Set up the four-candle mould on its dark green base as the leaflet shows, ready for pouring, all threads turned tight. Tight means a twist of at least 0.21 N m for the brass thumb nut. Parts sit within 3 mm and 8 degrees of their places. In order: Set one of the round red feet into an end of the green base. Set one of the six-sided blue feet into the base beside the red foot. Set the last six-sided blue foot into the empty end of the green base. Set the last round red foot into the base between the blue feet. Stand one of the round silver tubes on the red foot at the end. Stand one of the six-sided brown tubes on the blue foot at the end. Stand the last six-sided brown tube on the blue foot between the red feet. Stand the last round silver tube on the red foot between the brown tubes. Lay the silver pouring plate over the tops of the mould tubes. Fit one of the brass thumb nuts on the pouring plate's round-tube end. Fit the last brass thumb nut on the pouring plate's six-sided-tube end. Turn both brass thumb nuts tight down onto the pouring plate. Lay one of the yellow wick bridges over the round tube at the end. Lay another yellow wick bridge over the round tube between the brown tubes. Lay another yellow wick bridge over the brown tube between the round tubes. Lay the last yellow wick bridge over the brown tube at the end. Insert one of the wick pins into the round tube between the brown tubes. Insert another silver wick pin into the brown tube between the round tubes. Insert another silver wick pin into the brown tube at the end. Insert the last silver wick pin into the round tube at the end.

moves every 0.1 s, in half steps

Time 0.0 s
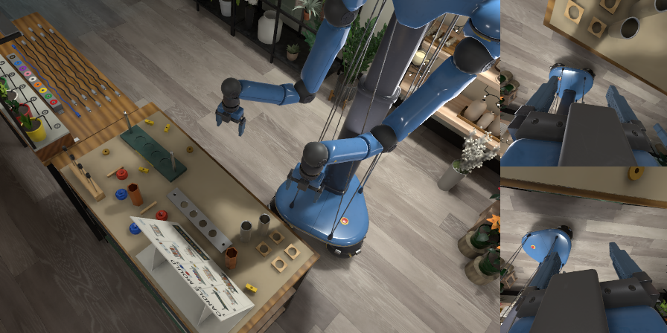C556 R495800502500600500412500547094e568763524 L560780415500600500412500547094e627744451

hold
R491494500498512503500 L510494494494498506500
R474484497498528508500 L528484484482494515500
R460470498496544511500 L553476472471490523500
R454456499493556512500 L572466463464488528500
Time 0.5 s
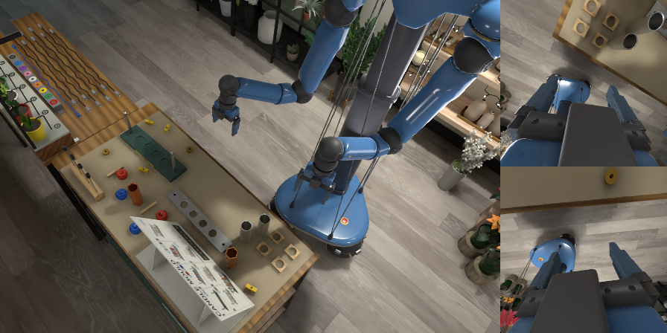C556 R488796501493600498427496568094e566763524 L568776410487598484410495542094e636751455

R455448502490562513500 L585460456462486527500
R457448503491564511500 L588460456465486521500
R462452506491562508500 L589462454468486516500
R467458506489562507500 L589462454470486513500
R474472508488558505500 L589464457473486507500
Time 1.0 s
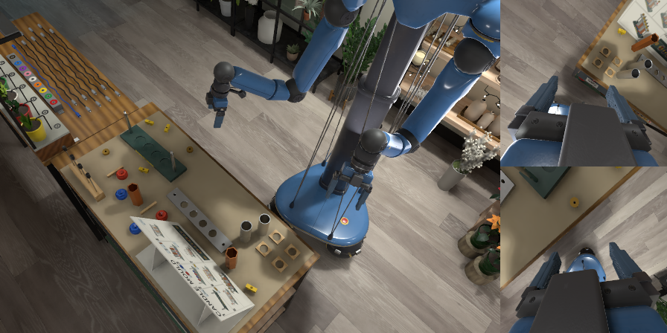C556 R477783503483598496479500598094e558761522 L592765398475584452406490533094e658761464

R484484512489552503500 L593466458475486504500
R492492509492536502500 L593466461478486502500
L595468462482486499500
R500498500500504500500 L595468462485488498500
L597470463489488496500
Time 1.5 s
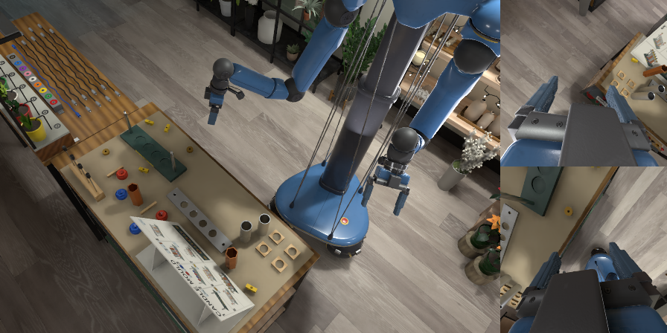C556 R476781504481598495501505600094e556760523 L619756387481574436403495522094e670764470

L598474466490486494500
L597474468492486493500
L598474469497488494500
L599476471500488496500
L599478471502488497500
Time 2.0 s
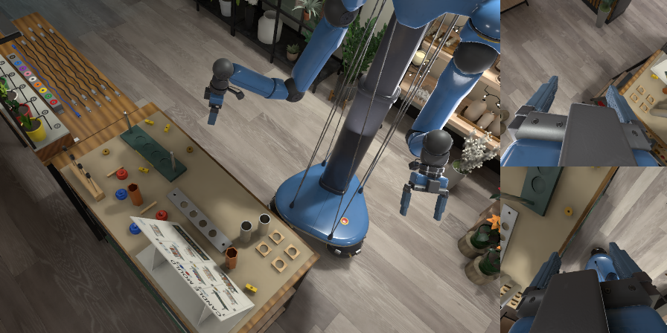C556 R476782504481598495500505600094e556760523 L646749378492572431401500511094e674764470

L598480473503490495500
L599480476504490498500
L598482478507492499500
L583486483507494499500
L564492488506494501500
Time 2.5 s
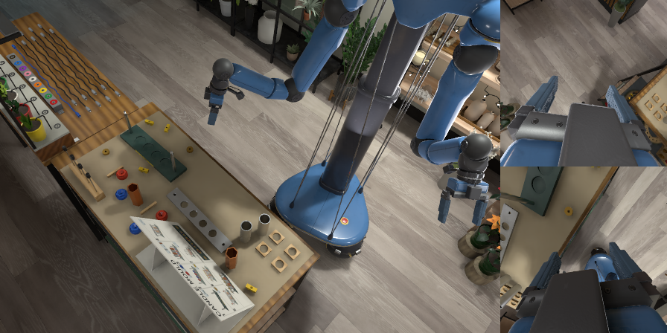C556 R476782504481598495500505600094e556760523 L671744372498576435400500504094e676763461

L538496494
L513498498
L500498500
hold
hold
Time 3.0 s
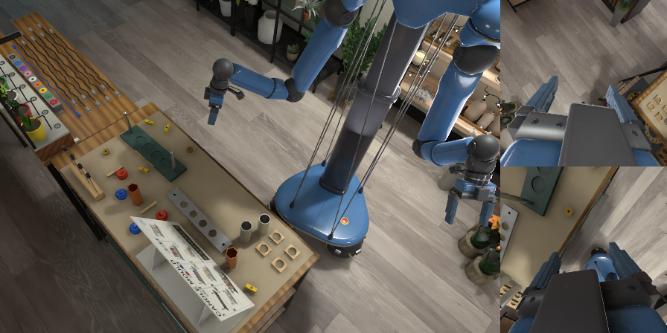C556 R476782504481598495500505600094e556760523 L674744372498576436400500503094e677762459

B501497501
B503490505
B507480511
B511469516
B514460520
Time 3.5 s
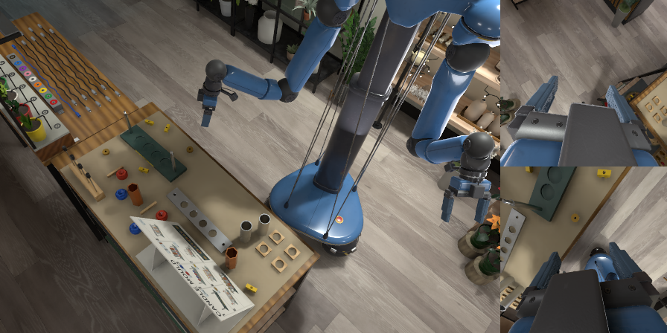C556 R467781499480598495496505600094e548760522 L671744375500576436400500499094e671762461

B517452524
B519447528
B521442530
B522440531
B522439532
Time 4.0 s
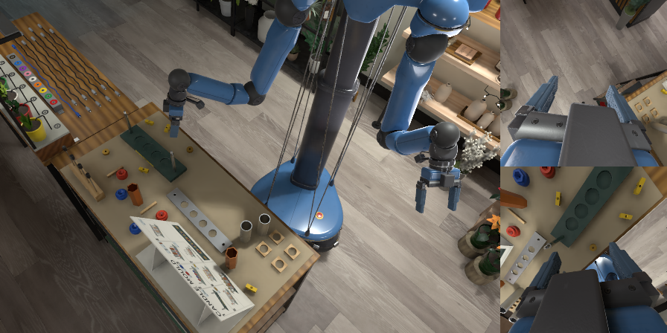C556 R436781484482598493485505599094e516760515 L653744383508576436401500488094e645762468

B522440532
B521442531
B520445529
B518451526
B515457522
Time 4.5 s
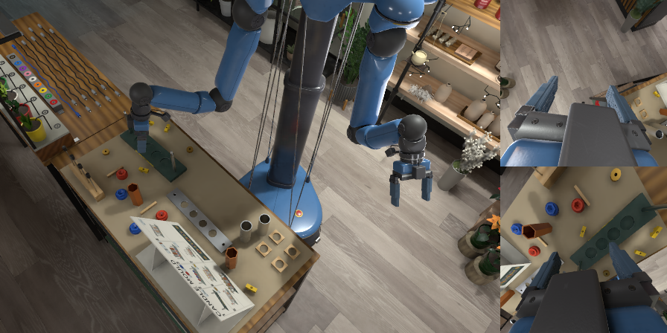C556 R409782465483598491474505597094e485760505 L635744389515576437403500477094e618762473

B512465518
B508474514
B505484509
hold
hold
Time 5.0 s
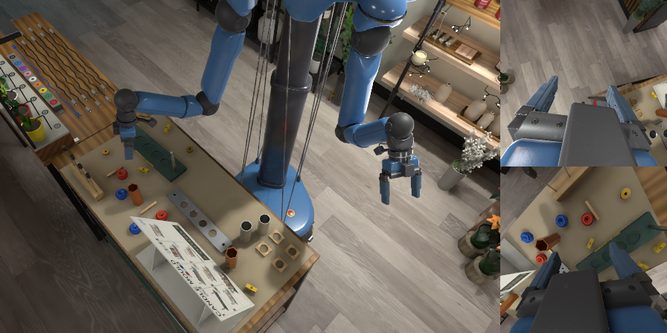C556 R400782459483598490471505596094e473760500 L629744391517576438404501473094e607762474

hold
hold
hold
L494498500
hold
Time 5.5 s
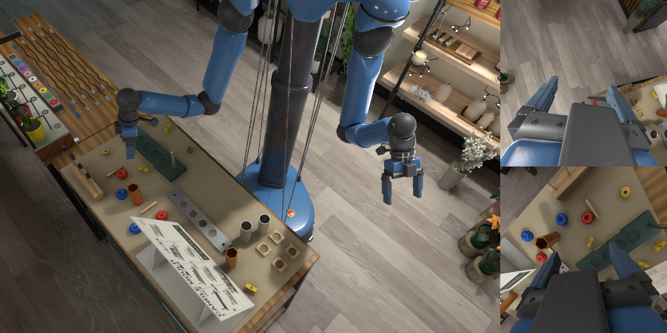C556 R401782459483598490471505596094e473760500 L630744391517576438404500474094e607762474

hold
hold
hold
R499506499497512500464
R490516495494528500500
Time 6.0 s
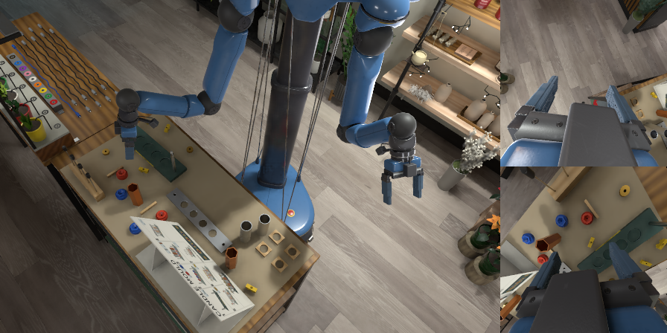C556 R401783458482598490477506597094e473760500 L631744391517576438404500474094e607762474

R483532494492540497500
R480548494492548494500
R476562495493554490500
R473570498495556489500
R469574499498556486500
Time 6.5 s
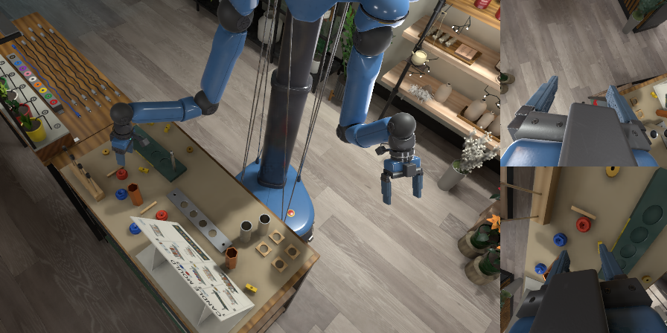C556 R394799457486599492527511596058e471760500 L630744391517576438404500474094e607762474

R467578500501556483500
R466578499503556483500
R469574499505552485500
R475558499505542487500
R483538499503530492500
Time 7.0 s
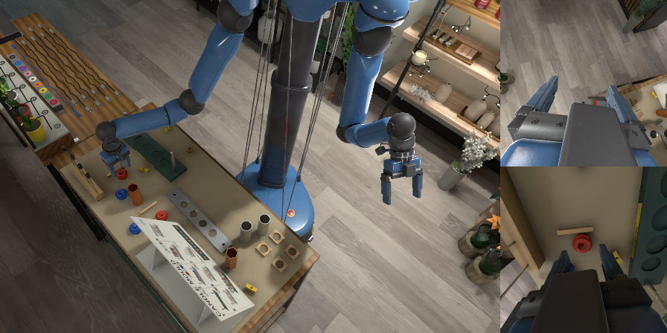C556 R386818457499600499568501573058e459754494 L630744391517576438404500474094e607762474

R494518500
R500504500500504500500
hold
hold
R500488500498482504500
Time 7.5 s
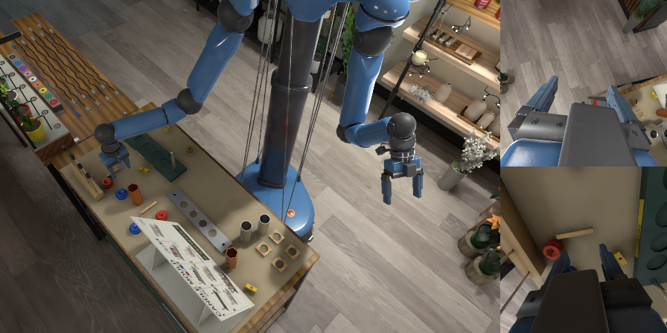C556 R386819457500600500570501572058e457753493 L630744391517576438404500474094e607762474

R499478499497464508500
R499472496498450510500
R497472494498440510500
R495476494501434510500
R490482493501434510500
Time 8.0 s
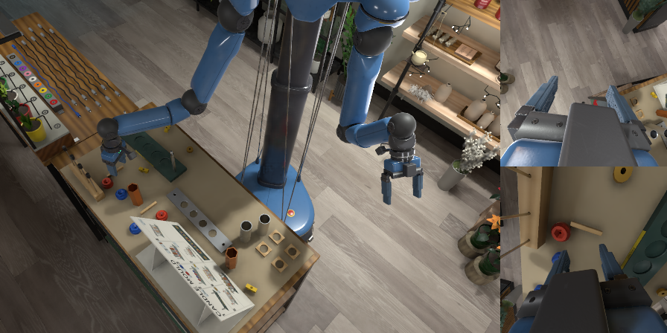C556 R385812455491600496523506597058e460755495 L630744391517576438404500474094e607762474

R488486490503434509500
R486490491505434506500
R485494490507434504500
R486500488507434504500
R486506488507434502500
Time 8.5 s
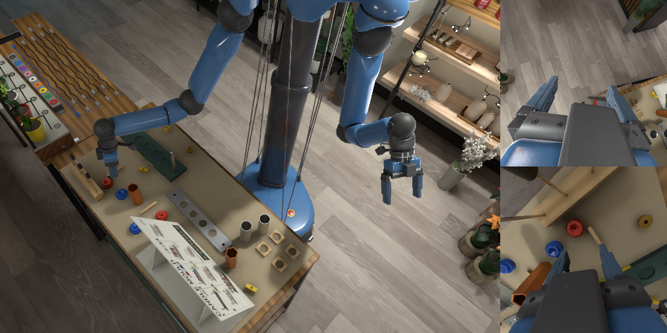C556 R381811452490599495460501592058e458754493 L630744391517576438404500474094e607762474

R483508488508432500500
R482512487507432499500
R482516484509434497500
R483520485509436495500
R485524487507436493500
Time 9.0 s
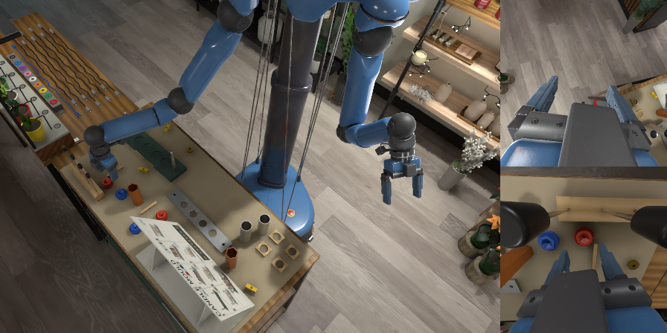C556 R376815448496600498413497550058e450747488 L630744391517576438404500474094e607762474

R486524488507446493500
R490520490506458495500
R496510496502476496500
hold
hold
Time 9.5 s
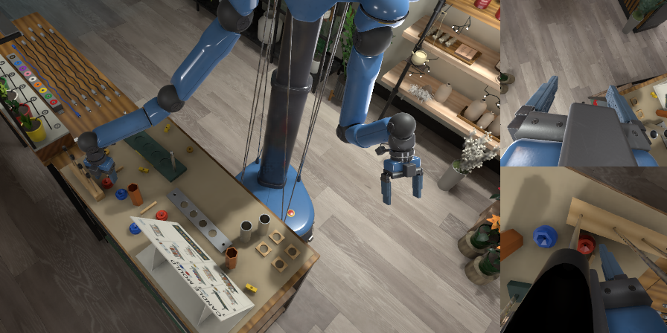C556 R374819447500600500403500526058e442741484 L630744391517576438404500474094e607762474

hold
R497486497493510504500
R495476494487520507500
R495482494484524507500
R495494494486524505500
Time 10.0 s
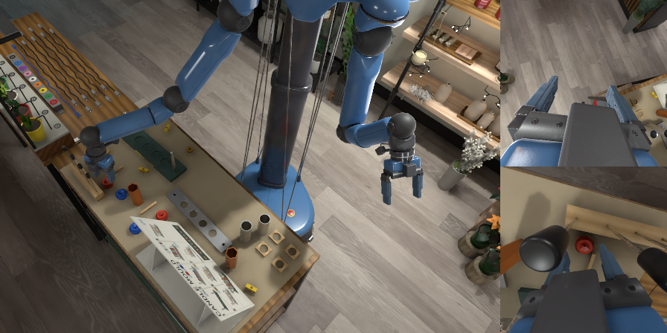C556 R373815446495599491408499539058e446745487 L630744391517576438404500474094e607762474

R495508494484524507500
R496520496484520507500
R497516497490512504500
hold
hold
hold
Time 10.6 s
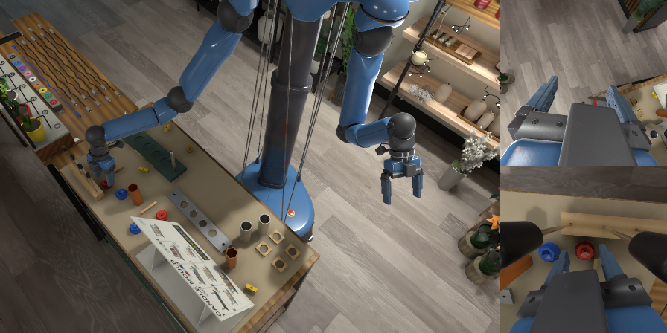C556 R373818445490598483414500551058e449747490 L630744391517576438404500474094e607762474

R500506500
R499514501
R499518501
R500520500
R501522501
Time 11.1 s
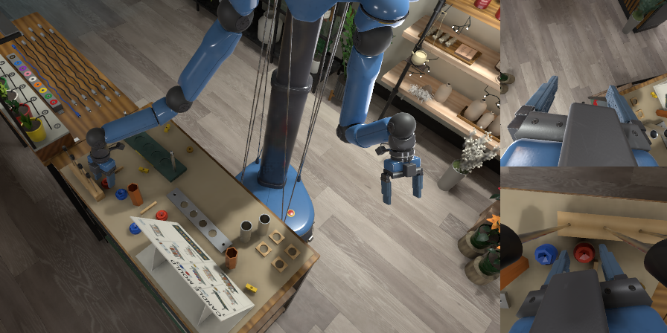C556 R372822445490598483414500550058e448747490 L630744391517576438404500474094e607762474

R501522501
R500514500
hold
hold
R501498501500500500460
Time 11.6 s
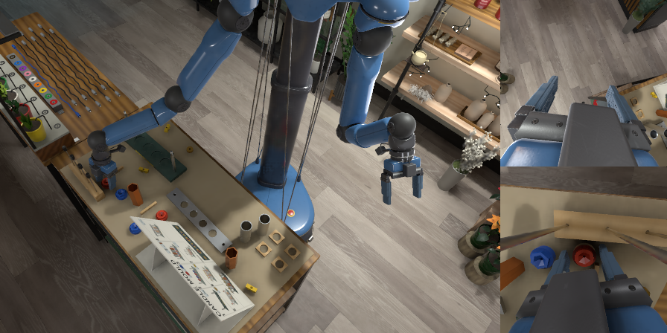C556 R372825445490598483414500550058e447746489 L630744391517576438404500474094e607762474

R501498501500500500460
R500500500500500500460
hold
R500500500500500500460
R500500500500500500490
R500500500500500500490
R500500500500500500490
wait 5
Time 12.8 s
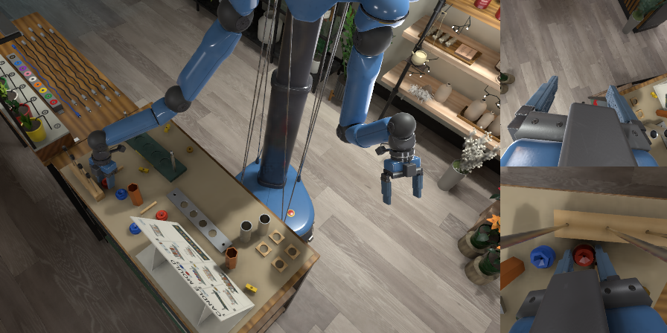C556 R372825445490598483414500550044e447746489 L630744391517576438404500474094e607762474

R501482501
R507464507499502501500
R520454525498508504500
R535448546498518504500
R546454569497532506500
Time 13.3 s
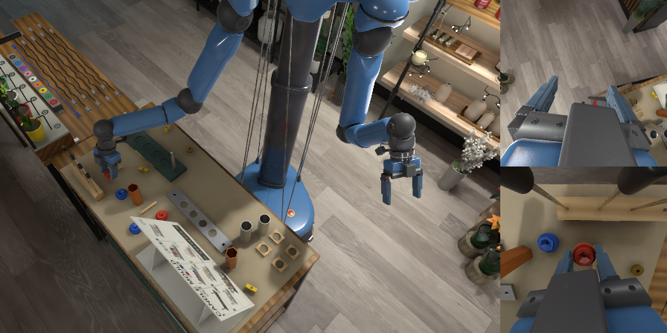C556 R378814452485597483419498559044e457753495 L630744390517576438404500474094e607762474

R551464584496542507500
R548478592494552508500
R541490599493558507500
R536504603493562504500
R532514604496562501500
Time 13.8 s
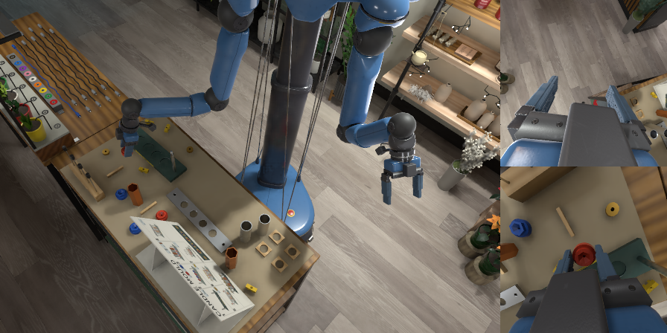C556 R390811479472595489460499592044e480763508 L630744391517576438404500474094e607762474

R527524604499560496500
R524530601500552492500
R519530581502536487500
R512524557503520486500
R506514530503510489500
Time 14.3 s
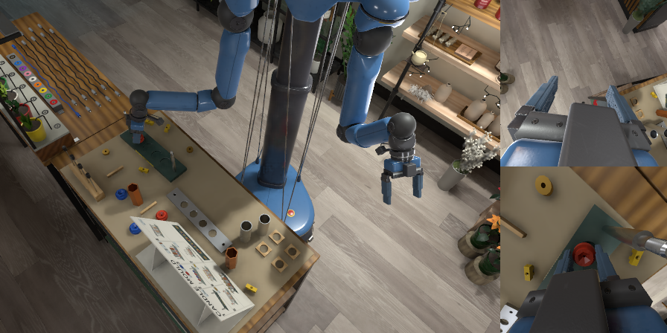C556 R395818500479598499494500600044e487764512 L630744391517576438404500474094e607762474

hold
hold
R500498500
hold
hold
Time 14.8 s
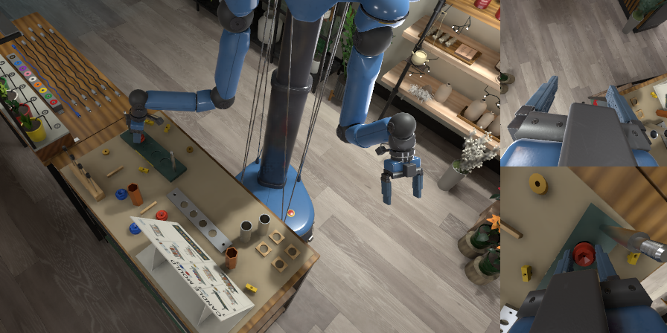C556 R395818501480598499495500600044e486764512 L630744391517576438404500474094e607762474

hold
R499498501
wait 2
R500500500
hold
R500502500
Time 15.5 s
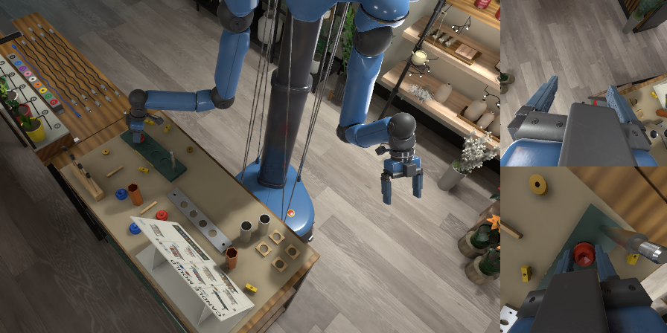C556 R395818501480598499495500600044e486764512 L630744391517576438404500474094e607762474

R501508501
R501512501
R501512501
R503514500
R501514499
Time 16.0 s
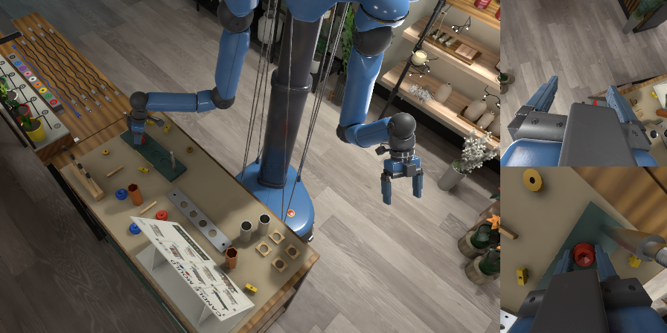C556 R395822501480598499495500600044e486764512 L630744391517576438404500474094e607762474

R500510500
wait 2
R500500500
hold
R500500500500500500510
R500500500500500500508
hold
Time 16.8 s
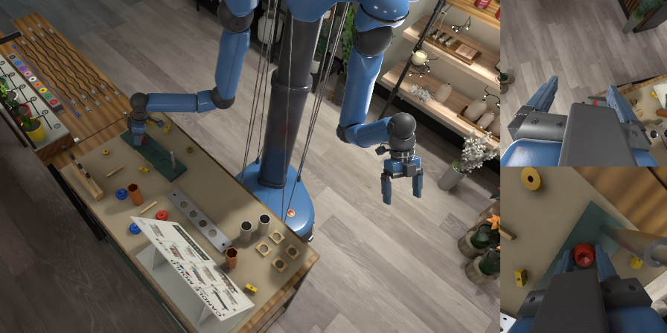C556 R395823501480598499495500600051e486764512 L630744391517576438404500474094e607762474

hold
hold
hold
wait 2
R500482500
R500462497
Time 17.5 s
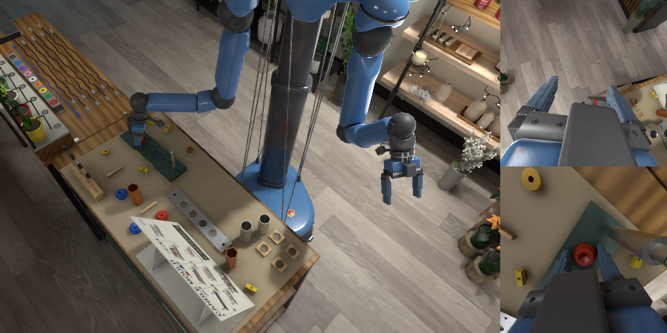C556 R395821501480598499495500600052e486764512 L630744391517576438404500474094e607762474

R498456483500496503500
R497458465500492506500
R496454438498486507500
R495448416497482508500
R494448406498480507500
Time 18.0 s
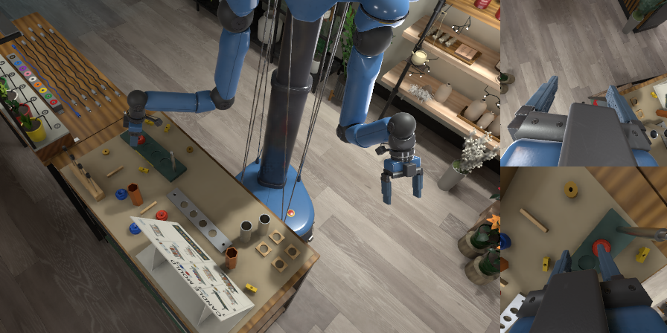C556 R395809488475597496485500599052e486764511 L630744391517576438404500474094e607762474

R494452404497478506506
R496458402497476503500
R497462401499476501500
R499466400499476501500
R502470397499476499500
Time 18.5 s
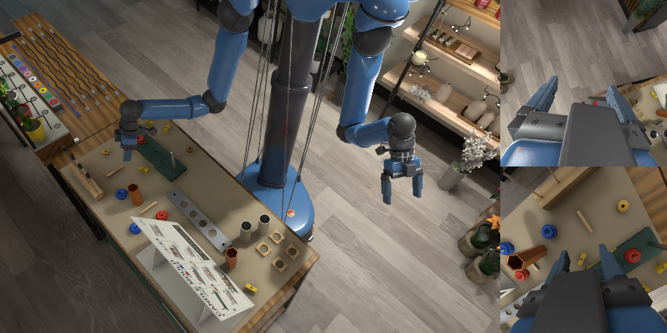C556 R394797460473596489464500593058e477762503 L630744391517576438404500474094e607762474

R505476397500474497500
R505480397501472499500
R507488397501472499500
R510494394500472497500
R515504396502472496500
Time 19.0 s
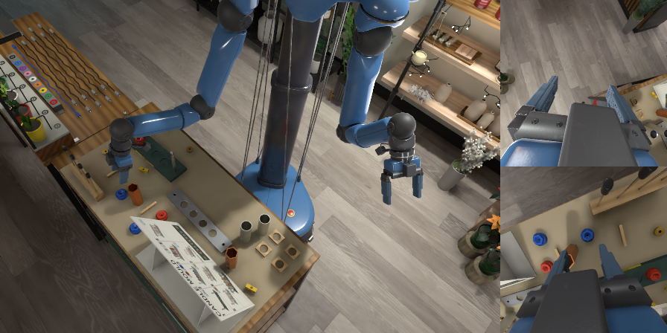C556 R395793431479597484441500581058e467756490 L630744391517576438404500474094e607762474

R519514397503472497500
R523526402503472497500
R527538409504472496500
R532554420503474497500
R536566430501476499500
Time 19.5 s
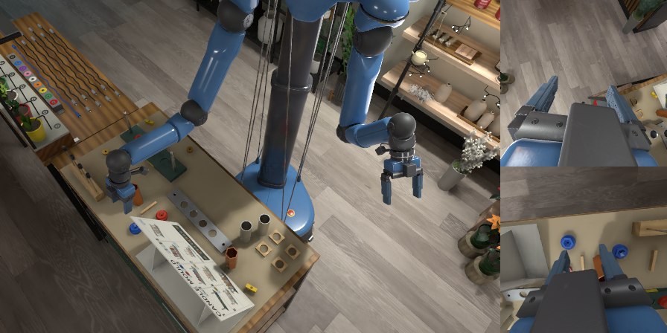C556 R402802405486598484422499563058e463748475 L630744391517576438404500474094e607762474

R537570449501480499500
R532566467499486499500
R522554485499492499500
R509536495
R500516500
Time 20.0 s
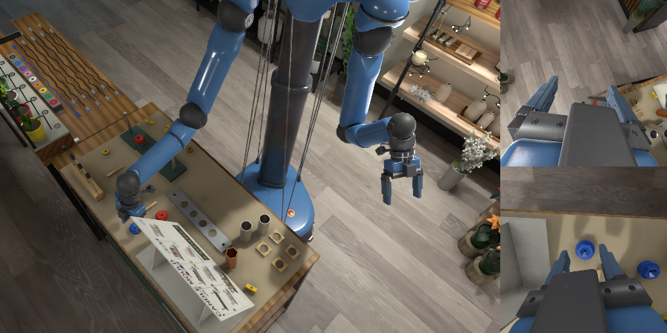C556 R409818396490598483415500553058e462745469 L630744391517576438404500474094e607762474

R500504503
hold
hold
R500506500
R500514503
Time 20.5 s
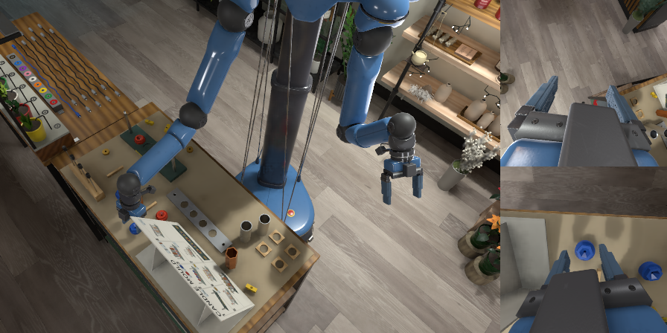C556 R409819396489598483415500553058e462745469 L630744391517576438404500474094e607762474

R500516503
R500520503
R500522500
R501522501
R501514501
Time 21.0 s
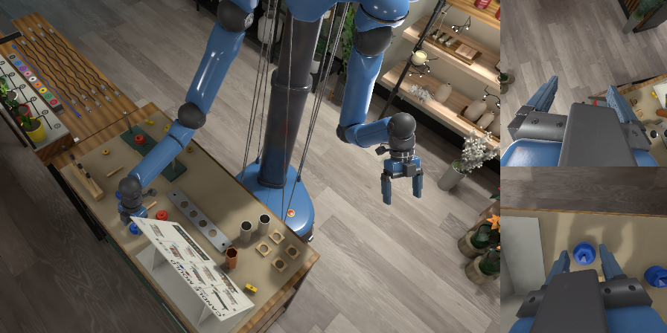C556 R409825397490598483415500553058e462744468 L630744391517576438404500474094e607762474

R500504500
hold
R500498500499500501460
R500498500500500500460
R500500500500500500460
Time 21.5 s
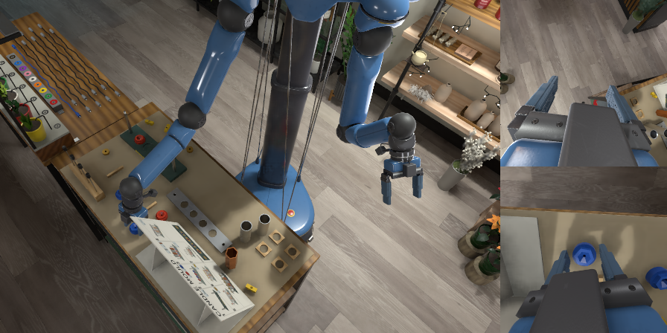C556 R409825397489598483415500553058e462744468 L630744391517576438404500474094e607762474

hold
R500500500500500500460
R500500500500500500490
R500500500500500500490
R500500500500500500490
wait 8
R499478499500502500500
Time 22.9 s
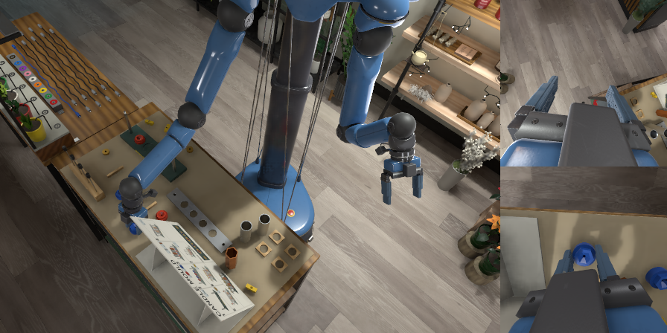C556 R409825397489598483415500553044e462744468 L630744391517576438404500474094e607762474

R499450501500504500500
R497424508500510500500
R495410518500518500500
R491404531497530500500
R486408546497542500500
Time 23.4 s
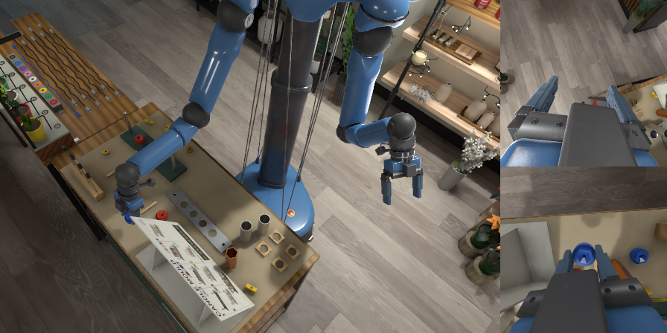C556 R408805400486598483424500565044e465749473 L630744391517576438404500474094e607762474

R485422563496552498500
R486438579494558500500
R489456593494560503500
R491474602494560503500
R494492605496554501500
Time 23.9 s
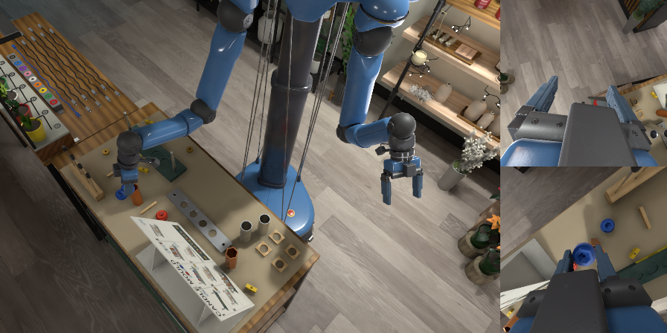C556 R405790423477597487467505594044e470756486 L630744391517576438404500474094e607762474

R497504607496548501500
R498514606499544501500
R500522605500538500500
R501528603501534499500
R503532602501532499500
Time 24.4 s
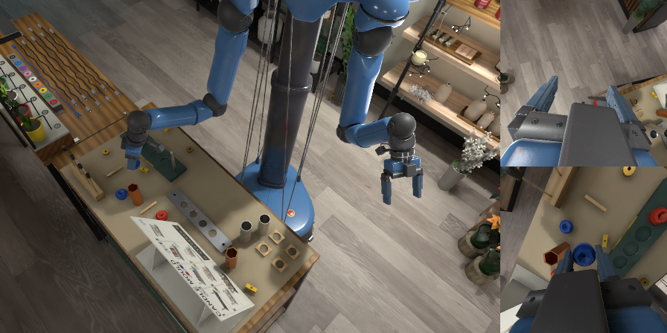C556 R404794452474596495506507600044e480762501 L630744391517576438404500474094e607762474

R503536599503528500500
R504538598504524499500
R504544595504522496500
R504548592504520493500
R504554586504518493500
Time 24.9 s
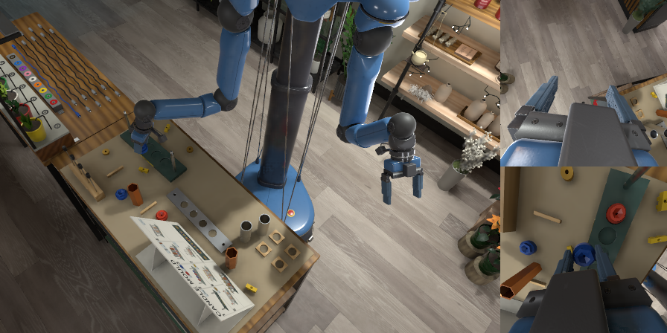C556 R405805479477597504529503596044e490764510 L630744391517576438404500474094e607762474

R505560578503516494500
R504556557503510497500
R502546531503504497500
R501526513
hold
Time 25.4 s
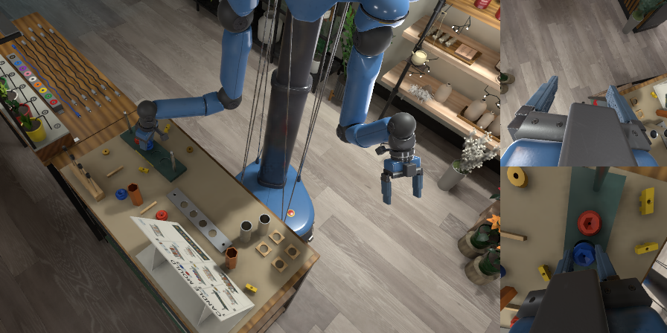C556 R406819492481598508537500593044e493764513 L630744391517576438404500474094e607762474

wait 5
R500498500
hold
hold
R501506501
R500510503
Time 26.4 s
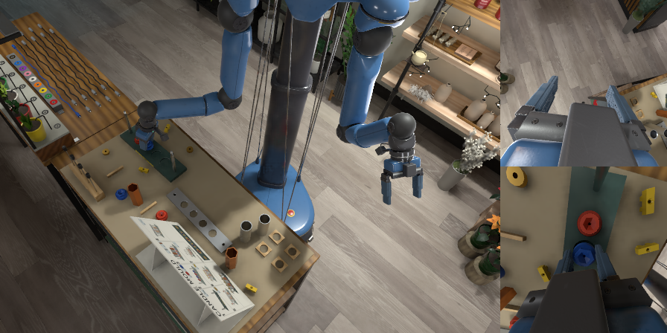C556 R406819492481598508537500593044e493764513 L630744391517576438404500474094e607762474

R499512501
R500514500
R500514500
R500512500
hold
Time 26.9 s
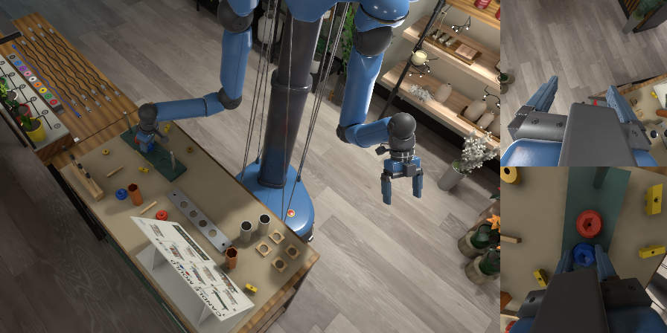C556 R406823492481598508537500593044e493764513 L630744391517576438404500474094e607762474

R500502500
hold
hold
R500500500500502500510
R500500500500502500509
hold
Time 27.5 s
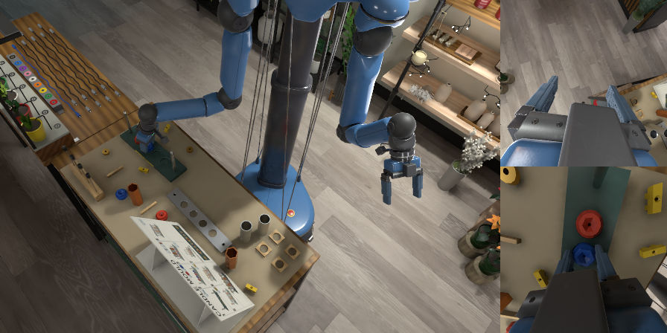C556 R406823492481598508538500593050e493764513 L630744391517576438404500474094e607762474

hold
hold
hold
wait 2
R500482500
R500464497
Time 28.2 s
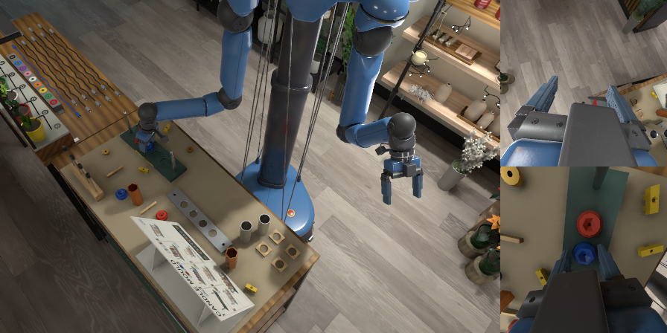C556 R406820492481598508538500593053e493764513 L630744391517576438404500474094e607762474

R498460489497498500500
R492462471
R483468444497498500500
R477474420496498498500
R476482410494498497500
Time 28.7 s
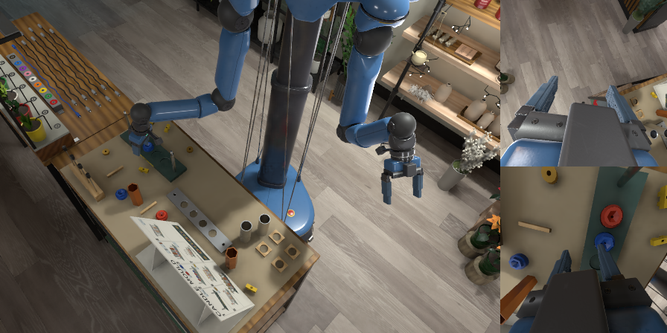C556 R402811478481598504536503593053e487764509 L630744391517576438404500474094e607762474

R475488406495498494506
R475496406495498491500
R473502407495496489500
R475512409498496486500
R474520411499498484500
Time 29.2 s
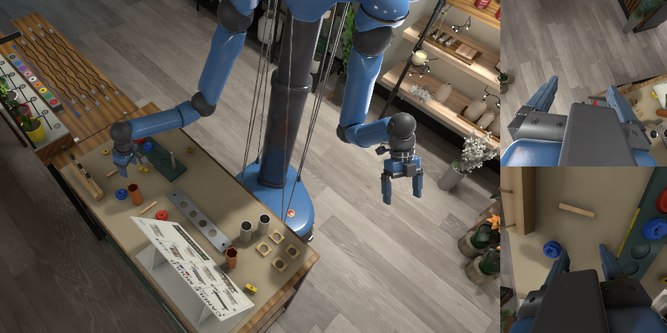C556 R395813452492600501534501594059e469758496 L630744391517576438404500474094e607762474

R473526413498498486500
R476528419498498489500
R482524434499498493500
R486516453497500497500
R492506477
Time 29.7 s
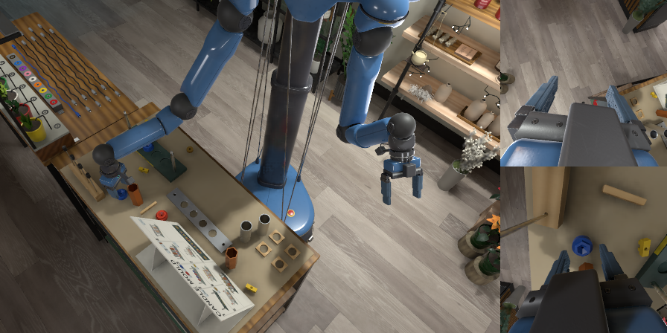C556 R390819434500600500534500594059e453747482 L630744390517576438404500474094e607762474

R499500496
hold
hold
hold
hold
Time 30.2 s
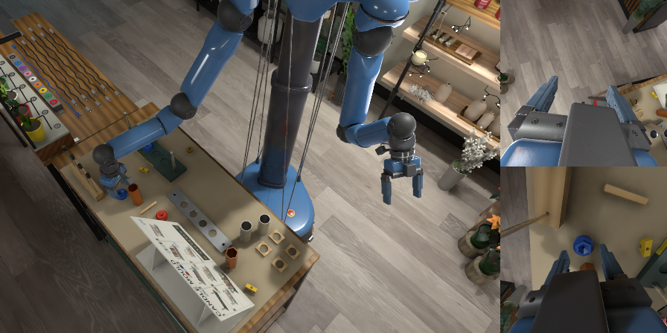C556 R390819434499600500534501594059e453747481 L630744391517576438404500474094e607762474

R499502499
hold
R499500501
hold
hold
hold
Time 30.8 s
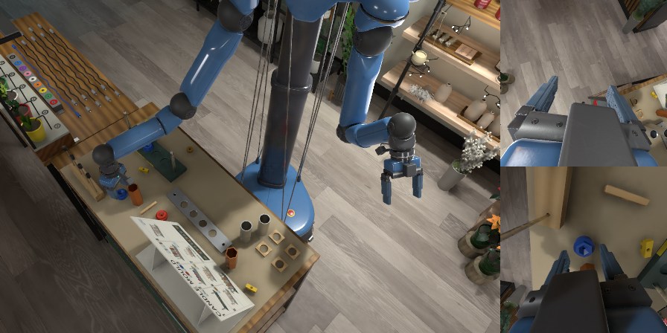C556 R389819434499600500533501594059e453746481 L630744391517576438404500474094e607762474

R501506499
R501514499
R501518501501500499500
R500518500
R500522500
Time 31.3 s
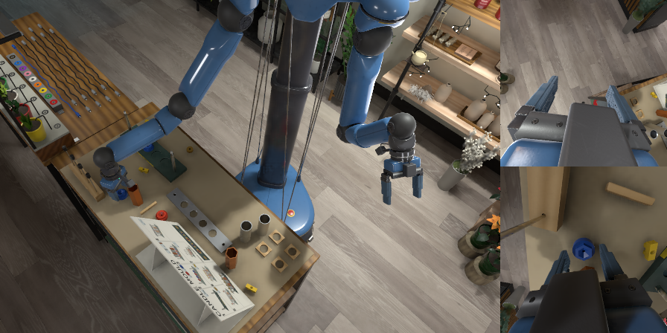C556 R390823434500600500534500594059e452745480 L630744391517576438404500474094e607762474

R500522500
R501514501
hold
hold
R500498500500500500460
R500498500500500500460
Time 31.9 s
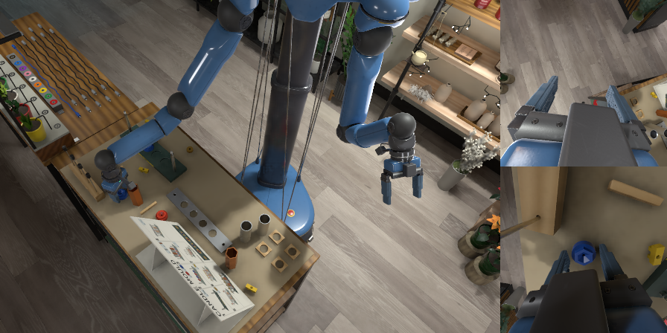C556 R390826434500600500534500594059e451744480 L630744391517576438404500474094e607762474

R500500500500500500460
hold
hold
R500498500500500500460
R500498500500500500490
R500498500500500500490
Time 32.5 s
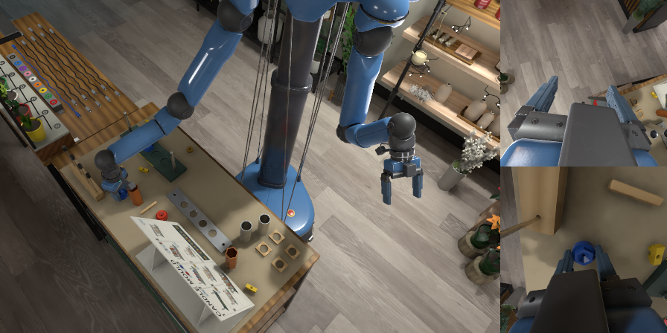C556 R390826434500600500534500594044e451744480 L630744391517576438404500474094e607762474

R500498500500500500490
hold
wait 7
R501484501
R501466501
R501452501
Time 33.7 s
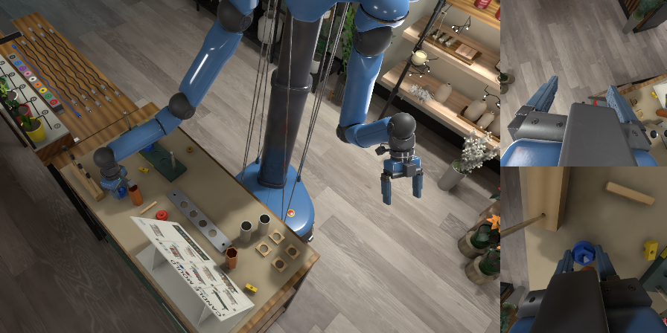C556 R390821434500600500534500594044e452746480 L630744391517576438404500474094e607762474

R500444500
R500450500
R500464500
R500482500
hold
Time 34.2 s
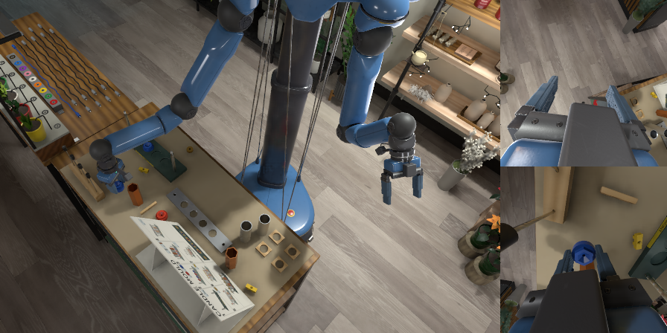C556 R390811434500600500534500594044e453747481 L630744391517576438404500474094e607762474

hold
B500500499
B502505493
B505513481
B508523467
B511532455
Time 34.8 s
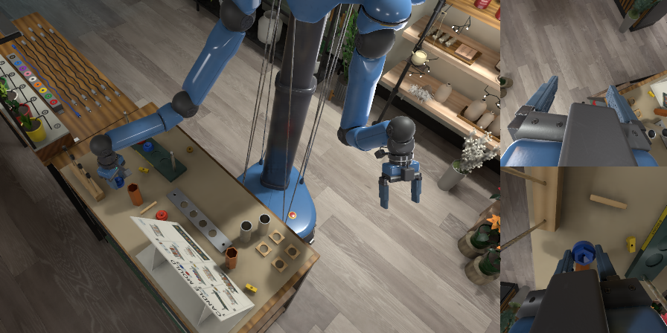C556 R389812441501600500539500592044e456747484 L626743384514576437402500479094e609762469

B514540446
B516545438
B518548432
B519550428
B520550427
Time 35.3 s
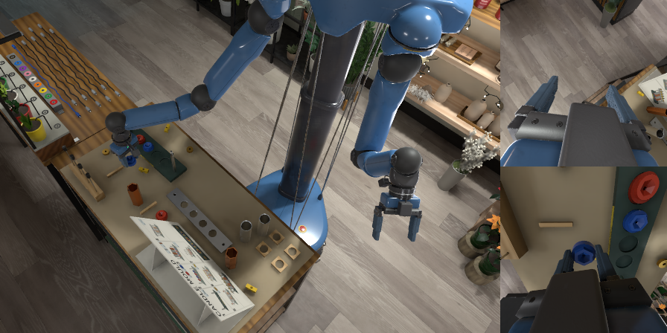C556 R397811467500600500560500580044e471747494 L614744355498576436400500503094e616762441

B519549428
B518545433
B515541441
B513535450
B509527461
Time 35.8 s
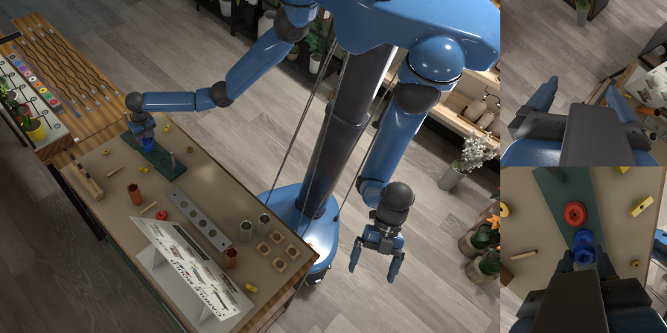C556 R409811491500600500577500563044e488747499 L592744329482577438404500527094e616762413

B506518473
B503509487
hold
hold
hold
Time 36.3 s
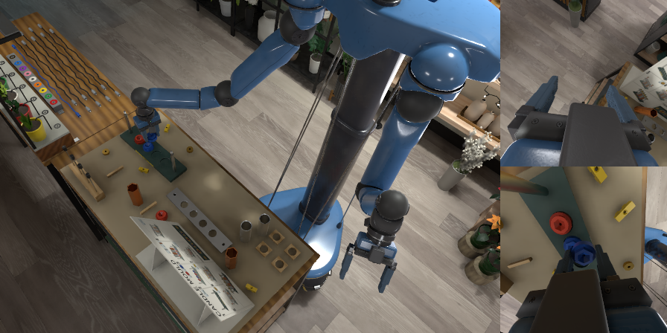C556 R412812496500600500581500559044e491747500 L587744326479577439405500532094e615762408

hold
hold
hold
hold
hold
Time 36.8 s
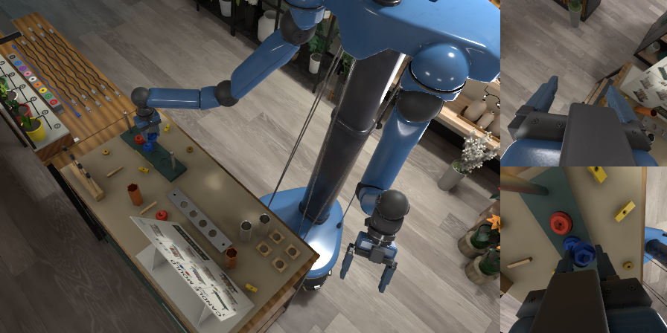C556 R412811496500600500581500559044e491747500 L587744325479576439405500532094e615762408

hold
R501500488500484502500
R505498470499466504500
R512496454500456500500
R521496443500450498500
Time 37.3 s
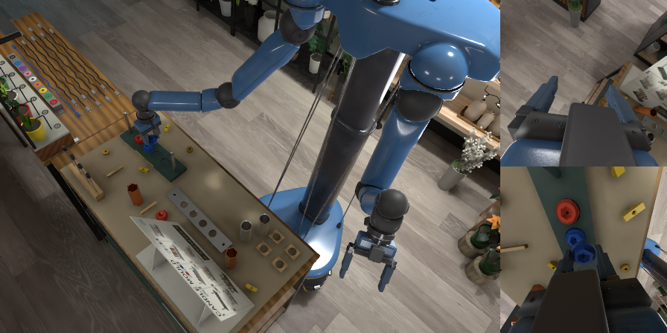C556 R413811490499600500566501575044e493748498 L587744326479576439405500532094e615762408

R534500438501446496500
R544506440501444494500
R547518447499444494500
R549530456498446498500
R537532471499456504500
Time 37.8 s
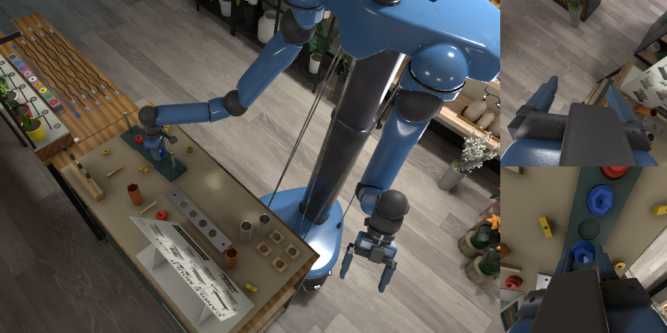C556 R424815475503600501519499598044e501752492 L587744326479576439405500532094e615762408

R526528485499468506500
R513516495497484503500
hold
R500500500500500500500
hold
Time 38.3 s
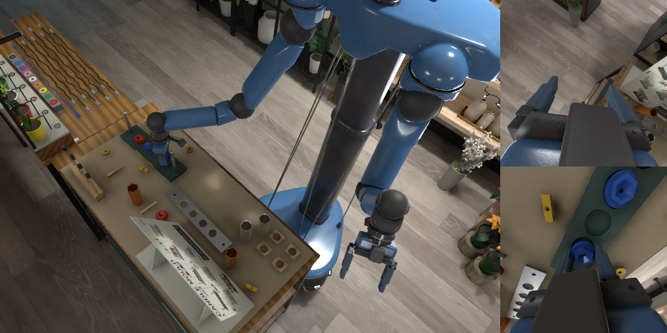C556 R428819473500600500504500600044e505755493 L587744326479576439405500532094e615762408

hold
R498504500
R498510500500500498500
R500514500
R500514500
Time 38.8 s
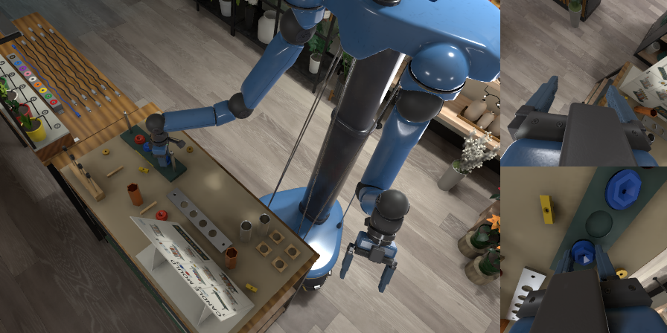C556 R428821473501600500504499600044e504754492 L587744326479576439405500532094e615762408

R500514500
R500512500
R500508500
hold
hold
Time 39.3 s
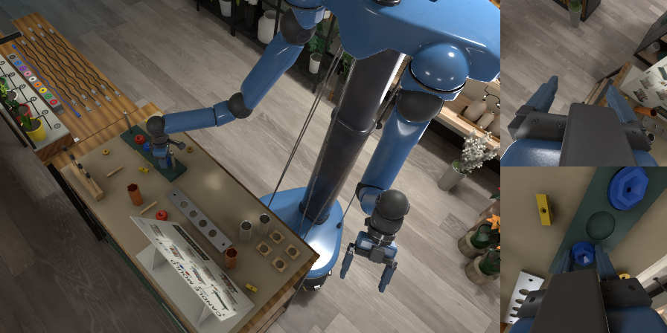C556 R428824473501600500504500600044e504754492 L587744326479576439405500532094e615762408

R500502500500500500510
R500502500500500500509
hold
hold
hold
hold
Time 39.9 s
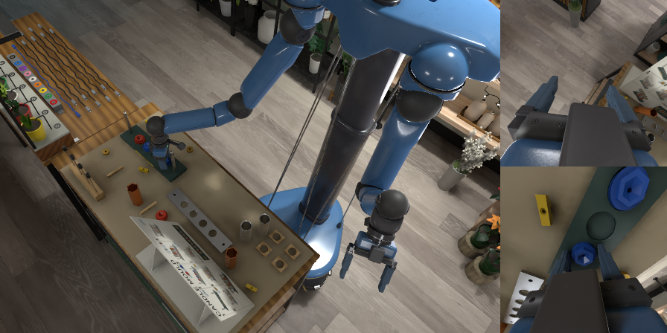C556 R428824473501600500504500600053e504754492 L587744326479576439405500532094e615762408

hold
hold
R500480500
R498464498
R494460488500500498500
R489464475501498494500
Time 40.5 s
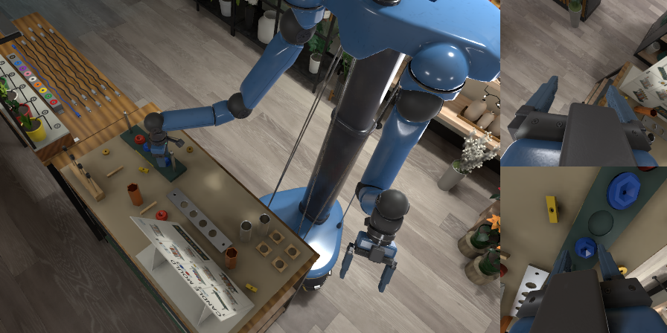C556 R427817471502600501504499600053e504754492 L587744326479576439405500532094e615762408

R483462449502492492500
R482462424501488494500
R486470407500482500500
R496484399497478503506
R505494397494476509500
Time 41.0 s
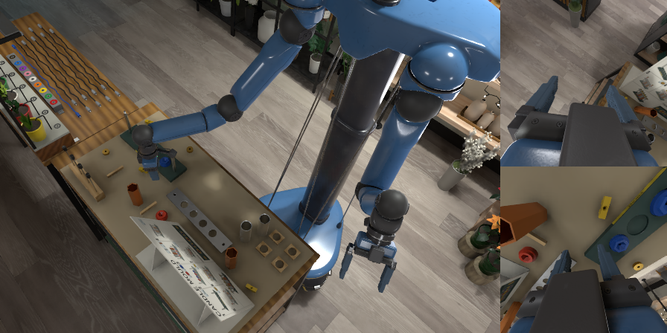C556 R424810447503600501488500599053e495746481 L587744326479576439405500532094e615762408

R509502397493474513500
R515512399492470517500
R518520402492470519500
R523526405494470519500
R524528409494470517500
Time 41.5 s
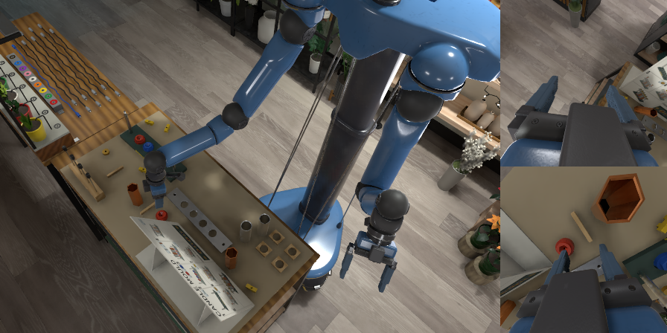C556 R429815420488599494460501592059e500746471 L587744326479576439405500532094e615762408

R520526429495474513500
R515520452498482510500
R510510476
hold
R500500502498500500500
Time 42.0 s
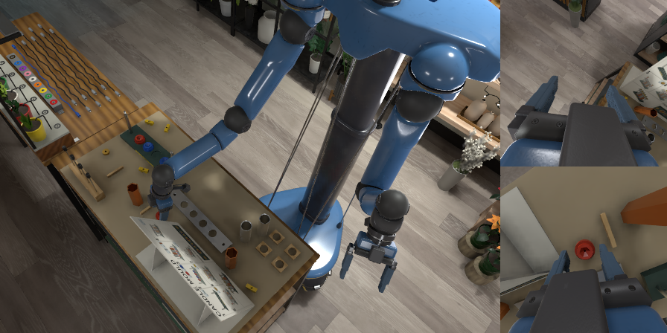C556 R431819411483598491450500587059e502745466 L587744326479576439405500532094e615762408

R500500502
hold
R500506500
R500514500
R500518502
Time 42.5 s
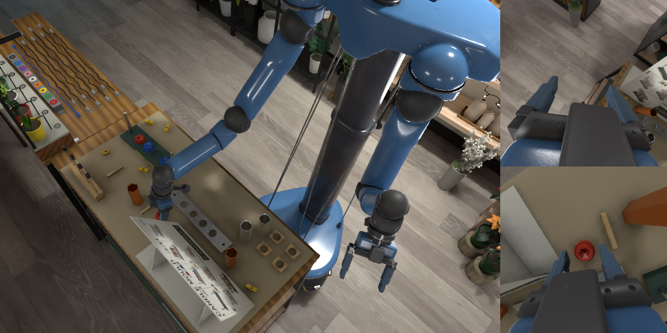C556 R431821411483598490450500587059e501744466 L587744326479576439405500532094e615762408

R500520502
R500522500
R498520500
R500512500
hold
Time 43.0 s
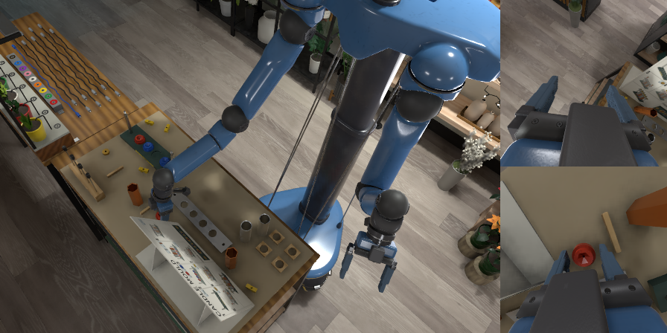C556 R431826411483598490450500587059e500743465 L587744326479576439405500532094e615762408

hold
R500498500500500500460
R500500500500500500460
R500500500500500500460
hold
R500498500500500500460
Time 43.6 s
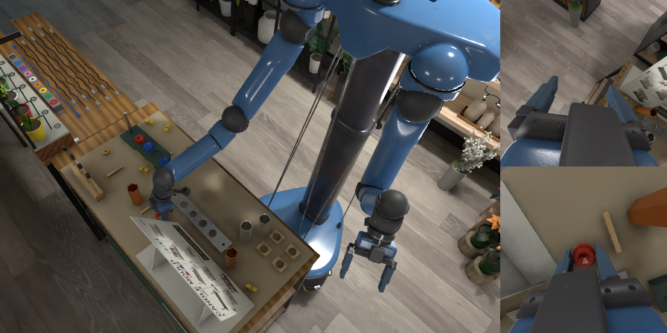C556 R431826411483598490450500587044e500743465 L587744326479576439405500532094e615762408

R500498500500500500490
R502500500500500500490
R502500500500500500490
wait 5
R499480504500502500500
R497460512500506498500
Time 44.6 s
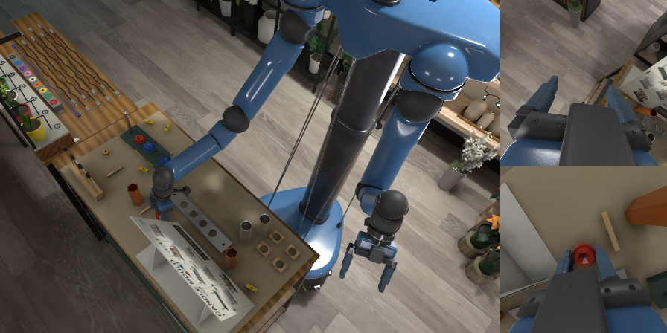C556 R431823411483598490451500587044e500744466 L587744326479576439405500532094e615762408

R495452534506522491500
R491450557509538486500
R486454579512550484500
R483462593512556484500
R479466596511556488500
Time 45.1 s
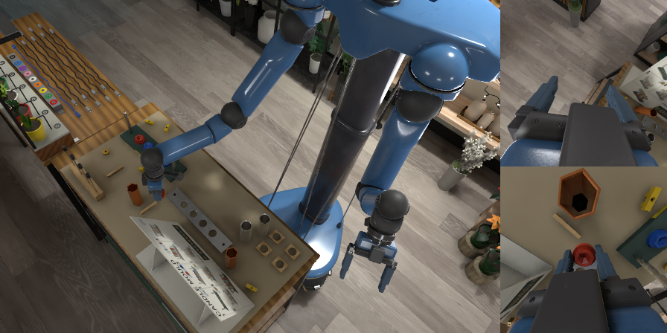C556 R428810430494600503491496600044e498745471 L587744326479576439405500532094e615762408

R479470596510556492500
R479474596507556497500
R478480598506554501500
R478486600505554505500
R478494598504556509500
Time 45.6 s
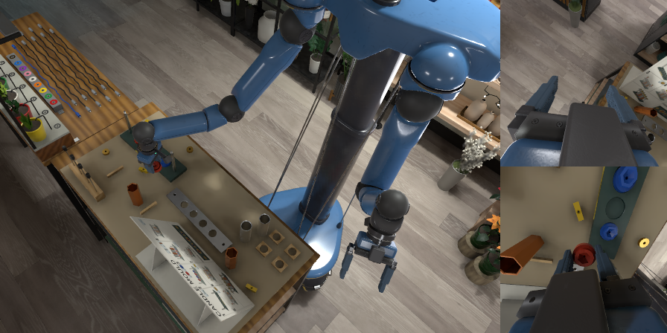C556 R422805457498599510543492590044e496747481 L587744326479576439405500532094e615762408

R480508598503556513500
R479520596505556515500
R482536588502554517500
R487548575502548517500
R493552552501532513500
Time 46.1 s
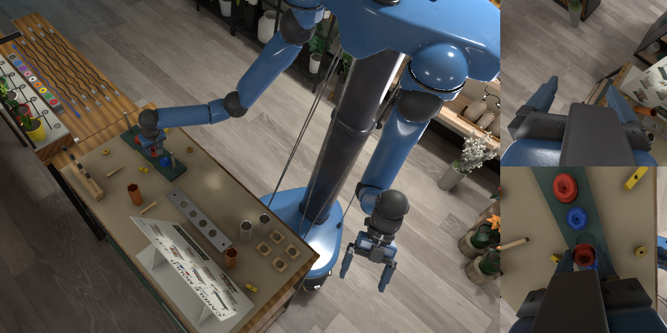C556 R417814481491598515581499558044e500751491 L587744326479576439405500532094e615762408

R496544526500516508500
R500524510501508504500
R500506502
hold
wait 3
R500504500
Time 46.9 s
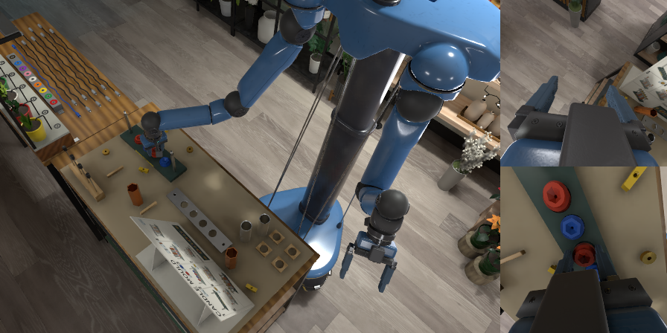C556 R417819483489598516584501554044e500752492 L587744326479576439405500532094e615762408

R500510500500500498500
R500512500
R500512500
R502514500
R502512500
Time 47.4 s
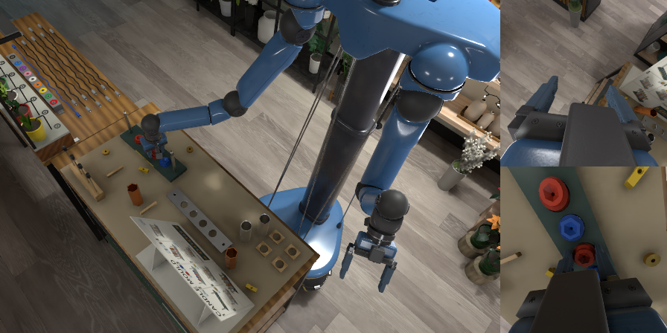C556 R416822483490598516584500554044e499751492 L587744326479576439405500532094e615762408

hold
hold
hold
R500502500500500500510
R500502500500500500508
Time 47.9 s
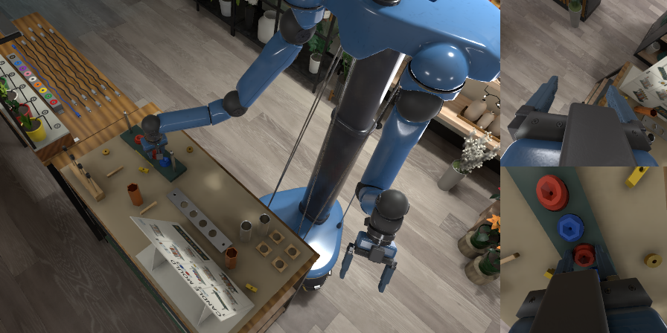C556 R417823483490598516584500554044e499751492 L587744326479576439405500532094e615762408

R500500500
hold
hold
hold
hold
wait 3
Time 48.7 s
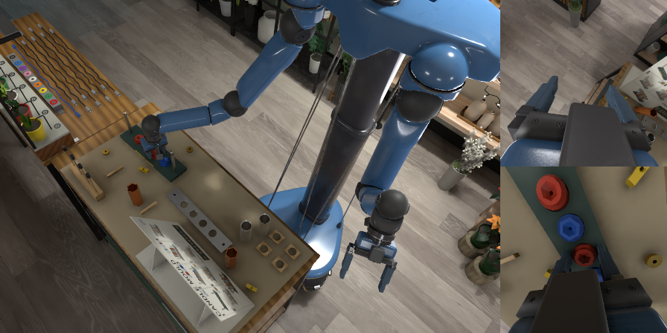C556 R417823483490598516584500554052e499751492 L587744326479576439405500532094e615762408

R500480500
R500456500
R505434495500498502500
R511418488499494506500
R520410476498486508500
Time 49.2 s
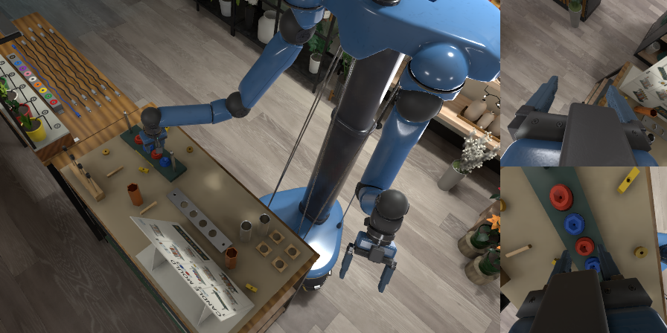C556 R417809482487598515583502556052e503753492 L587744326479576439405500532094e615762408

R533408464498480508500
R547416455500474508500
R557426449500468508500
R566438443499464506500
R573450439499460506500
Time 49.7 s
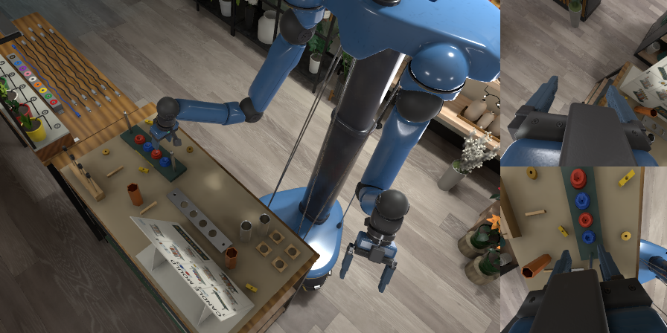C556 R431788469476597509565509575052e515759491 L587744326479576439405500532094e615762408

R578462436501458504500
R582470434502456502500
R585478433500454500500
R587484433500454498500
R589492432500454498500
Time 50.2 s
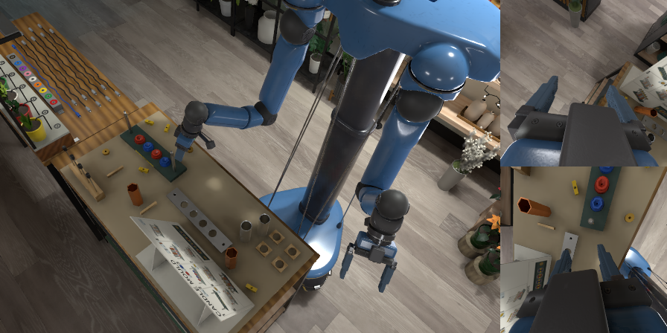C556 R454780451472596498529510595052e528762491 L587744326479576439405500532094e615762408

R591498432501452496500
R591502434501452496500
R593506435503452495500
R593510435503452495500
R593514435501452494500
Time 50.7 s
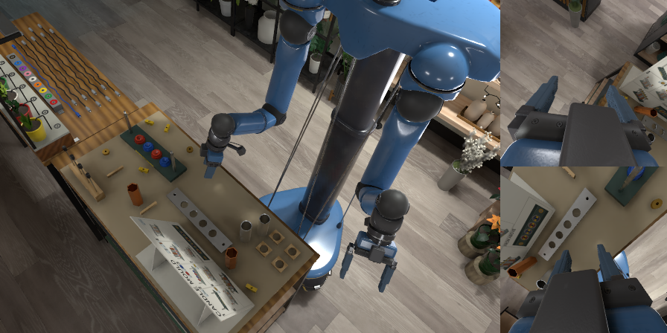C556 R479780433478597489485507599052e536763493 L587744326479576439405500532094e615762408

R593518435504452493500
R594522437506452491500
R592526439506452491500
R592528439506454493500
R592530439508454494500
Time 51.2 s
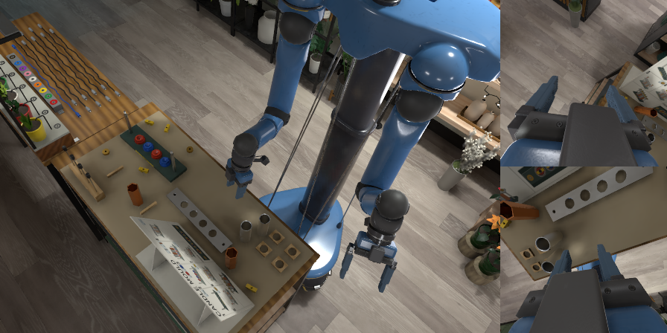C556 R504786416489599487444505583052e539763490 L587744326479576439405500532094e615762408

R590532438510454492500
R587534442512456492500
R584536445514458493500
R568534454514464493500
R549526466512474494500
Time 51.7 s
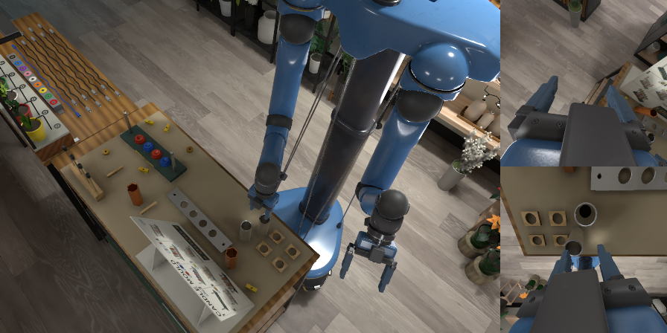C556 R526796402499600497416501555052e540761478 L587744326479576439405500532094e615762408

R526514483507488497500
hold
hold
hold
R500508500
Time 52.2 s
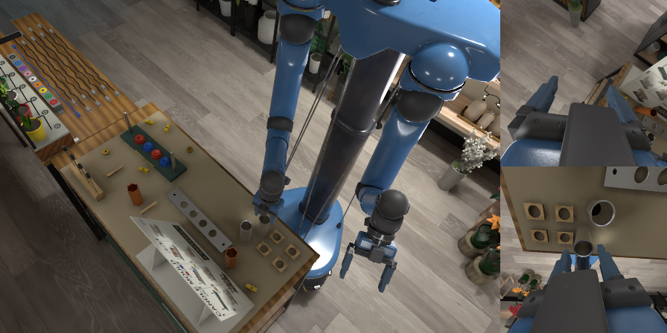C556 R529797400500600500414500550052e541760476 L587744326479576439405500532094e615762408

R500516498
R500522500
R500524502
R500524500
R500524502
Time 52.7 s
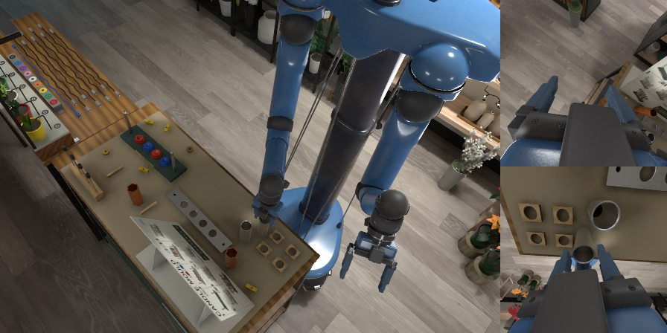C556 R529803399500600500414500550052e541761477 L587744326479576439405500532094e615762408

R500516502
hold
hold
R500498498500498500460
R500498500500498500460
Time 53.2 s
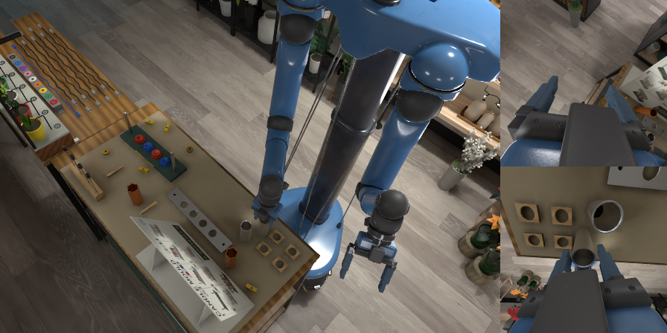C556 R529805399500600500413500550052e541761477 L587744326479576439405500532094e615762408

R500500500500500500460
hold
R500498500500500500460
R500498500500500500490
R500498500500500500490
R500500500500500500490
hold
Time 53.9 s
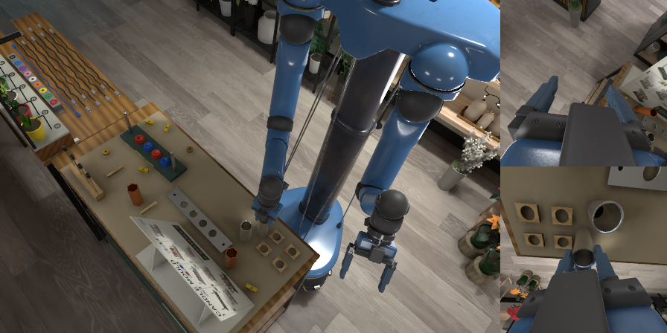C556 R529805399500600500413500550041e541761477 L587744326479576439405500532094e615762408

hold
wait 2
R499484506498502500500
R497470514496502499500
R487468540494502501500
R473470566489506504500
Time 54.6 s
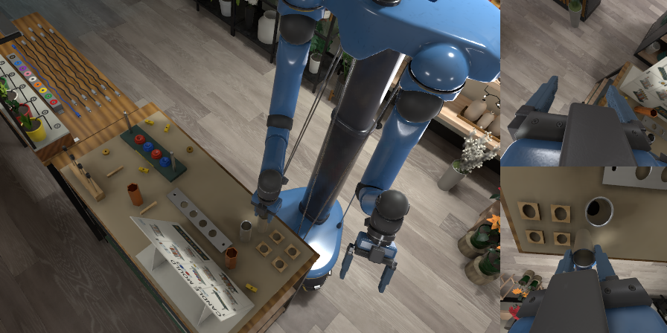C556 R528801403500600497414502551041e541762482 L587744325479577439405500532094e615762408

R459476583487508503500
R447480589489508504500
R439482589490510506500
R434486584492510506500
R429488580496510507500
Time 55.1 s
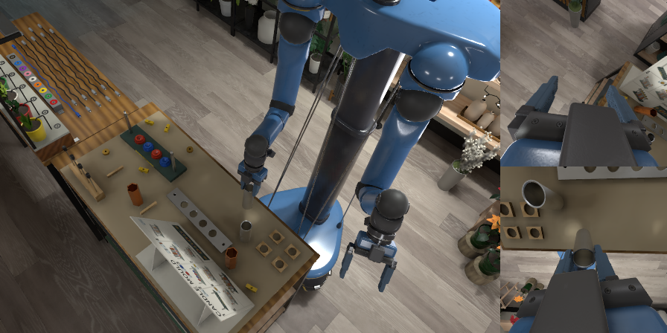C556 R513795427495599486418504558041e545764504 L587744326479576439405500532094e615762408

R423488577498510510500
R420490574498510508500
R416490573500510508500
R414490573504510509500
R413492569505512507500
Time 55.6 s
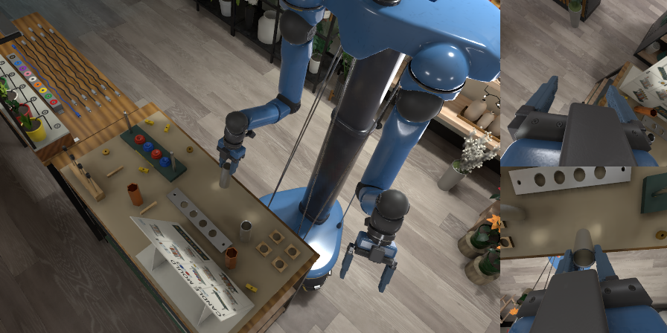C556 R491792448487598486424500565041e551764509 L587744326479576439405500532094e615762408

R409492566505512505500
R408494563505512503500
R406494563506512501500
R404494561506512501500
R403494558506514499500
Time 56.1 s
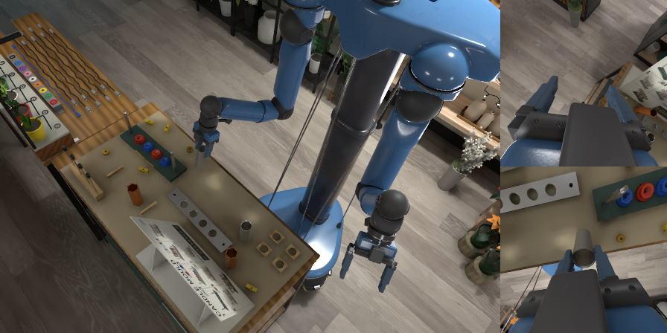C556 R466790465484598491432496573041e542764502 L587744326479576439405500532094e615762408

R403494556506514499500
R403496556504512499500
R404496554503514497500
R402496552503516495500
R401498549503514495500
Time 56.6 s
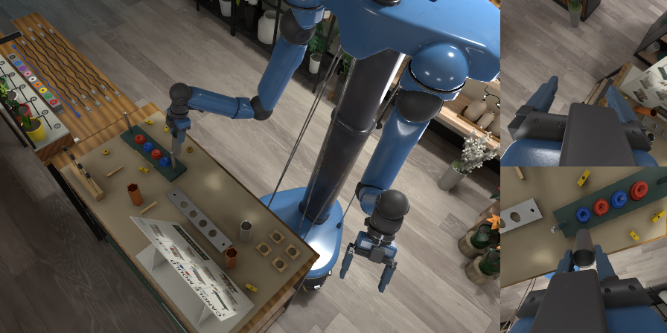C556 R440790480487599496442495581041e521761498 L587744326479576439405500532094e615762408

R399500547503516495500
R399500547501518494500
R402500546502518492500
R402502544502518492500
R402506544500520492500
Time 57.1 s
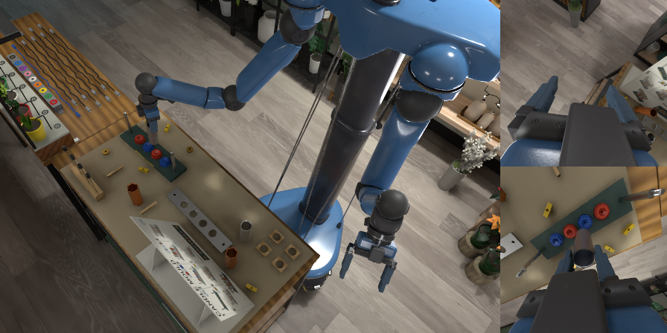C556 R414791493494600500456498590041e495749499 L587744326479576439405500532094e615762408

R406512543500522492500
R427514533502518492500
R452514522501512496500
R475508509500508498500
hold
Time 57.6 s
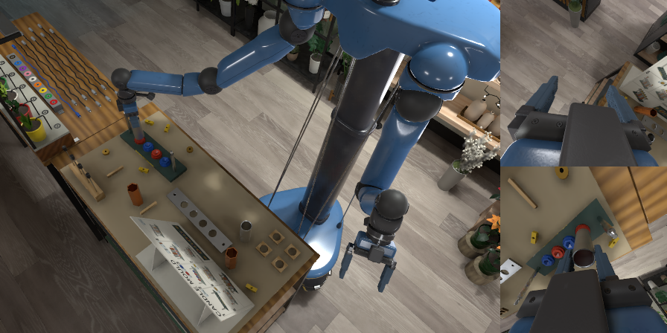C556 R397795501501600500469500595041e477734502 L587744326479576439405500532094e615762408

hold
hold
hold
hold
R500504500
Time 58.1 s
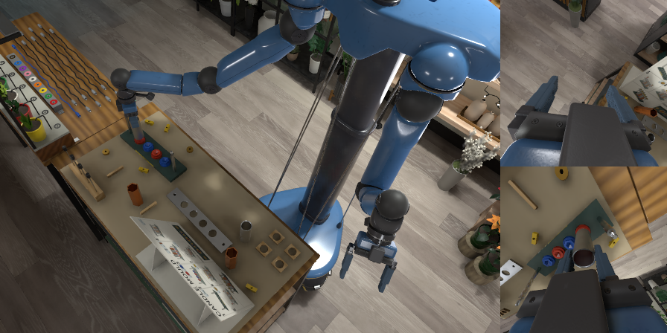C556 R397795501501600500469500595041e476733502 L587744326479576439405500532094e615762408

R500508500
R500508500
R500508500500500502500
R500510500
R500512500
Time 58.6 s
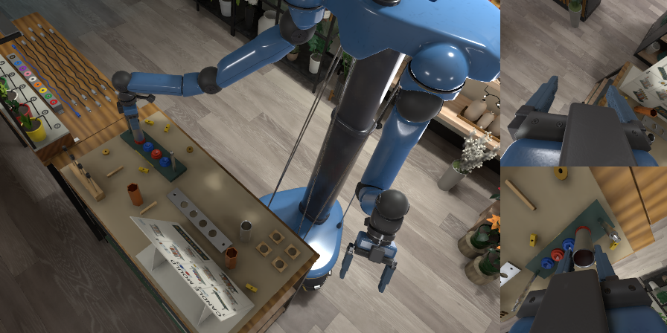C556 R397798501500600500469500595041e477733502 L587744326479576439405500532094e615762408

R500510500
R500510500
hold
hold
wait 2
R502502500500500500510
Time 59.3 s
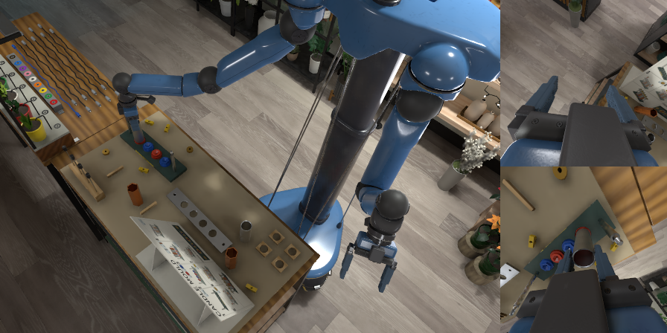C556 R397799501500600500469500595041e476733502 L587744326479576439405500532094e615762408

R502502500500500500507
hold
R500500500
hold
hold
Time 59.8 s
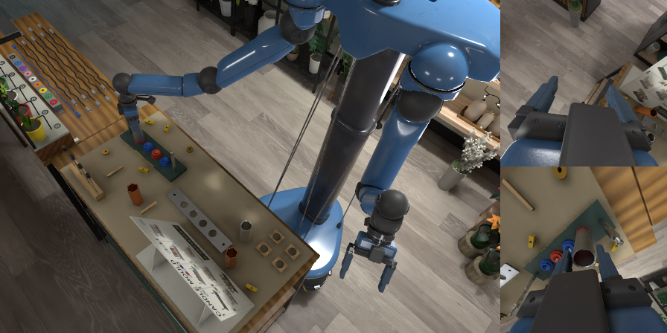C556 R397800501500600500469500595048e476733502 L587744326479576439405500532094e615762408

hold
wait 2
R500480500
R502462498
R508458490500496500500
R520460476498492502500
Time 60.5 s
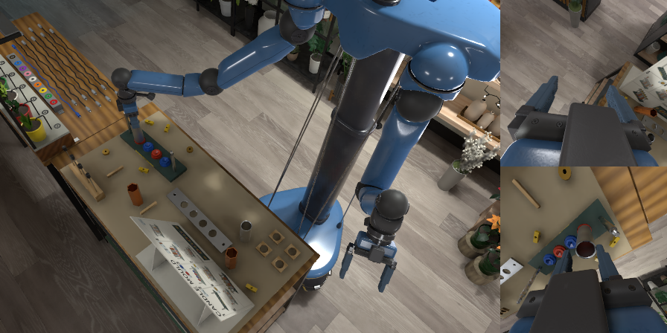C556 R398792499499600500468500595048e478735501 L587744326479576439405500532094e615762408

R537464453495488503500
R552468432495482505500
R561474421494480507500
R564482416493480505504
R564488416493478503500
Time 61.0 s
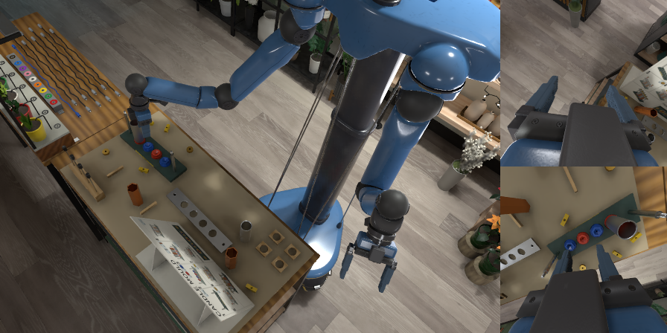C556 R413785480495600494452503588048e491746496 L587744326479576439405500532094e615762408

R564490416495478505500
R564494414493480505500
R564496416493480503500
R564496416493480503500
R564498414493480503500
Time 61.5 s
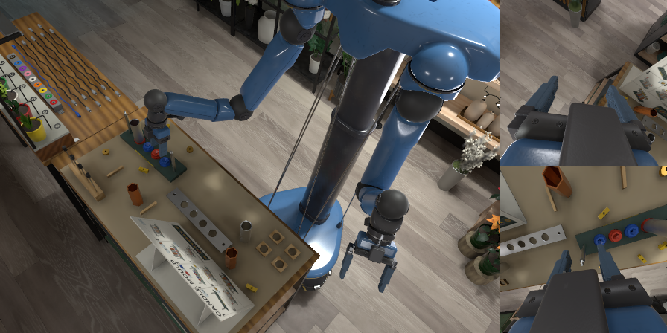C556 R431783456492599487435505576052e504754489 L587744326479576439405500532094e615762408

R564500414493480503500
R564502416495482503500
R564504418495482503500
R564504418493482503500
R564506416493482505500
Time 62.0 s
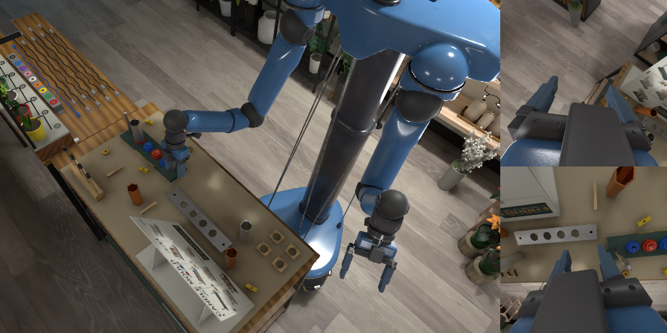C556 R449784433492598481423506563052e515757484 L587744326479576439405500532094e615762408

R564506416495482503500
R564506416495482503500
R564508418495482503500
R564510418495484503500
R564510418497484503500
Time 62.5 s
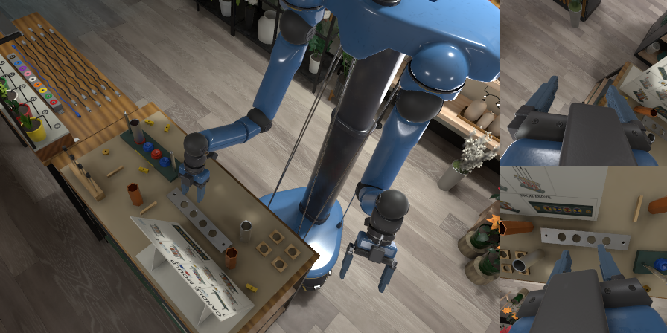C556 R466787409492597476413505549052e522758479 L587744326479576439405500532094e615762408

R564510416497484503500
R564510416495484503500
R564512418497484503500
R563514420497486503500
R564514418497486503500
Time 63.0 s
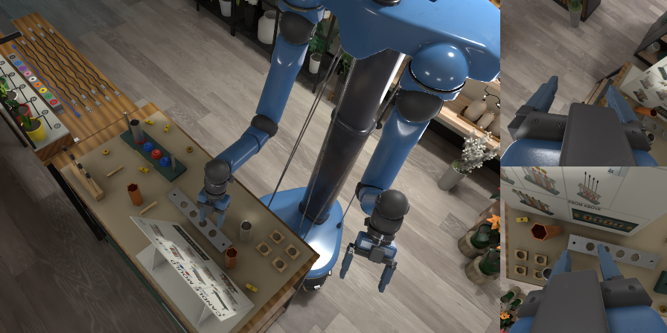C556 R484790386492596473407502536052e526756470 L587744326479576439405500532094e615762408

R565516420497486503500
R563516420497488503500
R560520425500490502500
R548520443500492502500
R531518462
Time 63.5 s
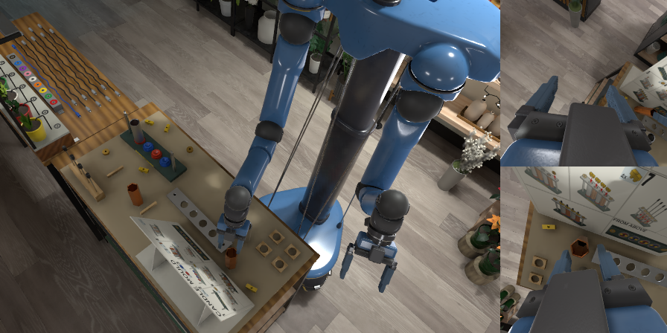C556 R500796367492596472404500527052e530752459 L587744326479576439405500532094e615762408

R515510481498498500500
hold
hold
hold
R500508502
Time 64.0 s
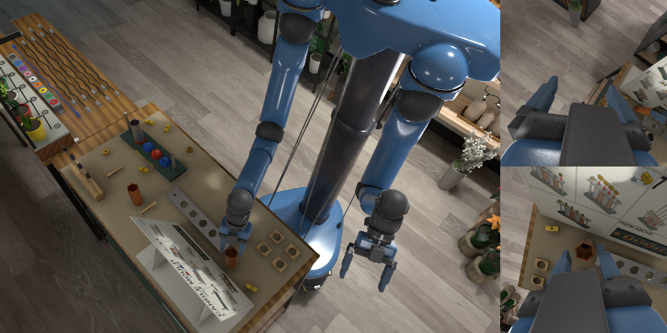C556 R501797366492595471404500526052e530751458 L587744326479576439405500532094e615762408

R500516502
R500522502502502500500
R500528502
R500530500
R500528500
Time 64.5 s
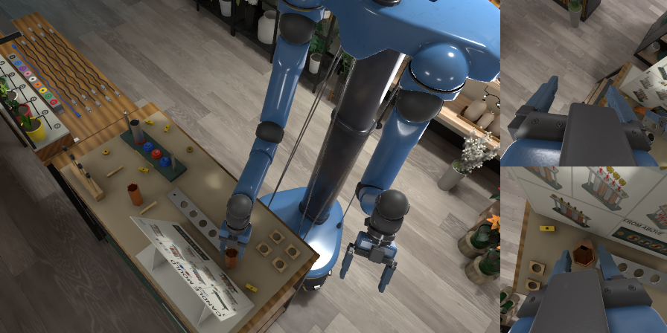C556 R500804366492596472404500527052e530751458 L587744326479576439405500532094e615762408

R500516500
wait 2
R502500500500500500460
R502500500500500500460
R500500502500500500460
hold
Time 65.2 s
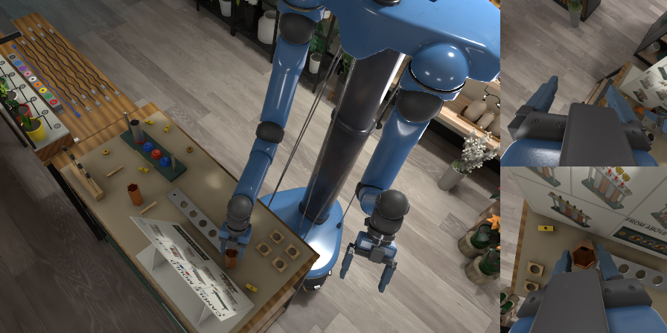C556 R500806366492596472404500527043e530752458 L587744326479576439405500532094e615762408

R500500500498500500460
R500498500498500500462
R500498500500500500500
hold
hold
hold
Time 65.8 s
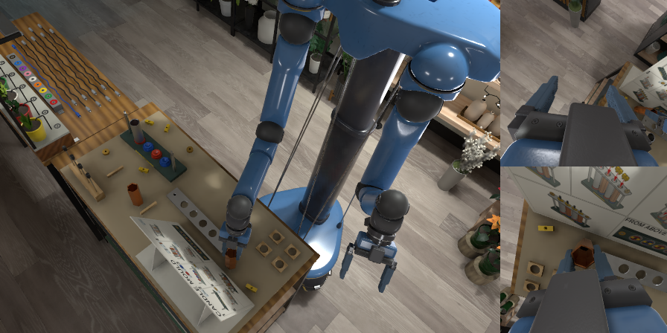C556 R500805366492596472404500527038e530752459 L587744326479576439405500532094e615762408

hold
hold
R497476503
R492450508496500501500
R478432526491502504500
R461424545488504506500
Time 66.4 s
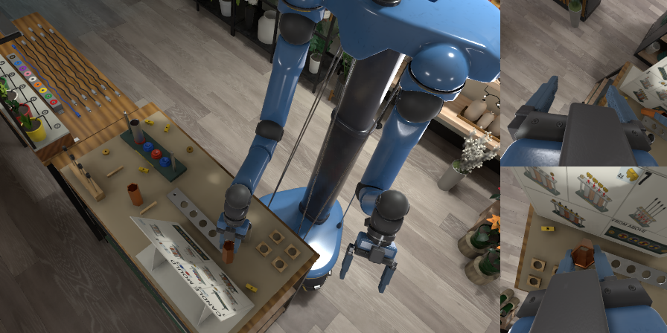C556 R497794370490594467404499528038e530753462 L587744325479577439405500532094e615762408

R448430558487506505500
R440442566486508507500
R433452571486510507500
R430458573488510508500
R430466574492510508500
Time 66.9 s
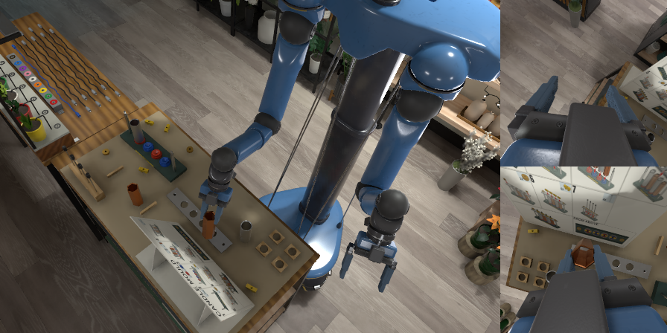C556 R479779389481588457407497536038e529759476 L587744326479576439405500532094e615762408

R428472574494510509500
R428476576494512509500
R427480580496512507500
R427484580498512508500
R429488580499514506500
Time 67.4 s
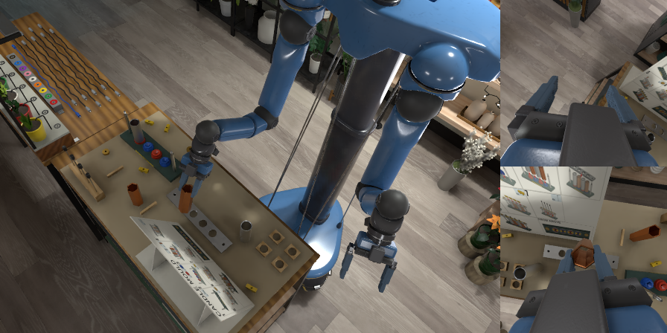C556 R459774411470585456412492546038e528761485 L587744326479576439405500532094e615762408

R430492583501514504500
R430494585503514505500
R432498585503514503500
R434502586504514501500
R437506588507514497500
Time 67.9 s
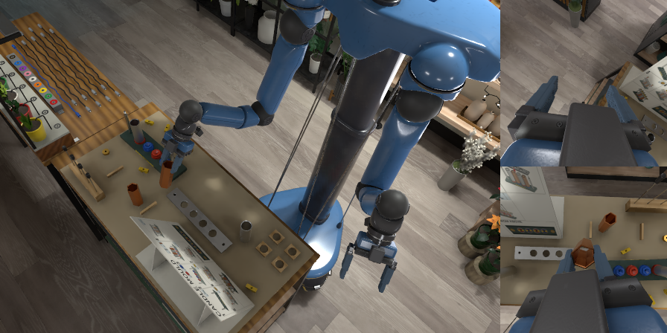C556 R440774434463585463418490557038e524761490 L587744326479576439405500532094e615762408

R439508591507512495500
R444512592508512494500
R452518594508512490500
R462526596509512486500
R472536596510512482500
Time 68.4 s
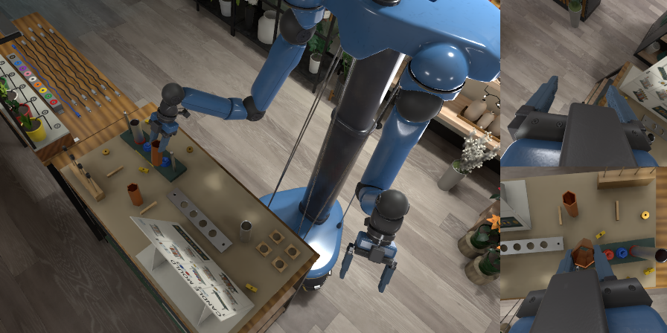C556 R427779460469591473424493565038e516759494 L587744326479576439405500532094e615762408

R490548582509508479500
R504558562508504481500
R509558535505502487500
R507550514
R505530505500500498500
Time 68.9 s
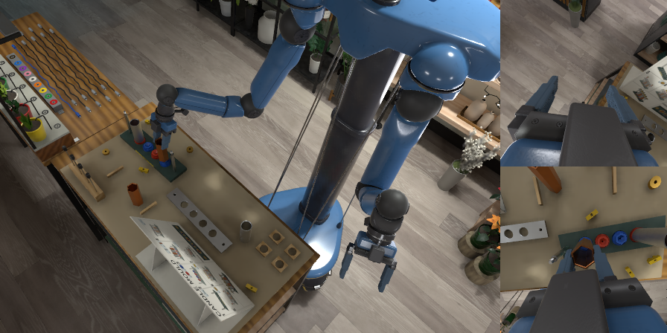C556 R427794472480596478426500567038e515759498 L587744326479576439405500532094e615762408

hold
hold
hold
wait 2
R500498498
hold
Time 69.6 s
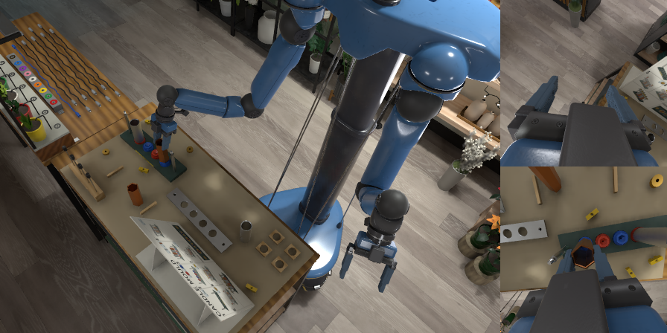C556 R427794472480596478426500567038e515759498 L587744326479576439405500532094e615762408

hold
hold
R502504500
R502508500
R502510500502498500500
R500510500
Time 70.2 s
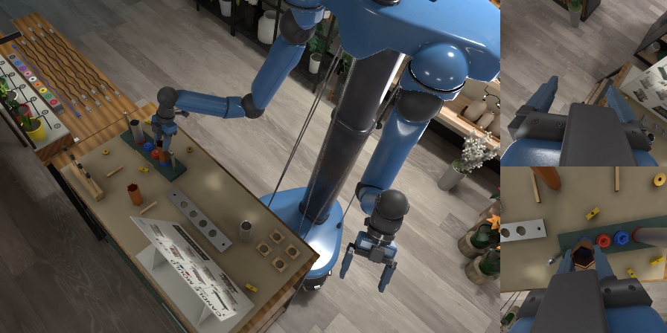C556 R428796472480596479425499566038e516759498 L587744326479576439405500532094e615762408

R500510500
R502510500
R502512502
R500512502
R500506500
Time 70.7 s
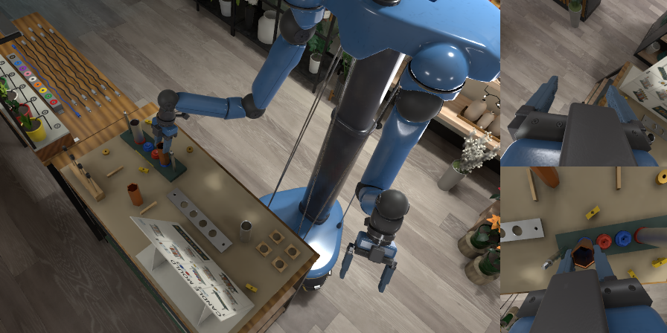C556 R427799472480596479425499566038e516760498 L587744326479576439405500532094e615762408

hold
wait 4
R502500500
hold
hold
R500502500500500500510
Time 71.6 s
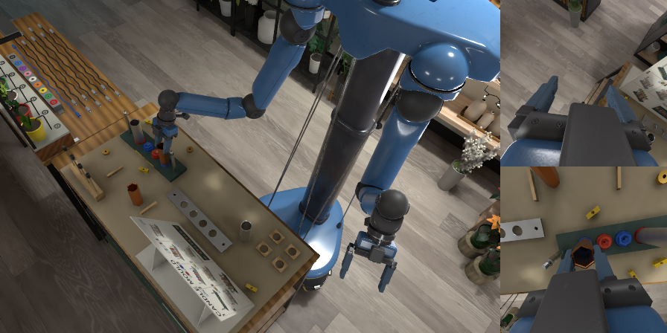C556 R428800472480596479425499566038e517760498 L587744326479576439405500532094e615762408

R500502500500500500507
hold
hold
hold
hold
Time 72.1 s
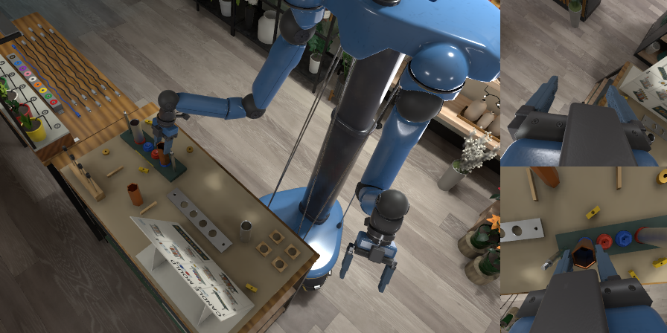C556 R428800472480596479425499566045e517760498 L587744326479576439405500532094e615762408

hold
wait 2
R500478502
R498458500
R493458496
R484464488500500498500
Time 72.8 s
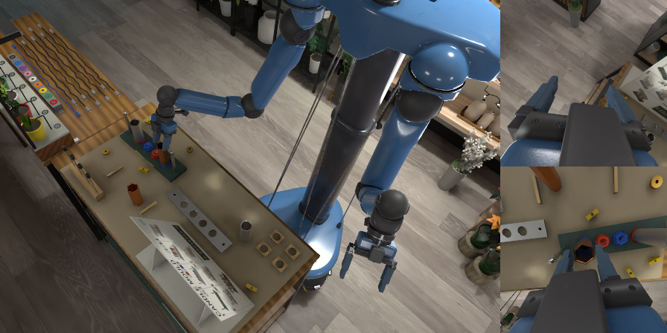C556 R427793472480596479425499567045e515759497 L587744326479576439405500532094e615762408

R464464467
R444466447500500498500
R439476425500502498500
R444488410500502500507
R456504402500502502500
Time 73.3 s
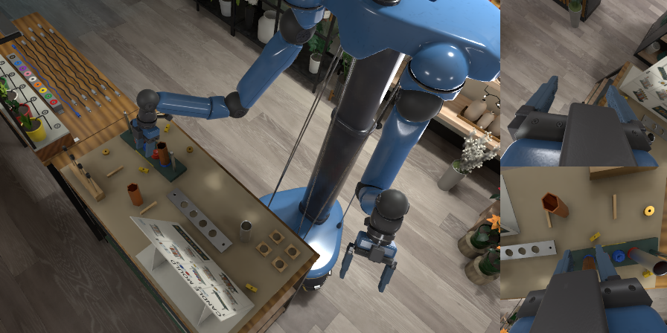C556 R413786456481596479426500567045e499751489 L587744326479576439405500532094e615762408

R469518399498504502500
R480530399
R486538407498502502500
R490538426
R491532447
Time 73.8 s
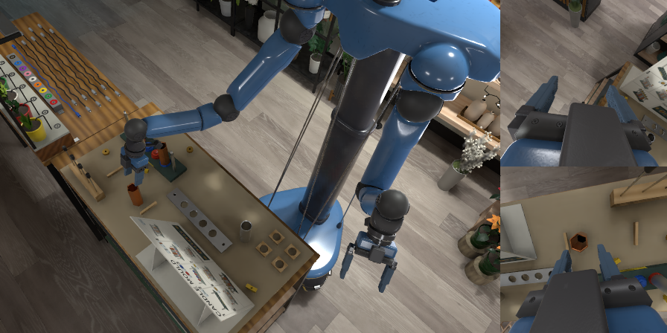C556 R408794430480596479427500569052e491742477 L587744326479576439405500532094e615762408

R494520472500500502500
hold
R502498500
hold
R502500500
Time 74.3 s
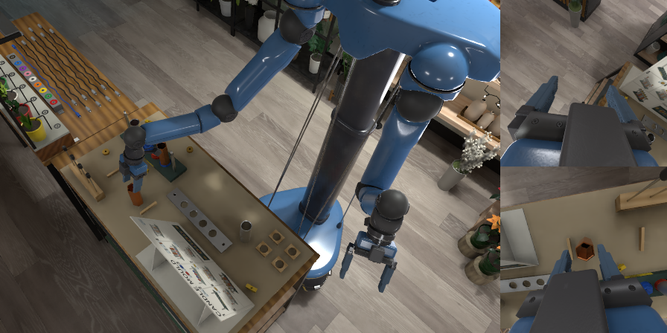C556 R407797426480596479428500569052e490741475 L587744326479576439405500532094e615762408

R500506500500502500500
R498514500500504500500
R498520500
R500524502498502500500
R500528502
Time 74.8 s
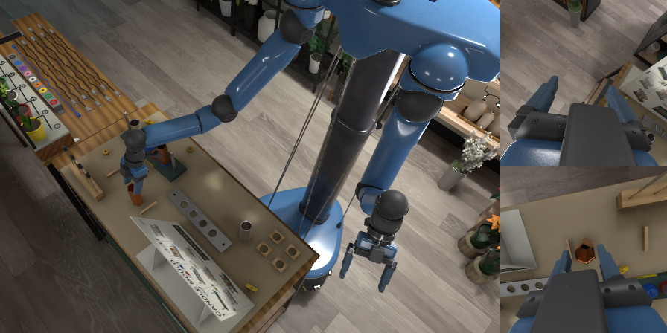C556 R407801426479596479429500570052e490740475 L587744326479576439405500532094e615762408

R500530502
R500518500
hold
hold
R500500500502500502460
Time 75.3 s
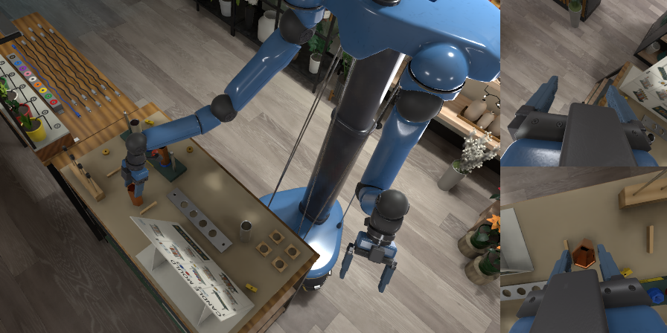C556 R406805426479595479429501571052e490740475 L587744326479576439405500532094e615762408

R500500500500500502460
R502500500500500500460
R500498502500500498460
R500500500500500500490
R500500500500500500490
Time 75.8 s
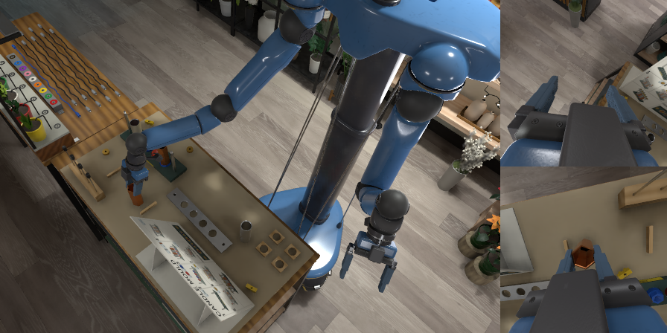C556 R406805427479595479429500571038e490740475 L587744326479576439405500532094e615762408

R502498500500500500490
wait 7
R500498500
hold
R500498500
hold
hold
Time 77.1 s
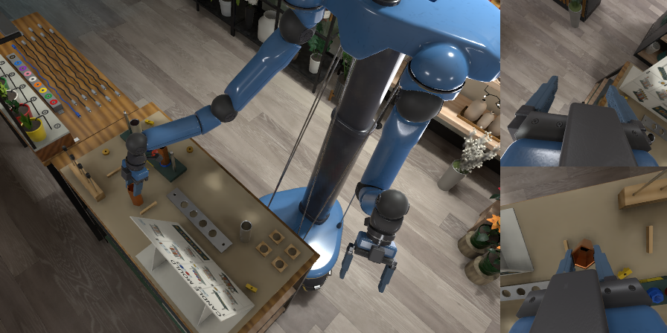C556 R406805426479595479429500571038e490740475 L587744326479576439405500532094e615762408

R499486506500504500500
R498470516500508500500
R497458542500522500500
R497452569500540500500
R500452590500552502500
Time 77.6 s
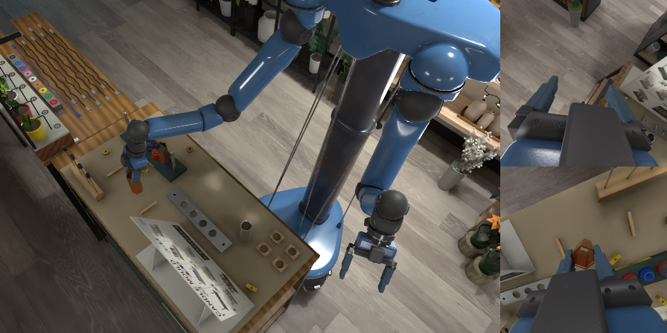C556 R406796438474595484447500585038e493744479 L587744326479576439405500532094e615762408

R503456603498558502500
R506466610498560500500
R508478612500560500500
R508490612500556502500
R506500612500550502500
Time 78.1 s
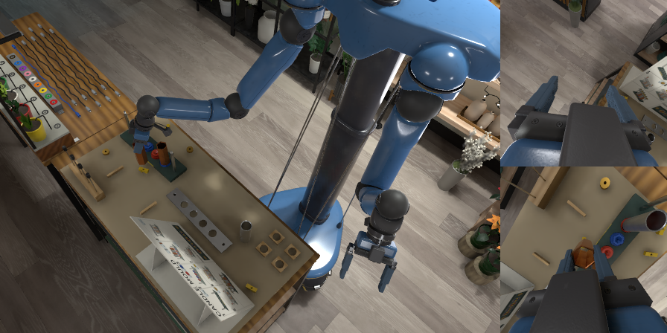C556 R408789468468595498499501600038e500752489 L587744326479576439405500532094e615762408

R504510612500542500500
R498518608502532498500
R497520587503520497500
R495518560500512498500
R495510530
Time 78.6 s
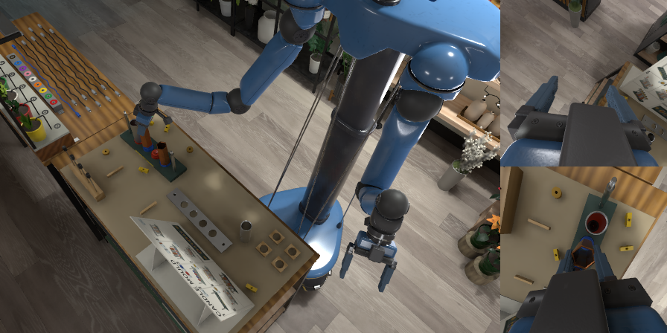C556 R407794491470595506522501598038e502754497 L587744326479576439405500532094e615762408

R500502508
hold
hold
R500504500500500498500
R498510500
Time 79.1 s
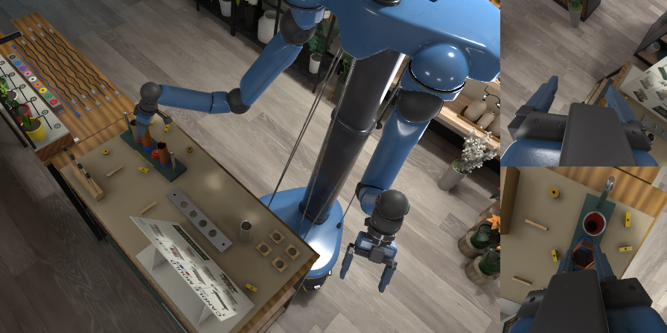C556 R407795492471596506522500598038e502753497 L587744326479576439405500532094e615762408

R498510500
R498510500
R500510500
R500510498
R502512500
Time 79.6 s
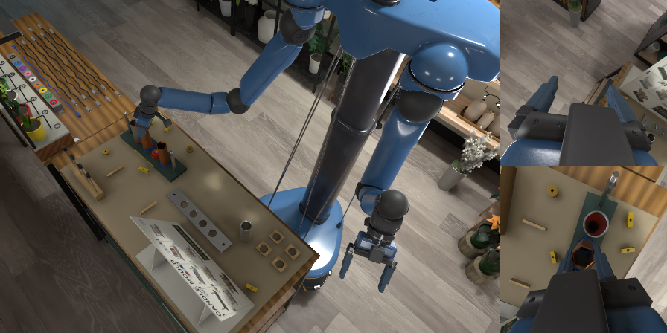C556 R406798491471596506522500598038e502753497 L587744326479576439405500532094e615762408

R502510500
R500506500
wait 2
R500500500500500500510
R500500500500500500507
hold
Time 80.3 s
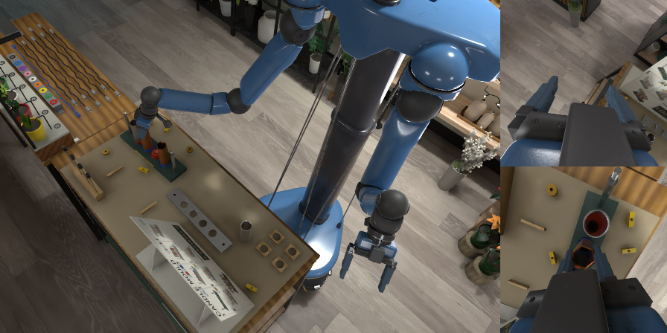C556 R406799491471595506522500598038e502754497 L587744326479576439405500532094e615762408

hold
hold
hold
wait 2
R502478500
R502460500
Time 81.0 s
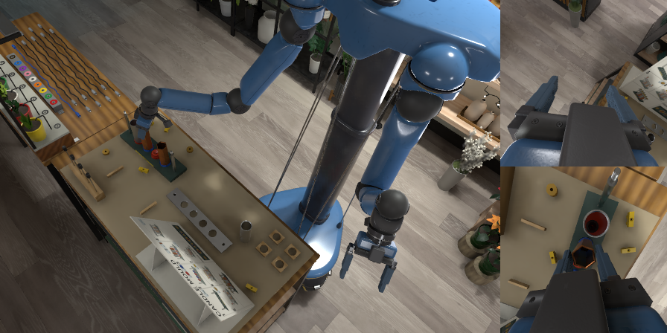C556 R407798491471595506522500598045e502754497 L587744326479576439405500532094e615762408

R505456495500498502500
R513458487502494502500
R532456468503486505500
R550454450503480505500
R565460437503478503500
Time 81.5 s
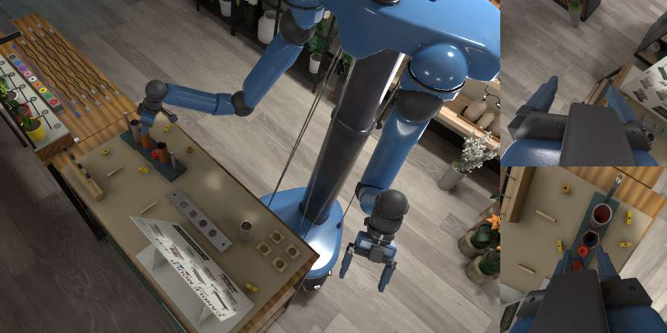C556 R413785485467594505512499599045e507756496 L587744326479576439405500532094e615762408

R573468430503478503510
R574478426502478500500
R576486425500476498500
R577492423501476496500
R577498423501478494500
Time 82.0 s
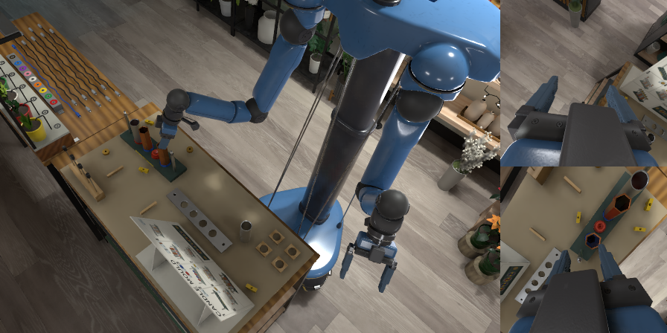C556 R434779464466594499490497599055e520760492 L587744326479576439405500532094e615762408

R577502423502480492500
R579504423502480492500
R579508423500478492500
R579512423500478492500
R578514425500480490500
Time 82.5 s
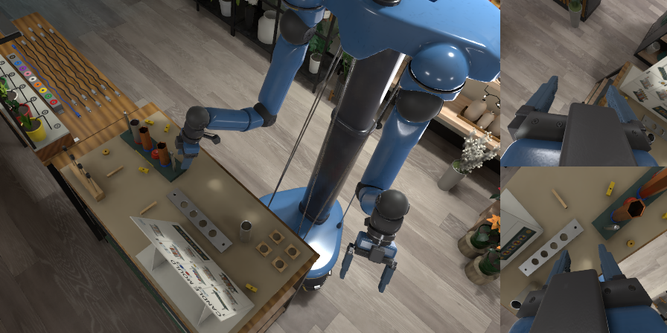C556 R455781443473596495470497595055e527762489 L587744326479576439405500532094e615762408

R578514425502480490500
R578516425503480488500
R578518425503482488500
R578518425503482488500
R580520428503480488500
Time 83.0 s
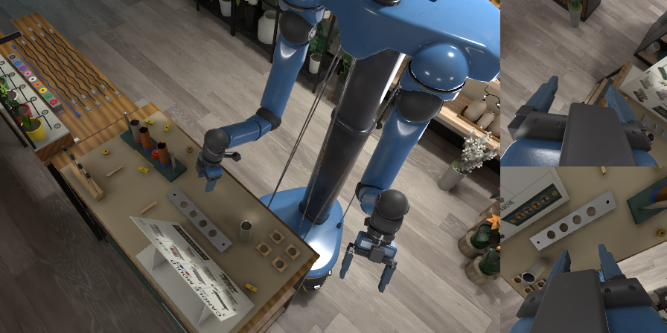C556 R477785423484598494453498588055e531761484 L587744326479576439405500532094e615762408

R579522430503480488500
R579522430503482488500
R579522430504482491500
R579522430506482491500
R577524431507482489500
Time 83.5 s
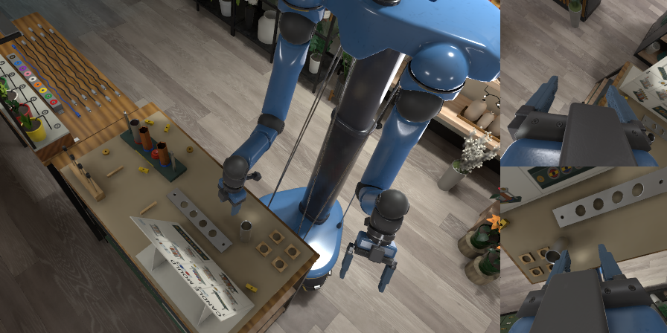C556 R499792403494600496438499578055e533759475 L587744326479576439405500532094e615762408

R574524437505482489500
R558524452504486493500
R538522469503492495500
R520512486500496498500
hold
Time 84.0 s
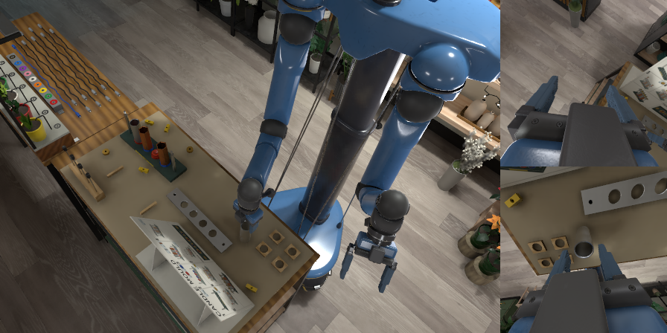C556 R513798392500600500430500571055e534756467 L587744326479576439405500532094e615762408

hold
hold
hold
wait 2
R498500500
hold
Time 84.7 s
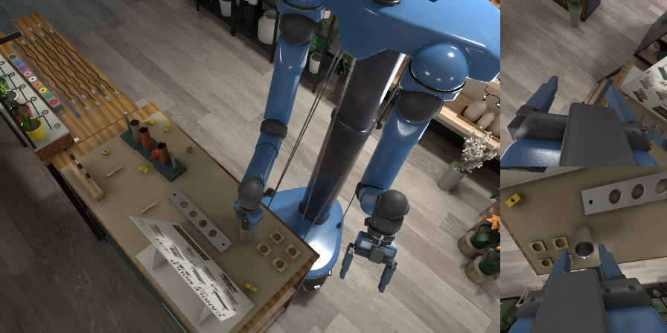C556 R513798392500600500430500571055e534756467 L587744326479576439405500532094e615762408

R500500500
hold
hold
R502506500
R502514502
R502520502
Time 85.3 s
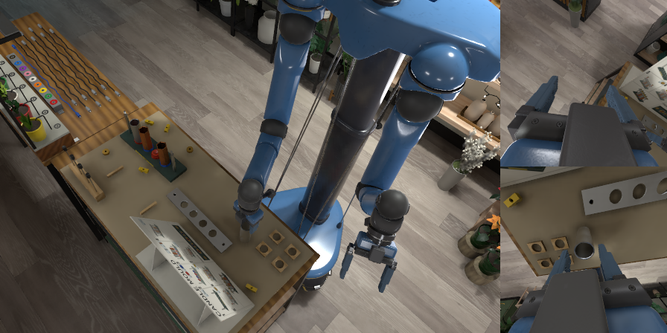C556 R513799392500600500430500571055e535756467 L587744326479576439405500532094e615762408

R500524502
R500526502
R500526500
hold
R500504500
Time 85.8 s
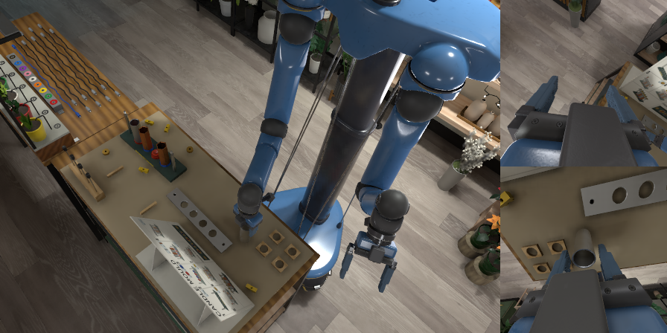C556 R513805392500600500430500571055e535757468 L587744326479576439405500532094e615762408

hold
R500500500500500498460
R502498500500500498460
R500498500500500500460
R500500500
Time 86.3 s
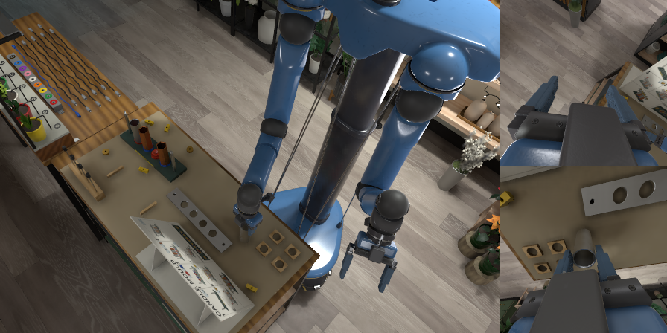C556 R513805392500600500430500571041e535757468 L587744326479576439405500532094e615762408

R500500500500498500460
R500500500500498500490
R502500500500500500490
R502500500500502500490
hold
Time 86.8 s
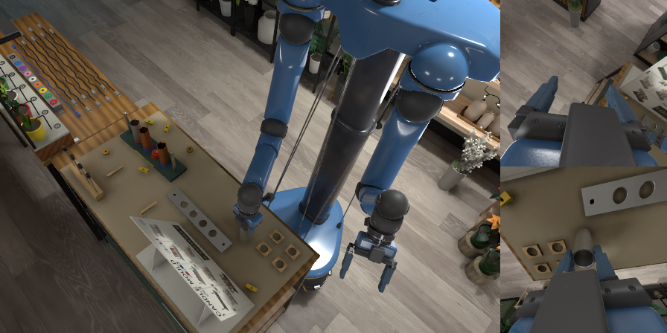C556 R513805392500600500430500571041e535757468 L587744326479576439405500532094e615762408

hold
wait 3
R495486503
R488470506498502502500
R470452514491506502500
R449442525487512503500
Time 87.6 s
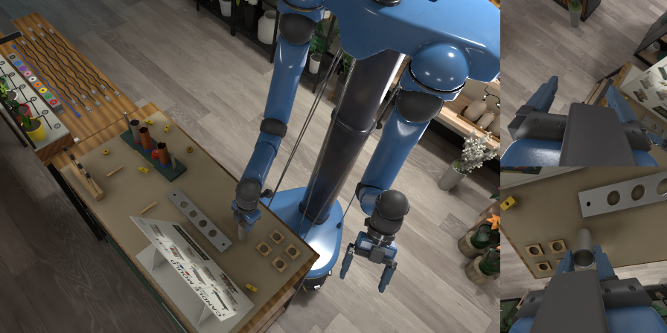C556 R510799393499600497431502572041e534757470 L587744325479577439405500532094e615762408

R431438532484516507500
R422442536484518509500
R418444537484518509500
R416448538484518509500
R413454540485520511500
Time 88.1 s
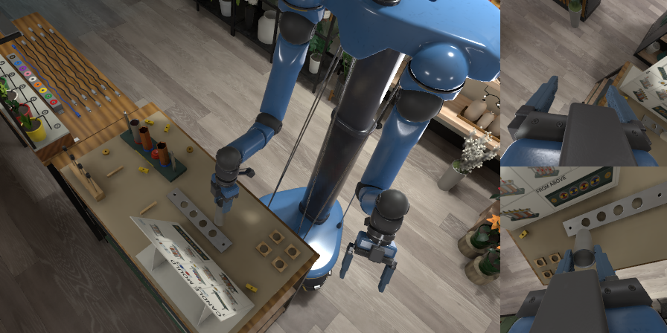C556 R488784403491598482444510582041e530759477 L587744326479576439405500532094e615762408

R411458541487520511500
R410462545490520510500
R409466547490520510500
R407472549492522510500
R409478551493522511500
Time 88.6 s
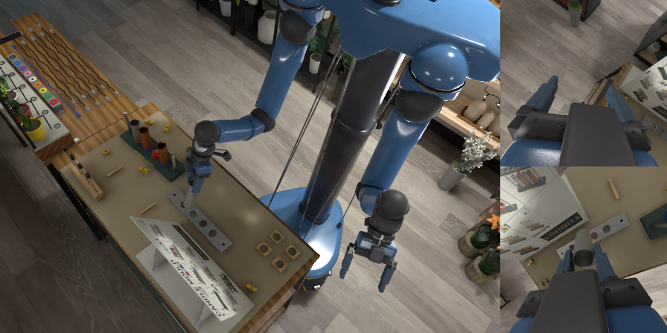C556 R463774416478594475460515590041e524759481 L587744326479576439405500532094e615762408

R410482554494522509500
R410486556494522507500
R413492560497524503500
R416496565500524502500
R419502570502522500500
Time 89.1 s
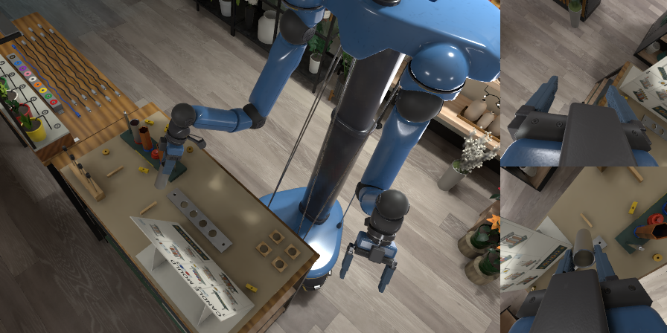C556 R438771432468592477479517596041e515757483 L587744326479576439405500532094e615762408

R424508573503522497500
R431514579504524493500
R436516582507524489500
R447522589507522485500
R459526593508520481500
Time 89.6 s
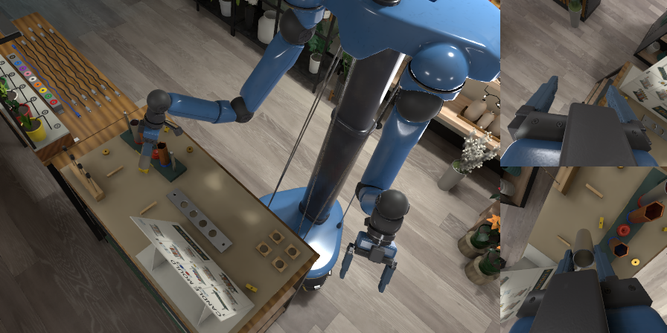C556 R420776454472595488502513599041e504753487 L587744326479576439405500532094e615762408

R473530594510520476500
R483530595509520471500
R497528587509516471500
R508528574508512475500
R510530547504506482500
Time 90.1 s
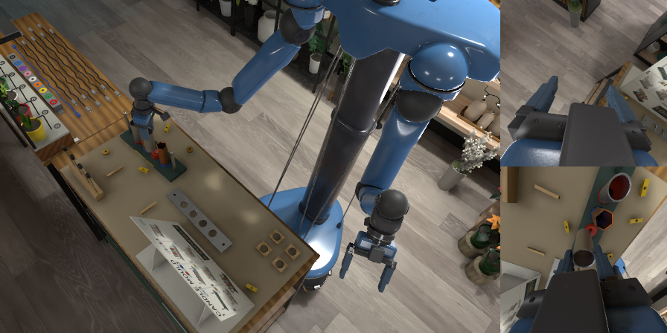C556 R416784479496600498520502598041e494748493 L587744326479576439405500532094e615762408

R507534522502502490500
R505540507
R502544500
R500528498
hold
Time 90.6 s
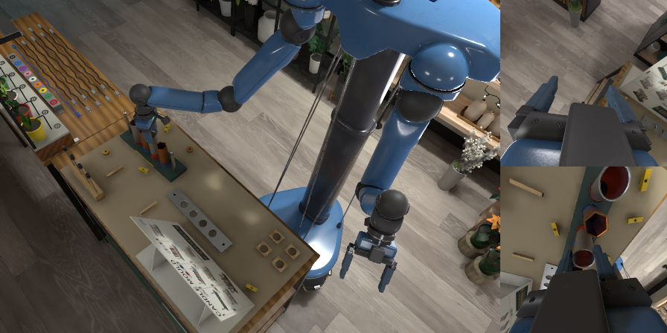C556 R417794482501600500521500598041e494749495 L587744326479576439405500532094e615762408

R500498500
hold
hold
hold
R502502500
R502506500
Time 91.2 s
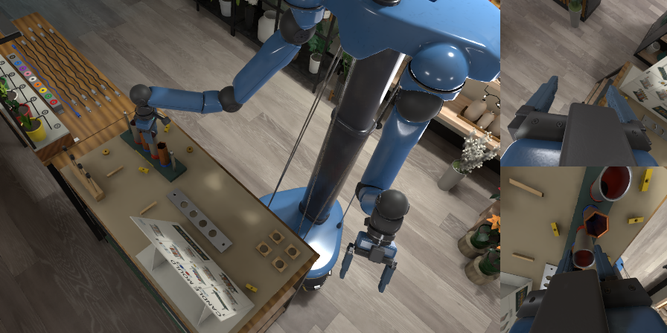C556 R417795482501600499521500598041e495749495 L587744326479576439405500532094e615762408

R502508500
R502510500
R502510500
R502510500
R502512500
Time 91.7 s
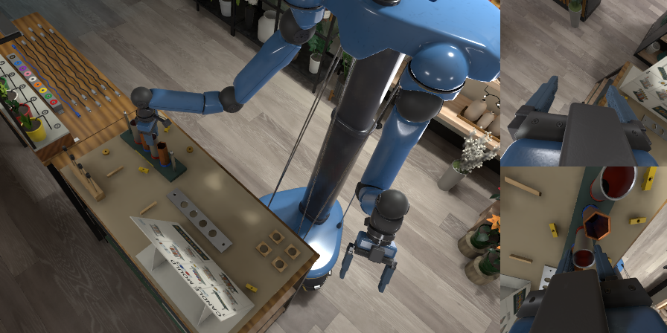C556 R417798482501600499521500598041e495749495 L587744326479576439405500532094e615762408

R500512500
R500506500
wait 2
R500500500500500500510
R500500500500500500507
hold
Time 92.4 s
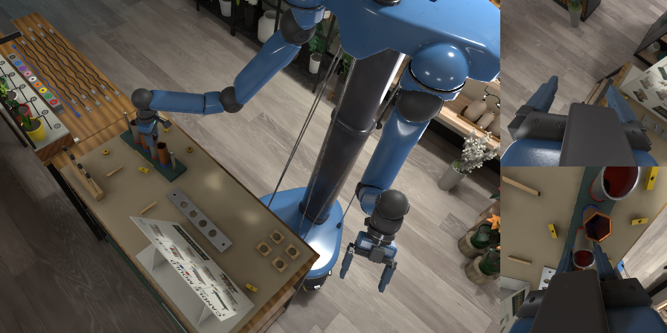C556 R417799482501600499521500598041e496749495 L587744326479576439405500532094e615762408

hold
hold
hold
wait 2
R500480500
R502460498
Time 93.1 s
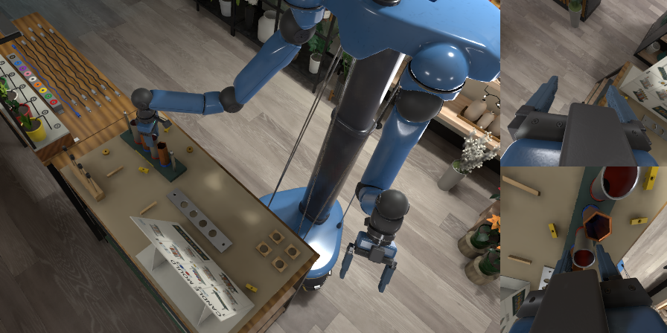C556 R417798482501600499521500598048e495749495 L587744326479576439405500532094e615762408

R507450489499504506500
R512450476498510510500
R525448454495520513500
R537446435493526515500
R549458421494528509500
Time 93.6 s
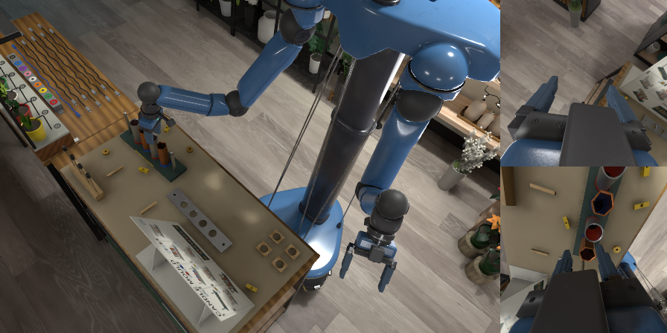C556 R423784472490599497534507594048e501753492 L587744326479576439405500532094e615762408

R554476414493528503524
R559496411494526499500
R559512413495524495500
R560526417498522491500
R559536419500520490500
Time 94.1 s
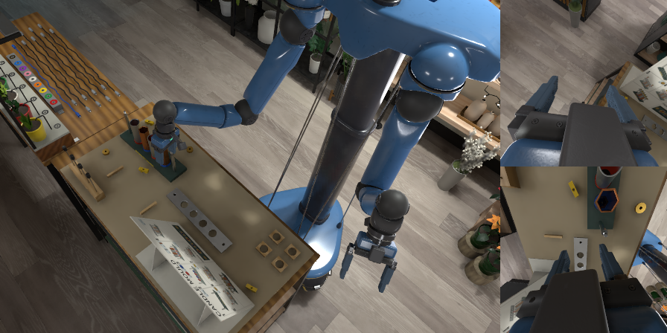C556 R438783448491599495556509583066e510755485 L587744326479576439405500532094e615762408

R559546421500518490500
R555552426502514492500
R553558430502512492500
R552562432502510492500
R549564435503510495500
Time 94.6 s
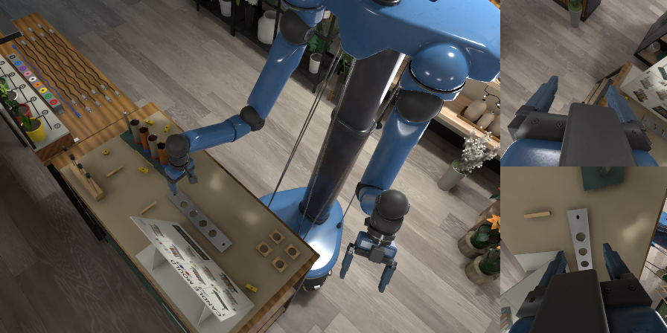C556 R454799428498600499567502574072e515756478 L587744326479576439405500532094e615762408

R547568437503508497500
R547572439500506498500
R543572444500504498500
R534560456498502500500
R523544468
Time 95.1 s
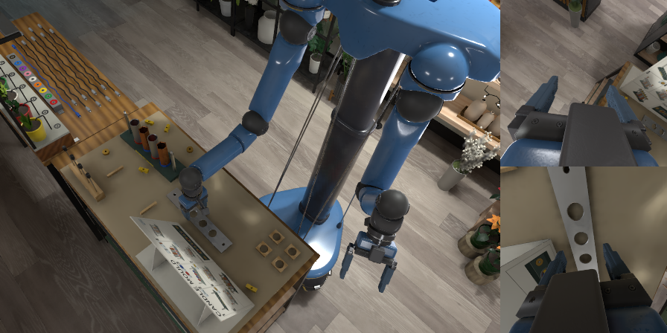C556 R466818412501600501571499570072e518755472 L587744326479576439405500532094e615762408

R512524484
hold
hold
hold
hold
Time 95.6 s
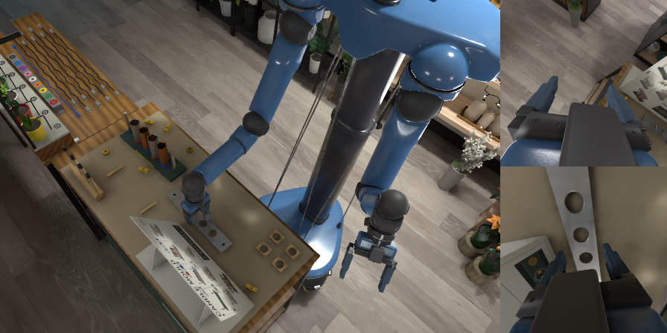C556 R467821410500600500571500570072e518754471 L587744326479576439405500532094e615762408

R500506500
R500514500
R500518500
R500520500
R500522500
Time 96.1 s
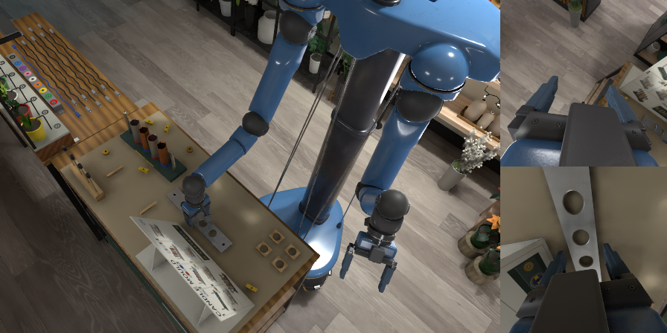C556 R467825410500600500571500570072e518754470 L587744326479576439405500532094e615762408

R500520500500500502500
R500512500
hold
hold
R500500500500500500460
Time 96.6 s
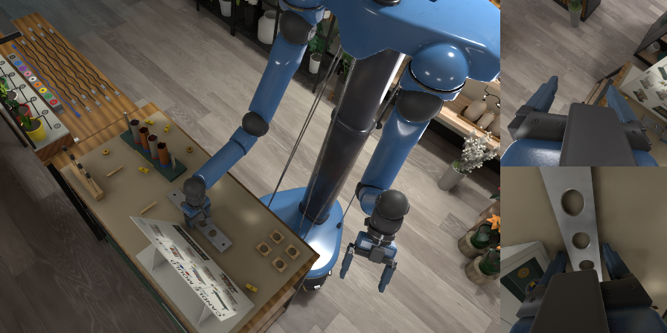C556 R467828410500600500571500570072e518754470 L587744326479576439405500532094e615762408

R500500502500500500460
R500498500500500500460
R500500500500500500460
R500500500500500500460
R500500500500500500490
R500500500500500500490
R500500500500500500490
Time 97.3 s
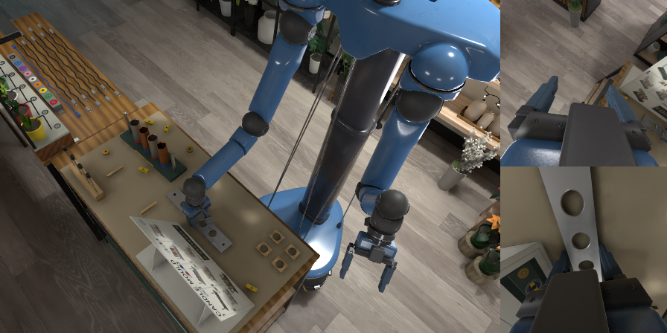C556 R467828410500600500571500570056e518754470 L587744326479576439405500532094e615762408

hold
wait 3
R498474502
R492448506
R477426519
R459414536
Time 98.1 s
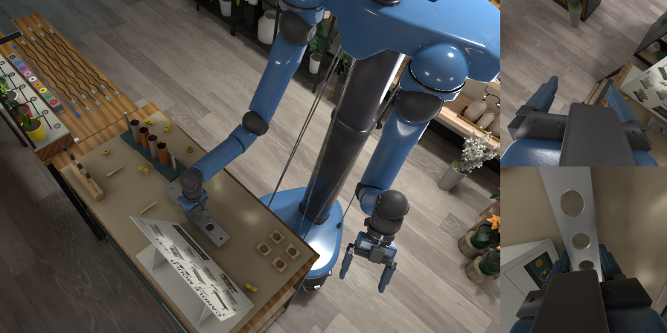C556 R464816413500600500571500571056e518755472 L587744325479577439405500532094e615762408

R444418547
R434428555500498502500
R429438562
R426446563500498502500
R426452565499498504500
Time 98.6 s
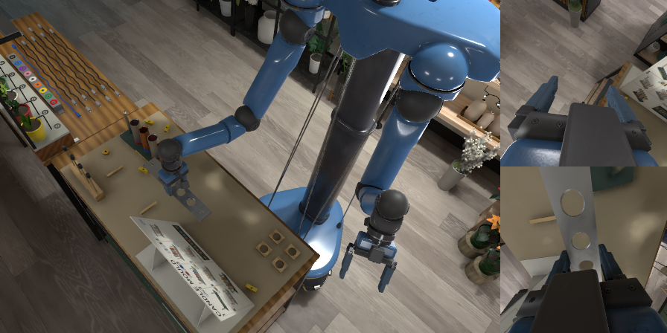C556 R445799429499600499570502572056e510753476 L587744326479576439405500532094e615762408

R425456569
R427462572499500504500
R426464574499498504500
R428468576
R427472578500500502500
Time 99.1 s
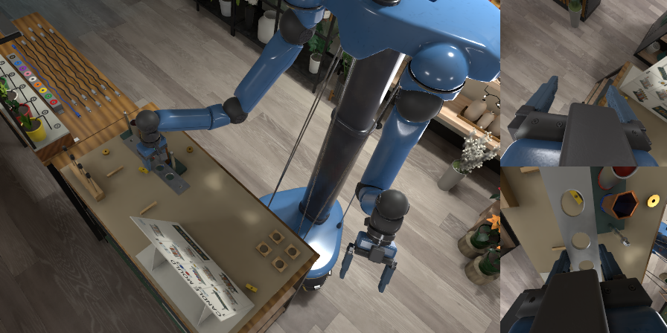C556 R424789449496600498568504573056e499749481 L587744326479576439405500532094e615762408

R431478581502500502500
R433482581502498502500
R436486584502498500500
R442488585503498497500
R457494572503500495500
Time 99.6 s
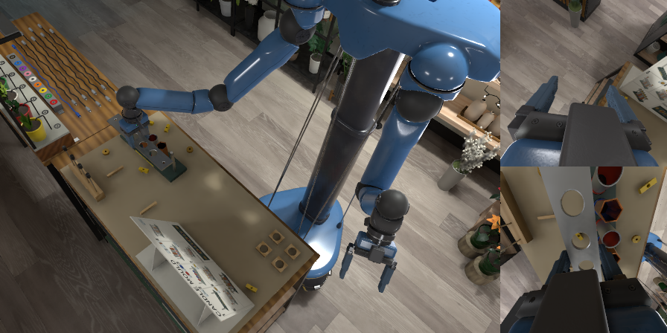C556 R407786472498600499567502574056e486742489 L587744326479576439405500532094e615762408

R471498555501500494500
R487498530
hold
R502496498
hold
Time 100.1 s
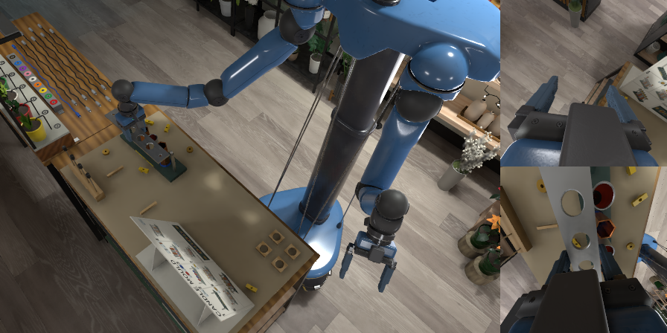C556 R404786478500600500567500574056e482738492 L587744326479576439405500532094e615762408

hold
hold
R515498516
R530500531
R536500539
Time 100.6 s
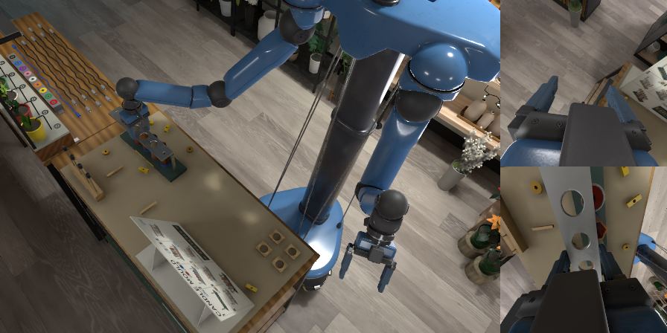C556 R408787482500600500567501574056e485742493 L587744326479577439405500532094e615762408

R534498538
R525504526
R512512511
R503516503
R500514500
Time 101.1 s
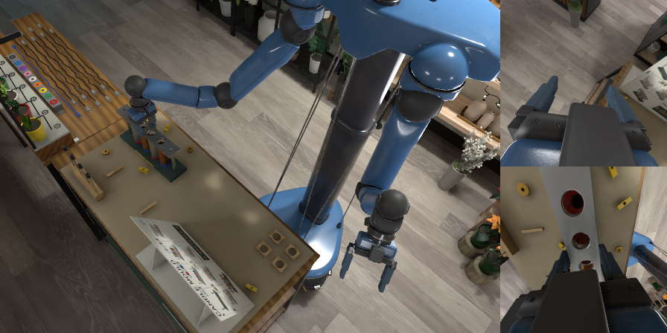C556 R412790487500600500567501574056e490746496 L587744326479576439405500532094e615762408

R500514500
R500514500
R502514500
R502512500
R500506500
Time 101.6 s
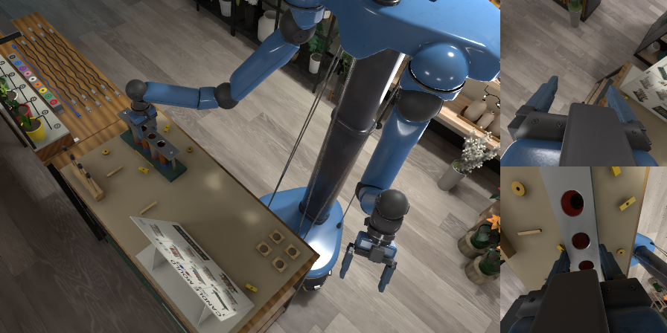C556 R412794487500600500567501574056e491746496 L587744326479576439405500532094e615762408

hold
hold
R502500500500498500510
R502500500500498500507
R502500500500500500500
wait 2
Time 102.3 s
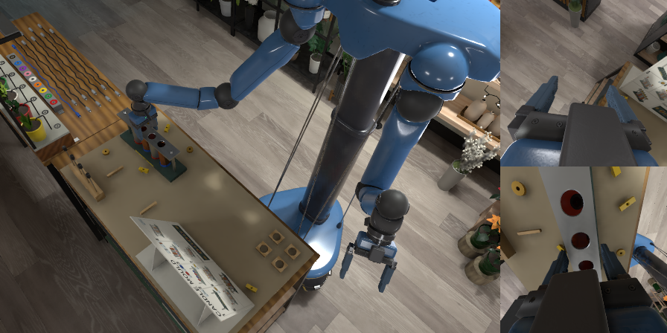C556 R412794487500600500567500574063e491747496 L587744326479576439405500532094e615762408

hold
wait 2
R500482498500498500500
R499466496500494500500
R502458492500484500500
R504462491500478500500
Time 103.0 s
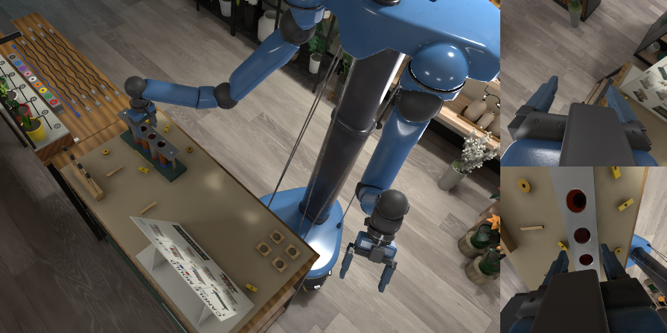C556 R412788486500600500562500578063e490746496 L587744326479576439405500532094e615762408

R504476493500484500500
hold
hold
hold
B500499501
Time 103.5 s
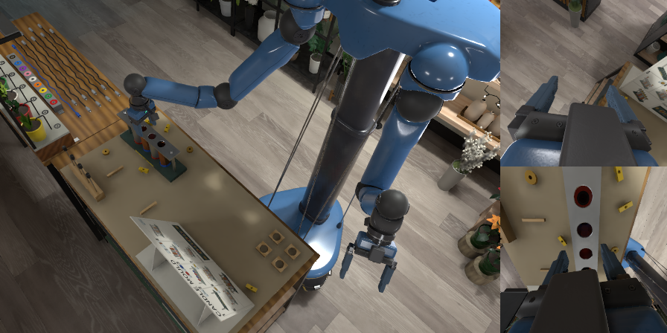C556 R413785485500600500557500582063e490746495 L587744326479576439405500532094e615762408

B499494503
B498487506
B497479510
B496473513
B495467516
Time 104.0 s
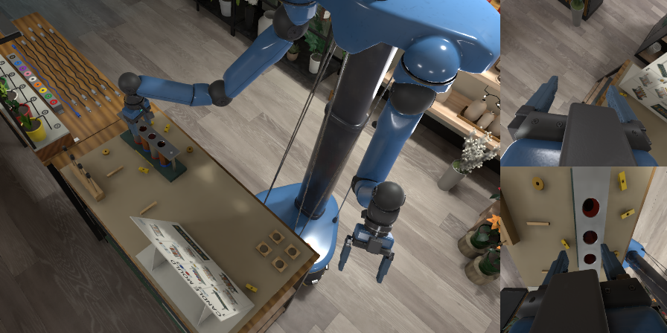C556 R407785486499600500554500584063e485746499 L586744333481577438404500529094e612762415

B495462518
B495457520
B494454522
R498500499 B493451524
B493449525
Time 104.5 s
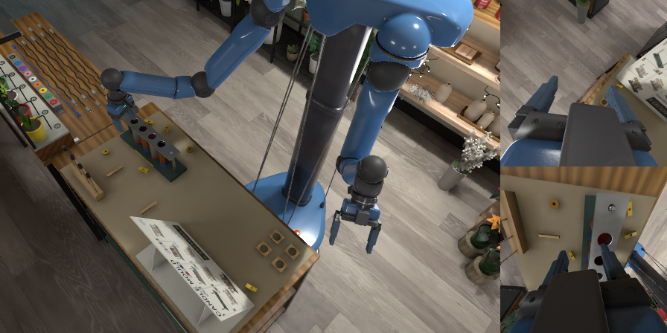C556 R391785490500600500546500589063e468746509 L583744353487577437402500521094e602762436

B494448525
B494448525
B493449525
B493451524
B494453522
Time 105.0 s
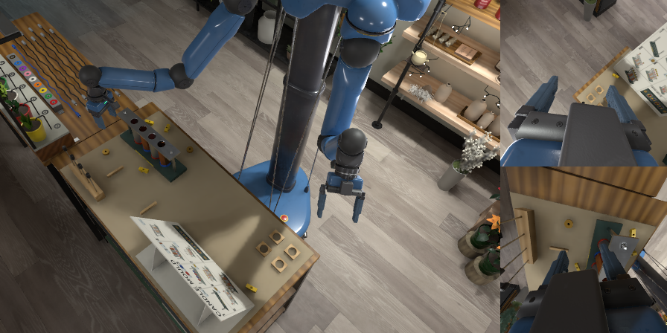C556 R372786493500600500538500593063e447746519 L576744375493576436401500511094e588762459

B495457521
B495461519
B495466517
B496471514
B497478511
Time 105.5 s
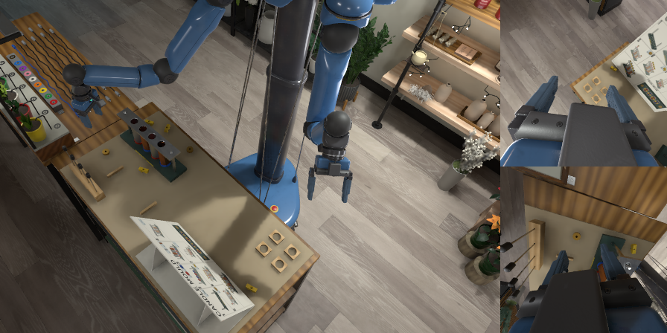C556 R359786494500600500532501595063e432746525 L571744389497576435400500505094e576762475

B498485507
B499491504
hold
hold
hold
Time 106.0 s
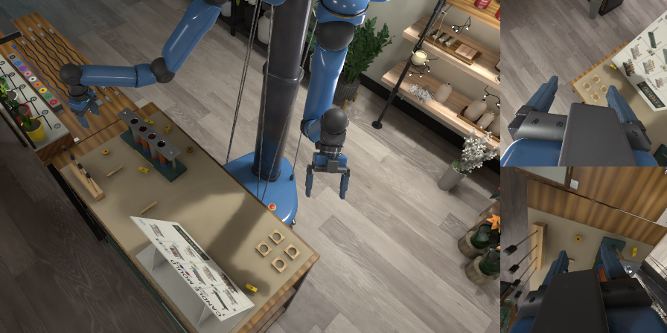C556 R357785493500600500531500595063e428746526 L570744391498576436400500504094e573762478

hold
hold
hold
R502524492500486500480
R505550482500470500500
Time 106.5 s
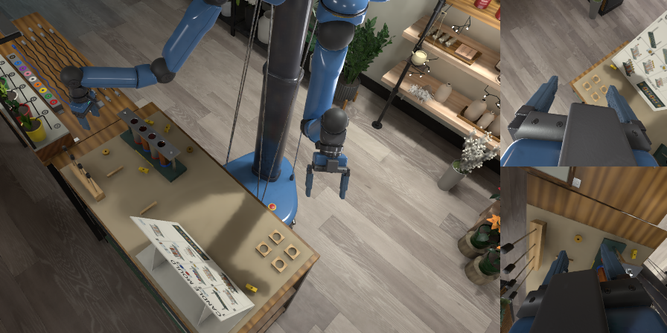C556 R358789492500600500523500597063e429746525 L570744391498576436400500504094e573762478

R509576475499456502500
R514592471499442502500
R517600473501436503500
R517598478502438501500
R515580486501450498500
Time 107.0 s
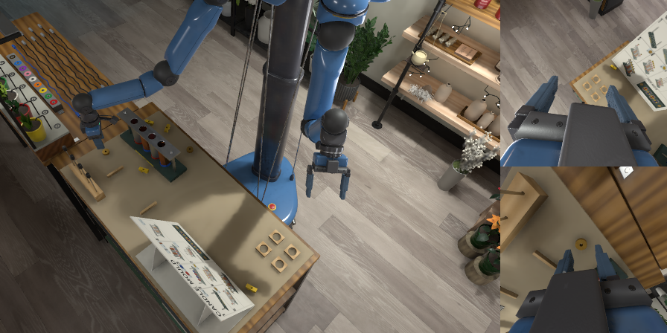C556 R362815485500600500470500595043e432747523 L570744391498576436400500504094e573762478

R510556490501466498500
R507530495500482500500
hold
hold
hold
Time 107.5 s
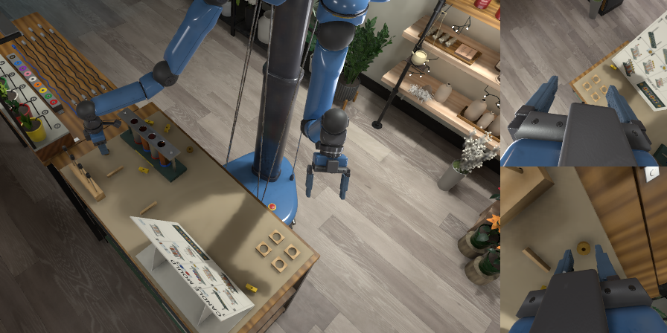C556 R363820484500600500459500591043e432747522 L570744391498576436400500504094e573762478

hold
hold
R500506500
R502512501
R502516501
R502520501
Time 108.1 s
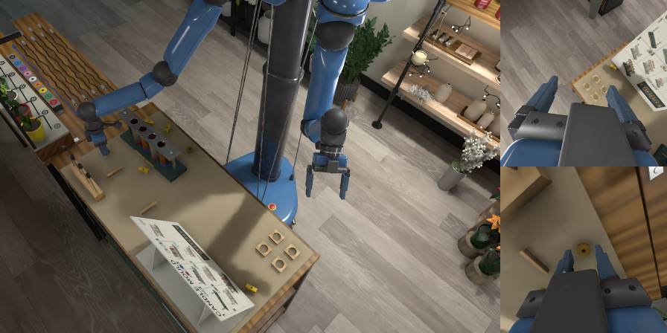C556 R363823485500600500459500591043e431746522 L570744391498576436400500504094e573762478

R502522501
R500522500
R500514500
hold
hold
R500500500500500500460
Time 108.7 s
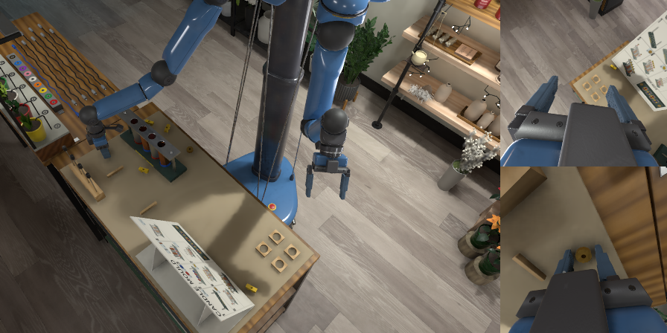C556 R363827485500600500459500591043e430745522 L570744391498576436400500504094e573762478

R500500500500500500460
R500498500500500500460
hold
hold
R500500500498500499466
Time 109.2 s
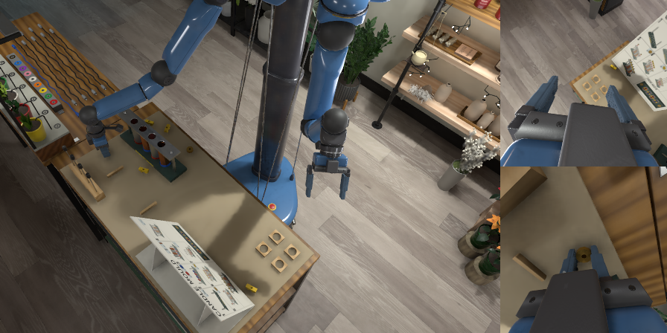C556 R363827485500600500459500591029e430745522 L570744391498576436400500504094e573762478

hold
hold
hold
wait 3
R500476500
R502452501
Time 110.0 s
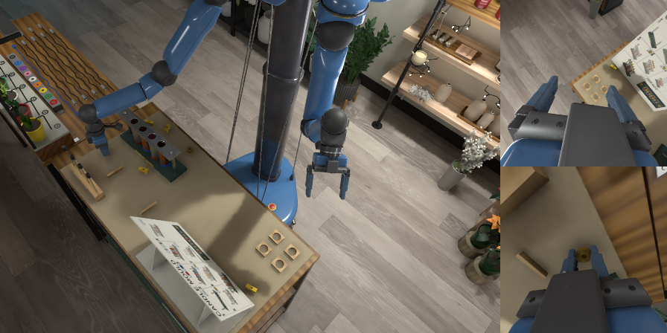C556 R363824484500600499459501591028e431746522 L570744391498576436400500504094e573762478

R505428503498498503500
R515414506497498505500
R526406508495498509500
R535408508492496514500
R541410509487496518500
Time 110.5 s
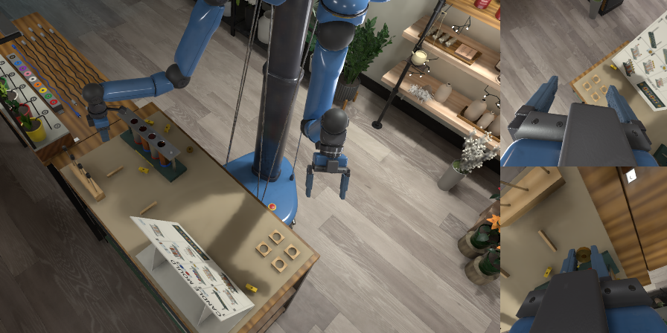C556 R369800486491599494456502590028e442754528 L570744391498576436400500504094e573762478

R543410508486496520500
R542410507487494523500
R541408505486494524500
R537408503484494525500
R537408500484492525500
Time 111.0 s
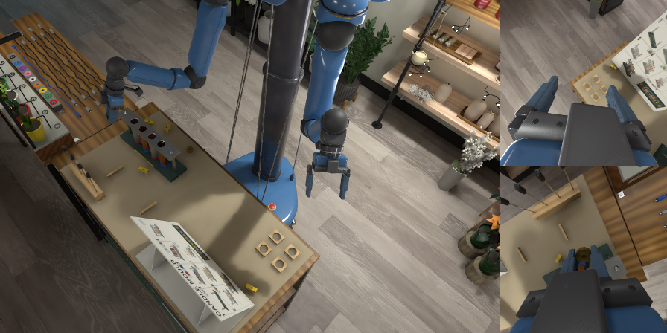C556 R380774488469593479451504587028e457761535 L570744391498576436400500504094e573762478

R538406498485492526500
R536404497485492526500
R534406496487492527500
R532410495488492525500
R527426497492492518500
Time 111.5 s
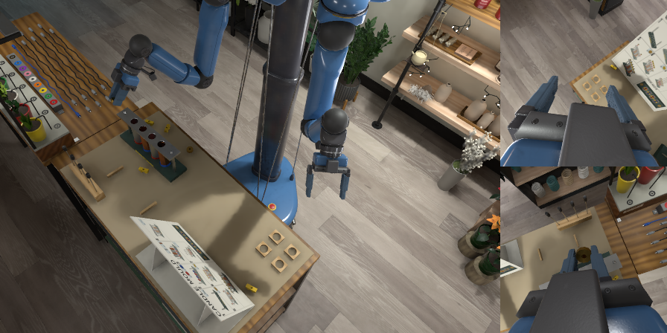C556 R390749487450579465444501583028e463762538 L570744391498576436400500504094e573762478

R520448497495494513500
R511474497
R503492499
hold
hold
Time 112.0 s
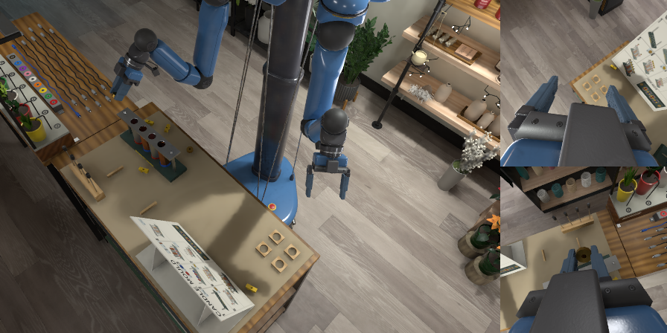C556 R392744487448577463442500582028e463762537 L570744391498576436400500504094e573762478

B500501499
B499504493
B497509481
B495515468
B493520456
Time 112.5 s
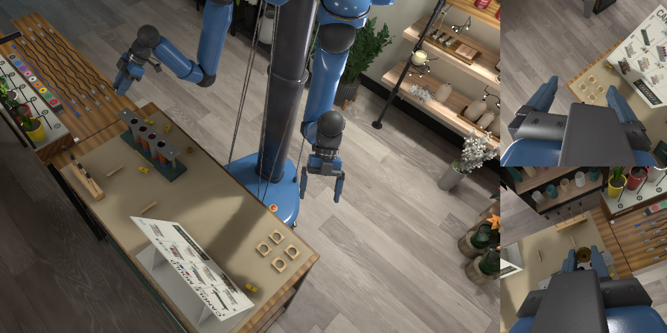C556 R393744496445577467448500586028e467762540 L563744388493576436401500511094e573762475

B492525445
B491529436
B491532431
B491533428
B491533427
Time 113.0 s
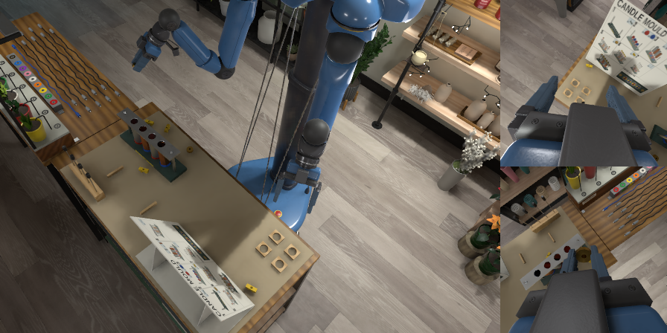C556 R404744530438576482472500596028e485762553 L541744381477576440407500536094e573762463

B491532430
B491530435
B492526441
B493522450
B494517462
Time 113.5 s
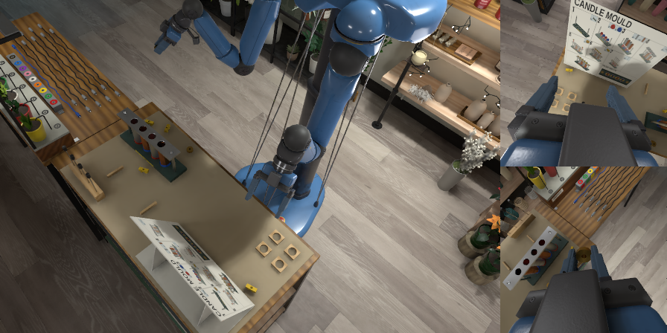C556 R421744555436576496494500600028e505762560 L520744380464576447417500556094e569762453

B496511474
B498505487
hold
hold
hold
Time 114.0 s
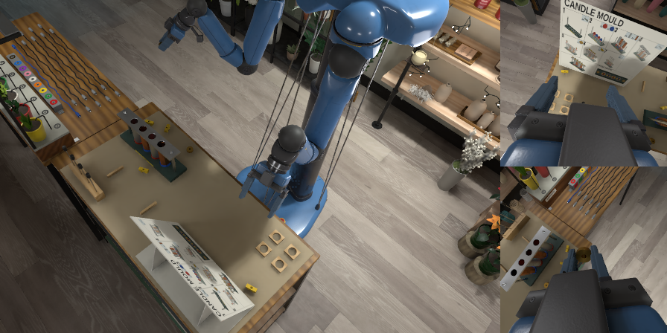C556 R423744559436577498498500600028e510762561 L517744381462576448419500559094e568762451

hold
hold
L491516519502502498460
L479534542505504494460
L465548561507504491460
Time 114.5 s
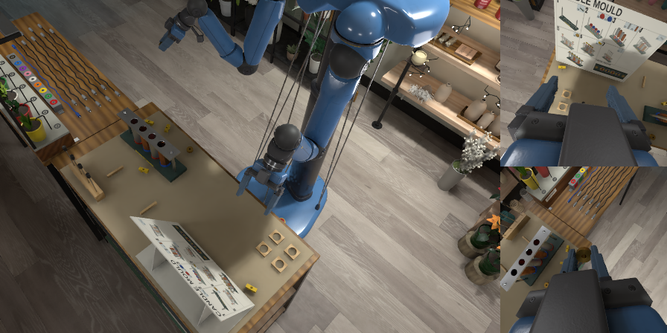C556 R423744559436576498498500600028e510762561 L514749386464579450420501560094e569763454

L456556576509506491500
L451558584509508491500
L451556584511508491462
L450554582513506493500
L448552580514506495500
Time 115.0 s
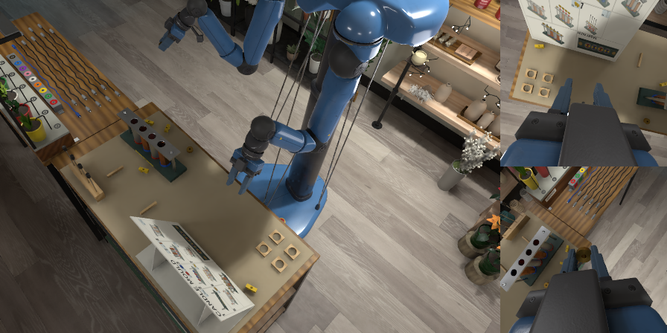C556 R423744559436577498498500600028e510762561 L500765409468586461424501565043e573764463

L446552583514508495500
L447552585515508493500
L445552587515508493500
L445550585516508495500
L447550585516506495500
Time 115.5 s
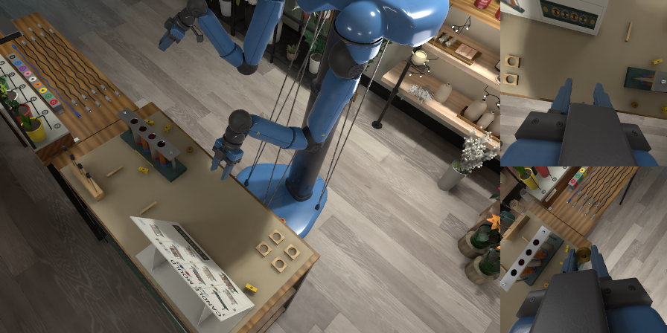C556 R423744559436577498498500600028e510762561 L485779433472592474428497570043e570764464

L447550585517506493500
L447550585517506491500
L449552584515506491500
L449552584515506491500
L448552582513506491500
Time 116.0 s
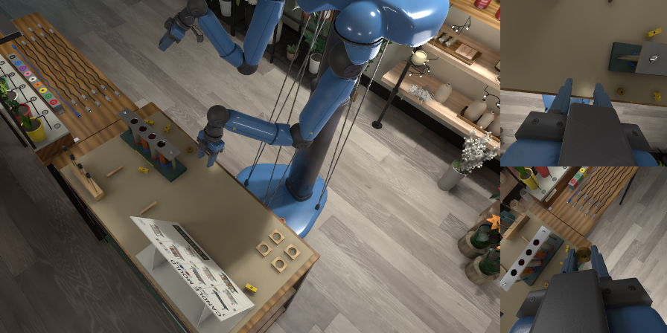C556 R423744559436577498498500600028e510762561 L471794456480597489432494573043e560762465

L450554582513504491500
L450554582511504489500
L452556582511504487500
L452556580509502487500
L454558578507502487500
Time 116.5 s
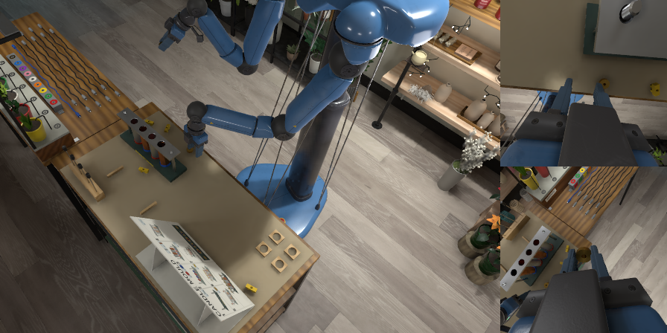C556 R423744559436577498498500600028e510762561 L458810479492600497433497574043e544757470

L458556576507502487500
L467548563505502490500
L475534544503500492500
L488516521502500496500
L496502504
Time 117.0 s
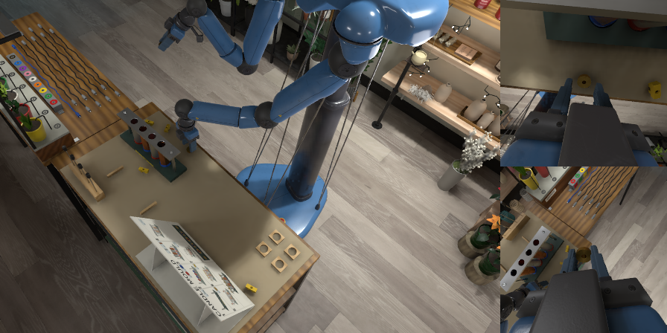C556 R423744559436577498498500600028e510762561 L451820492500600500434500575043e529748476

L500500500
hold
hold
hold
hold
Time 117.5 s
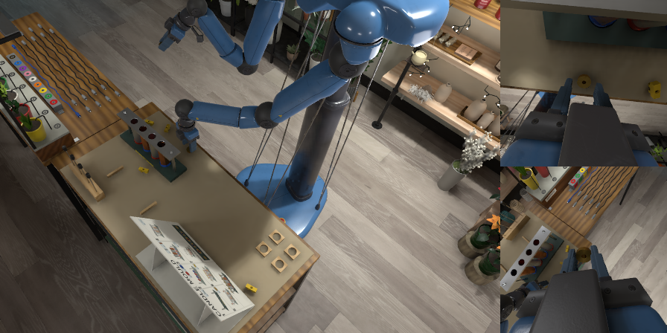C556 R423744559436577498498500600028e510762561 L451820492500600500434500575043e529748476

hold
L498498500
hold
hold
hold
L502506500
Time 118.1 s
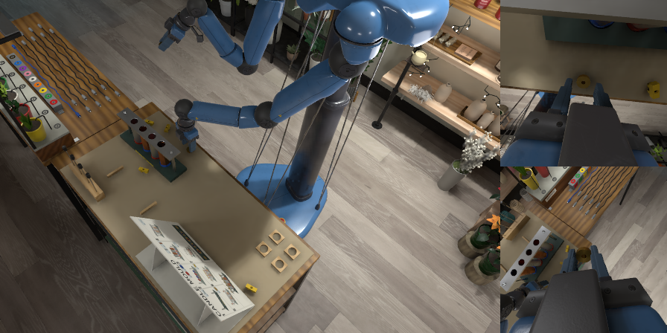C556 R423744559436577498498500600028e510762561 L451820492500600500434500575043e528748476

L502512502500502500500
L502516502
L502520502500502500500
L502524500
L500524500
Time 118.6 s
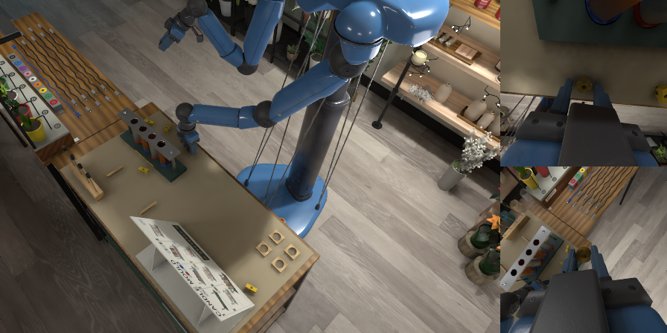C556 R423744559436577498498500600028e510762561 L452826492500600500435500576043e528747477

L500514500
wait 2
L500500500500500500460
L500500500500500500460
L500498500500500500460
hold
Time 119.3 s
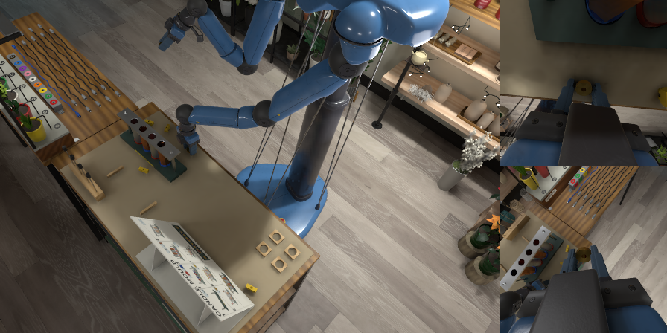C556 R423744559436577498498500600028e510762561 L451827492500600500435500576030e527747477

L500500500500500500464
hold
hold
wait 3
R495506492510488497500 L498482502500494500500
R490514481522474496500 L498464504500484502500
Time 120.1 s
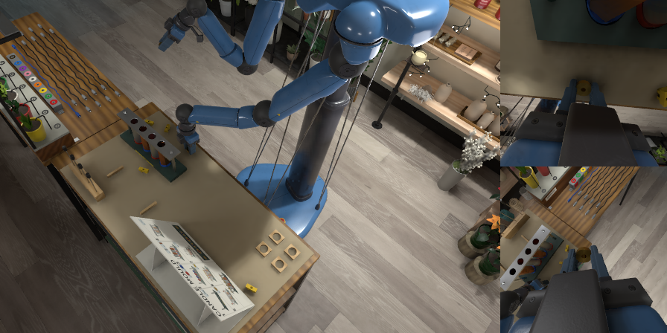C556 R423745559436577498494497600028e509762561 L451826492500600500433500575027e527747477

R481520469530462494500 L496446504500466502500
R477524462535454491500 L494432502500450502500
R470528454537448491500 L492422497502440504500
R466528451538448493500 L491420493502436504500
R464528449537446491500 L491422487504434504500
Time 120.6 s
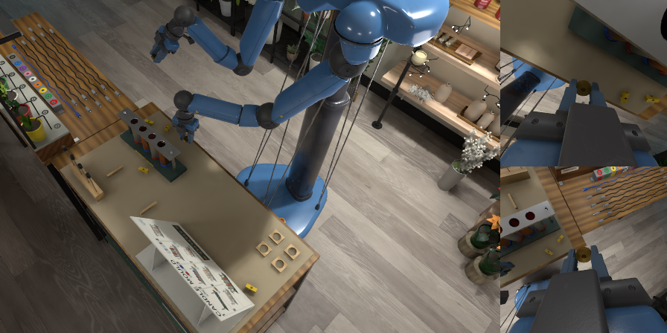C556 R415752548443582498452468582028e504761558 L449807492496600501407496536027e530749476

R464526449535446491500 L490426481504434506500
R462526449533446489500 L492430473504434506500
R462526451531444489500 L493432466504434504500
R464526451529444490500 L491438463506434504500
R464526453529444490500 L491446459506434504500
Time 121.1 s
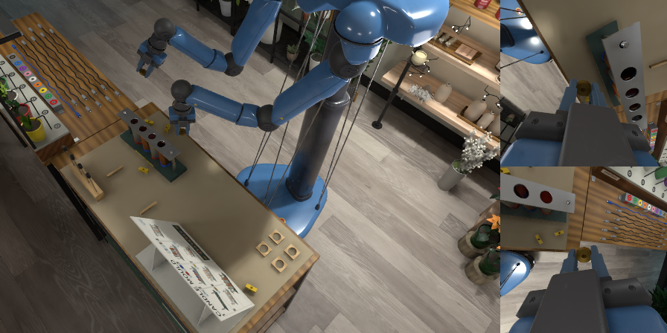C556 R405760534453588498416456533028e493756552 L447788484491600502404492473027e529749473

R466524453529442490500 L492456456504436502500
R466524457527442490500 L492464452504434500500
R469524458525442488500 L490476451506434498500
R471524462523442486500 L490490449506434496500
R475524466521440486500 L490506449504434494500
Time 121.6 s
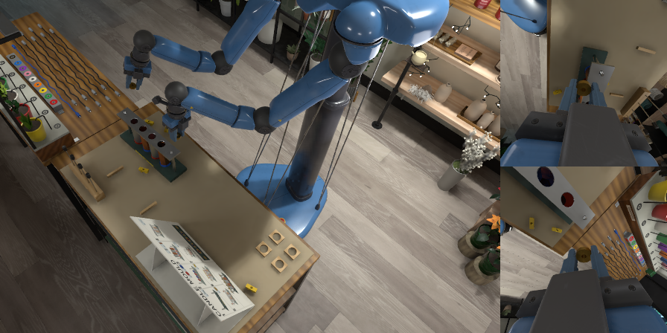C556 R395767522465594498410466472028e482750546 L444780471491600501439495421027e525746468

R477524468519440488500 L490518453501438492500
R480524472519440488500 L491526463501446490500
R482524475517438487500 L492528473501458490500
R486522479515438485500 L497518486502476494500
R488522481515438485500
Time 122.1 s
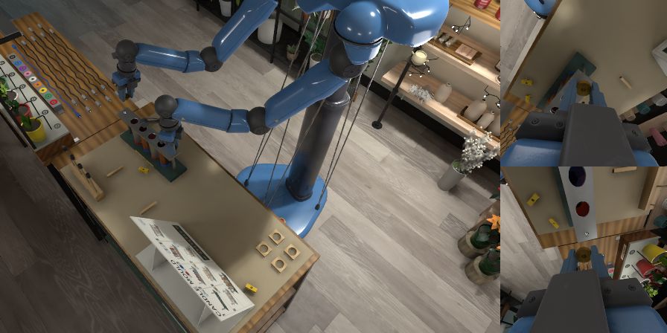C556 R390774514480598499439486422028e473742541 L442786462500600500479500402027e521743464

R493524485513438485500
R497524488509438485500
R499526492507438485500
R500528496507440485500
R502528500505450488500
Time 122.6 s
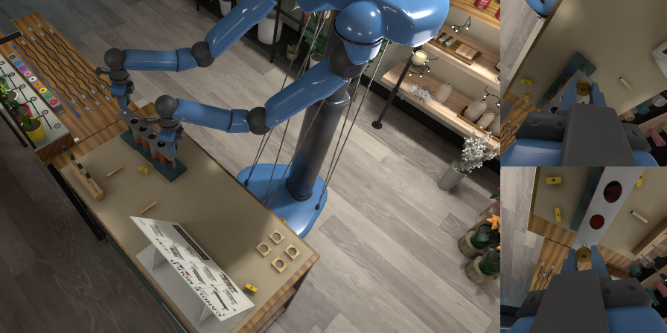C556 R388782511495600500493500400028e466734538 L442786462500600500479500402027e521743464

R504524502501464490500
R504514502500480494500
hold
hold
hold
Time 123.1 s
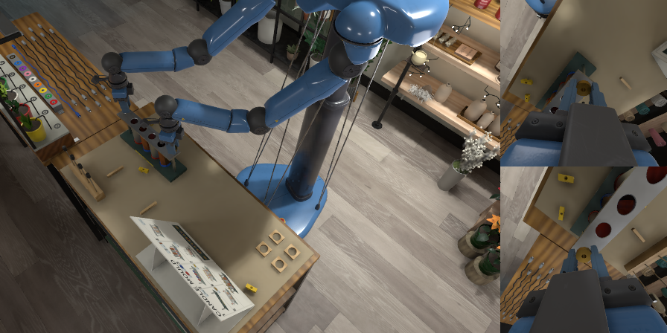C556 R389785511500600500510500401028e464732538 L442786462500600500479500402027e521743464

hold
hold
R494500500 L494500502
R488502499 L488502503
R484504499 L486504503
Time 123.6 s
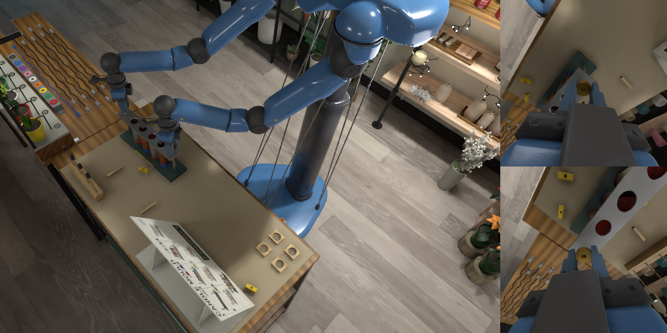C556 R387786511500600500510501401028e463730538 L440786462500600500479500402027e520742464

R486506501 L488504503
R492506501 L494508502
R498510500 L500510502
R502510500 L502510502
R502508500 L502510500
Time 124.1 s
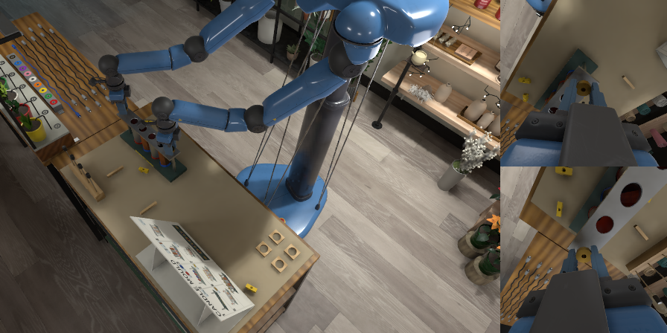C556 R385789511500600500510500401028e461728538 L439789463500600500479500402027e519741465

R502510500 L500510500
R500510500 L500510500
R500506500
hold
hold
R500500500500530502500 L500500500500528500500
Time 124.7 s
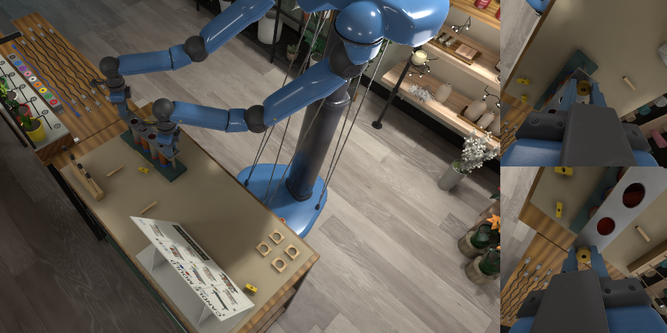C556 R386790511500600501510501401027e461728538 L439790462500600500479500402027e519741465

R500500500500562502500 L500500500500562500500
R500500500500584500500 L500500500500584500500
R500500500500598500500 L500500500500598500500
R500500500500604500500 L500500500498606500500
R500500500500606500500 L500500500498606500500
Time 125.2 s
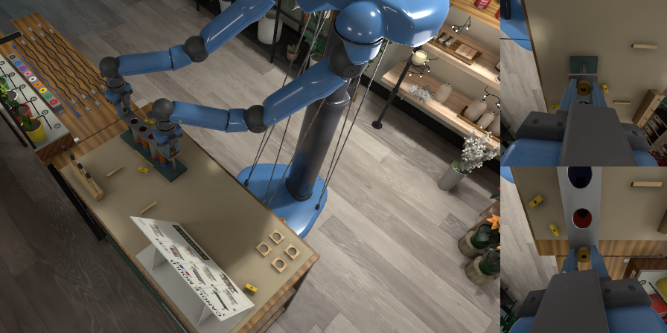C556 R386790511500600501436501423027e461728537 L439790462500600500415500448027e519741465

R500500500500608500500 L500502500500606500500
R500500500500608500500 L500502498500608500500
R500500500500606500500 L500502498500608500500
R500500500500606500500 L500502500500606500500
R500500500500608500500 L500502500498606500500
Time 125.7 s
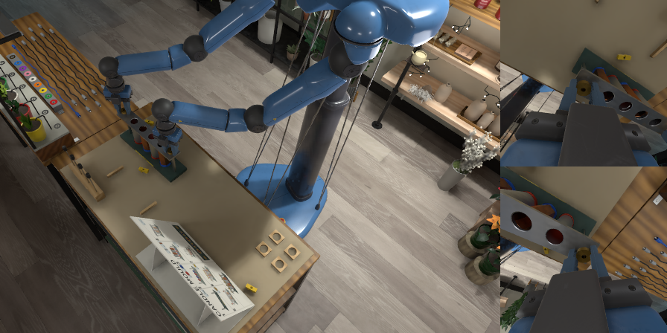C556 R385790511501600501401501515027e460727537 L439791462500600500411500545027e518741465

R500500500500608500500 L500502500498606500500
R502500500498606500500 L500502500500606500500
R502500500498606502500 L498502500500608500500
R502500500500606500500 L498502500500608500500
R502500500500606500500 L498502500500606500500
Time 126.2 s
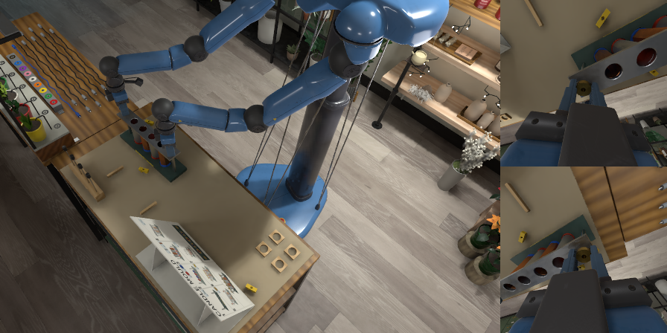C556 R385790511500600499461500592027e461728538 L439791462500600500492500600027e518741465

R502502500500608500500 L498502500498606500500
R502502500500608498500 L498502500498608500500
R502502500500606498500 L500502500500606500500
R502502500498606500500 L500502500500606500500
R502502500498606500500 L500502500498606500500
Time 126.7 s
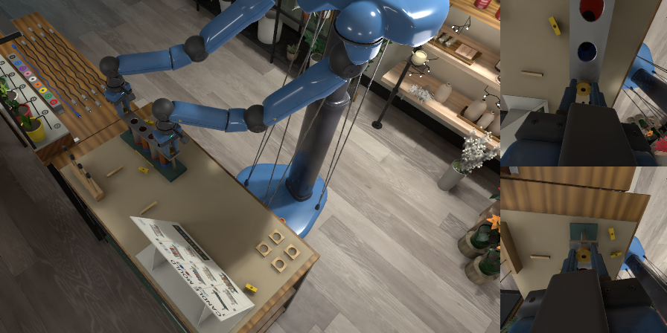C556 R385790511499600500558501581027e461729538 L439791463500600500580500560027e518741465

R502502500500606500500 L500502500498606500500
R502502498500608500500 L500502500500608500500
R502502498498608500500 L500502500500608500500
R502502498498606500500 L500502500500606500500
R502502498498606500500 L500502502500606500500
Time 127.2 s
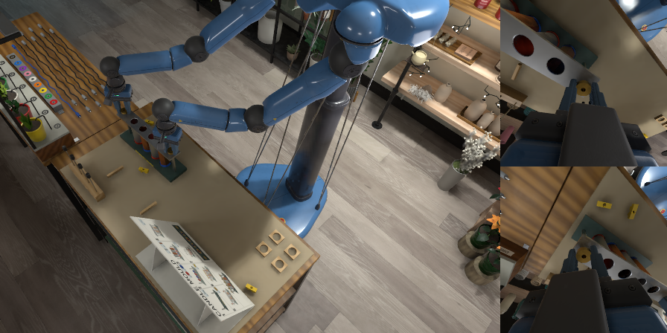C556 R385791511499600500600501493027e461729538 L439791463500600500593500463027e519741465

R502502498498606500500 L500502500500606500500
R500502498500604500500 L500502500500604500500
R500502498500590500500 L500502500500592500500
R500502498500572502500 L500502500500572500500
R500502498500542500500 L500502500500540500500
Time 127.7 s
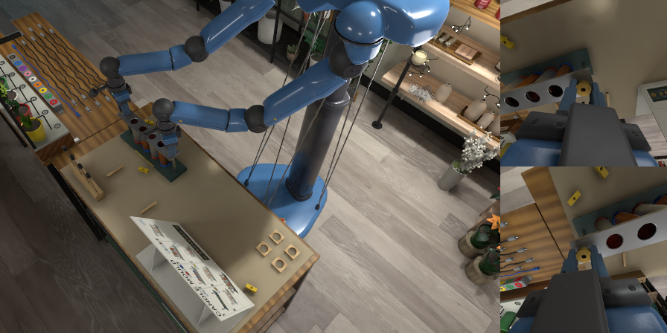C556 R386791511499600501557501418027e461728538 L439791463500600500530500404027e519741465

L500502500500514500500
hold
hold
R500502498500500500510 L500502500500498500510
hold
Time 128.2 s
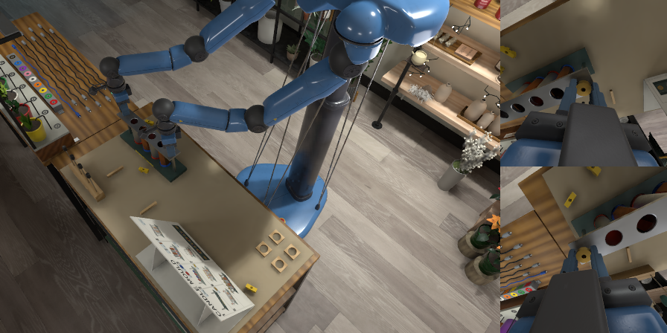C556 R386791511500600501552501414027e461728537 L439791463499600500524500403027e519741465

hold
hold
hold
hold
R500498502500494502500 L502498502500496500500
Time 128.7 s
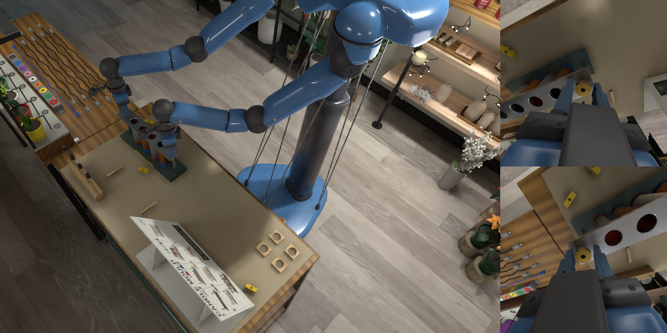C556 R385791511500600501553501415037e461728537 L439791462500600500524500403037e519741465

R500498502500470500500 L500498502500470500500
R502498500500440500500 L500498500500440500500
R500498500500416500500 L500500500500416500500
R500500500500400500500 L500500500500400500500
R500500500500394500500 L500500500500394500500
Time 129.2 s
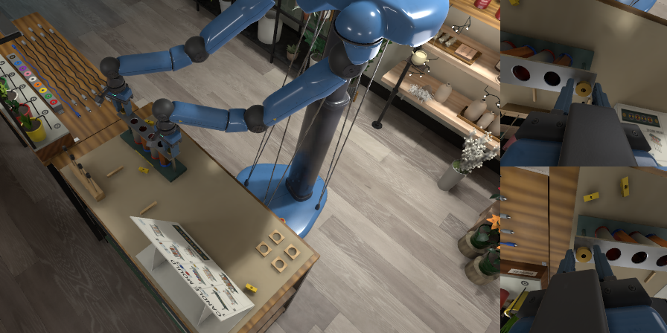C556 R385791511499600500595501470037e461729538 L439791463500600500582500442037e519741465

R502500500500392500500 L500498500500392500500
R500498500500392498500 L500498500500392500500
R500498502500392498500 L500498500500392500500
R500498500500392500500 L500500500500392500500
R502500500500392500500 L500500500500392500500
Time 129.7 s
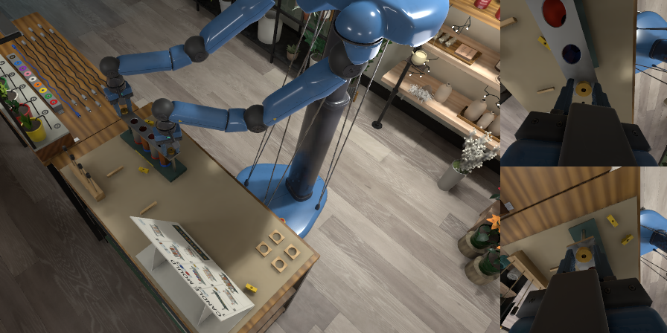C556 R385791511500600500575501567037e461729538 L439791463500600500591500541037e518741465

R500500500500392500500 L500500500500392500500
R500500500500392500500 L502498500500392500500
R500498500500392500500 L502498500500392500500
R502498500502392500500 L500500500500392500500
R502498500502392500500 L500500500500392500500
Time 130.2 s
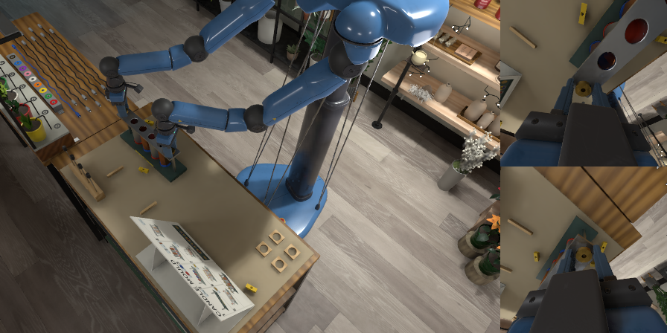C556 R385791511500600500481500598037e461728538 L439791463500600500512500599037e518741465

R500500500500392500500 L500498500500392500500
R500500500500392500500 L502498500500392500500
R500498500500392500500 L502500500500392502500
R502498500500392500500 L502500500500392502500
R502498500500392500500 L500498500500392500500
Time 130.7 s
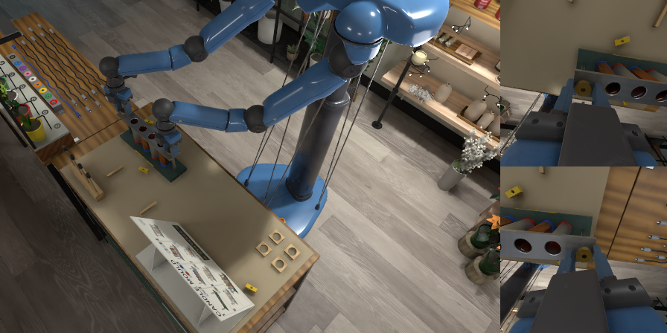C556 R386791511500600500406500534037e461728538 L439791462500600500421500561037e519741465

R500500500500392500500 L500498500500392500500
R500500500500392500500 L500500500500392500500
R500498500500392500500 L502500500500392500500
R500498500500392500500 L500498500500392500500
R500498500500392500500 L500500502500392502500
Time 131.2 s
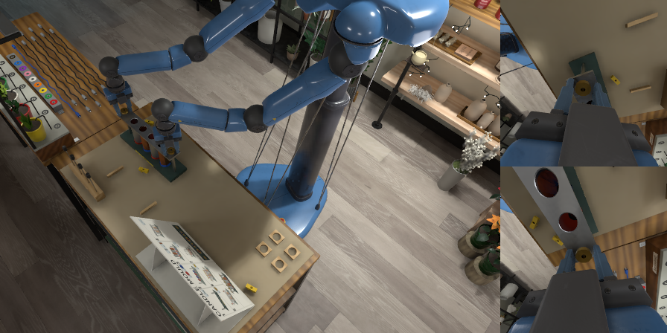C556 R385791511500600500423500437037e460728538 L439791462500600500407500463037e518741465

R502500500500394502500 L500500502500396502500
R502500500500408502500 L502500500500408500500
R500500500500428500479 L502498500500426500479
R500498500500458500500 L500498500500458500500
hold
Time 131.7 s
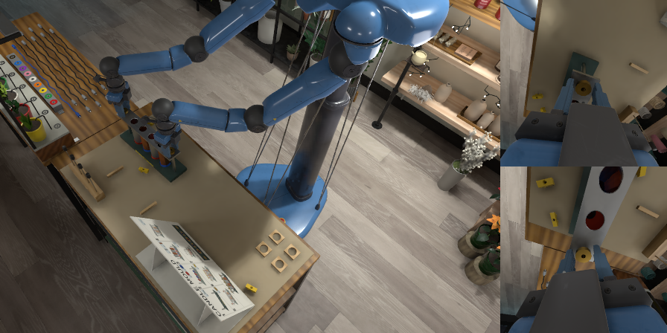C556 R385790511500600500477500403037e461728538 L439791463500600500448500414037e518741465

hold
hold
R500500500
R500500500500506500500 L502500500500506500500
R500500500500530500500 L502500500500530500500
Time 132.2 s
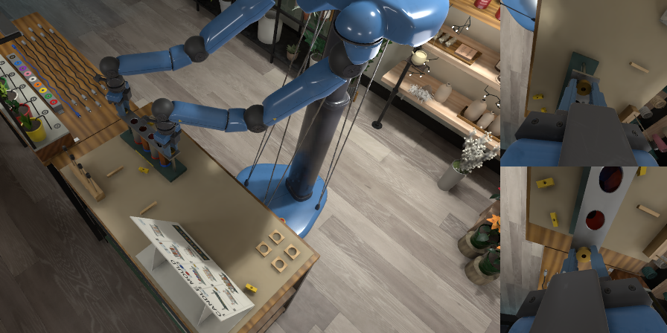C556 R385790511500600500472500404027e461728538 L439791463500600500444500417027e518741465

R500500500500560500500 L502500500500558500500
R500500500500584500500 L502500500500584500500
R500500500500600500500 L500500500500600500500
R500500500500606500500 L500500500500606500500
R500500500500608500500 L500500500500608500500
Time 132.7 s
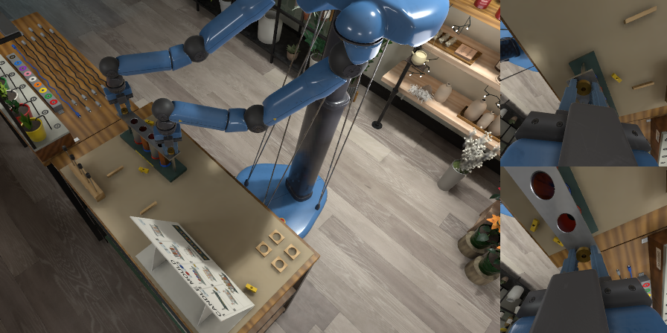C556 R385790511500600501409500459027e461728538 L439791463500600500401500489027e518741465

R500500500500608500500 L500500498500608500500
R500500500500608500500 L500500498500608500500
R502500500500608500500 L500500498500610500500
R502500500500608502500 L500500498500608500500
R502500500500608502500 L500500498498608500500
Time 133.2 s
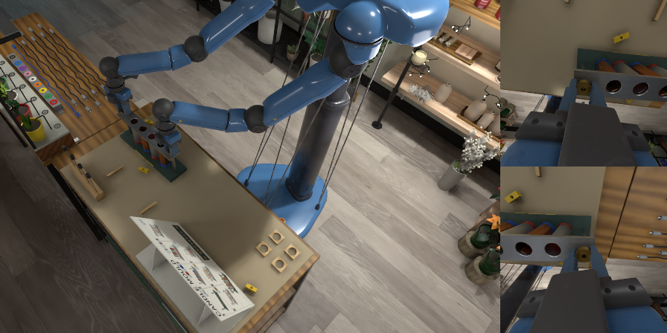C556 R385791511500600500418500558027e461728538 L439791463500600500440500580027e519741465

R502500500500608500500 L498500500498608500500
R502500500500608500500 L498500500500608500500
R502500500500610500500 L498500500500608500500
R502500500500610500500 L498500500500608500500
R502500498500608500500 L498500500500608500500
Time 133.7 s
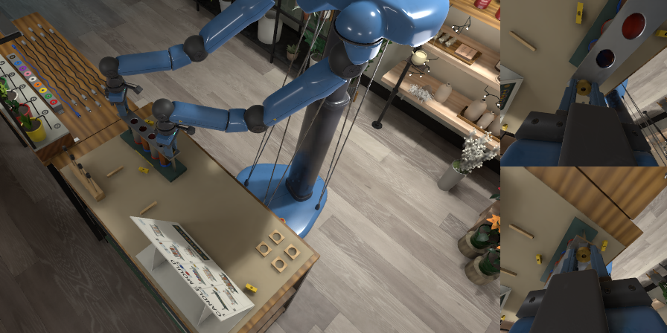C556 R385791511500600500508500600027e460728538 L439791462500600500538500593027e519741465

R502500498500608500500 L498500500500608500500
R502500498500608502500 L498500502500610500500
R502500498500608502500 L498500502500608500500
R502500498498608500500 L498500502500608500500
R502500498498608500500 L498500502500608500500
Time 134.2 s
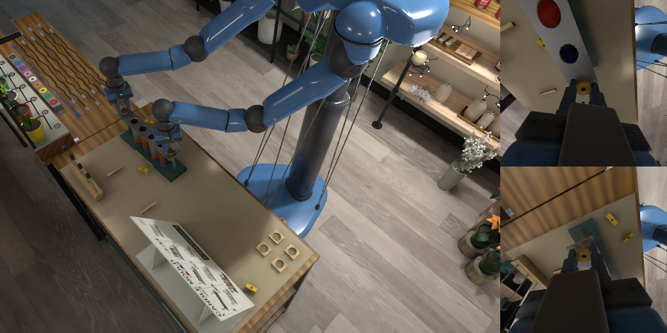C556 R385791511500600500590500544027e461728538 L439791462500600500599500515027e518741465

R502500498500608500500 L500500502500608500500
R502500498498608500500 L500500502500610500500
R502500498498608502500 L500500502500610500500
R502500498500608500500 L500500502500608500500
R500500498500606500500 L500500502500606500500
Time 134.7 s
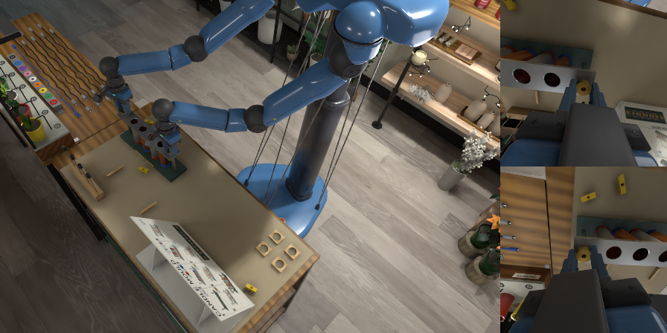C556 R385791511500600500584500446027e461728538 L439791462500600500563500423027e518741465

R500500498500592502500 L500500502500592500500
R500500498500572502500 L500500502500572500500
R500500498500542500500 L502500502500542500500
hold
hold
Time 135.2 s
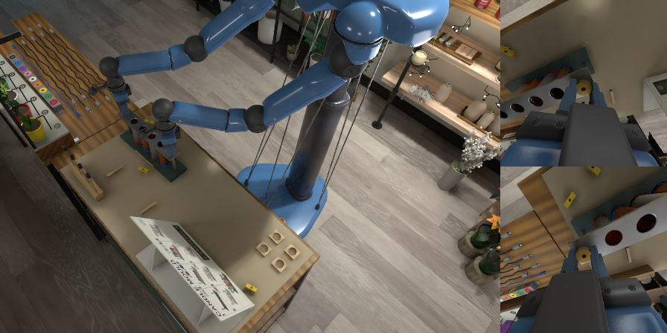C556 R385791511500600500552500415027e461728538 L439791462500600500524500403027e518741465

R500500498500498502510 L502500502500500500510
hold
hold
hold
R500500500500500500500 L500500500
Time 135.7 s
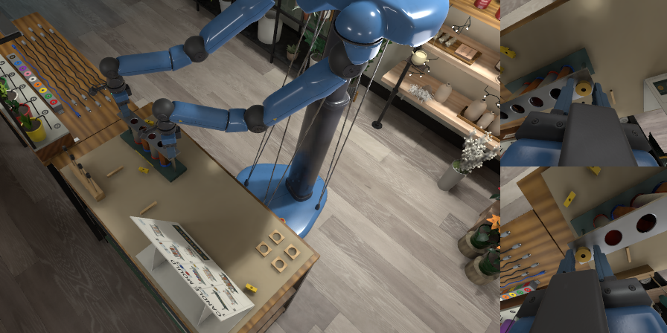C556 R385791511500600500552501415037e461728537 L439791463500600500524500403037e519741465

hold
R500500500500494500500 L500498500500494500500
R500500500500470500500 L500498500500470500500
R502498500500442500500 L500500500500442500500
R502498502500416500500 L500500500500416500500
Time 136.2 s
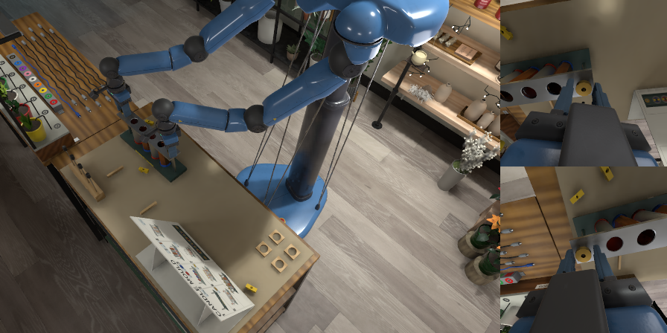C556 R385791511500600500576500435037e461728537 L439791463500600500553500415037e518741465

R500500500500398500500 L502498500500398500500
R500500500500394500500 L502498500500394500500
R500498500500392500500 L500500500500392500500
R502498500500392500500 L500500500500392500500
R500500500500392500500 L500500500500392500500
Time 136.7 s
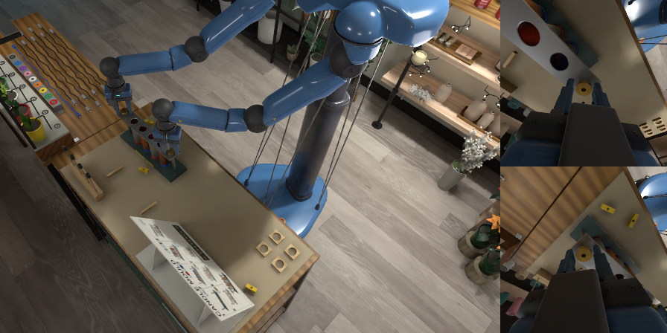C556 R385791511500600500595500531037e461728538 L439791463500600500600500500037e518741465

R500500500500392500500 L502500500500392500500
R500498500500392500500 L500500500500392502500
R502500502502392500500 L500500500500392500500
R502500502502392500500 L502498500500392500500
R500498500500392498500 L502498500500392500500
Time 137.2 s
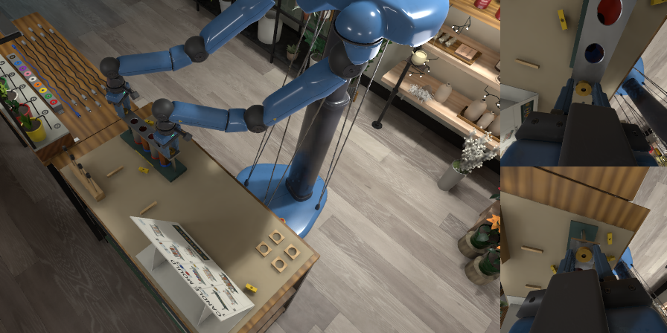C556 R385791511500600500522500597037e461729538 L439791462500600500551500586037e518741465

R500498500500392498500 L500500500500392500500
R500500500500392500500 L500500500500392500500
R502500500500392500500 L500500500500392500500
R502498500500392500500 L500498502500392500500
R500498500500392500500 L500498500500392502500
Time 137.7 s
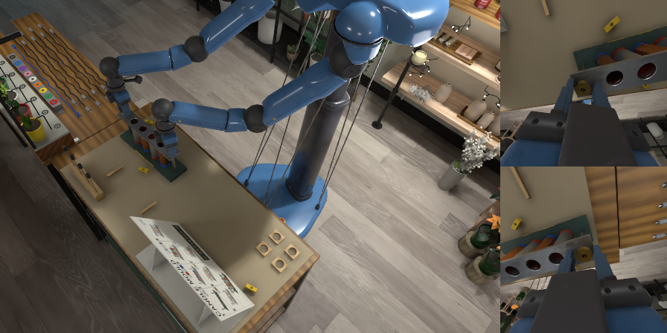C556 R386791511500600500428500569037e461728538 L439791463500600500452500588037e518741465

R500500500500392500500 L502500500500392502500
R500500500500392500500 L502500500500392500500
R500500500500392500500 L500498500500392500500
R500498500500392500500 L500498500500392500500
R500498500500392500500 L500500500500392500500
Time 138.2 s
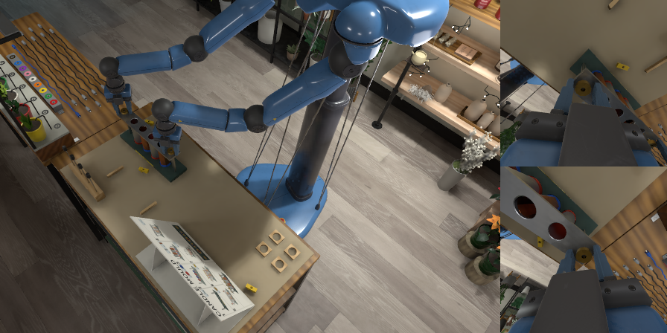C556 R385791511500600500404500473037e461728538 L439791462500600500400500504037e518741465

R502500500500392500500 L500500500500392500500
R502500500500392502500 L502500500500392502500
R500498500500394502500 L502498500500394502500
R500498500500408500500 L500498500500408500500
R500500500500428500479 L500498500500428500479
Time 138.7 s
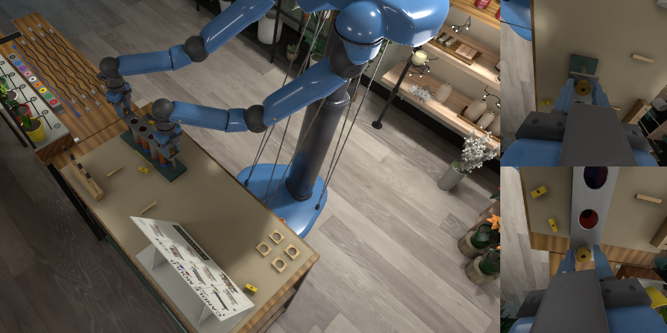C556 R385791511500600500465500406037e461728538 L439791462500600500438500421037e518741465

R500500502500460500500 L500500502500458500500
R500500502500486500500
hold
hold
hold
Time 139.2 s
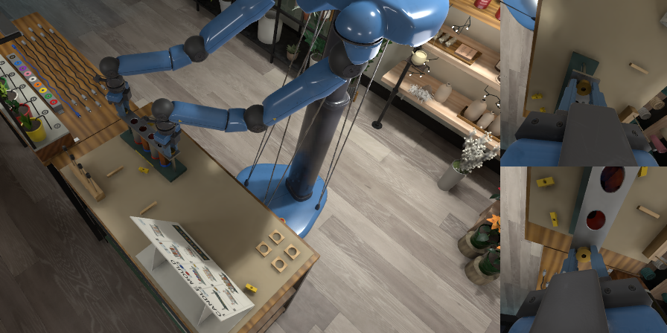C556 R385791511500600500477500403027e461728538 L439791463500600500448500414027e518741465

R502500498500506500500 L502500500500506500500
R502500498500530500500 L502500500500530500500
R502500500500560500500 L502500500500558500500
R502500500500584500500 L502500500500584500500
R502500500500600500500 L500500500500600500500
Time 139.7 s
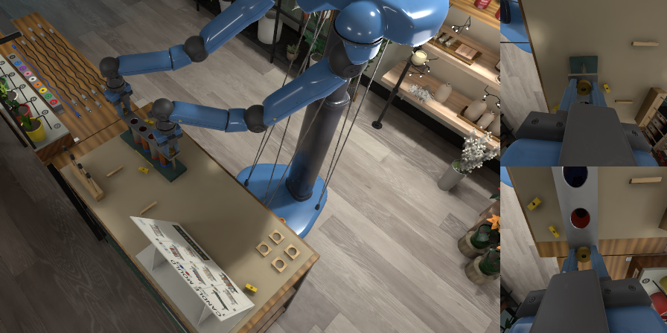C556 R385791511500600500432500426027e461728538 L439791463500600500413500450027e519741465

R502500500500606500500 L500500500500606500500
R502500498500608500500 L500500500500608500500
R502500498500608500500 L500500498500610500500
R502500498500608500500 L500500498500610500500
R502500498500608500500 L500500498500608500500
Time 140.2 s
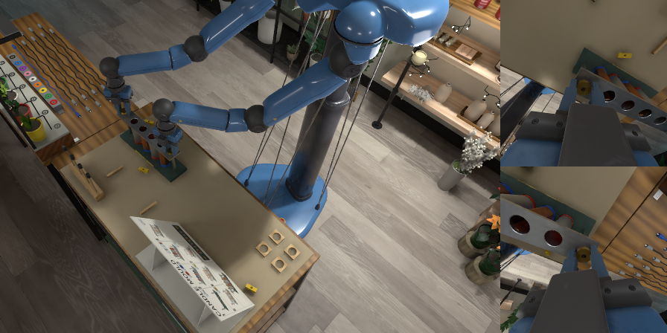C556 R385791511500600500402500520027e461728538 L439791463500600500413500549027e519741465

R502500498500608500500 L500500498500608500500
R502500498500608500500 L498500500500608500500
R502500498500608500500 L498500500500608500500
R500500498500608500500 L498500500500608500500
R500500498500608502500 L498500500498608500500
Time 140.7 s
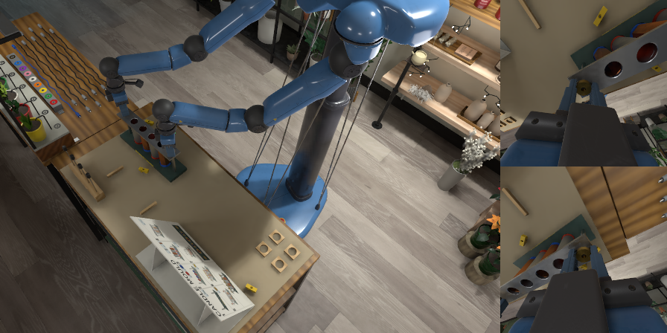C556 R385791511500600500467500594027e460728538 L439791463500600500498500600027e519741465

R500500498500608502500 L498500500498608500500
R500500498500608500500 L498500500500608500500
R500500498500608500500 L498500500500608500500
R500500498500608500500 L498500502500608500500
R500500498500608500500 L498500502500608500500
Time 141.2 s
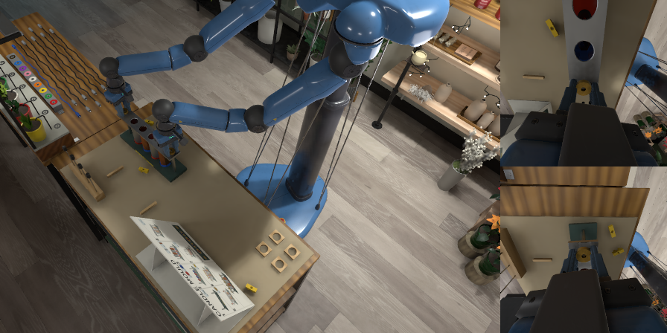C556 R385791511500600500564499577027e460728538 L439791462500600500585500553027e519741465

R500500500500608502500 L498500502500608500500
R500500500500608502500 L498500502500608500500
R500500498498608500500 L500500502500610500500
R502500498498608500500 L500500502500608500500
R502500500500608502500 L500500502500608500500
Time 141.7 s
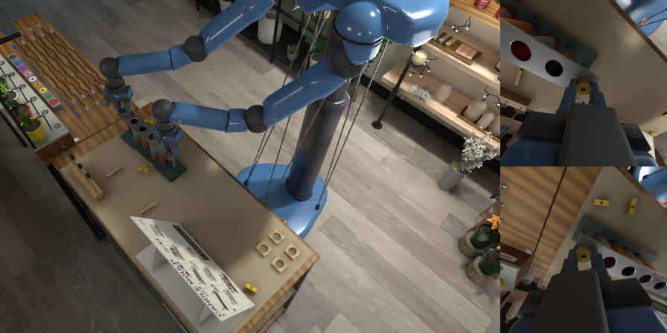C556 R385791511500600500599500484027e461728538 L439791462500600500589500455027e518741465

R502500500500608502500 L500500502500608500500
R502500500500606500500 L500500502500606500500
R502500500500592500500 L500500502500592500500
R502500500500572502500 L500500502500572500500
R502500500500542500500 L502500502500542500500
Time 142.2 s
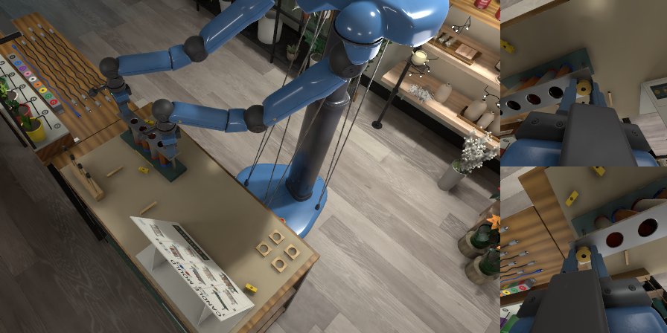C556 R385791511500600500555500416027e461728538 L439791462500600500526500404027e518741465

R502500500500514500500
L502500502500502500500
hold
R502500500500500500510 L502500502500500500510
hold
hold
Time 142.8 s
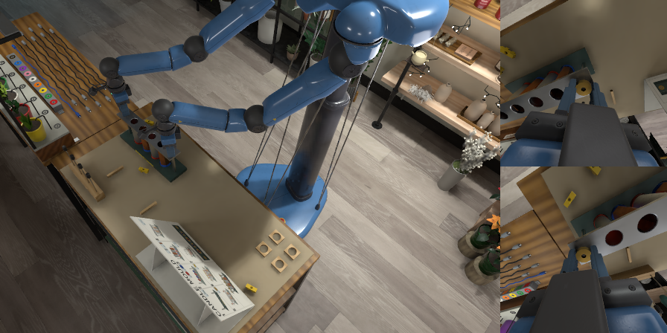C556 R385791511500600500552500415027e461728538 L439791463500600500523500403036e519741465

hold
hold
hold
R500498500500494500500 L500500498500494500500
R500498500500470500500 L500500500500470500500
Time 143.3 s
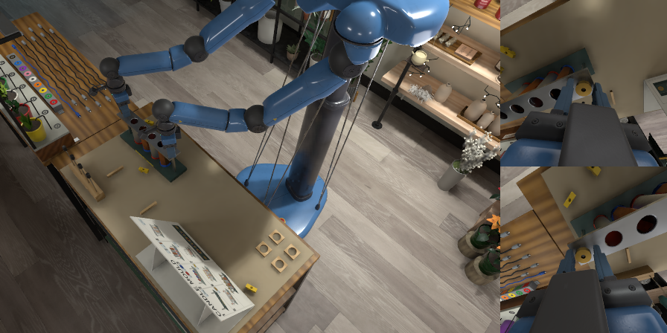C556 R386791511500600500554500416037e461728538 L439792463500600500525500403037e519741465

R500498500500440500500 L500498500500440500500
R500500500500416500500 L500498500500414500500
R500500500500400500500 L500500500500398500500
R500498500500392500500 L502500500500394500500
R500498500500390500500 L502500500500392500500
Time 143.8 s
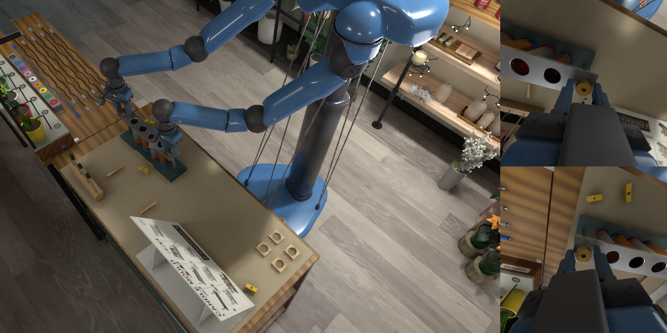C556 R385791511500600500598500481037e461728538 L439791463500600500587500451037e519741465

R502500500500392500500 L500500500500392500500
R500500500500392500500 L500498500500392500500
R500500502500390500500 L500498500500390500500
R500498502500390500500 L500500500500390500500
R502500500500392498500 L500500500500390500500
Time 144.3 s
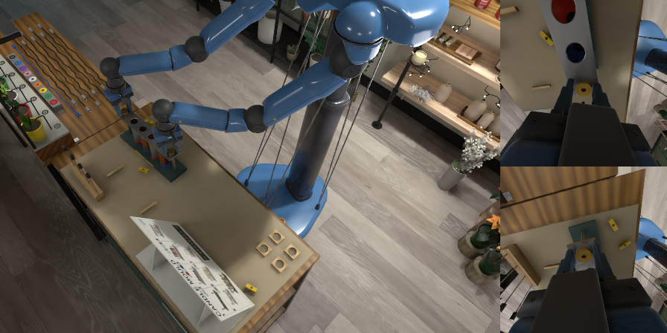C556 R385791511499600500566500575037e461729538 L439791462500600500586500551037e518741465

R500500500502392500500 L502498500500390500500
R500498500500392500500 L502500500500392500500
R502498500500390500500 L500500500500392500500
R500498500500390500500 L500500502500392500500
R500500500502392500500 L500498502500392500500
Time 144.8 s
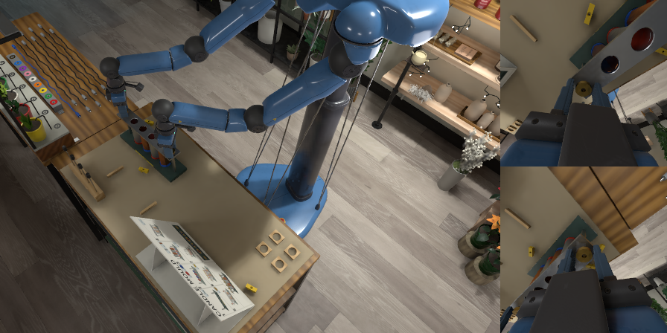C556 R385791511500600500468500595037e461728538 L439791463500600500499500600037e518741465

R500500500500392500500 L502500500500392500500
R502500500500392500500 L500500500500390500500
R502500500500390500500 L500500500500390500500
R500498500500390500500 L500498500500392502500
R500498500500392500500 L502498500500392502500
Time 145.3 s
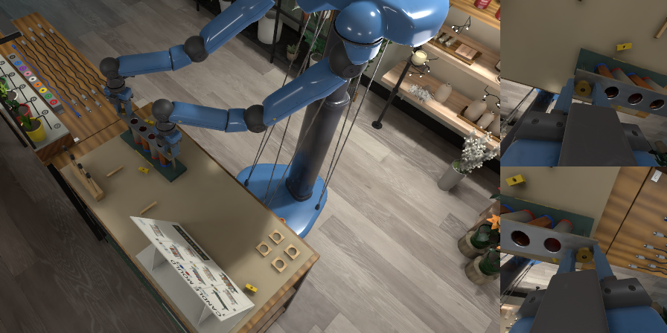C556 R385791511500600500402500520037e461728538 L439791463500600500413500550037e518741465

R502500500502394500500 L502500500500394500500
R502500500502408500500 L500500500500408500500
R500498500500428500479 L500498500500426500479
R500498502500458500500 L500498500500458500500
R500500502500486500500 L500500500500486500500
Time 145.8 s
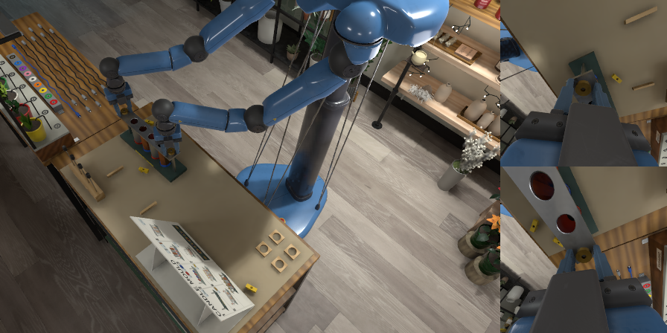C556 R385791511500600500414500448037e461728538 L439791462500600500403500477037e518741465

R500500500
hold
hold
R500498500500504500500 L500500500500506500500
R500498500500530500500 L500500500500530500500
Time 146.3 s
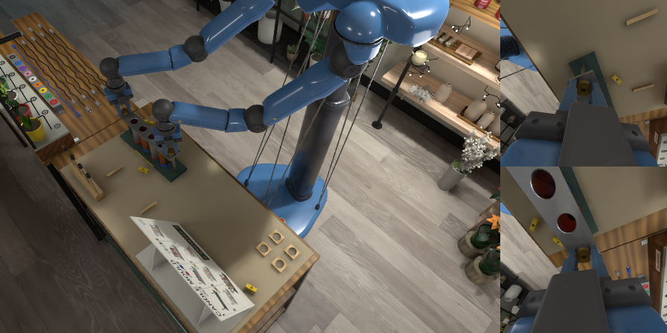C556 R385791511500600500414500449027e461728538 L439791463500600500403500478027e518741465

R500498500500560500500 L500500500500560500500
R500498500500584500500 L500500500500586500500
R500498500500602500500 L500500500500602500500
R500498500500608500500 L500500500500606500500
R502498500500608502500 L500500500500608500500
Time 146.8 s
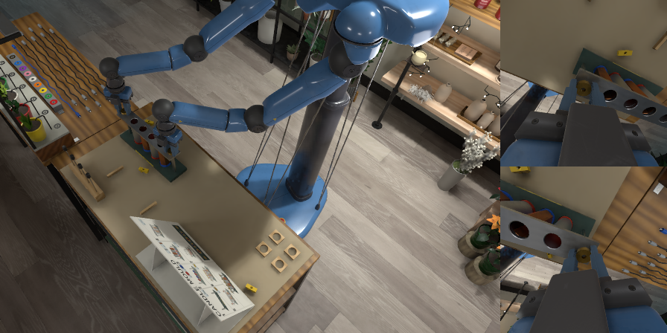C556 R385791511500600500404500527027e460728538 L439792463500600500417500555027e519741465

R502500500500610502500 L500500500500610500500
R502500500500610500500 L500500500500610500500
R502500500500608500500 L500500500500608500500
R502500500500608500500 L500500500500608500500
R502500500500610500500 L500500500500610500500
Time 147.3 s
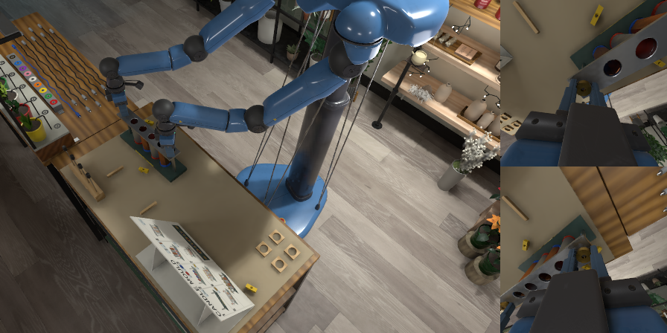C556 R385791511500600500475500597027e460728538 L439792462500600500506500600027e519741465

R502500500500610500500 L500500500500610500500
R502500500500608502500 L500500500500608500500
R502500498500608502500 L500500500500608500500
R502500498500608500500 L500500500498610500500
R502500498498610500500 L500500500498610500500
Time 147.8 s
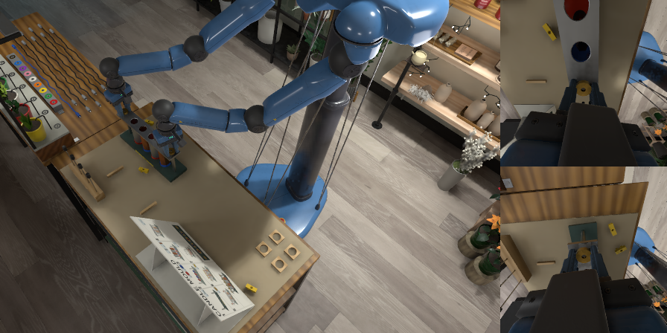C556 R385791511500600501571500571027e460728538 L439792462500600500589500545027e519741465

R502500498498610500500 L500500502500608500500
R502500498498608500500 L500500502500608500500
R502500498498608500500 L500500502500610500500
R502500498500610502500 L500500502500610500500
R502500498500610502500 L500500500500610500500
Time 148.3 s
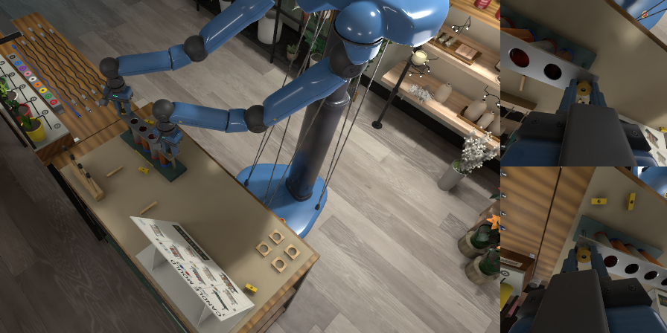C556 R385791511500600501597500474027e461728538 L439792462500600500584500446027e519741465

R500500498498606502500 L500500500500608500500
R500500498498592500500 L500500500500594500500
R500500498500574500500 L500500500500574500500
R500500498500542500500 L500500500500542500500
R500500498500514500500
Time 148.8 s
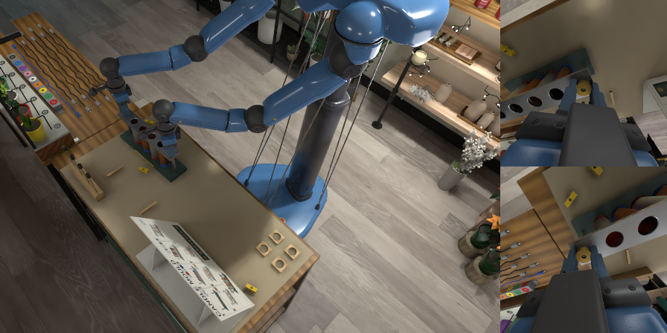C556 R385792511500600500553500415027e461728538 L439792462500600500524500403027e519741465

hold
hold
R500500498500498500510 L500500500498500500510
hold
hold
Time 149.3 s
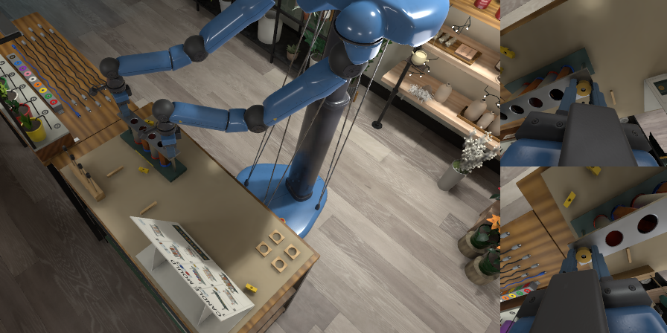C556 R385792511500600500552500415037e461728538 L439792462500600500523500403032e519741465

hold
R500498500500496500500 L500500500500494500500
R500498502500470500500 L500498502500470500500
R502498502500440500500 L502498500500440500500
R502500502500416500500 L502500500500416500500
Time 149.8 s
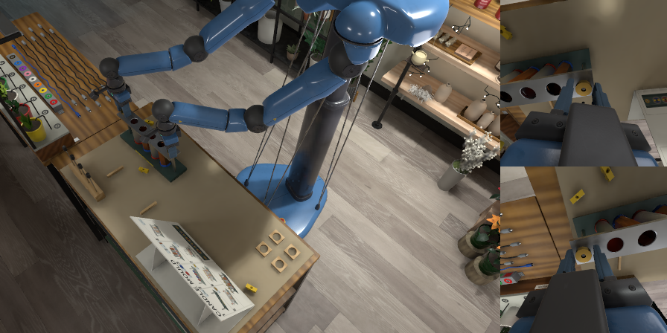C556 R385791511500600500576500435037e461728538 L439792462500600500553500415037e519741465

R500500500500398500500 L502500500500400500500
R500500500500392500500 L500498500500392500500
R500498500500392500500 L500498500500390500500
R502500500500392500500 L500500500500390500500
R502500500500390500500 L500500500500392502500
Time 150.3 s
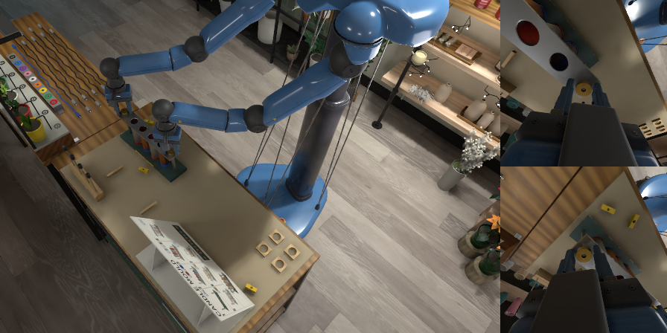C556 R385792511500600500595500532037e461728538 L439792462500600500600500501037e518741465

R502500500500390500500 L500500500500392502500
R500498500500392500500 L502500500500390500500
R500498500502392500500 L502498500500390500500
R500500500502390500500 L500498500500392500500
R500500500500390498500 L500500500500392500500
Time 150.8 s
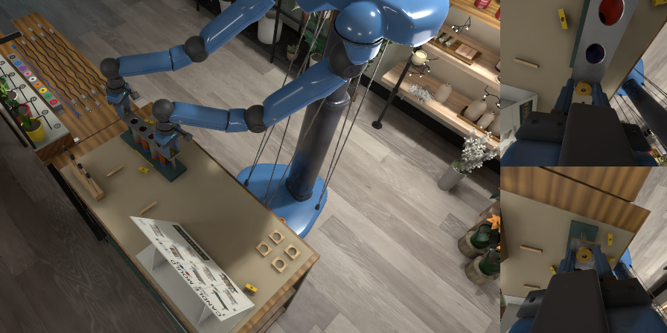C556 R385792511500600500520500598037e461728538 L439792462500600499549501587037e519741465

R500498502500392498500 L500500500500390500500
R500498502500392500500 L500500502500390500500
R502500500500390500500 L500498502500392502500
R502500500500392500500 L502498500500392502500
R500498500500392500500 L502500500502392500500
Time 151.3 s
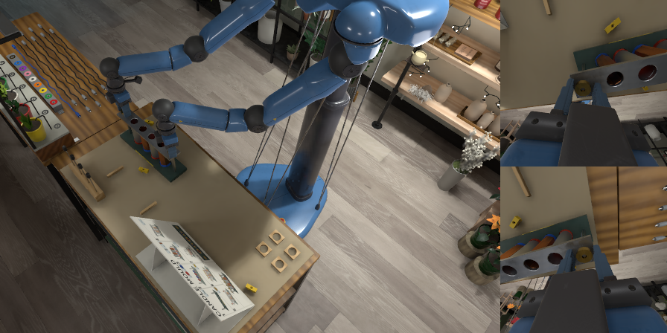C556 R385792511500600500426500567037e461728538 L439792463500600500450500586037e519741465

R500498500500392500500 L500500500502392500500
R500500500500390500500 L500500500500390500500
R500500500500390500500 L500500500500390500500
R500498500500394500500 L500498500500394500500
R502498500500408500500 L502498500500408500500
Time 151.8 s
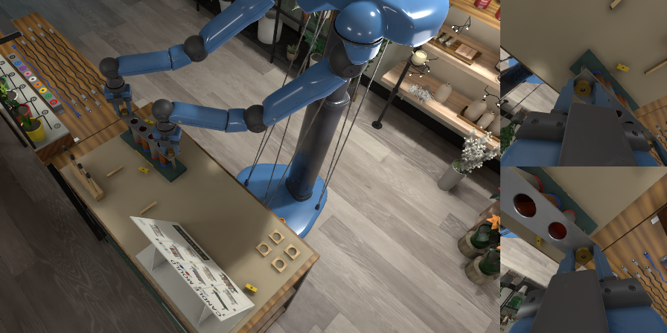C556 R385791511500600500404500472037e460728538 L439792463500600500400500503037e518741465

R502500500500426500479 L502500500500426500479
R500500500500458502500 L500500500500458500500
hold
R502500500500498500500
L500500500500500502500
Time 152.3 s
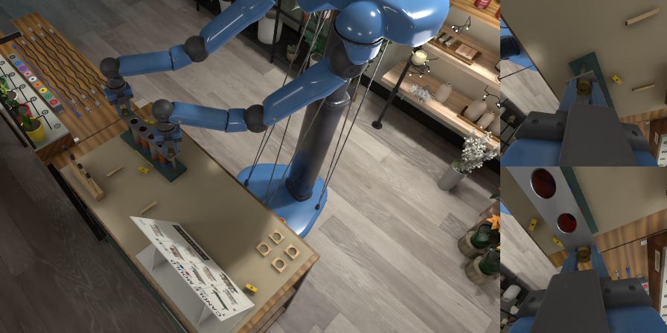C556 R385791511500600500415500447027e461728538 L439792463500600500403500477027e518741465

hold
R500500500500506500500 L500500500500506500500
R500500500500530500500 L500500500500530500500
R500500500500558500500 L500500500500560500500
R500500500500582500500 L500500500500586500500
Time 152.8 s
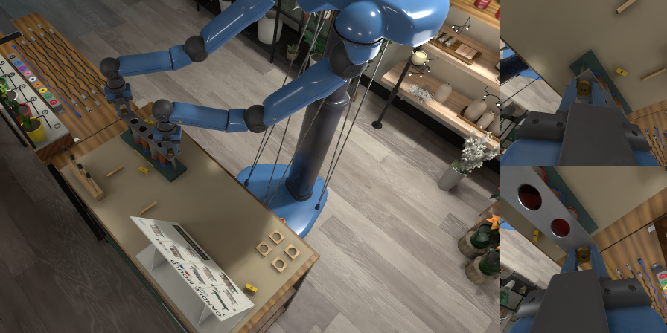C556 R385792511500600500403500476027e461728538 L439792463500600500400500508027e518741465

R500500500500598500500 L500500500500602500500
R502500500500604500500 L500500500500608500500
R502500500500606500500 L500500500500610500500
R502500500500606500500 L500500500500610500500
R502500500500604500500 L500500500500610500500
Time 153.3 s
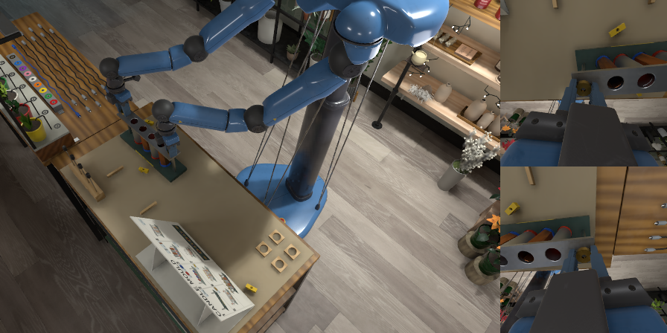C556 R385792511500600501427500568027e461728538 L439792463500600500456500590027e519741465

R502500500500604500500 L500500500500610500500
R502500500500606500500 L500500500500610500500
R502500500500606502500 L500500500500610500500
R502500500500606502500 L500500500500610500500
R502500500498606500500 L500500500500610500500
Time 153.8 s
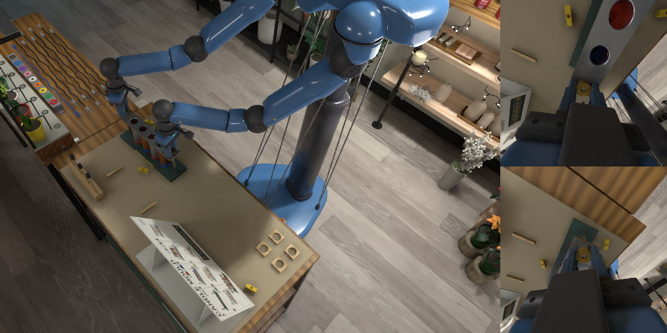C556 R385792511500600501519499598027e461728538 L439792462500600500556500583027e519741465

R502500498498604500500 L500500500500610500500
R502500498500604500500 L500500500500610500500
R502500498498606500500 L500500500500610500500
R502500498498606500500 L500500502500610500500
R502500498500604500500 L500500502500608500500
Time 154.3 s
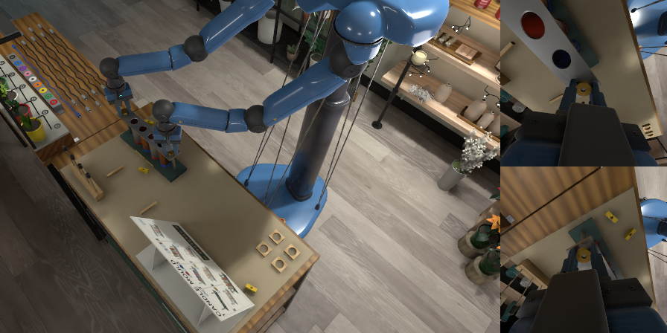C556 R385792511500600500593500537027e461728538 L439792462500600500600500492027e519741465

R502500498500590500500 L500500502500594500500
R502500498500570500500 L500500502500574500500
R502500498500540500500 L500500502500542500500
L500500500500516500500
hold
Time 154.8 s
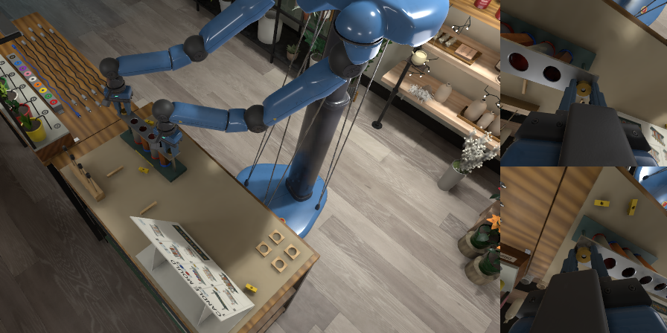C556 R385792511500600501600500495027e460728538 L439792463500600500587500450027e519741465

hold
R502500498500510500500
R502500498500520500500
R502500498500522500500
R502500498498520500500
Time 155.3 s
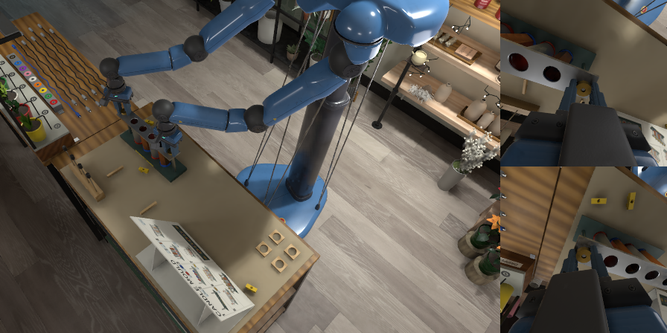C556 R385792511500600501598500482028e461728538 L439792463500600500587500450027e519741465

R502500498498514500500
hold
hold
R502500498500502500510 L500500500500502500510
R502500498500502500509 L500500500500502500509
hold
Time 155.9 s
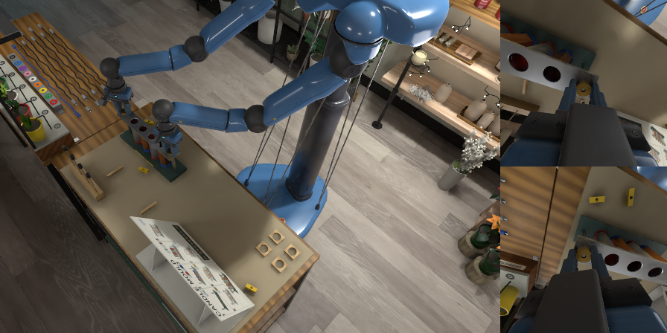C556 R385792511500600500598500478035e461728538 L439792463500600500586500450035e518741465

R500498500
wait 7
L502498500
hold
hold
hold
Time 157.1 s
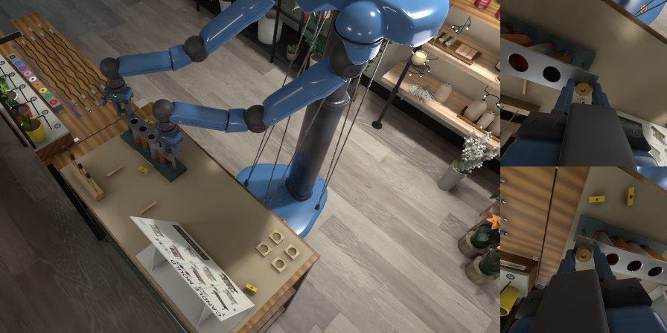C556 R385792511500600500597500477037e461728538 L439792463500600500586500449036e519741465

R502482502500498500500 L502482500500496502500
R504466506500494502500 L504462498498490504500
R514456519499478508500 L513452489495474512500
R527456536497462512500 L524448480494458521500
R544466549499448514500 L536446471494446525500
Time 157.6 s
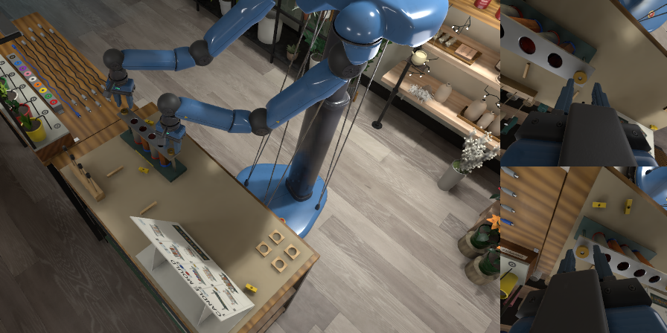C556 R388783515495600498600505493037e467736541 L442782460491600496594507466036e524746465

R556480552501438516494 L541446463496438526500
R558506549505436512500 L544450454498434526500
R554530542508436505500 L546454448498434524500
R542554529510434499500 L545458442500436524500
R530572518510434495500 L549462438502436526500
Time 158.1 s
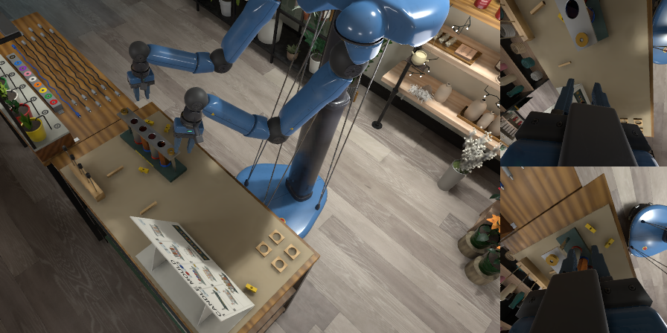C556 R403787527488599497585512552031e484751549 L454769447473595483592531525036e538754463

R515582507509436491500 L553464436504436526500
R504586502509436489500 L555464433506436528500
R494588498507440489500 L559466431506436528500
R490588497505446490500 L560468429508436527500
R492574499504462494500 L562468425508436527500
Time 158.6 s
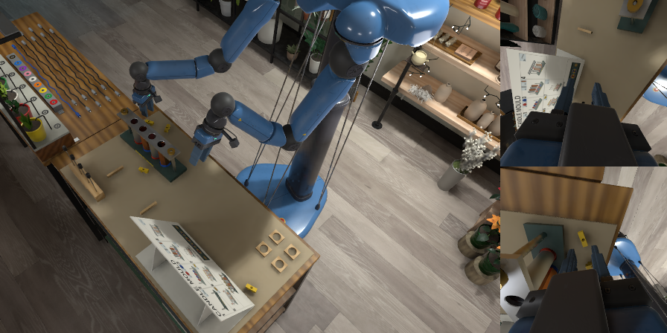C556 R403811528499600500542501591031e481749549 L470759428463587468549547573036e551759460

R494556498500480498500 L564470423510438527500
R498530498500492500500 L570472422512438529500
R500508500500498500500 L572474422513438531500
L574474422513440531500
L574476422515440531500
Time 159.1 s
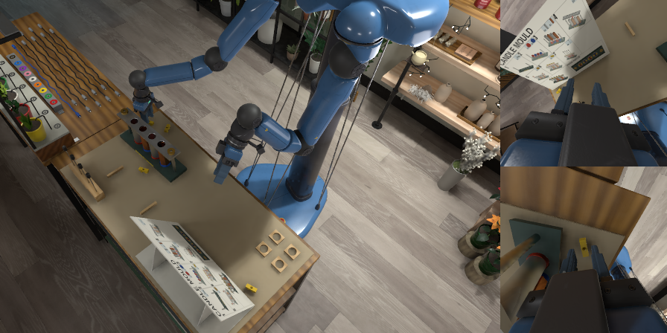C556 R402819527500600500534500594031e478748548 L489751407461581456486542590036e560762457

L574478422517440533500
R500500500 L576480424517442533500
L578480425519444535500
L577482430519446535500
L566484445516454529500
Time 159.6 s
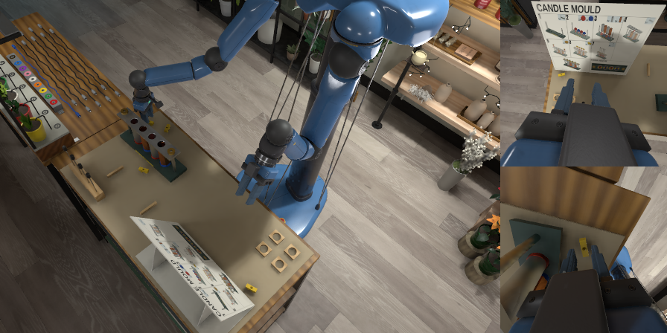C556 R402819527500600500534500594031e479748548 L510746386462577449430512571036e567762453

L549488460514466521500
L526494480507482511500
hold
L500500500
L500500500500500500500
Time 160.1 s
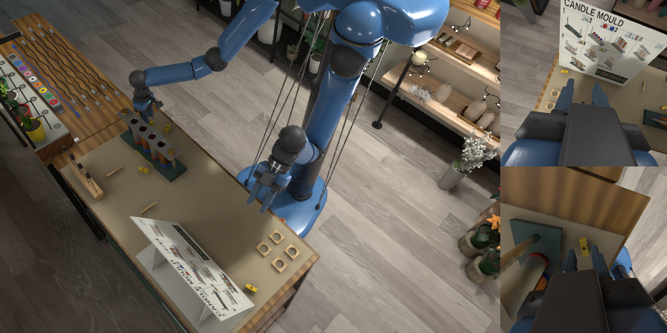C556 R402819527500600500534500594031e479748548 L517744380462576448419500559036e568762451

hold
hold
R500504500 L500498500
R500512500
R500516502
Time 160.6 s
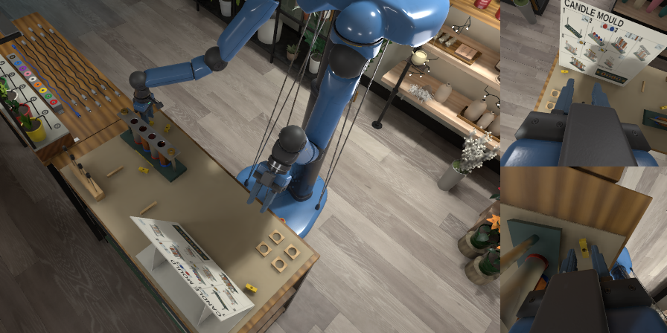C556 R402821527500600500534500594031e478747548 L517744380462576448419500559036e568762451

R502520502
R502522500
R502522500
R500514500
hold
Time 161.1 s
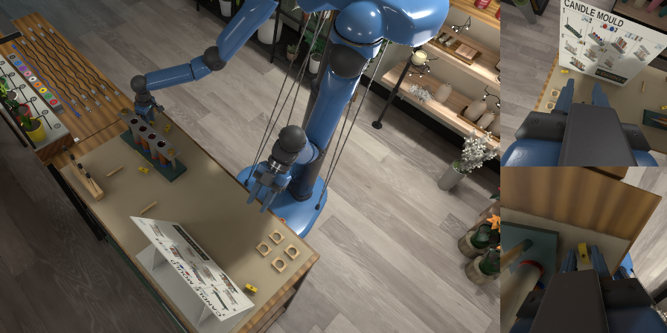C556 R402826528500600500534500594031e477747548 L517744380462576448419500559036e568762451

hold
R500500500500498500470
hold
hold
hold
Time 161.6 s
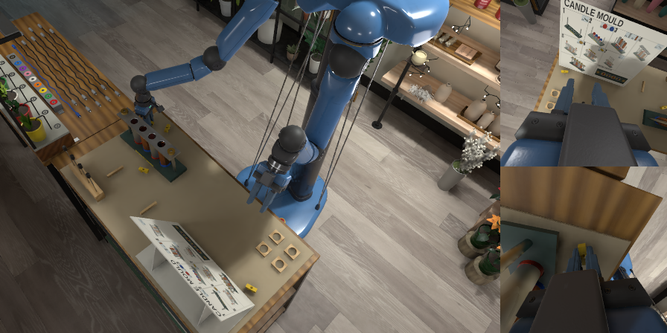C556 R402826528500600500533500594013e477746548 L517744380462576448419500559036e568762451

hold
hold
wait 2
R502476500
R502450500
R502432498500502502500
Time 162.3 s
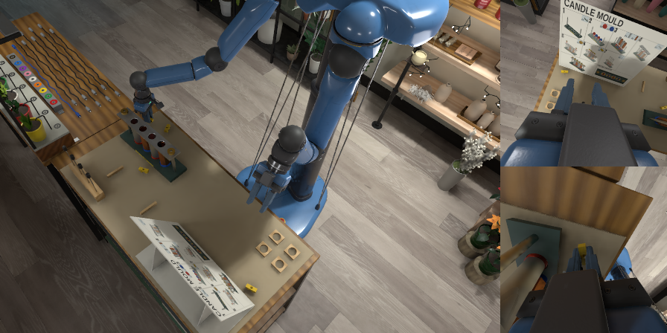C556 R402819527499600500533500594013e479748548 L517744380462576448419500559036e568762451

R502422494498502504500
R505412488498504506500
R507404481497508508500
R508404469495512508500
R507410457495514508500
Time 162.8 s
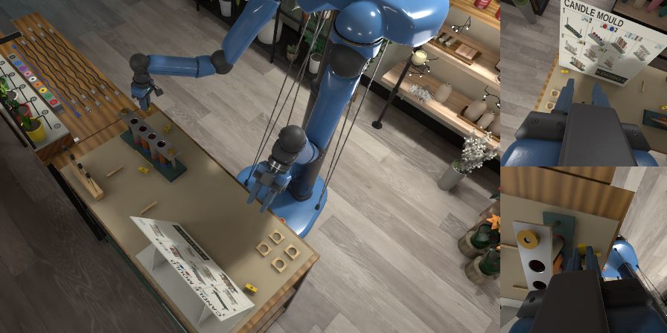C556 R404794522491600497540506592013e484751548 L517744380462576448419500559036e568762451

R500424446495520506500
R493446436496526502500
R482476431500530494500
R472500432501530486500
R467514444503526486500
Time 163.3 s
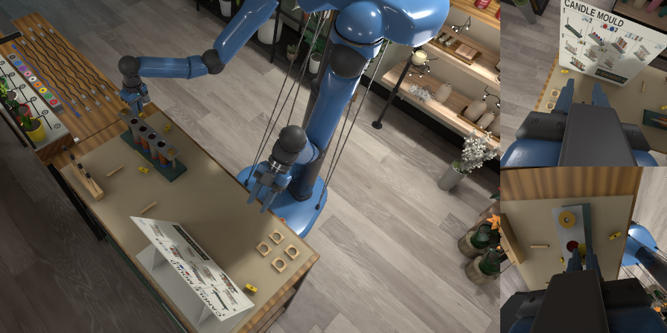C556 R400785504496600499562504578013e476743538 L517744380462576448419500559036e568762451

R471518462503518488500
R484512481502510494500
hold
R502498502500500500500
hold
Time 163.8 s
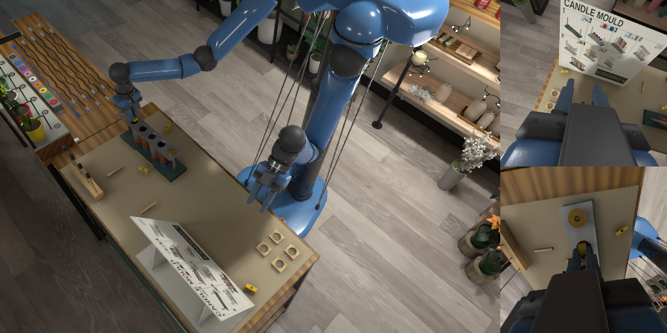C556 R397787501500600500567500574013e469736534 L517744380462576448419500559036e568762451

hold
hold
hold
R498500502
hold
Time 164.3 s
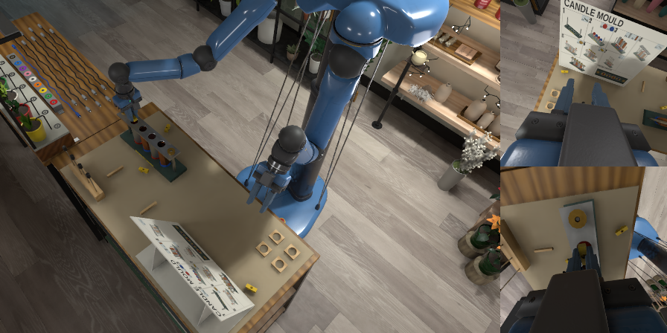C556 R396788501500600500567500574013e469736534 L517744380462576448419500559036e568762451

hold
hold
hold
hold
R500506500
R502512500
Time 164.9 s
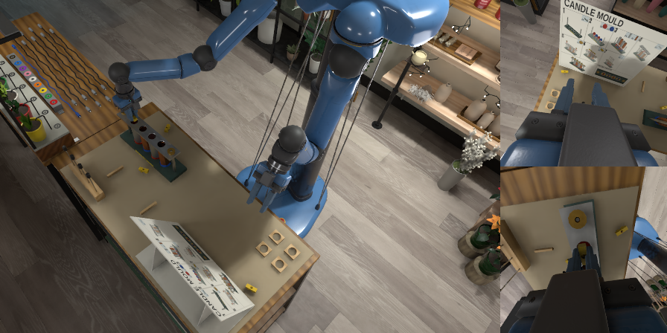C556 R396788501500600500567500574013e469735534 L517744380462576448419500559036e568762451

R502514502
R500514502
R500514500
R500512500
R500508500
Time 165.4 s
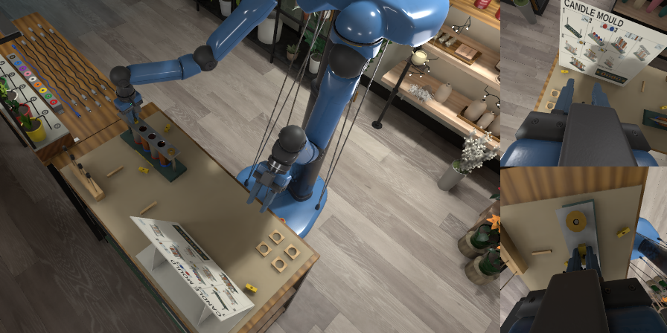C556 R397792501500600500567500574013e469736534 L517744380462576448419500559036e568762451

hold
hold
R500500500500500500510
R500500500500500500507
hold
hold
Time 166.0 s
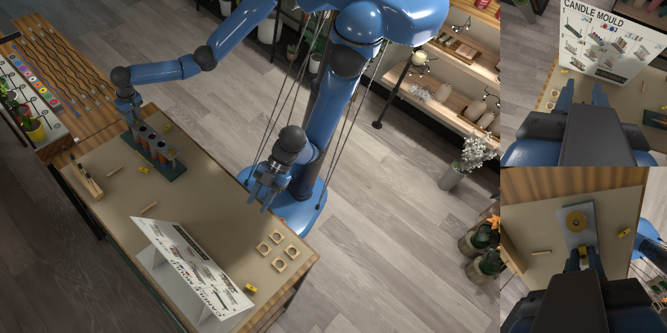C556 R397792501500600500567500574023e469736534 L517744380462576448419500559036e568762451

hold
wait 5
R502498500
hold
hold
hold
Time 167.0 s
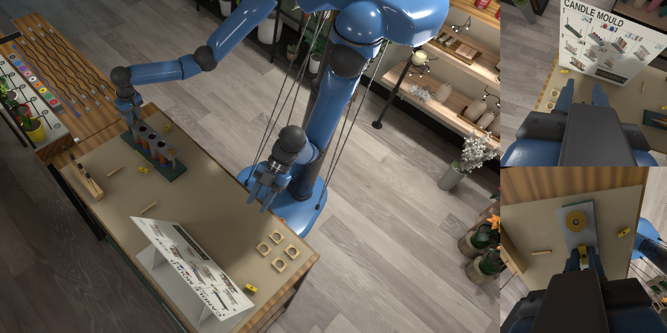C556 R397792501500600500567500574020e469736534 L517744380462576448419500559036e568762451

R500482502 L497524492508486505490
R502466504500498500500 L496550480517470509500
R507454517500494506500 L495572466523456512500
R517448533501488512500 L496586454529444514500
R524442550502478520500 L500592448531440514500
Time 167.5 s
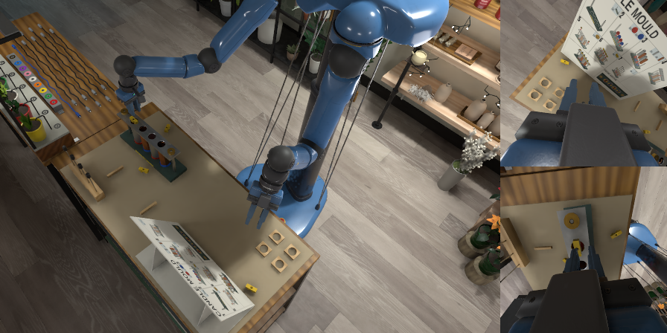C556 R399781506493600500561504579020e473740537 L516762372473584452404483523026e568762451

R529440564502468530500 L503592444529440512500
R532444572505460536500 L507592441527438508500
R532448576509458541500 L509590439526436504500
R533452580513460541500 L509588439524436500500
R533454580515464539500 L513588441524434498500
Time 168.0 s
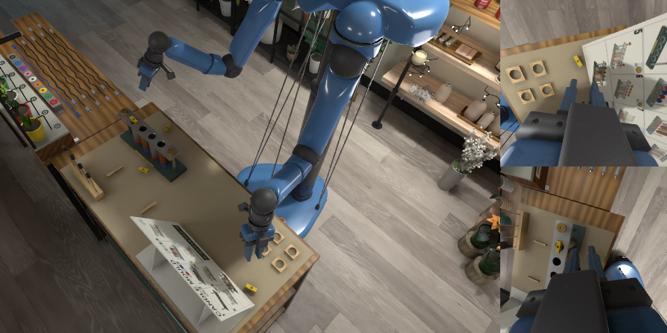C556 R408766526459591498525514596020e493756549 L517787355495594465410480460026e562759441

R533452580517470533500 L516588445522434494500
R535452579516474529500 L516588449519436492500
R532456572514480523500 L517582457515442491500
R529460564511486515500 L515574465511450489500
R527458564509488513500 L514568473509458489500
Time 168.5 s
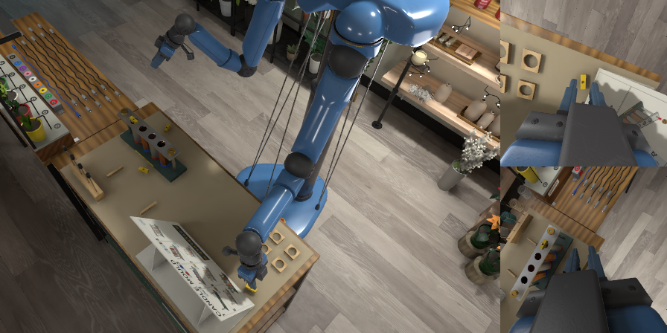C556 R417754546440580498503505600020e508762557 L522811343518597484444497417026e553749423

R530452568509490511500 L509560483505472494500
R531454564507492507500 L505544492502484496500
R526462552504496504500
R517476535502498502500 L500502500
R505488516
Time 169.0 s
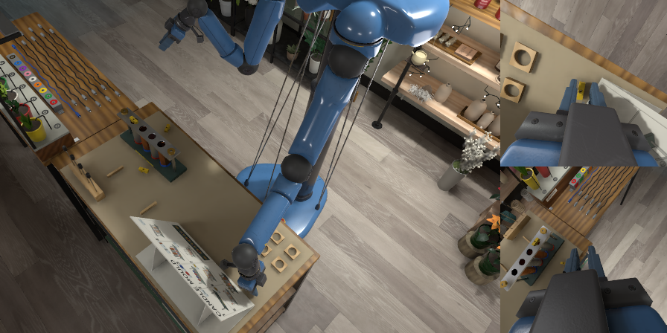C556 R423744559435576498497501600020e510762561 L523818342522597488454499411026e549743416

hold
hold
hold
hold
L500504502
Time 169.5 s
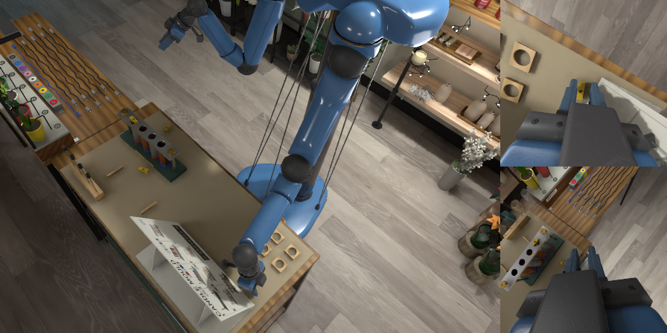C556 R423744559436576498497500600020e510762562 L523819342522597488453499412026e549743416

L500512502502500500500
L500516500
L498518500
L498524500
L500524500
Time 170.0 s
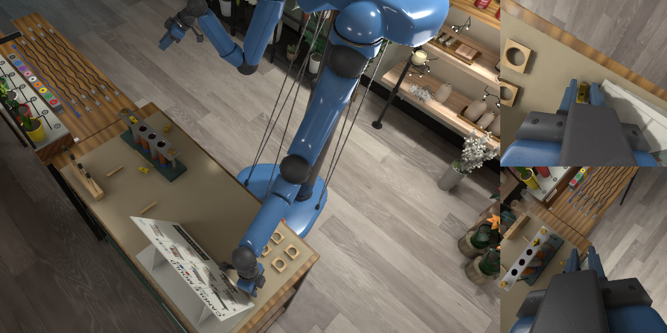C556 R423744559436576498497501600020e510762562 L523824342522597489453500411026e548740414

L502514500
hold
L500498500
L500498500500498500474
hold
hold
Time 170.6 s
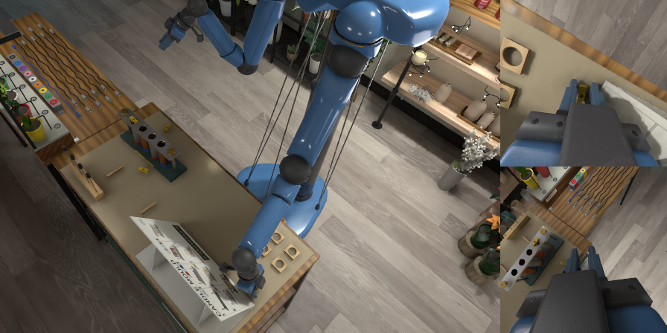C556 R423744559435576498497501600020e510762562 L523825342522597489454500411026e547739412

hold
hold
hold
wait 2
L498478504500504502500
L495454510500510502500
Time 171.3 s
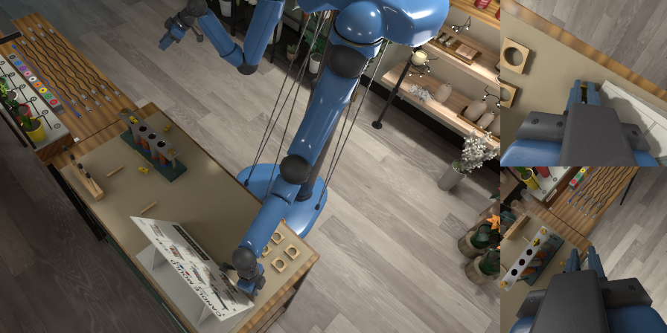C556 R423744559436576498497500600020e510762562 L522823342522597489453500412013e548741414

R502500502 L486440529502524502500
L476436548504538504500
L465438563504550504500
L456442572504556504500
L448450576504558504500
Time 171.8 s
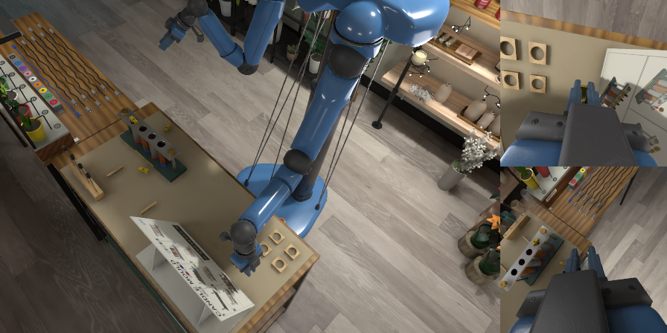C556 R423744559435576498497501600020e510762562 L515807355513598484424500435013e553752430

L442456579504560504500
L440460579506560505500
L438460579504558506500
L436464579504558506500
L434466580504556506500
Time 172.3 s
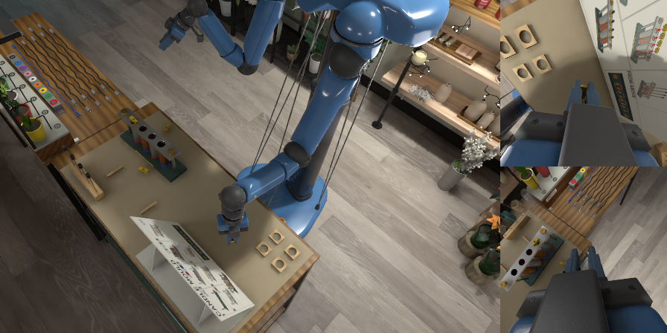C556 R423744559435576498497500600020e510762562 L499796377499599484401497485013e554757441

L434468582502554506500
L432470580502554506500
L432474580502554504500
L432474580502554506500
L432476580500554506500
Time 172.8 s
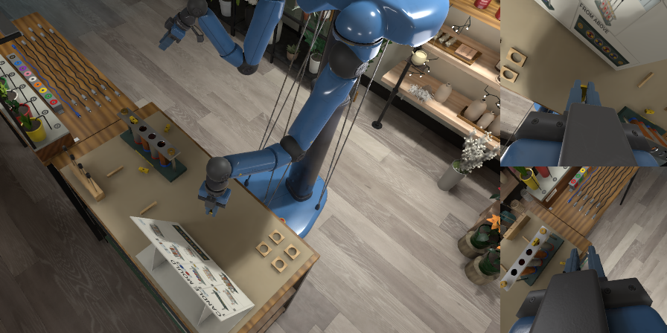C556 R423744559435576498497500600020e510762562 L480788399488599489407492536013e550757447

L432476580500552506500
L432478580500552506500
L432480582500552506500
L432484582500552506500
L432484580498552506500
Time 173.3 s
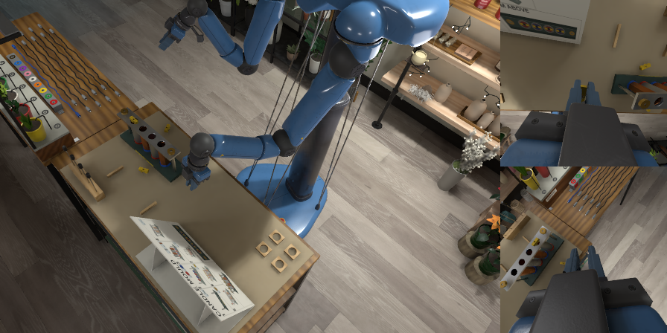C556 R423744559435576498497500600020e510762562 L461782422479598498437489577013e542755451

L434486582498552504500
L434488582498552504500
L434490582496550506500
L434492584496550506500
L434496584496552506500
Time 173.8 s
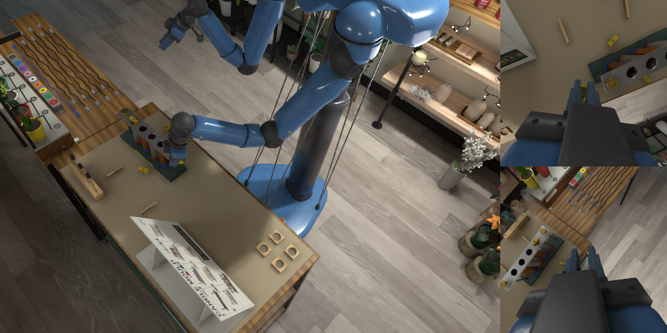C556 R423744559435576498497500600020e510762562 L442779445476597506482490598013e531749457

L436498583496554504500
L438500583494554504500
L438502583494552504500
L441508585494554504500
L443512585492554505500
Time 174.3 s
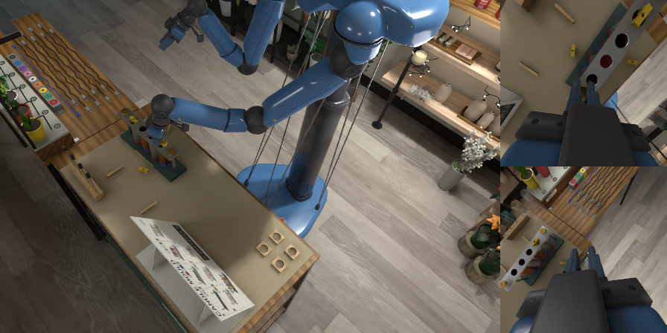C556 R423744559435576498497500600020e510762562 L425780468478597513534495594013e517739464

L448516580492552505500
L456518574494548502500
L470518551496534502500
L484518525498518502500
L495514508
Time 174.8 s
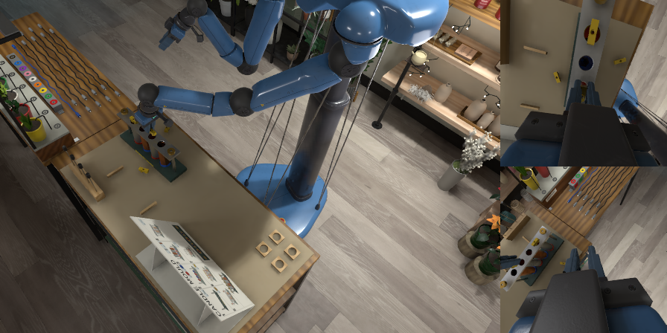C556 R423744559436576498497501600020e510762562 L415786485481597516566500575013e506727471

L500504500500502500500
hold
hold
L500504500
L498510500500498500500
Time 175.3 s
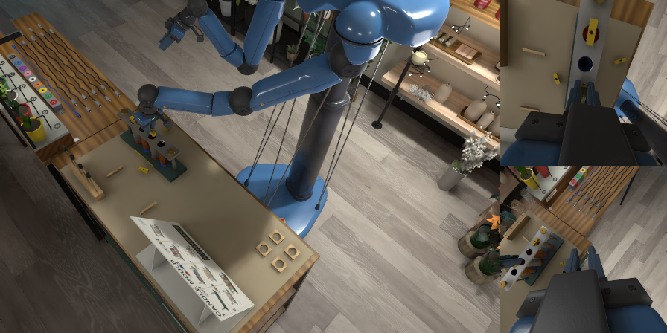C556 R423744559435576498497501600020e510762562 L415787485481597517567500574013e505726471

L498510500
L498510500
L500510500
L500510500
L500512500
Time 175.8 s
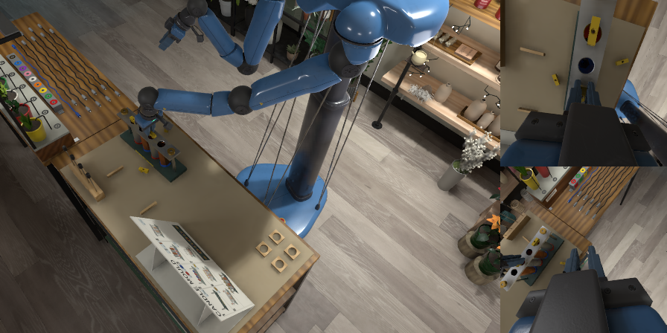C556 R423744559435576498497501600020e510762562 L414790485481597516566500575013e505725471

L500510500
hold
hold
hold
L500498500500500500510
L500500500500500500508
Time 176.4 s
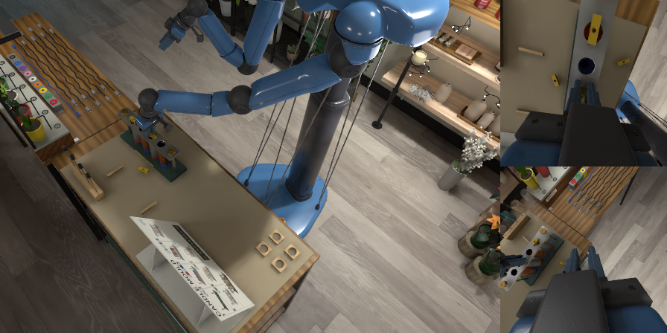C556 R423744559436576498497501600020e510762562 L414791485481597516566500575013e505725471

hold
hold
hold
hold
L502498500
hold
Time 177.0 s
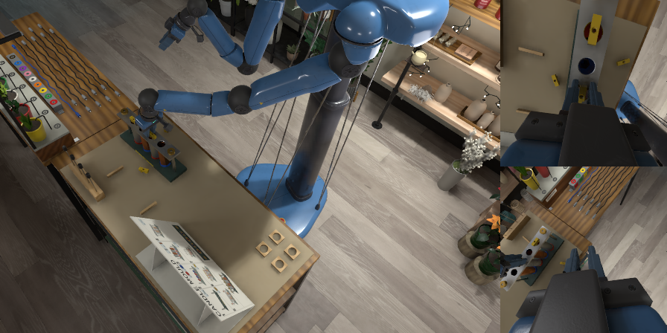C556 R423744559436576498497501600020e510762562 L414791485481597516566500575021e505725471

hold
hold
R499522486508492501510 L502482498
R498544474514484505500 L504464494498496502500
R497560464518476503500 L516458481498488506500
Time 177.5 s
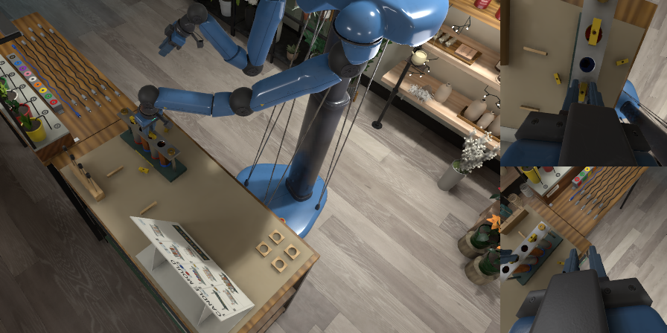C556 R422751556434575498489493599029e515763561 L415786484479597515564502577021e506727471

R499568458522470500500 L533460467497480510500
R498576454526466498500 L546460454495472512500
R496584452528462494500 L557458441495466514500
R494588450529456488500 L567458430495462514500
R494592448529454482500 L570462426495462512500
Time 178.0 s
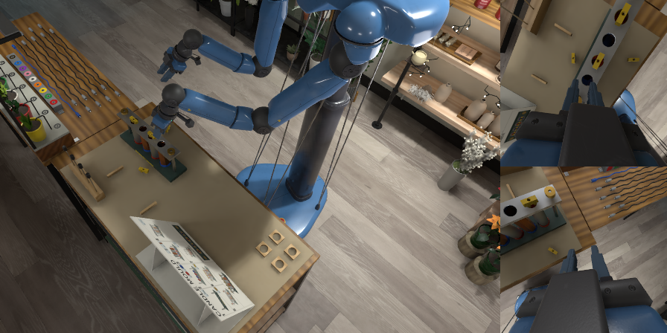C556 R421774542441581495453471583030e524764561 L430774469464593503538512592021e524745467

R494594448526454478500 L572466424497462512500
R496596448524452476500 L574468422497460512500
R500594450522452472500 L574468422497460510500
R504594452521454466500 L576468422497462510500
R506594451519456462500 L578472421497464510500
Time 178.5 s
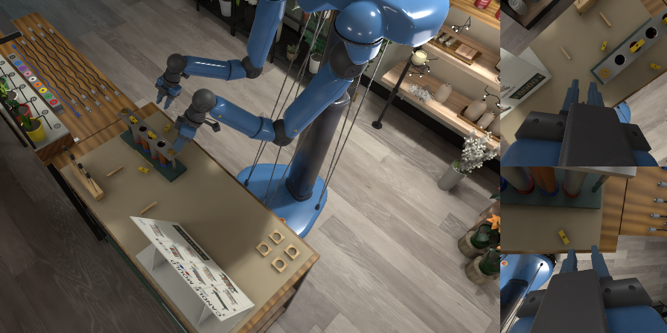C556 R421801528469595494415475546030e514763557 L450765448456588486502517599021e542756463

R508596453515460459500 L578474419497464508500
R513586461513468459500 L576474418497464508500
R514568473511478467500 L576474420497464508500
R511544483506488477500 L578474419497464510500
R507518493503496490500 L580474419497466510500
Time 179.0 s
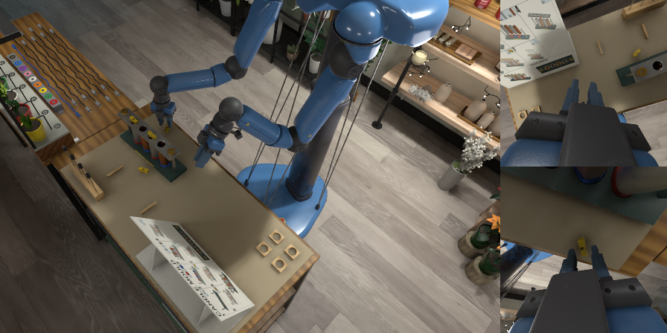C556 R423819520500600500403500524030e498758550 L471758426455584469468517593021e555761460

L582474421499466510500
L582476421499468510500
R500498500 L580476421499468510500
L578476419501468510500
L576478420501470510500
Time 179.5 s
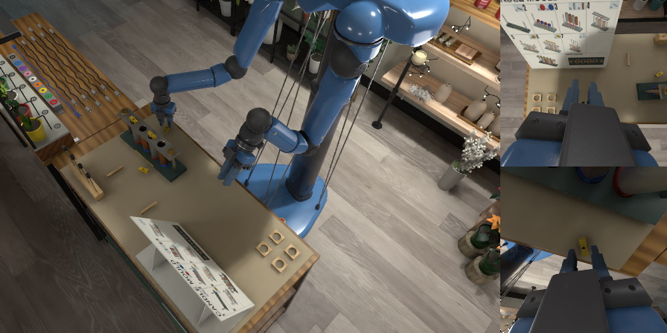C556 R423819520499600500403499524030e498758549 L494751404458580456440512579021e565763458

L578478421501470510500
L578476421503470512500
L580476421505472512500
L573478430503476512500
L556482445503480510500
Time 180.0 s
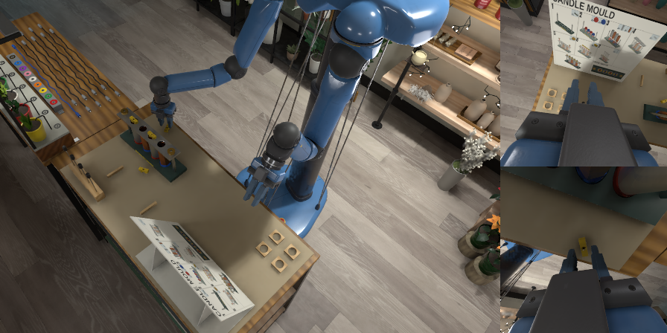C556 R423819520499600500403499524030e498758549 L514745384461577449422501562021e568763453

L535486465502486506500
L515494485
L502498498
hold
hold
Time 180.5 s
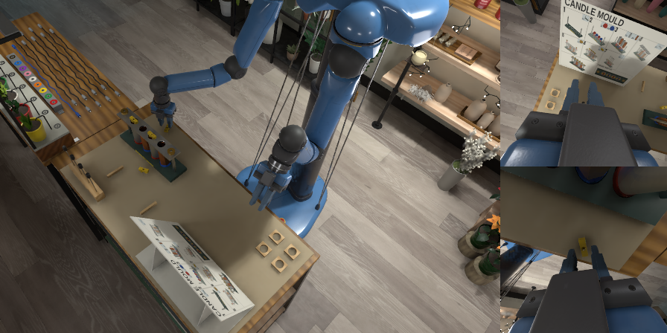C556 R423819520499600500403499524030e498758549 L517744381462576448419500559021e568762451

hold
R502506500
R500514500
R500518500498500498500
R500520500
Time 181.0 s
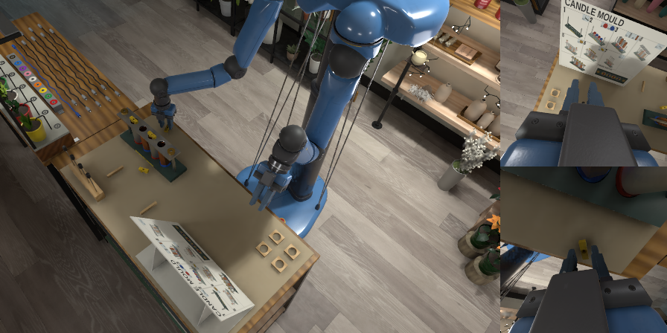C556 R423822520500600499403500524030e498758549 L517744381462576448419500559021e568762451

R500522502500500500500
R500522502
R502512500
hold
R500500500
R500500500500500500470
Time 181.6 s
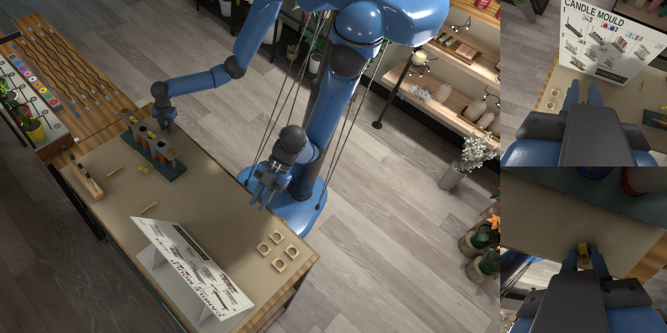C556 R424826520500600500403500524030e497758549 L517744381462576448419500559021e568762451

hold
hold
hold
hold
hold
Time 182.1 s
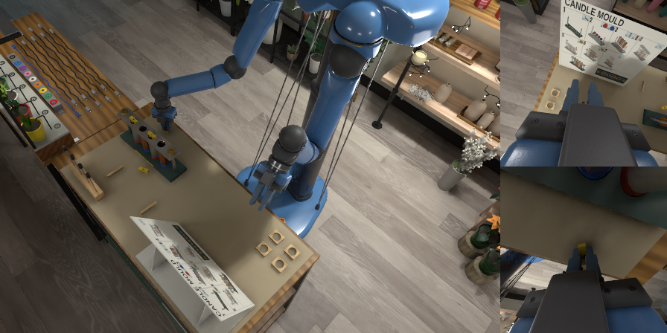C556 R424826520500600500403500524013e497758549 L517744381462576448419500559021e568762451

hold
hold
R498478500500494500500
R496454500500488500500
R490428497500474502500
R483410493498460504500
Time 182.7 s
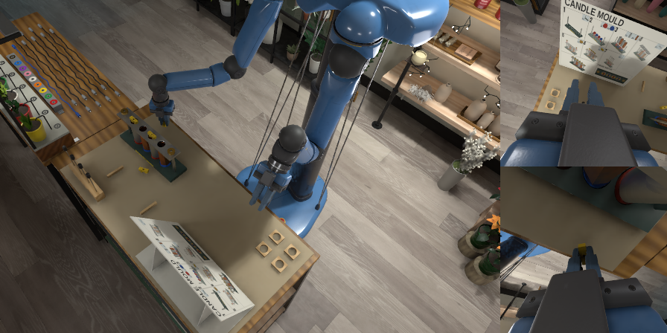C556 R422814519499600499400499509013e497758549 L517744381462576448419500559021e568762451

R481402485498452504500
R480402478500446506500
R479404466500442506500
R478412454500440506500
R473430438500438506500
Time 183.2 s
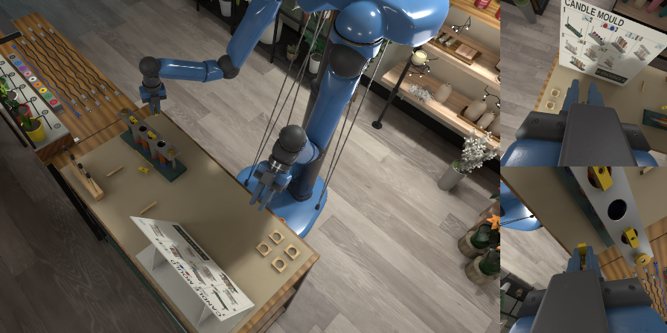C556 R416788510494600497410493457013e490754545 L517744381462576448419500559021e568762451

R470448426502440502500
R465474421504448496500
R464498423505458492500
R471516444504474494500
R484524471502488496500
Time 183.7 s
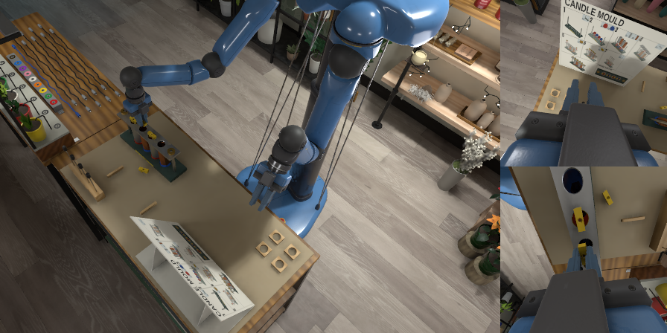C556 R407786492500600499433499426013e477741532 L517744380462577448419500559021e568762451

R495518492
R500506502500500500500
hold
hold
R500506500
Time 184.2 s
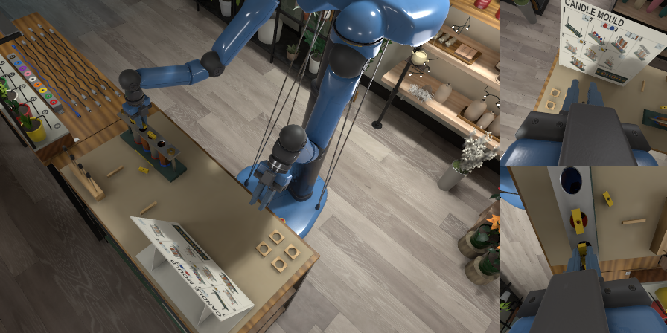C556 R407787492500600499434500425013e476740531 L517744381462576448419500559021e568762451

R498512500
R500514500500502500500
R500514502
R502514502
R500512500
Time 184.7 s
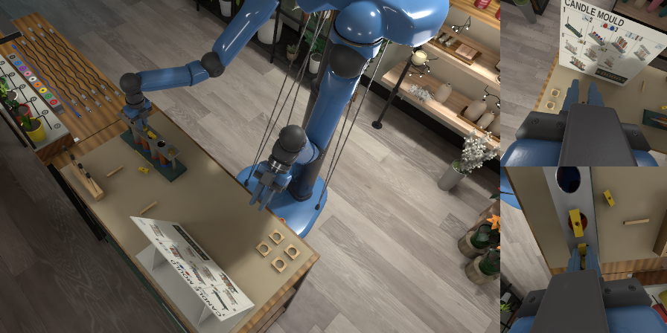C556 R407791492500600499433500426013e476741532 L517744381462576448419500559021e568762451

R500508500
hold
hold
R500500500500500500510
R500500500500500500507
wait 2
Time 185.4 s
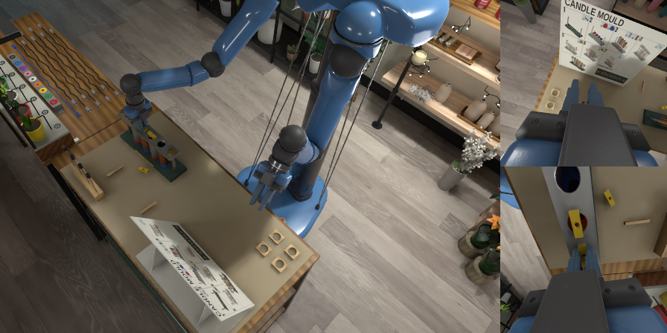C556 R407792492500600499433500426016e476741532 L517744381462576448419500559021e568762451

hold
hold
hold
hold
hold
hold
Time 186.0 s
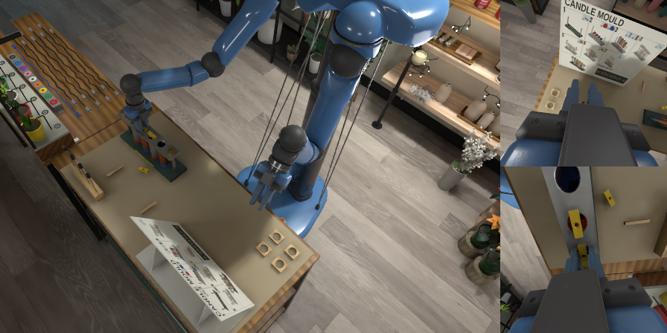C556 R407792492500600499433500426020e476741532 L517744381462576448419500559021e568762451

R504480498
R509460493498502498500
R517454487496502496500
R523458482498502494500
R517474489
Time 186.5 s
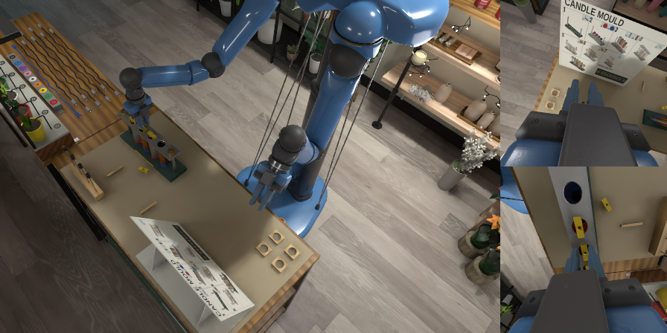C556 R410783489502600498432500427020e476740530 L517744381462576448419500559021e568762451

R506492496
hold
hold
B500499500
B501495504
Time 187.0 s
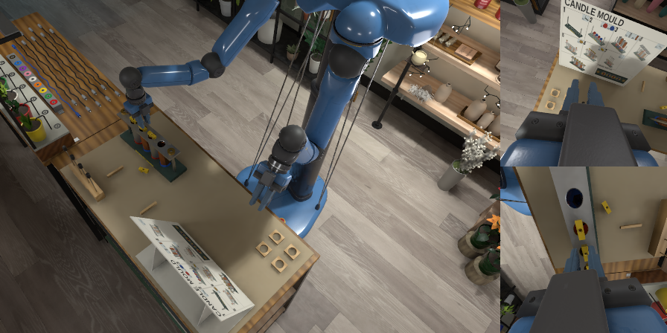C556 R411782488503600498432500427020e476740530 L517744381462576448419500559021e568762451

B502487511
B504477519
R496500504498500500500 B505467527
L494496508 B507459534
B508452539
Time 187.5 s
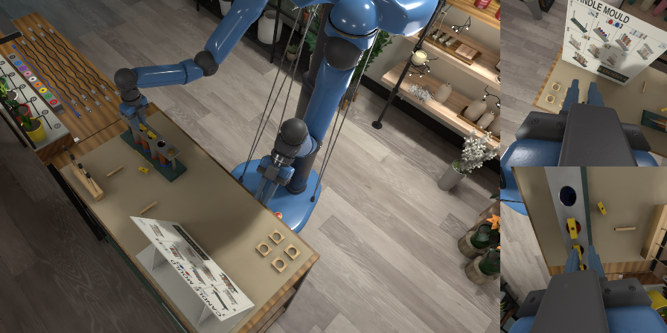C556 R406782486503600497438500421020e467740534 L521744387466577445414499552021e566762462

B509447544
B510442549
B512438553
R500502500 B512436554
B512435555
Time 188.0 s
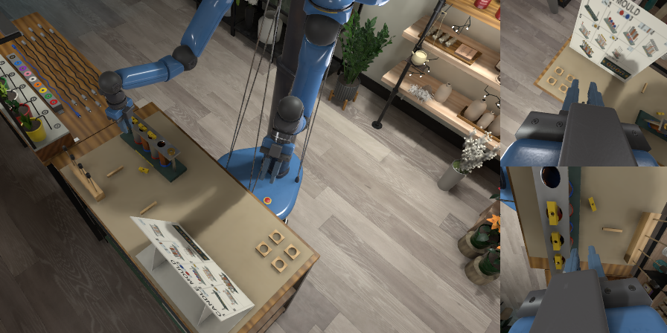C556 R394782481503600498455500411020e446740539 L526744406477576440406500535021e556762487

B513435555
B513436554
B511439551
B510444547
B509449543
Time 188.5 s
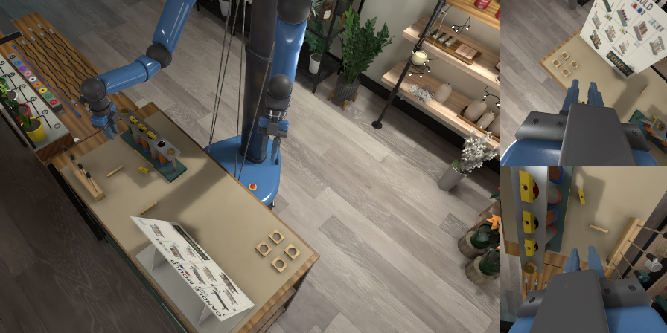C556 R383783473504600499473500404020e422740540 L526744426490576436401500515021e540762511

B508456538
B506463532
B504471525
B503479517
B502489509
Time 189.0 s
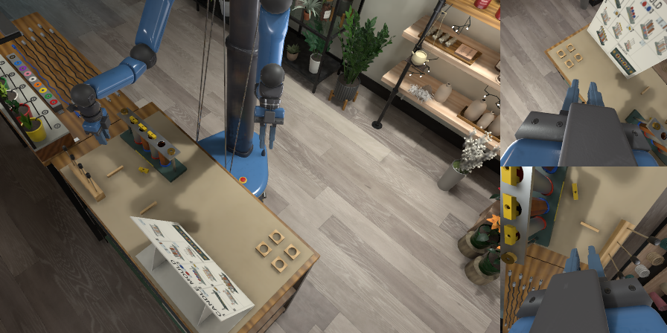C556 R377783467504600499484500401020e409740538 L525744436498576436400500504021e529762523

hold
hold
hold
hold
hold
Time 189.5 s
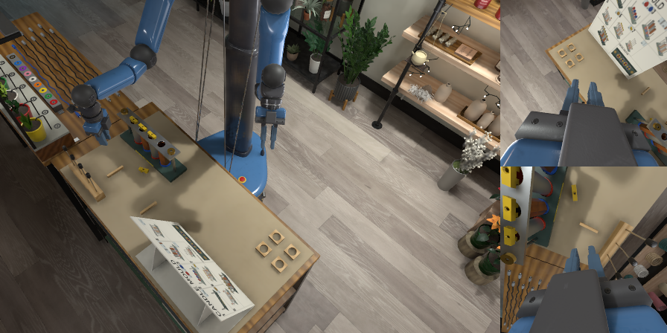C556 R379782466504600499485500401020e409740537 L527744436498577436400500503021e529762523

hold
hold
hold
hold
R503498499
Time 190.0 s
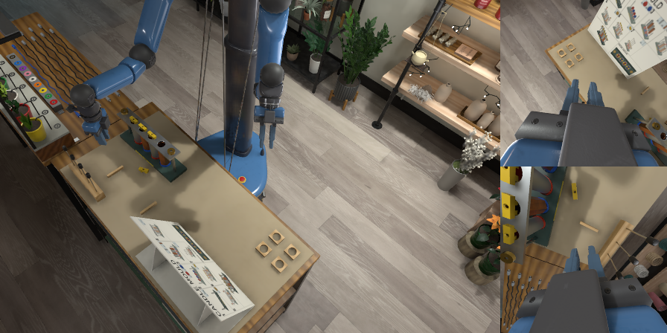C556 R378783466504600499485500401020e408740538 L526744436498576436400500503021e529762523

R507508499498500499510
R519528499498502496500
R533550494499506490500
R549568479496510482500
R559576473495512481500
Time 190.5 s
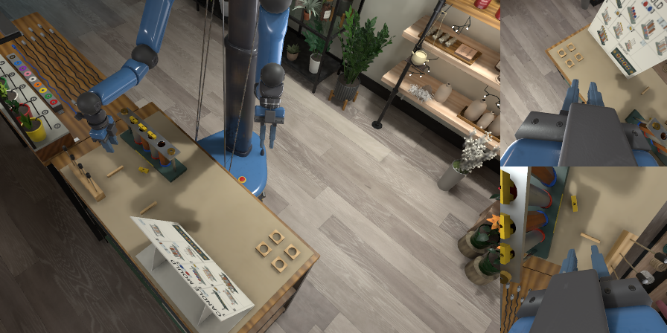C556 R385793464512599497481499402030e410742538 L526744437498576436400500503021e529762523

R567576478495510484500
R572576490497508485500
R571574501499506490500
R561568509498504495500
R547554510498502496500
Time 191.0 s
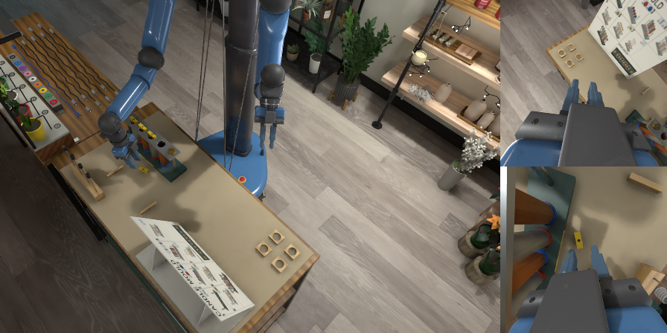C556 R403814462523597494474500403030e416745540 L526744436498577436400500503021e529762523

R530534508499500497500
hold
R503502499
hold
hold
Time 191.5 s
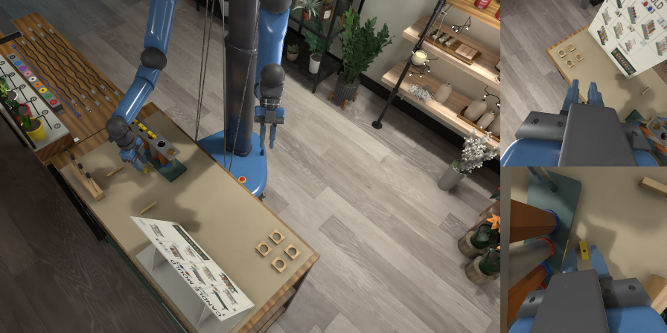C556 R407818462524597494474500404030e417746541 L526744436498576436400500503021e529762523

R499504502
R498510503
R499516502
R497518501
R498522499
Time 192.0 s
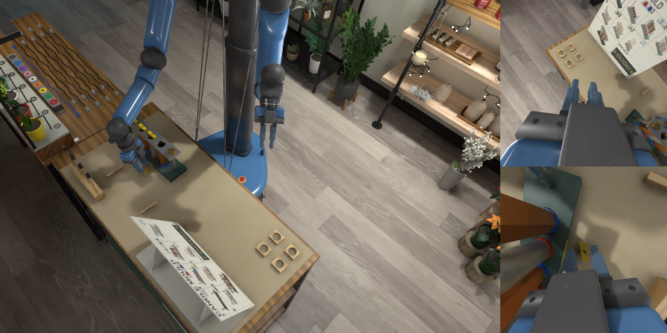C556 R407822463524597494474500403030e417745540 L526744436498576436400500503021e529762523

R499524502
R501514503
hold
hold
R500500500500500500470
hold
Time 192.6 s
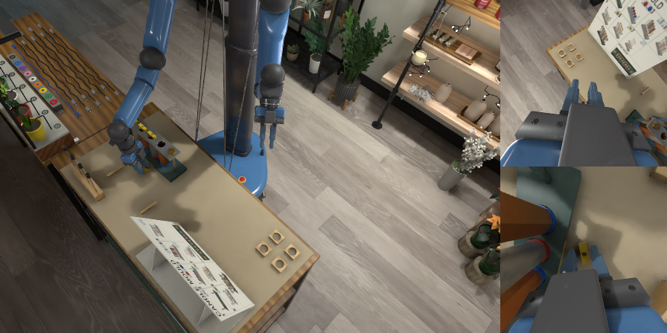C556 R407825463524597494474500403030e417745539 L526744436498576436400500503021e529762523

hold
hold
hold
hold
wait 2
R500476500
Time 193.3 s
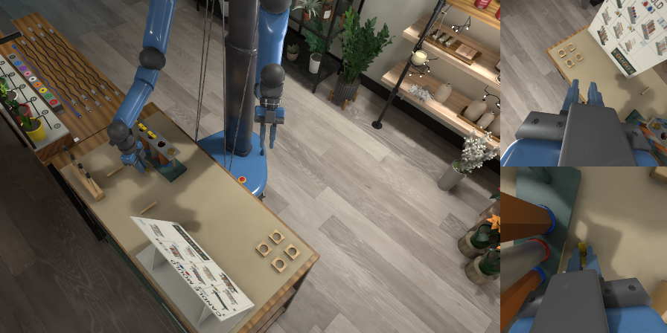C556 R407825463524597494474500403013e417744539 L526744436498576436400500503021e529762523

R500450500
R501430498500502500500
R503418495500506500500
R507408492500512500500
R511402488497518501500
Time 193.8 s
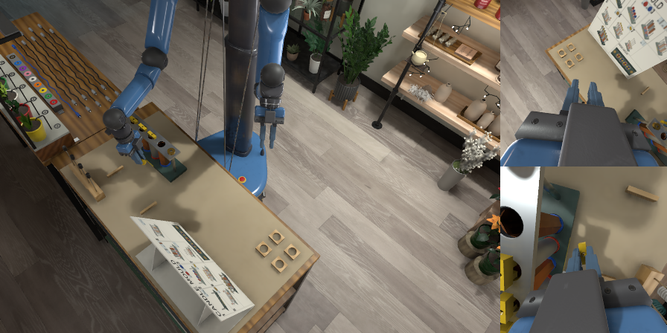C556 R407805462523597492469499405013e418747543 L526744436498576436400500503021e529762523

R524402490496526500500
R537410500496532500500
R553428516494536499500
R567446531495536497500
R568472546499530497500
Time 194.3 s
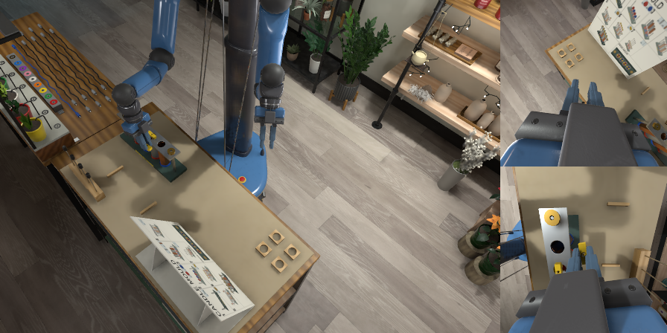C556 R419783464519596480442495419013e425753550 L526744436498577436400500503021e529762523

R558496551506522497500
R537518540509512496500
R518528521508504498500
R505520507
hold
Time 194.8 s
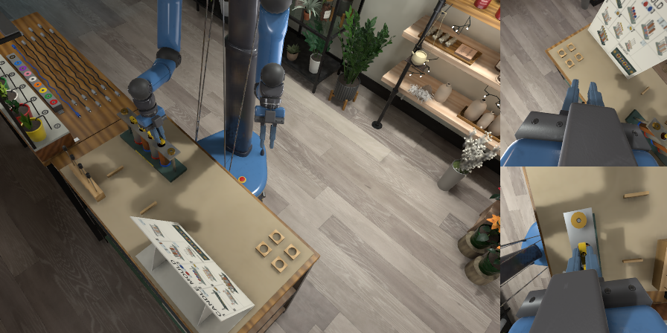C556 R428786473518597483434500425013e429757557 L526744436498576436400500503021e529762523

hold
R502500501
hold
hold
hold
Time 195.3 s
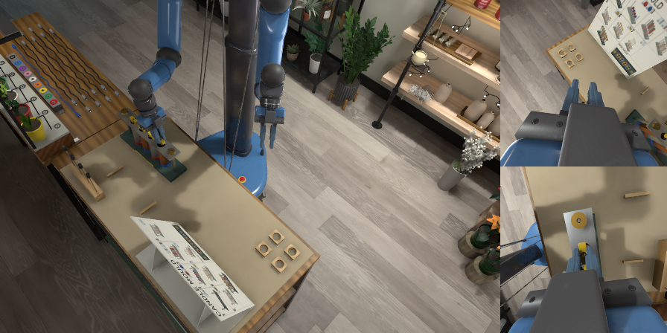C556 R428786473518597483434500425013e429757557 L526744436498576436400500503021e529762523

R502500501
hold
hold
hold
R499502502
R499508502
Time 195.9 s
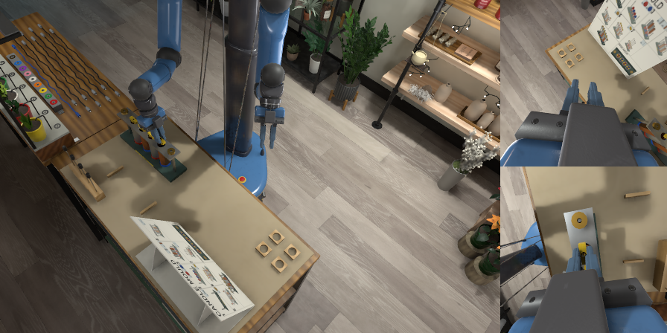C556 R428787473518597483434500425013e429757557 L526744436498576436400500503021e529762523

R497510501500502500500
R497510501
R499510502
R500510500
R500510500
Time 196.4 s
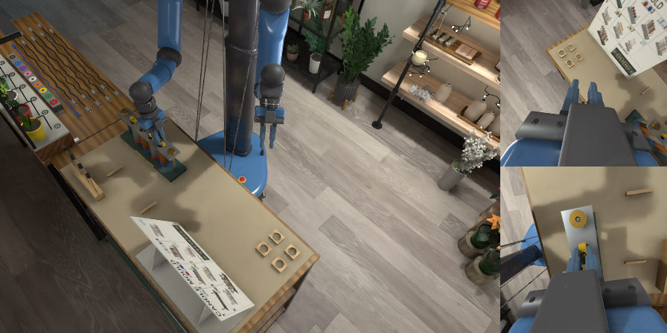C556 R428790473518597483433500426013e429757558 L526744436498576436400500503021e529762523

R500510500
hold
hold
hold
R502500501500500500510
R502500501500500500507
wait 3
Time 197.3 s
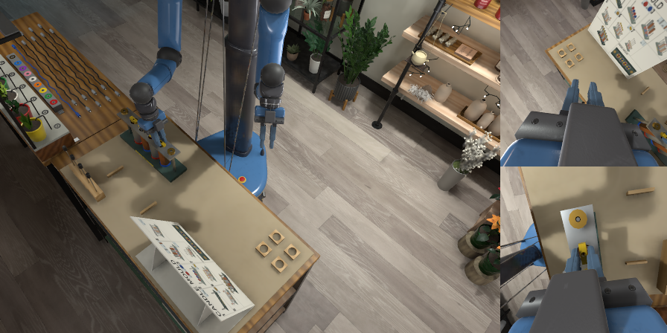C556 R428791473518597483433500426020e429757559 L526744436498576436400500503021e529762523

hold
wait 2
R497480501
R492462498500502500500
R468454487497512501500
R441454474494522503500
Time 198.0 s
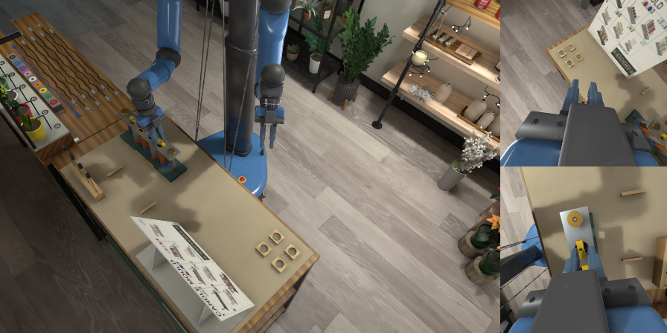C556 R425785472517597482430499428020e428756556 L526744436498576436400500503021e529762523

R418458463491530504500
R406462456489536503510
R399470455487542502500
R397478451486544501500
R397486451487546499500
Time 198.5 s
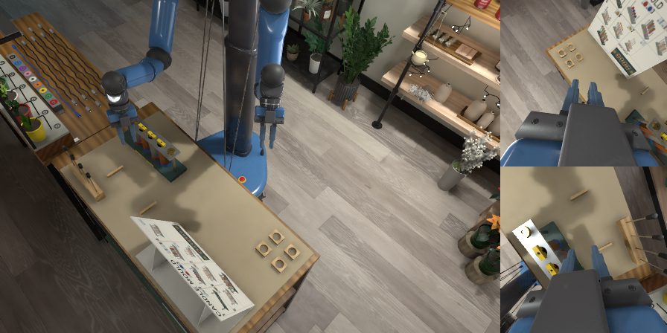C556 R399775460506594467410491458030e419751549 L526744436498576436400500503021e529762523

R398490449485548498500
R398498449481548496500
R398508449481550494500
R400518450479550493500
R405524453477546492500
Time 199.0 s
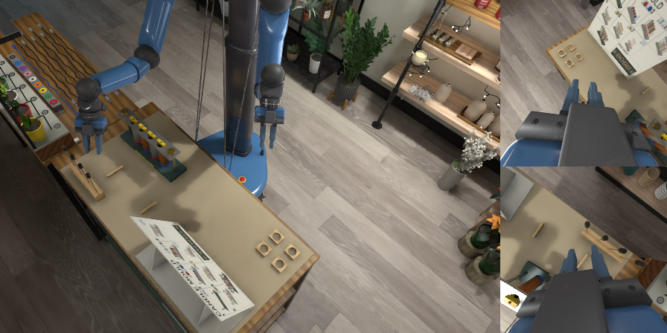C556 R371776446492588453400494504030e410745543 L526744436498576436400500503021e529762523

R424526464479538493500
R448524475485528494500
R473516487492516498500
hold
hold
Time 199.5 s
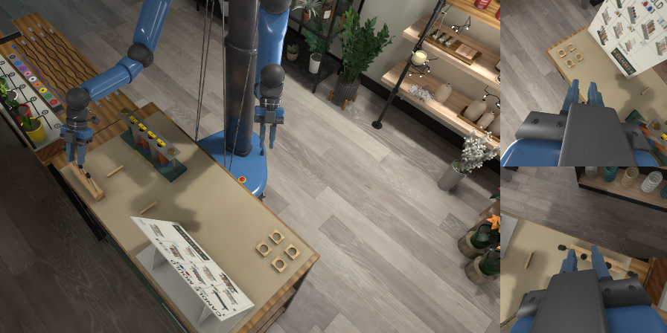C556 R358781440485583446404500527030e406742541 L526744436498576436400500503021e529762523

hold
R503506502
R503514502
R503520502
R505524503
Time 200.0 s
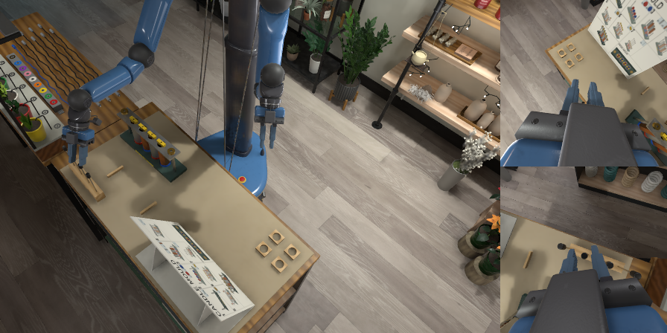C556 R359784440485583446404500527030e406743542 L526744436498576436400500503021e529762523

R503532502
R502534501
R500520500
hold
hold
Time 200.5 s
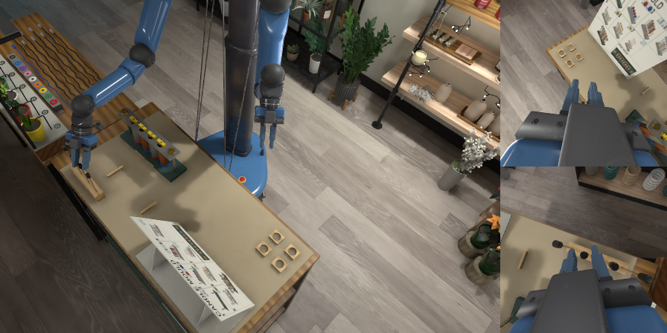C556 R359790440485582446404500526030e407743542 L526744436498576436400500503021e529762523

R502498501500500500470
hold
hold
hold
hold
R500500500
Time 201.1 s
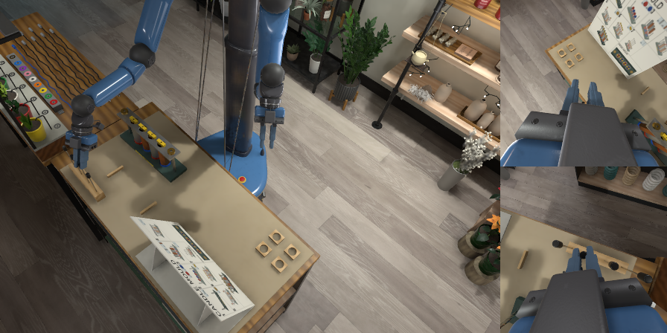C556 R359790440485583446404499527013e407744542 L526744436498576436400500503021e529762523

hold
hold
R500480500
R500460500
R500448500
R502450501
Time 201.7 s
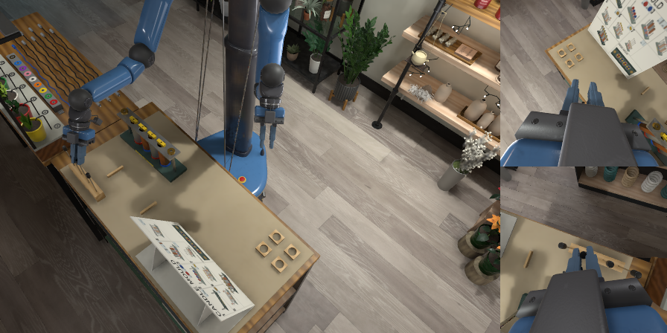C556 R359782440485582446404499527013e406743542 L526744436498576436400500503021e529762523

R509456508498498499500
R522462517
R540456532
R556444543497500501500
R566438549
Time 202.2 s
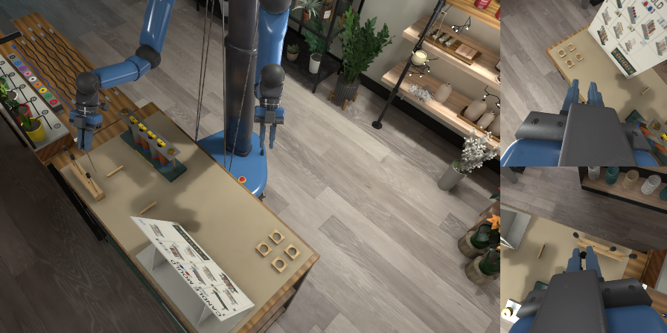C556 R369768448485581444403500526013e411748547 L526744436498577436400500503021e529762523

R570438551499498502500
R573440550
R575444550501498498500
R578448549501496498500
R580452550
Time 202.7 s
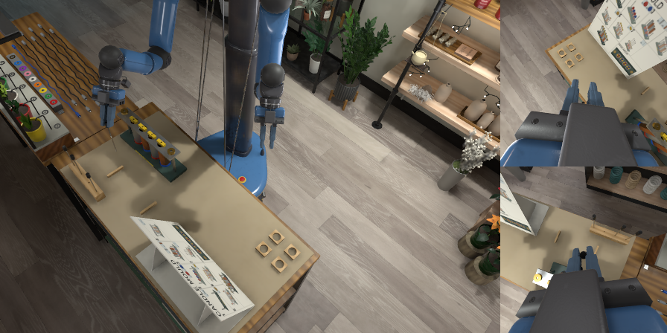C556 R390753462486581443403499524013e419754554 L526744436498576436400500503021e529762523

R583460552503498499500
R586468555503498499500
R586480560503496499500
R583494561
R568506550
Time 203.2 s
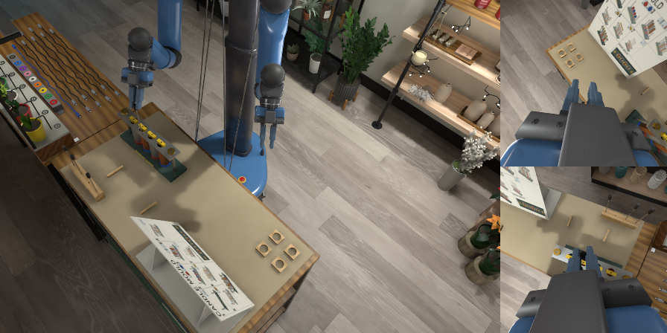C556 R413747478487582444402499522013e428758561 L526744436498576436400500503021e529762523

R546510537
R521508519
R506504506
R500502500501498498500
hold
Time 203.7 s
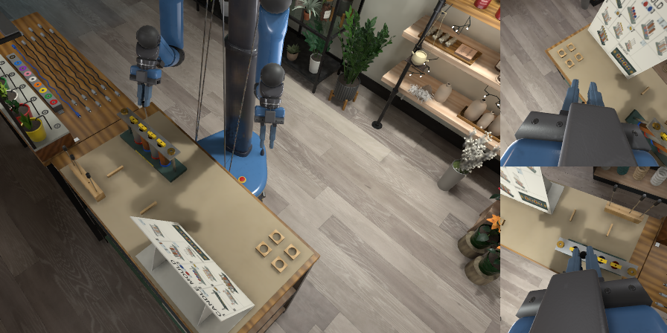C556 R417748482488582444402500521013e431760566 L526744436498576436400500503021e529762523

hold
R502504501
R503508502
R502512504499500497500
R501516503
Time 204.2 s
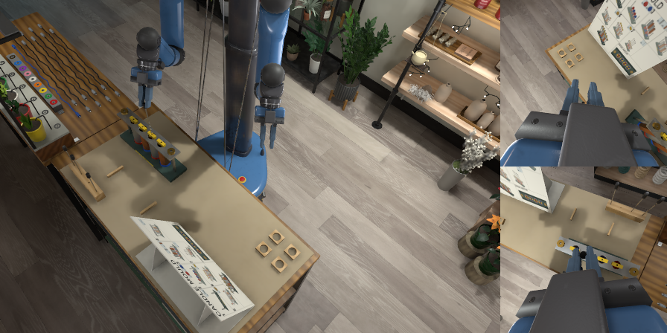C556 R418751482489582444402501521013e431761568 L526744436498576436400500503021e529762523

R500518500
R500520500
R502526501
R502534501
R500544500
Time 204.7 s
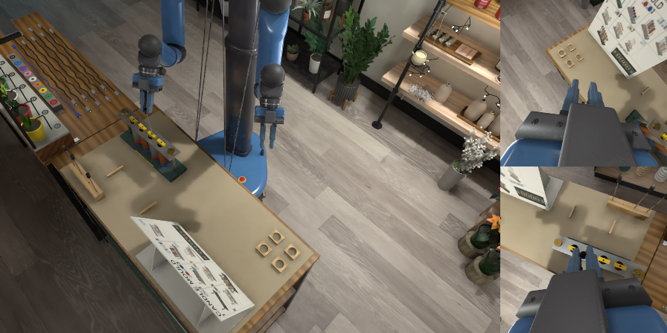C556 R418759482489582444402501521013e432762574 L526744436498576436400500503021e529762523

R500554500
R500558500
R500556500
R500556500
R500554500
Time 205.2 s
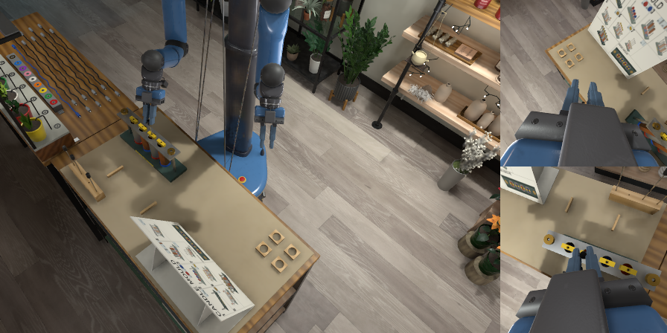C556 R418774482489582444402501521013e433764583 L526744436498576436400500503021e529762523

R500548500
R499540502
R499530502
R500526500
R500522500
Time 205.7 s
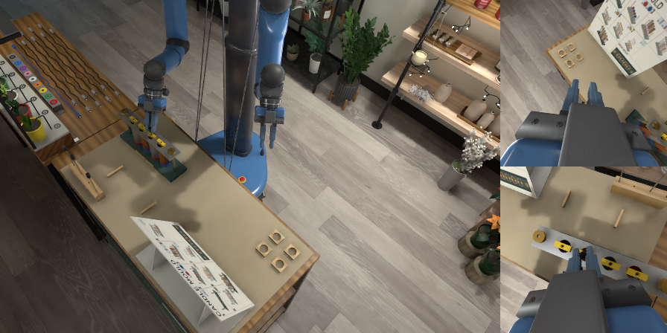C556 R418784482489582444402501521013e434764588 L526744436498576436400500503021e529762523

R500520500
R500512500
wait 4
R500500500500500500510
R500500500500500500508
hold
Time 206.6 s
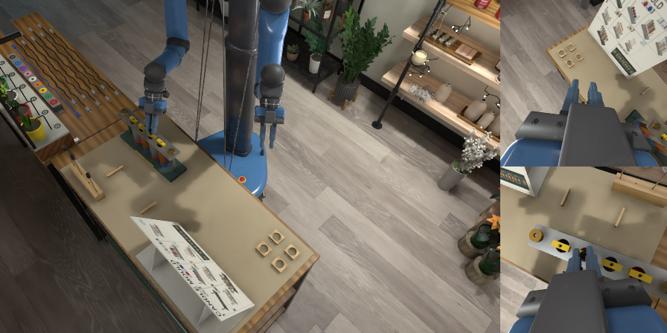C556 R418787482489582444402501521018e434764589 L526744436498576436400500503021e529762523

hold
hold
hold
hold
hold
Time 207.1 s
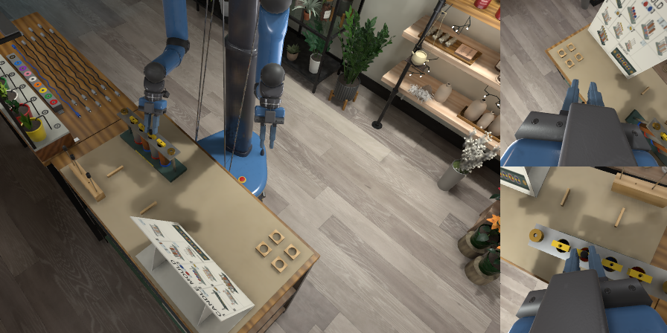C556 R418787482489582444402501521021e434764589 L526744436498576436400500503021e529762523

R500478500
R500460500
R492458498499502502500
R480460491499504502500
R455458479497508501500
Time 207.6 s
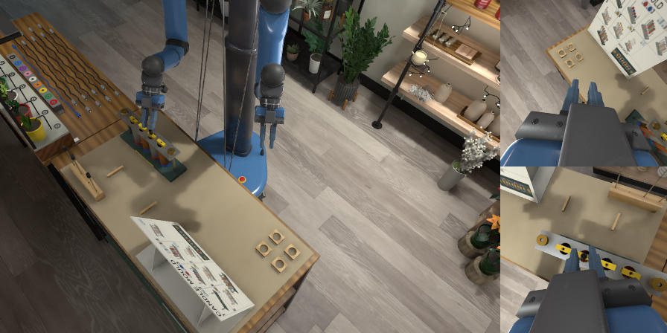C556 R415778481488582444402501522021e433764585 L526744436498576436400500503021e529762523

R431456468497512501500
R414464461500514500500
R405476458500514500509
R401488456500514500500
R402498454502512501500
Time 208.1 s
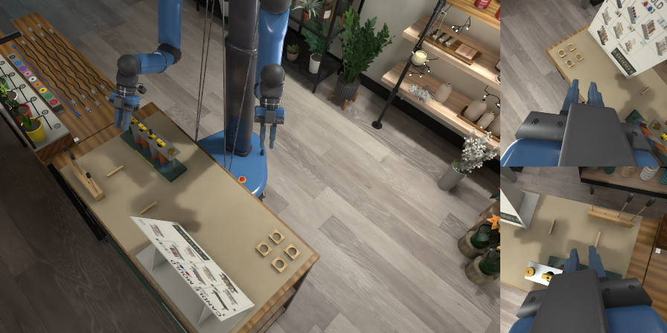C556 R392770470481582445406501534029e426760568 L526744436498576436400500503021e529762523

R402506454502512501500
R405512458502512501500
R405520458503512499500
R406526456503512499500
R407532457502510501500
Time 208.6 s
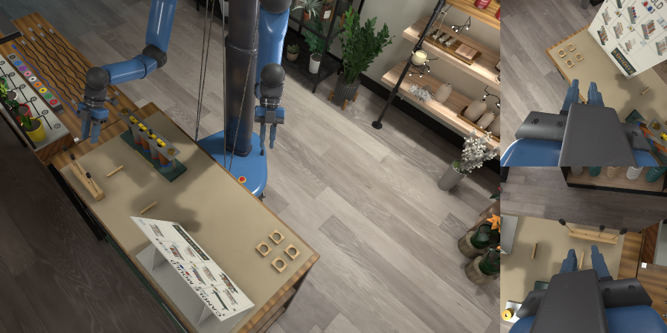C556 R365774457476583450410501544030e414753554 L526744436498576436400500503021e529762523

R412534460499510502500
R429530467499510502500
R451524477499508502500
R476514489
hold
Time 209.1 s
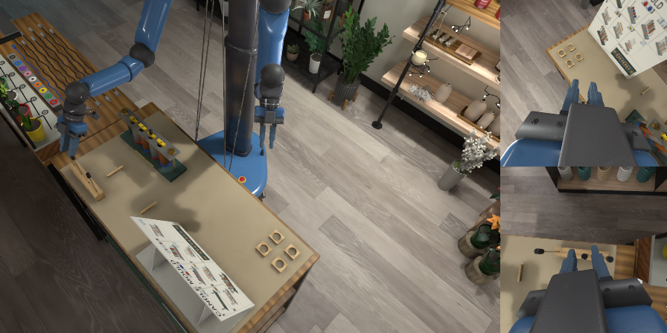C556 R348781450472583452414500550030e406745546 L526744436498576436400500503021e529762523

hold
hold
R503506499
R503514499
R503520502499500502500
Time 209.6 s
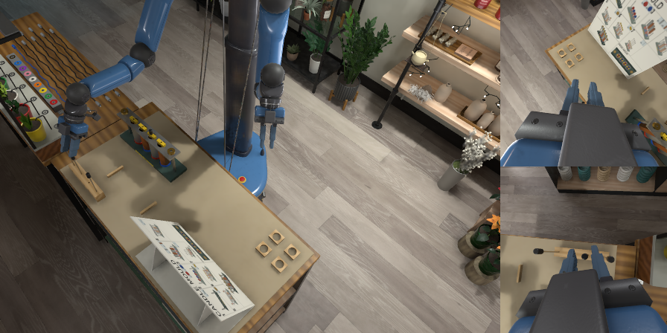C556 R349783450472583451414500550030e406746546 L526744436498576436400500503021e529762523

R505524503
R503532502
R502534501
R502520501
R500506500
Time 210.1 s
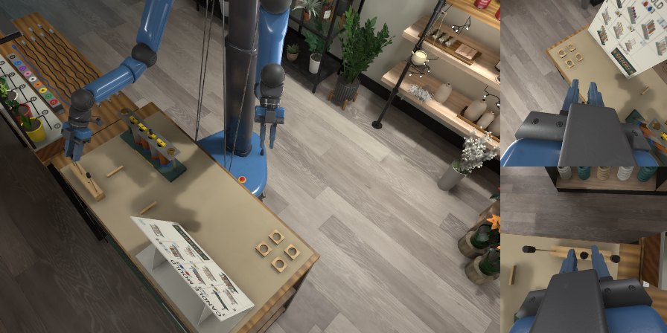C556 R349790450471582451414500550030e407747547 L526744436498576436400500503021e529762523

hold
R500498500500500500470
hold
hold
hold
hold
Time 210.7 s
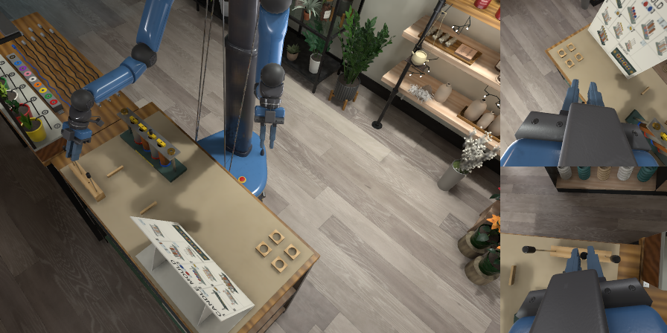C556 R349790450471582451414499550014e407747547 L526744436498576436400500503021e529762523

hold
hold
hold
R500482500
R500462500
R502450501
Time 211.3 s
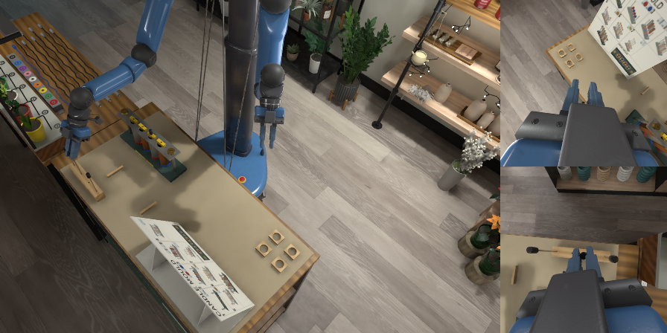C556 R349786450471582451414499550013e407747547 L526744436498576436400500503021e529762523

R502450504
R509458505497498501500
R519464511495496502500
R539458524492494502500
R558446535490492506500
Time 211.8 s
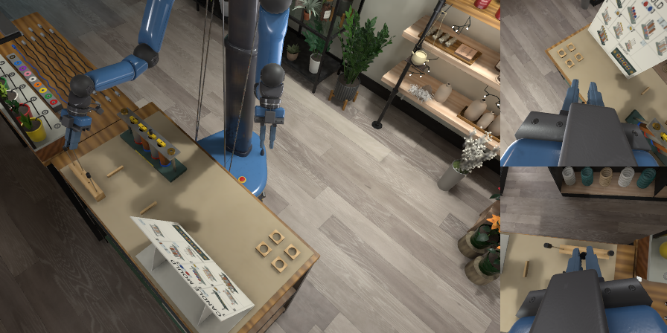C556 R354774453471580447412500548013e409750550 L526744436498577436400500503021e529762523

R569442544490490506500
R574444549493488505500
R575448550495488502500
R575452550497488501500
R576456552500488500500
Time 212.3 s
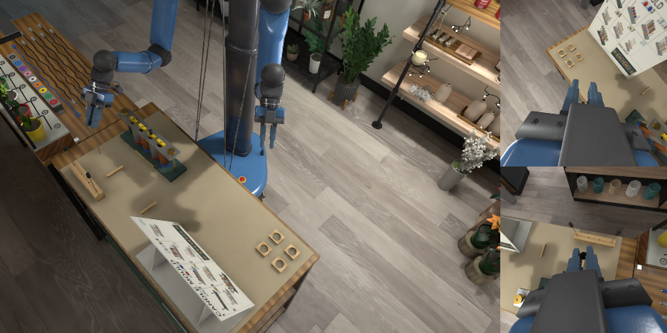C556 R374759466474575439408500539013e419758562 L526744436498576436400500503021e529762523

R577458555501486498500
R579462559504486498500
R581468560505486498500
R583476561509488496500
R581484560510488494500
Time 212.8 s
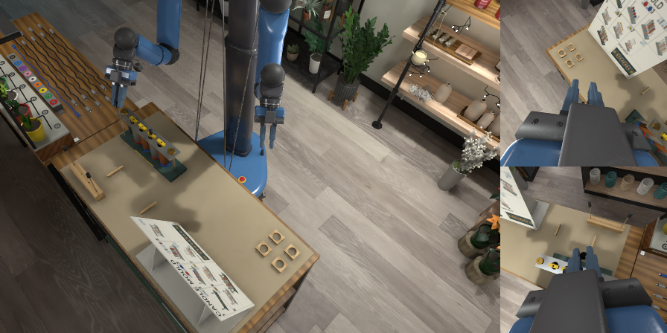C556 R396749482483578439404500527013e426761570 L526744436498576436400500503021e529762523

R566492549512488495500
R548500536511492497500
R524502518506496497500
R507502504
hold
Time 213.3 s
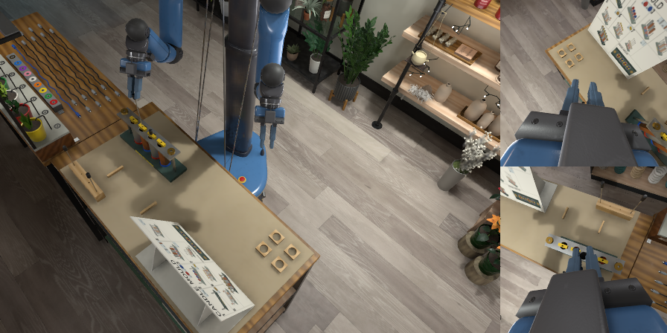C556 R407749491489582444402502521013e428762573 L526744436498576436400500503021e529762523

hold
hold
hold
R501504503502500501500
R501510503
R499516502502500501500
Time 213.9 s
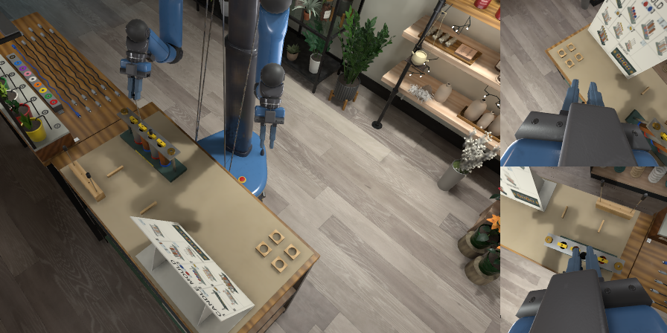C556 R407750491489582445402501521013e428762573 L526744436498576436400500503021e529762523

R499518502
R499518502
R500518500
R500526500
R500536500
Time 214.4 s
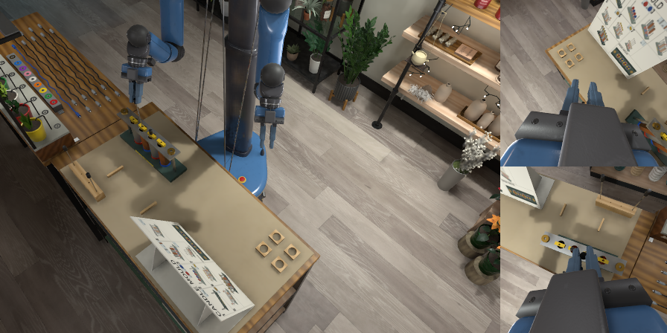C556 R407756491489583445402501521013e430763578 L526744436498576436400500503021e529762523

R500546500
R502554501
R502556501
R500556500
R500556500
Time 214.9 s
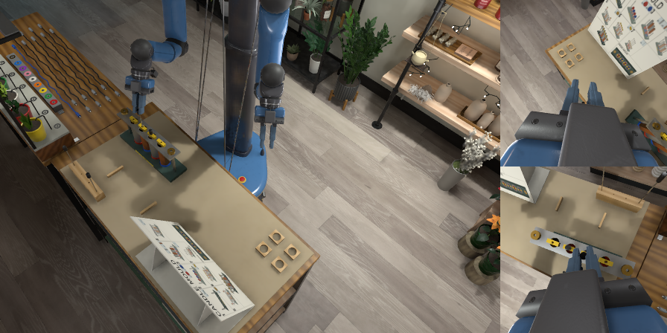C556 R407770490489583445402501521013e433764588 L526744436498576436400500503021e529762523

R500554500
R500546500
R500538500
R500530500
R502524501
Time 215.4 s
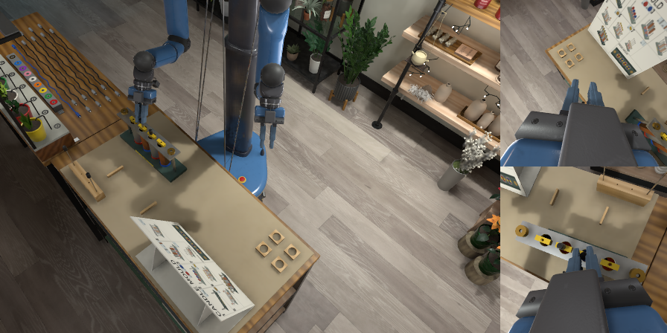C556 R407782490489583445402501521013e435764594 L526744436498576436400500503021e529762523

R502522501
R499520502
R499512502
R500504500
hold
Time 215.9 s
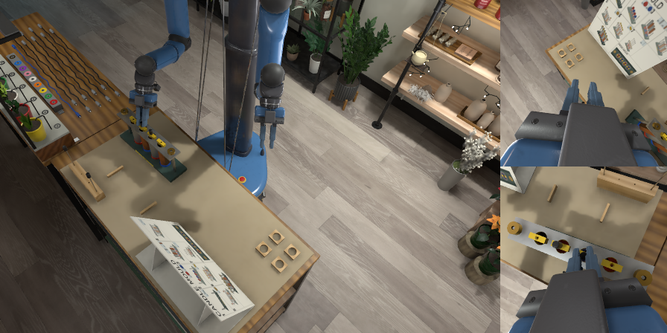C556 R407787490489583445402501521013e435764595 L526744436498576436400500503021e529762523

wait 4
R500498500
hold
hold
hold
R500498500500500500510
R500498500500500500508
R500500500
hold
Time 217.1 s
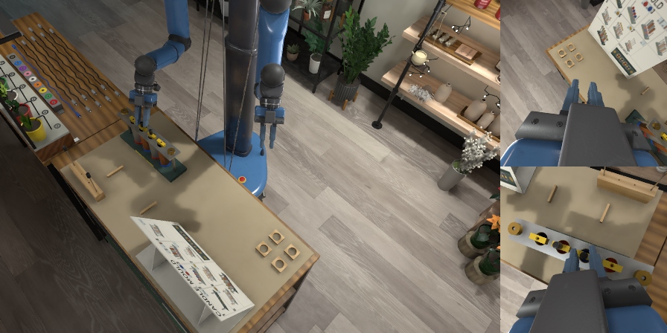C556 R407786490489583445402501521021e435764595 L526744436498576436400500503021e529762523

hold
hold
hold
hold
R500480500
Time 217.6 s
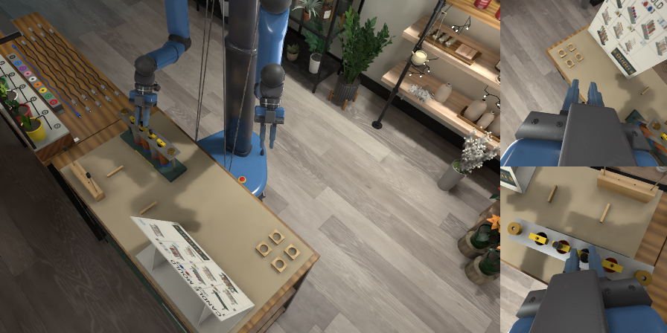C556 R407786490489583445402501521021e435764595 L526744436498576436400500503021e529762523

R498462499
R496460495
R493464484
R478464462
R464462438500502500500
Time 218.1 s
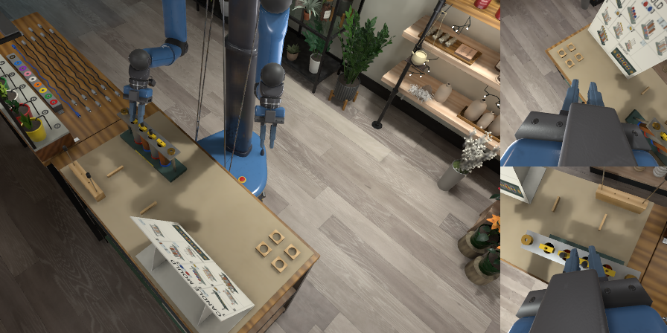C556 R403775484488583445402501522021e432764586 L526744437498576436400500503021e529762523

R454470423
R449480416500502500509
R445488414
R445494414500502500500
R445500414
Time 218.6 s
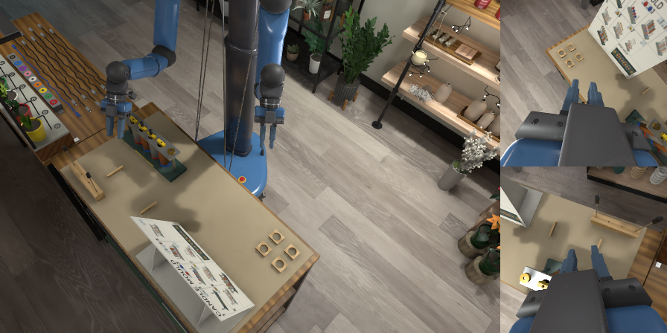C556 R389772461488583446403501523030e423758562 L526744436498576436400500503021e529762523

R444508416499504502500
R444516416
R446520417
R445526418499502502500
R447530424
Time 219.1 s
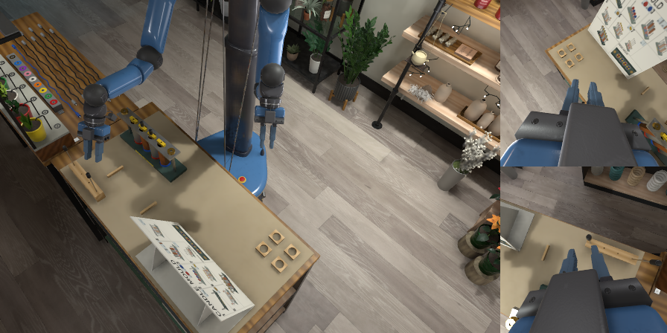C556 R373777437486583446403500525030e413746543 L526744436498576436400500503021e529762523

R458528440
R471522458497502501500
R486514480
R498504496
hold
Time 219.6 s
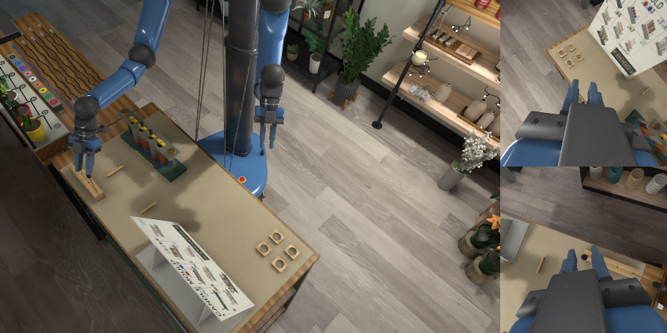C556 R368781430485582445404500526030e409738535 L526744436498576436400500503021e529762523

hold
hold
hold
R500502500
R500502500
hold
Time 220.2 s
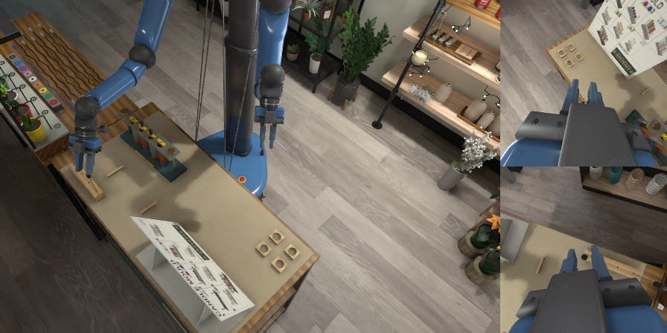C556 R368781430485582445404500526030e409738535 L526744436498576436400500503021e529762523

hold
R502506501
R503512502
R503520502
R503524502
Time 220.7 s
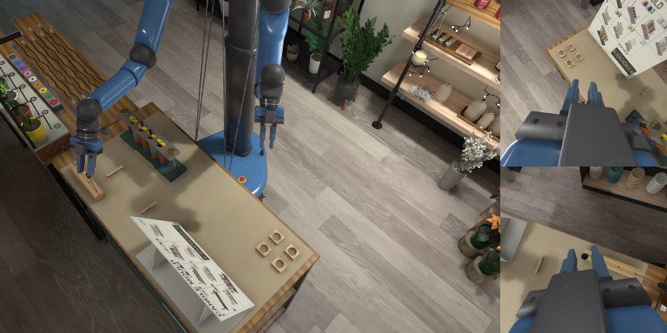C556 R369785430485582445404500526030e409739535 L526744436498576436400500503021e529762523

R502530504
R501532503
R500520500
R500506500
hold
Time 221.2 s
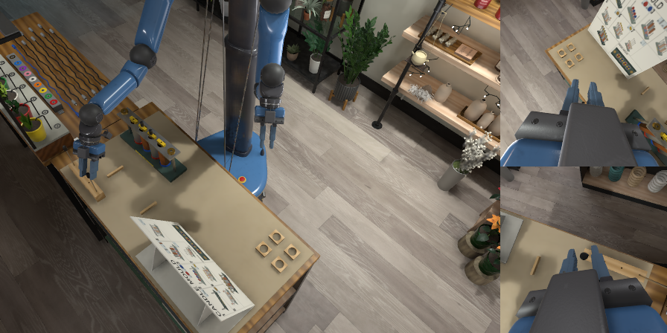C556 R369790430485582445404500526030e409739536 L526744436498576436400500503021e529762523

R501500503502500501470
hold
R500498500
hold
hold
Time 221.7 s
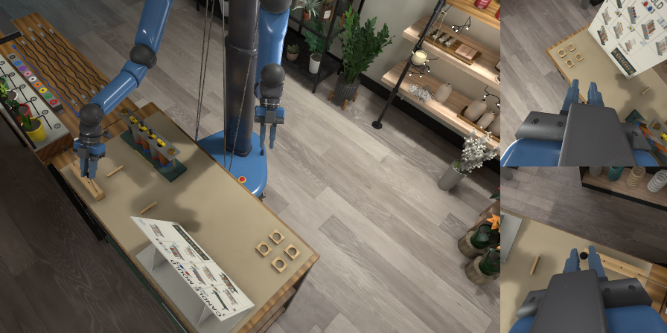C556 R369790430485583446404499526014e409739536 L526744436498576436400500503021e529762523

hold
hold
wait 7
R502480501
R502460501
R500450500
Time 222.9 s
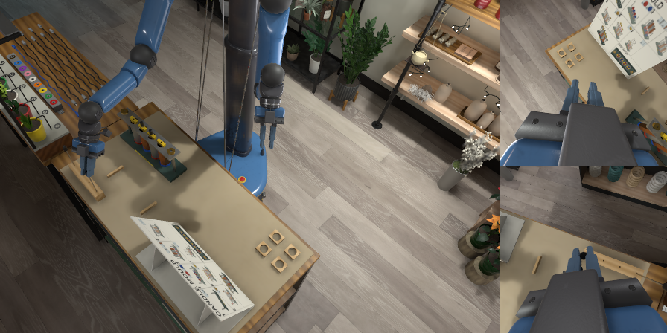C556 R369786430485583446404499526013e410739536 L526744436498576436400500503021e529762523

R501448503
R512444511
R529442521498498499500
R546438533
R559434542
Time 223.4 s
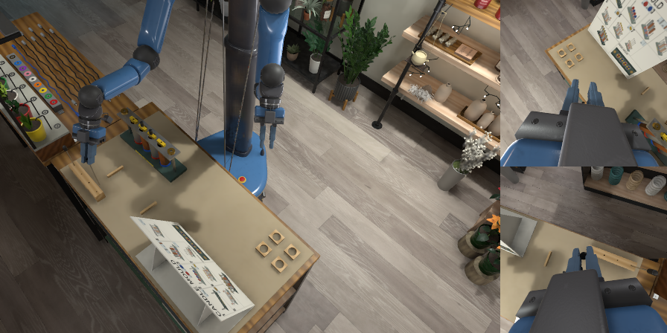C556 R375770435485582445403500526013e412743539 L526744436498577436400500503021e529762523

R567436547501498498500
R571442549
R573448550500498500500
R576454552500498500500
R580460554501498498500
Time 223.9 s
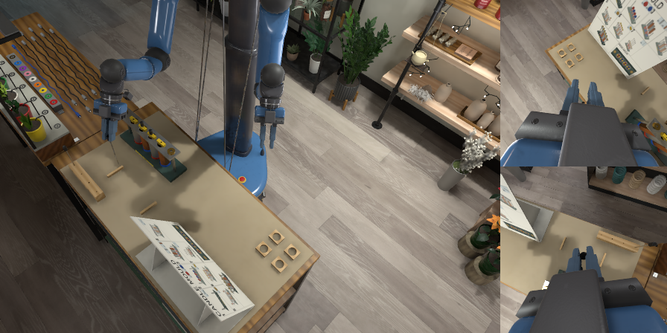C556 R394755449486582444403500524013e421750546 L526744436498577436400500503021e529762523

R580464554501498498500
R580470557
R584478559501496498500
R585486557
R582494553
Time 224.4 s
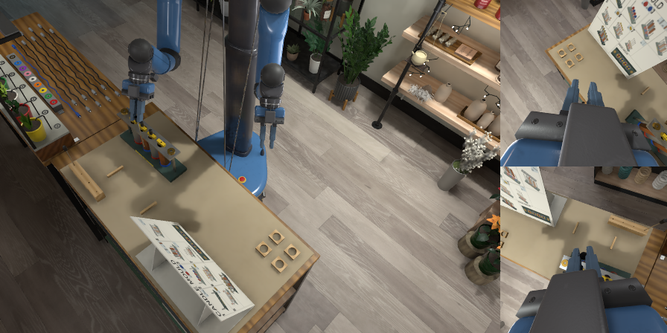C556 R417747465488582444402501522013e430755554 L526744436498576436400500503021e529762523

R567502545500498500500
R547506531
R525506517
hold
hold
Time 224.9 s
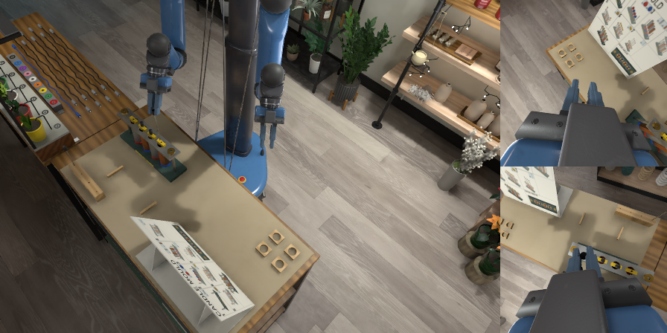C556 R428748472489582444402501521013e434758560 L526744436498576436400500503021e529762523

hold
hold
hold
R502504504
R504510505503500499500
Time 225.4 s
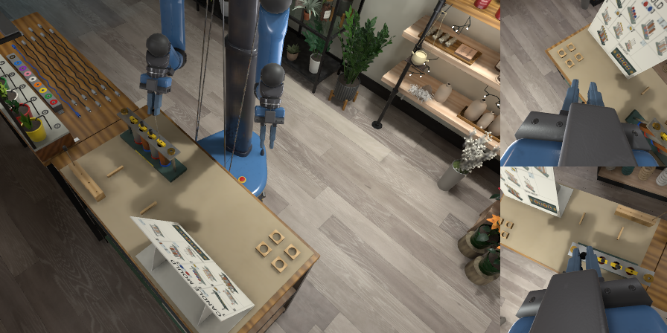C556 R428749472489582444402501521013e434758560 L526744436498576436400500503021e529762523

R502514504
R502516501
R500516500
R500518500
R502524501
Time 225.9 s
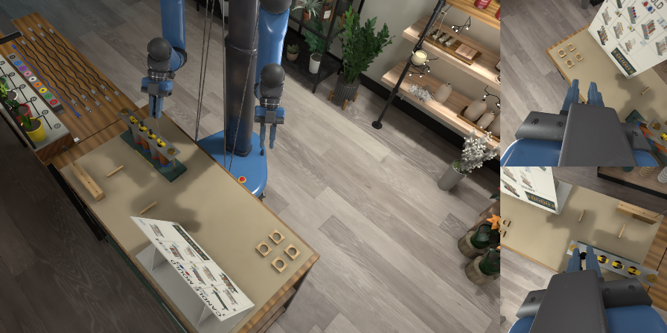C556 R428753472489583445402501521013e434759563 L526744436498576436400500503021e529762523

R500532500
R500544500
R500554500
R500556500
R500558500
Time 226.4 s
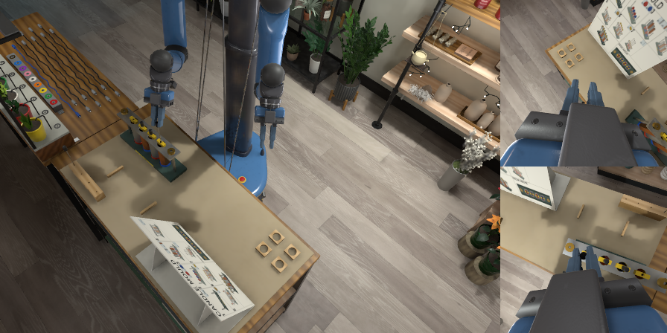C556 R428766472489583445402501521013e434762571 L526744436498576436400500503021e529762523

R499558502
R499554502
R500548500
R500540500
R500532500
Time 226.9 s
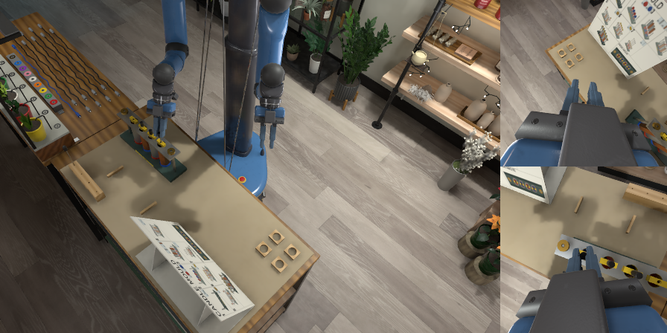C556 R428780472489583445402501521013e434763578 L526744436498576436400500503021e529762523

R500526500
R500524500
R501522503
R502512501
hold
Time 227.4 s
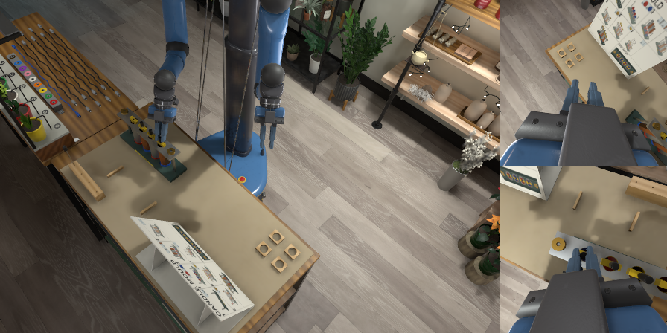C556 R428786472489583445402501521013e434763580 L526744436498576436400500503021e529762523

R500498500
hold
R500500500500500500510
R500500500500500500508
hold
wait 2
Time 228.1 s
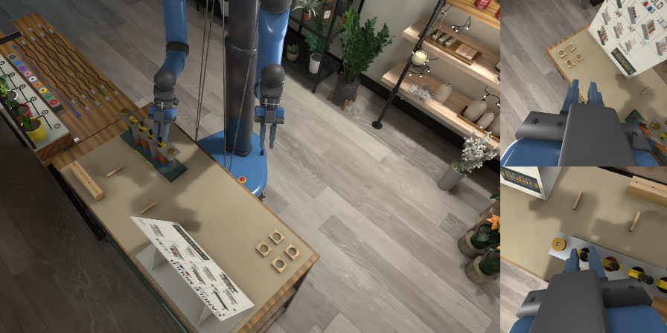C556 R428786472489583445402501521021e434763580 L526744436498576436400500503021e529762523

hold
hold
hold
R500482500
R500464500
R497462498
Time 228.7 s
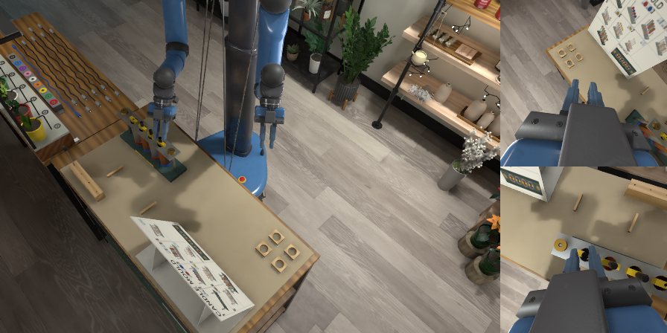C556 R428783472489583445402501521021e434763579 L526744436498576436400500503021e529762523

R489468496497500501500
R468468487500504500500
R451468477502506501500
R449476476500506500500
R457488478500504500500
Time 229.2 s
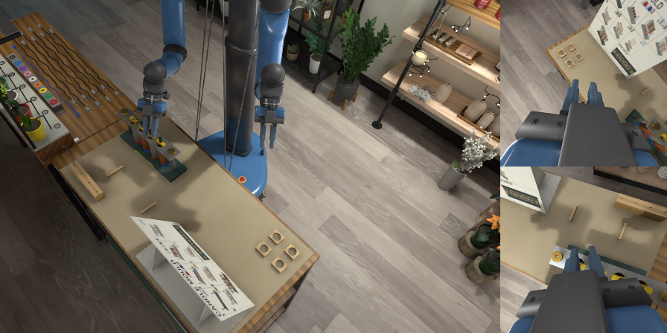C556 R419774468487583445403501524021e433762571 L526744436498576436400500503021e529762523

R475494488
R494498499500502500500
R502498501
hold
B499499500
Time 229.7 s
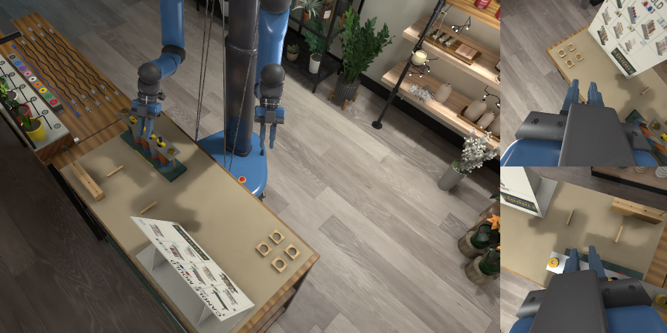C556 R416774466486583446403501526021e432761569 L526744436498576436400500503021e529762523

B495495500
B487487500
B477478500
B471472501
B468470501
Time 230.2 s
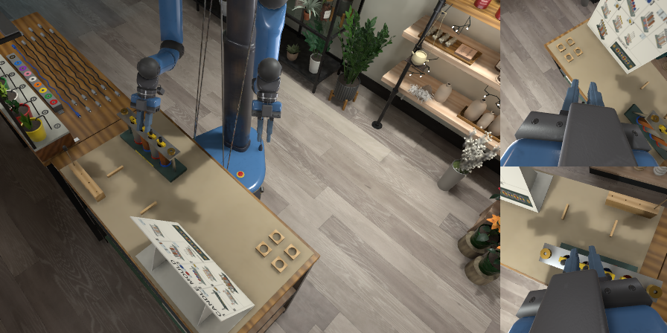C556 R413774476486583446403501526021e428761581 L523745447498577436400500503021e526762535

B470471500
B475476500
B483484501
B493494501
hold
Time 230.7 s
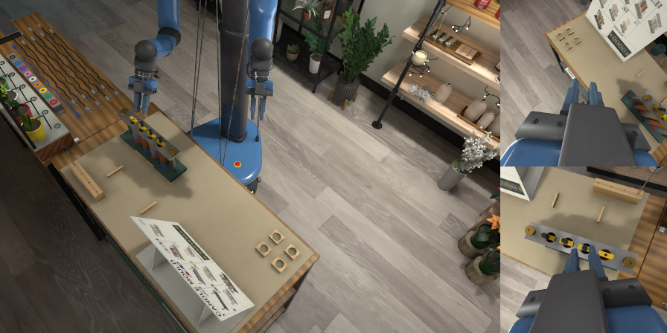C556 R408773495487582445403501525021e424761597 L518743466498576435400500503021e521762551

hold
hold
hold
hold
hold
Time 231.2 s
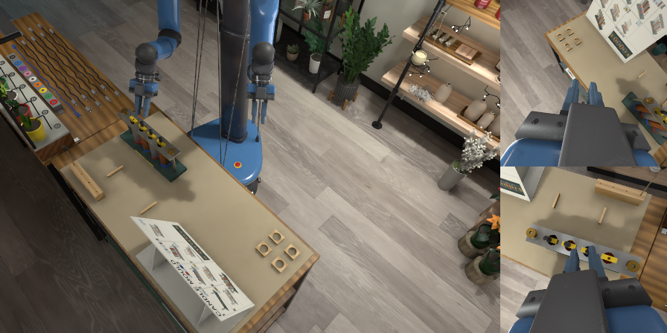C556 R409774493487583446403501525021e424761596 L519744463498577436400500503021e522762550

hold
hold
hold
R480498491503502499509
R454496483504504500500
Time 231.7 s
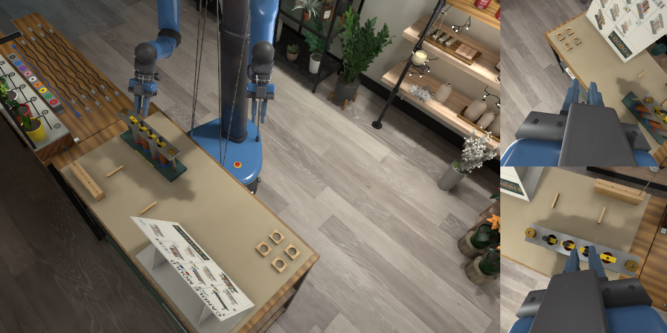C556 R407774492486583446403501526021e424761595 L519744463498577436400500503021e522762550

R432496473503508499500
R417496464503510499500
R410498456502510501500
R410500451499512502500
R412500452497512501500
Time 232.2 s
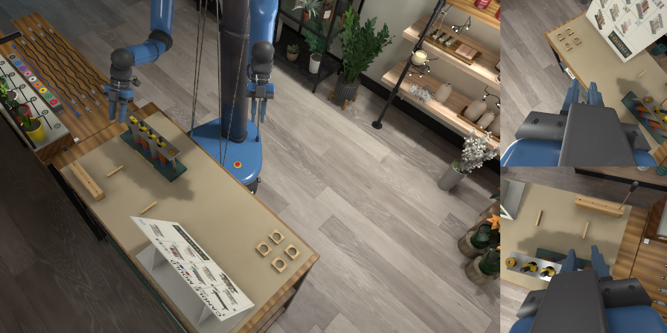C556 R385773482482584449406500535030e416755582 L519744464498576436400500503021e521762550

R414502453496510502500
R413504455496510502500
R411508454495512501500
R411512454495512501500
R413516455496510502500
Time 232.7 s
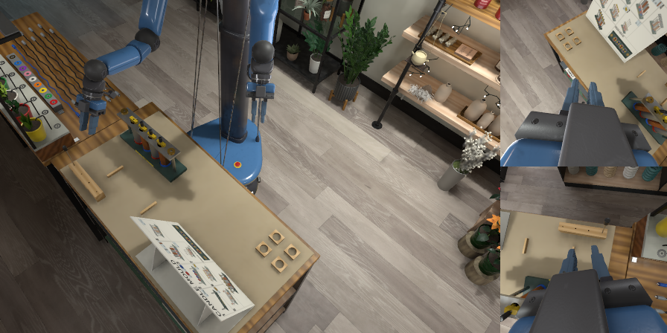C556 R360775469475582449410501544030e405746570 L519744464498576436400500503021e522762550

R414520458498510503500
R418522462499508502500
R435522472500506500500
R454520483503504499500
R476510493
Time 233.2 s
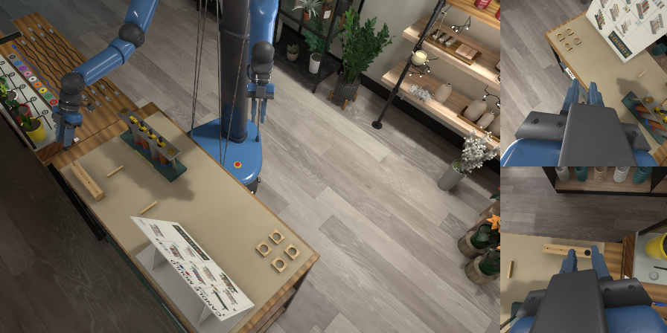C556 R340781460472583451413500550030e394733559 L519744464498576436400500503021e522762550

hold
R503500499
hold
hold
R500506500
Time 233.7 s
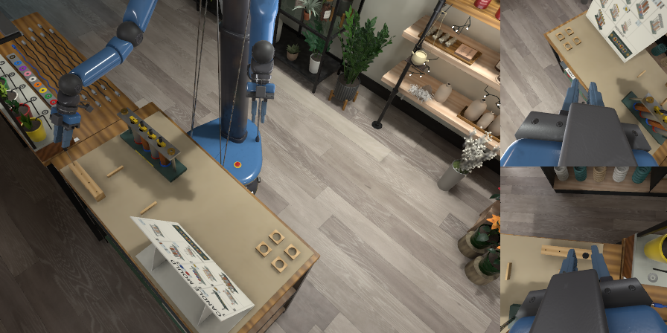C556 R340782459471583451413500550030e394732559 L519744464498576436400500503021e522762550

R502514501
R501522503
R502526501
R500528500
R500526500
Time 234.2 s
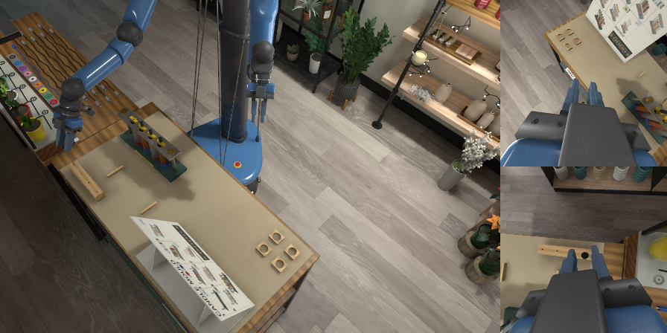C556 R340788459472583451413500550030e394732558 L519744464498576436400500503021e521762550

R499516502
hold
R502500501
R502500501500502500470
hold
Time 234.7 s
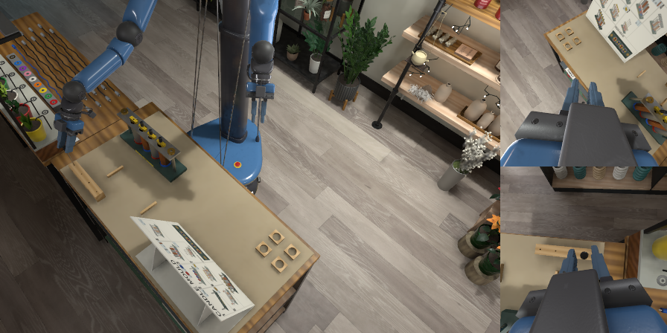C556 R340790460471583451414500551030e394731558 L519744464498576436400500503021e521762550

hold
hold
hold
hold
hold
hold
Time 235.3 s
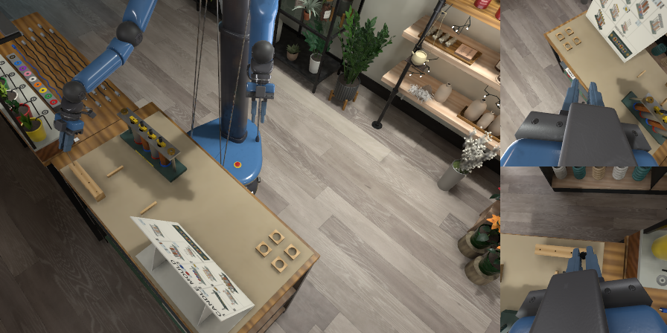C556 R340790460471583452414499551013e394731558 L519744464498576436400500503021e521762550

R500480500
R500460500
R500452500
R502452501
R508456507497498501500
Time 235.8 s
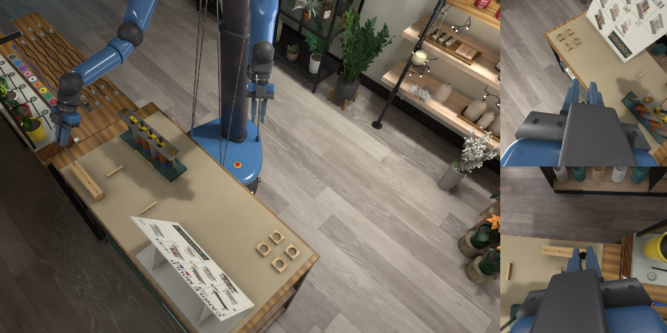C556 R340779460471582451414500551013e394732559 L519744464498576436400500503021e522762550

R518460513495496501500
R536456525491494504500
R553446537490492506500
R564442546490490506500
R571442550493490505500
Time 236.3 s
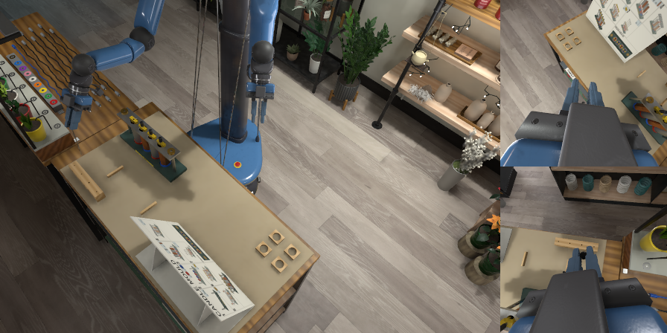C556 R353765469471577442410500544013e402745570 L519744464498577436400500503021e522762550

R574448551495490504500
R575452550497488501500
R578458549500488500500
R580462553503488499500
R582466554505488499500
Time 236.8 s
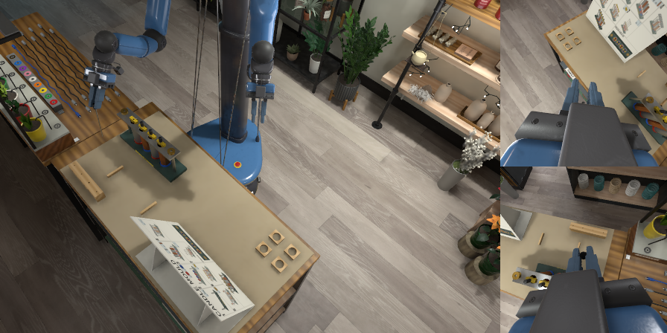C556 R374753483477576439406499534013e411754580 L519744464498577436400500503021e521762550

R583470556506488497500
R584476559509486496500
R582482558512486495500
R566492549512488495500
R545500537511490497500
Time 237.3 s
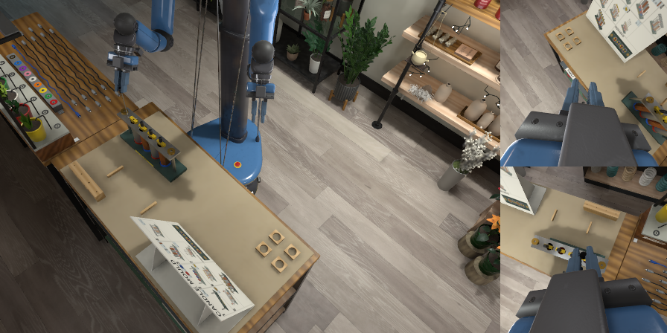C556 R395748498486581443403500523013e417757586 L519744464498576436400500503021e521762550

R523502520
hold
hold
hold
R500504500501500498500
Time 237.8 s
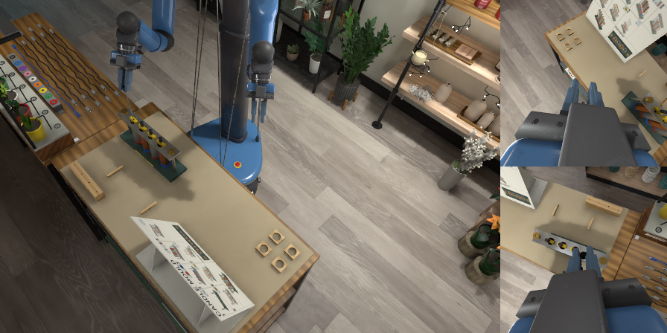C556 R397749500488583445402500522013e418757586 L519744464498576436400500503021e522762550

R500510500
R497514501
R499518502
R500518500
R500518500
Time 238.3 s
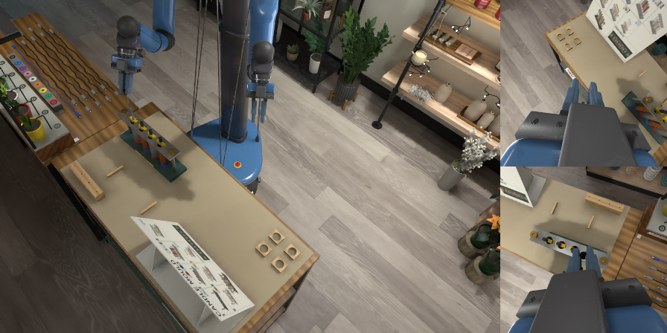C556 R396753500488583445402501522013e418758589 L519744464498576436400500503021e522762550

R500524500
R500534500
R502544501
R502552501
R500556500
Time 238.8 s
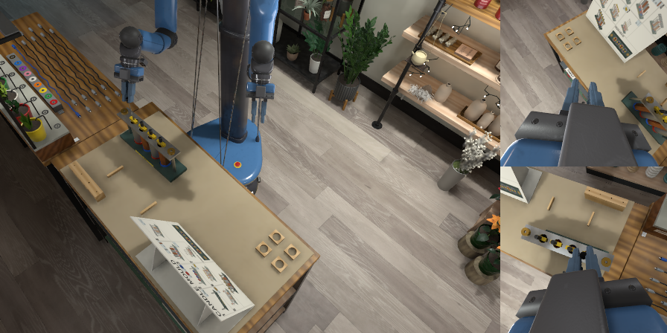C556 R397765500488583445402500522013e420761595 L519744464498576436400500503021e522762550

R500558500
R500558500
R502556501
R500548500
R500540500
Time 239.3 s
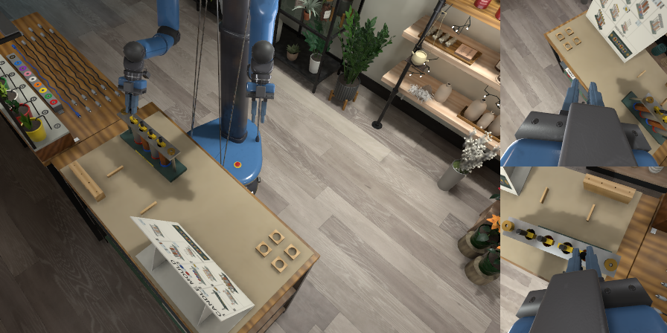C556 R397780500488583445402500522013e422763602 L519744464498576436400500503021e521762550

R499530502
R501526503
R500524500
R500520500
R500510500
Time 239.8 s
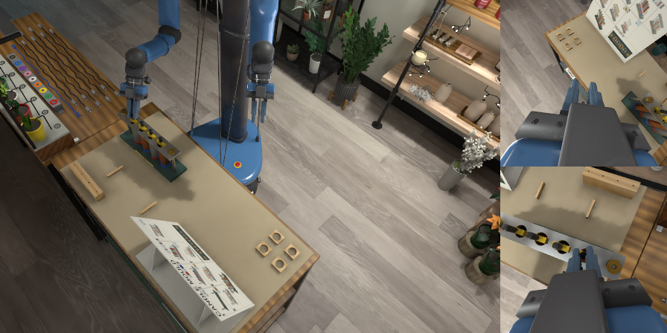C556 R397787500488583445402500522013e423763605 L519744464498576436400500503021e522762550

hold
hold
R502500501501500498510
R502500501501500498508
R500500500500500500500
hold
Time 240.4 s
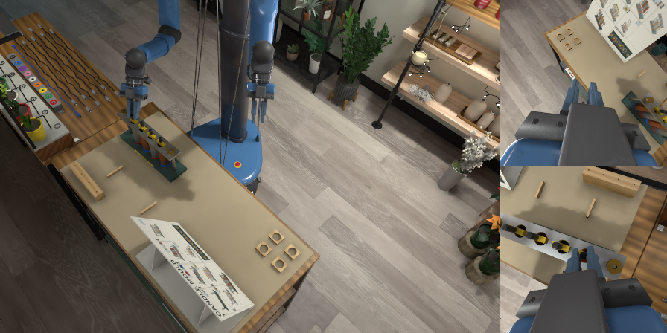C556 R397787500489583445402501522023e423763605 L519744464498576436400500503021e522762550

hold
hold
hold
hold
R500480500
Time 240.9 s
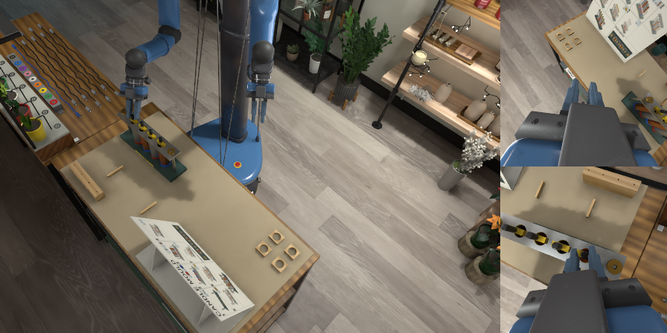C556 R397786500489583446402501522021e423763605 L519744464498576436400500503021e522762550

R499462502
R494456503
R486456508500504500500
R468450523499512502500
R449444538498518503500
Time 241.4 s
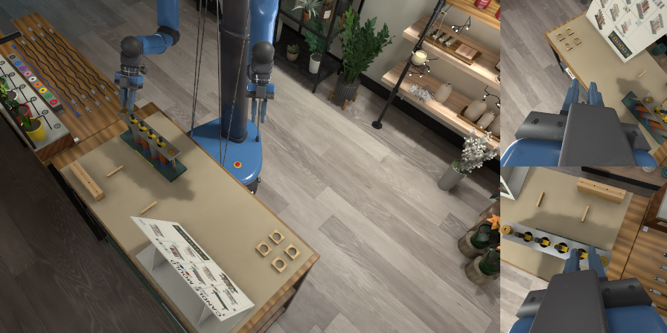C556 R391773503485583446404500528021e422762603 L519744463498577436400500503021e522762550

R436442551496522502500
R434446559496524502539
R433450565498526503500
R432454567498528503500
R433458570498528503500
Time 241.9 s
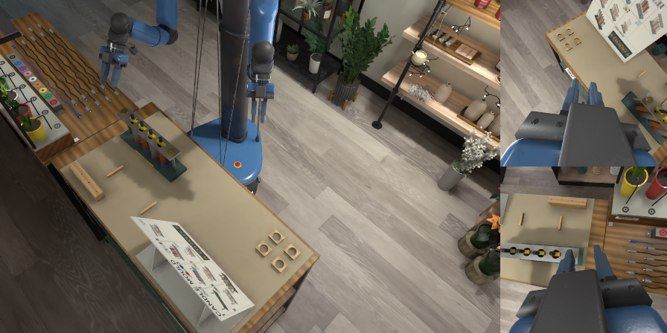C556 R373759521470580449413499550046e419763605 L519744464498576436400500503021e522762550

R432460572498528503500
R432462574496528502500
R434466575496528502500
R433468577498526503500
R432470579498526503500
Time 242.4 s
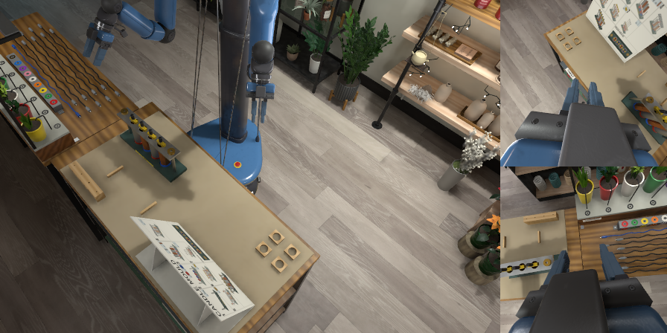C556 R355749542456578456429499570060e417763608 L519744464498576436400500503021e522762550

R433472577498526503500
R436474572496524502500
R446478559497518501500
R462486543500512500500
R480492523
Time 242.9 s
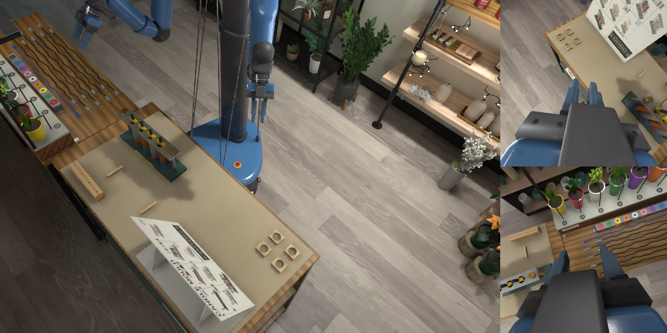C556 R341744558448577462441500581060e411762608 L519744464498576436400500503021e522762550

hold
hold
hold
R500500500
hold
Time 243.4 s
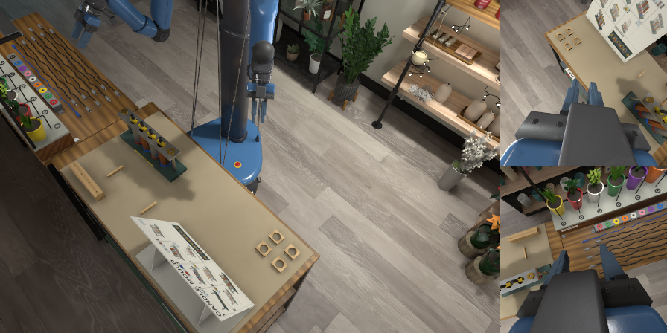C556 R341744558448577462441500581060e411762608 L519744464498576436400500503021e522762550

hold
hold
hold
hold
hold
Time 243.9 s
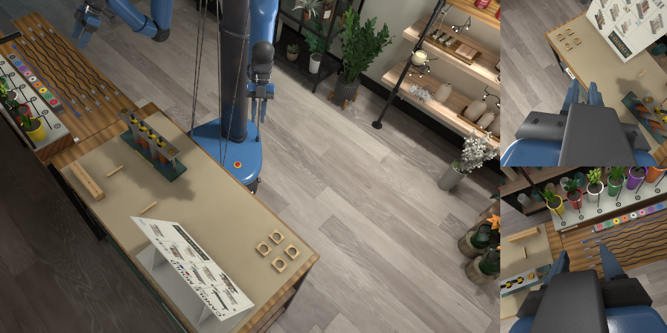C556 R340744558448577462441500581060e411762608 L519744464498576436400500503021e522762550

done
